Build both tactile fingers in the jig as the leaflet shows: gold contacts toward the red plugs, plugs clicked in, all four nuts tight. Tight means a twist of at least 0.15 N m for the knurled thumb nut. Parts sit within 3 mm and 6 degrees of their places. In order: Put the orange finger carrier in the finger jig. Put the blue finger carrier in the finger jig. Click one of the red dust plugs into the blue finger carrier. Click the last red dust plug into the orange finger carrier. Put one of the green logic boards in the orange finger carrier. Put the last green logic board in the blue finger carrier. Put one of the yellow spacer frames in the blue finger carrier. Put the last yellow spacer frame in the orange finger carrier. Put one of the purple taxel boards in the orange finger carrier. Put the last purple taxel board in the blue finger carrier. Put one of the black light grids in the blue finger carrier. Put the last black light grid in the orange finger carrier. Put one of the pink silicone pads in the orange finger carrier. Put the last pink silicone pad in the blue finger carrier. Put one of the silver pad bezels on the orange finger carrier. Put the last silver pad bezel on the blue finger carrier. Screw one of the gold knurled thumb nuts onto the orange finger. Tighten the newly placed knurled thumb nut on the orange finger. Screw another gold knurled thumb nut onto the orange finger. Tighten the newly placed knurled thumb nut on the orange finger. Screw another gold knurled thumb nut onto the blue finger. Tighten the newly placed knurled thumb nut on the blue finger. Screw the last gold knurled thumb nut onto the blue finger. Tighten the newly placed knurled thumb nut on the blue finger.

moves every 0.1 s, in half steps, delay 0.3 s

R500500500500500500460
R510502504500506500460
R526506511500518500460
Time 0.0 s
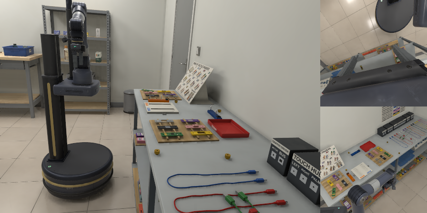C518 R383555587500600500492500600110e360470664

R548514521500532500460
R567520530500546500462
R583524537500556500500
R592526539500564500500
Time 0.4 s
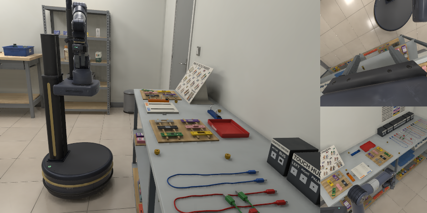C518 R388556590500600500505500600079e361470664

R597528539499566498500
R597528539499566498500
R598528541501568497500
R598530541501568497500
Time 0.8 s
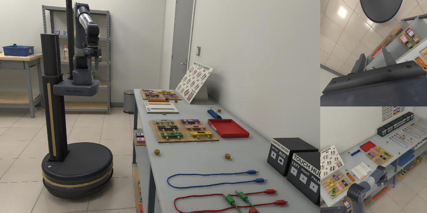C518 R405561597499600500544500590050e364470664

R595528540500566500500
R595528540500566500500
R598528541501568497500
R598528541501568497500
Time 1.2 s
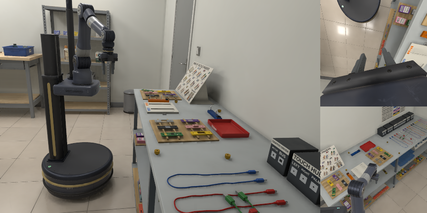C518 R426568605500600500582500557050e373472660

R597528539499568498500
R597530539499568498500
R595528540501566497500
R595528540501566497500
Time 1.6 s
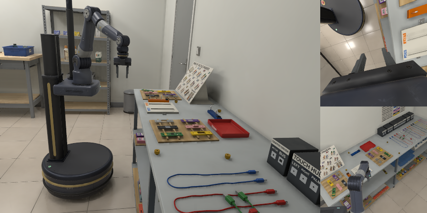C518 R450575615499600500600501503050e388477657

R595528540499566498500
R597528539499568498500
R595528540499568498500
R595528540501568497500
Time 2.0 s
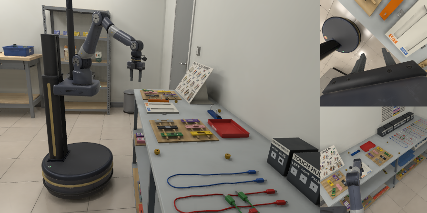C518 R469580623500600500592500461050e399482656

R596528542501568497500
R594526538499566498500
R587528537500562500500
R579528534500556500500
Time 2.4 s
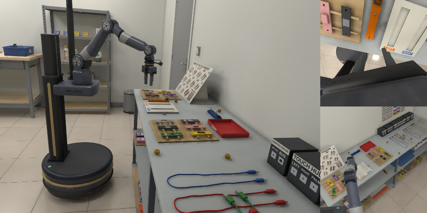C518 R493587633500600500555500417050e418497657

R558528523499542498500
R531528513501524497500
R510518504501510497500
hold
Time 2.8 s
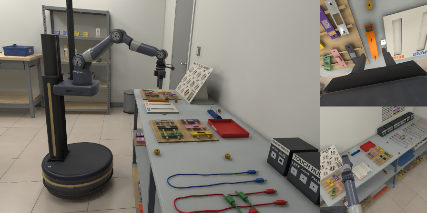C518 R509593640499600500521500402050e429509659

R498500501
hold
hold
hold
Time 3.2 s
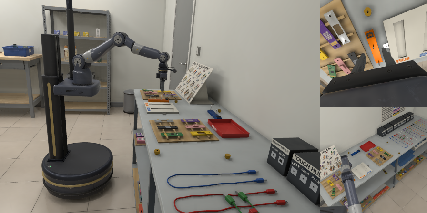C518 R511596641500600500513500401050e433514659

hold
R497496499
hold
hold
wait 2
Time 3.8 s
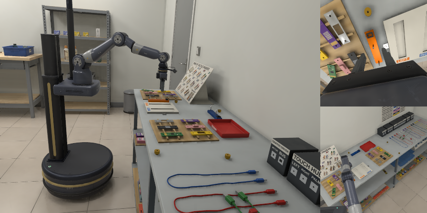C518 R511596640500600500514500401050e432513659

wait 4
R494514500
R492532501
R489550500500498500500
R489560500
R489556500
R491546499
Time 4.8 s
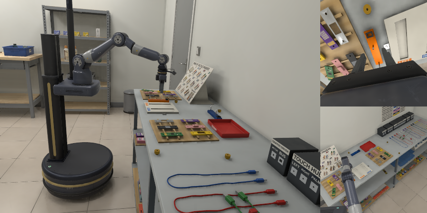C518 R510601641500600500514500401050e433514659

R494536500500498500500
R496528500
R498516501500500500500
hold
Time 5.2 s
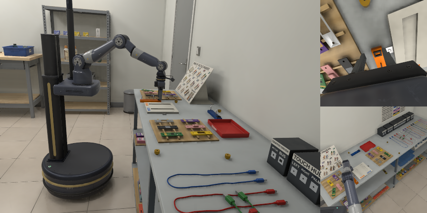C518 R509613641500600500515500401050e434517659

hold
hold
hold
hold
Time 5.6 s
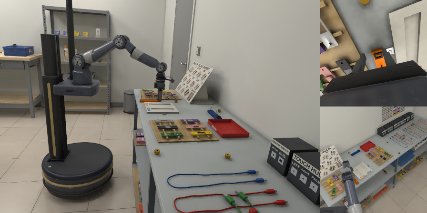C518 R509614641500600499515499401050e435518659

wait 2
R496496500
R490476498
R475450491
R455436486502498499500
R442438481
R442448481500498500500
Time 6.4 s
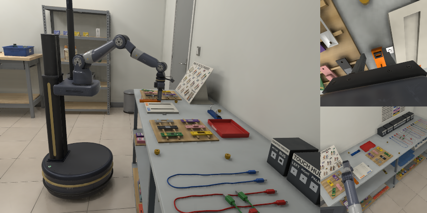C518 R508613640500600500515500401050e434517659

R455474486501498502500
R472498490
R487504495
hold
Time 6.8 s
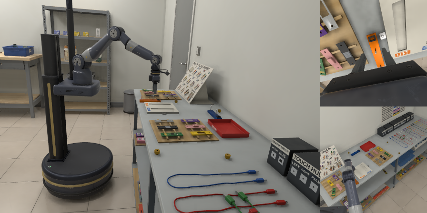C518 R497600637500600500516500401050e425503658

R498500501
R498500501
hold
hold
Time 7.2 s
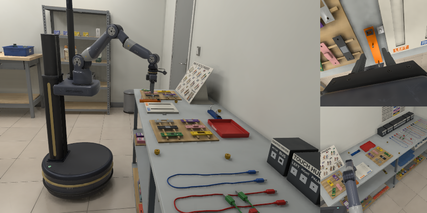C518 R494600635499600501517501401050e423501657

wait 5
R498512501
R497526499
R497542499
R497548499
R498544501
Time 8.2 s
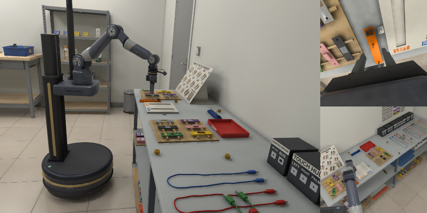C518 R494603636499600501517501401050e424503657

R498536501
R498530501
R497524499
R497512499
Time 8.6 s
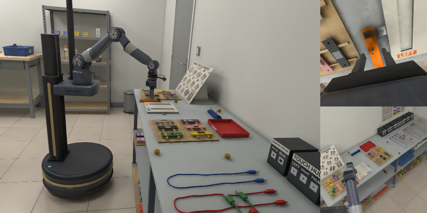C518 R494612635499600501517501401050e426506656

hold
hold
R498498501499502498460
R498498501499500498460
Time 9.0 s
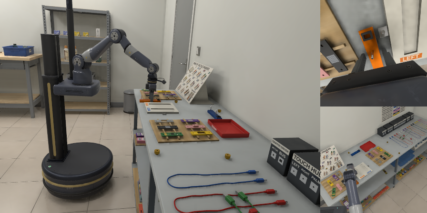C518 R494616635499600501517501401050e428509655

R498498501500500500460
R498498501500500500464
hold
hold
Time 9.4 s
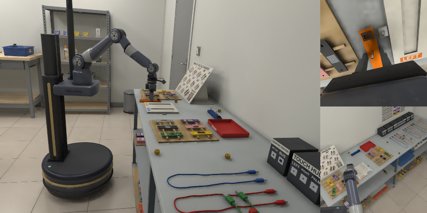C518 R494616635500600500516500401034e428508656

R499494498
R499480498500498500500
R499460498500492500500
R503446492500466500500
R508442484500438500500
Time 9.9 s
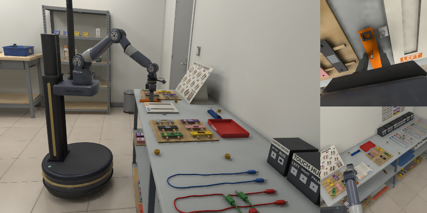C518 R494616635500600500516500401033e427508656

R513458479500420500500
R514474477500408500500
R512488477500406500500
R512494477502408499500
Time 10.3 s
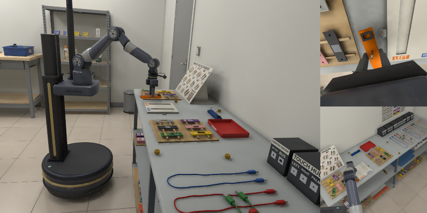C518 R495606634500600500541500409033e425505656

R512496477502406499500
R514496477500404500500
R512498477499404498500
R514498477499406498500
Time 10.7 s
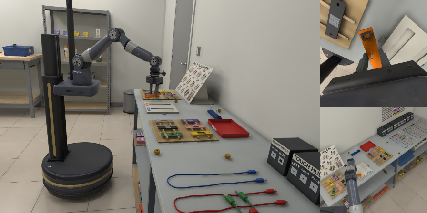C518 R498603629500600501590501456033e426507653

R511496476500404500500
R512496477500406500500
R514498477500404500500
R514498477500404500500
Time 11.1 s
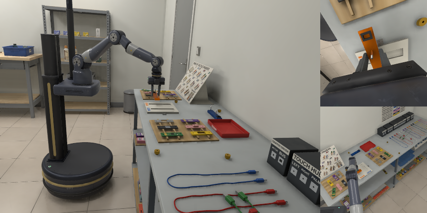C518 R502603623500600501594500535033e429513650

R512498477500404500500
R512498477499408498500
R513508479499412498500
R512518482500424500500
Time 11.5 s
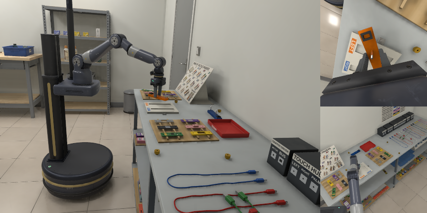C518 R505603618499600501554499584033e431517648

R506528489500450500500
R500530496500478500500
R497518499
R497504499500498500500
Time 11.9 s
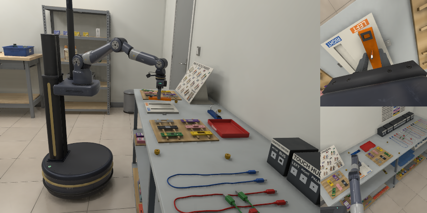C518 R508605614499600501492499600033e433524645

hold
R498496501
hold
hold
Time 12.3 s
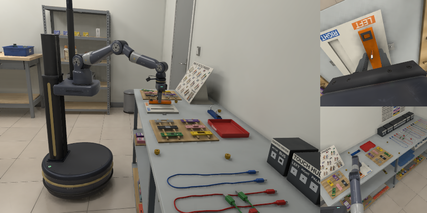C518 R508610613499600501482499598033e434527644

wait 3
R500504500499500498500
R502512499
R500514500499500498500
R498510501
R498508501
R498508501
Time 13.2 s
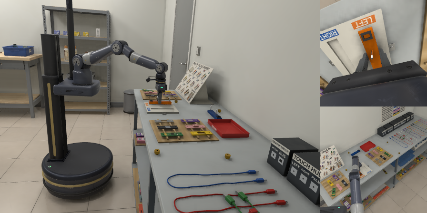C518 R508612613500600501482499598033e434528644

R498504501
hold
hold
R498502501500500500514
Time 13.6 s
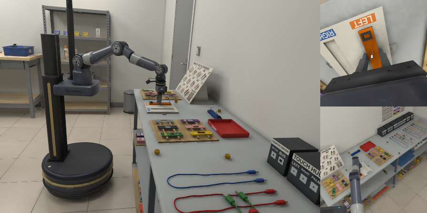C518 R508614613500600500482500598033e435528644

R498502501500500500511
hold
hold
R497490499
R497478499
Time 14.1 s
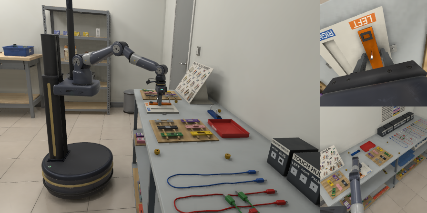C518 R508615613500600500482499598044e435529644

R498462501
R498448501
R498440501
R498438501
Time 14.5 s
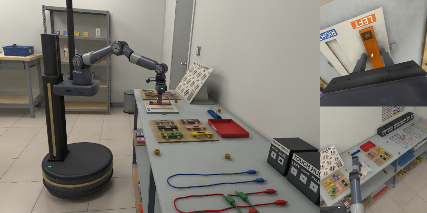C518 R508610613500600500482500598044e434527644

R498448501
R498462501
R498476501
hold
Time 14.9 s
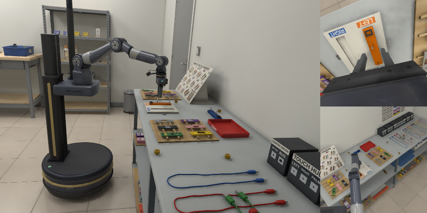C518 R508598613500600500482500598044e432522645

hold
hold
hold
hold
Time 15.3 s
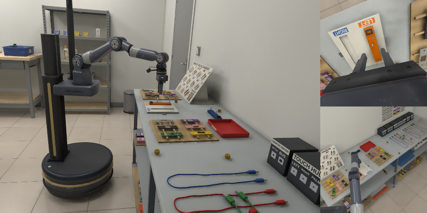C518 R508595613500600500482500598044e432521645

B501496500
B503490501
B506483502
B508476503
B510470503
B512463504
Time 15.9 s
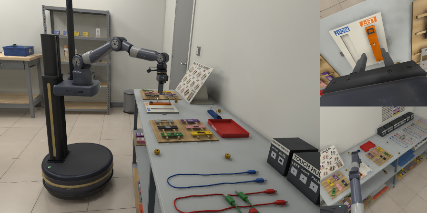C518 R509595611500600500482500598044e433521643

B513457505
B515451506
B517447506
B519442506
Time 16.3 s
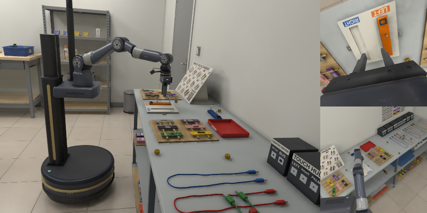C518 R516595599500600500481500598044e438521632

B520439507
B520438507
B521434507
R497498499 B522432507
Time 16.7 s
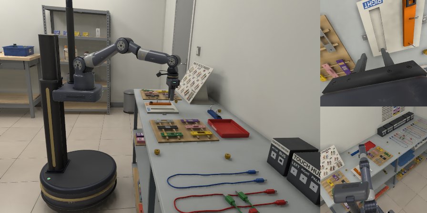C518 R527595578500600500479500598044e448521611

B522432508
B522431508
B522431508
B521435507
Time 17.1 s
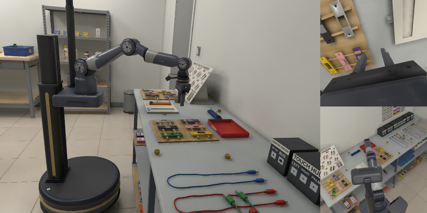C518 R542595551500600500476500597044e464521580

B521436507
B520439507
B518443506
B517447506
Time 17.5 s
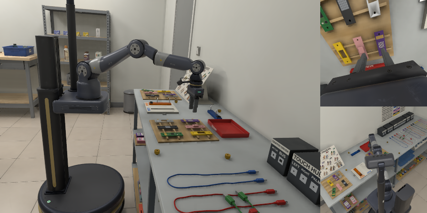C518 R557595528500600500474500597044e478521554

B515452505
B514457505
B512464504
B510470503
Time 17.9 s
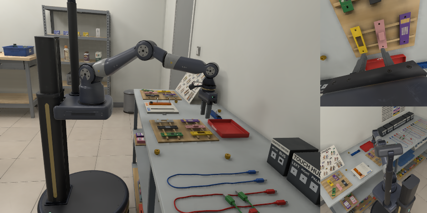C518 R568595509500600501473499596044e489521534

B507477502
B505484502
B503491501
hold
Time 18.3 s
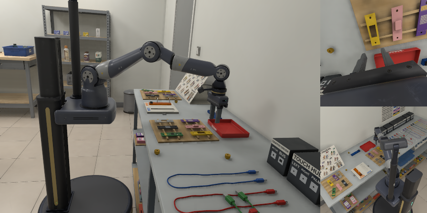C518 R575596499500600501472499596044e495521524

hold
hold
hold
R503498516499492498503
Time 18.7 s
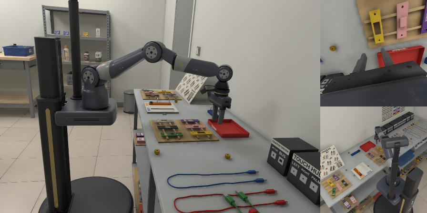C518 R577595496500600500471500596044e497521520

R506498539501480497500
R511498563500470496496
R514500581500460494500
R517500593499452492500
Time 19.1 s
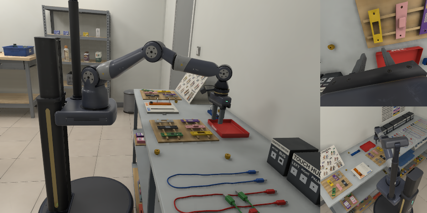C518 R577595499501600500467500594047e497521521

R519500601499448492500
R521500606499446492500
R520498604499446492500
R519498603496448491500
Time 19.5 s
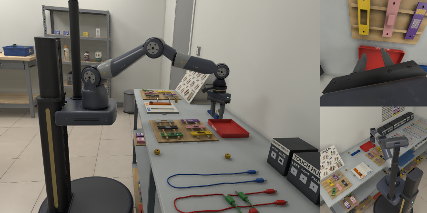C518 R582596520506600501435503576043e497516532

R521500606496448491500
R521500606496446491500
R519502601496448491500
R519500603493448490500
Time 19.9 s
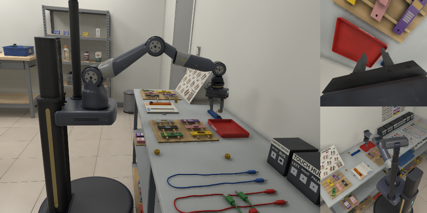C518 R587596543512599502411510544043e498516543

R521500602493448490500
R518502594494452492500
R514504579494460492500
R509512553495474493500
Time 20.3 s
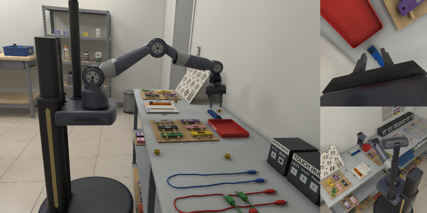C518 R591596563517599503402516510043e499518551

R505518526498488496500
R501514508
R498504501500498500500
hold
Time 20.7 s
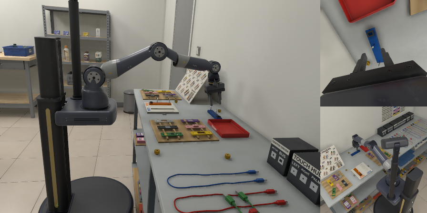C518 R594599578521598504404521483043e501524560

R499498498
hold
hold
hold
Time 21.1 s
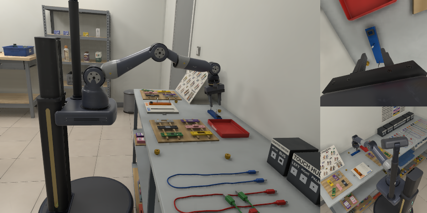C518 R594600578521598504404521482043e501524560

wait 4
R499514503
R499532507499500503500
R498546510500500504500
R500550511500500504500
R501544508
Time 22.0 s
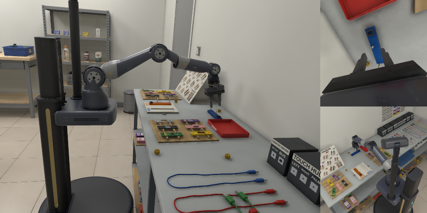C518 R595604579520598503404520482043e502527561

R502536504501500502500
R496524500499500503500
R490518496500500504500
R483508496499500507500
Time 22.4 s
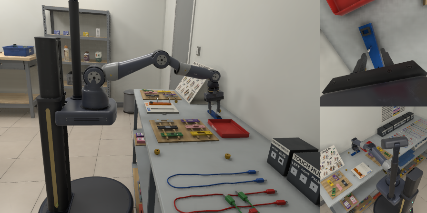C518 R595613581517598503403518482043e504533562

R476502495498500510500
R474500494498500510500
R474500494498500510500
R474498494498500512500
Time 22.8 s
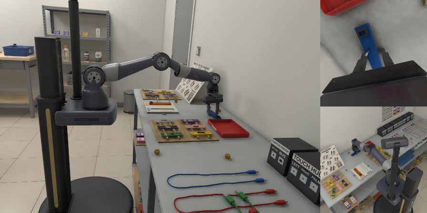C518 R593616580513599502403513482044e505536562

R474498494498500512500
R475496493499500509500
R479496496499500509500
R486498497
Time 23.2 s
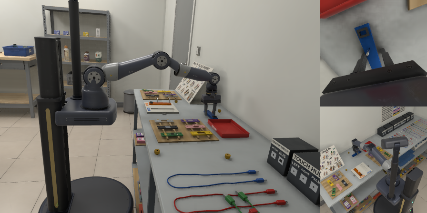C518 R587616579505600501402505482044e504535562

hold
R497498499
hold
R499498498500500500460
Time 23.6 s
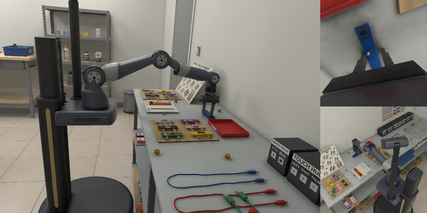C518 R584616579500600500402500482044e504533562

R499498498500500500460
R497498499500500500461
hold
R497496499
R497482499
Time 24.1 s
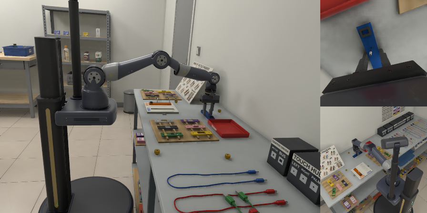C518 R584616579500600500402500482034e504534562

R494464500500504500500
R475448502500516500500
R450442506500530500500
R425452508500546500500
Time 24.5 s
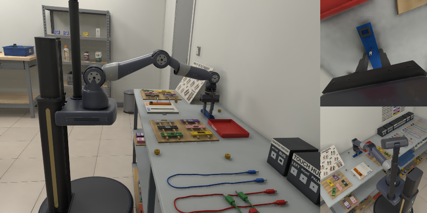C518 R584614579500600500402500482033e504533562

R406468509500558500500
R399484512500564500500
R396492511500566500500
R394496512501566502500
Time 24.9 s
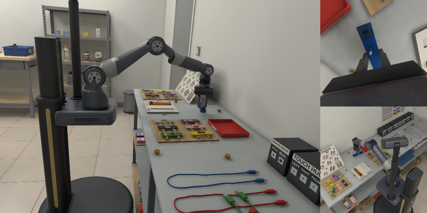C518 R569604581501600500401501516033e493510562

R396496511501566502500
R396496511501566502500
R396496511500566500500
R396496511500566500500
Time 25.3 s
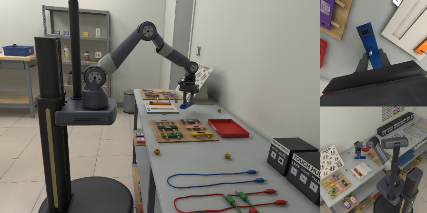C518 R546603584501600500421500562033e480495563

R400500510501564502500
R412510509501556502500
R428522509501546502500
R456528503500528500500
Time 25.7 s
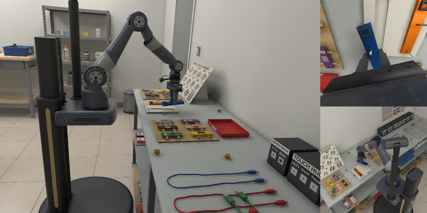C518 R524603587501600500460500592033e468485564

R483526501500510500500
R496516500
R499504498
R499498498502500499500
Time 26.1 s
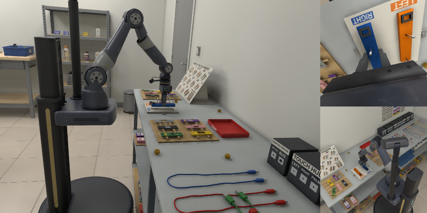C518 R514609588500600500482500598033e466484566

R499496498
hold
hold
hold
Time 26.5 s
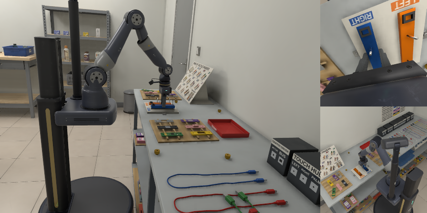C518 R514610588501600500482500598033e466485566

R499498498
R501498497
hold
hold
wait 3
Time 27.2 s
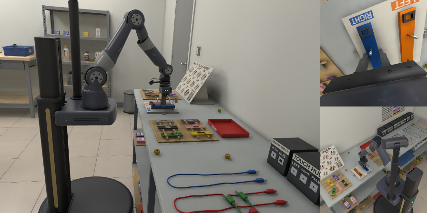C518 R514610588500600500482500598033e466485566

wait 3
R498506494
R499512492498500501500
R500514494
R499512498
R499510498
R499508498
R499504498
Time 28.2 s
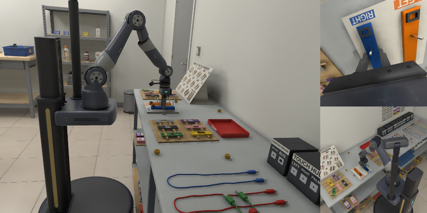C518 R514612587500600499482501598033e468486566

hold
hold
R499502498499500498515
R499502498499500498511
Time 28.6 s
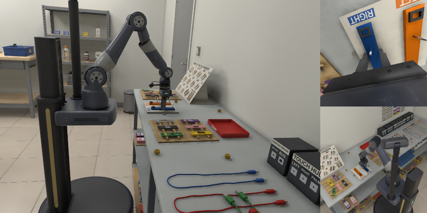C518 R514614587500600500482500598033e469487567

hold
hold
R497492499
R497480499
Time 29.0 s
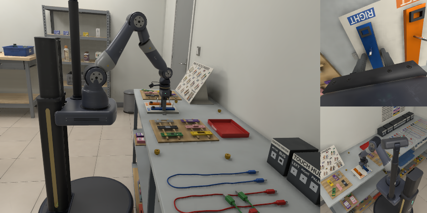C518 R514615587500600499482501598044e469487567

R499464498
R499448498
R499440498
R499440498
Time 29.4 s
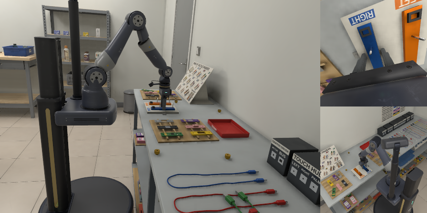C518 R514612587501600499482501598044e468486567

R499450498
R499464498
R499478498
hold
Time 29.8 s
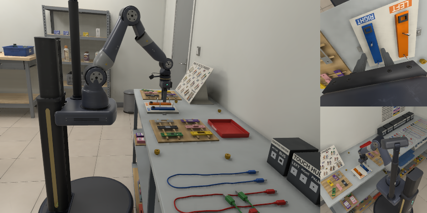C518 R514598587501600499482501598044e459480563

hold
hold
R500498500 B500497500
B500490500
B499479500
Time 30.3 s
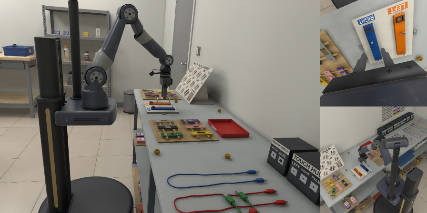C518 R514596587501600499482501598044e457479562

B499468500
B499458500
B499450500
B498443500
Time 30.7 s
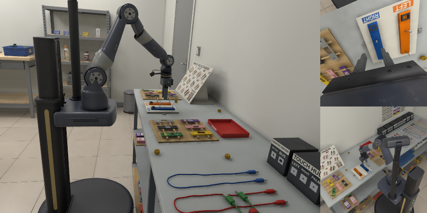C518 R515595581501600499482501598044e458479558

B498438501
B498435501
B498433500
B498435500
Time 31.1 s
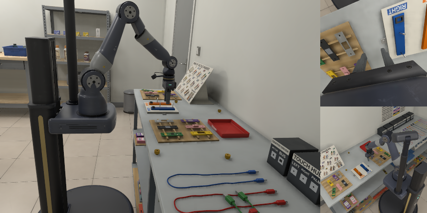C518 R519595558501600499482501598044e461479537

B498437500
B499442500
B499449500
B499457500
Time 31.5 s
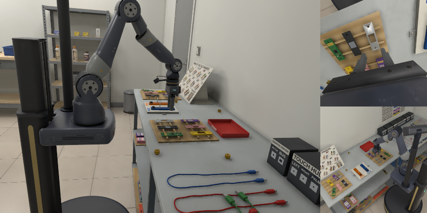C518 R523595530501600499482501598044e466479509

B499466500
B499477500
B499488500
hold
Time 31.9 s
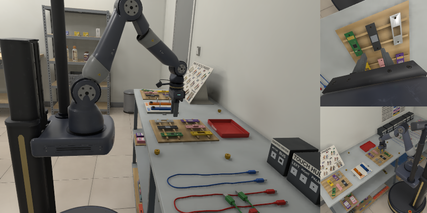C518 R526595507501600500482501598044e470479483

hold
hold
hold
R505500481500506500490
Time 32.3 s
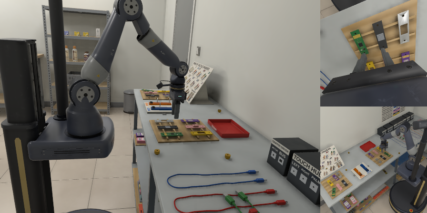C518 R527595505501600499482501598044e470479480

R513500460499512498500
R523502436497520499500
R530502416497526499500
R537502402497530497500
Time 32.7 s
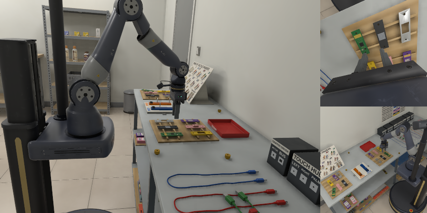C518 R528596501501600499486501599034e471479478

R538502395497532497500
R540504394495532498500
R540504394494534496500
R538502395496534495500
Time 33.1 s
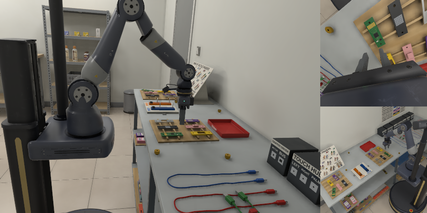C518 R536596481502600497508503600034e474480471

R537502393496532495500
R539504392494532496500
R540504394496534495500
R538502395496534495500
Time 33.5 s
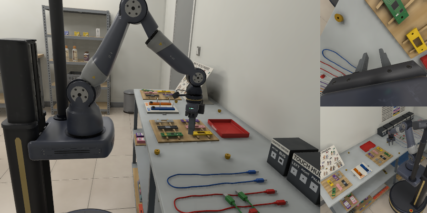C518 R544597458503600493533505594034e480482462

R538502395495532493500
R538504395495532493500
R538504395496534495500
R540502394496534495500
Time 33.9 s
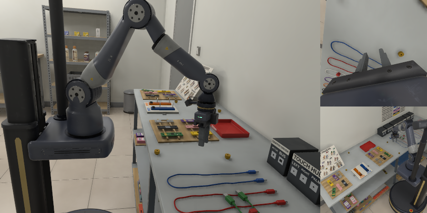C518 R553598434504599490556507583034e486487452

R540502394497532493500
R538502395496532491500
R538504395494532492500
R538504395495532493500
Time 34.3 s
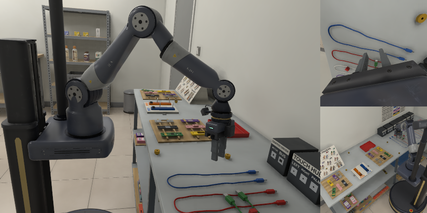C518 R561599414504599487573506568034e490493444

R537502398497532493500
R536504405497530493500
R530508418497526493500
R519514447498516494500
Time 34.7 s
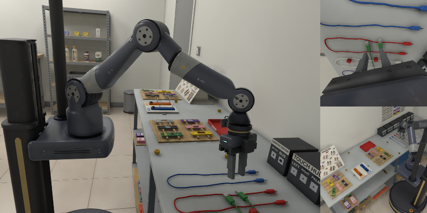C518 R570600388506598483589503546034e497506431

R510518472498508496500
R504514490499504498500
hold
hold
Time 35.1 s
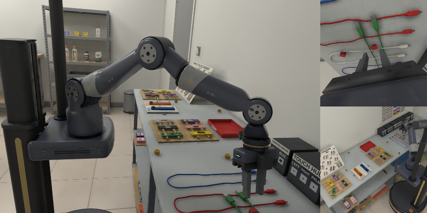C518 R575602375506598481594500533034e501515425

R496498502
hold
hold
hold
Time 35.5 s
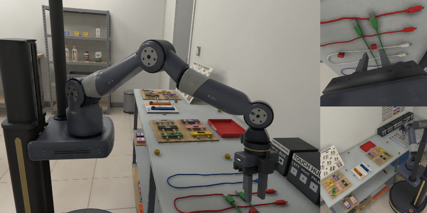C518 R575604375507598481595500532034e502517424

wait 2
R500514500
R502530499500502500500
R502538499
R501534497
R498532496
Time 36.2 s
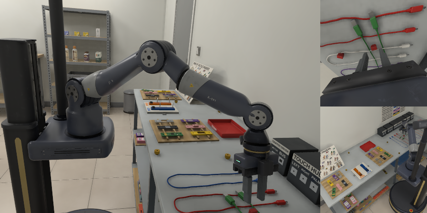C518 R576607374506598481595500532034e502519423

R498526496
R499514498499502498500
hold
R498498501500500500500
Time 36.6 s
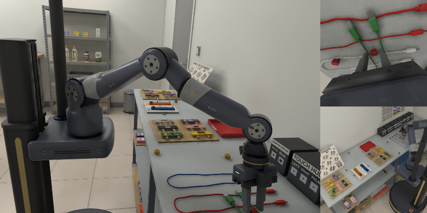C518 R576614374506598481595500531034e504523422

hold
hold
hold
hold
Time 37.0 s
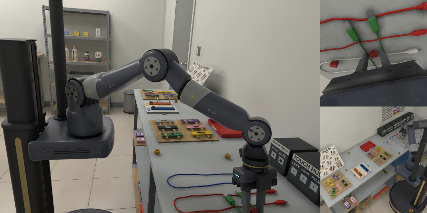C518 R576615373506598480595500531034e504524422

R499496503
hold
hold
R496498502
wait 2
R498498501500500500466
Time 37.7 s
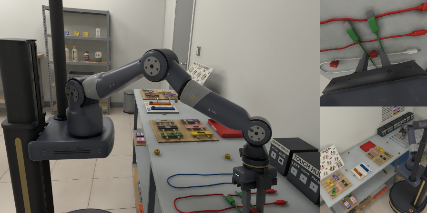C518 R576615374506598480595500531034e504523422

hold
hold
hold
hold
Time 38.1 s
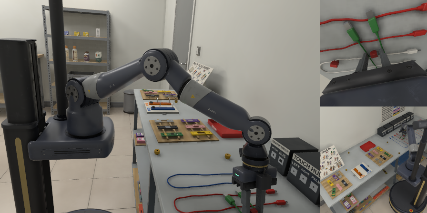C518 R576615374506598480595500531032e504523422

hold
R498490501
R497472503
R493454518500496500500
R483446542500492500500
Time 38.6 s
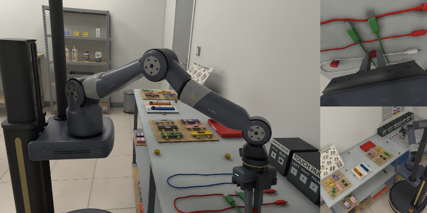C518 R576615374506598480595500531019e504523422

R472452568501488502500
R465464591503482501500
R460480601503480501500
R460490601503480503500
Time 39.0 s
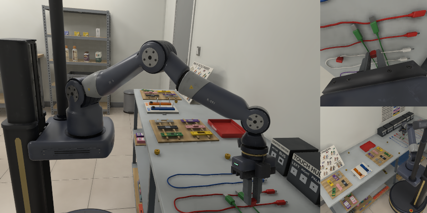C518 R575607378507598480594500534019e502516425

R459494604503480503500
R459498604503480501500
R461498603501480502500
R459498604501480502500
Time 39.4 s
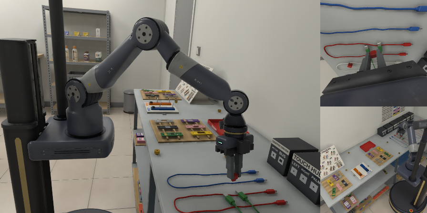C518 R567602399509598483588500547019e495500436

R458498602503480501500
R459498604503480501500
R463498602503480501500
R461498603503480501500
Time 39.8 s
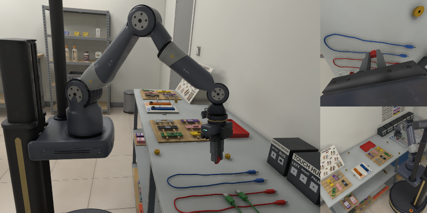C518 R557602425510598485579501561019e487489450

R460498601503480501500
R460498601503480501500
R460498601503480501500
R461498603503480501500
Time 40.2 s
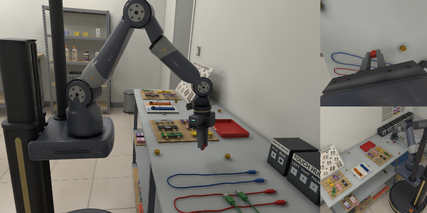C518 R550602445512599488570501571019e483485457

R461500603503480501500
R462500601502480499500
R462498601502480499500
R459498604502480499500
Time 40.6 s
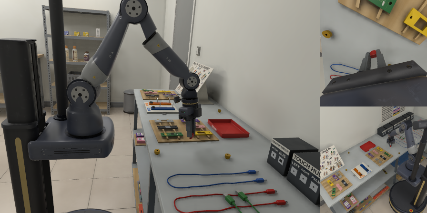C518 R541602470513599491557500582019e476481470

R461498603502480499500
R460500601501480502500
R460500601501480502500
R462498601502480499500
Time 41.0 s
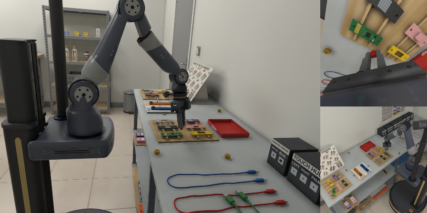C518 R532602493515599493544500590019e471479479

R461498603502478499500
R461498603502478499500
R462498605502480499500
R463498602502480499500
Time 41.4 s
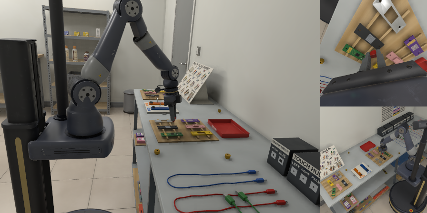C518 R524601515516599495529500596019e468480488

R461500603502480499500
R461500603501480497500
R462498601501480497500
R462498601502480499500
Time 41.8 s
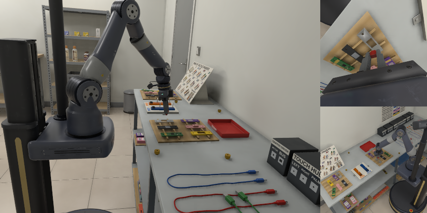C518 R516601539517598498514499599019e465483499

R462498601502480499500
R461498599501480497500
R462500594499480498500
R467502586499482498500
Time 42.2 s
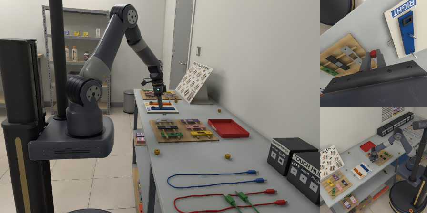C518 R507601561519598501499499600019e461487510

R474508567501486497500
R485516541502492499500
R494516516
R497508503
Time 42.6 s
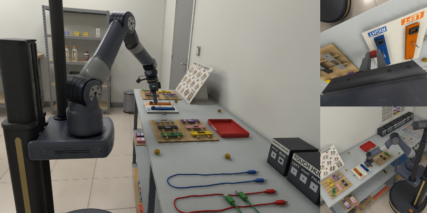C518 R500602580520598502486500599019e459492518

hold
hold
R501498497
hold
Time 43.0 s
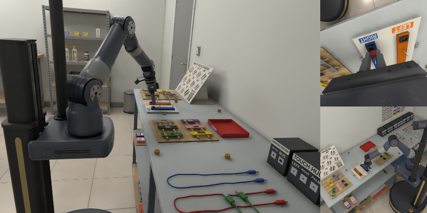C518 R498605586520598504482500598019e459496522

hold
R502500495
hold
hold
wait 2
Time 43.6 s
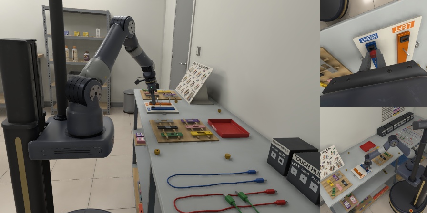C518 R499605585520598504483500598019e459496522

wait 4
R496504495
R494512492499498498500
R494514492
R498514496
R499512498
R499512498
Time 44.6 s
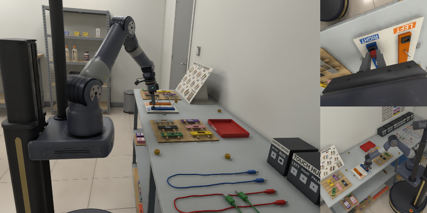C518 R498606584521598504482500598019e459496522

hold
hold
R501508497
R501510497
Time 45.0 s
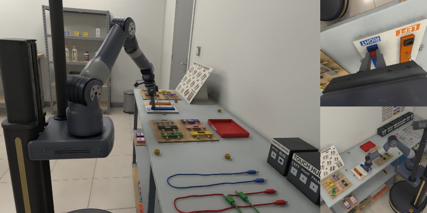C518 R498609584521598504482500598019e459497523

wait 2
R499504498
R499500498
R499496498
hold
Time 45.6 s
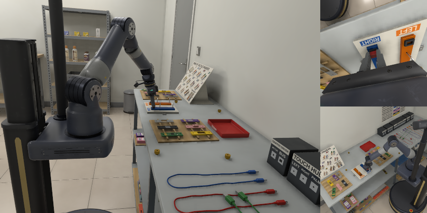C518 R498609584521598504482500598019e459497523

hold
R499496498
hold
R499496498
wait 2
R499500498
R499502498
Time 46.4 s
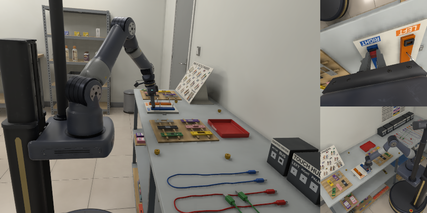C518 R498609584521598503482500598019e459497523

R499502498
hold
hold
R499502498500500500515
hold
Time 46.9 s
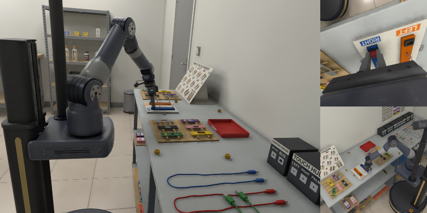C518 R498609584521598504482500598019e459497523

hold
hold
R500488496
R500472496
R503460477500498500500
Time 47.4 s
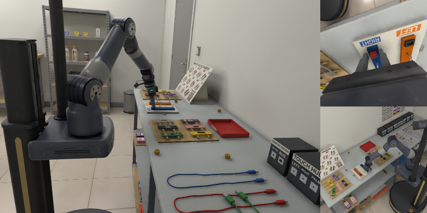C518 R498610584521598504482500598034e459497523

R511456448498494501500
R518466419499490503500
R521480400497486503500
R522492393496486502500
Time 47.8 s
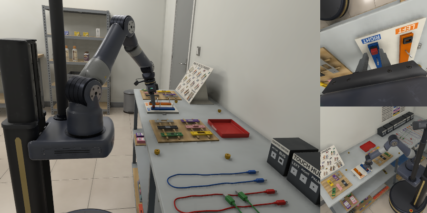C518 R498605582521598504481500598034e458494520

R522498393496486502500
R523498390495484504500
R523498390495486504500
R523500390496486502500
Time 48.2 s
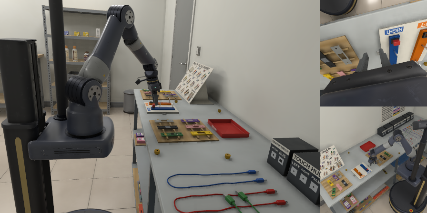C518 R503600562519598504472502596034e459485507

R522500393496486502500
R521498391496486502500
R523498390496486502500
R521498391496486502500
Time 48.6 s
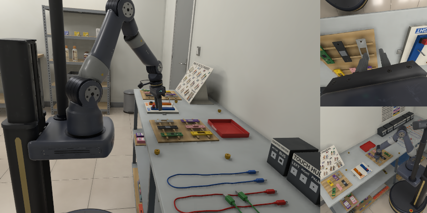C518 R508600539516599504461503592034e460479495

R522500393494484502500
R524500392494484502500
R524500392497486503500
R522498393497486503500
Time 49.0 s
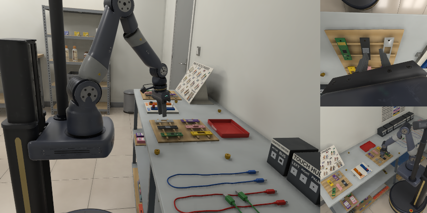C518 R512600515515599504451504587034e461476483

R522498393496486502500
R523500390496486502500
R524500392496486502500
R524500392496484502500
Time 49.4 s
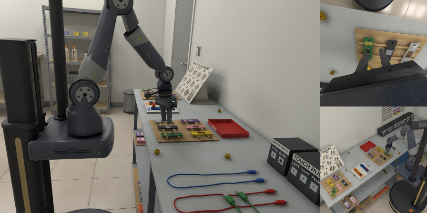C518 R518600489511599503440504580034e463474471

R523500390495484504500
R524500392495486504500
R524500392496486502500
R523500390496486502500
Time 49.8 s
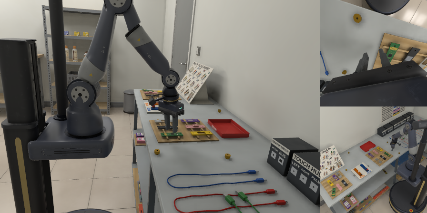C518 R523600465510599503431504572034e466475462

R523500395497486503500
R525500394497484503500
R524500392497484503500
R523498390496486502500
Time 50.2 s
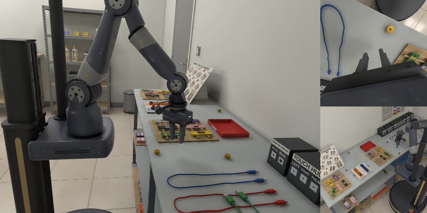C518 R528600442507600502424504564034e471478452

R524500392496486502500
R524500392497486503500
R525500394497484503500
R523498395499484503500
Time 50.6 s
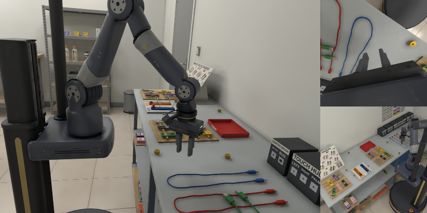C518 R533600418505600502417503555034e476483441

R521500396499486503500
R522500393496486502500
R522500393496486502500
R521500400499486503500
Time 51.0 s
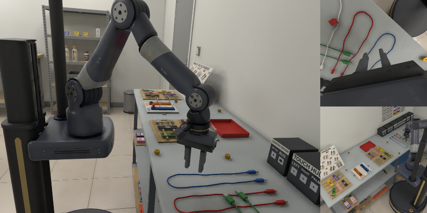C518 R537600398503600502411501546034e480489432

R518502410499488503500
R514508431498490501500
R507518460
R504518483498498501500
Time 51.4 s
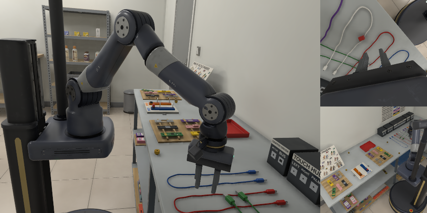C518 R542600374500600501407500536034e484500419

R500508496
hold
hold
hold
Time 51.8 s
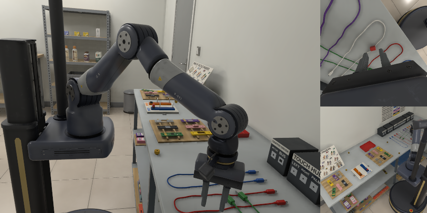C518 R544603364499600501405499531034e487508413

hold
R498498505
hold
hold
R498500501
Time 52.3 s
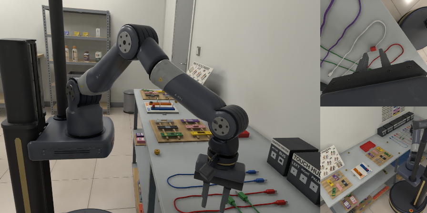C518 R544604364499600500405499531034e487508413

hold
R498498501
hold
hold
hold
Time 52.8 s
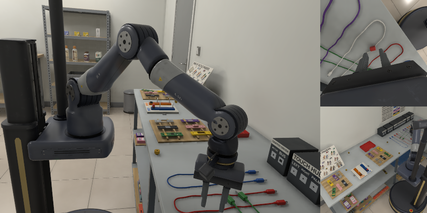C518 R544604364499600500405499531034e487508413

hold
R501516502499502498500
R501532502501504497500
R501538502
R501536502500502500500
R499534503500502500500
R499528503
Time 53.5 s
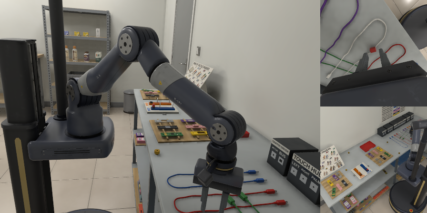C518 R545608364500600501406500533034e488509413

R498514501
hold
hold
R498498501499500498466
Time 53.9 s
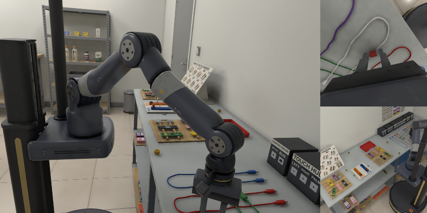C518 R545615364500600501406500534034e490513411

hold
R498498501500500500500
hold
R498496501
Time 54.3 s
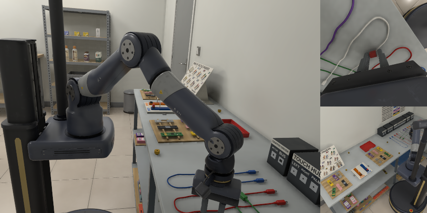C518 R545615364501600501406501534023e490513411

R499482503
R494466507
R477452518
R461442532
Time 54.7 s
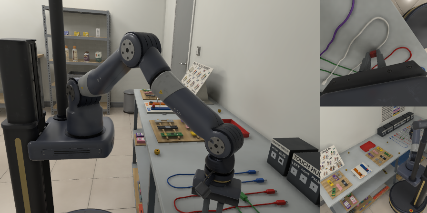C518 R545614364501600501406500534019e489512411

R447436544
R439438552
R441448551
R449458543
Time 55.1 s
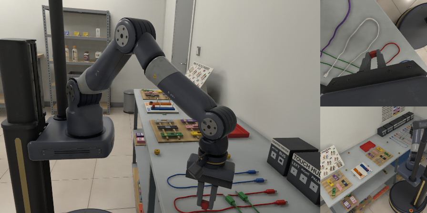C518 R539604369501600501406501534019e485504415

R465480530
R479502517
R490508508
hold
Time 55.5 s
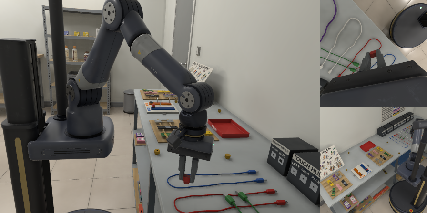C518 R527594380501600500406501534019e473488425

hold
hold
hold
R500500500
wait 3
B500502500
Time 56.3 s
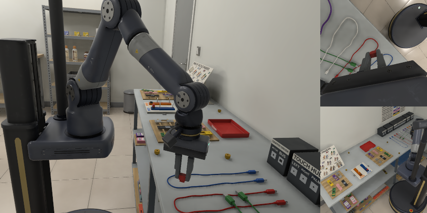C518 R526595381500600501406500534019e473488425

B500508500
B500517500
B500527500
B500535500
B500542500
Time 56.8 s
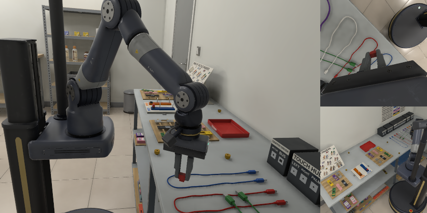C518 R526595383500600501406500534019e473488427

B500549500
B501555499
B501561499
B500564500
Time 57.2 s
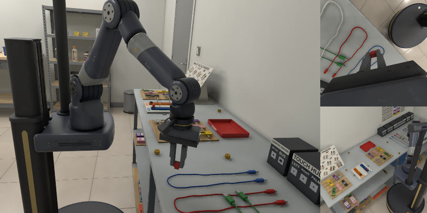C518 R523595399500600501406500534019e470488441

B500568500
B500568500
B500568500
B500568500
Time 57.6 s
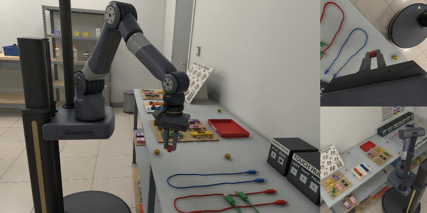C518 R517595429501600501406500534019e464488474

B501566499
B501562499
B500558500
B500552500
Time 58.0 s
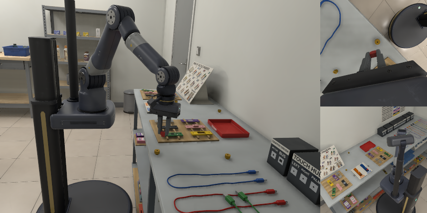C518 R512595459501600501406500534019e459488503

B500546500
B500538500
B500529500
B500521500
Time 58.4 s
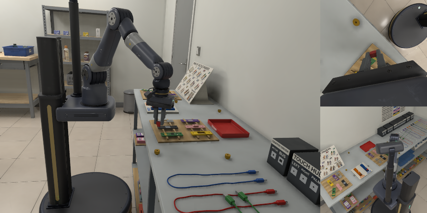C518 R508595482501600501406500534019e455488526

B500512500
R499500498
hold
hold
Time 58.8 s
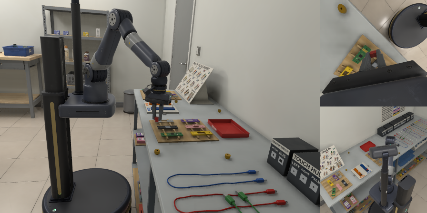C518 R506595491501600501406500534019e454488535

hold
R497498519500504500500
R496500541500510500500
R493500566500516500500
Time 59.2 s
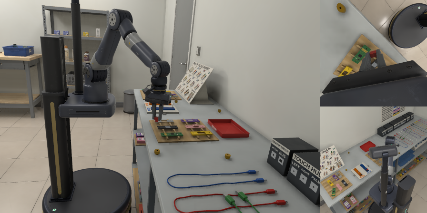C518 R506595491500600501406500534019e453488536

R490500585500520500500
R489500598500524500500
R489502607500528500500
R488502609502528499500
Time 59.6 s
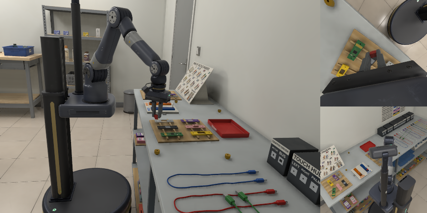C518 R505595501501600501410500543019e452485540

R489502607502526499500
R489502607503526501500
R489500609503528501500
R489500609500528500500
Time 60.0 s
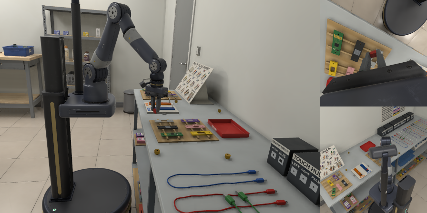C518 R503596524501600500420501560019e449479552

R488502611500528500500
R488502611502526499500
R489502607503526501500
R489502609503528501500
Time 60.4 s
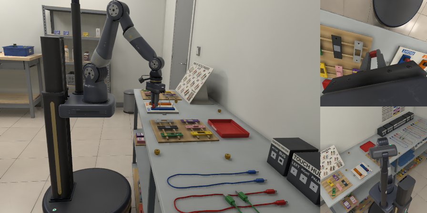C518 R500597551500600499436501577019e445475565

R489502609502528499500
R489502609502528499500
R489502609502528499500
R490502611503528501500
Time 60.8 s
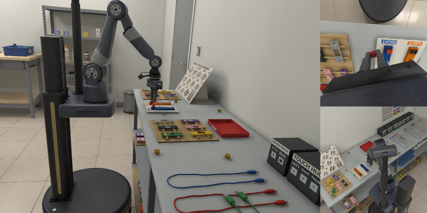C518 R498597575500600500453500588019e443474574

R490504606503526501500
R492514594503524501500
R494524578502520499500
R496530547502512499500
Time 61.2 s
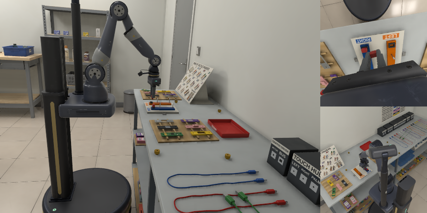C518 R496598596500600500471500596019e443474581

R498532520
R499520503
hold
hold
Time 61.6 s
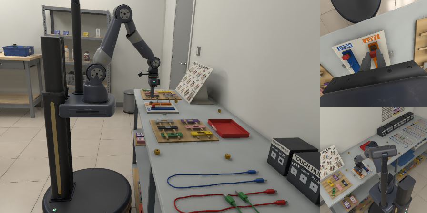C518 R495603610500600500482500598019e447477589

hold
hold
hold
R501498497
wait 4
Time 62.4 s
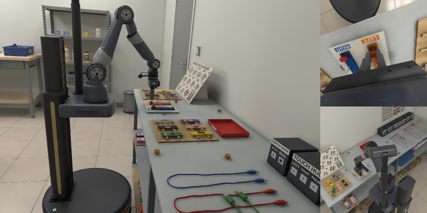C518 R495605610500600501482500598019e449478590

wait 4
R497508499
R495516498
R497518497
R498514496
R499512498
R499510498
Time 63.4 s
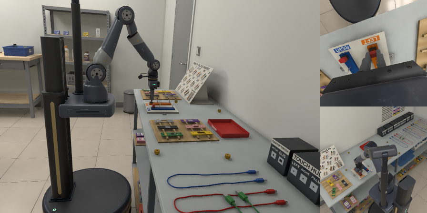C518 R495607610500600500482500598019e450479590

R499506498
hold
hold
R497508499
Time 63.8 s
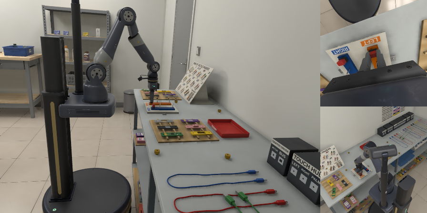C518 R495609610500600501482500598019e452480591

R497510499
R499510498
hold
R499504498
R499500498
R500498500
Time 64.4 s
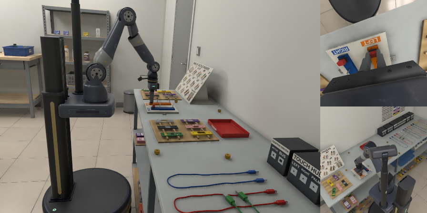C518 R495610610501600500482500598019e452480591

R500496500
hold
R499496498500500500500
R499498498
hold
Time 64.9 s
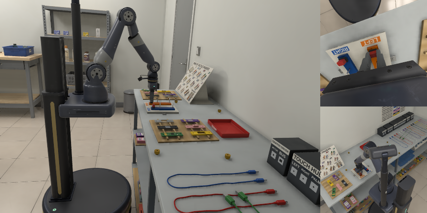C518 R495609610500600500482500598019e452480591

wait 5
R499502498
R499504498
hold
hold
R500502500500500500525
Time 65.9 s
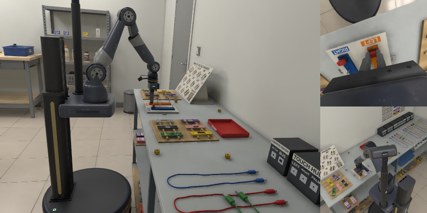C518 R495610610500600500482500598019e452480591

hold
R497502499
hold
hold
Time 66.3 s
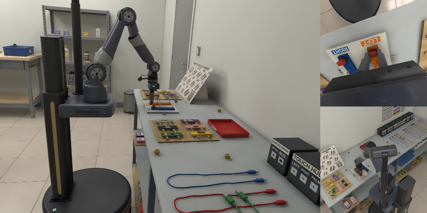C518 R495610610500600500482500598033e453480591

hold
R500490500
R500472500
R496456517500504500500
R493450544500508500500
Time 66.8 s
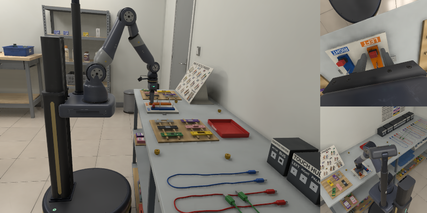C518 R494610610500600500482500598044e452480591

R490456574500512500500
R487470592500516500500
R484486602500518500500
R484498607501520502500
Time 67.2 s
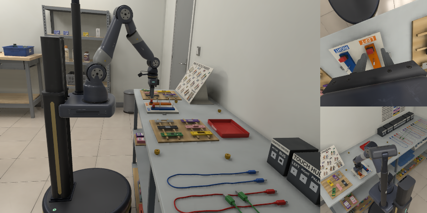C518 R494601617501600500487500599044e445477592

R485502608503520501500
R485504608502518499500
R485504608502518499500
R487504608503520501500
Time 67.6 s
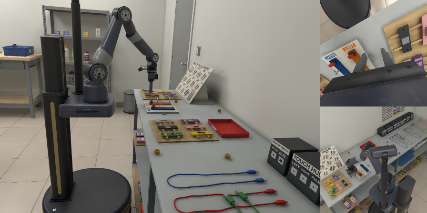C518 R491598639500600499501501600044e445480603

R486502606503520501500
R484502607500518500500
R484504607500518500500
R484504607503518501500
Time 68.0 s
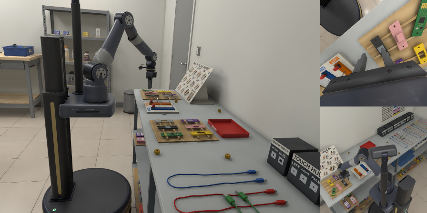C518 R488599663500600500515500599044e446487616

R484504602503518501500
R487506592502518499500
R490512569502512499500
R493518540502506499500
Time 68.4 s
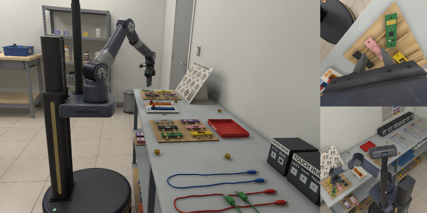C518 R485600684500600499527501596044e447494626

R498516516
R499508503
hold
R499498498
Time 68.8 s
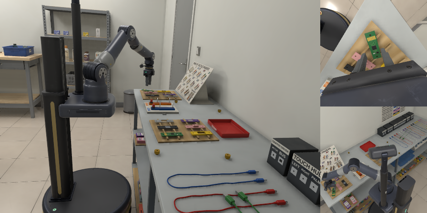C518 R483603700500600500536500593044e447503635

R499498498500502500500
hold
hold
hold
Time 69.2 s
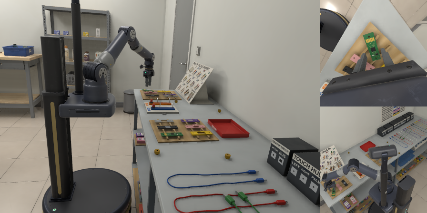C518 R483604701500600500536500593044e447504636

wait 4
R498510496
R497524497
R497532497501498502500
R496532495
R498528496
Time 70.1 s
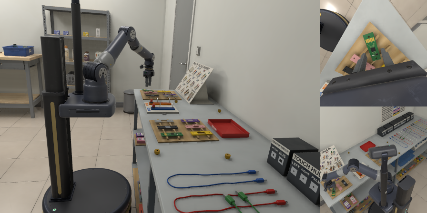C518 R483605701500600500537500593044e447504636

R499520498
R499510498
hold
hold
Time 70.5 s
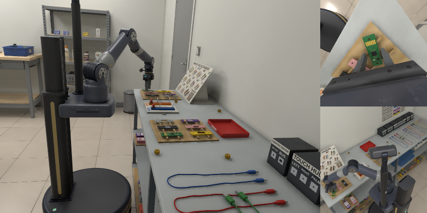C518 R482613700499600500536500593044e448508638

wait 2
R499498498500500500495
hold
R499498498502500499495
hold
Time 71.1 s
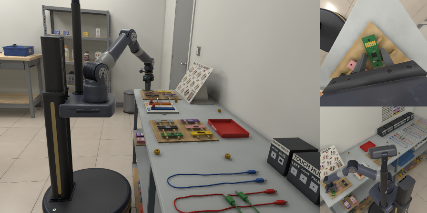C518 R482614700499600500536500593044e448508639

R499498498500500500495
hold
R499496498500500500495
R500480496
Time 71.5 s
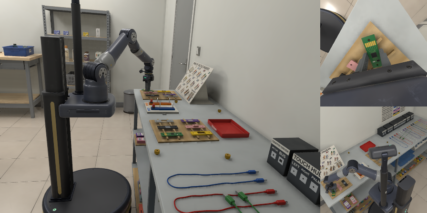C518 R482613700500600501536500593034e448507638

R502462490
R511448469500496500500
R519446442500490500500
R529456418500486500500
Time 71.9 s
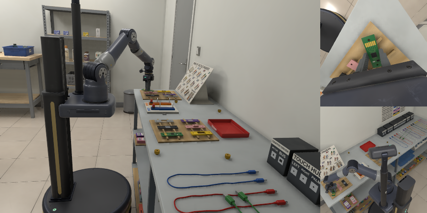C518 R482611700500600500536500593033e448505637

R535470403498482501500
R540482394498480501500
R538488395500482500500
R537492398499482498500
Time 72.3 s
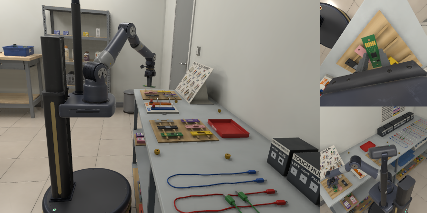C518 R487601686500600501528499596033e449495625

R538494395499480498500
R538494395498482501500
R540494394498482501500
R539494397499482498500
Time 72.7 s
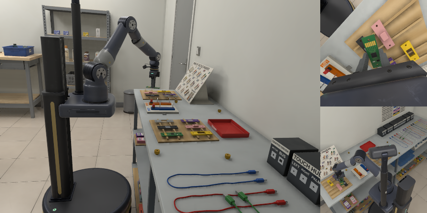C518 R495599667500600501516499599033e450489616

R538494395499482498500
R537494393499480498500
R538496395498480501500
R536496405498484501500
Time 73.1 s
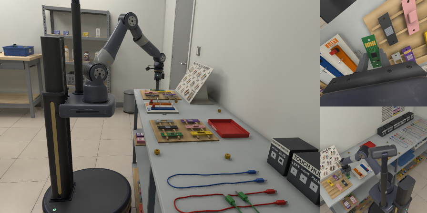C518 R503598644499600501502499600033e453484604

R530500418497486499500
R519510442499490498500
R509518470500494500500
R503514488
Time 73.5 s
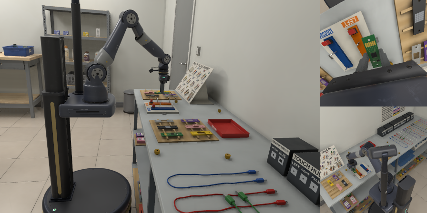C518 R513597619500600500486500599033e456482592

hold
hold
hold
hold
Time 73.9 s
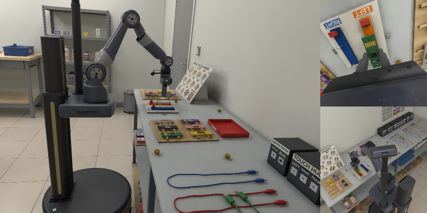C518 R515600613499600500482500598033e458483591

hold
hold
hold
R497500499
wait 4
R499506498
R498514501
R498518501
R497518499
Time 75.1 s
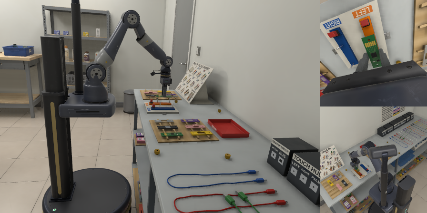C518 R515600614500600500482500598033e458483591

R499520498
R499520498
R499514498
hold
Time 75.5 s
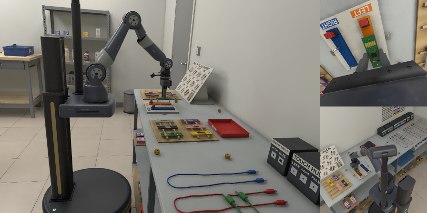C518 R514605614500600500482500598033e461485592

hold
hold
R497508499
R497518499
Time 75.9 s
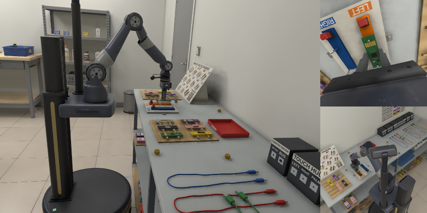C518 R515607614500600500482500598033e462486593

R499522498
R499520498
R499512498
hold
hold
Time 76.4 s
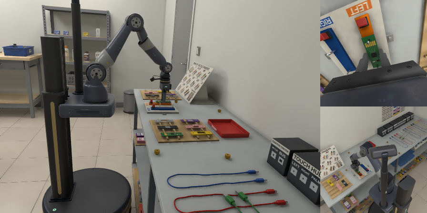C518 R514611614500600500482500598033e464488594

R497502499500500500514
R497502499500500500511
hold
hold
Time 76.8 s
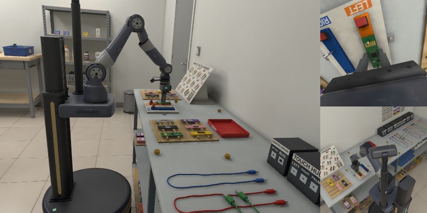C518 R515612614500600500482500598033e464488594

R499488498
R500474494
R503466475
R503470445
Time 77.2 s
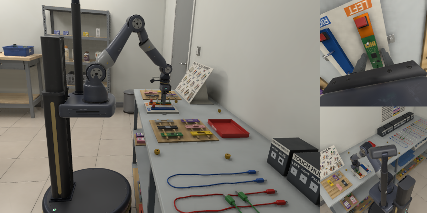C518 R514612614500600500482500598044e465488594

R504480418
R507488404
R508492397500498500500
R507494397
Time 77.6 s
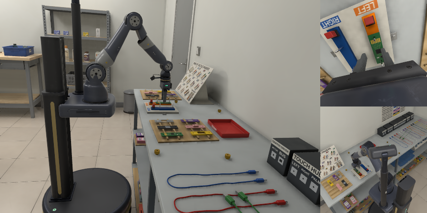C518 R515606606500600500482500598044e461484587

R508494395
R508494395
R508494395
R507494397
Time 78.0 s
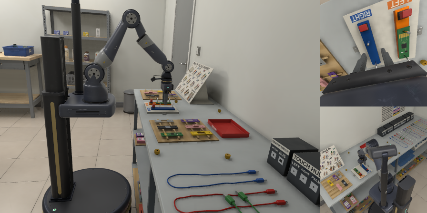C518 R517605586499600501481499598044e461483579

R508496395
R508496397
R508494397497498499500
R506494396
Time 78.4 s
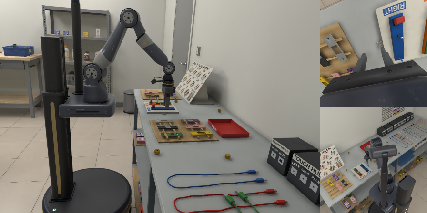C518 R518603563500600501481499598044e461483568

R507494397
R508494397
R508496395
R507496397
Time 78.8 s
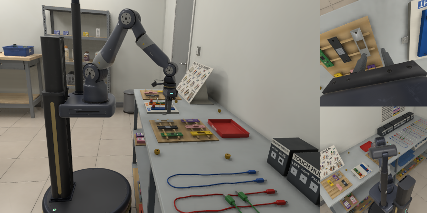C518 R520602541500600500480500598044e462485558

R507494399500498500500
R507494397
R506496402
R507500413
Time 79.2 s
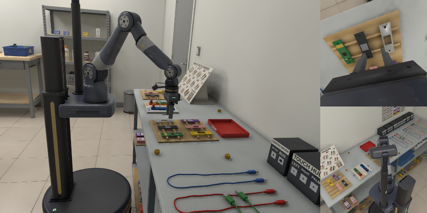C518 R522601515500600500480500598044e464491544

R504506438
R502516462
R499516483
hold
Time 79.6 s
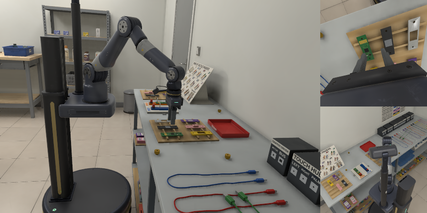C518 R524601495500600501480499598044e465498534

R500500500
hold
hold
hold
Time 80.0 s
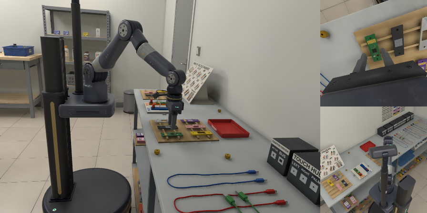C518 R524604491500600500480500598044e466499532

hold
R499498503
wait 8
R501512502
R502526504
R503534503
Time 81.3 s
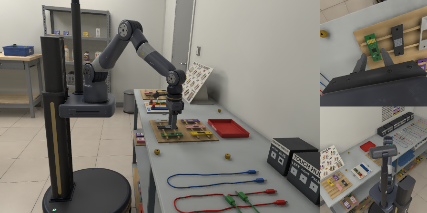C518 R524604491500600500480500598044e466499533

R501534502
R500530500
R498524501
R498514501
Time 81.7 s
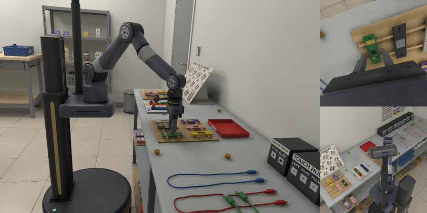C518 R525610492500600500480500598044e468502532

hold
hold
R498498501500500500495
hold
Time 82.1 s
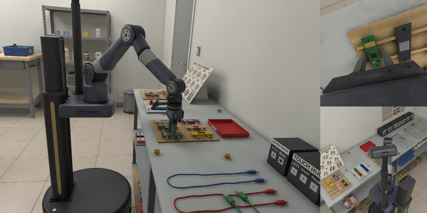C518 R525614492500600500480500598044e470504531

R498498501500500500495
hold
R500498500500500500495
hold
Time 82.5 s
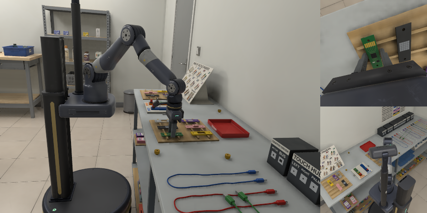C518 R525614492500600500480500598034e470504530

R499496503499500498495
R498480505
R497466514
R495464545
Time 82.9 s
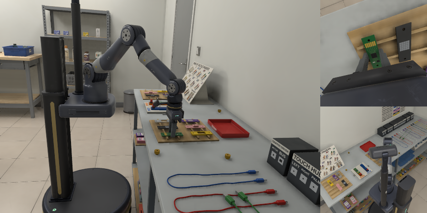C518 R525614492500600500480500598033e470504531

R493470577
R493478601
R491484608501500502500
R491486612
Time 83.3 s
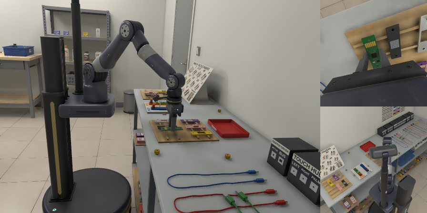C518 R524607501501600500480500598033e467497537

R492486610
R491486612502502499500
R491486612
R493486612
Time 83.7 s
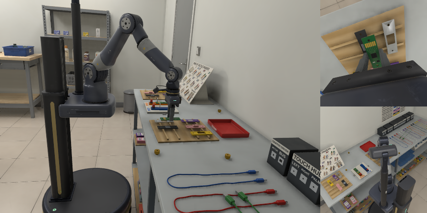C518 R523604525500600500480500598033e465489550

R492486610
R492486610500502500500
R493486612
R491488612
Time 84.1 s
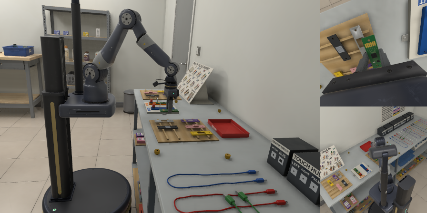C518 R521601550500600500481500598033e461484562

R491488608
R493490601503502501500
R493494587
R495506561
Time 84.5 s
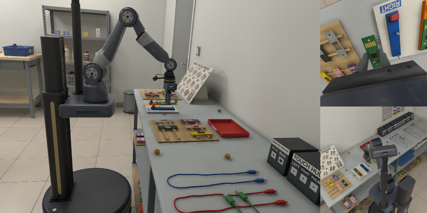C518 R520599571500600499482501598033e459482571

R496516532
R498512512
hold
R499500498
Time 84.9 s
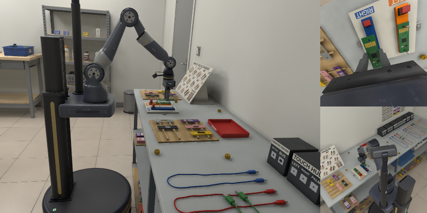C518 R519599587500600500482500598033e458482579

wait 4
R498500496
hold
hold
hold
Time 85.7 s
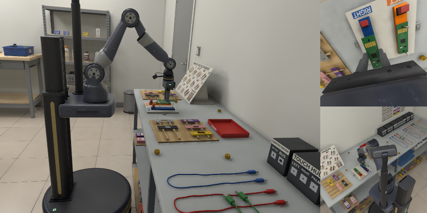C518 R519601588500600500483500598033e460483580

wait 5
R500506500
R500514500
R499518498
R499518498
R499520498
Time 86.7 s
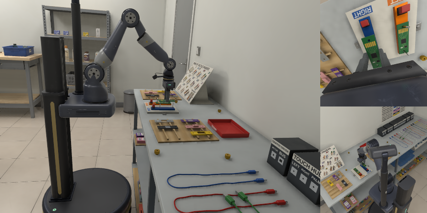C518 R519602588500600500483500598033e461483580

R499522498
R499514498
hold
hold
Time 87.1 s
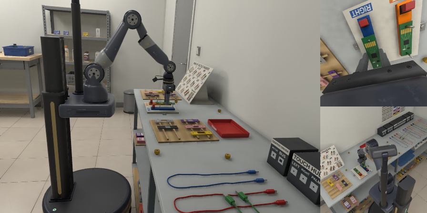C518 R519606588499600500483500598033e463485580

R499502498
R499496498
hold
hold
R498502501
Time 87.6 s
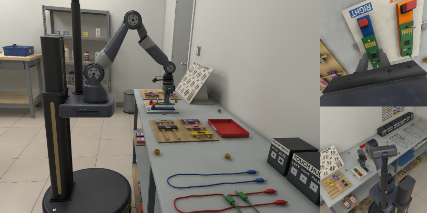C518 R519606588500600500483500598033e463485580

R498506501
R499508498
R499510498
R499512498
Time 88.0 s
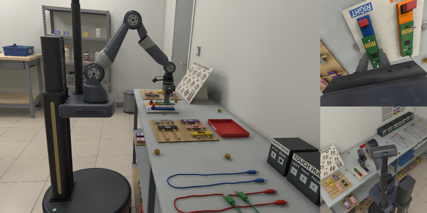C518 R519606588500600500483500598033e463485580

hold
hold
R497502499
R497484499
hold
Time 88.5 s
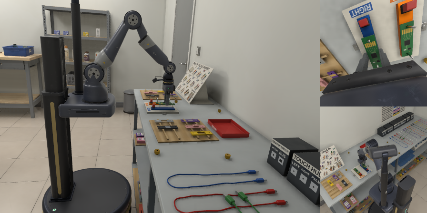C518 R519606588500600500483500598033e463485580

hold
R500500500
R501502497
R499502498
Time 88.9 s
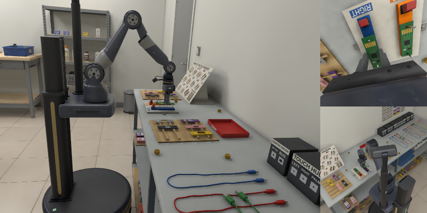C518 R519606588500600500483500598033e463485580

R496500502
hold
R500500500
R499500498
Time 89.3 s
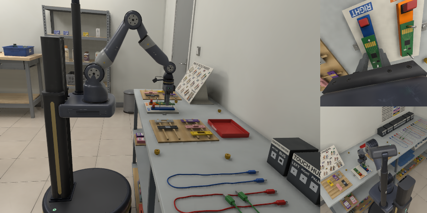C518 R519606588500600500482500598033e463485580

R498500496
hold
R499502498
R500506500
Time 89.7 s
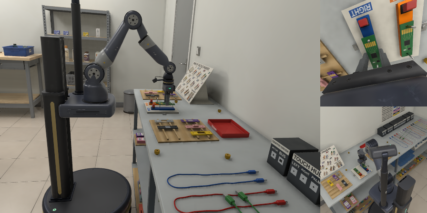C518 R519606588500600500483500598033e463485580

R500508500
hold
R497500499
hold
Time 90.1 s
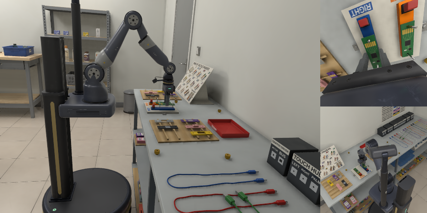C518 R519607588500600500483500598033e464486580

hold
R497508499
R497518499
R499522498
R499520498
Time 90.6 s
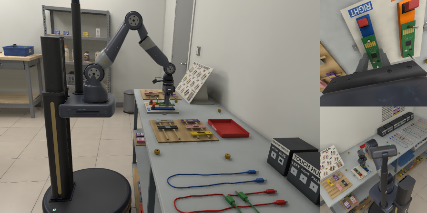C518 R519608588500600500483500598033e464486580

hold
hold
hold
R498502501498500501515
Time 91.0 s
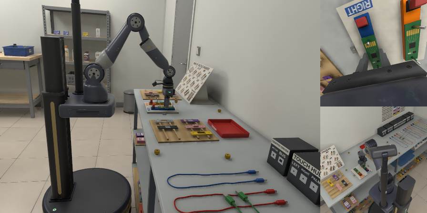C518 R519612588500600500482500598033e467488580

R498502501498500501511
R497502499500500500500
R499498498
R501488497
R500474496
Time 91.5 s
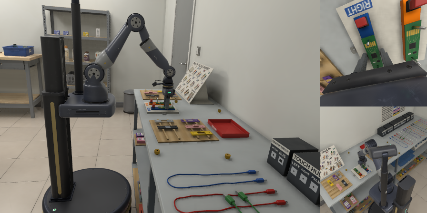C518 R519613588499600500482500598044e467488581

R509468479
R521470452
R533478430
R540486414500498500500
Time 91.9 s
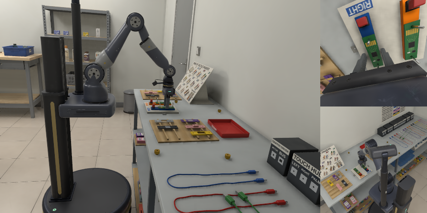C518 R519609587499600500482500598044e465486579

R544492408
R544494408
R543494406
R545492405
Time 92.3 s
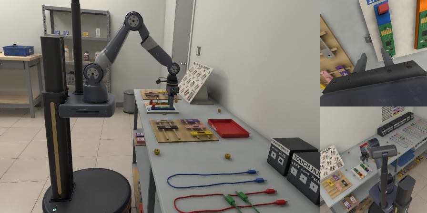C518 R527605571499600500482500598044e467488571

R543492406499498498500
R542494409
R543494406
R544494408
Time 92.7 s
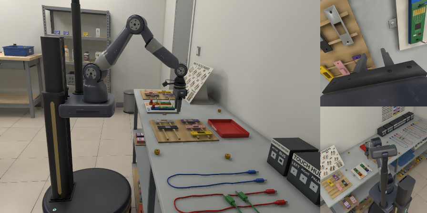C518 R537604551499600500481500598044e472493561

R544492408
R542492409
R542492409499498498500
R544494408
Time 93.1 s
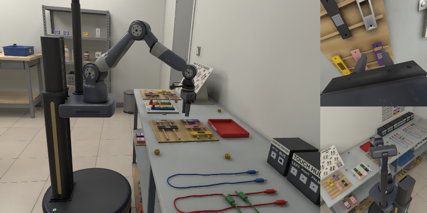C518 R547602530500600500481500598044e478502550

R541496413
R537498424
R526504443
R514514466
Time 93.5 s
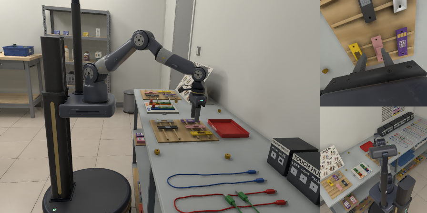C518 R556601510500600501480500598044e484516540

R506516484
hold
hold
hold
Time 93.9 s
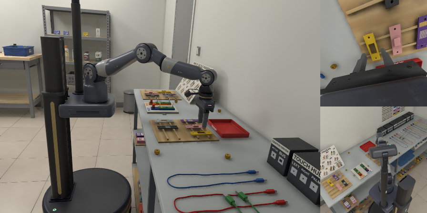C518 R561603500500600501479500598044e487525535

hold
hold
R499496503
hold
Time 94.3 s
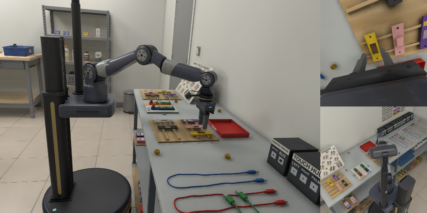C518 R561604499500600500480500598044e487526535

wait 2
R496512502
R496524502
R498532501
R498532501
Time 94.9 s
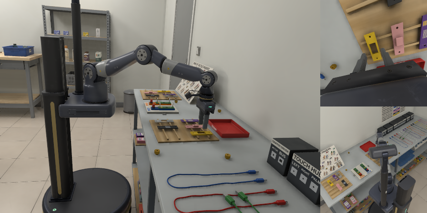C518 R562604499501600500480500598044e487526535

R498528501
R498522501
R498512501
hold
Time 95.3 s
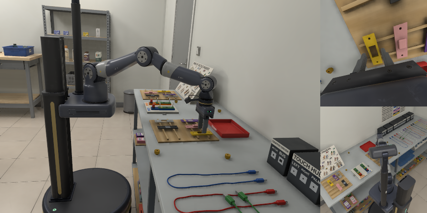C518 R562610499501600500480500598044e488529535

hold
hold
R498498501500500500495
hold
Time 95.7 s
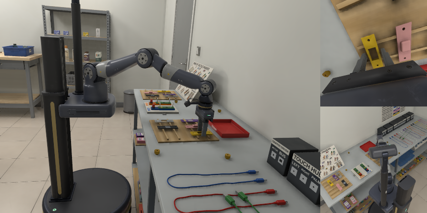C518 R562614499500600500480500598044e488530535

R498498501500500500495
hold
R498498501500500500495
hold
R498498501500500500495
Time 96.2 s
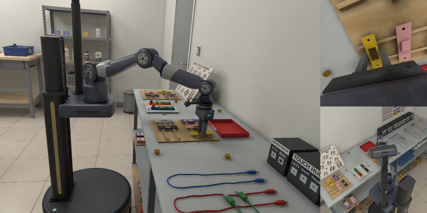C518 R562613499500600500480500598036e488530535

hold
R496490502500500500495
R495474504
R489464520
R476464547
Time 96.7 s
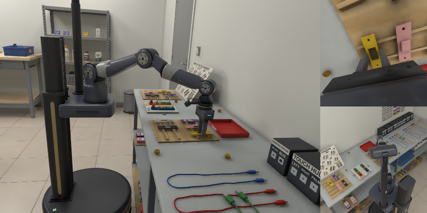C518 R562613499500600500480500598033e488530535

R465472571
R457478588
R454484591
R453486594
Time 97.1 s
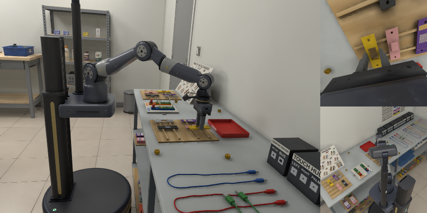C518 R557606509500600500480500598033e485517540

R453486594500502500500
R453486594
R453486594
R455488593
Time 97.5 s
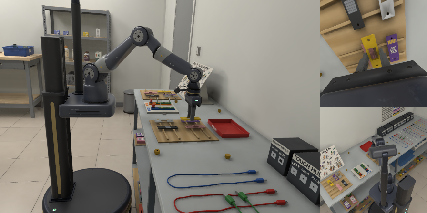C518 R548604529501600500480501598033e478502551

R454488591
R454488591501502502500
R454486591
R456486590
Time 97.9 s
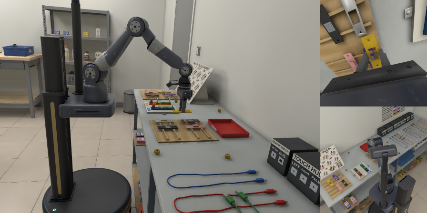C518 R538601549501600499481501598033e471492562

R455488593
R453488594502502499500
R456490586
R461492577
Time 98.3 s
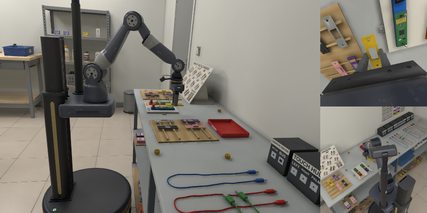C518 R529599567500600499482501598033e466487569

R472502557
R482514534
R491514515
R497508503
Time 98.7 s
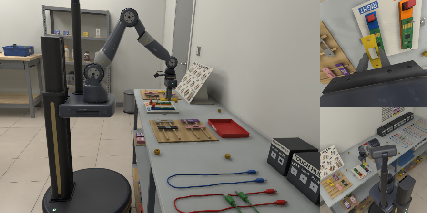C518 R520598586501600499482501598033e458482579

hold
hold
hold
hold
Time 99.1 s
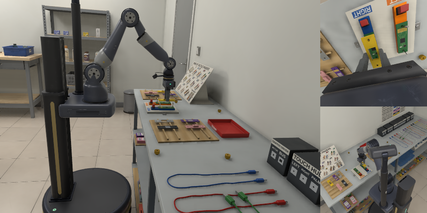C518 R519600588500600500482500598033e459482580

hold
R499500498
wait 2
R499498498
hold
R499500498
R499508498
R497516499
R497518499
R500518500
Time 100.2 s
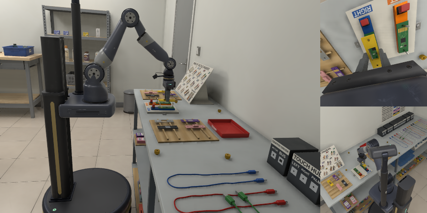C518 R519600588500600500482500598033e459482580

R500520500
R500522500
R497514499
hold
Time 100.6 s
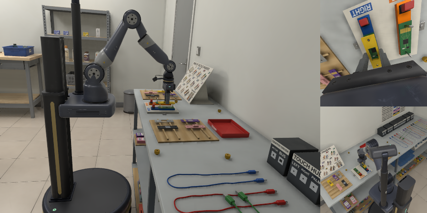C518 R519605588500600500482500598033e463484580

hold
hold
R499508498
R499516498
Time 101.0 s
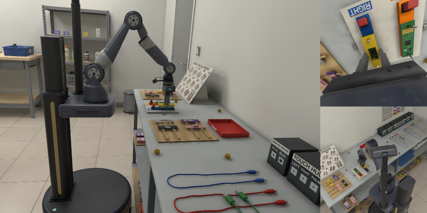C518 R519607588500600500482500598033e464485580

R500518500
R500514500
R497508499
R497502499
hold
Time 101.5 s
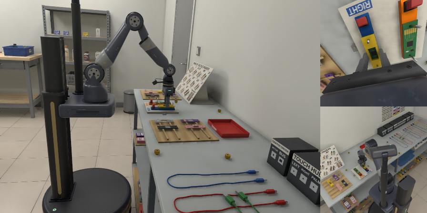C518 R520610588500600500482500598033e466487581

hold
R497502499500500500514
R497502499500500500511
hold
hold
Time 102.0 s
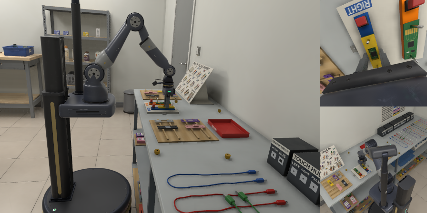C518 R519611588500600500482500598037e466487581

R500488500
R500472500
R498458516
R498450542
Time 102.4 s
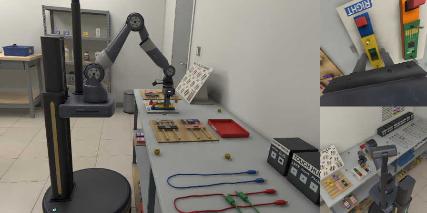C518 R519611588500600500482500598044e466487581

R496454569500498500500
R495466591
R494482600500498500500
R496492604
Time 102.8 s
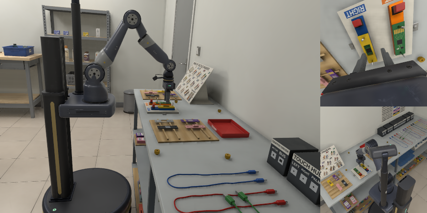C518 R519601597500600500482500598044e460483584

R495498606503498501500
R494502604503496501500
R496502604
R496502604500498500500
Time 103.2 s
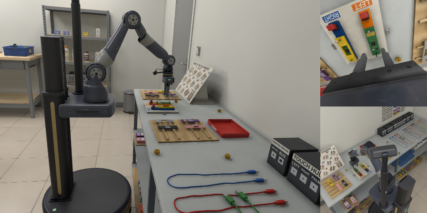C518 R518599620500600500481500598044e460485594

R494500604
R494500604502498499500
R496500604502498499500
R497500606503498501500
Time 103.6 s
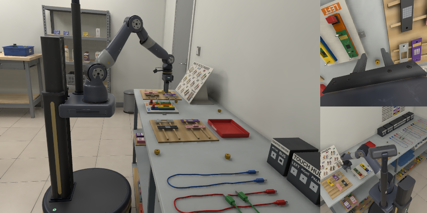C518 R518599640500600499479501598044e461489603

R496500604503498501500
R494500604500496500500
R493500603
R494500604502498499500
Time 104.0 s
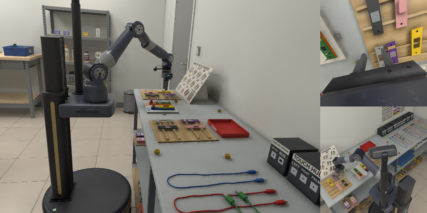C518 R517599667500600500477500597044e463499618

R496502599
R496504588502498499500
R496510567
R498518538
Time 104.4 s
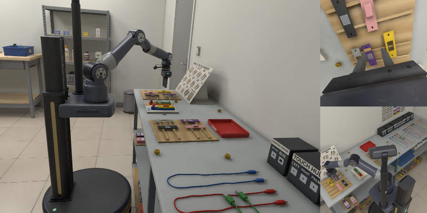C518 R516600687500600499476500597044e463508627

R500518515
R498508505
hold
hold
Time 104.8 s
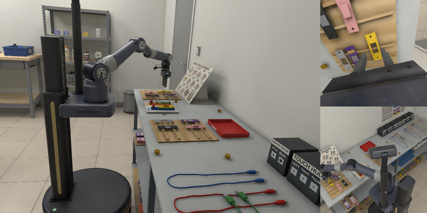C518 R516603700500600500475500597044e465521637

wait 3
R500496496
hold
hold
R497498497
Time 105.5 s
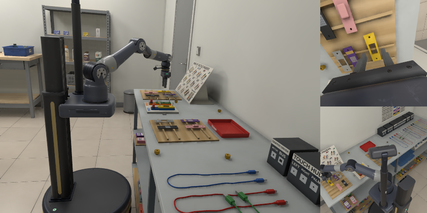C518 R516603700500600500475500597044e465521637

hold
R497500499
R499510498
R499522498
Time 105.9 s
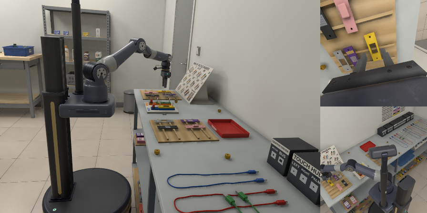C518 R516603700500600500475500597044e465521637

R499530498
R499532498
R498528496
R498522496
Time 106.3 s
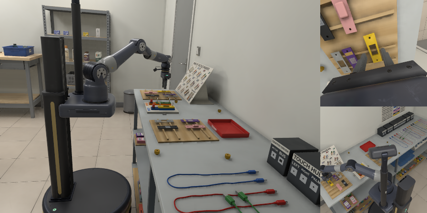C518 R516607700500600500475500597044e465522637

R497510499
R497502499
hold
hold
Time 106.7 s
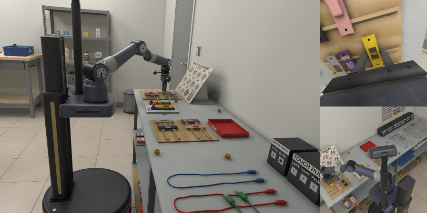C518 R516613700500600500475500597044e466525638

R499498498501498502495
hold
R498498496500500500495
hold
R499498498500500500495
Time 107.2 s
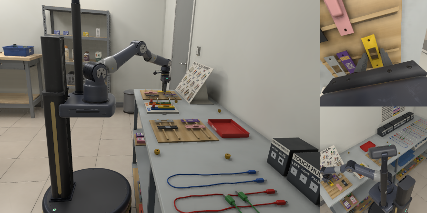C518 R516613700499600500474500597039e466526638

hold
R499498498500500500495
hold
R498490496
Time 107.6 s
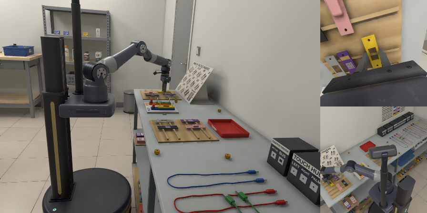C518 R516613700499600500474500597033e466526638

R498476494
R499464477
R498464449500502500500
R497470421
R497478406500502500500
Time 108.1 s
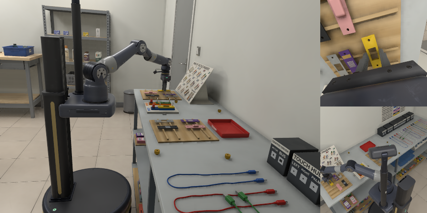C518 R516609698499600500474500597033e465522636

R498482397500504500500
R497486395
R498486397500502500500
R498484397
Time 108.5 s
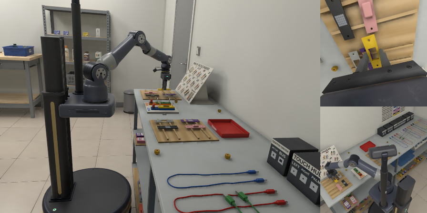C518 R516605682499600500476499597033e464509628

R497484395497504499500
R498486397
R499486399500502500500
R498484397500502500500
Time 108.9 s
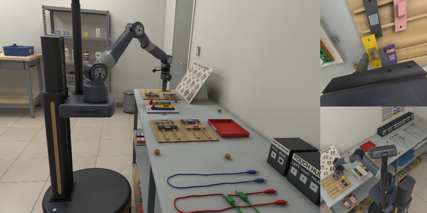C518 R515602659500600501478499597033e462497616

R496486398498504501500
R498486397
R498488403500502500500
R498492412500502500500
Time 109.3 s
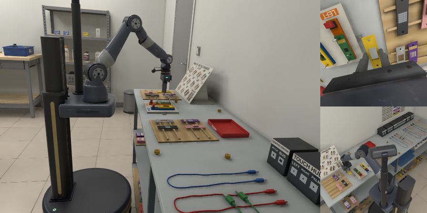C518 R515599637500600500480500598033e459488604

R498500434
R498512460
R499516483
hold
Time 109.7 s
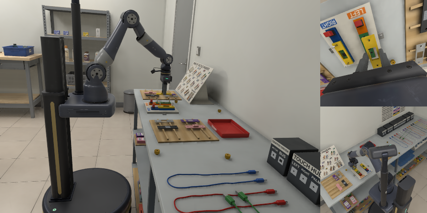C518 R515597616500600501482499598033e457483591

R499500498
R497498499500502500500
hold
hold
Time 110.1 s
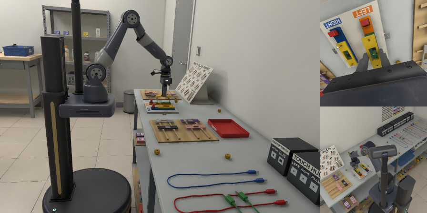C518 R515600614500600500481500598033e458483591

R499506498
R499516498501498502500
R499518498
R500518500
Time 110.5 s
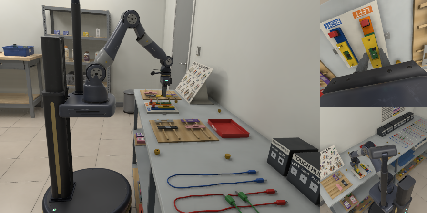C518 R514600614499600500482500598033e458483591

R497520499
R497522499
R499512498
R499504498
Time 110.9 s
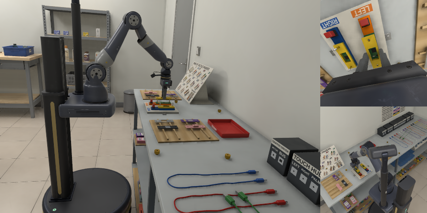C518 R515604614499600500482499598033e460485592

hold
hold
hold
hold
hold
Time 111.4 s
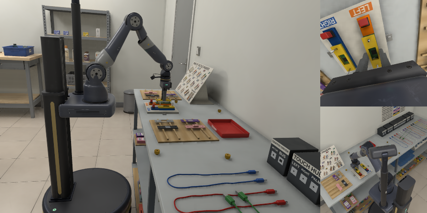C518 R514607614499600500482499598033e462486592

R498498501
hold
R500500500
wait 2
R497506499500500500500
R497514499
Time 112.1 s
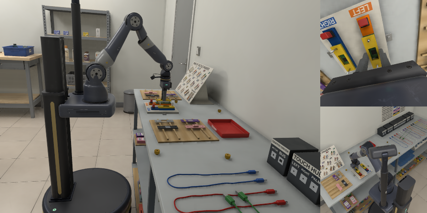C518 R515607614499600500482500598033e462486593

R498518501
R500516500
hold
R497502499
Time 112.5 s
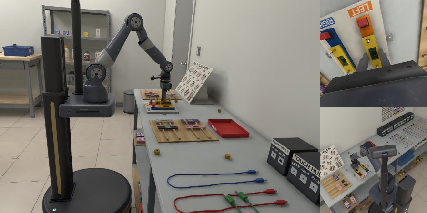C518 R514609614499600500482500598033e463487593

hold
hold
R497502499500500500515
R497502499500500500511
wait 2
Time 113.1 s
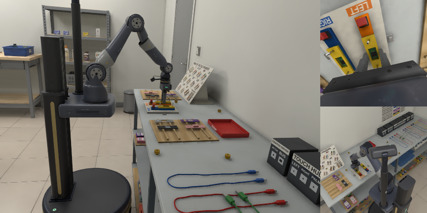C518 R515610614498600500482500598033e464488593

R500488500
R501470502
R503456518
R510450544500498500500
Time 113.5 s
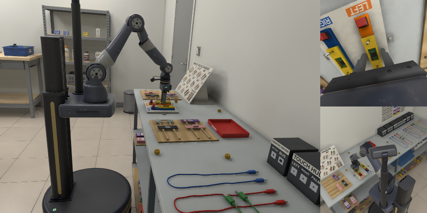C518 R514611614498600500482500598044e464488593

R517456571
R522470593500496500500
R523486605
R524496607502496499500
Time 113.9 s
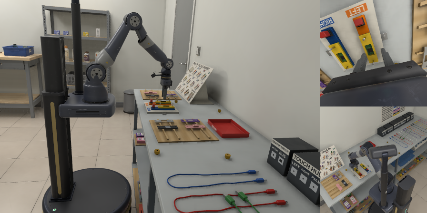C518 R516601621499600500481500598044e460486596

R524500607
R525502605502496499500
R525504605
R525504605501496497500
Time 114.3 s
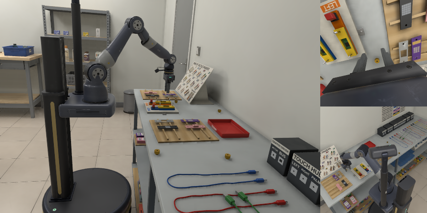C518 R522599644499600500478500598044e464494608

R523504601501496497500
R520504589
R514510570502498499500
R509518542
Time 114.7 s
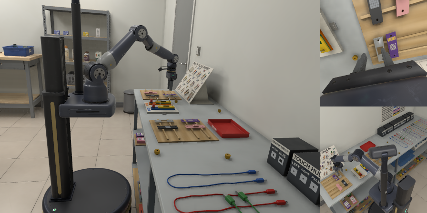C518 R527600667499600500475500597044e469507620

R503518516
R501508502
hold
hold
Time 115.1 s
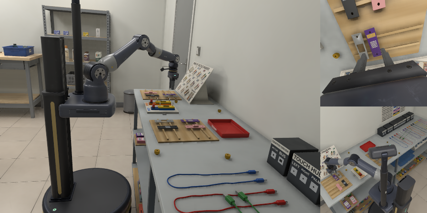C518 R530602680499600500474500597044e471516626

hold
hold
hold
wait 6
R498496496500500500496
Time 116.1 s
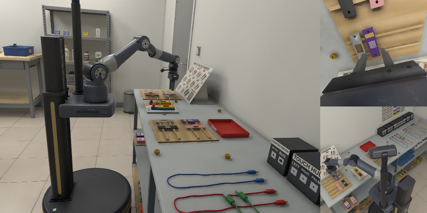C518 R530604681500600500474500597044e472517627

hold
R499498498
hold
R497504499
R497516499
R499528498
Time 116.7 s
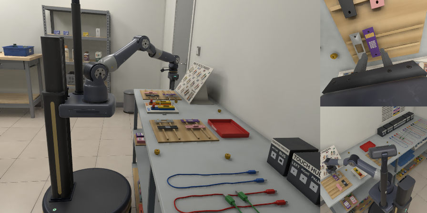C518 R531603681500600500474500597040e472517627

R499534498
R499534498
R499528498499498498500
R499518498
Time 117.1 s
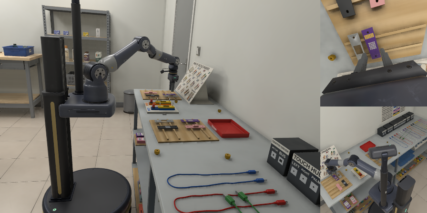C518 R530607681499600500474500597040e472518627

hold
R498500496
hold
hold
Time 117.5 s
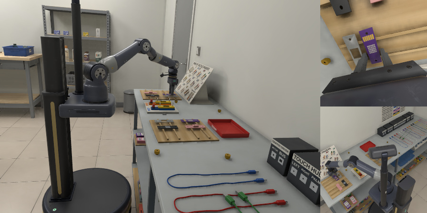C518 R531613681500600500474500596040e473521628

R499496498500500500495
hold
R499498498502500499495
R497498499502500499495
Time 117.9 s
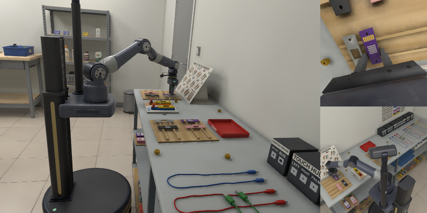C518 R531614681500600500474500596040e473521628

hold
hold
R498492496500500500495
R500476494
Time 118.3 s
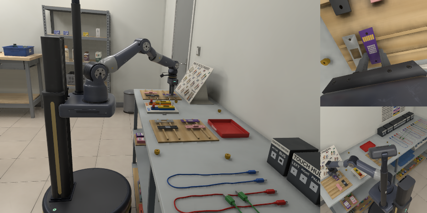C518 R530614681500600500474500596033e473521628

R497464477500502500500
R489462448
R484466420500502500500
R481474404500504500500
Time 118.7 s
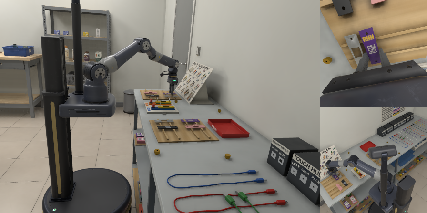C518 R531611680500600500474500596033e473520628

R480480396
R479482394499504503500
R479480394498504501500
R481480393500504500500
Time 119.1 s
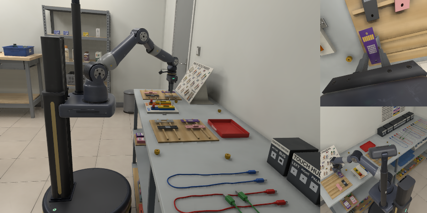C518 R527605662501600500476500597033e469506618

R480480391500504500500
R480482396498504501500
R479484398498504501500
R483486407
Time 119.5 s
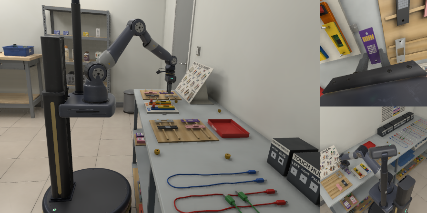C518 R523601639500600501479499598033e465493606

R486496426500502500500
R492510456
R495514478
hold
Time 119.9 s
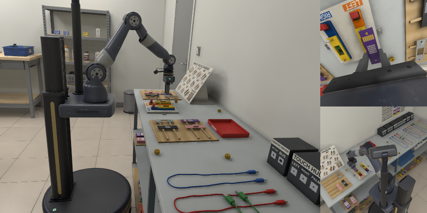C518 R519598617500600500481500598033e459484592

R499502498
hold
hold
hold
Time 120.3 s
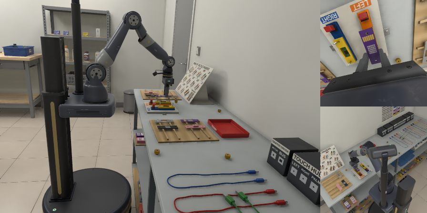C518 R518600614500600500482500598033e460485592

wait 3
R500506500
R500514500501500502500
R500518500
R499518498
R497520499
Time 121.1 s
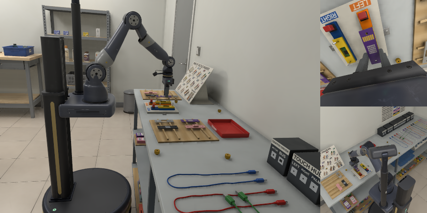C518 R518601615500600500482500598033e461486592

R497522499
R497514499
hold
hold
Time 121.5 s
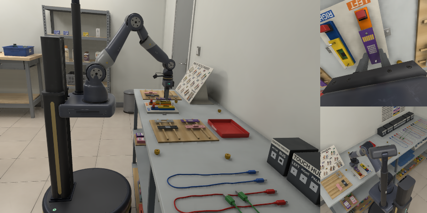C518 R519605615499600500482500598033e463487593

R498504501
R498496501
hold
hold
R499502498
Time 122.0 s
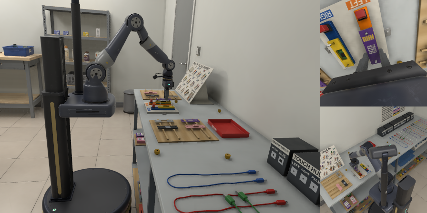C518 R519606615500600500482500598033e463487593

R499506498
R498508501
R498512501
hold
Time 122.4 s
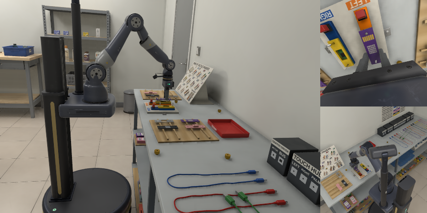C518 R519606615499600500482500598033e463487593

hold
R497504499
R499496498
hold
R499498498
R499500498
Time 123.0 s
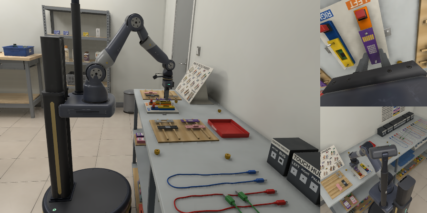C518 R519606615500600500482500598033e463487593

R501502497
R499502498
R496502500
R498502501
hold
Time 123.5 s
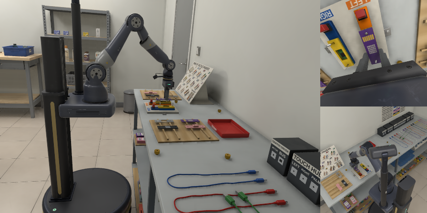C518 R519606615499600500482499598033e463487593

R499500498
R498500496
R498502496
R499504498
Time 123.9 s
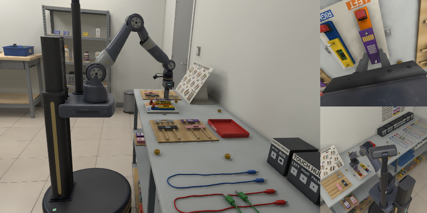C518 R519606615499600500482500598033e464487593

R500506500
R498506501
hold
hold
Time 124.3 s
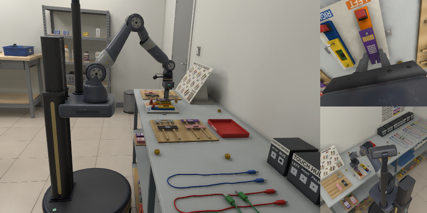C518 R519607614499600500482499598033e464488593

hold
R499506498
R499514498
R499512498
hold
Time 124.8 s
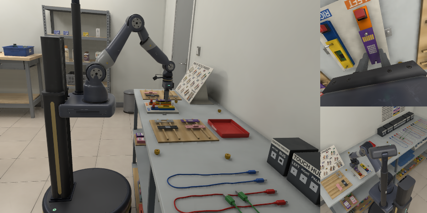C518 R519607615499600500482500598033e464488593

hold
R497500499500500500514
R497500499500500500511
hold
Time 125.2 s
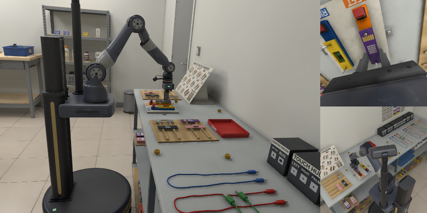C518 R519609615499600500482500598033e465489593

R499500498
R499490498
R499474498
R505456487
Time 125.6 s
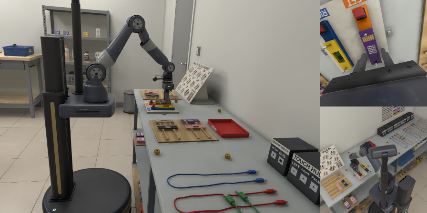C518 R519609615499600500482500598044e465489594

R513442469
R523444447
R534456425
R539472412
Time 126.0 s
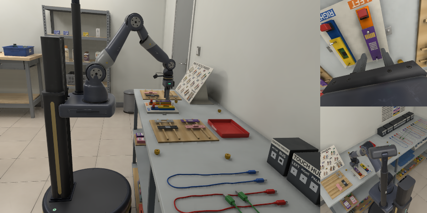C518 R519603613499600500482500598044e463487592

R543484406
R541494407497498499500
R542498404
R542502404
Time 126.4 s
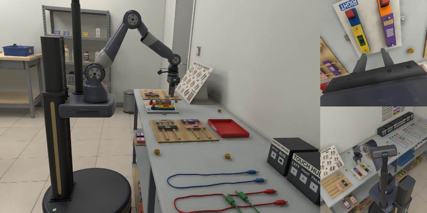C518 R528594594499600501482499598044e462484582

R541506407500500500500
R543504406
R541504407
R541506407499498498500
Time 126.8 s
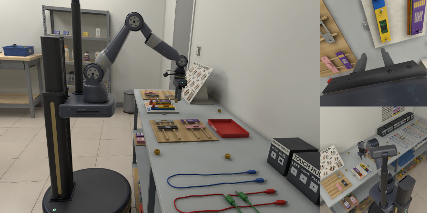C518 R536595575500600500481500598044e466487575

R540508405
R538514415
R534524425
R523530447
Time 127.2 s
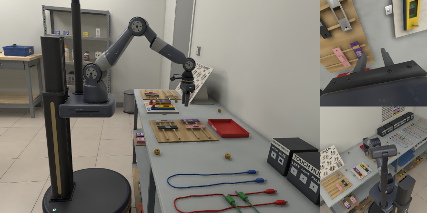C518 R546596555500600501480499598044e473493565

R509530475
R502522495
R498510501
hold
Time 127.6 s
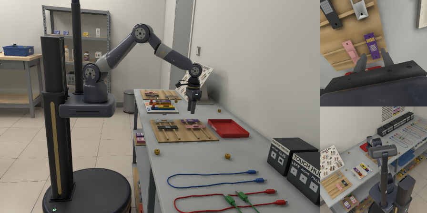C518 R552602541500600501480499598044e480502557

hold
hold
hold
hold
R498498501
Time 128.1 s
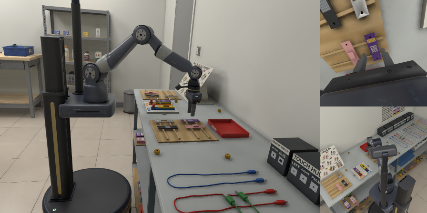C518 R552604541500600500480500598044e481503557

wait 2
R498512501
R498526501
R497534499
R497534499
R497530499
R498522501
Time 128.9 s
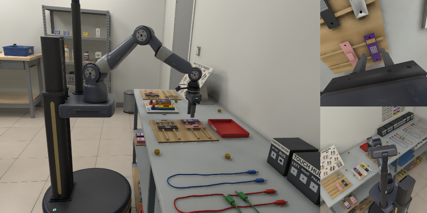C518 R552608541500600500480500598044e482505556

R498512501
hold
hold
hold
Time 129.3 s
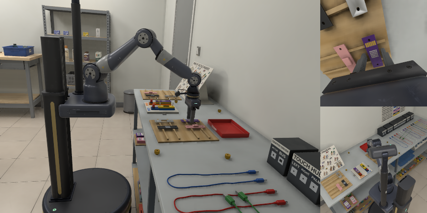C518 R552614541500600500480500598044e484508556

R498498501500500500495
hold
R497498499500498500495
hold
R497498499500500500495
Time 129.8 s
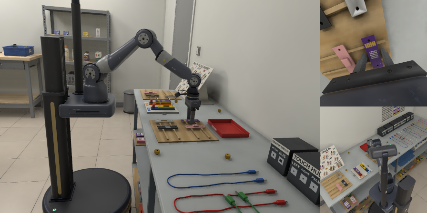C518 R552614541500600500480500598039e484508556

hold
hold
hold
R497490503500500500495
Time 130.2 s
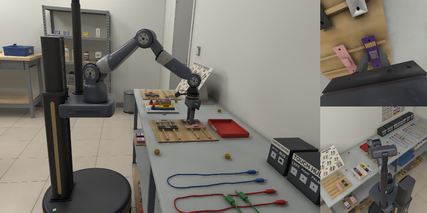C518 R552614541500600500479500598033e484508556

R496472506
R484462520
R465460545
R450466571500502500500
R440472584
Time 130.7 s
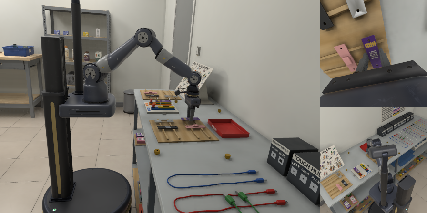C518 R552610542500600500479500598033e483506556

R435476588
R435478588
R437478587500502500500
R437478587
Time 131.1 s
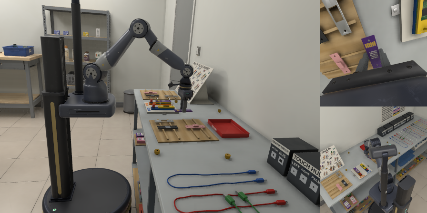C518 R539603560500600500480500598033e473492567

R438480585
R445484575503502501500
R458494559
R474510537
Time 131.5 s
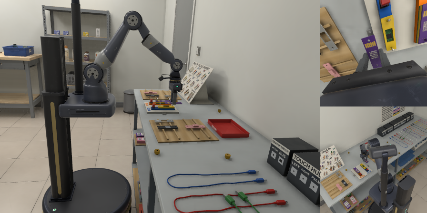C518 R527599577500600499481501598033e465486574

R487514516
R495508504
hold
hold
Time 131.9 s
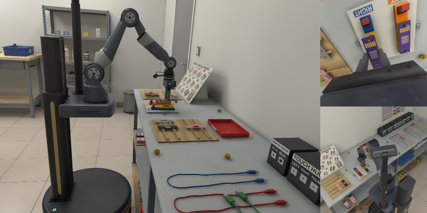C518 R520600588500600500482500598033e459482579

hold
hold
hold
R499500498
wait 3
R497508499
R495516498
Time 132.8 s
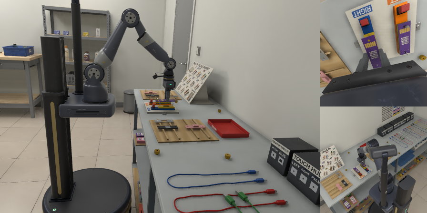C518 R519600588500600500482500598033e460483580

R495518498
R499516498
R500520500
R499522498
R497514499
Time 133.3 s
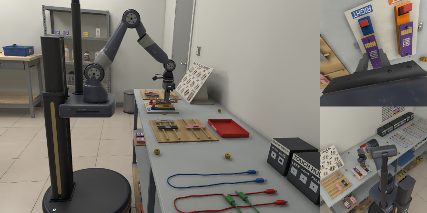C518 R519603588500600500482500598033e461483580

hold
hold
hold
R499508498
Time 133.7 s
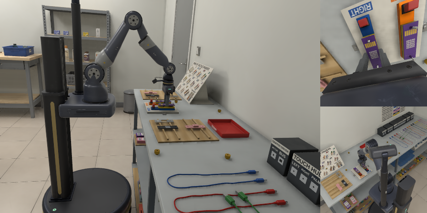C518 R519607588500600500482500598033e464485580

R499514498
R500510500
hold
hold
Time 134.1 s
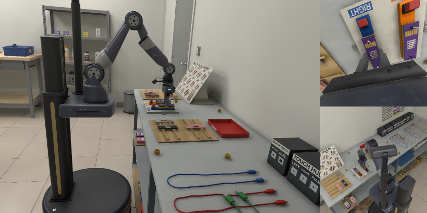C518 R519609588500600500482500598033e464486580

hold
R497500499501500502514
R497500499501500502511
hold
hold
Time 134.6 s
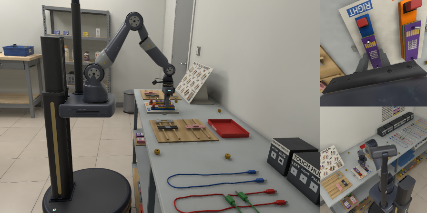C518 R519609588500600500482500598033e465486580

R499490498
R500476496
R501468476
R499470446
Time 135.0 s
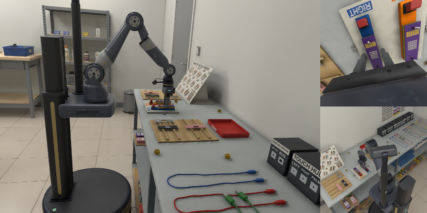C518 R519609588499600500482499598044e465486580

R502478421
R502488406
R501494400499498498500
R501494395
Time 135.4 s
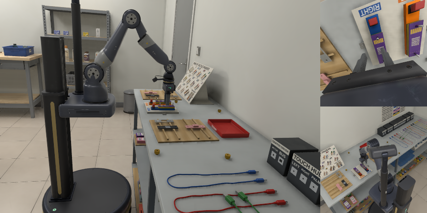C518 R519603580499600501482499598044e462484577

R501494395
R501496395
R500496398498498501500
R500494398
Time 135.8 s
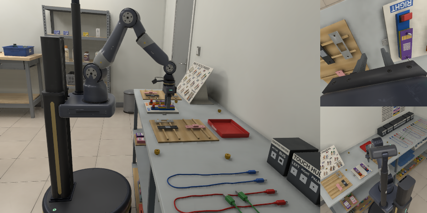C518 R520602558500600501481499598044e461483567

R500494398
R502496397
R503498403
R501500415
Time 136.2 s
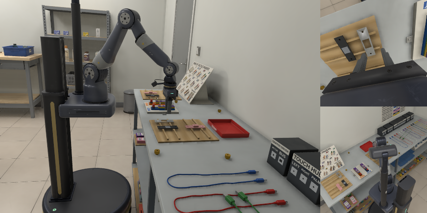C518 R520601536500600501480499598044e461485557

R499506435499498498500
R499516461
R499516483
R500508496
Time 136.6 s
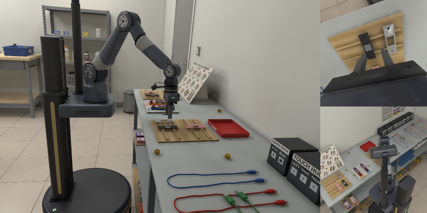C518 R520601516500600501480499598044e462489547

hold
hold
hold
hold
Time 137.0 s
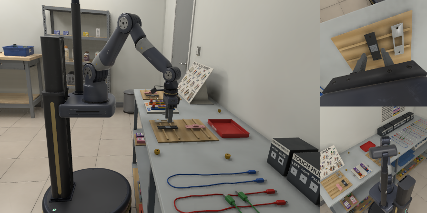C518 R521604512500600501479500598044e463491543

hold
R499498503
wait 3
R498512501
R498526501
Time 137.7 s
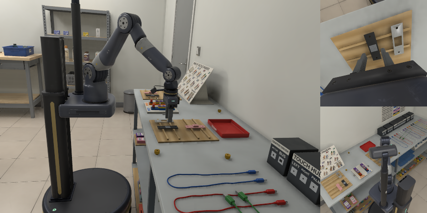C518 R521604512501600500479500598044e463491544

R498534501
R498534501
R498532501
R498526501
hold
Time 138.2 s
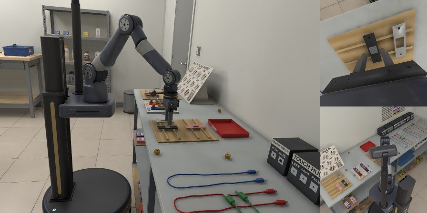C518 R520609512500600500479500598044e466494542

hold
R500498500
hold
R498500501500500500495
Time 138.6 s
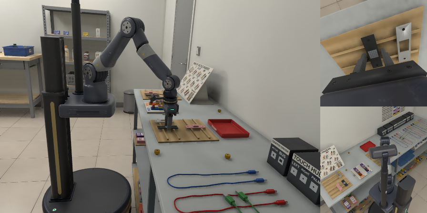C518 R520614512500600500479500598044e468496541

hold
R498498501500500500495
hold
R500498500500500500495
hold
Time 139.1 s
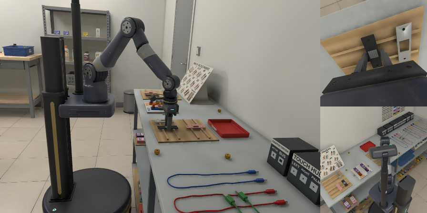C518 R520614512500600500479500598039e468496541

R498496501500500500495
R497482503
R498468512
R498466538
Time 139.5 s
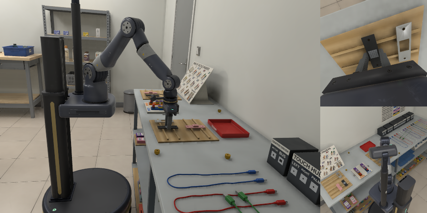C518 R521614512500600500479500598033e468496541

R498468566
R497474586500502500500
R496480599
R496484604
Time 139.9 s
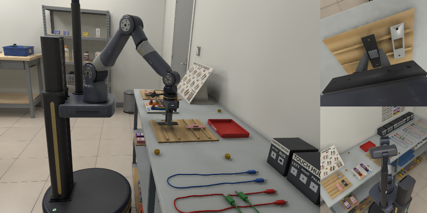C518 R520608518500600500479500598033e465491547

R497484601
R497484601500502500500
R497484601
R496484604
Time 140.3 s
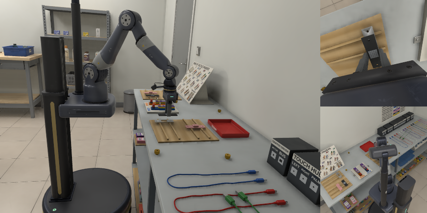C518 R520604537500600500480500598033e463486556

R496484604
R497484601503502501500
R497486601
R497488590
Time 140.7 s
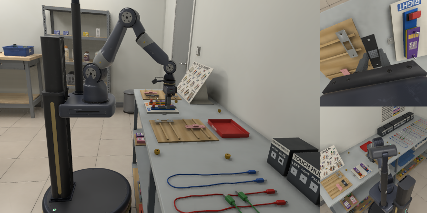C518 R520601559500600499481501598033e460483567

R498494577
R498506553
R498516527
R499512509
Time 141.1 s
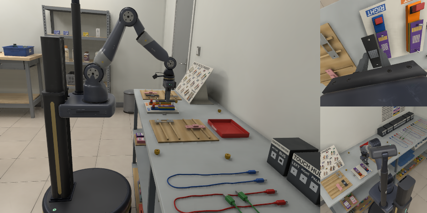C518 R519598583500600500482500598033e458481578

hold
hold
hold
hold
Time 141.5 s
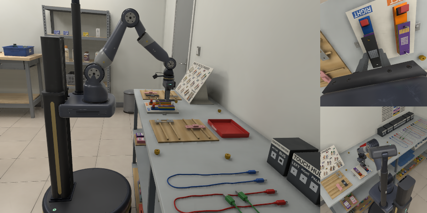C518 R519600589500600500482500598033e460483580

hold
R498500496
hold
hold
R497498499
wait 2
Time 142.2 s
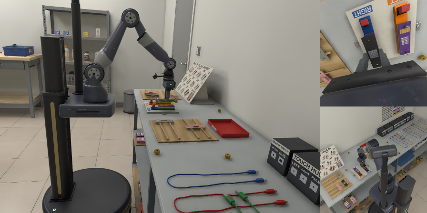C518 R519600588500600500482500598033e460483580

R500508500499500498500
R500518500
R499522498
R499522498
R497526499
R500526500
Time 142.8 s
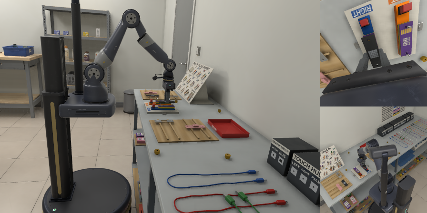C518 R519604588500600500482500598033e461484580

R500516500
hold
R497502499
hold
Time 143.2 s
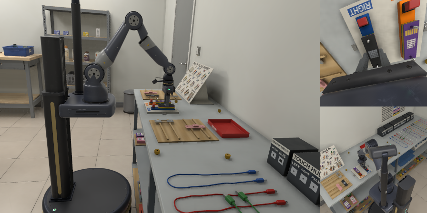C518 R519608588500600500482500598033e464486580

R497502499500500500514
R497502499500500500511
hold
hold
R499494498
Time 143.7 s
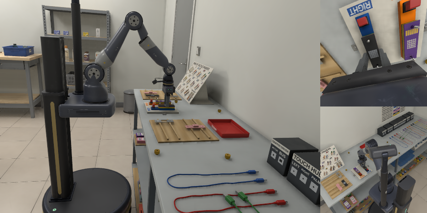C518 R519609588501600500482500598039e464486580

R498480501
R497466508
R486460534
R476462562
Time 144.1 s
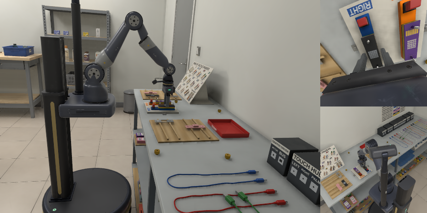C518 R519607588501600500482500598044e463485580

R469474585
R466488595
R464496600
R463500602
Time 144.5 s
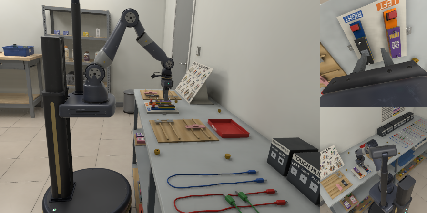C518 R515600601501600500482501598044e457481585

R464500600
R464500600
R464500600
R465502602
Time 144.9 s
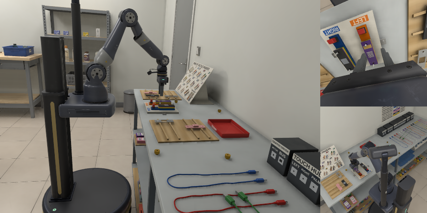C518 R508600620501600499482501598044e454481593

R464502600
R463500598
R467502592
R472506577
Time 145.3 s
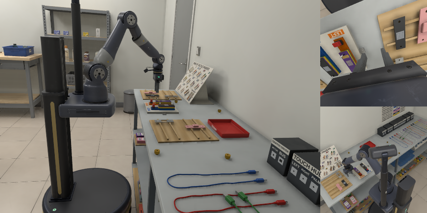C518 R500600645501600499482501598044e451484606

R482514549
R489520526
hold
R498504501
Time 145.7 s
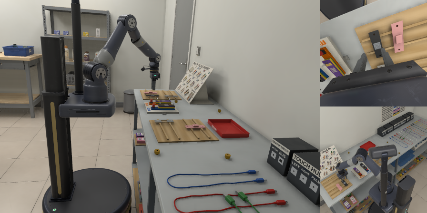C518 R494601662501600499482501598044e450487614

hold
hold
R498512496
R500524496501500502500
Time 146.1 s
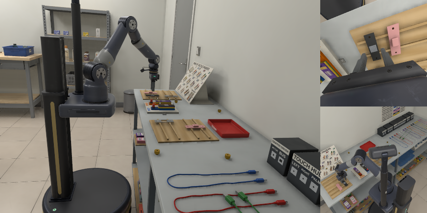C518 R493604664500600500482501598044e451489616

R501532497
R502534499
R499530498
R498522496
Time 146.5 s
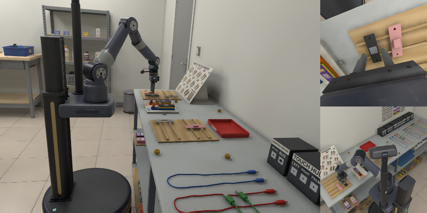C518 R494607664500600500482500598044e452491617

R498512496
hold
hold
R499498498500500500495
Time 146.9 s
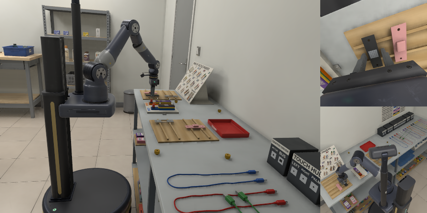C518 R493614664499600500482500598044e454494620

hold
R499500498502500499495
hold
R499498498500500500495
hold
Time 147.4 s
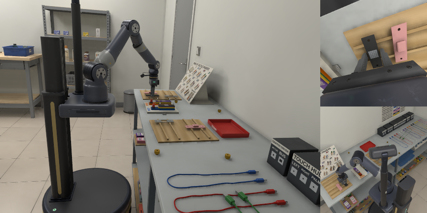C518 R494614664500600500482500598039e455494620

R499496498
R500482496
R503466488500500500495
R513460464
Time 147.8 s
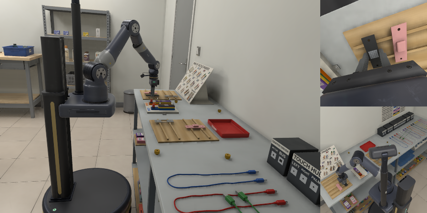C518 R494614664500600500482500598033e454494620

R524464438
R532470417
R537476406
R538478406
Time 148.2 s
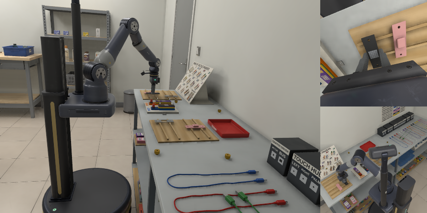C518 R496607659500600500482500598033e453489614

R541478402
R539478403
R538480406
R534484412
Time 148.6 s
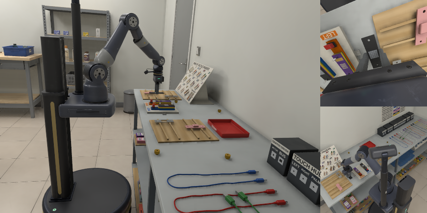C518 R504602639500600500482499598033e455484602

R530488422
R519502448
R511514474
R502512490
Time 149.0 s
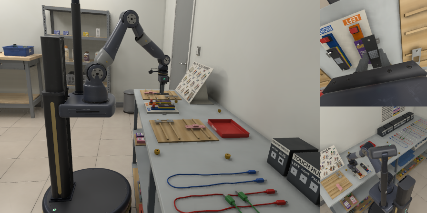C518 R511599621500600501482499598033e456483594

hold
hold
hold
R499510498
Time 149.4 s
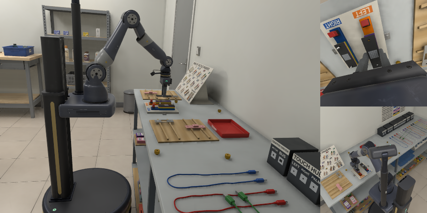C518 R514600614500600500482500598033e458483591

R499520498
R500522500
R500520500
R499524498
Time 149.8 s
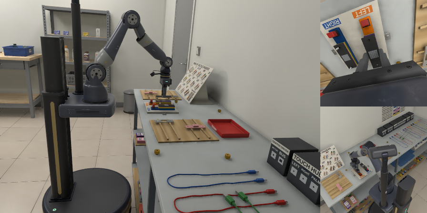C518 R514603614500600500482500598033e459484592

R499526498
R499518498
hold
hold
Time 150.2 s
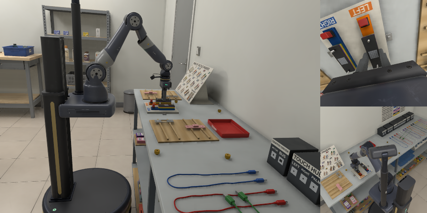C518 R515608614500600500482500598033e462486593

R497502499499502498515
R497502499499502498511
R497502499500500500500
hold
R498488501
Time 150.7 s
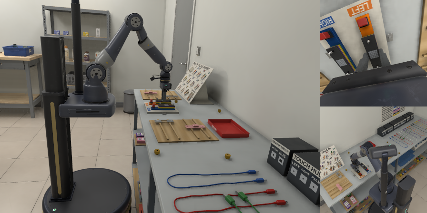C518 R514609614500600500483500598039e462487593

R497472503
R489466524
R477470558
R468480583
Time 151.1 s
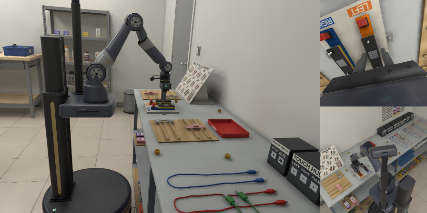C518 R514607614500600500482500598044e461486593

R463488598
R458496602
R459496604
R459494604503500501500
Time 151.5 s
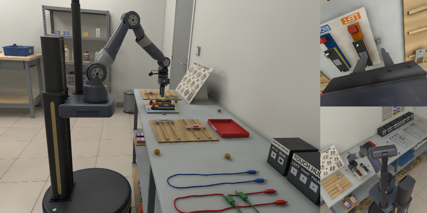C518 R509602628500600500482501598044e456484600

R460494601
R460496601
R460496601
R461496599
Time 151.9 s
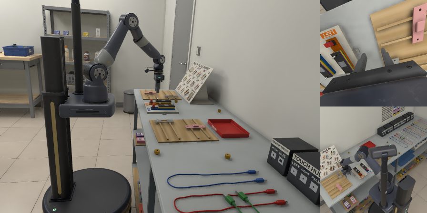C518 R500601651500600500482500598044e452487611

R464498589
R472506568
R483516542
R493516518
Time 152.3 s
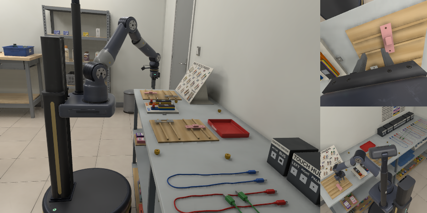C518 R493600671500600500482500598044e450491619

R497506503
hold
hold
hold
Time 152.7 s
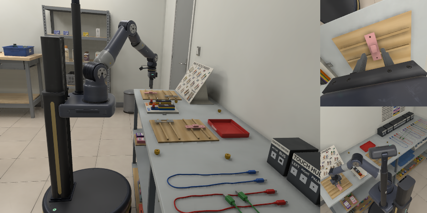C518 R489603682500600500482500598044e449495626

R499500498
R499502498
R499512498
R501524497
R501532497
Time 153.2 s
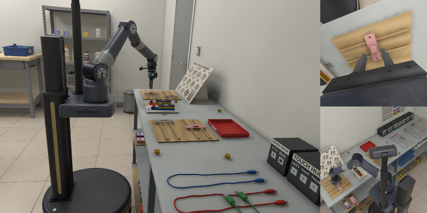C518 R489603682500600500482500598044e449495626

R499534498
R499530498500498500500
R499524498
hold
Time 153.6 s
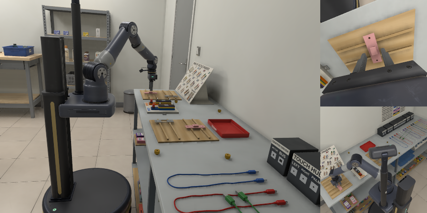C518 R489608682500600500482500598044e451497627

R499502498
R499498498
hold
R499498498500500500495
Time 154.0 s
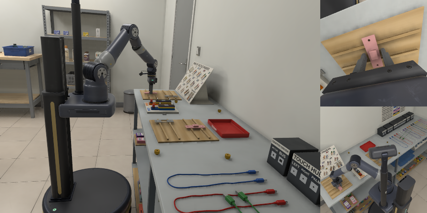C518 R489614682500600500481500598044e452500629

hold
hold
R499498498500500500495
hold
R499498498502500499495
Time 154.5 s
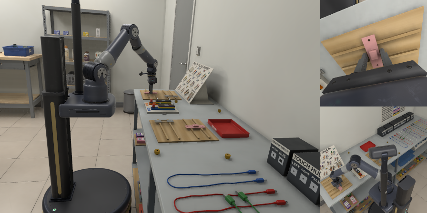C518 R489614682500600500481500598039e452500629

hold
R498498496500500500495
R498496496
R500482496
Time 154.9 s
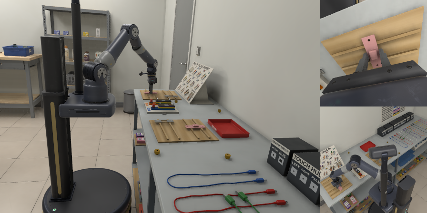C518 R489614682500600501481499598033e452500629

R503466486
R514462457
R527466426
R536474405
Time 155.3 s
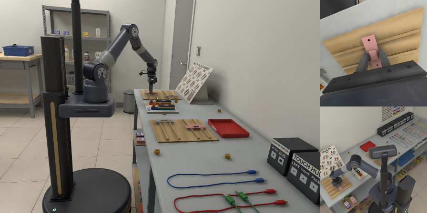C518 R489612681500600500481500598033e452499628

R537480398
R538482395
R537482393
R539482392
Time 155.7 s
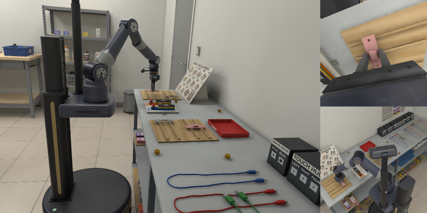C518 R496605665500600501481499598033e453490615

R539484392
R539484392498502501500
R537484398
R536486405
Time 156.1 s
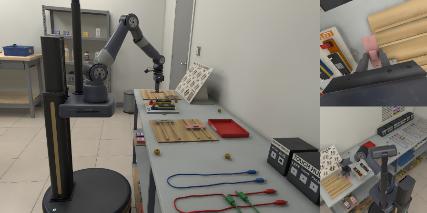C518 R503602645500600501481499598033e454486606

R531490415499500498500
R520502439
R510516467
R505514485
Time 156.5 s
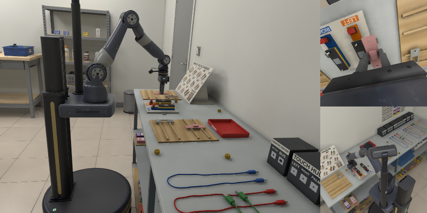C518 R511599623499600501482499598033e456483595

hold
hold
hold
R498506501
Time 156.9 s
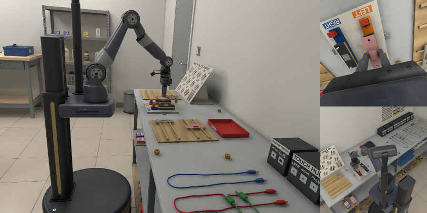C518 R515601614500600500482500598033e458483591

R498514501
R497518499499500503500
R497518499
R499520498500500500500
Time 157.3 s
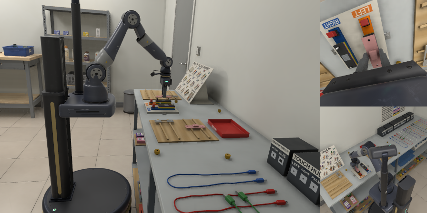C518 R515602614500600500482500598033e458484591

R497522499
R497516499
hold
hold
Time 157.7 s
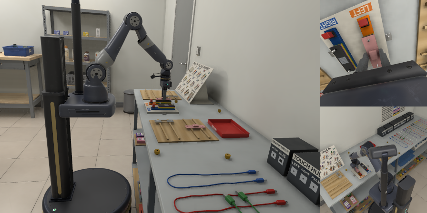C518 R514606614499600500482500598033e461486592

R499502498500500500514
R499502498500500500511
hold
hold
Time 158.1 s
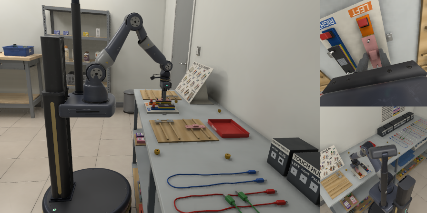C518 R514608614499600500482500598039e462486593

R499488498
R500470496
R509460479
R521458452
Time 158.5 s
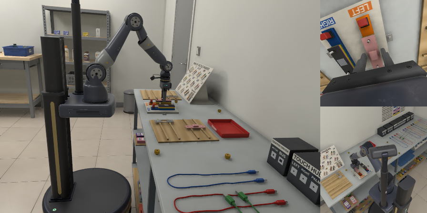C518 R514607614499600500482500598044e462486593

R532466426
R539480408
R544490399500498500500
R545496401
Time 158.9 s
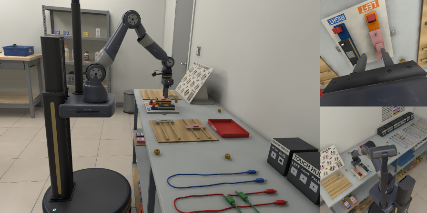C518 R519599604499600500482500598044e459483587

R545498401
R544500399
R544498399
R544498399499498498500
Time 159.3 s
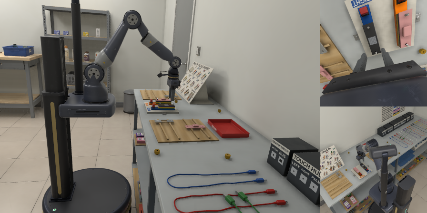C518 R529598583499600500481499598044e464485577

R545498401
R545498401
R545498401
R545498401
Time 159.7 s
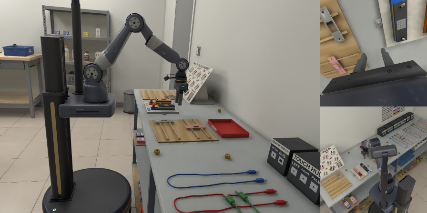C518 R537597563500600500480499598044e468489570

R543498402
R543498402499498498500
R541506407
R535516418
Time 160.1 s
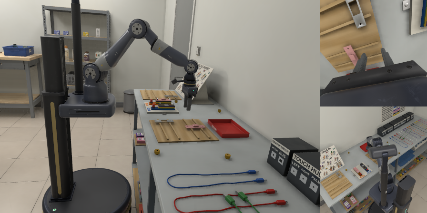C518 R548597541500600501480499598044e475496559

R525526442
R513530469
R503524492
hold
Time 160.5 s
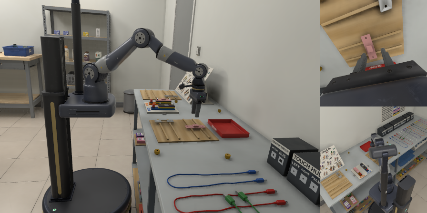C518 R557601521500600501479499598044e483510547

R498500501
hold
hold
hold
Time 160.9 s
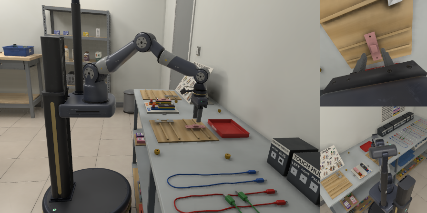C518 R557604520500600500479500598044e484512546

hold
R497498503
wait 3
R497512499
R497526499
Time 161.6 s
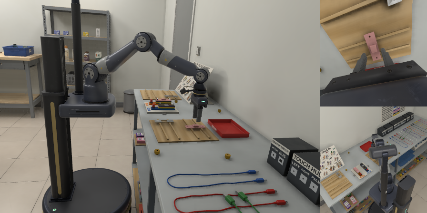C518 R557604520500600500479500598044e484512546

R497534499
R498532501
R498528501
R500522500
R498514501
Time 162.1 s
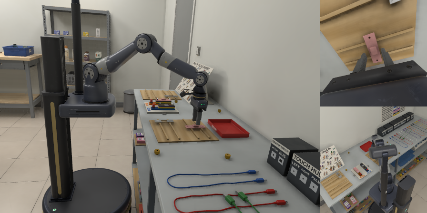C518 R557609520500600500479500598044e485514546

hold
hold
hold
R497498499500500500495
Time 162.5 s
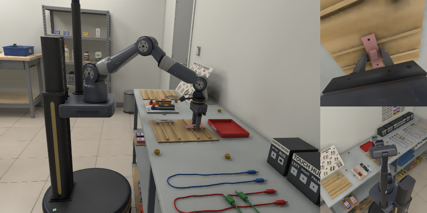C518 R557614520500600500479500598044e486516545

hold
R498498501500500500495
R498498501500500500495
hold
R497498499500500500495
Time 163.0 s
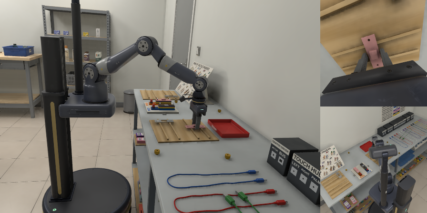C518 R557614520500600500479500598039e486516545

hold
R500498500500500500495
R498496501
R497482503
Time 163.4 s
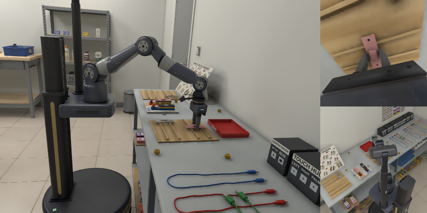C518 R557614520500600500479500598033e486516545

R493466509
R480462535
R465466560
R453474579
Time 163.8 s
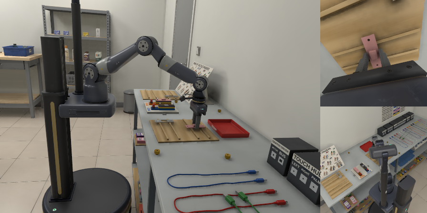C518 R557613520500600500479500598033e486516545

R449480589
R446484592500502500500
R446484592
R446484592
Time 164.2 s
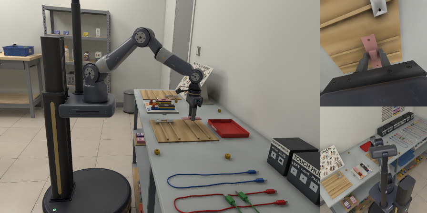C518 R549605534500600500479500598033e479501555

R447484590
R447484590
R449482591503502501500
R447482592
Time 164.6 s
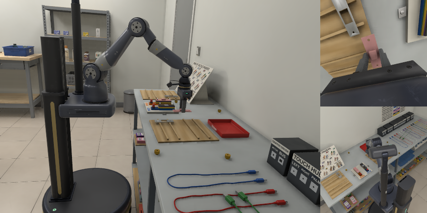C518 R538602555500600499480501598033e471491565

R449484589
R452488581500502500500
R460494569
R474506546
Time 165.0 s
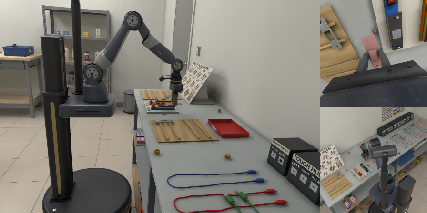C518 R527599575500600500481500598033e462484575

R486516523
R493512509
R496504502
hold
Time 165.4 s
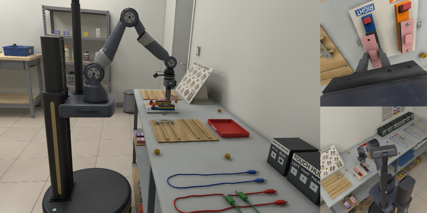C518 R520599588500600500482500598033e459482580

hold
hold
hold
R501500497
hold
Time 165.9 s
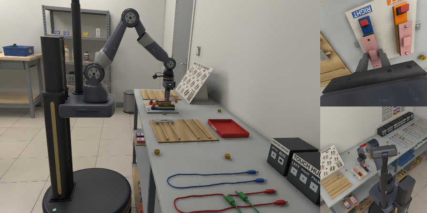C518 R519600589500600500482500598033e459482580

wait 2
R499508498
R498516496
R497520499500498500500
R498518501
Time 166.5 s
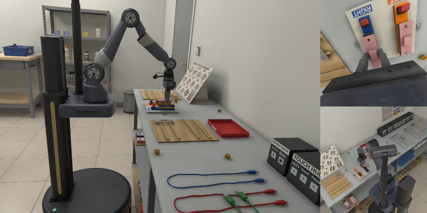C518 R520601588500600500482500598033e460483580

R499520498
R499522498
R499514498
hold
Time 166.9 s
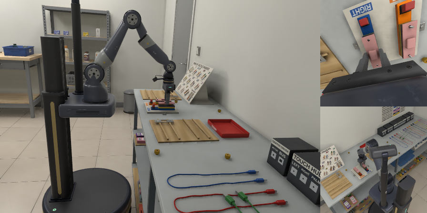C518 R519605588500600500481500598033e462484580

hold
R500500500
R500496500
hold
hold
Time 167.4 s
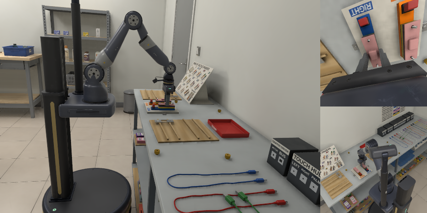C518 R519607588499600500481500598033e464485580

R499502498
R499506498
R497506499
R497506499
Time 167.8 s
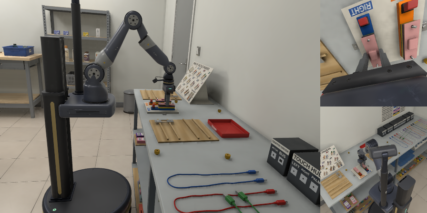C518 R520607588500600500481500598033e463485580

hold
hold
R497504499501500502514
R497504499501500502511
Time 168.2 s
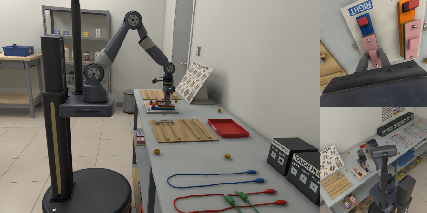C518 R520607588501600500481500598033e464485580

hold
hold
R499488498
R498472496
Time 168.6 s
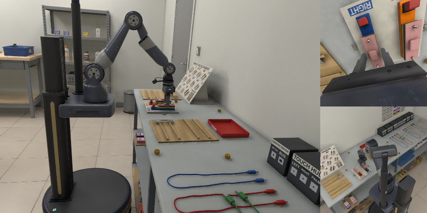C518 R519608588501600500481500598047e464485580

R498458479
R497452451
R494460424
R492476404
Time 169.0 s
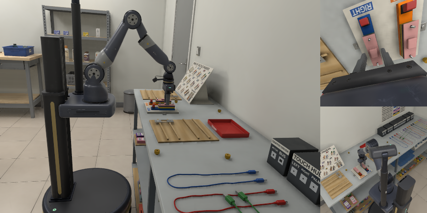C518 R519603586500600500481500598044e461483579

R492494395498498501500
R494504392
R494508392
R492510393500498500500
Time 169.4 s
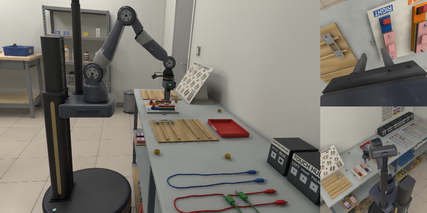C518 R518597570500600501481499598044e457481573

R493510396
R495512405
R494516429
R497522458
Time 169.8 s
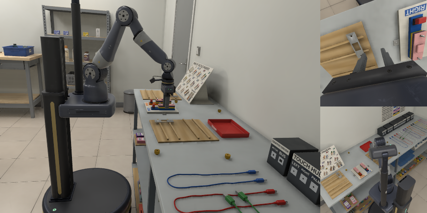C518 R517599544500600501480499598044e458482560

R499520481
hold
hold
hold
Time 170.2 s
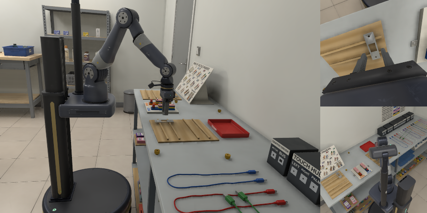C518 R516603533500600501479499598044e460485554

R498500501
hold
R498500501
hold
R498500501
hold
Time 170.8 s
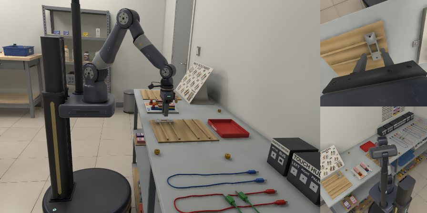C518 R516604533500600500480500598044e460485554

hold
R498512501
R498526501
R500534500
R500534500
R500530500
R498524501
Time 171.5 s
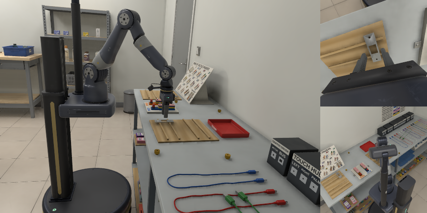C518 R516607533500600500480500598044e462486553

R498514501
hold
hold
hold
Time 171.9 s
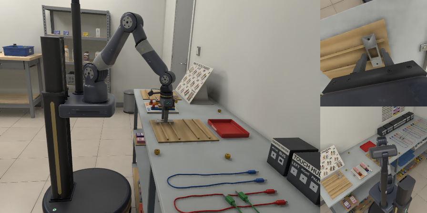C518 R516614533500600500480500598044e466490552

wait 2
R499496498
hold
R500498500
hold
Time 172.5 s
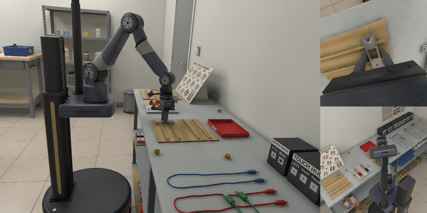C518 R516614533500600500480500598044e466490552

hold
R498500501500498500495
hold
R500498500500500500495
R499498498500500500495
R497500499500500500495
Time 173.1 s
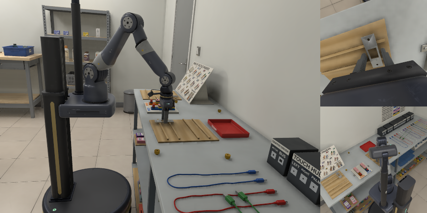C518 R516614533500600500479500598039e466490552

R498500501500500500495
R498500501
R498500501500500500495
R498496501
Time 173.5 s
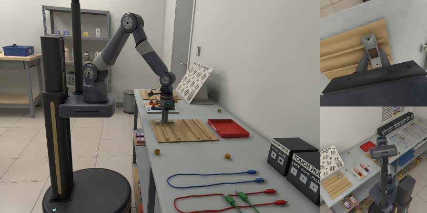C518 R516614533500600500479500598033e466490552

R499482503
R499466513
R498462542
R496466573
R497472595500502500500
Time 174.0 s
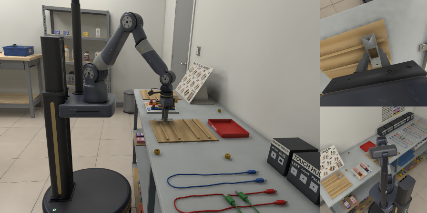C518 R516611534500600500479500598033e465489552

R497476606
R496480608
R496480610
R497480612502502499500
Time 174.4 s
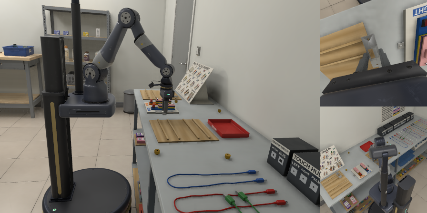C518 R516604550500600500480500598033e461484561

R496478610
R496478610
R498480609
R498480607
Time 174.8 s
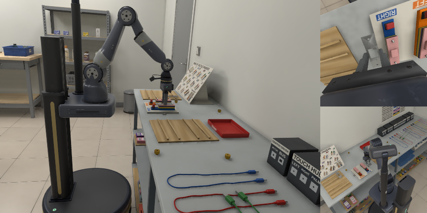C518 R515600574500600500481500598033e457481572

R497482606500502500500
R498492598
R498508583
R498520551503500501500
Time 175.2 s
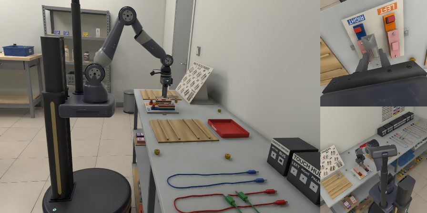C518 R515596598500600500481500598033e455480582

R499528522
R499518503
R499506498
hold
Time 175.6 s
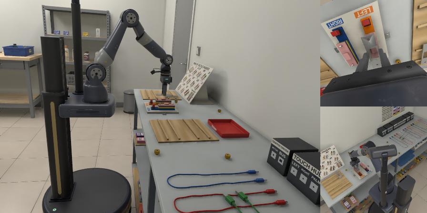C518 R515598614500600500482500598033e456482591

hold
hold
R499506498
R500516500
R502518499
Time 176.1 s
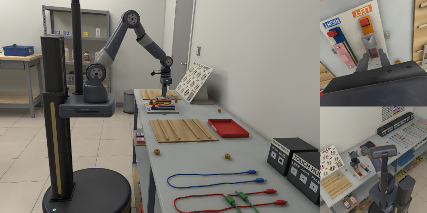C518 R515600614500600500482500598033e458483591

R499516498
R499516498
R499518498
R499512498
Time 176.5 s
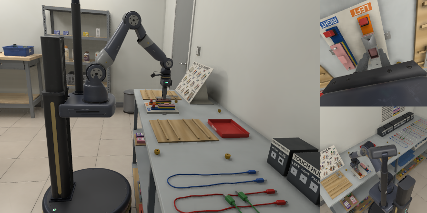C518 R515604614500600500482500598033e460485592

R497504499
hold
hold
R499498498
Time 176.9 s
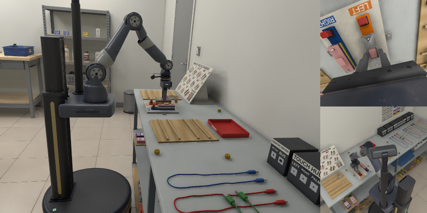C518 R515606614500600500482500598033e461486593

R499494498
hold
R499498498
R499504498
R499506498
R499504498
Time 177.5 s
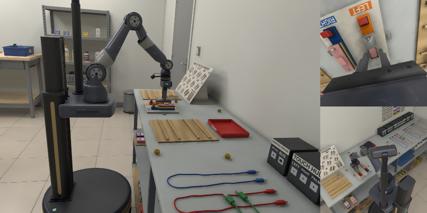C518 R515605614500600500482500598033e461486592

hold
hold
hold
R499500498499500498514
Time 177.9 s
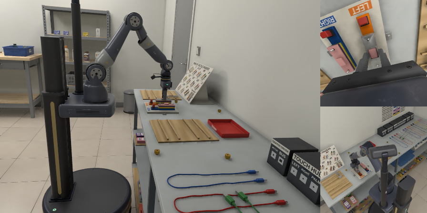C518 R515606614499600500482500598033e462486593

R499500498500500500511
hold
hold
R498490501
R499472503
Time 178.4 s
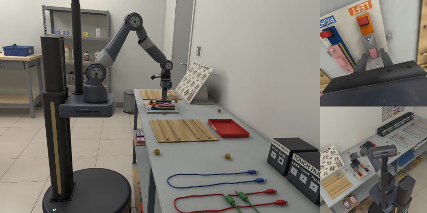C518 R515607614499600500482500598044e462486593

R504462520
R512462549
R522472578
R526486593
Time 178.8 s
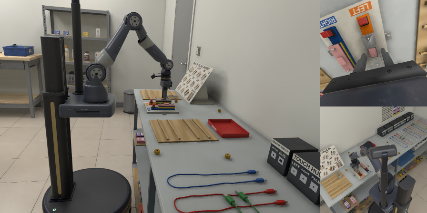C518 R515603615499600500482500598044e460485593

R527498599
R526504604501500497500
R526506604
R527504601
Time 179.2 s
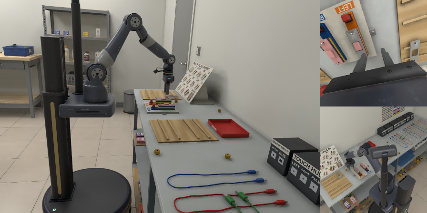C518 R520598632499600500482500598044e462490602

R526506598
R523508586
R517514567
R509520537
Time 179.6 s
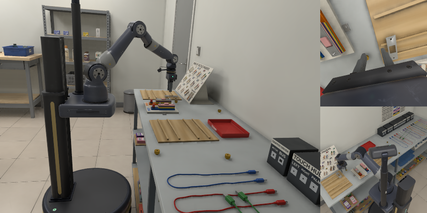C518 R527599655500600500482500598044e468500614

R504518516
R501506502
hold
hold
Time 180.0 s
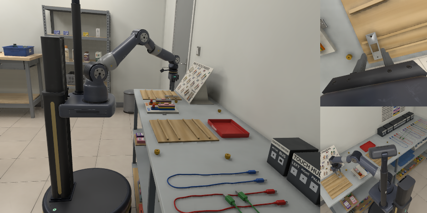C518 R530603668500600500482500598044e470508620

hold
hold
R498498496
hold
hold
R498498496
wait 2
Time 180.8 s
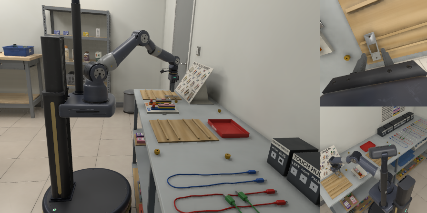C518 R530604668500600500482500598044e471508620

R498510496
R498524496
R498532496
R498534496
R499530498
R497524499
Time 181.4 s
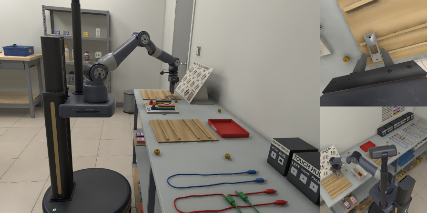C518 R530608668500600500482500598044e472510621

R497510499
R498502496
hold
hold
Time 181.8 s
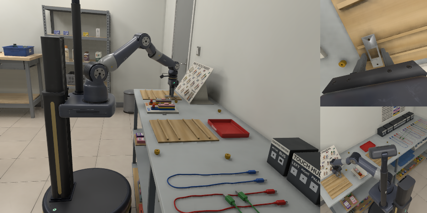C518 R530614668500600500482500598044e473513622

R497498499500498500495
hold
R499498498500500500495
R498498496500500500495
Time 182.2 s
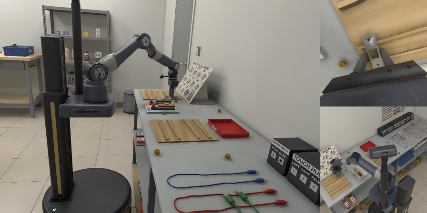C518 R530614668500600500482500598044e473513622

R498498496500500500495
R499498498500500500495
R499498498
R498498496500500500495
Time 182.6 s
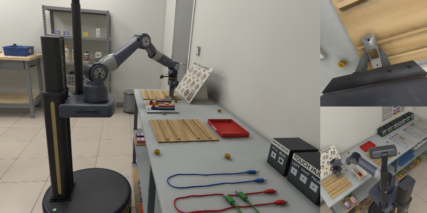C518 R530614668500600500481500598034e473513622

R498494496
R498480494
R496466486
R493460457
R490462426
R487470403
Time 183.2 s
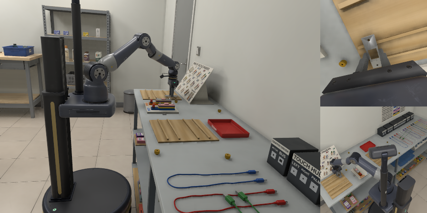C518 R530611667500600500481500598033e472511621

R485476393
R485478391
R484478390
R484478390
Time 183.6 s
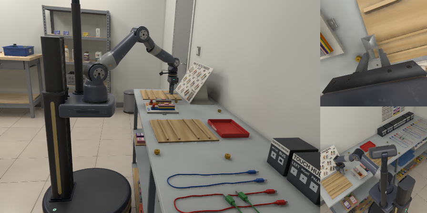C518 R529605653500600500481500598033e469501612

R485478391
R484480390
R486480389
R485480391
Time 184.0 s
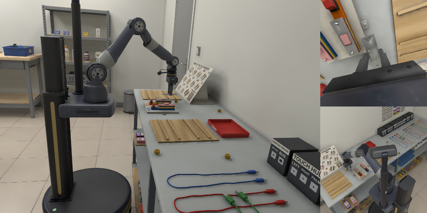C518 R525600627500600500481500598033e464489596

R485482393
R487492401
R489506418500502500500
R492520449
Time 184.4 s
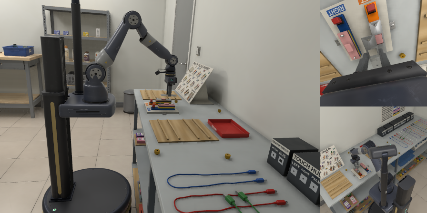C518 R522596603500600500481500598033e458482584

R497526477
R498518494
hold
hold
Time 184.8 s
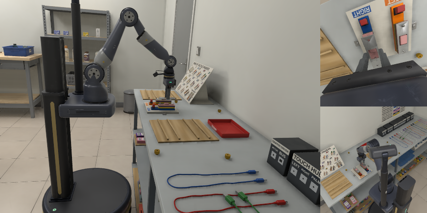C518 R520599588500600501482499598033e459482579

hold
hold
hold
R500500500
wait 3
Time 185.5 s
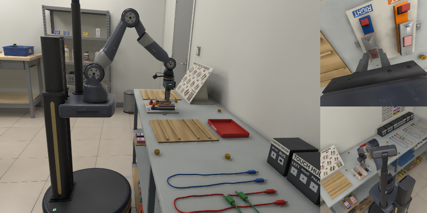C518 R520600588500600500482500598033e459482580

R497508499
R497516499
R497518499
R498514501
R498516501
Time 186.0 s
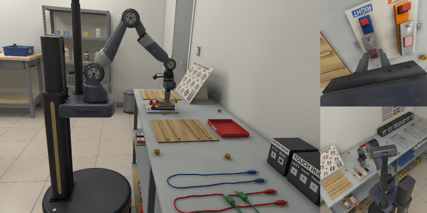C518 R519602588500600500482500598033e461483580

R499518498
R499512498
hold
hold
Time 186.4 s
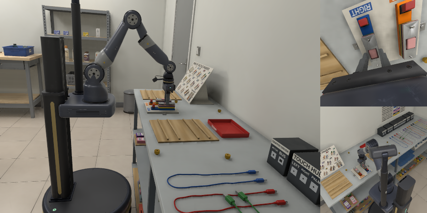C518 R519606588500600500482500598033e462484580

R497502499500498500514
R497502499500498500511
hold
R500498500
R499488498
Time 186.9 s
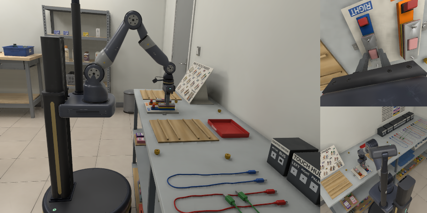C518 R519607588500600500481500598040e463485580

R498472496
R497462477
R495460448
R493468421
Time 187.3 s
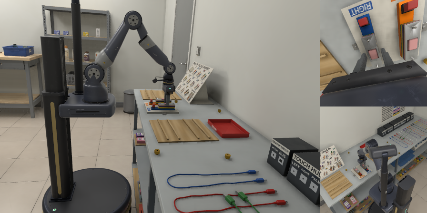C518 R519605588500600500481500598044e462484580

R492484404
R492494393
R490500394
R491502395
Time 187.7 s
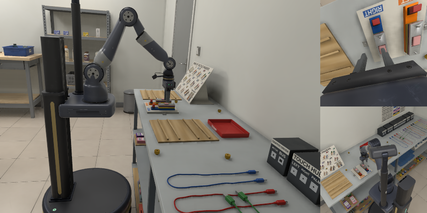C518 R519598578500600500481500598044e458481575

R490502394
R490502394
R491502391
R492502393
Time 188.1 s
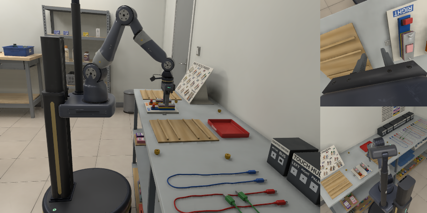C518 R517598552500600501481499598044e456481562

R491502395
R490502394
R492500393
R492502395498502501500
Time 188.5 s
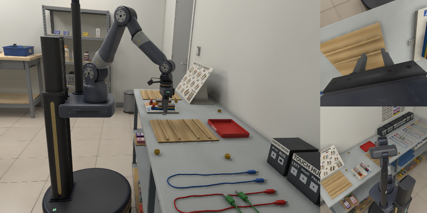C518 R515598531501600501481499598044e457483554

R490502394
R491502395
R492500393
R492502393
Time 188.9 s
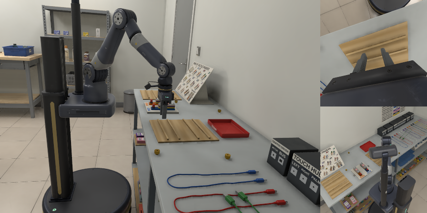C518 R513599505500600501482499598044e458489540

R490502394
R491502395
R491502395
R490502398
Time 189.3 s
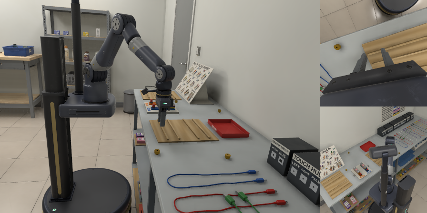C518 R511599484500600501482499598044e458494531

R491504411
R495510431
R496520460
R498518486
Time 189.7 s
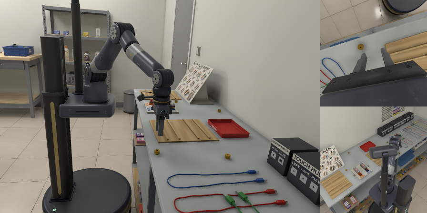C518 R509600461500600501482499598044e459505518

hold
hold
hold
hold
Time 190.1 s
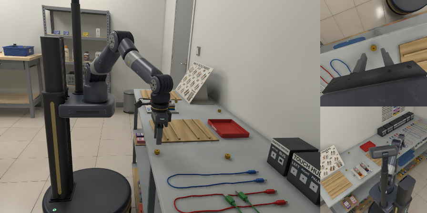C518 R508604451500600500482500598044e459513512

hold
hold
R500498504
hold
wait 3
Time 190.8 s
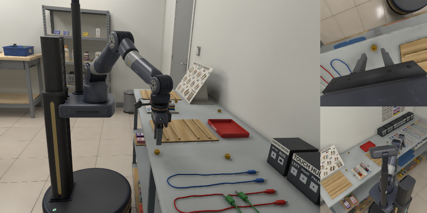C518 R508604451500600500482500598044e459512512

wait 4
R500516500500500500495
R500534500
R501542502500500500495
R501540502
R499536503
R499528503
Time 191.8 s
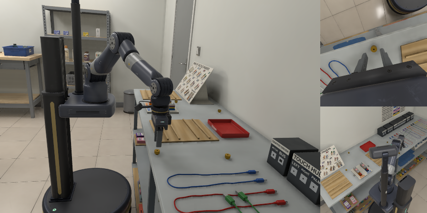C518 R508609451500600500482500598035e460515511

R498516501
hold
hold
hold
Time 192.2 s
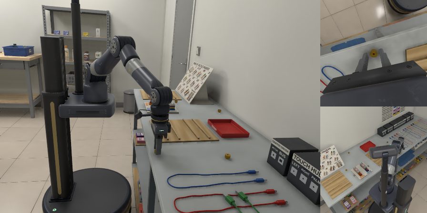C518 R509615451500600500482500598035e461518510

R499498503500500500495
hold
R499498503500500500495
hold
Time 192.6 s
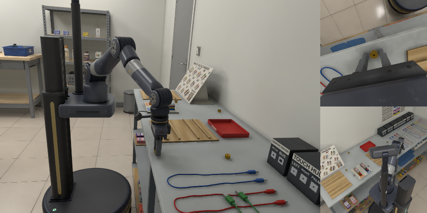C518 R508616451500600500482500598031e461518509

R498498501499500498495
hold
R498498501500500500495
hold
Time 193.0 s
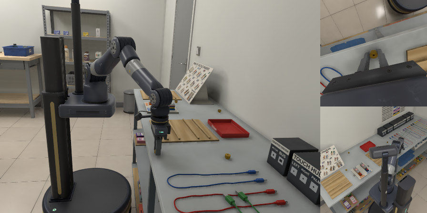C518 R509616451500600500482500598023e461518509

R501498502500500500495
hold
R499488503
R497472503
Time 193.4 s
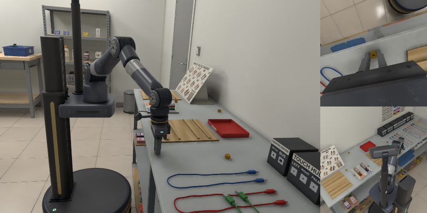C518 R508616451501600500482500598022e461518509

R499454518500490500500
R498444542500476500500
R497446571500462500500
R496460593500450500500
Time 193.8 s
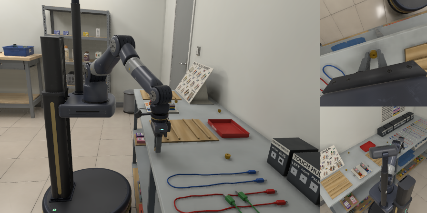C518 R508611453501600500479500598022e460514511

R496476604501444502500
R496486608501442502500
R496490608500440500500
R496492608500440500500
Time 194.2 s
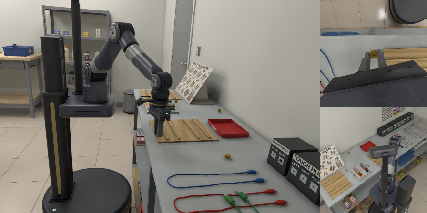C518 R508603468501600500451500587022e458503520

R496492608500442500500
R496492610500440500500
R496492610502440499500
R496494608503440501500
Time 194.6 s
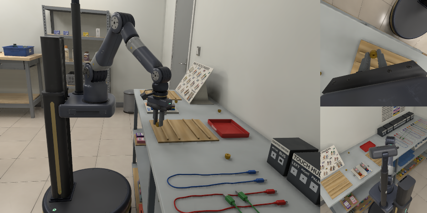C518 R508601492500600500418500557022e457492533

R495494606501442502500
R495492606500442500500
R495492606500442500500
R496494608500440500500
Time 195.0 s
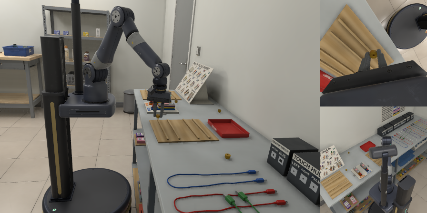C518 R507600519500600500400500509022e454483549

R496494610502440499500
R496494608503440501500
R496494608501440502500
R496494608500440500500
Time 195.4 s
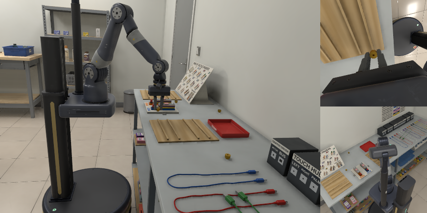C518 R506599542500600499407500464022e451478560

R498492607502440499500
R497492606503442501500
R498494607503442501500
R498494609502440499500
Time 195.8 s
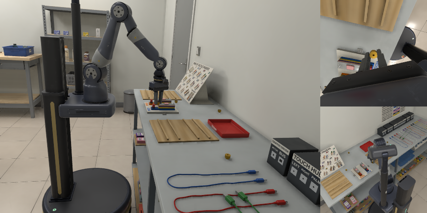C518 R505597566500600499432499426022e449476570

R498494607502440499500
R498492607502440499500
R497494601500444500500
R498498592501450502500
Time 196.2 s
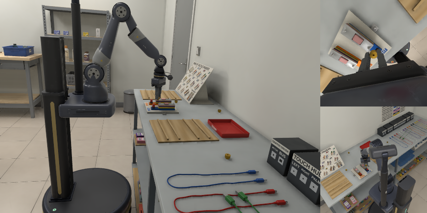C518 R505596590500600499472499404022e448476580

R500506572503462501500
R500516541502478499500
R499516518502490499500
hold
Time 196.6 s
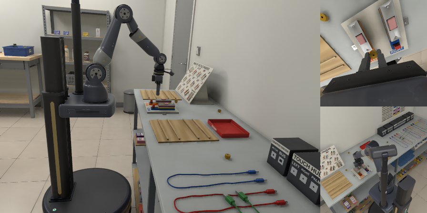C518 R504596608500600499506499400022e448477586

R499500498500500500500
hold
hold
hold
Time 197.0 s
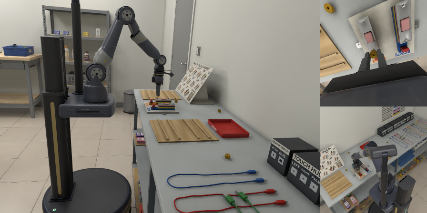C518 R504599612500600500514500401022e450479589

hold
R500500496
hold
hold
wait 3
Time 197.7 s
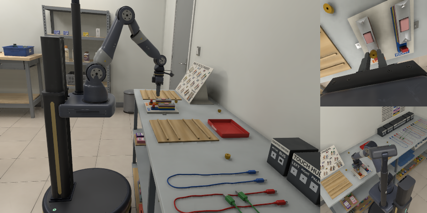C518 R504599612500600500513500401022e451479589

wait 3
R497506499
R497514499503500501500
R497516499
R499514498
R499510498
R499510498
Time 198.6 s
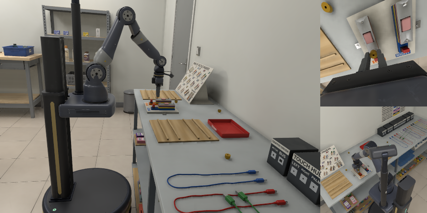C518 R504601612500600501513501401022e452480590

hold
hold
R499502498500544500500
R499502498500590500500
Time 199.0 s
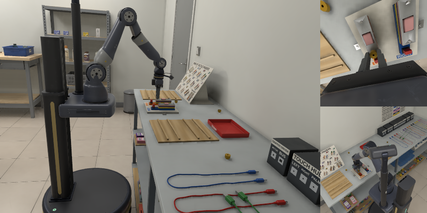C518 R504603612500600501513501401022e453480590

R499502498500608500500
R499502498498610501500
R499502498499610503500
R499502498501612502500
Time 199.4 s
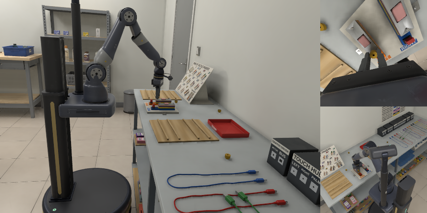C518 R504603612500600501462501408022e453480590

R499502498500610500500
R499502498498608501500
R499502498500610500500
R499502498500612500500
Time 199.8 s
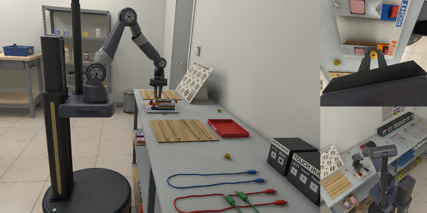C518 R504603612500600501406500465022e453481590

R497502499501610502500
R497502499501610502500
R497502499501610502500
R497502499501610502500
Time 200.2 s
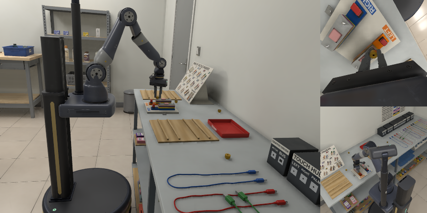C518 R504603612500600501411499545022e453481590

R497502499501612502500
R497502499501610502500
R497502499501608502500
R497502499501612502500
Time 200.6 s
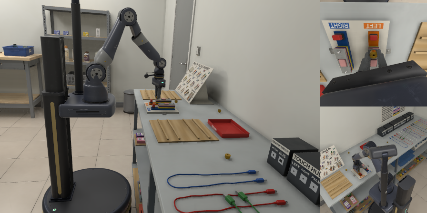C518 R504603612500600501473499596022e453480590

R497502499501610502500
R497504499501610502500
R497504499500608500500
R497504499498610501500
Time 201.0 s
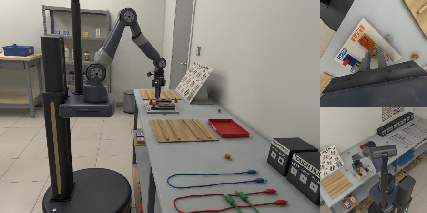C518 R504603612500600501544499590022e453481590

R497504499501610502500
R497504499501610502500
R497504499500612500500
R497504499498610501500
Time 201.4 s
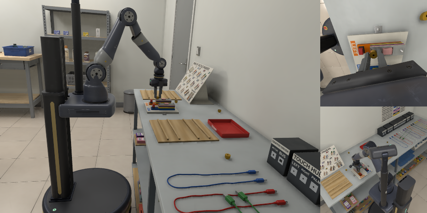C518 R504603612500600500595500530022e453481590

R497504499501608502500
R497504499501602502500
R497502499500564500500
R499502498500524500500
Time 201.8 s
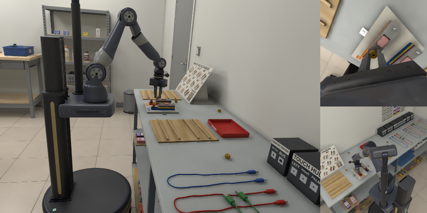C518 R504603612500600500587500450022e453481590

hold
hold
R499504498500500500514
R499504498500500500505
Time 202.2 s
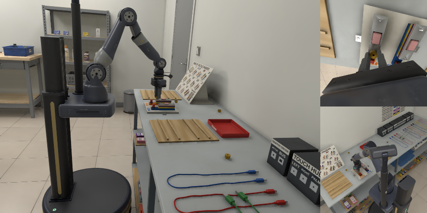C518 R504603612500600501561501421022e453480590

hold
hold
R498498501500476500500
R498498501500432500500
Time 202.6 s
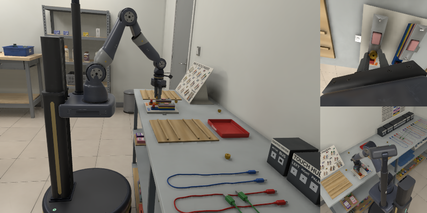C518 R504604612500600501561501421027e454481590

R499498498500402500500
R499498498500394500500
R499498498500392500500
R499498498502390499500
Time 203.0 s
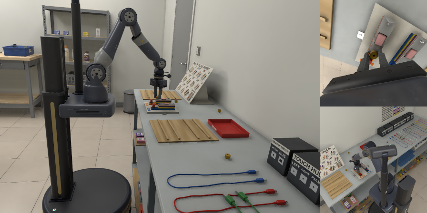C518 R504604612500600501584501446027e454481590

R499500498502392499500
R499500498500392500500
R499500498500392500500
R499498498502392499500
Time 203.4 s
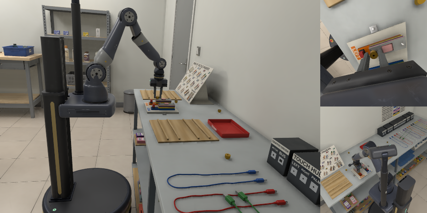C518 R504604612500600501597500525027e454481590

R497498499502390499500
R497498499499390498500
R500500500499392498500
R500500500500390500500
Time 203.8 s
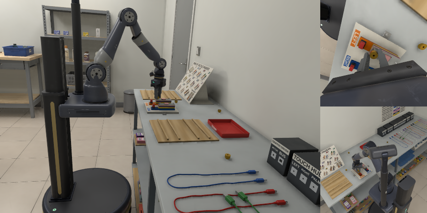C518 R504604612499600501548499588027e454481590

R499498498500392500500
R499498498500392500500
R499498498500390500500
R499500498500392500500
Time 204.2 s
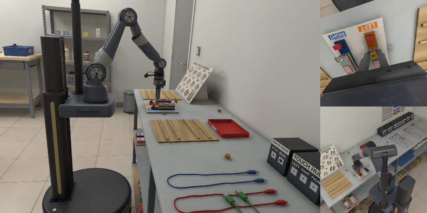C518 R504604612499600501459499591027e454481590

R499500498502390499500
R499500498502392499500
R499498498500392500500
R497498499500392500500
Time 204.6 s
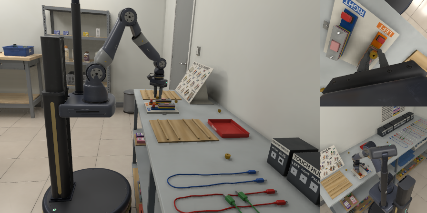C518 R504604612499600500409499541027e454481590

R497498499500390500500
R499498498501392497500
R500498500502392499500
R499500498500390500500
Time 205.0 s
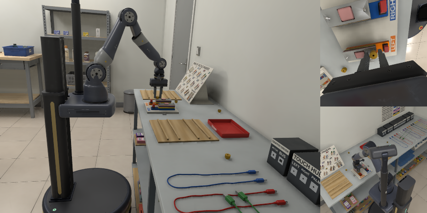C518 R504604612499600500412499452027e454481590

R499500498500392500500
R499498498502392499500
R499498498502416499500
R499500498500460500500
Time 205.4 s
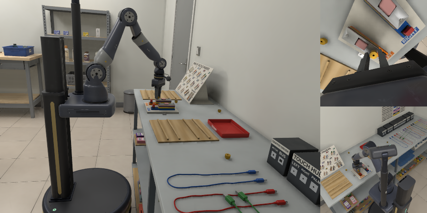C518 R504604612499600500466500406027e454481590

R499500498500490500500
hold
hold
R498498501500500500495
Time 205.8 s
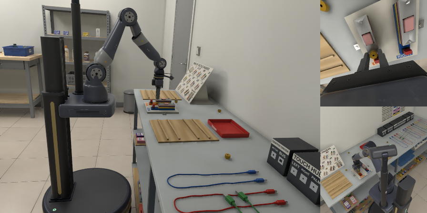C518 R504604612499600500514501401027e454481590

hold
R499498498499500498495
hold
hold
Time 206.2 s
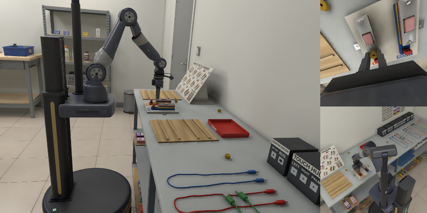C518 R504603612499600500514501401022e454481590

hold
R499500498500526500495
R499500498500570500500
R499500498500598500500
R499500498500606500500
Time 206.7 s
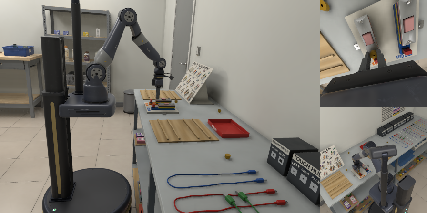C518 R504603612500600500514500401021e454481590

R499500498500610500500
R499500498500608500500
R499500498501608502500
R499500498501610502500
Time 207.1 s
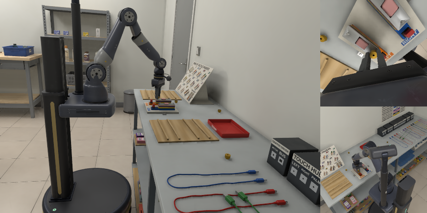C518 R504603612500600500442500418021e454481590

R499500498500608500500
R497500499498610501500
R497500499501608502500
R497500499501608502500
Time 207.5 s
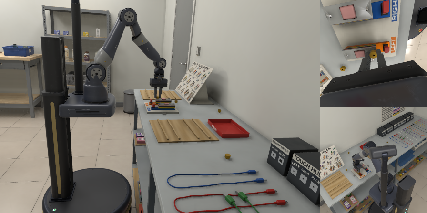C518 R504603612499600501403500476021e454481590

R497500499501610502500
R497500499501606502500
R497500499501608502500
R497500499501610502500
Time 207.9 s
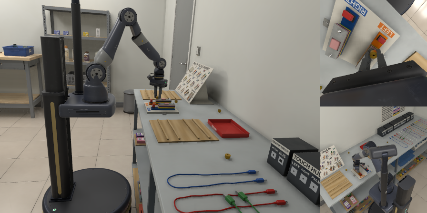C518 R504603612500600501423499564021e454481590

R497500499501608502500
R497500499501610502500
R497500499501608502500
R497500499501608502500
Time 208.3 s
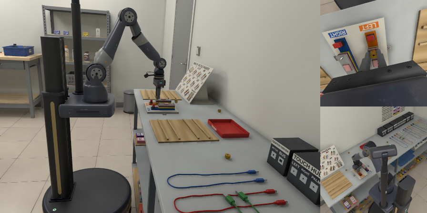C518 R504604612500600500494500600021e454481590

R497500499500608500500
R497500499500610500500
R498500501501608502500
R498500501501610502500
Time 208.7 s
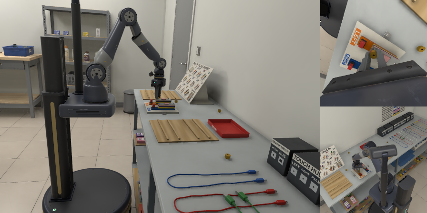C518 R504604612500600501569500573021e454481590

R497500499500608500500
R497500499500610500500
R499500498501610502500
R499500498501608502500
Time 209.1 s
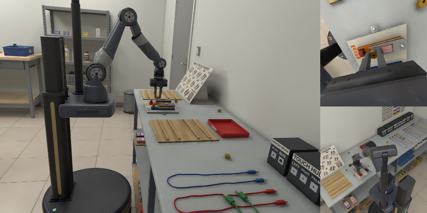C518 R504604612500600501600500510021e454481590

R500500500500584500500
R500500500498540501500
R500500500500512500500
hold
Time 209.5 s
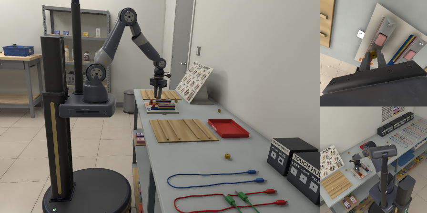C518 R504604612500600501569501428021e454481590

hold
R499500498500498500514
R499500498500498500506
hold
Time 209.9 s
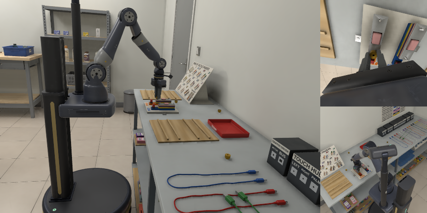C518 R504604612500600500561501421021e454481590

hold
R500500500500476500500
R500500500502432499500
R497498499502402499500
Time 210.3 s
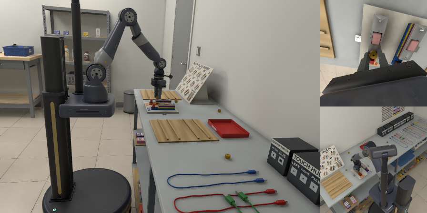C518 R504604612499600500562501421027e454481590

R497498497500392500500
R499498498500392500500
R500500500502392499500
R499500498502392499500
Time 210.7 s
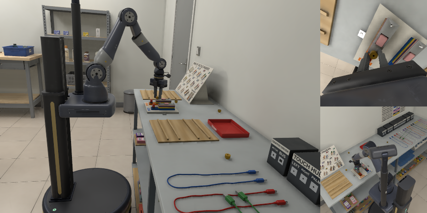C518 R504604612500600501589501455027e454481590

R499498498500390500500
R499498498499390498500
R499500498502392499500
R499498498500392500500
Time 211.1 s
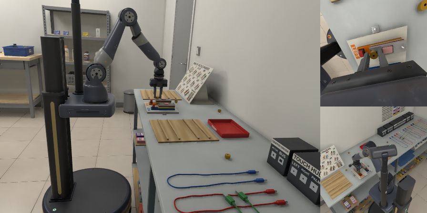C518 R504604612499600501590500544027e454481590

R499498498500392500500
R498498501500392500500
R499500498502392499500
R499500498502392499500
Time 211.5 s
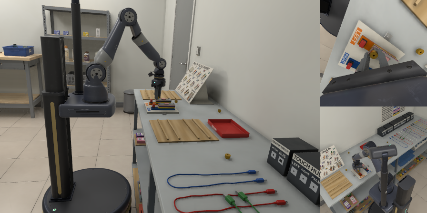C518 R504604612499600501538500592027e454481590

R499498498500390500500
R499498498499390498500
R499500498500392500500
R497500499500392500500
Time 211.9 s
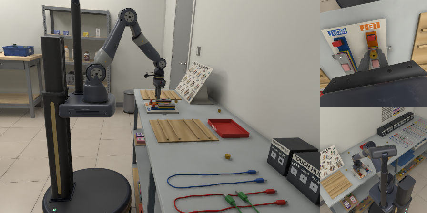C518 R504604612499600501450499586027e454481590

R500498500502390499500
R499498498502390499500
R499498498500392500500
R497498499499392498500
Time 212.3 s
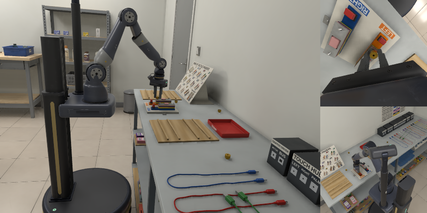C518 R504604612499600500402499521027e454481590

R497500499501394497500
R499500498502392499500
R501498497500392500500
R499498498500390500500
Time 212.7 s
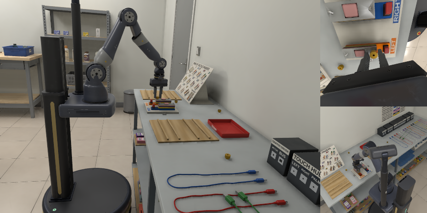C518 R504603612500600500418500443027e454481590

R497498499500390500500
R500498500502416499500
R500500500502460499500
R499500498500490500500
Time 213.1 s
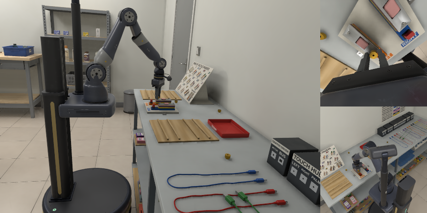C518 R504603612499600500476500403027e454481590

hold
hold
R499498498500500500495
hold
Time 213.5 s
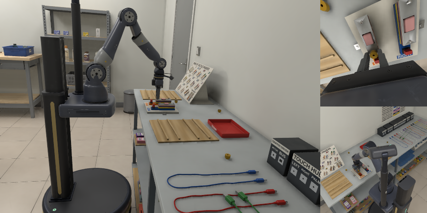C518 R504603612499600500514501401027e454481590

R499498498500500500495
hold
R499498498500500500495
hold
R499498498500524500500
R499500498500568500500
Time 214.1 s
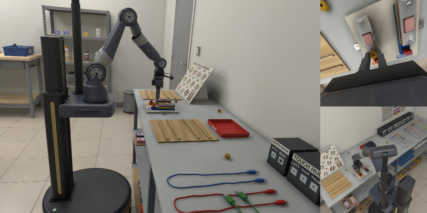C518 R504603612499600500514500401022e454481590

R499500498500600500500
R499500498500608500500
R499500498500608500500
R499500498498608501500
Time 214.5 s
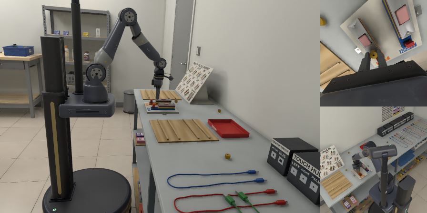C518 R504603612499600501470500405022e454481590

R499500498498608501500
R497500499500608500500
R497500499500608500500
R497500499501608502500
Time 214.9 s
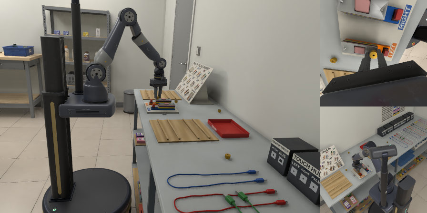C518 R504604612499600500410500457022e454481590

R499500498501610502500
R499500498499608503500
R497500499498608501500
R497500499500608500500
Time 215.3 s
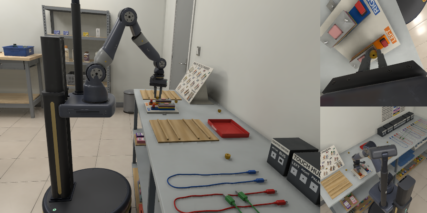C518 R504604612500600501407499537022e454481590

R497500499500610500500
R497500499501610502500
R497500499501610502500
R497500499500610500500
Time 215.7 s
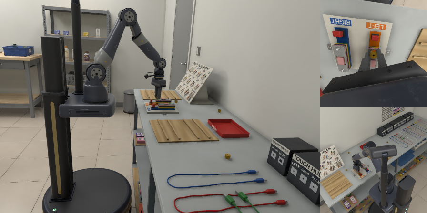C518 R504604612500600500463499593022e454481590

R497500499500608500500
R497500499500608500500
R497500499501610502500
R497500499501610502500
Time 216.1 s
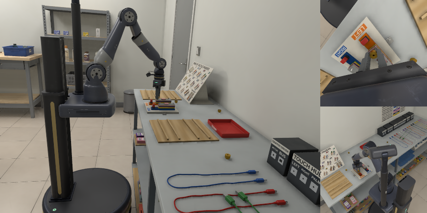C518 R504604612500600500534500594022e454481590

R499500498500610500500
R499500498500606500505
R499500498500608500500
R499500498500610500500
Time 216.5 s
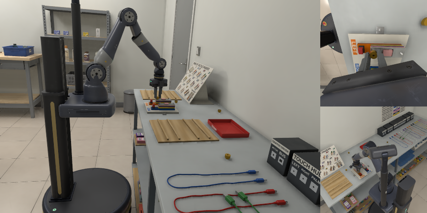C518 R504604612500600501596500529022e454481590

R499500498498610501500
R497500499501608502500
R497500499500584500500
R497500499500540500500
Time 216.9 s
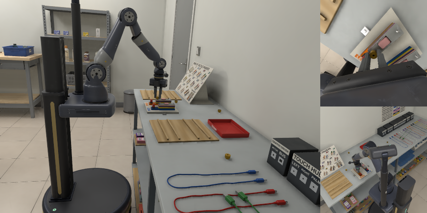C518 R504604612500600500587500450022e454481590

R500500500500510500505
hold
R500500500500500500505
hold
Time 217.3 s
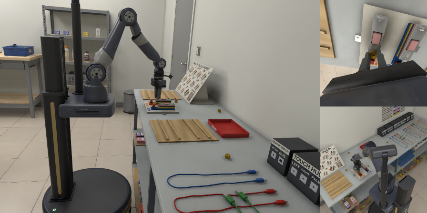C518 R504604612500600500561500421021e454481590

hold
R500500500500500500515
R500500500500500500506
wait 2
R499498498500474500500
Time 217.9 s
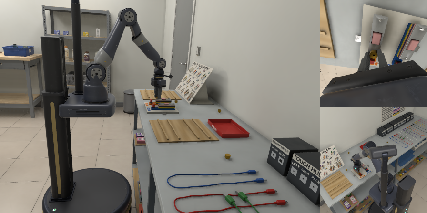C518 R504604612500600500561500421029e454481590

R499498498500432500500
R499498498502402499500
R497500499502392499500
R497500499500390500500
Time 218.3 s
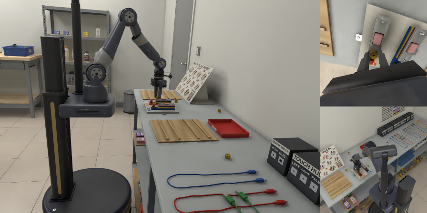C518 R504604612500600500572500431027e454481591

R499498498500392500500
R499498498500392500500
R499498498500392500500
R499500498500390500500
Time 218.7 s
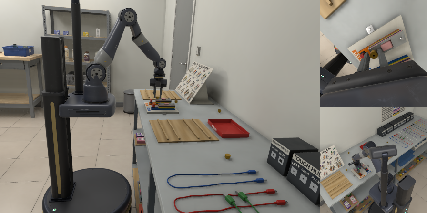C518 R504604612500600501600500505027e454481591

R499500498502392499500
R499498498502392499500
R499498498500390500500
R499498498500392500500
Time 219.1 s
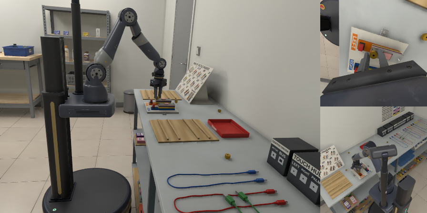C518 R504604612499600500565500576027e454481590

R497500499500392500500
R499500498502392499500
R500498500502392499500
R499498498500390500500
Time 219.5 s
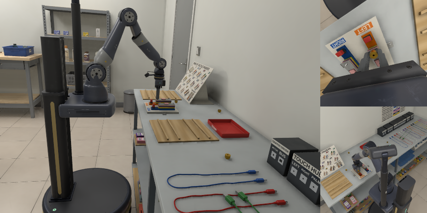C518 R504604612499600501478499597027e454481590

R497498499499390498500
R499500498499392498500
R499500498500392500500
R500498500500392500500
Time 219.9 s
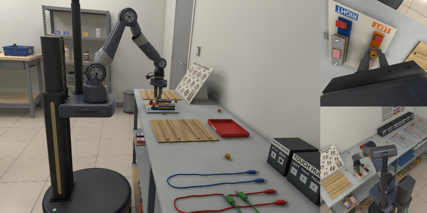C518 R504604612499600501414499550027e454481590

R499498498502392499500
R499498498502392499500
R499500498500392500500
R499498498500392500500
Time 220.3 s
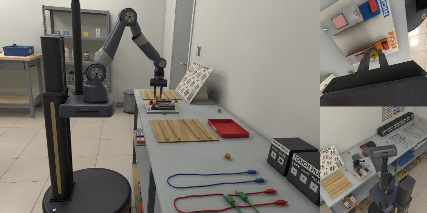C518 R504604612499600501405499470027e454481590

R497498499502392499500
R497498499502392499500
R499500498499392498500
R500500500499416498500
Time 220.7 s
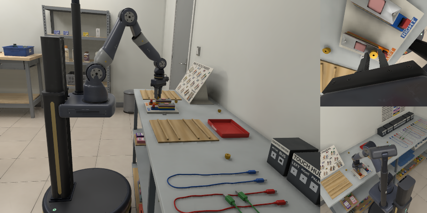C518 R504603612499600500447500415027e454481590

R499500498500460500500
R499498498
hold
hold
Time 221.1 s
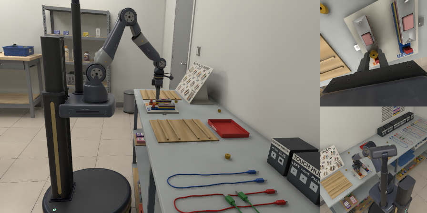C518 R504604612500600500514500401027e454481591

R499500498502500499495
hold
R499498498500500500495
hold
R499498498500500500495
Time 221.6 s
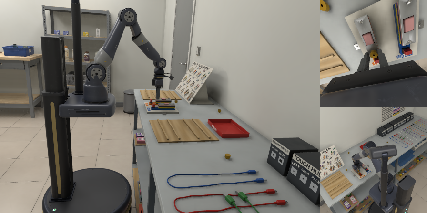C518 R504604612500600501514501401023e454481590

hold
R499498498500526500500
R499498498500570500500
R499498498500598500500
R499498498500606500500
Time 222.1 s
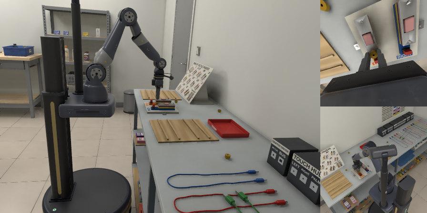C518 R504604612500600501506501400022e454481590

R499498498498610501500
R499498498499608503500
R498500501501608502500
R497500499500608500500
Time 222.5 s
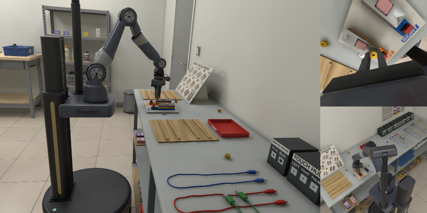C518 R504604612500600500434500425022e454481590

R497500499500608500500
R499500498500608500500
R499500498500610500500
R499500498501608502500
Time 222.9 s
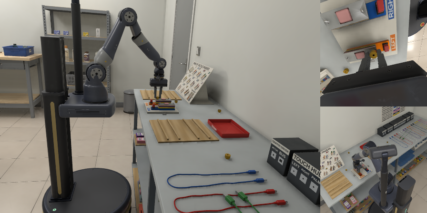C518 R504604612500600501401500486022e454481590

R497500499501608502500
R497500499499608503500
R497500499499608503500
R497500499500608500500
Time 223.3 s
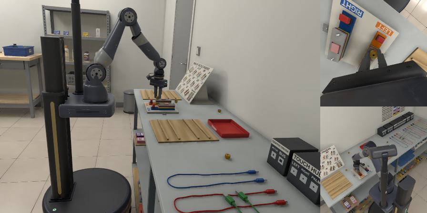C518 R504604612500600501423499563022e454481590

R497500499500610500500
R497500499500608500500
R497500499501608502500
R497500499501608502500
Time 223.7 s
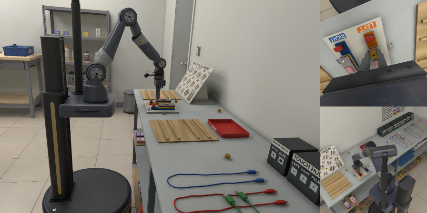C518 R504604612500600501504499600022e454481590

R497500499500610500500
R497500499500610500500
R497500499500608500500
R497500499501608502500
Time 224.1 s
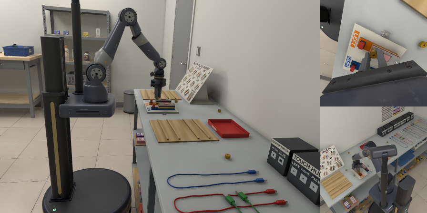C518 R504604612500600501576500565022e454481590

R497500499501608502500
R499500498500610500500
R499500498498608501500
R499500498499608503500
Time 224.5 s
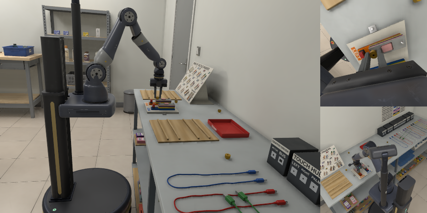C518 R504604612500600501599500488022e454481590

R499500498500584500500
R500500500500542500500
hold
hold
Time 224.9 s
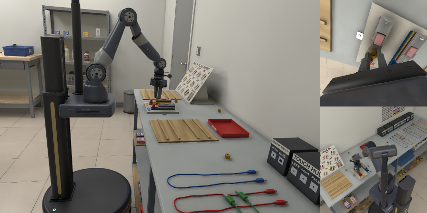C518 R504604612500600500565501424022e454481590

R499500498502498499514
R499500498502500499505
R499500498500492500500
R500498500500454500500
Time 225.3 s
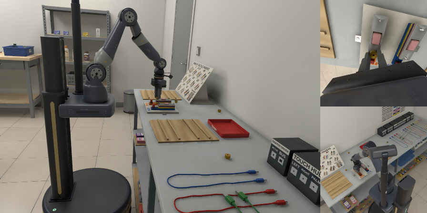C518 R504604612499600500561501421024e454481591

R498498501500414500500
R497498499500394500500
R499498498502390499500
R499500498502390499500
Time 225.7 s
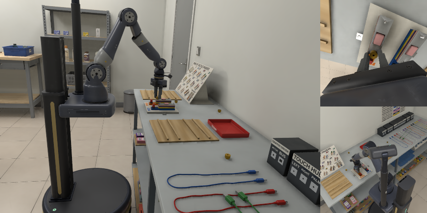C518 R504604612499600501584501445027e454481591

R499500498502392499500
R499498498500390500500
R499498498499390498500
R499498498501390497500
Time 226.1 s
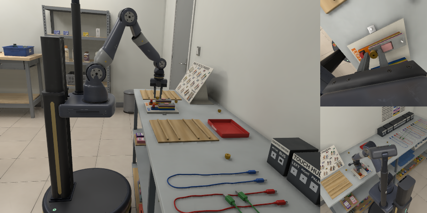C518 R504604612499600501599501514027e454481590

R499498498502392499500
R499500498500392500500
R499500498500392500500
R498498501500390500500
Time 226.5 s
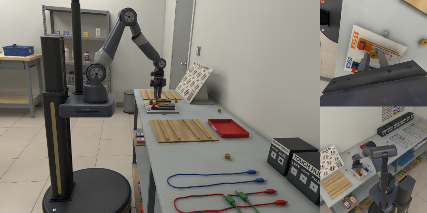C518 R504604612500600501556499583027e454481590

R499498498500390500500
R499500498500394500500
R499500498500392500500
R497498499502392499500
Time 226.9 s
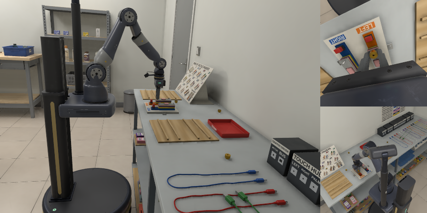C518 R504604612499600501478499598027e454481590

R497498499502392499500
R499498498499390498500
R500500500499392498500
R499500498500390500500
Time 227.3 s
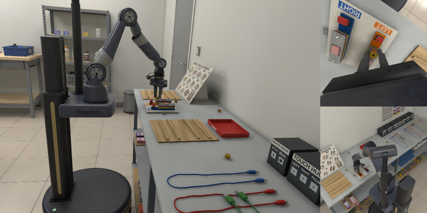C518 R504604612499600501414499550027e454481590

R499498498500392500500
R499498498502390499500
R499498498502390499500
R499498498500392500500
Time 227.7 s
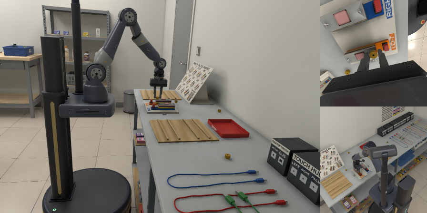C518 R504604612499600500408499462027e454481590

R499498498500390500500
R499500498502390499500
R499500498502398499500
R497498499499438498500
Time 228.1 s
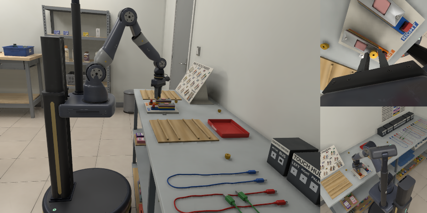C518 R504603612499600500466500406027e454481590

hold
R500500500500498500500
hold
R499500498500500500495
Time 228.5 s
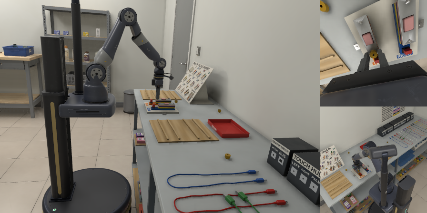C518 R504603612500600500514500401027e453481590

hold
R499498498500500500495
hold
R499498498500508500495
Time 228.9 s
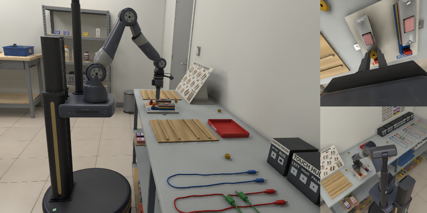C518 R504604612500600500514500401023e454481590

R499498498500544500500
R497498499500580500500
R497498499500598500500
R497498499500600500500
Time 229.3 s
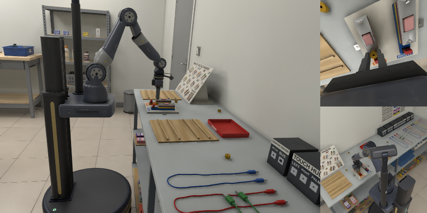C518 R504604612500600500500500400022e454481590

R499498498500600500500
R499498498500600500500
R499498498500600500500
R499498498500602500500
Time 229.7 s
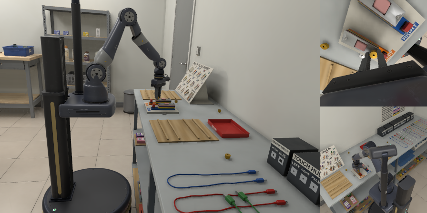C518 R504604612500600500439500421022e454481590

R499498498500600500500
R497498499501602502500
R497498499501600502500
R499498498500600500500
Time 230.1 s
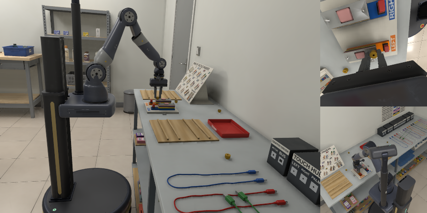C518 R504604612500600500401500485022e454481590

R499498498500602500500
R499498498501600502500
R499498498501602502500
R499498498500602500500
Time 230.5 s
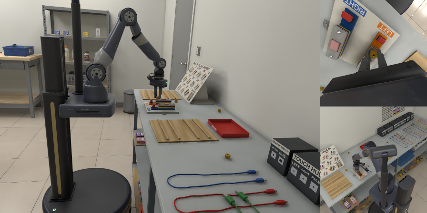C518 R504604612500600501417499556022e454481590

R499498498498602501500
R498498501500602500500
R500498500500602500500
R497498499500596500495
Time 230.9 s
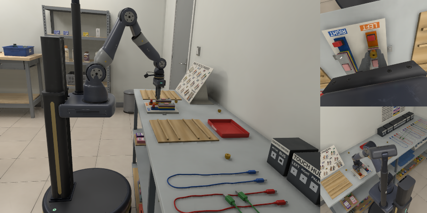C518 R504604612499600500489499599021e454481590

R499498498500560500500
hold
hold
hold
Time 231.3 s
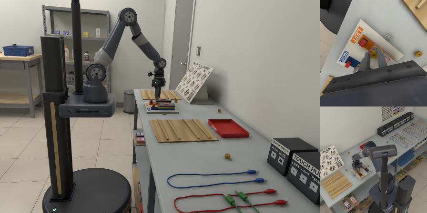C518 R504603612500600500549500587022e454481590

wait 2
R499500498500544500500
R499500498500588500500
R497498499500602500500
R497498499500596500500
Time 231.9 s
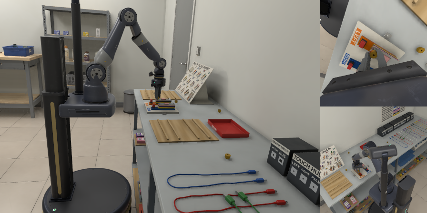C518 R504603612499600500562500579022e454481590

R499498498500562500500
R499500498500524500500
hold
hold
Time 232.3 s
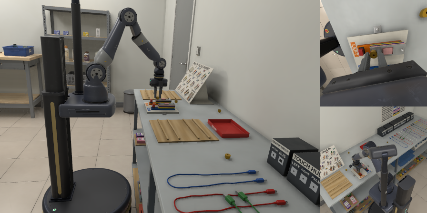C518 R504603612500600501596500529023e454481590

R499500498500500500514
R499500498500500500513
hold
hold
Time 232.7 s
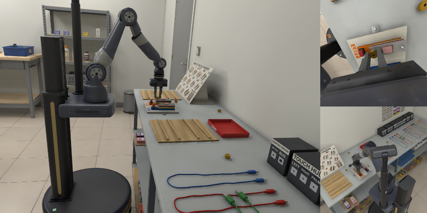C518 R504603612500600500597500525022e454481590

R498496501
R500484500500498500500
R505470502500492500500
R522468517500472500500
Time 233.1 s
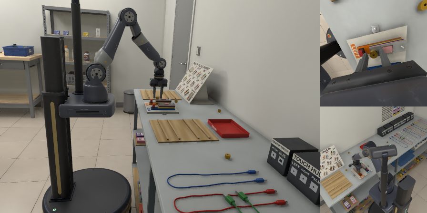C518 R504603612500600500597500525035e454481590

R543476534500450500500
R560488549500432500500
R567494556502422499500
R570498557502418499500
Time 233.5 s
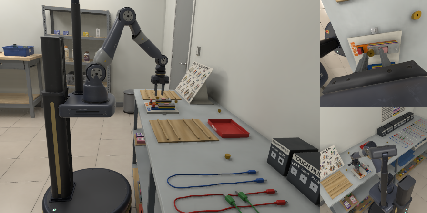C518 R508598614500600500592500539035e452480590

R569498556499418498500
R570500557499418498500
R566502554500420500500
R558514545500430500500
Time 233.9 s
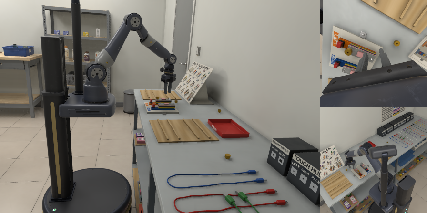C518 R525597628500600500548500588035e463489598

R546524537502444499500
R526528520502468499500
R509526505
R500516500499498498500
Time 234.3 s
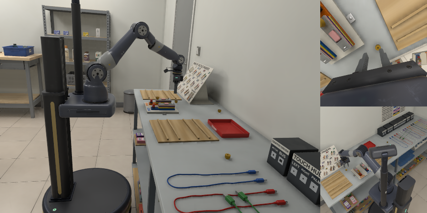C518 R537600639499600500498500600035e473500605

hold
hold
hold
hold
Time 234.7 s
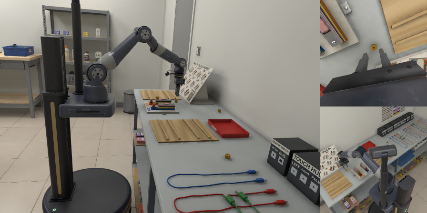C518 R539604640500600500493500600035e474502606

hold
R497496497
hold
hold
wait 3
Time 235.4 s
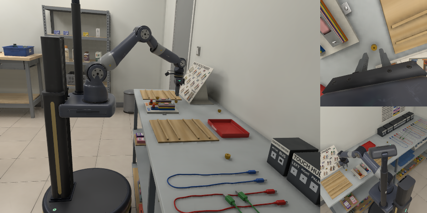C518 R539604640500600500493500600035e474502606

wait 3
R499516498
R499534498
R499542498
R497542499
R497536499
R497528497
R499514498
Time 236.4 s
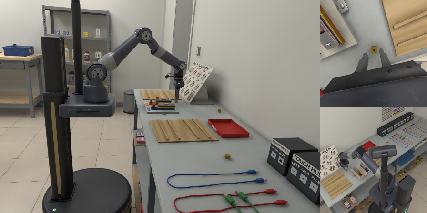C518 R539610640500600499493500600035e476505607

R499504498
hold
hold
R499498498500500500495
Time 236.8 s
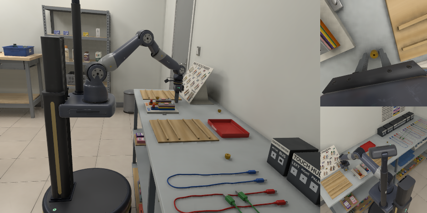C518 R539616640500600500493500600035e478508608

hold
R497498499502500499495
hold
R498498496500500500495
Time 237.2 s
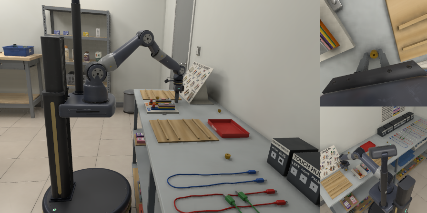C518 R539617640500600499493501600030e478508608

hold
R499498498500500500495
hold
R497494499500500500495
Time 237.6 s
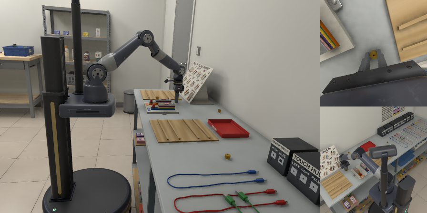C518 R539617640500600500493500600022e478508608

R497480499500498500500
R497462497500492500500
R493446490500468500500
R490438481500440500500
R487450475501420502500
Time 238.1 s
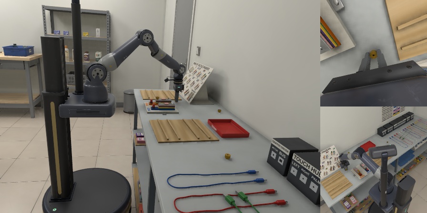C518 R538613640500600500490500600021e477506607

R485468474501410502500
R485480474500408500500
R485484474500406500500
R484488472500406500500
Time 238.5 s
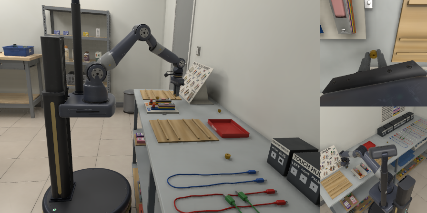C518 R536602635499600500439499579021e472499603

R484490472500406500500
R485488474500404500500
R485490474500406500500
R484490472500406500500
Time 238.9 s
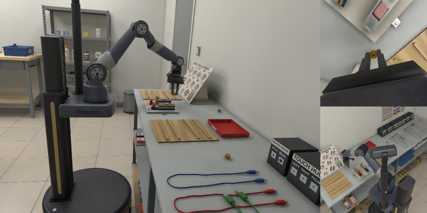C518 R533600630500600500404499529021e470495600

R484490472500406500500
R485488474500406500500
R485490474500406500500
R485490474500406500500
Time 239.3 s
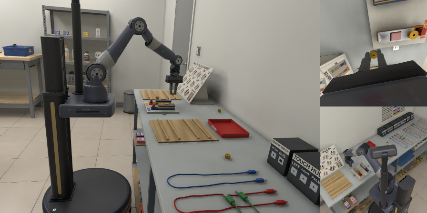C518 R530598625499600500409500458021e467492597

R485490474500408500500
R485492476500412500500
R486496478500424500500
R489508485500446500500
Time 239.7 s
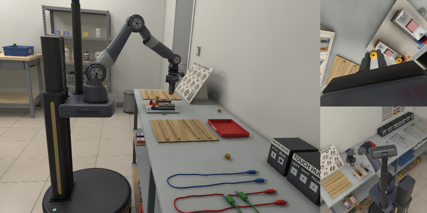C518 R527596619500600500466500406021e463488593

R496516491502470499500
R498514494500486500500
R498504496500496500500
hold
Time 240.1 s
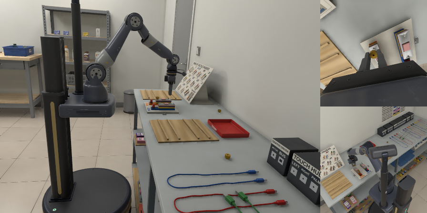C518 R525597616500600500506500400021e462486592

hold
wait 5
R499506498
R499514498
R499516498
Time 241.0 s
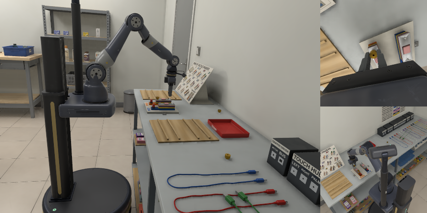C518 R525598615500600500509500400021e463487592

R497514499
R497510499
R499510498
hold
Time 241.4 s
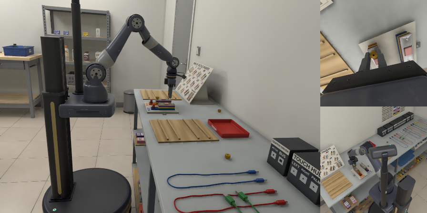C518 R525601615500600500509500400021e464488592

hold
R498500496500546500500
R498500496500592500500
R498500496500606500500
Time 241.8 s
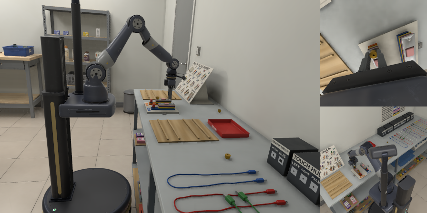C518 R525603615500600500509500400021e465489593

R498500496500608500500
R498500496499610503500
R498500496499608503500
R497500499498608501500
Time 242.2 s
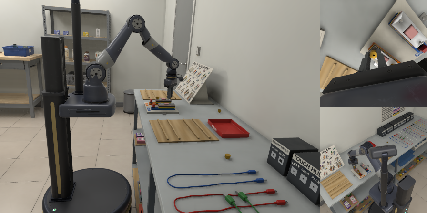C518 R525603615500600501439501421021e465489593

R497502499500608500500
R499502498500610500500
R498500496501608502500
R498500496499610503505
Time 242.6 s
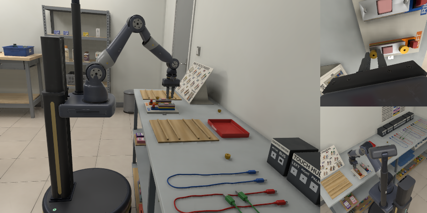C518 R525603615500600501400500491021e465489593

R498500496498608501500
R497502497500610500500
R499500498500608500500
R499500498501608502500
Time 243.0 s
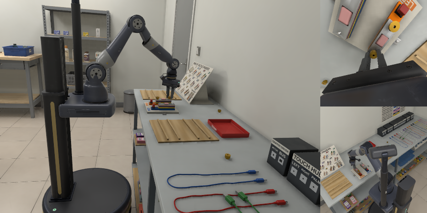C518 R525603615499600501425499567021e466489593

R499500498500610500500
R499502498500610500500
R499502498500608500500
R499502498500608500505
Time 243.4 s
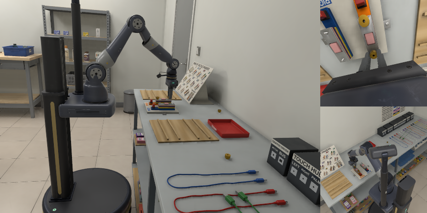C518 R525603615500600501499499600021e465489593

R498502496500608500500
R498502496500610500500
R498502496500610500500
R498502496500610500500
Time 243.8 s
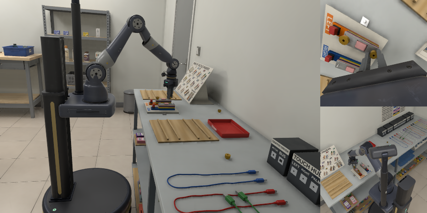C518 R525603615500600501564500577021e465489593

R498502496500608500500
R498502496498610501500
R498502496498610501500
R498502496498608501500
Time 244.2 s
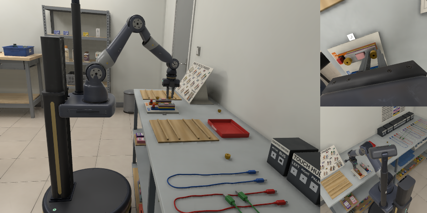C518 R525603615500600501600500505021e465489593

R498502496500600500500
R497502497500562500500
R497502497500522500500
hold
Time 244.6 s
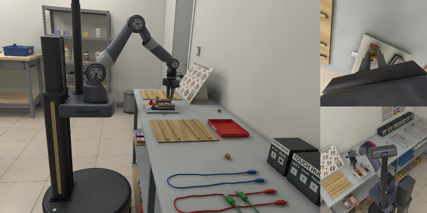C518 R525603615500600501566501425021e466489593

hold
R497502497498500501514
R497502497498500501506
R499500498
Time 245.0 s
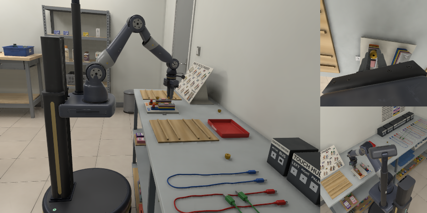C518 R525603615500600501558501418021e465489593

hold
R499498498502474499500
R499498498502432499500
R497498499500402500500
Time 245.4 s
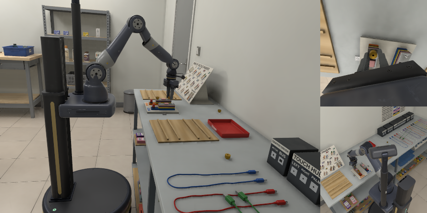C518 R525604615499600500557501418027e466489593

R498498501500392500500
R500498500502392499500
R499498498502392499500
R499498498499392498500
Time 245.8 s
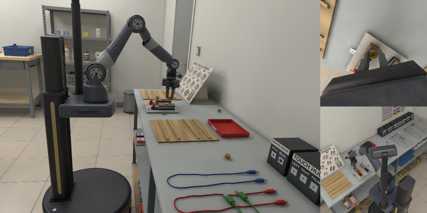C518 R525604615499600500595501470027e466489593

R497498499499392498500
R497500499500392500500
R499500498500392500500
R499498498502392499500
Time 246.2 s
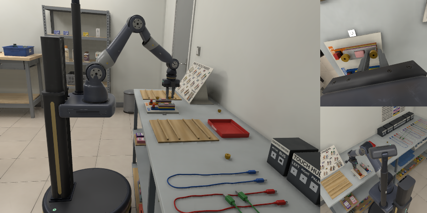C518 R525603615500600500587500549027e465489593

R497498499502392499500
R497498499500392500500
R500498500500392500500
R499498498500392500500
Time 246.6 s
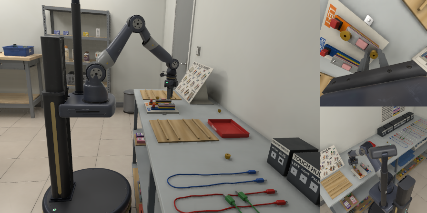C518 R525603615500600501524499597027e465489593

R499500498500390500500
R497498499500392500500
R497498499502390499500
R499498498501392497500
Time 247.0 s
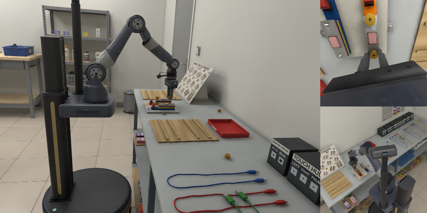C518 R525603615499600501454499589027e466489593

R499498498499390498500
R498498501500392500500
R499500498500394500500
R499500498502392499500
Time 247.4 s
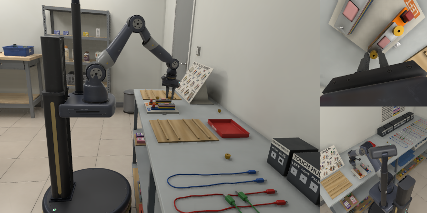C518 R525603615500600501403499526027e466489593

R497498499502390499500
R499498498499392498500
R499498498499392498500
R497498499500390500500
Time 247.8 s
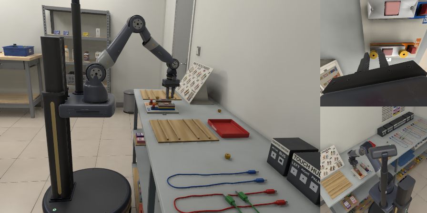C518 R525603616499600501415500447027e466489593

R497498499502390499500
R500498500502414499500
R499498498500460500500
R499500498500490500500
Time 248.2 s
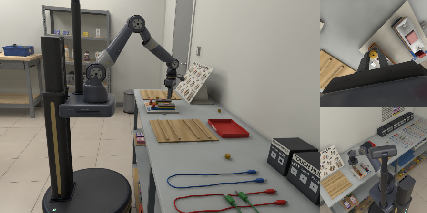C518 R525603615499600500481500402027e466489593

hold
hold
hold
hold
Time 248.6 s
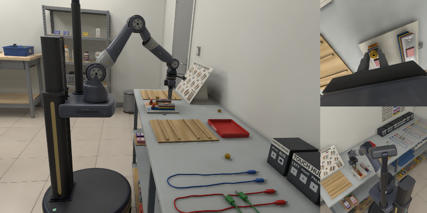C518 R525603616499600501509501400027e466489593

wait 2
R498498501500500500495
hold
R497500499500500500495
hold
R499500498500500500495
hold
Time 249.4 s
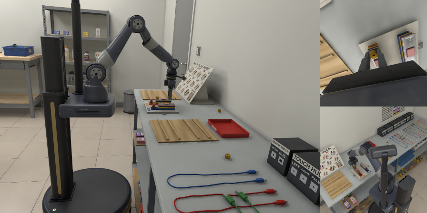C518 R525603616499600501509501400022e466489593

R499500498500524500500
R497500499500568500500
R497500499500598500500
R497500499500608500500
R497500499500608500500
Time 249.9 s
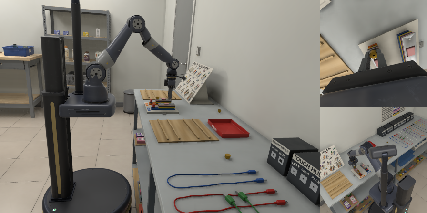C518 R525603616499600501502501400022e466489593

R497500499498608501500
R497500499499608503500
R497500499501610502500
R499500498500610500500
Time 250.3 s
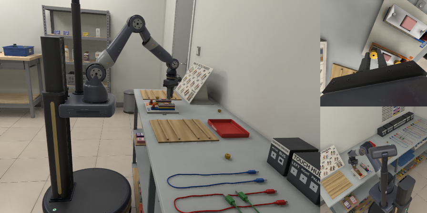C518 R525603616500600501424500435022e465489593

R499500498500608500500
R497500499500608500500
R497500499501608502500
R497500499501610502500
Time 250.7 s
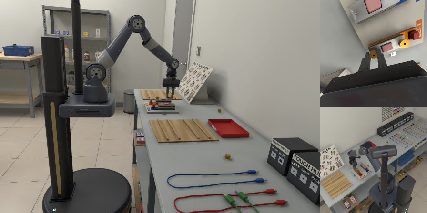C518 R525603616500600501401500512022e466489593

R497500499501610502500
R497500499500608500500
R497500499500608500500
R497500499501608502500
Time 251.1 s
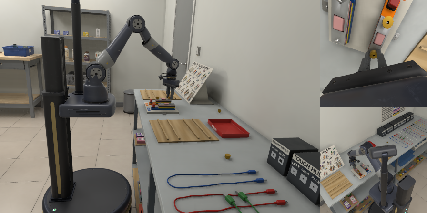C518 R525603616500600501433499574022e466489593

R497500499501610502500
R499500498500608500500
R499500498500610500505
R499500498500608500500
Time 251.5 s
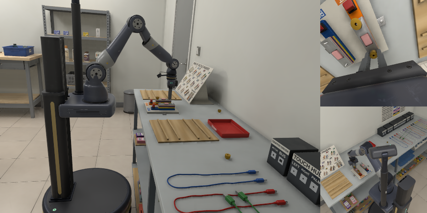C518 R525603616499600501518499598022e466489593

R499500498500608500500
R499500498500608500500
R497500499500608500500
R497500499500610500500
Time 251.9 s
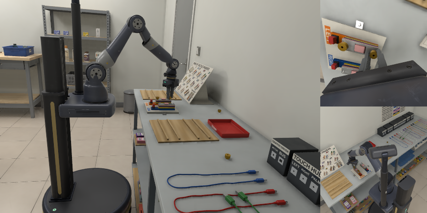C518 R525604616500600501579500561022e466489593

R497500499501610502500
R499500498501608502500
R499500498500610500505
R497500499500582500500
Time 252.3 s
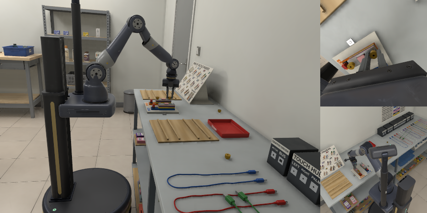C518 R525604616500600501599500483021e465489593

R497500499500540500500
hold
hold
hold
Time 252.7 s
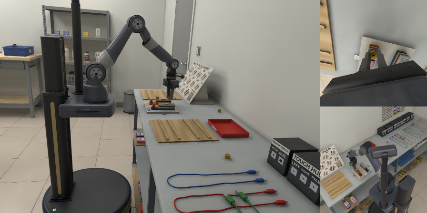C518 R525604616500600501559501419021e465489593

hold
R497500499500500500515
R497500499500500500506
hold
hold
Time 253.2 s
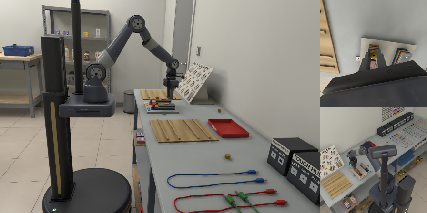C518 R525604616500600501558501418021e465489593

R499498498500476500500
R499498498500432500500
R499498498500402500500
R499498498500392500500
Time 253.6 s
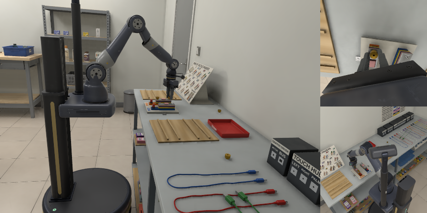C518 R525604616500600501563501423027e466489593

R499498498500392500500
R499498498502390499500
R499498498502390499500
R499498498500392500500
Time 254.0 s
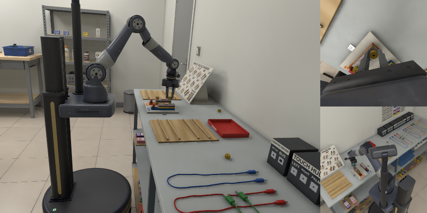C518 R525604616500600500599501489027e466489593

R498498501500392500500
R498500501502392499500
R499500498502390499500
R498498496499390498500
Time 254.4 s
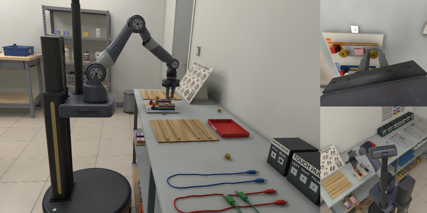C518 R525604616499600501576500565027e466489593

R499498498499390498500
R497498499500392500500
R499498498500392500500
R499498498500392500500
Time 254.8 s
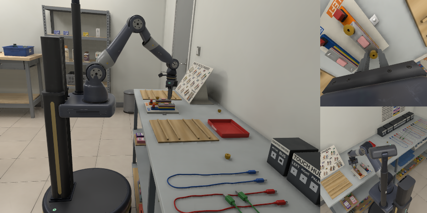C518 R525604616500600501503499600027e466489593

R499498498500392500500
R497500499502392499500
R497500499502390499500
R499498498500392500500
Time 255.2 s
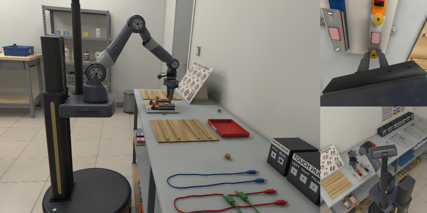C518 R525603616499600501437499577027e466489593

R499498498499392498500
R499498498499390498500
R497498499500392500500
R497498499502392499500
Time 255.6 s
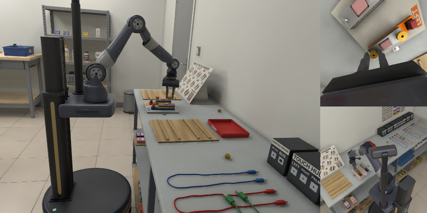C518 R525604616499600501400499506027e466489593

R499498498502392499500
R499498498500394500500
R499500498500392500500
R499498498502390499500
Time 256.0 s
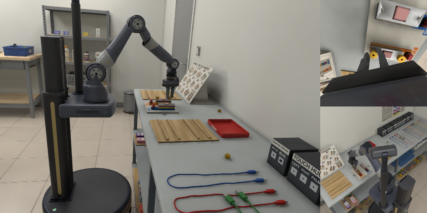C518 R525603616499600501435500424027e466489593

R499498498501414497500
R497498499499460498500
R497498499500490500500
hold
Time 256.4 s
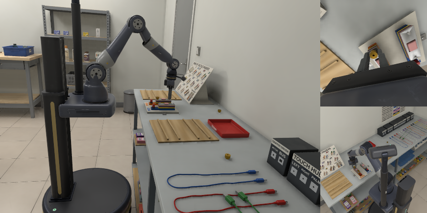C518 R525603616500600501504501400027e466489593

hold
R500500500500500500495
hold
R497498499500500500495
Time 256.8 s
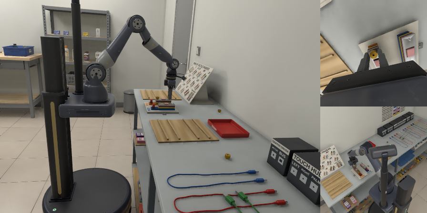C518 R525603616499600501509501400027e465489593

hold
R497500499500500500495
hold
R497500499500524500500
R497500499500568500500
R497500499500598500500
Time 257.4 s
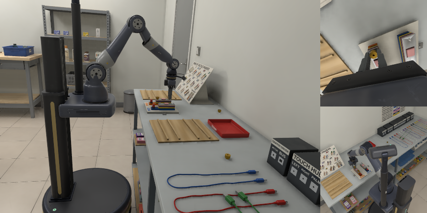C518 R525603616499600500509501400022e466489593

R497500499500608500500
R497500499500608500500
R497500499501610502500
R497500499501608502500
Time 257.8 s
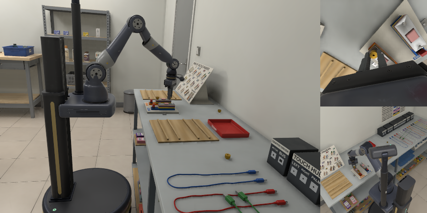C518 R525603616500600501448500414022e465489593

R497500499501610502500
R497500499498608501500
R497500499499608503500
R498500501501608502500
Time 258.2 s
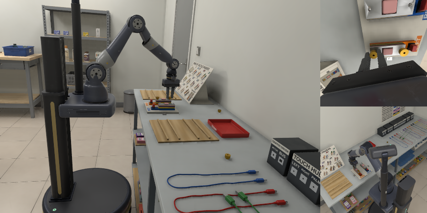C518 R525603616500600501402500481022e465489593

R498500501501610502500
R498500501500608500500
R499500498500608500500
R499500498501608502500
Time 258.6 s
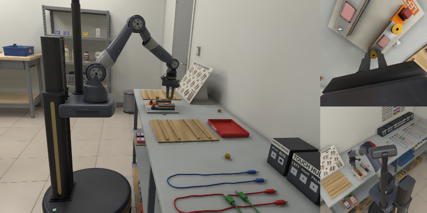C518 R525603616500600501414499550022e466489593

R499500498501608502500
R500500500500610500500
R500500500500608500500
R499500498500610500500
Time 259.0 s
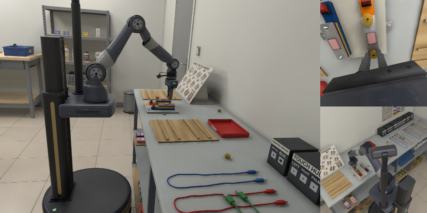C518 R525603616499600501488499599022e466489593

R499500498500608500500
R499500498500610500500
R499500498500608500500
R499500498500608500500
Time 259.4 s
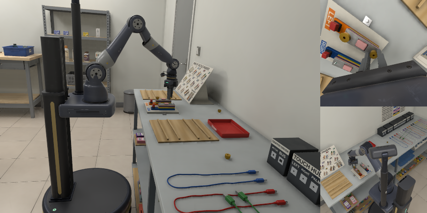C518 R525604616499600501565500576022e466489593

R499500498500608500500
R499500498498608501500
R497500499498606501500
R497500499500608500500
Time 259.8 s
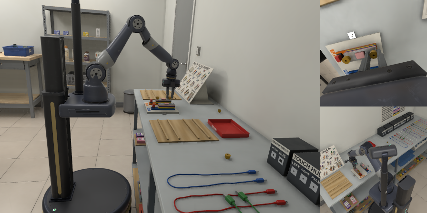C518 R525604616500600501599500514022e466489593

R497500499500608500500
R499500498500582500500
R497500499500542500500
hold
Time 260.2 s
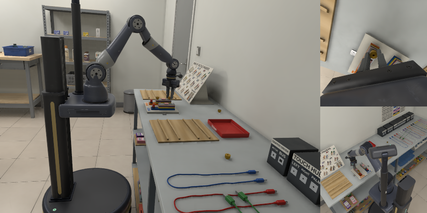C518 R525604616500600501578500438022e466489593

hold
R497500499500500500514
R497500499500500500505
hold
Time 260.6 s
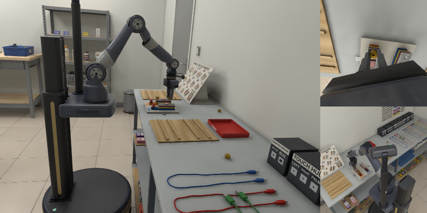C518 R525604616500600500557500418022e466489593

hold
R499498498500492500500
R499498498500454500500
R499498498502412499500
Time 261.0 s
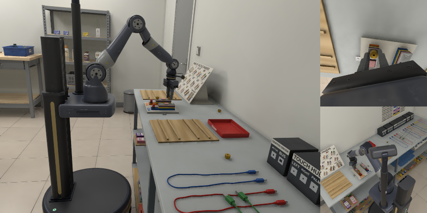C518 R525604616500600500557500418027e466489593

R499498498502396499500
R499498498500394500500
R500498500500392500500
R500500500500390500500
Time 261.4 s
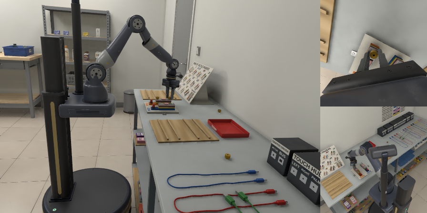C518 R525604616500600501587501451027e466489593

R499500498500392500500
R497498499502392499500
R497498499502390499500
R499498498500390500500
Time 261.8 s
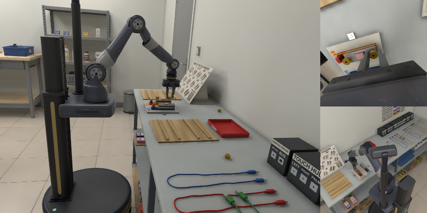C518 R525604616499600500592500539027e466489593

R499498498500390500500
R499498498502392499500
R499498498502392499500
R497498499499392498500
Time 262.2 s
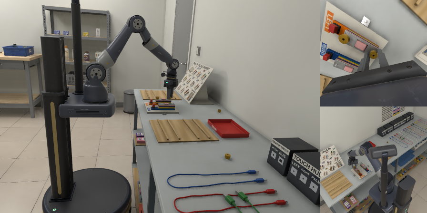C518 R525604616499600501533500594027e466489593

R497498499499392498500
R497498499500392500500
R499500498500392500500
R499500498500390500500
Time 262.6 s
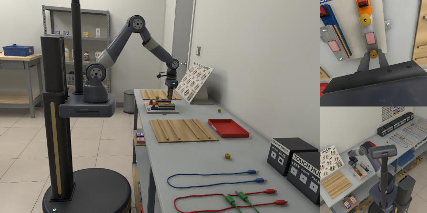C518 R525604616500600501463499593027e466489593

R499498498502390499500
R499498498502392499500
R499498498499392498500
R497498499499392498500
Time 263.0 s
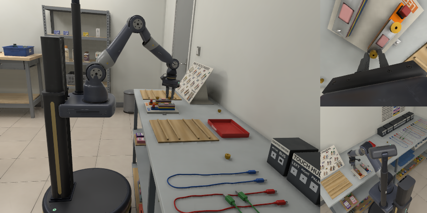C518 R525604616499600501403499526027e466489593

R497498499500392500500
R499498498500390500500
R499498498502392499500
R499498498502390499500
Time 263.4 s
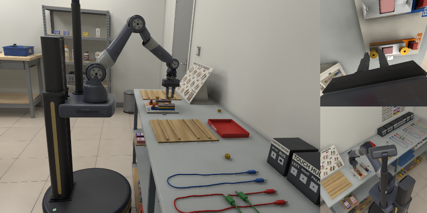C518 R525603616499600500415500447027e466489593

R499500498500392500500
R497500499499398498500
R497498499502438499500
hold
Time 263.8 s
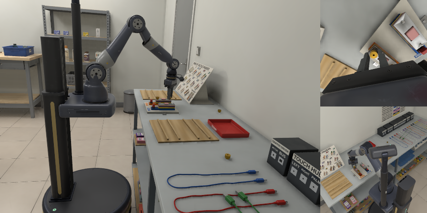C518 R525603616499600501471500404027e466489593

R499498498500498500500
hold
R499500498500500500495
hold
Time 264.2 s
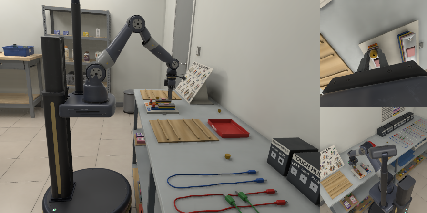C518 R525603616499600501509501400027e466489593

R499498498500500500495
R497498499500500500495
hold
R499498498500500500495
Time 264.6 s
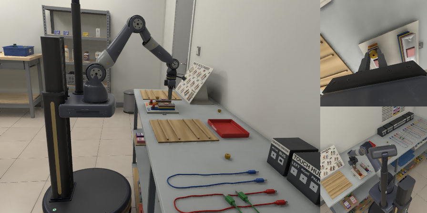C518 R525604616499600501509501400022e466489593

R499498498500508500500
R499498498500546500500
R497498499500586500500
R497498499500604500500
R497498499500608500500
R497498499500608500500
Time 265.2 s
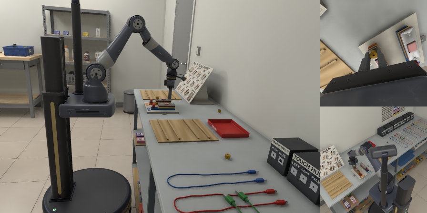C518 R525604616499600501476501403022e466489593

R499498498498608501500
R499498498498610501500
R497498499500610500500
R497498499501608502500
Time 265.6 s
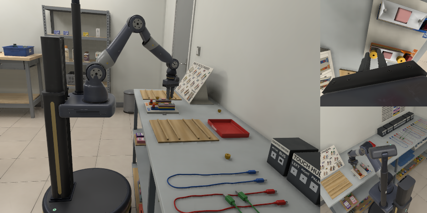C518 R525604616500600501418500443022e466489593

R497498499501608502500
R497498499500608500500
R497498499500610500500
R499498498501610502500
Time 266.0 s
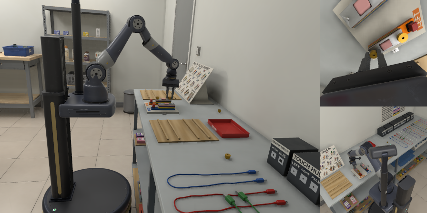C518 R525604616499600501405499531022e466489593

R499498498501610502500
R497498499500610500500
R498498501500610500500
R497498499500610500500
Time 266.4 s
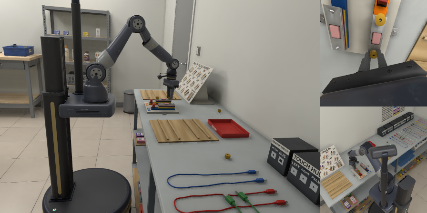C518 R525604616499600501449499586022e466489593

R499498498500608500500
R499500498500610500500
R499500498500610500500
R499500498500608500500
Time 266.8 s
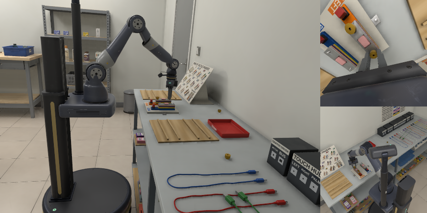C518 R525604616500600501538500592022e466489593

R497500499500608500500
R497500499500608500500
R497500499501610502500
R497500499501608502500
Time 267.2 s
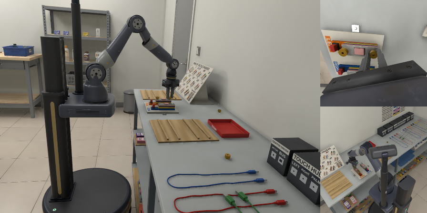C518 R525604616500600501590500544022e466489593

R499500498501608502500
R499500498500608500500
R497500499500600500500
R497500499500564500500
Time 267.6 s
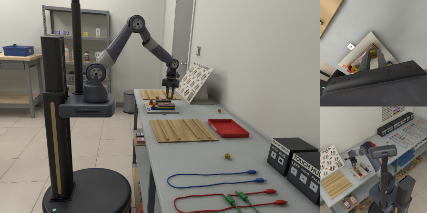C518 R525604616500600501589501455022e466489593

R497500499500522500500
hold
hold
R499500498500500500515
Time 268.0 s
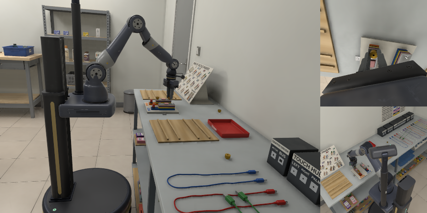C518 R525604616500600501558501418022e466489593

R499500498500500500505
hold
R499498498500500500495
R497498499500492500500
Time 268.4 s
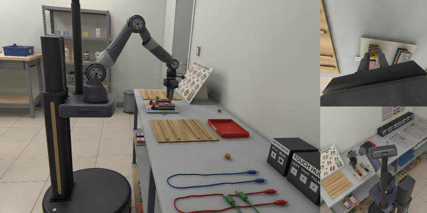C518 R525604616500600501557501418031e466489593

R498498501500454500500
R500498500500412500500
R499498498500394500500
R499498498502390499500
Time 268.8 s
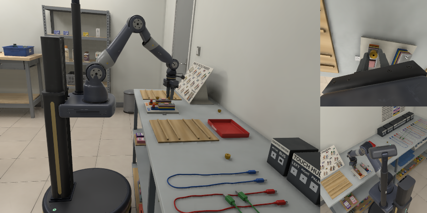C518 R525604616500600501569501427029e466489593

R499498498502392499503
R499498498500392500500
R497498499500390500495
R497498499500390500500
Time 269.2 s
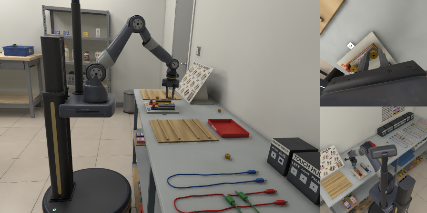C518 R525604616500600501599501489029e466489593

R499498498502392499500
R499498498502392499500
R499498498499390498500
R497498499499392498500
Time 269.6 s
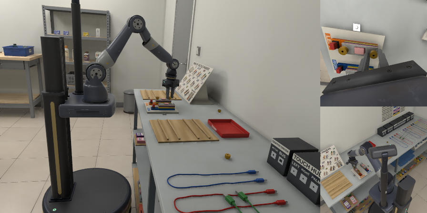C518 R525604616499600501576500565027e466489593

R497498499500392500500
R499498498500392500500
R499500498500392500500
R499500498500392500500
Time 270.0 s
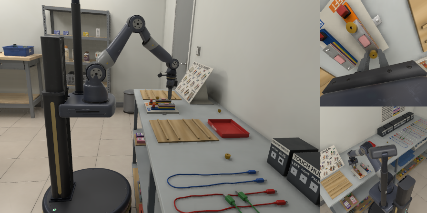C518 R525604616500600501504499600027e465489593

R499498498502392499500
R497498499502390499500
R497498499500392500500
R499498498500392500500
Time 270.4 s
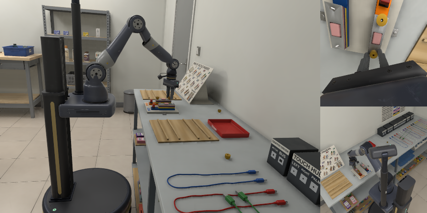C518 R525604616499600501422499562027e466489593

R499498498500390500500
R499498498499392498500
R497500499501392497500
R497498499502392499500
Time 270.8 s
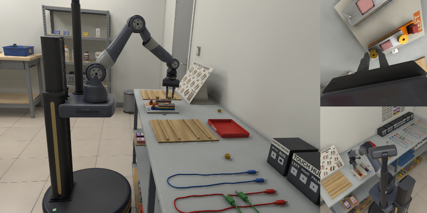C518 R525603616499600501400499496027e466489593

R499498498500390500500
R499498498500390500500
R499500498500392500500
R499498498502398499500
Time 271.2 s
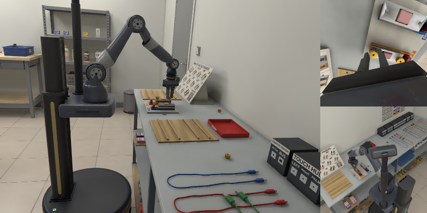C518 R525603616499600501435500424027e466489593

R497498499502438499500
R497498499500478500500
hold
hold
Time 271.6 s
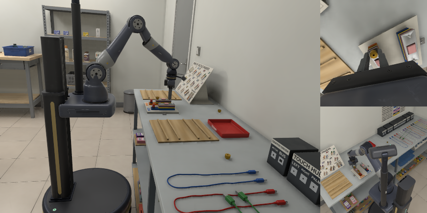C518 R525603616499600501505501400027e466489593

R499498498501500497495
hold
R499498498500502500495
hold
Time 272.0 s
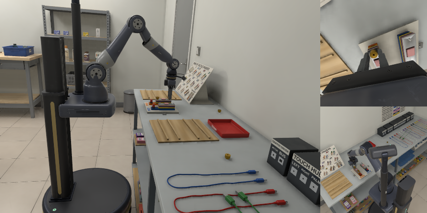C518 R525603616499600500509500400027e466489593

R499500498500500500495
hold
R499500498500506500500
R499500498500542500500
R499500498500582500500
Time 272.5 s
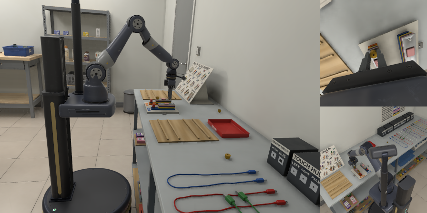C518 R525603616500600501509501400021e466489593

R499500498500602500500
R499500498500602500500
R499500498501602502500
R499500498501602502500
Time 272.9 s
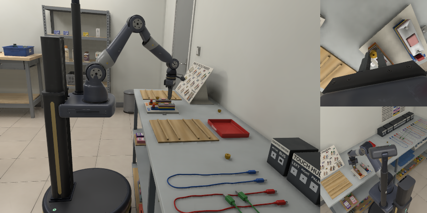C518 R525603616500600501468501405021e465489593

R497500499500604500500
R497500499498604501500
R497500499501604502500
R497500499501602502500
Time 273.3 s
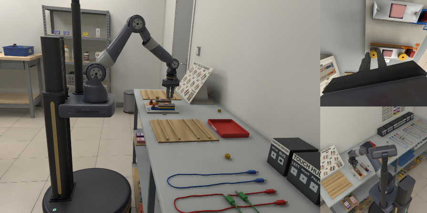C518 R525603616500600501407500463021e465489593

R497500499501602502500
R497500499501602502500
R497498499501602502500
R497498499501602502500
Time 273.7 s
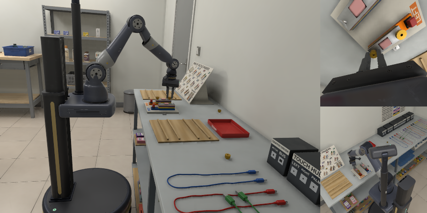C518 R525603616500600501405500530021e465489593

R497498499501606502500
R497498499501604502500
R498498501500604500500
R500498500500604500500
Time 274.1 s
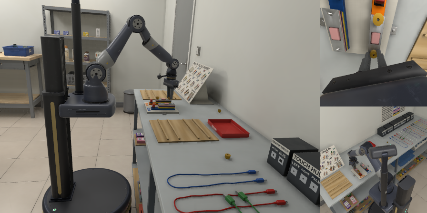C518 R525603616500600501462499592021e465489593

R499498498501604502500
R499498498501598502500
R499500498500560500500
R498500501502522499500
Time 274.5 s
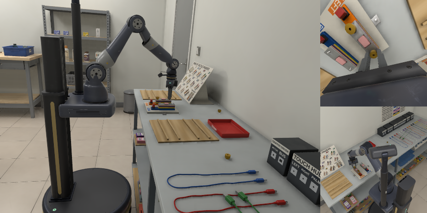C518 R525603616500600501528500596022e465489593

hold
R498500501500502500500
hold
hold
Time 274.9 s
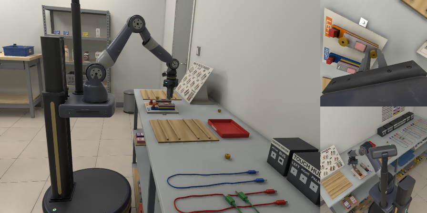C518 R525603616499600501561500580022e466489593

R499500498500544500500
R499500498500588500500
R499498498500604500505
R499498498500598500500
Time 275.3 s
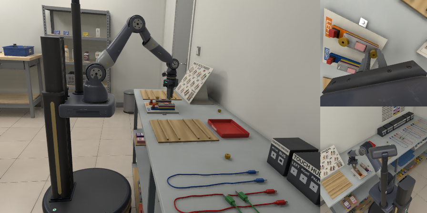C518 R525603616499600500570500571023e466489593

R499498498500560500505
R497498499500524500500
hold
hold
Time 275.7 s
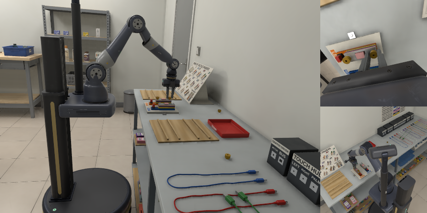C518 R525603616499600501599501515022e466489593

hold
hold
R497498499500500500515
R499498498500500500513
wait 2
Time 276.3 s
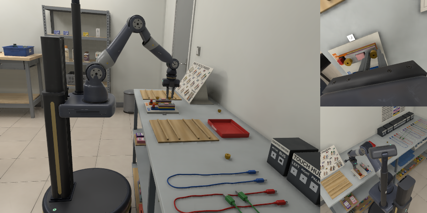C518 R525603616499600501599500513022e466489593

R499490498
R499476498
R516464496502488495500
R545462490503470486500
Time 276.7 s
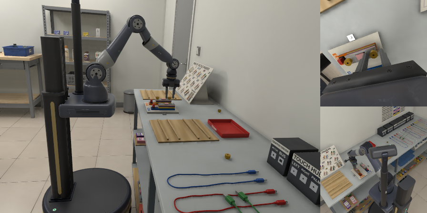C518 R525603616499600500599501513035e466489593

R571472483502452480500
R591490479502440473500
R602504474498434468500
R602508474495432467500
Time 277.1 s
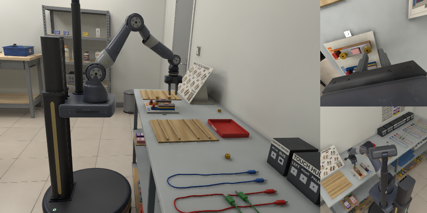C518 R532596614506600502596494528035e464487591

R603508476490432467500
R603508476487434464500
R603508476484436463500
R604506474482436462500
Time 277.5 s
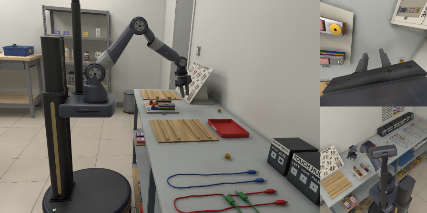C518 R554597609526596508567476570035e470491588

R602506474477440462500
R603506476474440459500
R593506478473446461500
R584508478474454465500
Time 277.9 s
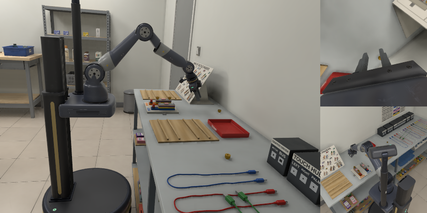C518 R580599603548587514513477597035e481502584

R561512485480468474500
R534520492489482483500
R514518496494492492500
hold
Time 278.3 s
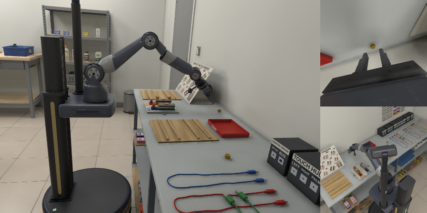C518 R596601599561577518478495597035e488510581

hold
hold
hold
hold
hold
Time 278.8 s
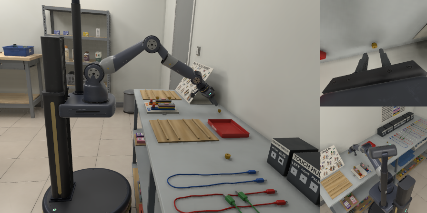C518 R599604598564574518472501596035e490515580

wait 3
R508508503
R518518506
R525528509
R528530510
R525530509
R522524506
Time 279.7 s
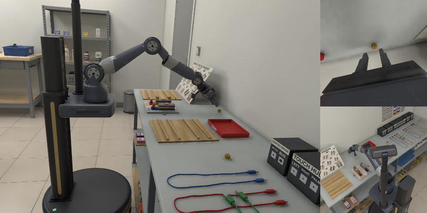C518 R602607599564574518472500596035e493520581

R518518506
R513516505
R507508501
hold
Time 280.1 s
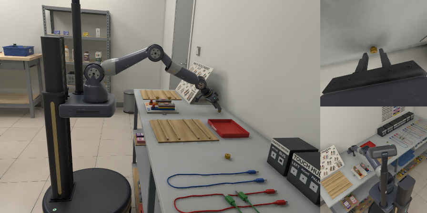C518 R608613601564575518472500596035e497530582

hold
hold
R497498499500500500495
hold
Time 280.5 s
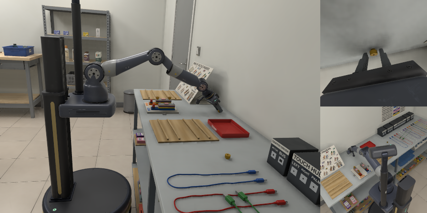C518 R610615602564574518472501596035e498532582

hold
R498498501500500500495
hold
R499498498500500500495
hold
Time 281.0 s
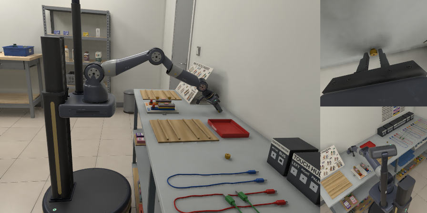C518 R610615602564575518472501596026e498532582

R497498499502500499495
hold
R499498498500500500495
R499496498
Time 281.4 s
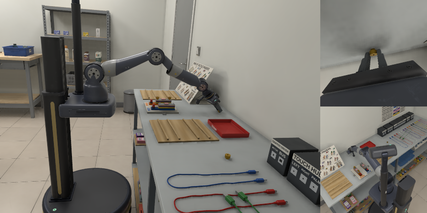C518 R610615602564575518472500596022e498532582

R497484499
R496466500
R484446498
R472432495
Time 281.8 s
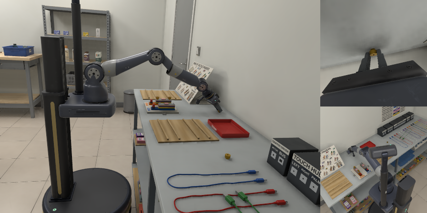C518 R610615602564575519472500596022e498532582

R463430494
R463438494
R470454495
R479468496
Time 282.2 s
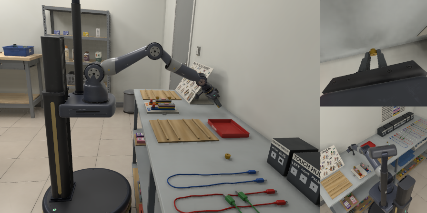C518 R605603601564574519472500596022e492518582

R488484498
hold
hold
R499498498
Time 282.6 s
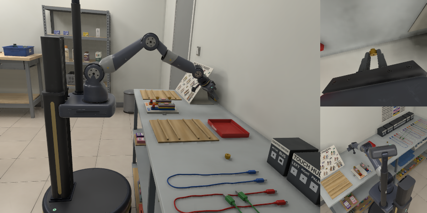C518 R600594601564574519472500596022e488511581

hold
B500494500
R497498499 B500485500
B500474500
B500463499
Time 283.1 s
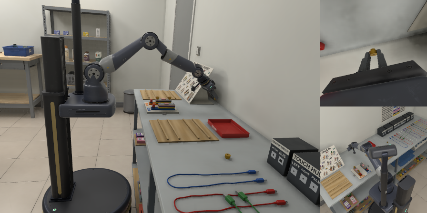C518 R600594601564574519472500596022e488511581

B500455499
B500447499
B499441499
B499436500
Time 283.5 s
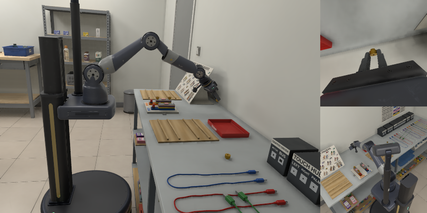C518 R602594590564574518472500596022e490511570

B500434500
B500435499
B500435499
B500439499
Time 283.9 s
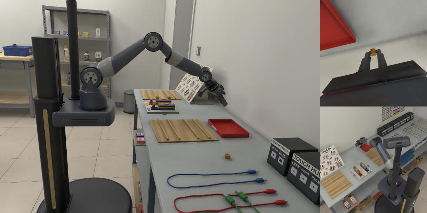C518 R606594565564574518472500596022e494511545

B500444499
B499449499
B499458499
B500467500
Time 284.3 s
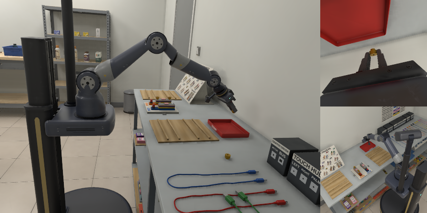C518 R611594536564574518473500596022e499511518

B500478500
B500488500
hold
hold
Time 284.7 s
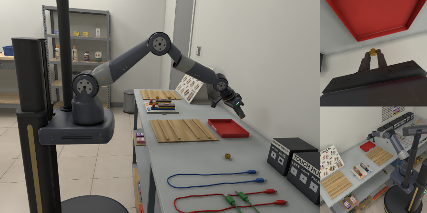C518 R614594516564574518473500596022e502511497

hold
hold
R496498500
R483498511
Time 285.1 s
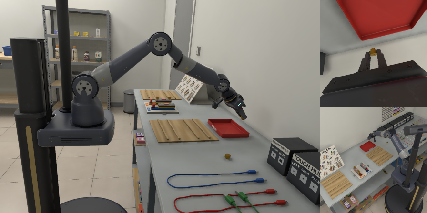C518 R615594515564574518473500596022e502511496

R468498527
R449496543500502500500
R433496558
R422496568500502500500
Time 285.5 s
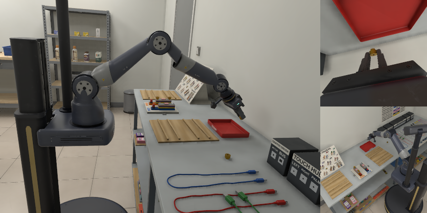C518 R611594517564574518473500596022e501508497

R416498573500504500500
R414500573
R416500573501502502500
R416498573
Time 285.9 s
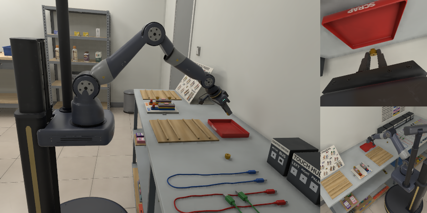C518 R598594529565574517475500597022e494501503

R414498573502502499500
R412498574502504499500
R414500573
R414498573501504502500
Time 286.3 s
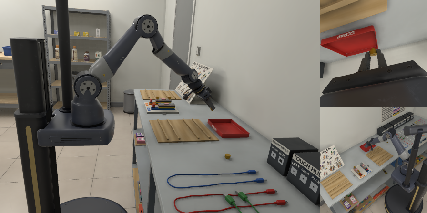C518 R577594548565574516476500597022e482492513

R413500571
R415498571500502500500
R414500573500502500500
R416500573502504499500
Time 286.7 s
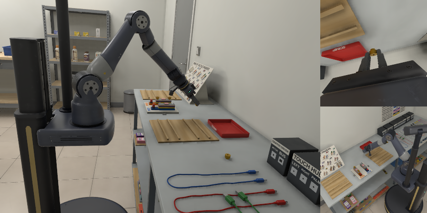C518 R561594562565575514479500598022e475489520

R417500570
R421500566501502502500
R433504557501502502500
R455514536
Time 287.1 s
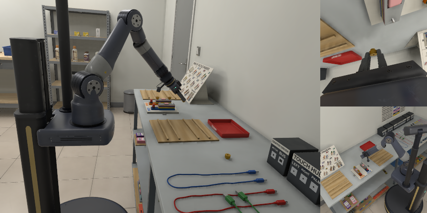C518 R540594581566574513481500598022e464488530

R475520519
R492514506
hold
hold
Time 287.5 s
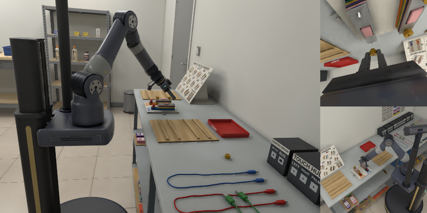C518 R530597590566575512482499598022e460489536

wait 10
R500506496499500498500
R502512495
R501514497499502498500
R499512498
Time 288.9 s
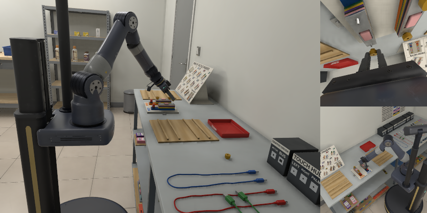C518 R530597590566575513482499598022e460490537

R499512498
R498508496
R498504496
hold
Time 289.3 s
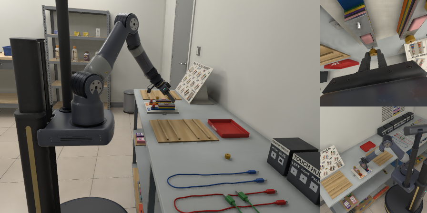C518 R530601590566574511483500599022e461492539

hold
R499502498500500500514
R499502498500500500510
hold
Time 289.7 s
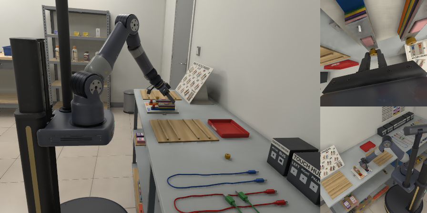C518 R530601590567574511483500599022e461492539

hold
R499498498494494502500
R499498498486484504500
R499498498481478501500
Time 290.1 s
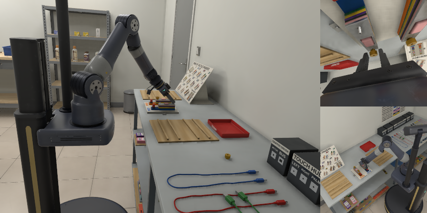C518 R530602590567574511483500598032e461493540

R499498498477474503500
R499500498476472504500
R499500498476470504500
R499498498477470503500
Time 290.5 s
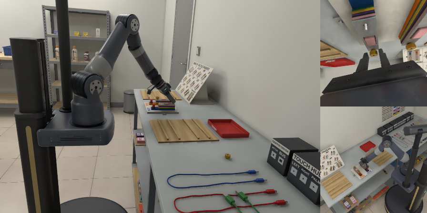C518 R530602590563577511468513594032e462492539

R501498497477470503500
R500498496477472503500
R498500496477470503500
R499498498477470503500
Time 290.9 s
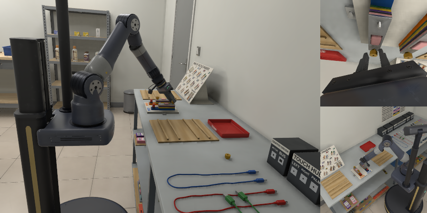C518 R530602590559580511447528580032e462492538

R499498498478470505500
R499500498478468505500
R499500498480468504500
R499500498480468504500
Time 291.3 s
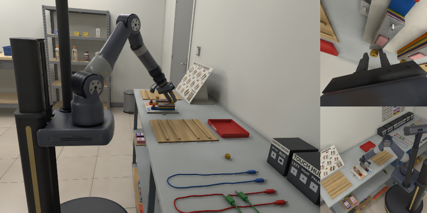C518 R530602590555583509432537564032e463492537

R500500496480468504500
R500500496480468504500
R499500498480466504500
R499500498482466503500
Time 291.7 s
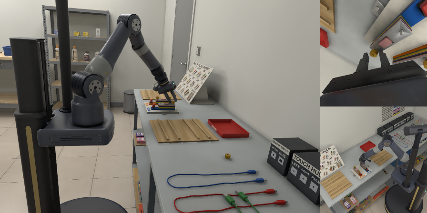C518 R530602590549587509418542539032e464492537

R499500498482468503500
R499498498482468503500
R499498498483466505500
R499498498484466504500
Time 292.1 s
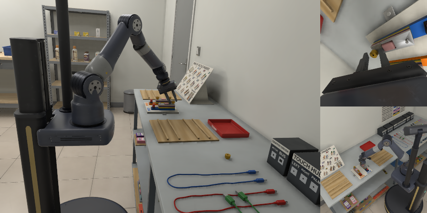C518 R530602590543590508410543508032e465493537

R499498498484466504500
R499498498484466504500
R499500498485464506500
R499500498485464506500
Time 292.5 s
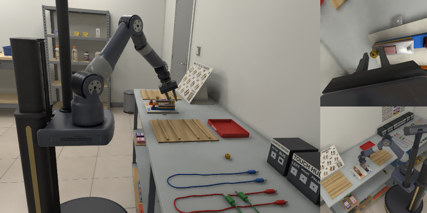C518 R530602590538592507410539479032e466493536

R499498498487466505500
R498498496487466505500
R499498498487464505500
R499498498487464505500
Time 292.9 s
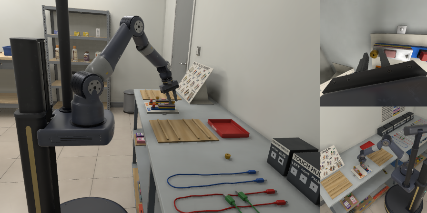C518 R530603590532594506418531452032e468494536

R499498498489466505500
R498498496489464505500
R498498496490464507500
R499498498490464507500
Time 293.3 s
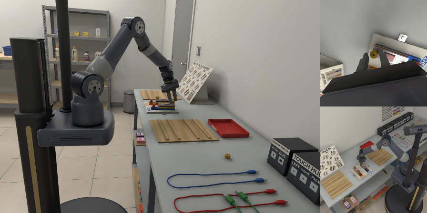C518 R530602590527596505433522429032e469495536

R499498498492464506500
R497498499492464506500
R499498498492464506500
R499498498492464506500
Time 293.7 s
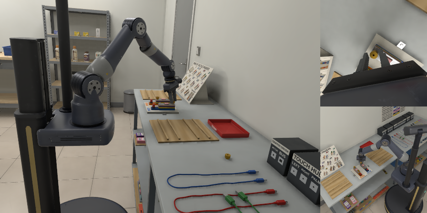C518 R530602590522598504451514414032e470496536

R498498496492464508500
R499498498494464507500
R499498498494464507500
R497498499494464507500
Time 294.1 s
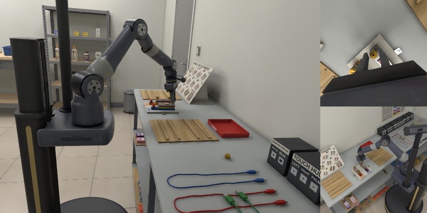C518 R530602590515599503480506402032e472497537

R497498499494464507500
R498498496494464507500
R498498496496464506500
R498498496498472505500
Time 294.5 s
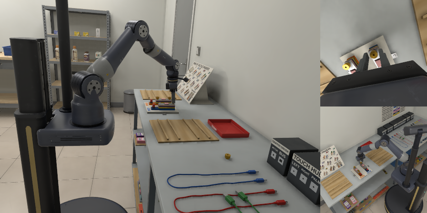C518 R529602590509600502507501400032e474499537

R499498498499486503500
hold
hold
hold
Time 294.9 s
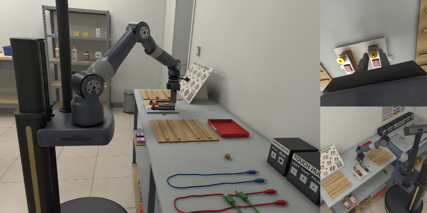C518 R529602590505600501527499404032e475500537

R499498498499484503500
R499498498499470507500
R499500498499470507500
R498502496500474504500
R497502497499486503500
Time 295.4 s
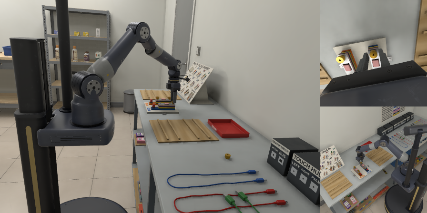C518 R529602590504600501535499406032e476501538

hold
hold
hold
hold
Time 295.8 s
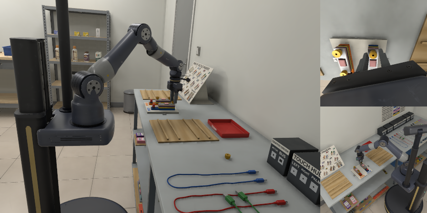C518 R529603590500600500548500413032e477502538

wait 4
R499498498500498500495
hold
R499498498500500500495
hold
R499498498502500499495
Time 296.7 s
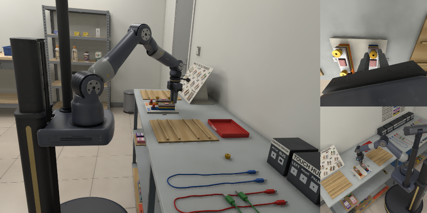C518 R529603590500600500549500413027e477502538

hold
R498498496500500500495
hold
R497500499500500500505
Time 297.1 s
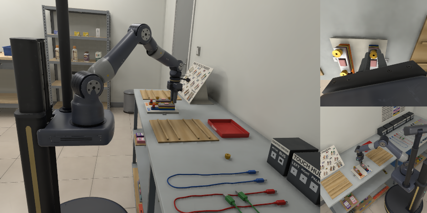C518 R529603590500600501549500413021e477502538

R496502500
R494502502
hold
hold
R496502500500546500500
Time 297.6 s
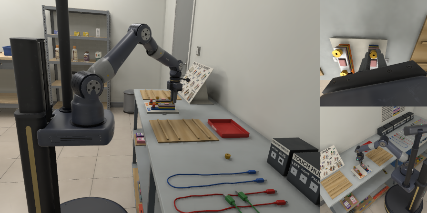C518 R529603590500600500549500413021e477502538

R496502500500592500500
R496502500503608501500
R496502500503610501500
R496502500503612501500
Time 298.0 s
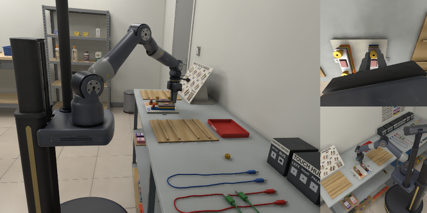C518 R529603590501600500528499404021e477502538

R496502500503610501500
R496502502503610501500
R496502502501608502500
R496502502503610501500
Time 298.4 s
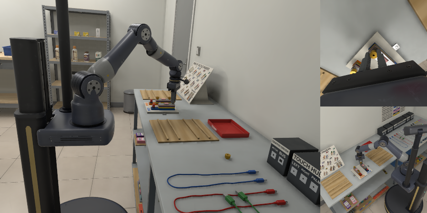C518 R529603590501600500458500409021e477502538

R496502502502612499500
R496502502502610499500
R496504502503610501500
R497504499503610501500
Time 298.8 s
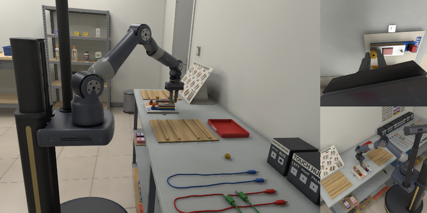C518 R529603590500600500405500469021e477502538

R497504499503610501500
R497504499503610501500
R498504501501610502500
R498504501501610502500
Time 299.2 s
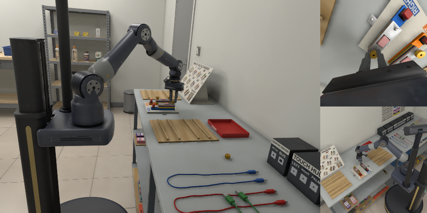C518 R529603590501600500418501558021e477502538

R498504501502608499500
R498504501502610499500
R498504501503610501500
R498504501503610501500
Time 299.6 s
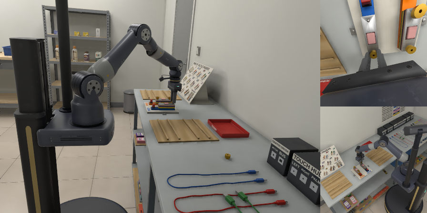C518 R529603590500600499487501599021e477502538

R498504501502610499500
R498504501502612499500
R498504501502610499500
R497504499502608499500
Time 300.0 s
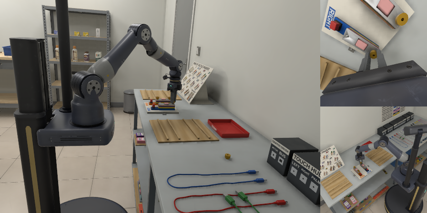C518 R529603590500600500563500577021e477502538

R497504499502612499500
R497504499502610499500
R496504500502602499500
R496504500502566499500
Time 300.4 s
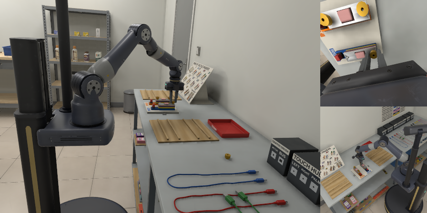C518 R529603590500600500599500516021e477502538

hold
hold
hold
R496502500501500502515
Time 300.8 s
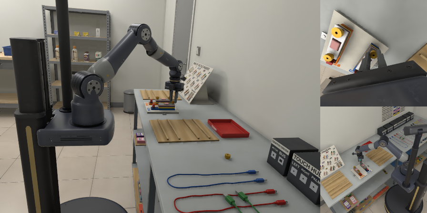C518 R529603590501600500586499449021e477502538

R496502500501500502506
hold
R499498498502502499495
hold
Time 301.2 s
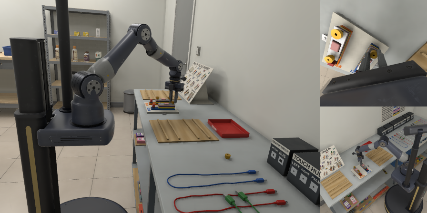C518 R529604590500600500586500449031e477503538

R499498498500500500500
R499498498500500500496
hold
R498498496500474500500
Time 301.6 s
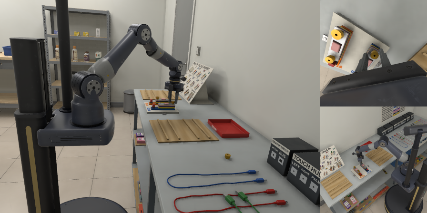C518 R529604590500600501586500449031e477502538

R498498496500430500500
R499498498499402498500
R499498498499394498500
R497498499500390500500
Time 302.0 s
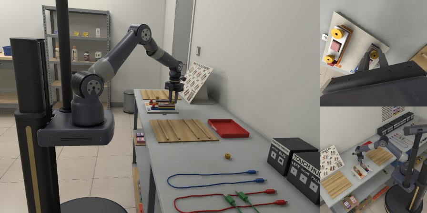C518 R529604590500600500589500455027e477502538

R499498498500392500500
R499498498500392500500
R498498496498392501500
R498498496498390501500
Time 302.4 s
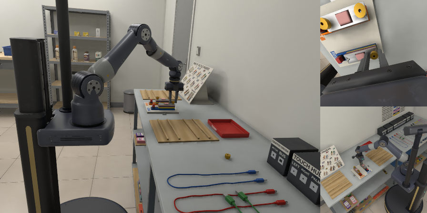C518 R529604590500600500595500531027e477502538

R499498498500390500500
R499498498500392500500
R499498498500392500500
R497498499500392500500
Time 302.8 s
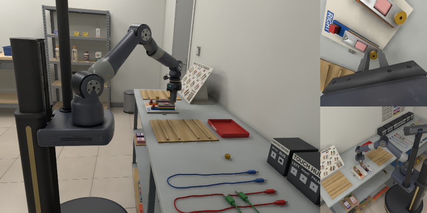C518 R529604590500600500542500591027e477502538

R499498498500392500500
R499498498500392500500
R499498498500392500500
R497498499500392500500
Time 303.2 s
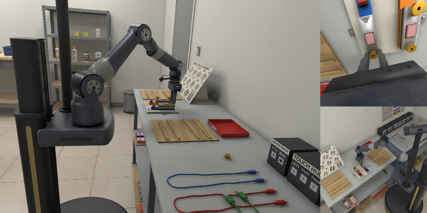C518 R529604590500600500453500588027e477502538

R499498498499390498500
R499498498499392498500
R498498496500392500500
R498498496500390500500
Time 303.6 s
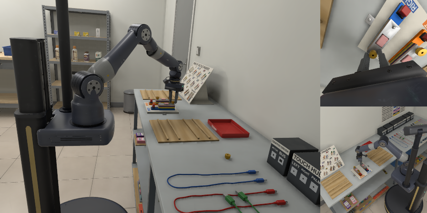C518 R529604590500600500406500535027e477502538

R499498498500392500500
R497498499500392500500
R497498499499392498500
R499496498499390498500
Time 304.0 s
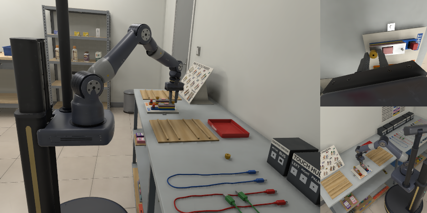C518 R529603590500600500416500446027e477502538

R499498498500390500500
R498498496500392500500
R499498498500390500500
R499498498500416500500
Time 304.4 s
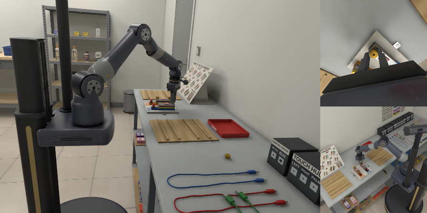C518 R529603590500600500472500404027e477502538

R499498498500460500500
R499498498499490498500
hold
hold
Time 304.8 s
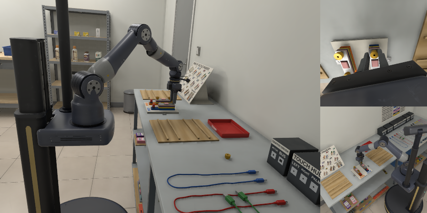C518 R529603590500600500548500412027e477502538

R497498497500502500495
hold
R499498498500500500495
R499498498501500502495
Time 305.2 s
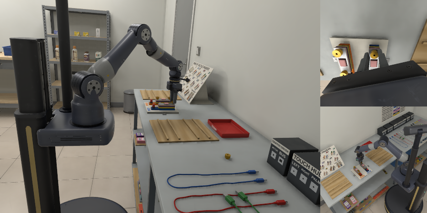C518 R529603590501600500549500413026e477502538

hold
R499498498502500499495
R499498498502524499500
R499498498502568499500
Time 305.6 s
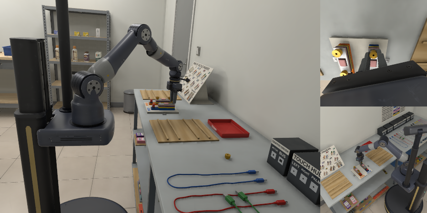C518 R529603590500600500549500413022e477502538

R497498499500598500500
R498498501500606500500
R497498499502610499500
R499498498502610499500
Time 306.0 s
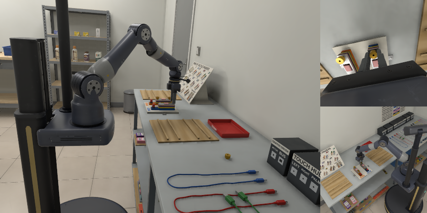C518 R529603590500600500507500400022e477502538

R499498498503608501500
R499498498503608501500
R499498498500608500500
R497498499500608500500
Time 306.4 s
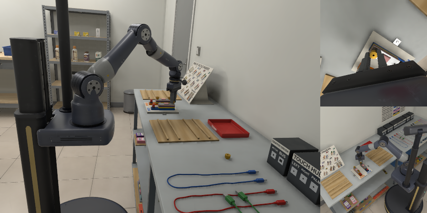C518 R529603590500600500431500427022e477502538

R497498499502608499500
R497498499502610499500
R497498499503610501500
R497498497501610502500
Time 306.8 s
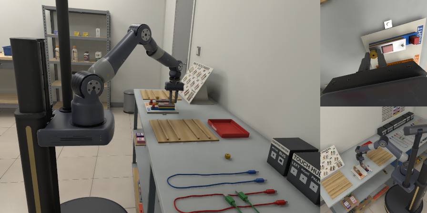C518 R529603590501600500400501500022e477502538

R497498497501610502500
R497498497501608502505
R497498497503610501500
R497498499502610499500
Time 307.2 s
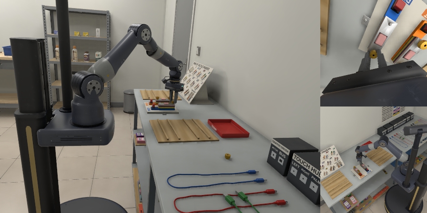C518 R529603590500600500432501573022e477502538

R497498499502610499500
R497498499503608501505
R497498499503608501500
R497498499503610501500
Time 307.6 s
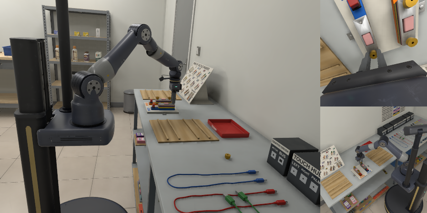C518 R529603590501600500508500600021e477502538

R497498499502610499500
R497498499502608499500
R498498501503610501500
R498498501503608501500
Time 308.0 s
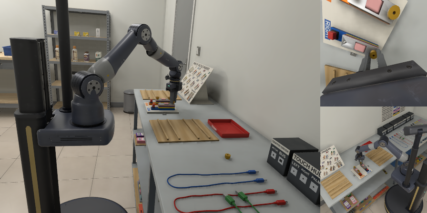C518 R529604590501600500578500562021e477502538

R497500499502608499500
R497500499502608499500
R497500499503584501500
R497500499501540502500
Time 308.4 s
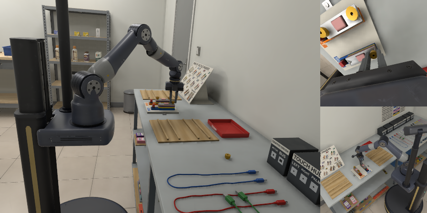C518 R529604590501600500599499485021e477502538

hold
hold
R497500499500498500515
R497500499501498502506
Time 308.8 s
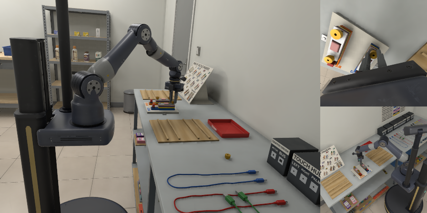C518 R529604590501600500586499448021e477502538

hold
R499498498502500499500
R499496498502492499500
R499496498500454500500
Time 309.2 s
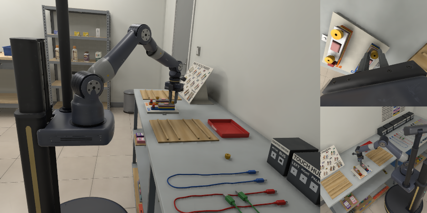C518 R529604590500600500586500449027e477503539

R499498498500414500500
R498498496500394500500
R498498496500392500500
R499498498500390500500
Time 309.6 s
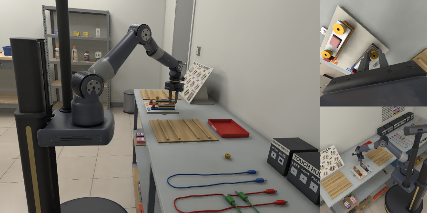C518 R529604590500600500596500470027e477502538

R497498499499390498500
R497498499499392498500
R499498498498392501500
R499498498498392501500
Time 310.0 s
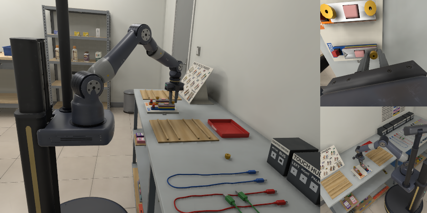C518 R529604590500600500587500549027e477502538

R498498496500390500500
R498498496500390500500
R499498498500392500500
R499498498500392500500
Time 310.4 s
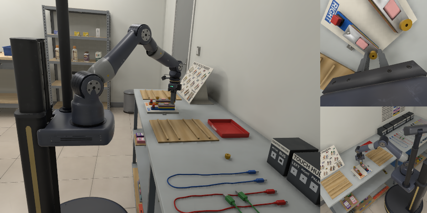C518 R529604590500600500523500597027e477503539

R499498498500390500500
R499498498500390500500
R499498498500392500500
R498498496500392500500
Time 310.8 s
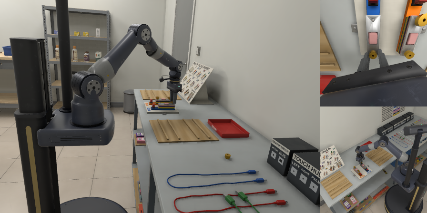C518 R529604590500600500436500577027e477502538

R497498497499390498500
R497496499499392498500
R499496498498392501500
R499498498498392501500
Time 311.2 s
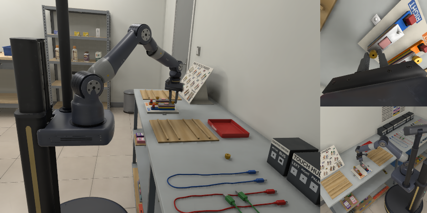C518 R529604590500600500400500505027e477502538

R499500498500390500500
R499498498502392499500
R499498498500390500500
R499498498499392498500
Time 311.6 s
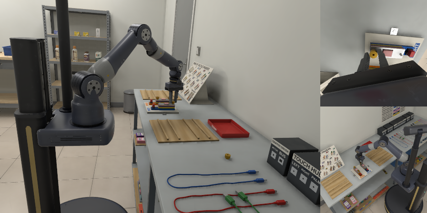C518 R529603590500600500428500431027e477502538

R497498499500390500500
R498496496500390500500
R499498498500400500500
R499498498500436500500
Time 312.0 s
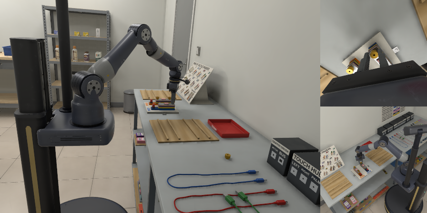C518 R529603590500600500502500400027e477502538

hold
hold
hold
R499498498500500500495
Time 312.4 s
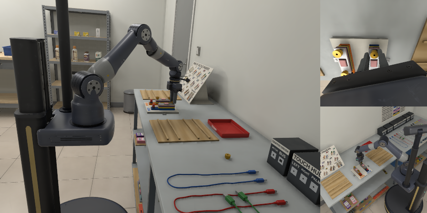C518 R529603590500600500549500413027e477502538

hold
R497498499502500499495
hold
R497498499500500500495
hold
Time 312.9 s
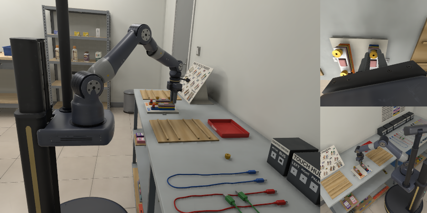C518 R529603590500600500549500413023e477503538

R497498499500524500500
R497498499502568499500
R497498499503598501500
R497498499503610501500
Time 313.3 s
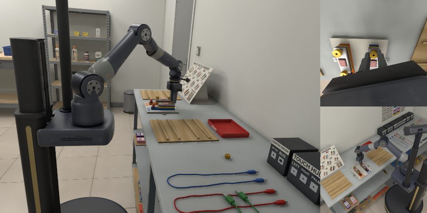C518 R529603590500600500549500413022e477502538

R497498499503610501500
R497498499502608499500
R497498499502610499500
R497498499503610501500
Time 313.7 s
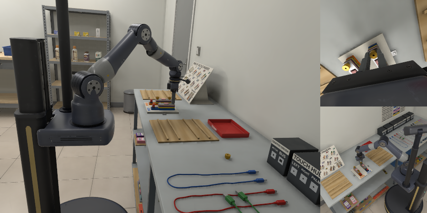C518 R529603590501600500477500403022e477502538

R497498499503608501500
R497500499503610501500
R497500499500610500500
R497500499501608502500
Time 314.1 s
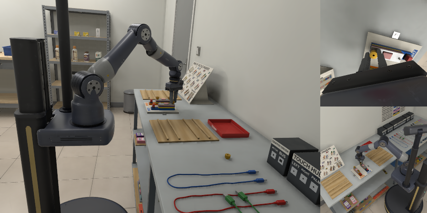C518 R529603590501600500413500450022e477502538

R497500499503608501500
R497500499503610501500
R497500499501608502505
R497500499501610502500
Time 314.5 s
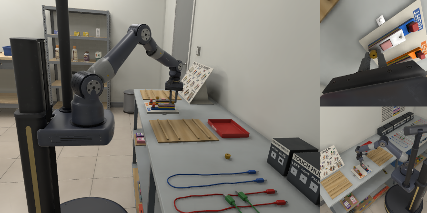C518 R529603590501600500402501520022e477502538

R497500499502608499500
R497500499502610499500
R497500499503608501500
R497500499503610501500
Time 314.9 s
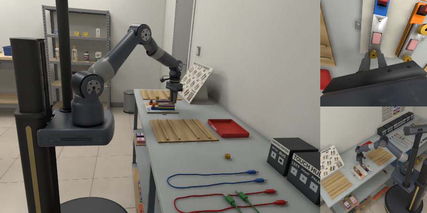C518 R529603590500600500448501585022e477502538

R497500499503608501500
R497500499503608501500
R497500499502608499500
R499500498502610499505
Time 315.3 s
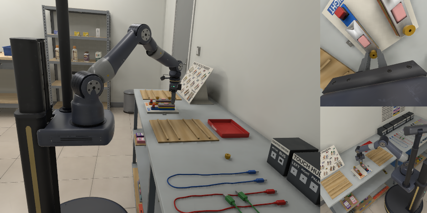C518 R529603590501600500528500596022e477502538

R499500498502606499500
R499500498500606500505
R497500499500608500500
R497500499502608499500
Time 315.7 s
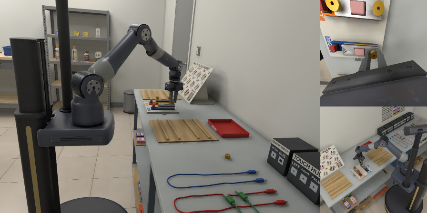C518 R529603590500600500590500544021e477502538

R497500499502584499500
R497500499502542499500
hold
hold
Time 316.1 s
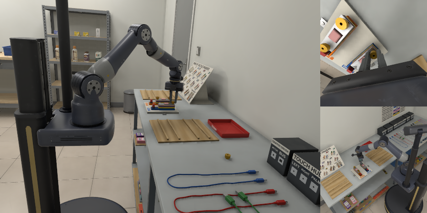C518 R529604590500600500594500466021e477503539

R495500498500500500514
R495500498500500500506
R499498498
hold
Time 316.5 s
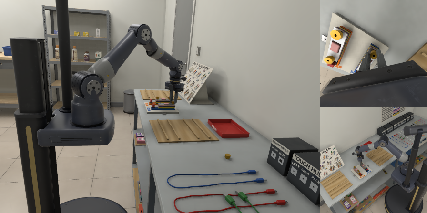C518 R529604590501600500586500449021e477502538

R499498498500492500500
R499498498500454500500
R499498498500412500500
R498498496500394500500
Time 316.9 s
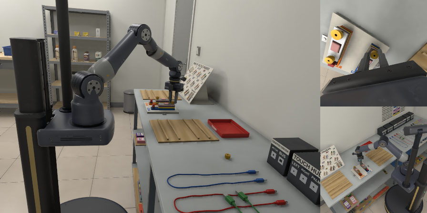C518 R529604590500600500586500449027e477503539

R498498496500390500500
R499496498500392500500
R499496498500390500500
R499498498500390500500
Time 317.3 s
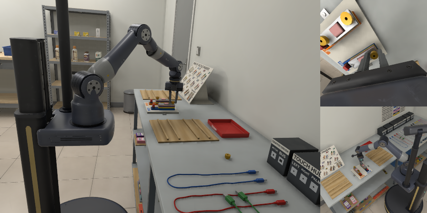C518 R529604590500600500600500500027e477502539

R499498498500390500500
R497498499498392501500
R497498499498392501500
R499498498500392500500
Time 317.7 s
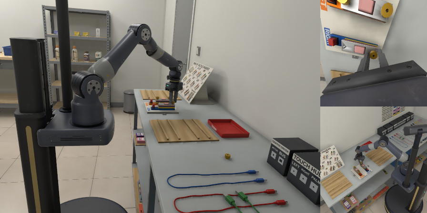C518 R529604590500600500560499580027e477502538

R499498498500392500500
R498498496500390500500
R499498498500390500500
R499498498500392500500
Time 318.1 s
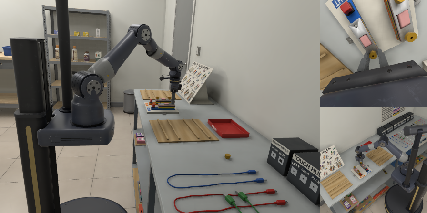C518 R529604590500600500492500600027e477502538

R499498498500392500500
R498498496500390500500
R499498498499392498500
R497498499499392498500
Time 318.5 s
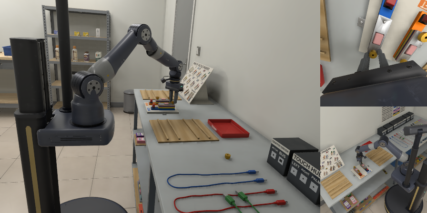C518 R529604590500600500416500554027e477502538

R497498499500390500500
R498498496500392500500
R498498496500392500500
R499498498499390498500
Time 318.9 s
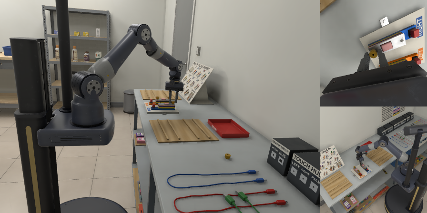C518 R529603590501600500401501485027e477502538

R499498498499392498500
R497498499498392501500
R499498498498392501500
R499498498500390500500
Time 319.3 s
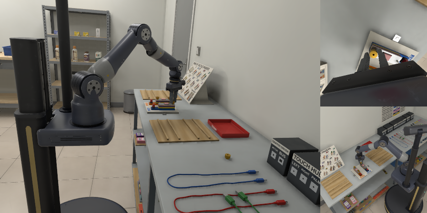C518 R529603590501600500453501412027e477502538

R499496498500400500500
R499496498500436500500
hold
R499500498502496499500
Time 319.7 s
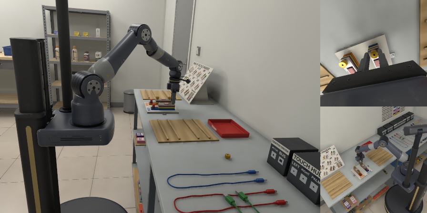C518 R529603590500600500522500403027e477502538

hold
hold
R497496497500502500495
hold
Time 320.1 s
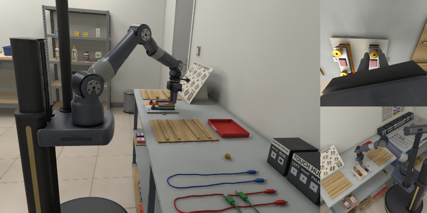C518 R529603590500600500549500413027e477502538

R499498498
R499500498500500500495
hold
R497498499500500500495
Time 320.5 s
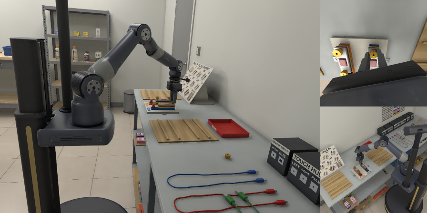C518 R529603590500600500549500413023e477502538

R497498499500508500500
R497500499500546500500
R499500498502586499500
R499500498503604501500
R499500498503608501500
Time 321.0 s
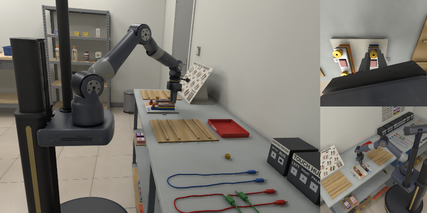C518 R529603590501600500535499406022e477502538

R497500499500610500500
R497498499500610500500
R497500499502608499500
R499500498502608499500
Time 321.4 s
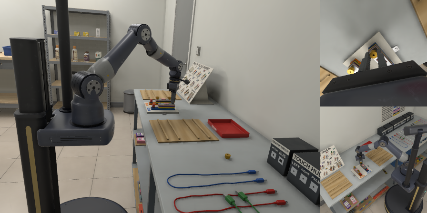C518 R529603590501600500457500410022e477502538

R499500498503610501500
R499498498503610501505
R499498498500608500505
R497498497500608500500
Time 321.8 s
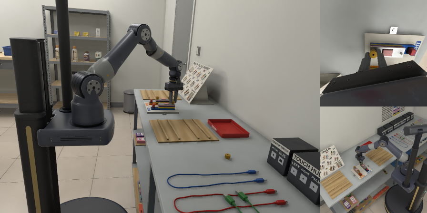C518 R529603590500600500405500470021e477502538

R497498497502606499500
R497500497502608499500
R495500498501610502500
R495500498501610502500
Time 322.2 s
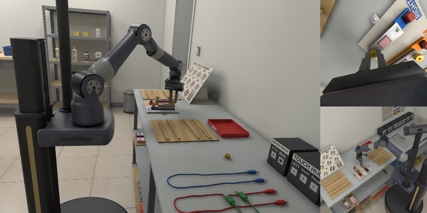C518 R529603590501600500413501549021e477502538

R495500498503608501500
R493500499503608501500
R494500500501608502500
R494500500501608502500
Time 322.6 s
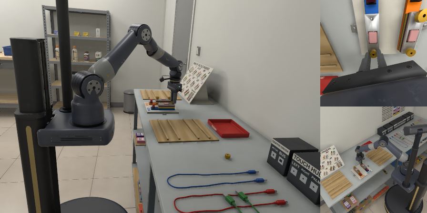C518 R529603590501600500477500597021e477502538

R494500500503610501500
R494500500503610501500
R494500502503608501500
R494500502502608499500
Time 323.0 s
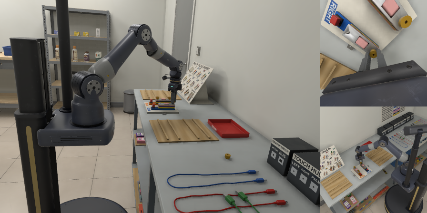C518 R529603590500600499556500583021e477503538

R496500502502610499500
R496500502504608498500
R496500502504610498500
R498500501503602501500
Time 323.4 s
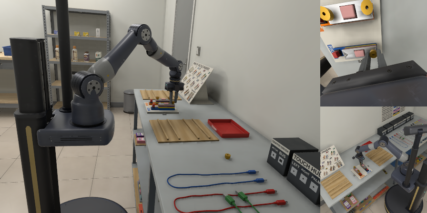C518 R529603590500600499597500526021e477503539

R498500501503564501500
hold
hold
hold
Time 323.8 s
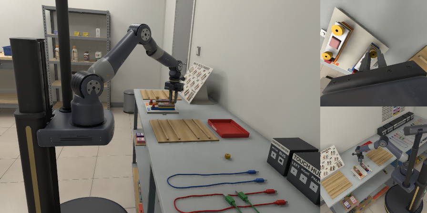C518 R529603590501600500588499452021e477502538

R500500500501500502515
R500500500501500502506
hold
hold
R499498498502474499500
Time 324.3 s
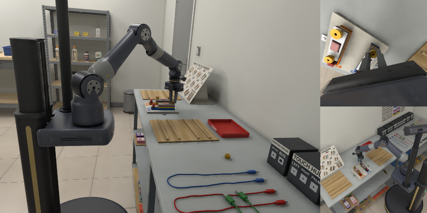C518 R529603590501600500586499448021e477502538

R499498498500430500500
R497498497500402500500
R497498499500394500500
R499496498500392500500
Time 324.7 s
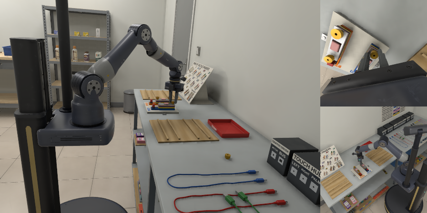C518 R529604590500600500592500462027e477503539

R499498498500390500500
R498498496500392500500
R498498496500390500500
R499498498500390500500
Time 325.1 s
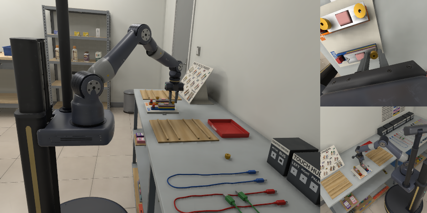C518 R529604590500600500592500540027e477502538

R499498498500392500500
R497498499500392500500
R497498499500392500500
R499498498499390498500
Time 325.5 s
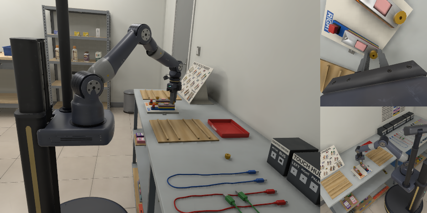C518 R529604590500600500542500591027e477502538

R499498498499392498500
R499498498498392501500
R499498498498390501500
R498498496500392500500
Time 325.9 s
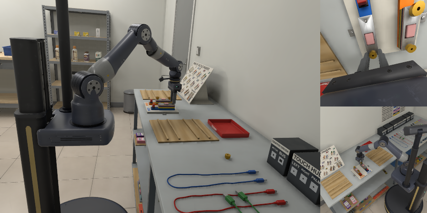C518 R529604590500600500453500588027e477502538

R498496496500392500500
R499496498500392500500
R497498499500392500500
R497498499500392500500
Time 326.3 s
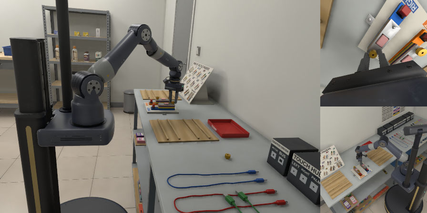C518 R529604590500600500403500525027e477502538

R499498498500390500500
R499498498499392498500
R499498498499390498500
R499498498500390500500
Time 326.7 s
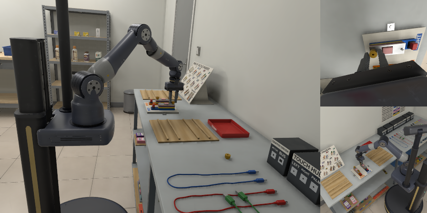C518 R529603590500600500415500447027e477502538

R498498496500392500500
R498498496500392500500
R499498498500392500500
R499498498500416500500
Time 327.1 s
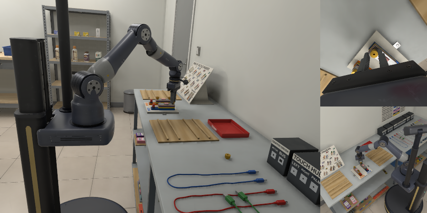C518 R529603590500600500482500402027e477502538

R499498498500460500500
hold
hold
hold
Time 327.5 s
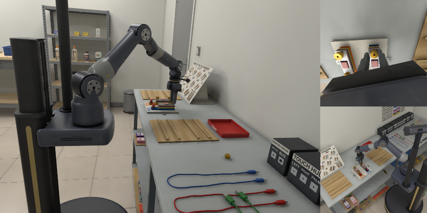C518 R529603590500600500548500412027e477502538

R497498499500500500495
hold
R497498499500500500495
hold
R499498498502500499495
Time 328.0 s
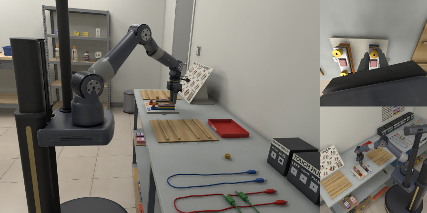C518 R529603590500600500549500413024e477502538

hold
R499498498500524500500
R497498499500564500500
R497498499502592499500
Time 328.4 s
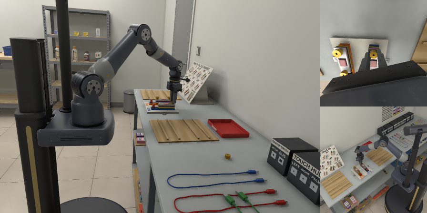C518 R529603590500600500549500413022e477502538

R497498499503600501500
R497498499503602501500
R497498499502602499500
R497498499502602499500
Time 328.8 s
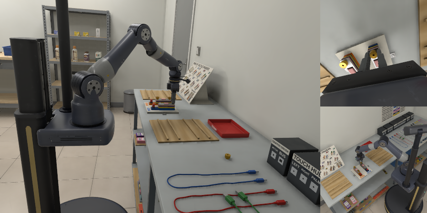C518 R529603590501600500491500400022e477502538

R497498499503602501505
R497498499503602501500
R497498499501602502500
R497498499501602502500
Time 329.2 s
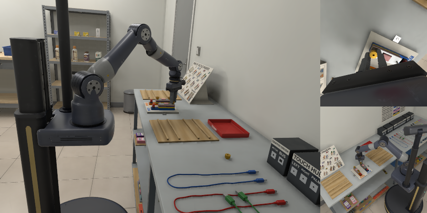C518 R529603590501600500430501428022e476502538

R499498498502602499500
R498498496502604499500
R497498497500602500500
R497498497501602502500
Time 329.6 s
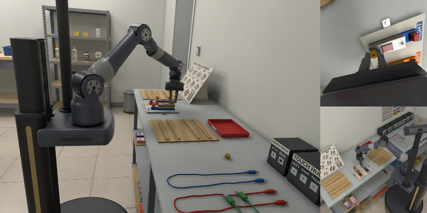C518 R529603590500600500400500497022e477502539

R497498499503600501500
R497498497503600501500
R497498497500602500505
R497498499501604502500
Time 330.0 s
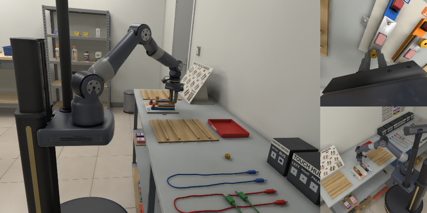C518 R529603590501600500433500574021e477502538

R497498499501604502500
R497498499503602501500
R497498499502602499500
R496498500502580499500
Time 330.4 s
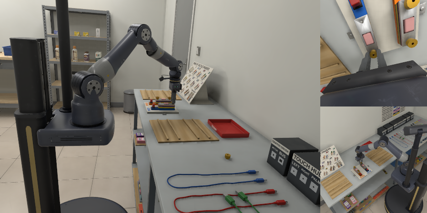C518 R529603590500600499495501600021e477502539

R497498499502538499500
R497498499503512501500
hold
hold
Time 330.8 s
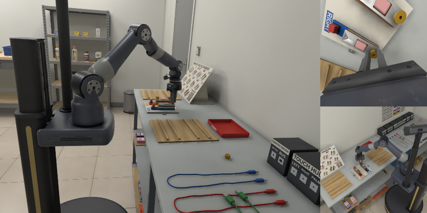C518 R529603590501600499554500584021e477502539

R497498499500544500500
R497498499500588500500
R499498498502604499500
R499496498502598499505
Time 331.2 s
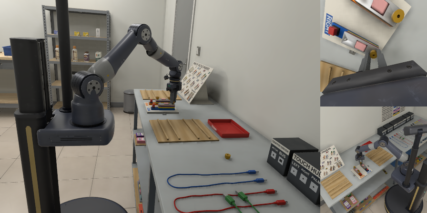C518 R529603590500600500566500575022e477502538

R499498498500562500505
R498498496500520500505
hold
hold
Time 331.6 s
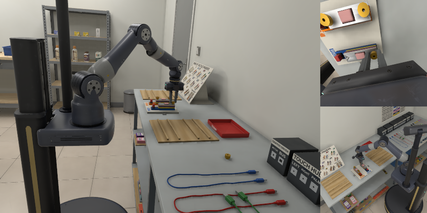C518 R529603591500600500598500521022e477502538

hold
hold
R498498496500502500515
R498498496500500500508
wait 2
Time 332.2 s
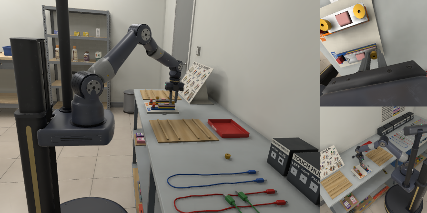C518 R529603590500600501598500519021e477502538

R499498498500478500500
R499498498500436500500
R498498496500406500500
R498498496499398498500
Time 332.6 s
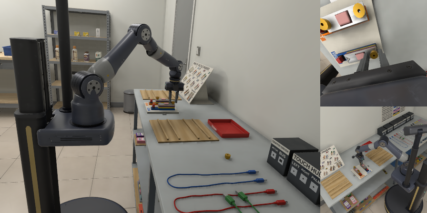C518 R529603590500600500598500519029e477502538

R498498496499398498500
R498498496498398501500
R498498496498396501500
R498498496500398500500
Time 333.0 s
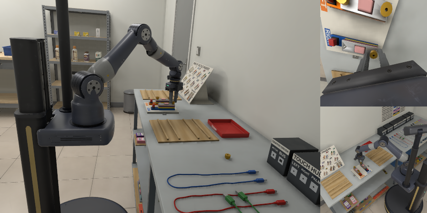C518 R529603590500600500569500572029e477502538

R498498496500418500500
R498498496500462500500
hold
R499498498500500500500
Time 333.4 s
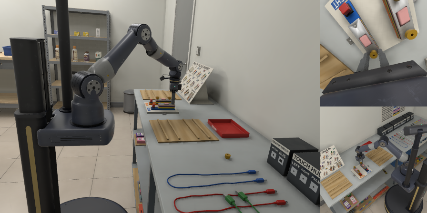C518 R529603590500600500491500600029e477502538

hold
hold
R499498498500500500495
hold
R499498498500500500495
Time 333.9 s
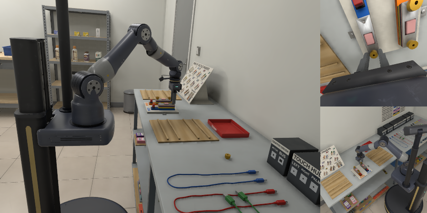C518 R529603590500600500481500598029e477502538

hold
R498498496502500499495
hold
R497498497500524500495
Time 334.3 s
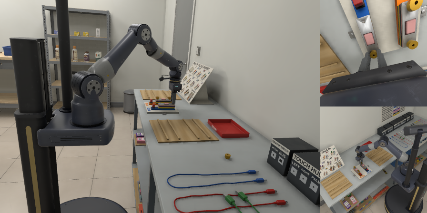C518 R529603590500600500481500598022e477502538

R497498499500566500500
R499498498500594500500
R499498498500604500505
R498498496500582500500
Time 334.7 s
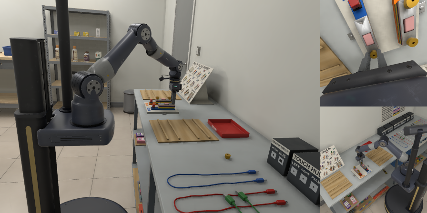C518 R529603590500600500503500600023e477502538

R498498496500540500505
hold
R498498496500502500505
hold
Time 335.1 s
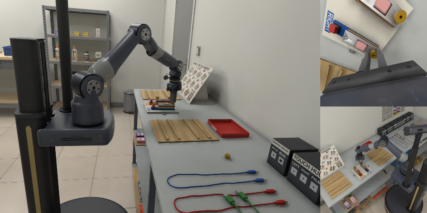C518 R529603590500600500555500583021e477502538

hold
hold
R498498496500500500515
R498498496500500500514
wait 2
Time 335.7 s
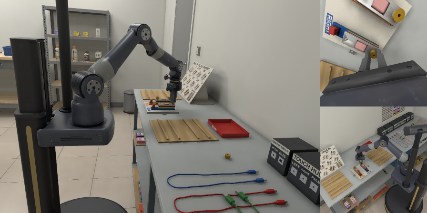C518 R529603590500600500556500583022e477502538

R499490498
R500474494
R507466475500498500500
R518472445500492500500
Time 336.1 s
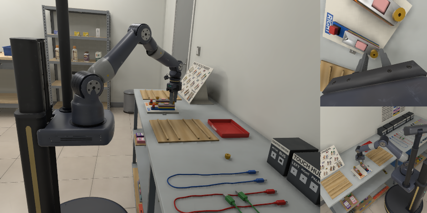C518 R529603589500600500556500583035e477502538

R529484418500488500500
R534494405500488500500
R535500403500486500500
R534500401500486500500
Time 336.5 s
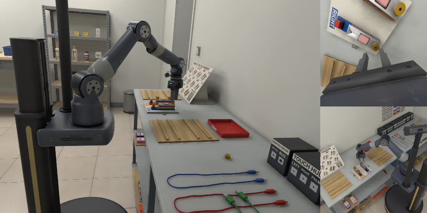C518 R532598581500600500552500585035e477497531

R533500399499486498500
R533500399499486498500
R537500398500486500500
R536500400498486501500
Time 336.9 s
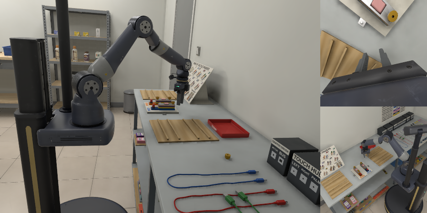C518 R539598563500600500545500590035e479494523

R534500401498486501500
R533500399500486500500
R535500398499486498500
R534500401499486498500
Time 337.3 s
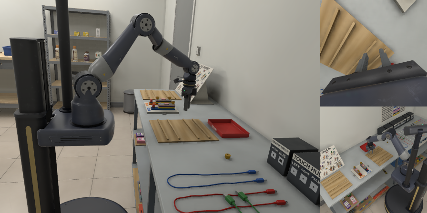C518 R547598539500600500533500594035e483492510

R534502401500486500500
R535502398498486501500
R534500401498486501500
R534500401499486498500
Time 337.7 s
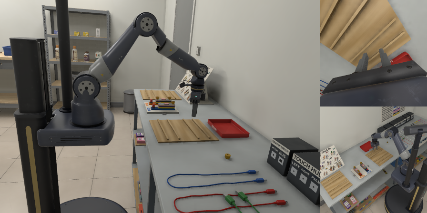C518 R555598517500600501523499597035e487493500

R534500401499486498500
R535502398500486500500
R536500400500486500500
R534500401499486498500
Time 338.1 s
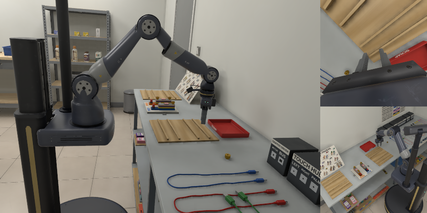C518 R562599498500600500513500599035e490495492

R534502401497486499500
R534502401498488501500
R533502408500488500500
R530504416499488498500
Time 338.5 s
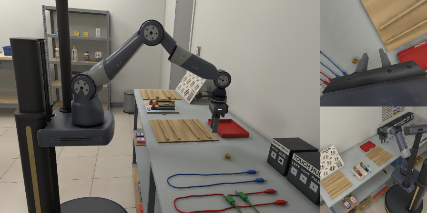C518 R571599473500600501501499600035e497503479

R521510437499490498500
R510518463
R504516483
R500508496
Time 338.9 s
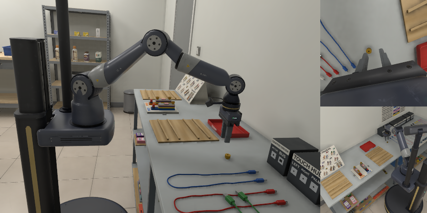C518 R577600455500600500493500600035e501510472

hold
hold
hold
hold
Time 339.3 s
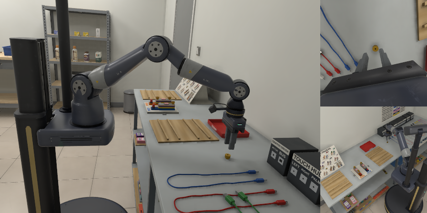C518 R579604450500600500491500600035e502514469

R496498502
hold
hold
R498498501
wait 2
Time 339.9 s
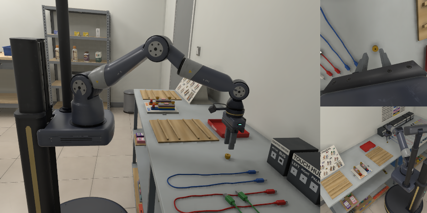C518 R579603450500600500491500600035e502514469

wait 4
R499514503500498500500
R502532506
R504542505
R502542504
R500536504
R499528503
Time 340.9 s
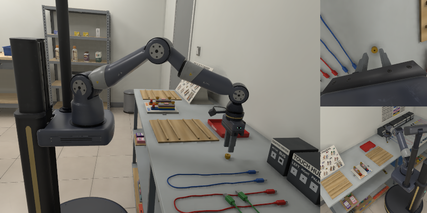C518 R580608451500600500490500599035e503516469

R498514501
hold
hold
hold
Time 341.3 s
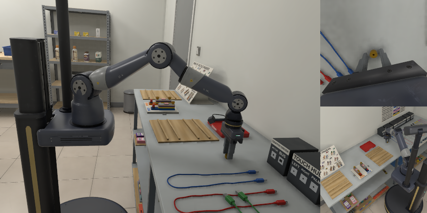C518 R580616452500600500490500599035e506520469

R500500500500498500495
hold
R498498501500500500495
hold
R497498499500500500495
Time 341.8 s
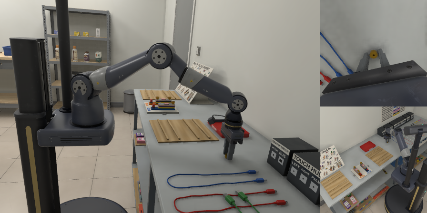C518 R580616452500600500489500599030e506521469

hold
R497500499500500500495
hold
R498490501500500500495
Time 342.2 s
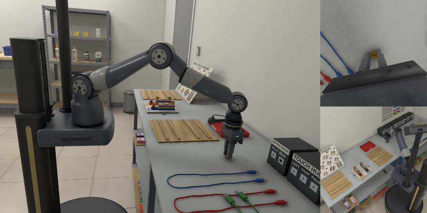C518 R580616452500600500489500599022e506521469

R497472503500498500500
R488456518499486498500
R474450546500466500500
R462458570500446500500
R452472587500432500500
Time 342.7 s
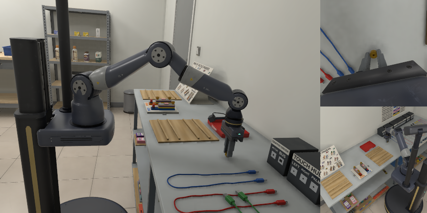C518 R580612452500600500487500599022e505519469

R446484594501428502500
R445488597501426502500
R445490597500426500500
R446490594500426500500
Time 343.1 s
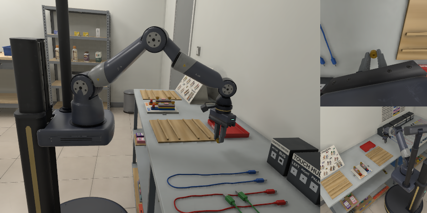C518 R571605468501600500447500585022e499506477

R446488594500424500500
R446488594500426500500
R447490596501426502500
R446490599501424502500
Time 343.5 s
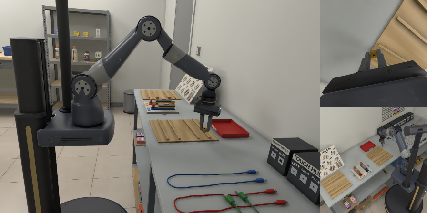C518 R560603490500600500409500543022e492496488

R445490597501424502500
R445490597500424500500
R446490594502424499500
R447488596503424501500
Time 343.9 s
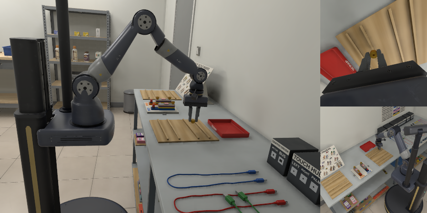C518 R547601514500600500402500480022e483489500

R447488596501426502500
R446490594500426500500
R446490594502426499500
R447490596503424501500
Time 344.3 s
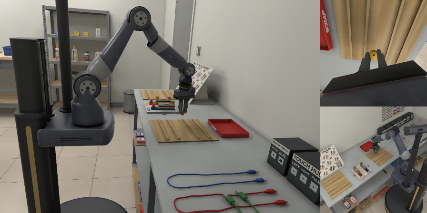C518 R537599532500600500424500435022e478487507

R448490593501426502500
R446490594500426500500
R446490594502426499500
R448490593503426501500
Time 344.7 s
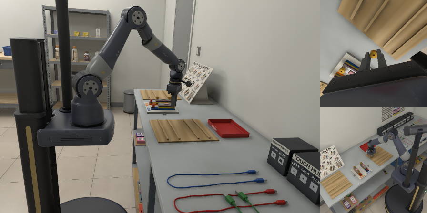C518 R525597556500600500479500402022e470486519

R449492591501428502500
R454494582503436501500
R465502562503450501500
R479514537502470499500
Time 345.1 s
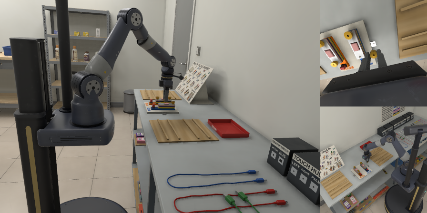C518 R513595577500600500534500406022e465487528

R490516513500486500500
R496508502
hold
R499498498
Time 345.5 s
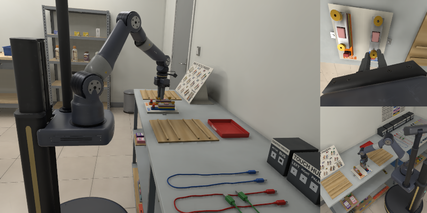C518 R508597587499600500557501418022e464490533

hold
hold
hold
R500498496
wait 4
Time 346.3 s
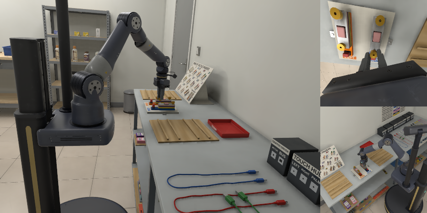C518 R508598587499600500558501418022e464490534

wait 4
R498506496
R500514496
R500516496
R498514496
R498512496
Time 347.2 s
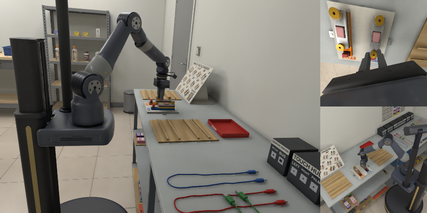C518 R508600586499600500558501418022e465491534

R499508498
R499504498
hold
hold
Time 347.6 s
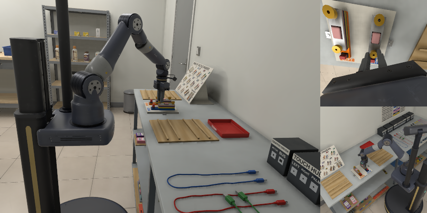C518 R508602586499600500558501418022e466492535

R499502498500546500500
R499502498500592500500
R499502498500608500500
R499502498500608500500
R499502498500610500500
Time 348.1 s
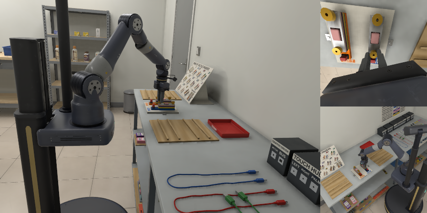C518 R508602586499600500546501411021e466492535

R497502499500612500500
R497502499500610500500
R497502499500608500500
R499502498501610502500
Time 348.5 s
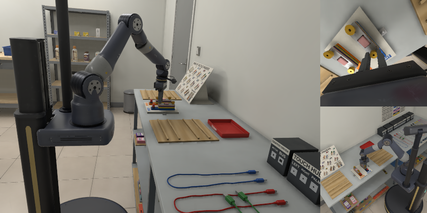C518 R508602586499600500457500410021e466492535

R500502500501610502500
R500502500500610500500
R500502500500608500500
R500502500500610500500
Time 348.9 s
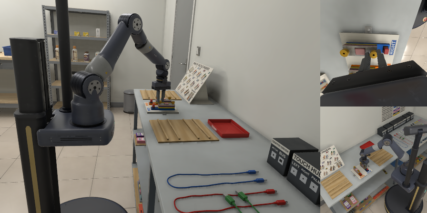C518 R508602586499600500405499470021e466492535

R500502500500610500500
R500502500500610500500
R499502498500610500505
R499502498500610500500
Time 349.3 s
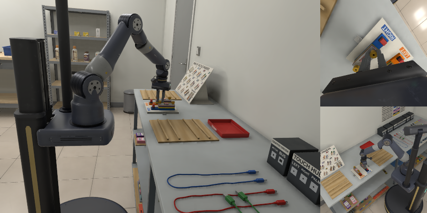C518 R508603586499600500413499549021e466492535

R500502500500610500500
R500502500500610500500
R499502498500610500500
R499502498500612500500
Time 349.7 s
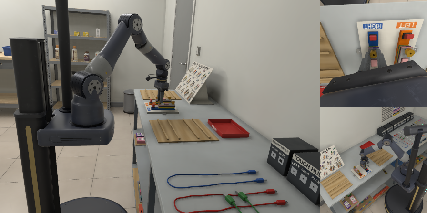C518 R508603586499600500477500597021e466492535

R499502498500610500500
R499502498500610500500
R499502498500610500500
R499502498500612500500
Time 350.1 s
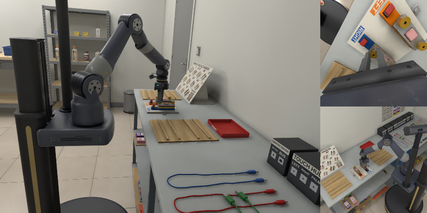C518 R508603586499600500556500583021e466492535

R499502498500610500500
R499502498500608500500
R499502498500602500500
R499502498500566500500
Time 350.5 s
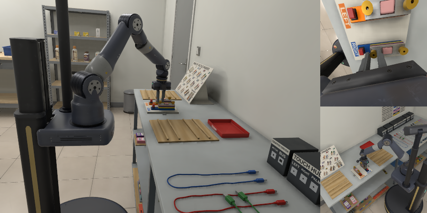C518 R508603586499600500599501516021e466492535

hold
hold
hold
R499502498500502500514
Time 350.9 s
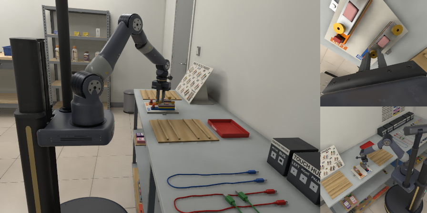C518 R508603586499600500591501460021e466492535

R499502498500502500506
hold
hold
R499498498500474500500
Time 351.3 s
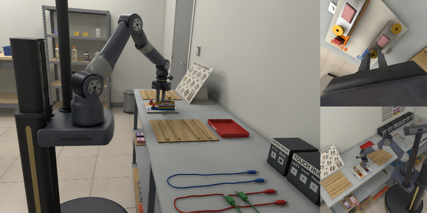C518 R508603586499600500590501457027e466492535

R499498498502432499500
R499498498502402499500
R499498498500394500500
R499498498500392500500
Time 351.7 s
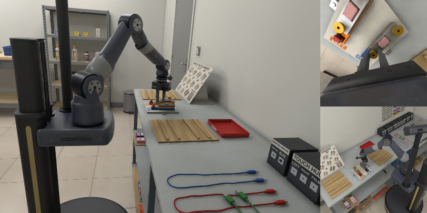C518 R508603586499600501598501480027e466492535

R499498498500390500500
R498498496502392499500
R497498499502390499500
R499498498500390500500
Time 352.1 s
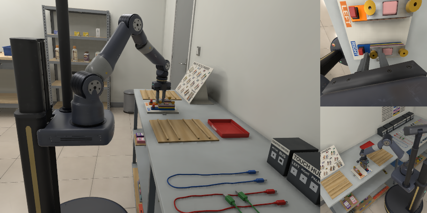C518 R508603586499600500582501558027e466492535

R499498498500390500500
R499498498500392500500
R498498496500392500500
R499498498500392500500
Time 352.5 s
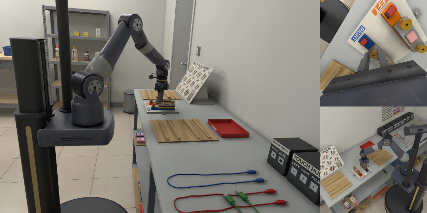C518 R508603586499600500513500599027e466492535

R499498498502392499500
R499498498502392499500
R498498496500392500500
R499498498500392500500
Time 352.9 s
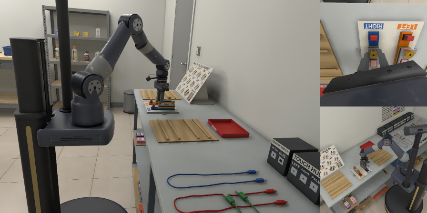C518 R508603586499600500436499577027e466492535

R497500499500392500500
R497500499500392500500
R499498498502392499500
R499498498502392499500
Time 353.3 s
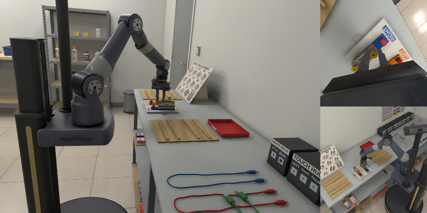C518 R508603586499600500400499506027e466492535

R498498496500392500500
R499498498500390500500
R499498498502392499500
R499498498502392499500
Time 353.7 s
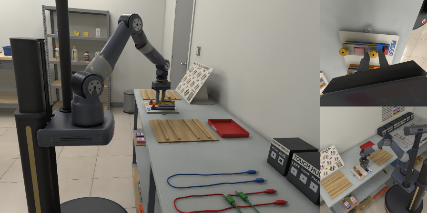C518 R508603586499600500428499430027e466492535

R499498498502392499500
R499498498502392499500
R498498496500392500500
R499498498499414498500
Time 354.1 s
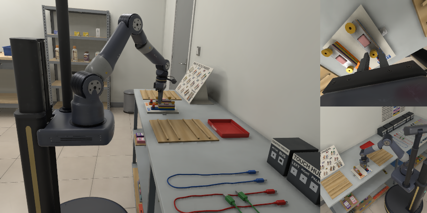C518 R508603586499600501502501400027e466492535

R499498498502460499500
hold
R499498498500500500500
hold
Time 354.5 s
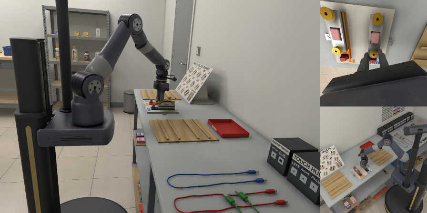C518 R508603586499600500556500417027e466492535

hold
R499498498500500500495
hold
hold
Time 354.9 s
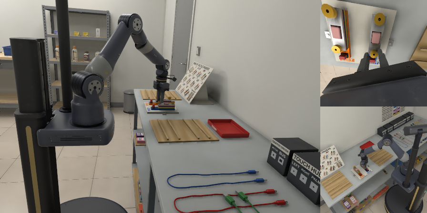C518 R508603586499600500557501418027e466492535

R499500498500500500495
hold
R499500498502500499495
R499500498502524499500
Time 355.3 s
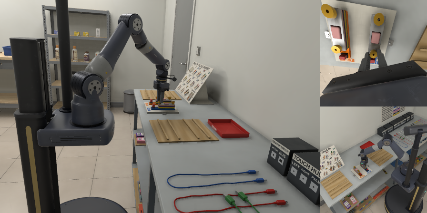C518 R508603586499600500557501418022e466492535

R499500498500568500500
R497498499498600501505
R497498499500606500505
R497498499501608502500
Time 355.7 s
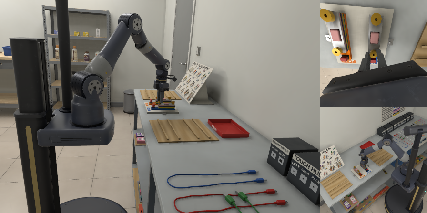C518 R508603586500600500536501407021e466492535

R497500497501608502500
R497500499500608500500
R497500499500610500500
R497500497501610502500
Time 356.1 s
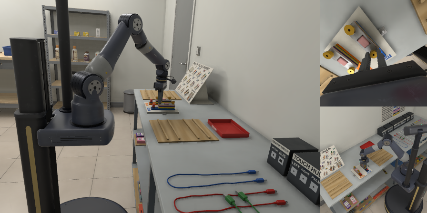C518 R508603586499600500467500406021e466492535

R497500497501610502500
R497500497501610502500
R497500497499608503500
R497500497499610503500
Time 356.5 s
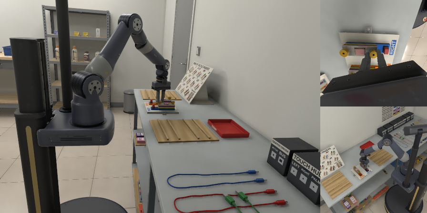C518 R508603586500600501404500471021e466492535

R497500497499610503500
R497500497501608502500
R497500497501608502500
R497500497501608502500
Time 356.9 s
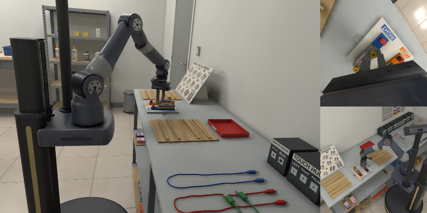C518 R508603586500600500413500550021e466492535

R497500497501610502500
R497500499501608502500
R496500500501608502500
R496500500501610502500
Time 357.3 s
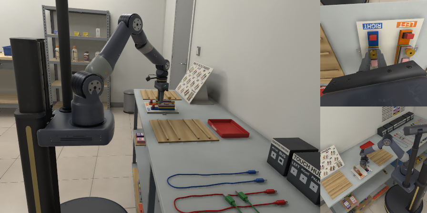C518 R508603586500600500478500597021e466492535

R497500499501610502500
R497500499501610502500
R497500499501608502500
R497500499501608502500
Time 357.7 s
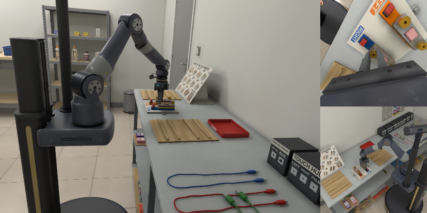C518 R508603586500600500556500583021e466492535

R497500499500608500500
R497500499500610500500
R497500499501610502500
R497500499501586502500
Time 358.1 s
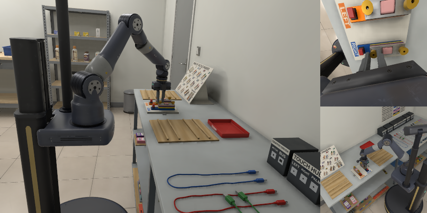C518 R508603586500600500599500516021e466492535

R497500499501540502500
R497500499500510500500
hold
hold
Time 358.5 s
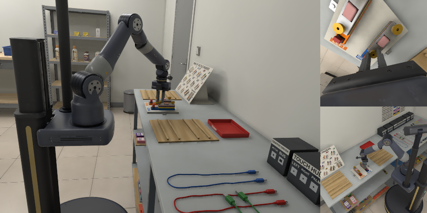C518 R508603586500600501591501458021e466492535

hold
R497500499501498502514
R497500499501498502506
hold
hold
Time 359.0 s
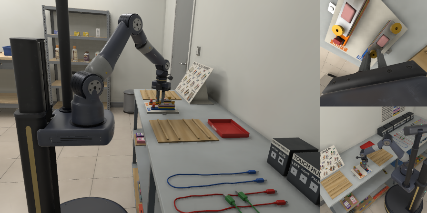C518 R508603586500600500590500457021e466492535

R498498496500476500500
R498498496500432500500
R499498498502402499500
R499498498502392499500
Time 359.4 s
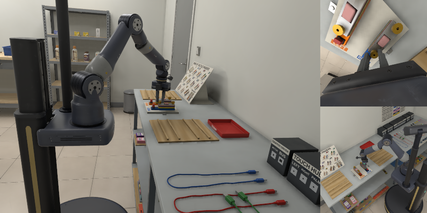C518 R508603586499600500593501464027e466492535

R499498498502392499500
R499498498500390500500
R499498498500390500500
R499498498502392499500
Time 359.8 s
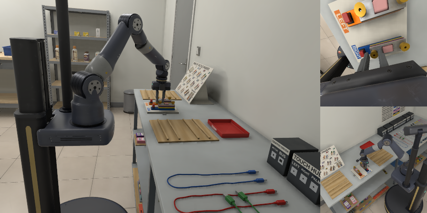C518 R508603586499600501595501530027e466492535

R499498498502392499500
R499498498500392500500
R499498498500392500500
R499498498500392500500
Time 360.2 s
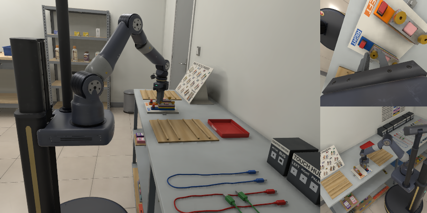C518 R508603586499600501542500591027e466492535

R498498496502392499500
R499498498502390499500
R499498498500390500500
R499500498500392500500
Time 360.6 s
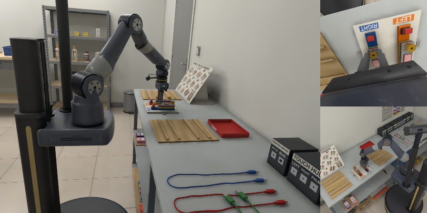C518 R508603586499600500454499589027e466492535

R499500498502392499500
R499498498502392499500
R499496498500392500500
R499498498499390498500
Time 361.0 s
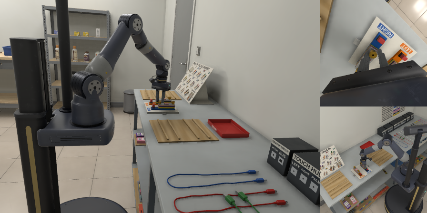C518 R508603586499600500403499526027e466492535

R499500498502392499500
R498498496502392499500
R501498497502392499500
R499498498500392500500
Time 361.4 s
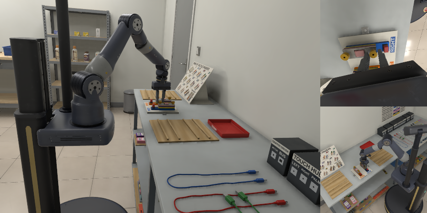C518 R508603586499600500415499447027e466492535

R499498498500392500500
R499498498502390499500
R499498498502390499500
R499498498501392497500
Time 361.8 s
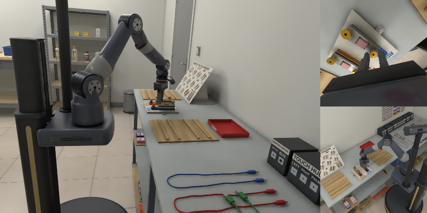C518 R508603586499600500481500402027e466492535

R499498498502416499500
R499498498500460500500
R499498498
hold
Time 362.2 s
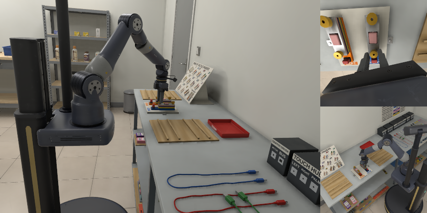C518 R508603586500600501549501413027e466492535

R499498498500500500500
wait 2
R498498496500500500495
hold
R497500499500500500495
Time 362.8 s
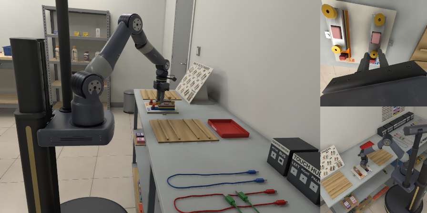C518 R508603586499600500557501418027e466492535

hold
R497498499500500500495
hold
R497500499502524499500
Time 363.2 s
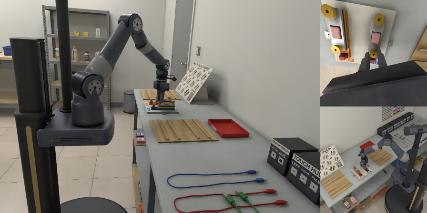C518 R508603586499600500557500418022e466492535

R497500499502568499500
R497500499501600502500
R497500499501608502500
R497500499501610502500
R497500499500612500500
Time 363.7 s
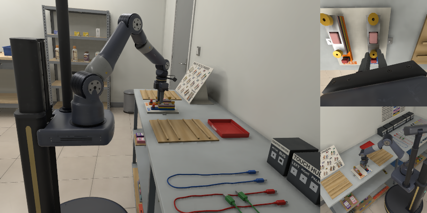C518 R508603586500600500528500404022e466492535

R497500499500612500500
R497500499501612502500
R497500497501610502500
R497500497501610502500
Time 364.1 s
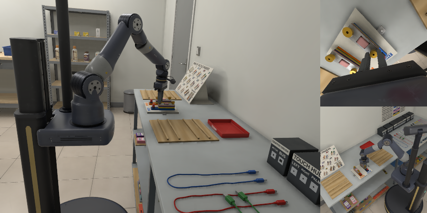C518 R508603586500600500448500415022e465492535

R497500497498610501500
R497500497499610503500
R497500497501610502500
R497500497501610502500
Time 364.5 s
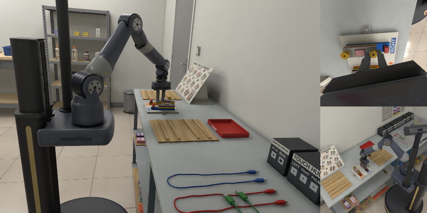C518 R508603586500600501402500479022e466492535

R497500497499610503500
R497500497499610503500
R497500497500608500500
R497500497500610500500
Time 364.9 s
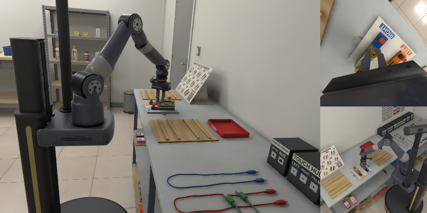C518 R508603586500600500419499558022e466492535

R497500497501610502500
R495500498501610502500
R496500500501610502500
R497500499500610500500
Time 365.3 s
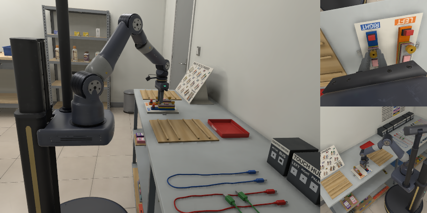C518 R508603586500600500477500597022e466492535

R499500498498610501505
R498500496500608500500
R498500496500610500500
R498500496498610501500
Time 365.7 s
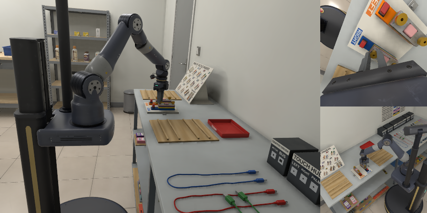C518 R508603586499600501564500577021e466492535

R498500496498610501500
R496500495501610502500
R496500495501584502500
R496500495498542501500
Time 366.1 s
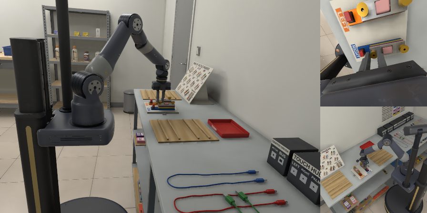C518 R508603586500600501599500516021e466492535

R497500497498510501500
hold
hold
R494500496501498502514
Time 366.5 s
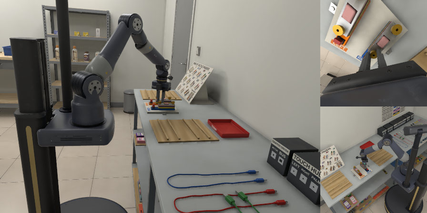C518 R508603586500600501590500457021e466492535

R494500496501498502506
hold
hold
hold
R499498498500500500500
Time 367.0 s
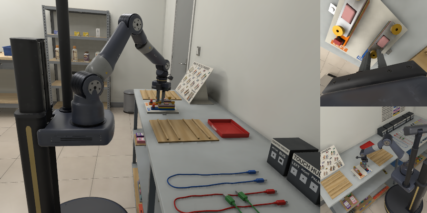C518 R508603586500600501590501457023e466492535

R501498497500476500500
R499498498500432500500
R499498498500400500500
R499498498502392499500
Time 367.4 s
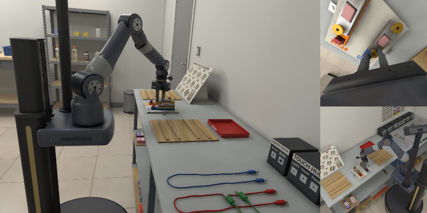C518 R508603586499600501591501459027e466492535

R499498498502390499500
R499498498500392500500
R499498498500390500500
R499498498502392499500
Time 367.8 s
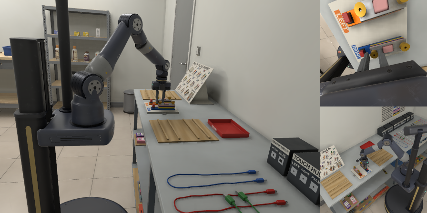C518 R508603586499600501592501540027e466492535

R499498498502392499500
R499498498500390500500
R499498498500392500500
R499498498500392500500
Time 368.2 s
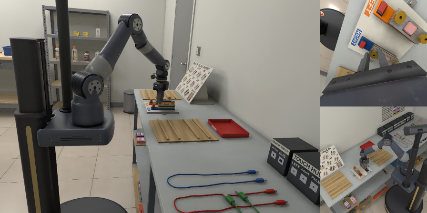C518 R508603586499600501533500595027e466492535

R499498498500394500500
R499498498502392499500
R499498498502392499500
R498498496500392500500
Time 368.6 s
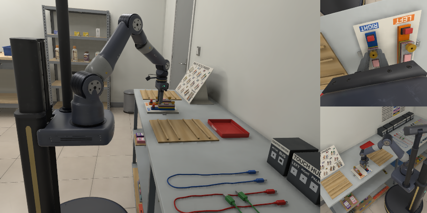C518 R508603586499600500463500593027e466492535

R499500498500390500500
R499500498500390500500
R499498498502392499500
R499498498502390499500
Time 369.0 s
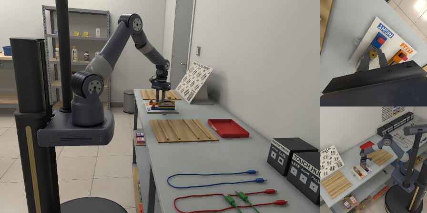C518 R508603586499600500403499526027e466492535

R499498498500390500500
R499498498500392500500
R499498498502394499500
R498498496502392499500
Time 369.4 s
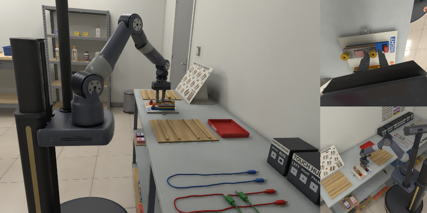C518 R508603586499600500416499446027e466492535

R499498498502392499500
R499498498502392499500
R499498498501390497500
R499498498499392498500
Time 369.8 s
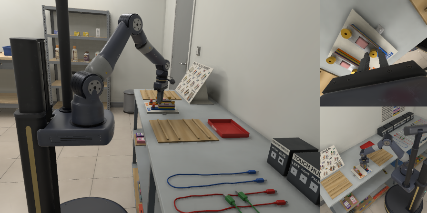C518 R508603586499600500471500404027e466492535

R499498498500414500500
R499498498500460500500
R499498498500490500500
hold
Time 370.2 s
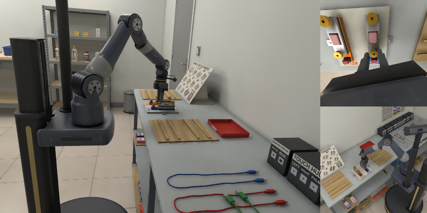C518 R508603586499600500554501416027e466492535

hold
R499498498502502499495
hold
R498498496500500500495
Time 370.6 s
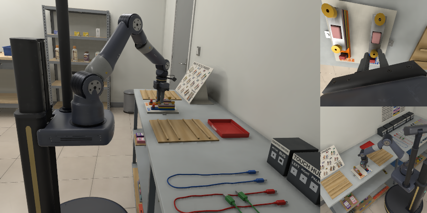C518 R508603586499600500558500418027e466492535

hold
R499498498500500500495
hold
R497498499500524500500
R497498499500568500500
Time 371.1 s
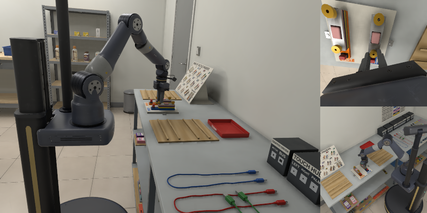C518 R508603586499600500557501418022e466492535

R499498498500598500500
R499498498501608502500
R499500498501608502500
R499498498498608501500
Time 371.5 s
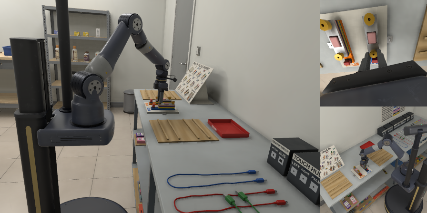C518 R508603586500600500517500401022e465492535

R499498498498610501500
R498500496500610500500
R498500496500610500500
R497498497498608501500
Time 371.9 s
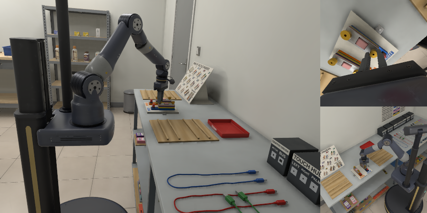C518 R508603586499600500448500414022e466492535

R497500497498608501500
R497500497501610502500
R497500497501608502500
R497500497499610503500
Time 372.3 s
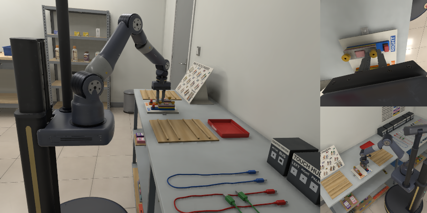C518 R508603586500600500400500491022e466492535

R497500497499608503500
R497500497501608502500
R497500497500608500505
R495500498500610500500
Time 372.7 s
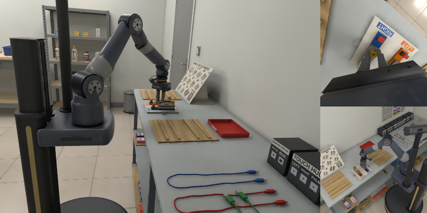C518 R508603586499600500426499567022e466492535

R495500498501610502500
R497500499501608502500
R499500498501610502505
R499500498500608500500
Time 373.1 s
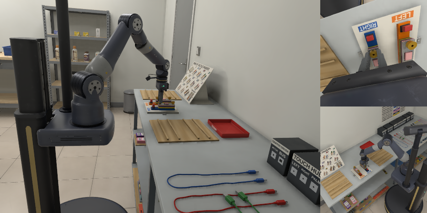C518 R508603586500600500488500599022e466492535

R499500498498608501505
R498500496498608501500
R498500496500608500500
R498500496500610500500
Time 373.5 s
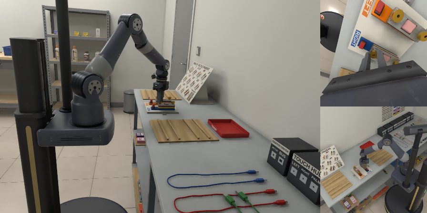C518 R508603586499600500572500570021e466492535

R498500496498610501500
R497500497498608501500
R497500497500584500500
R496500495500540500500
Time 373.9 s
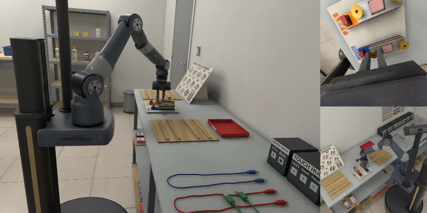C518 R508603586499600501600501494021e466492535

hold
hold
R497500497499500503515
R497500497499500503506
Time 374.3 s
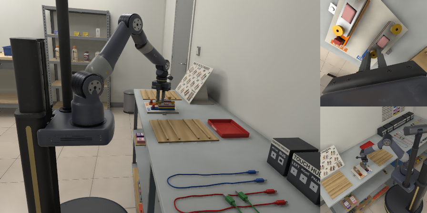C518 R508603586500600501590500457021e466492535

R499498498500492500500
R499498498501454497500
R499498498502412499500
R499498498500394500500
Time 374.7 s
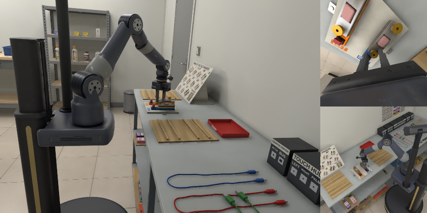C518 R508603586499600500591501458027e466492535

R499498498500394500500
R497498499502392499500
R499498498502390499500
R499498498500392500500
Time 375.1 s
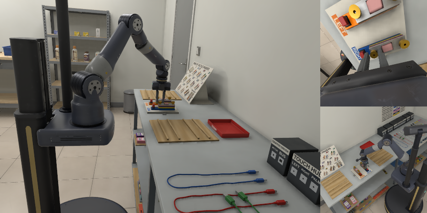C518 R508603586499600500596501530027e466492535

R499498498500390500500
R499498498502390499500
R498498496502390499500
R498498496500392500500
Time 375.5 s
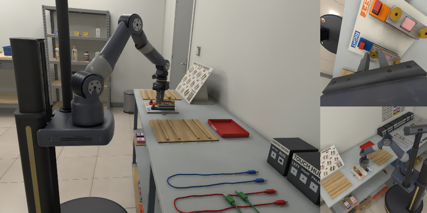C518 R508603586499600500552500585027e466492535

R499498498500390500500
R499498498500392500500
R499498498500392500500
R499498498502392499500
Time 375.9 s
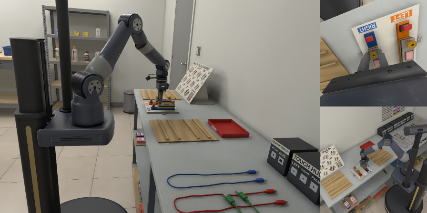C518 R508603586499600500462499593027e466492535

R499498498502392499500
R499498498500392500500
R499498498500392500500
R499498498502392499500
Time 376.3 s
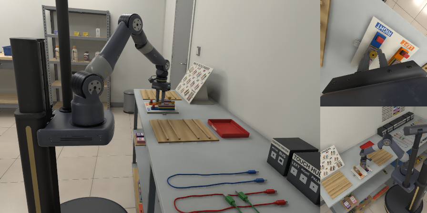C518 R508603586499600501407499536027e466492535

R499498498502392499500
R499498498499390498500
R499498498499392498500
R499498498502390499500
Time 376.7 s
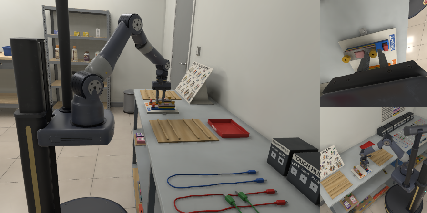C518 R508603586499600501410499456027e466492535

R499498498502392499500
R499498498500392500500
R499498498500392500500
R499500498502392499500
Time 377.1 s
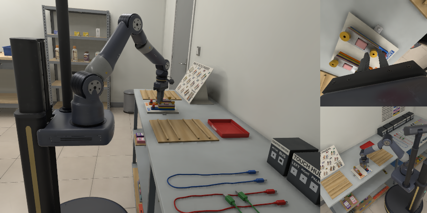C518 R508603586500600500472500404027e466492535

R498498496502398499500
R499498498500436500500
R499498498500478500500
hold
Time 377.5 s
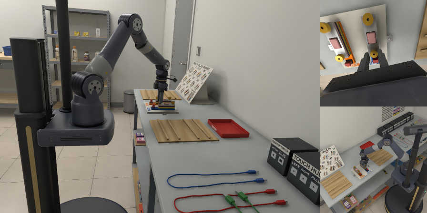C518 R508603586499600501541501409027e466492535

hold
R499498498500500500495
hold
R499498498500500500495
R499500498500502500495
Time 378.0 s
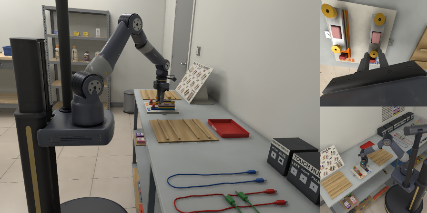C518 R508603586499600501557501418027e466492535

hold
R499500498500500500495
R499500498500506500500
R499500498500546500500
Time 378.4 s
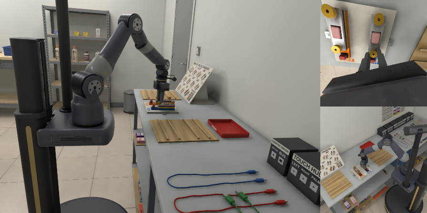C518 R508603586499600500557501418022e466492535

R499500498500588500500
R499500498500606500500
R499498498500610500500
R499498498500610500500
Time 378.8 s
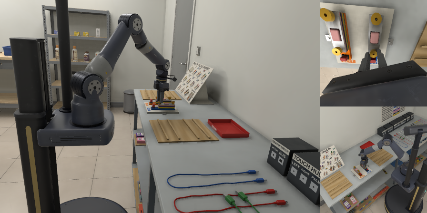C518 R508603586499600500536501407022e466492535

R499498498500610500500
R498498496498612501500
R498498496498612501500
R497498497498610501500
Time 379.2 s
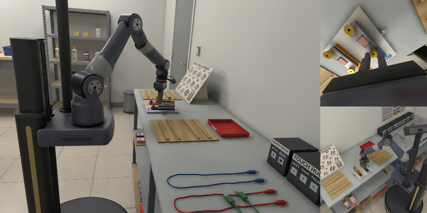C518 R508603586500600501456500410022e466492535

R497498497501610502500
R497498497501610502500
R497498497499610503500
R497498497499610503500
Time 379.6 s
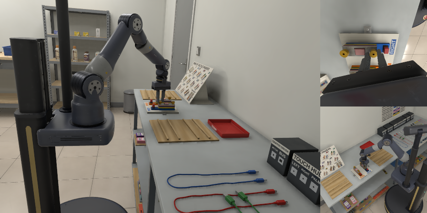C518 R508603586500600500404500472022e466492535

R497498497498610501500
R497498497500612500500
R495498498501610502500
R497498499501608502505
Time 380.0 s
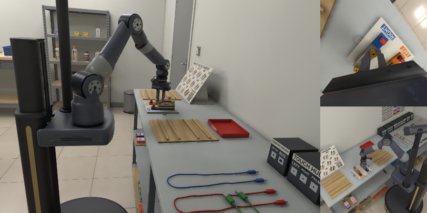C518 R508603586499600500410499543022e466492535

R497498499501610502505
R497498499500612500500
R497498499500604500500
R497498499500566500500
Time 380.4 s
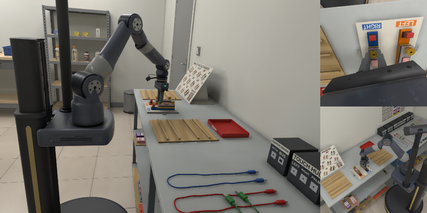C518 R508603586499600500481500598021e466492535

R499498498500524500500
R499498498500506500500
hold
hold
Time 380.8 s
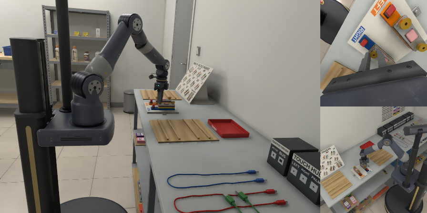C518 R508603586499600500538500592022e466492535

R499498498500544500500
R499498498500588500500
R501498497500602500505
R500498496500596500500
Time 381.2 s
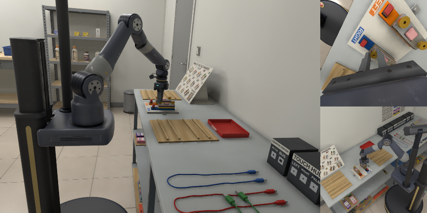C518 R508603586499600500544500590022e466492535

R498498496500560500505
R497498497500522500500
hold
hold
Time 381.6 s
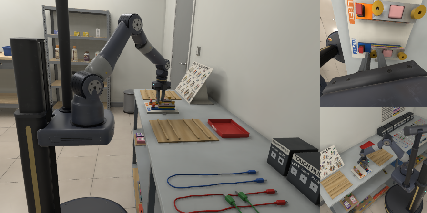C518 R508603586499600501589500545022e466492535

hold
hold
R497498497500500500528
hold
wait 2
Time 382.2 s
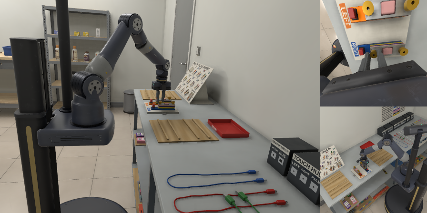C518 R508603586499600501593500536022e466492535

hold
hold
R499490498
R499476498
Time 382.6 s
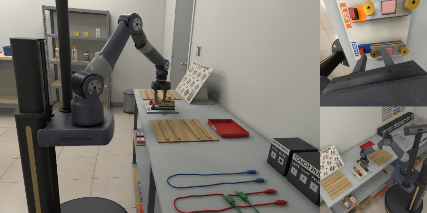C518 R508603586499600501593500536049e465491535

R494454496
R482436494
R471420493
R464412491
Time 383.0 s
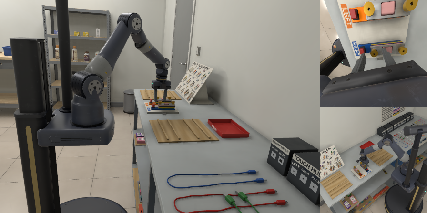C518 R508600586499600501593500536050e465491534

R463412490
R466422491
R473446492
R481476495
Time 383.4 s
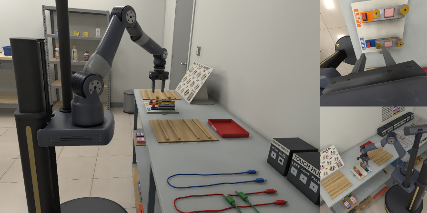C518 R503584585500600501593500536050e457483527

R488494497
hold
hold
hold
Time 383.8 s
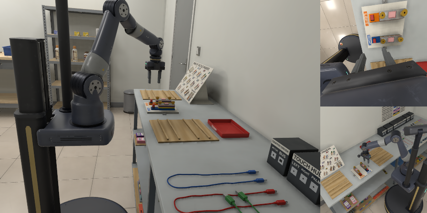C518 R496572584500600501593500536050e451478522

hold
hold
hold
hold
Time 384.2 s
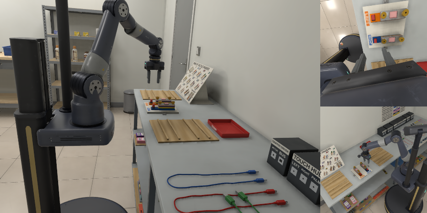C518 R496572584499600501593500536050e451478522

hold
hold
hold
hold
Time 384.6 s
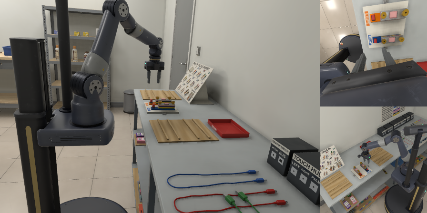C518 R496572584499600501593500536050e451478522

done
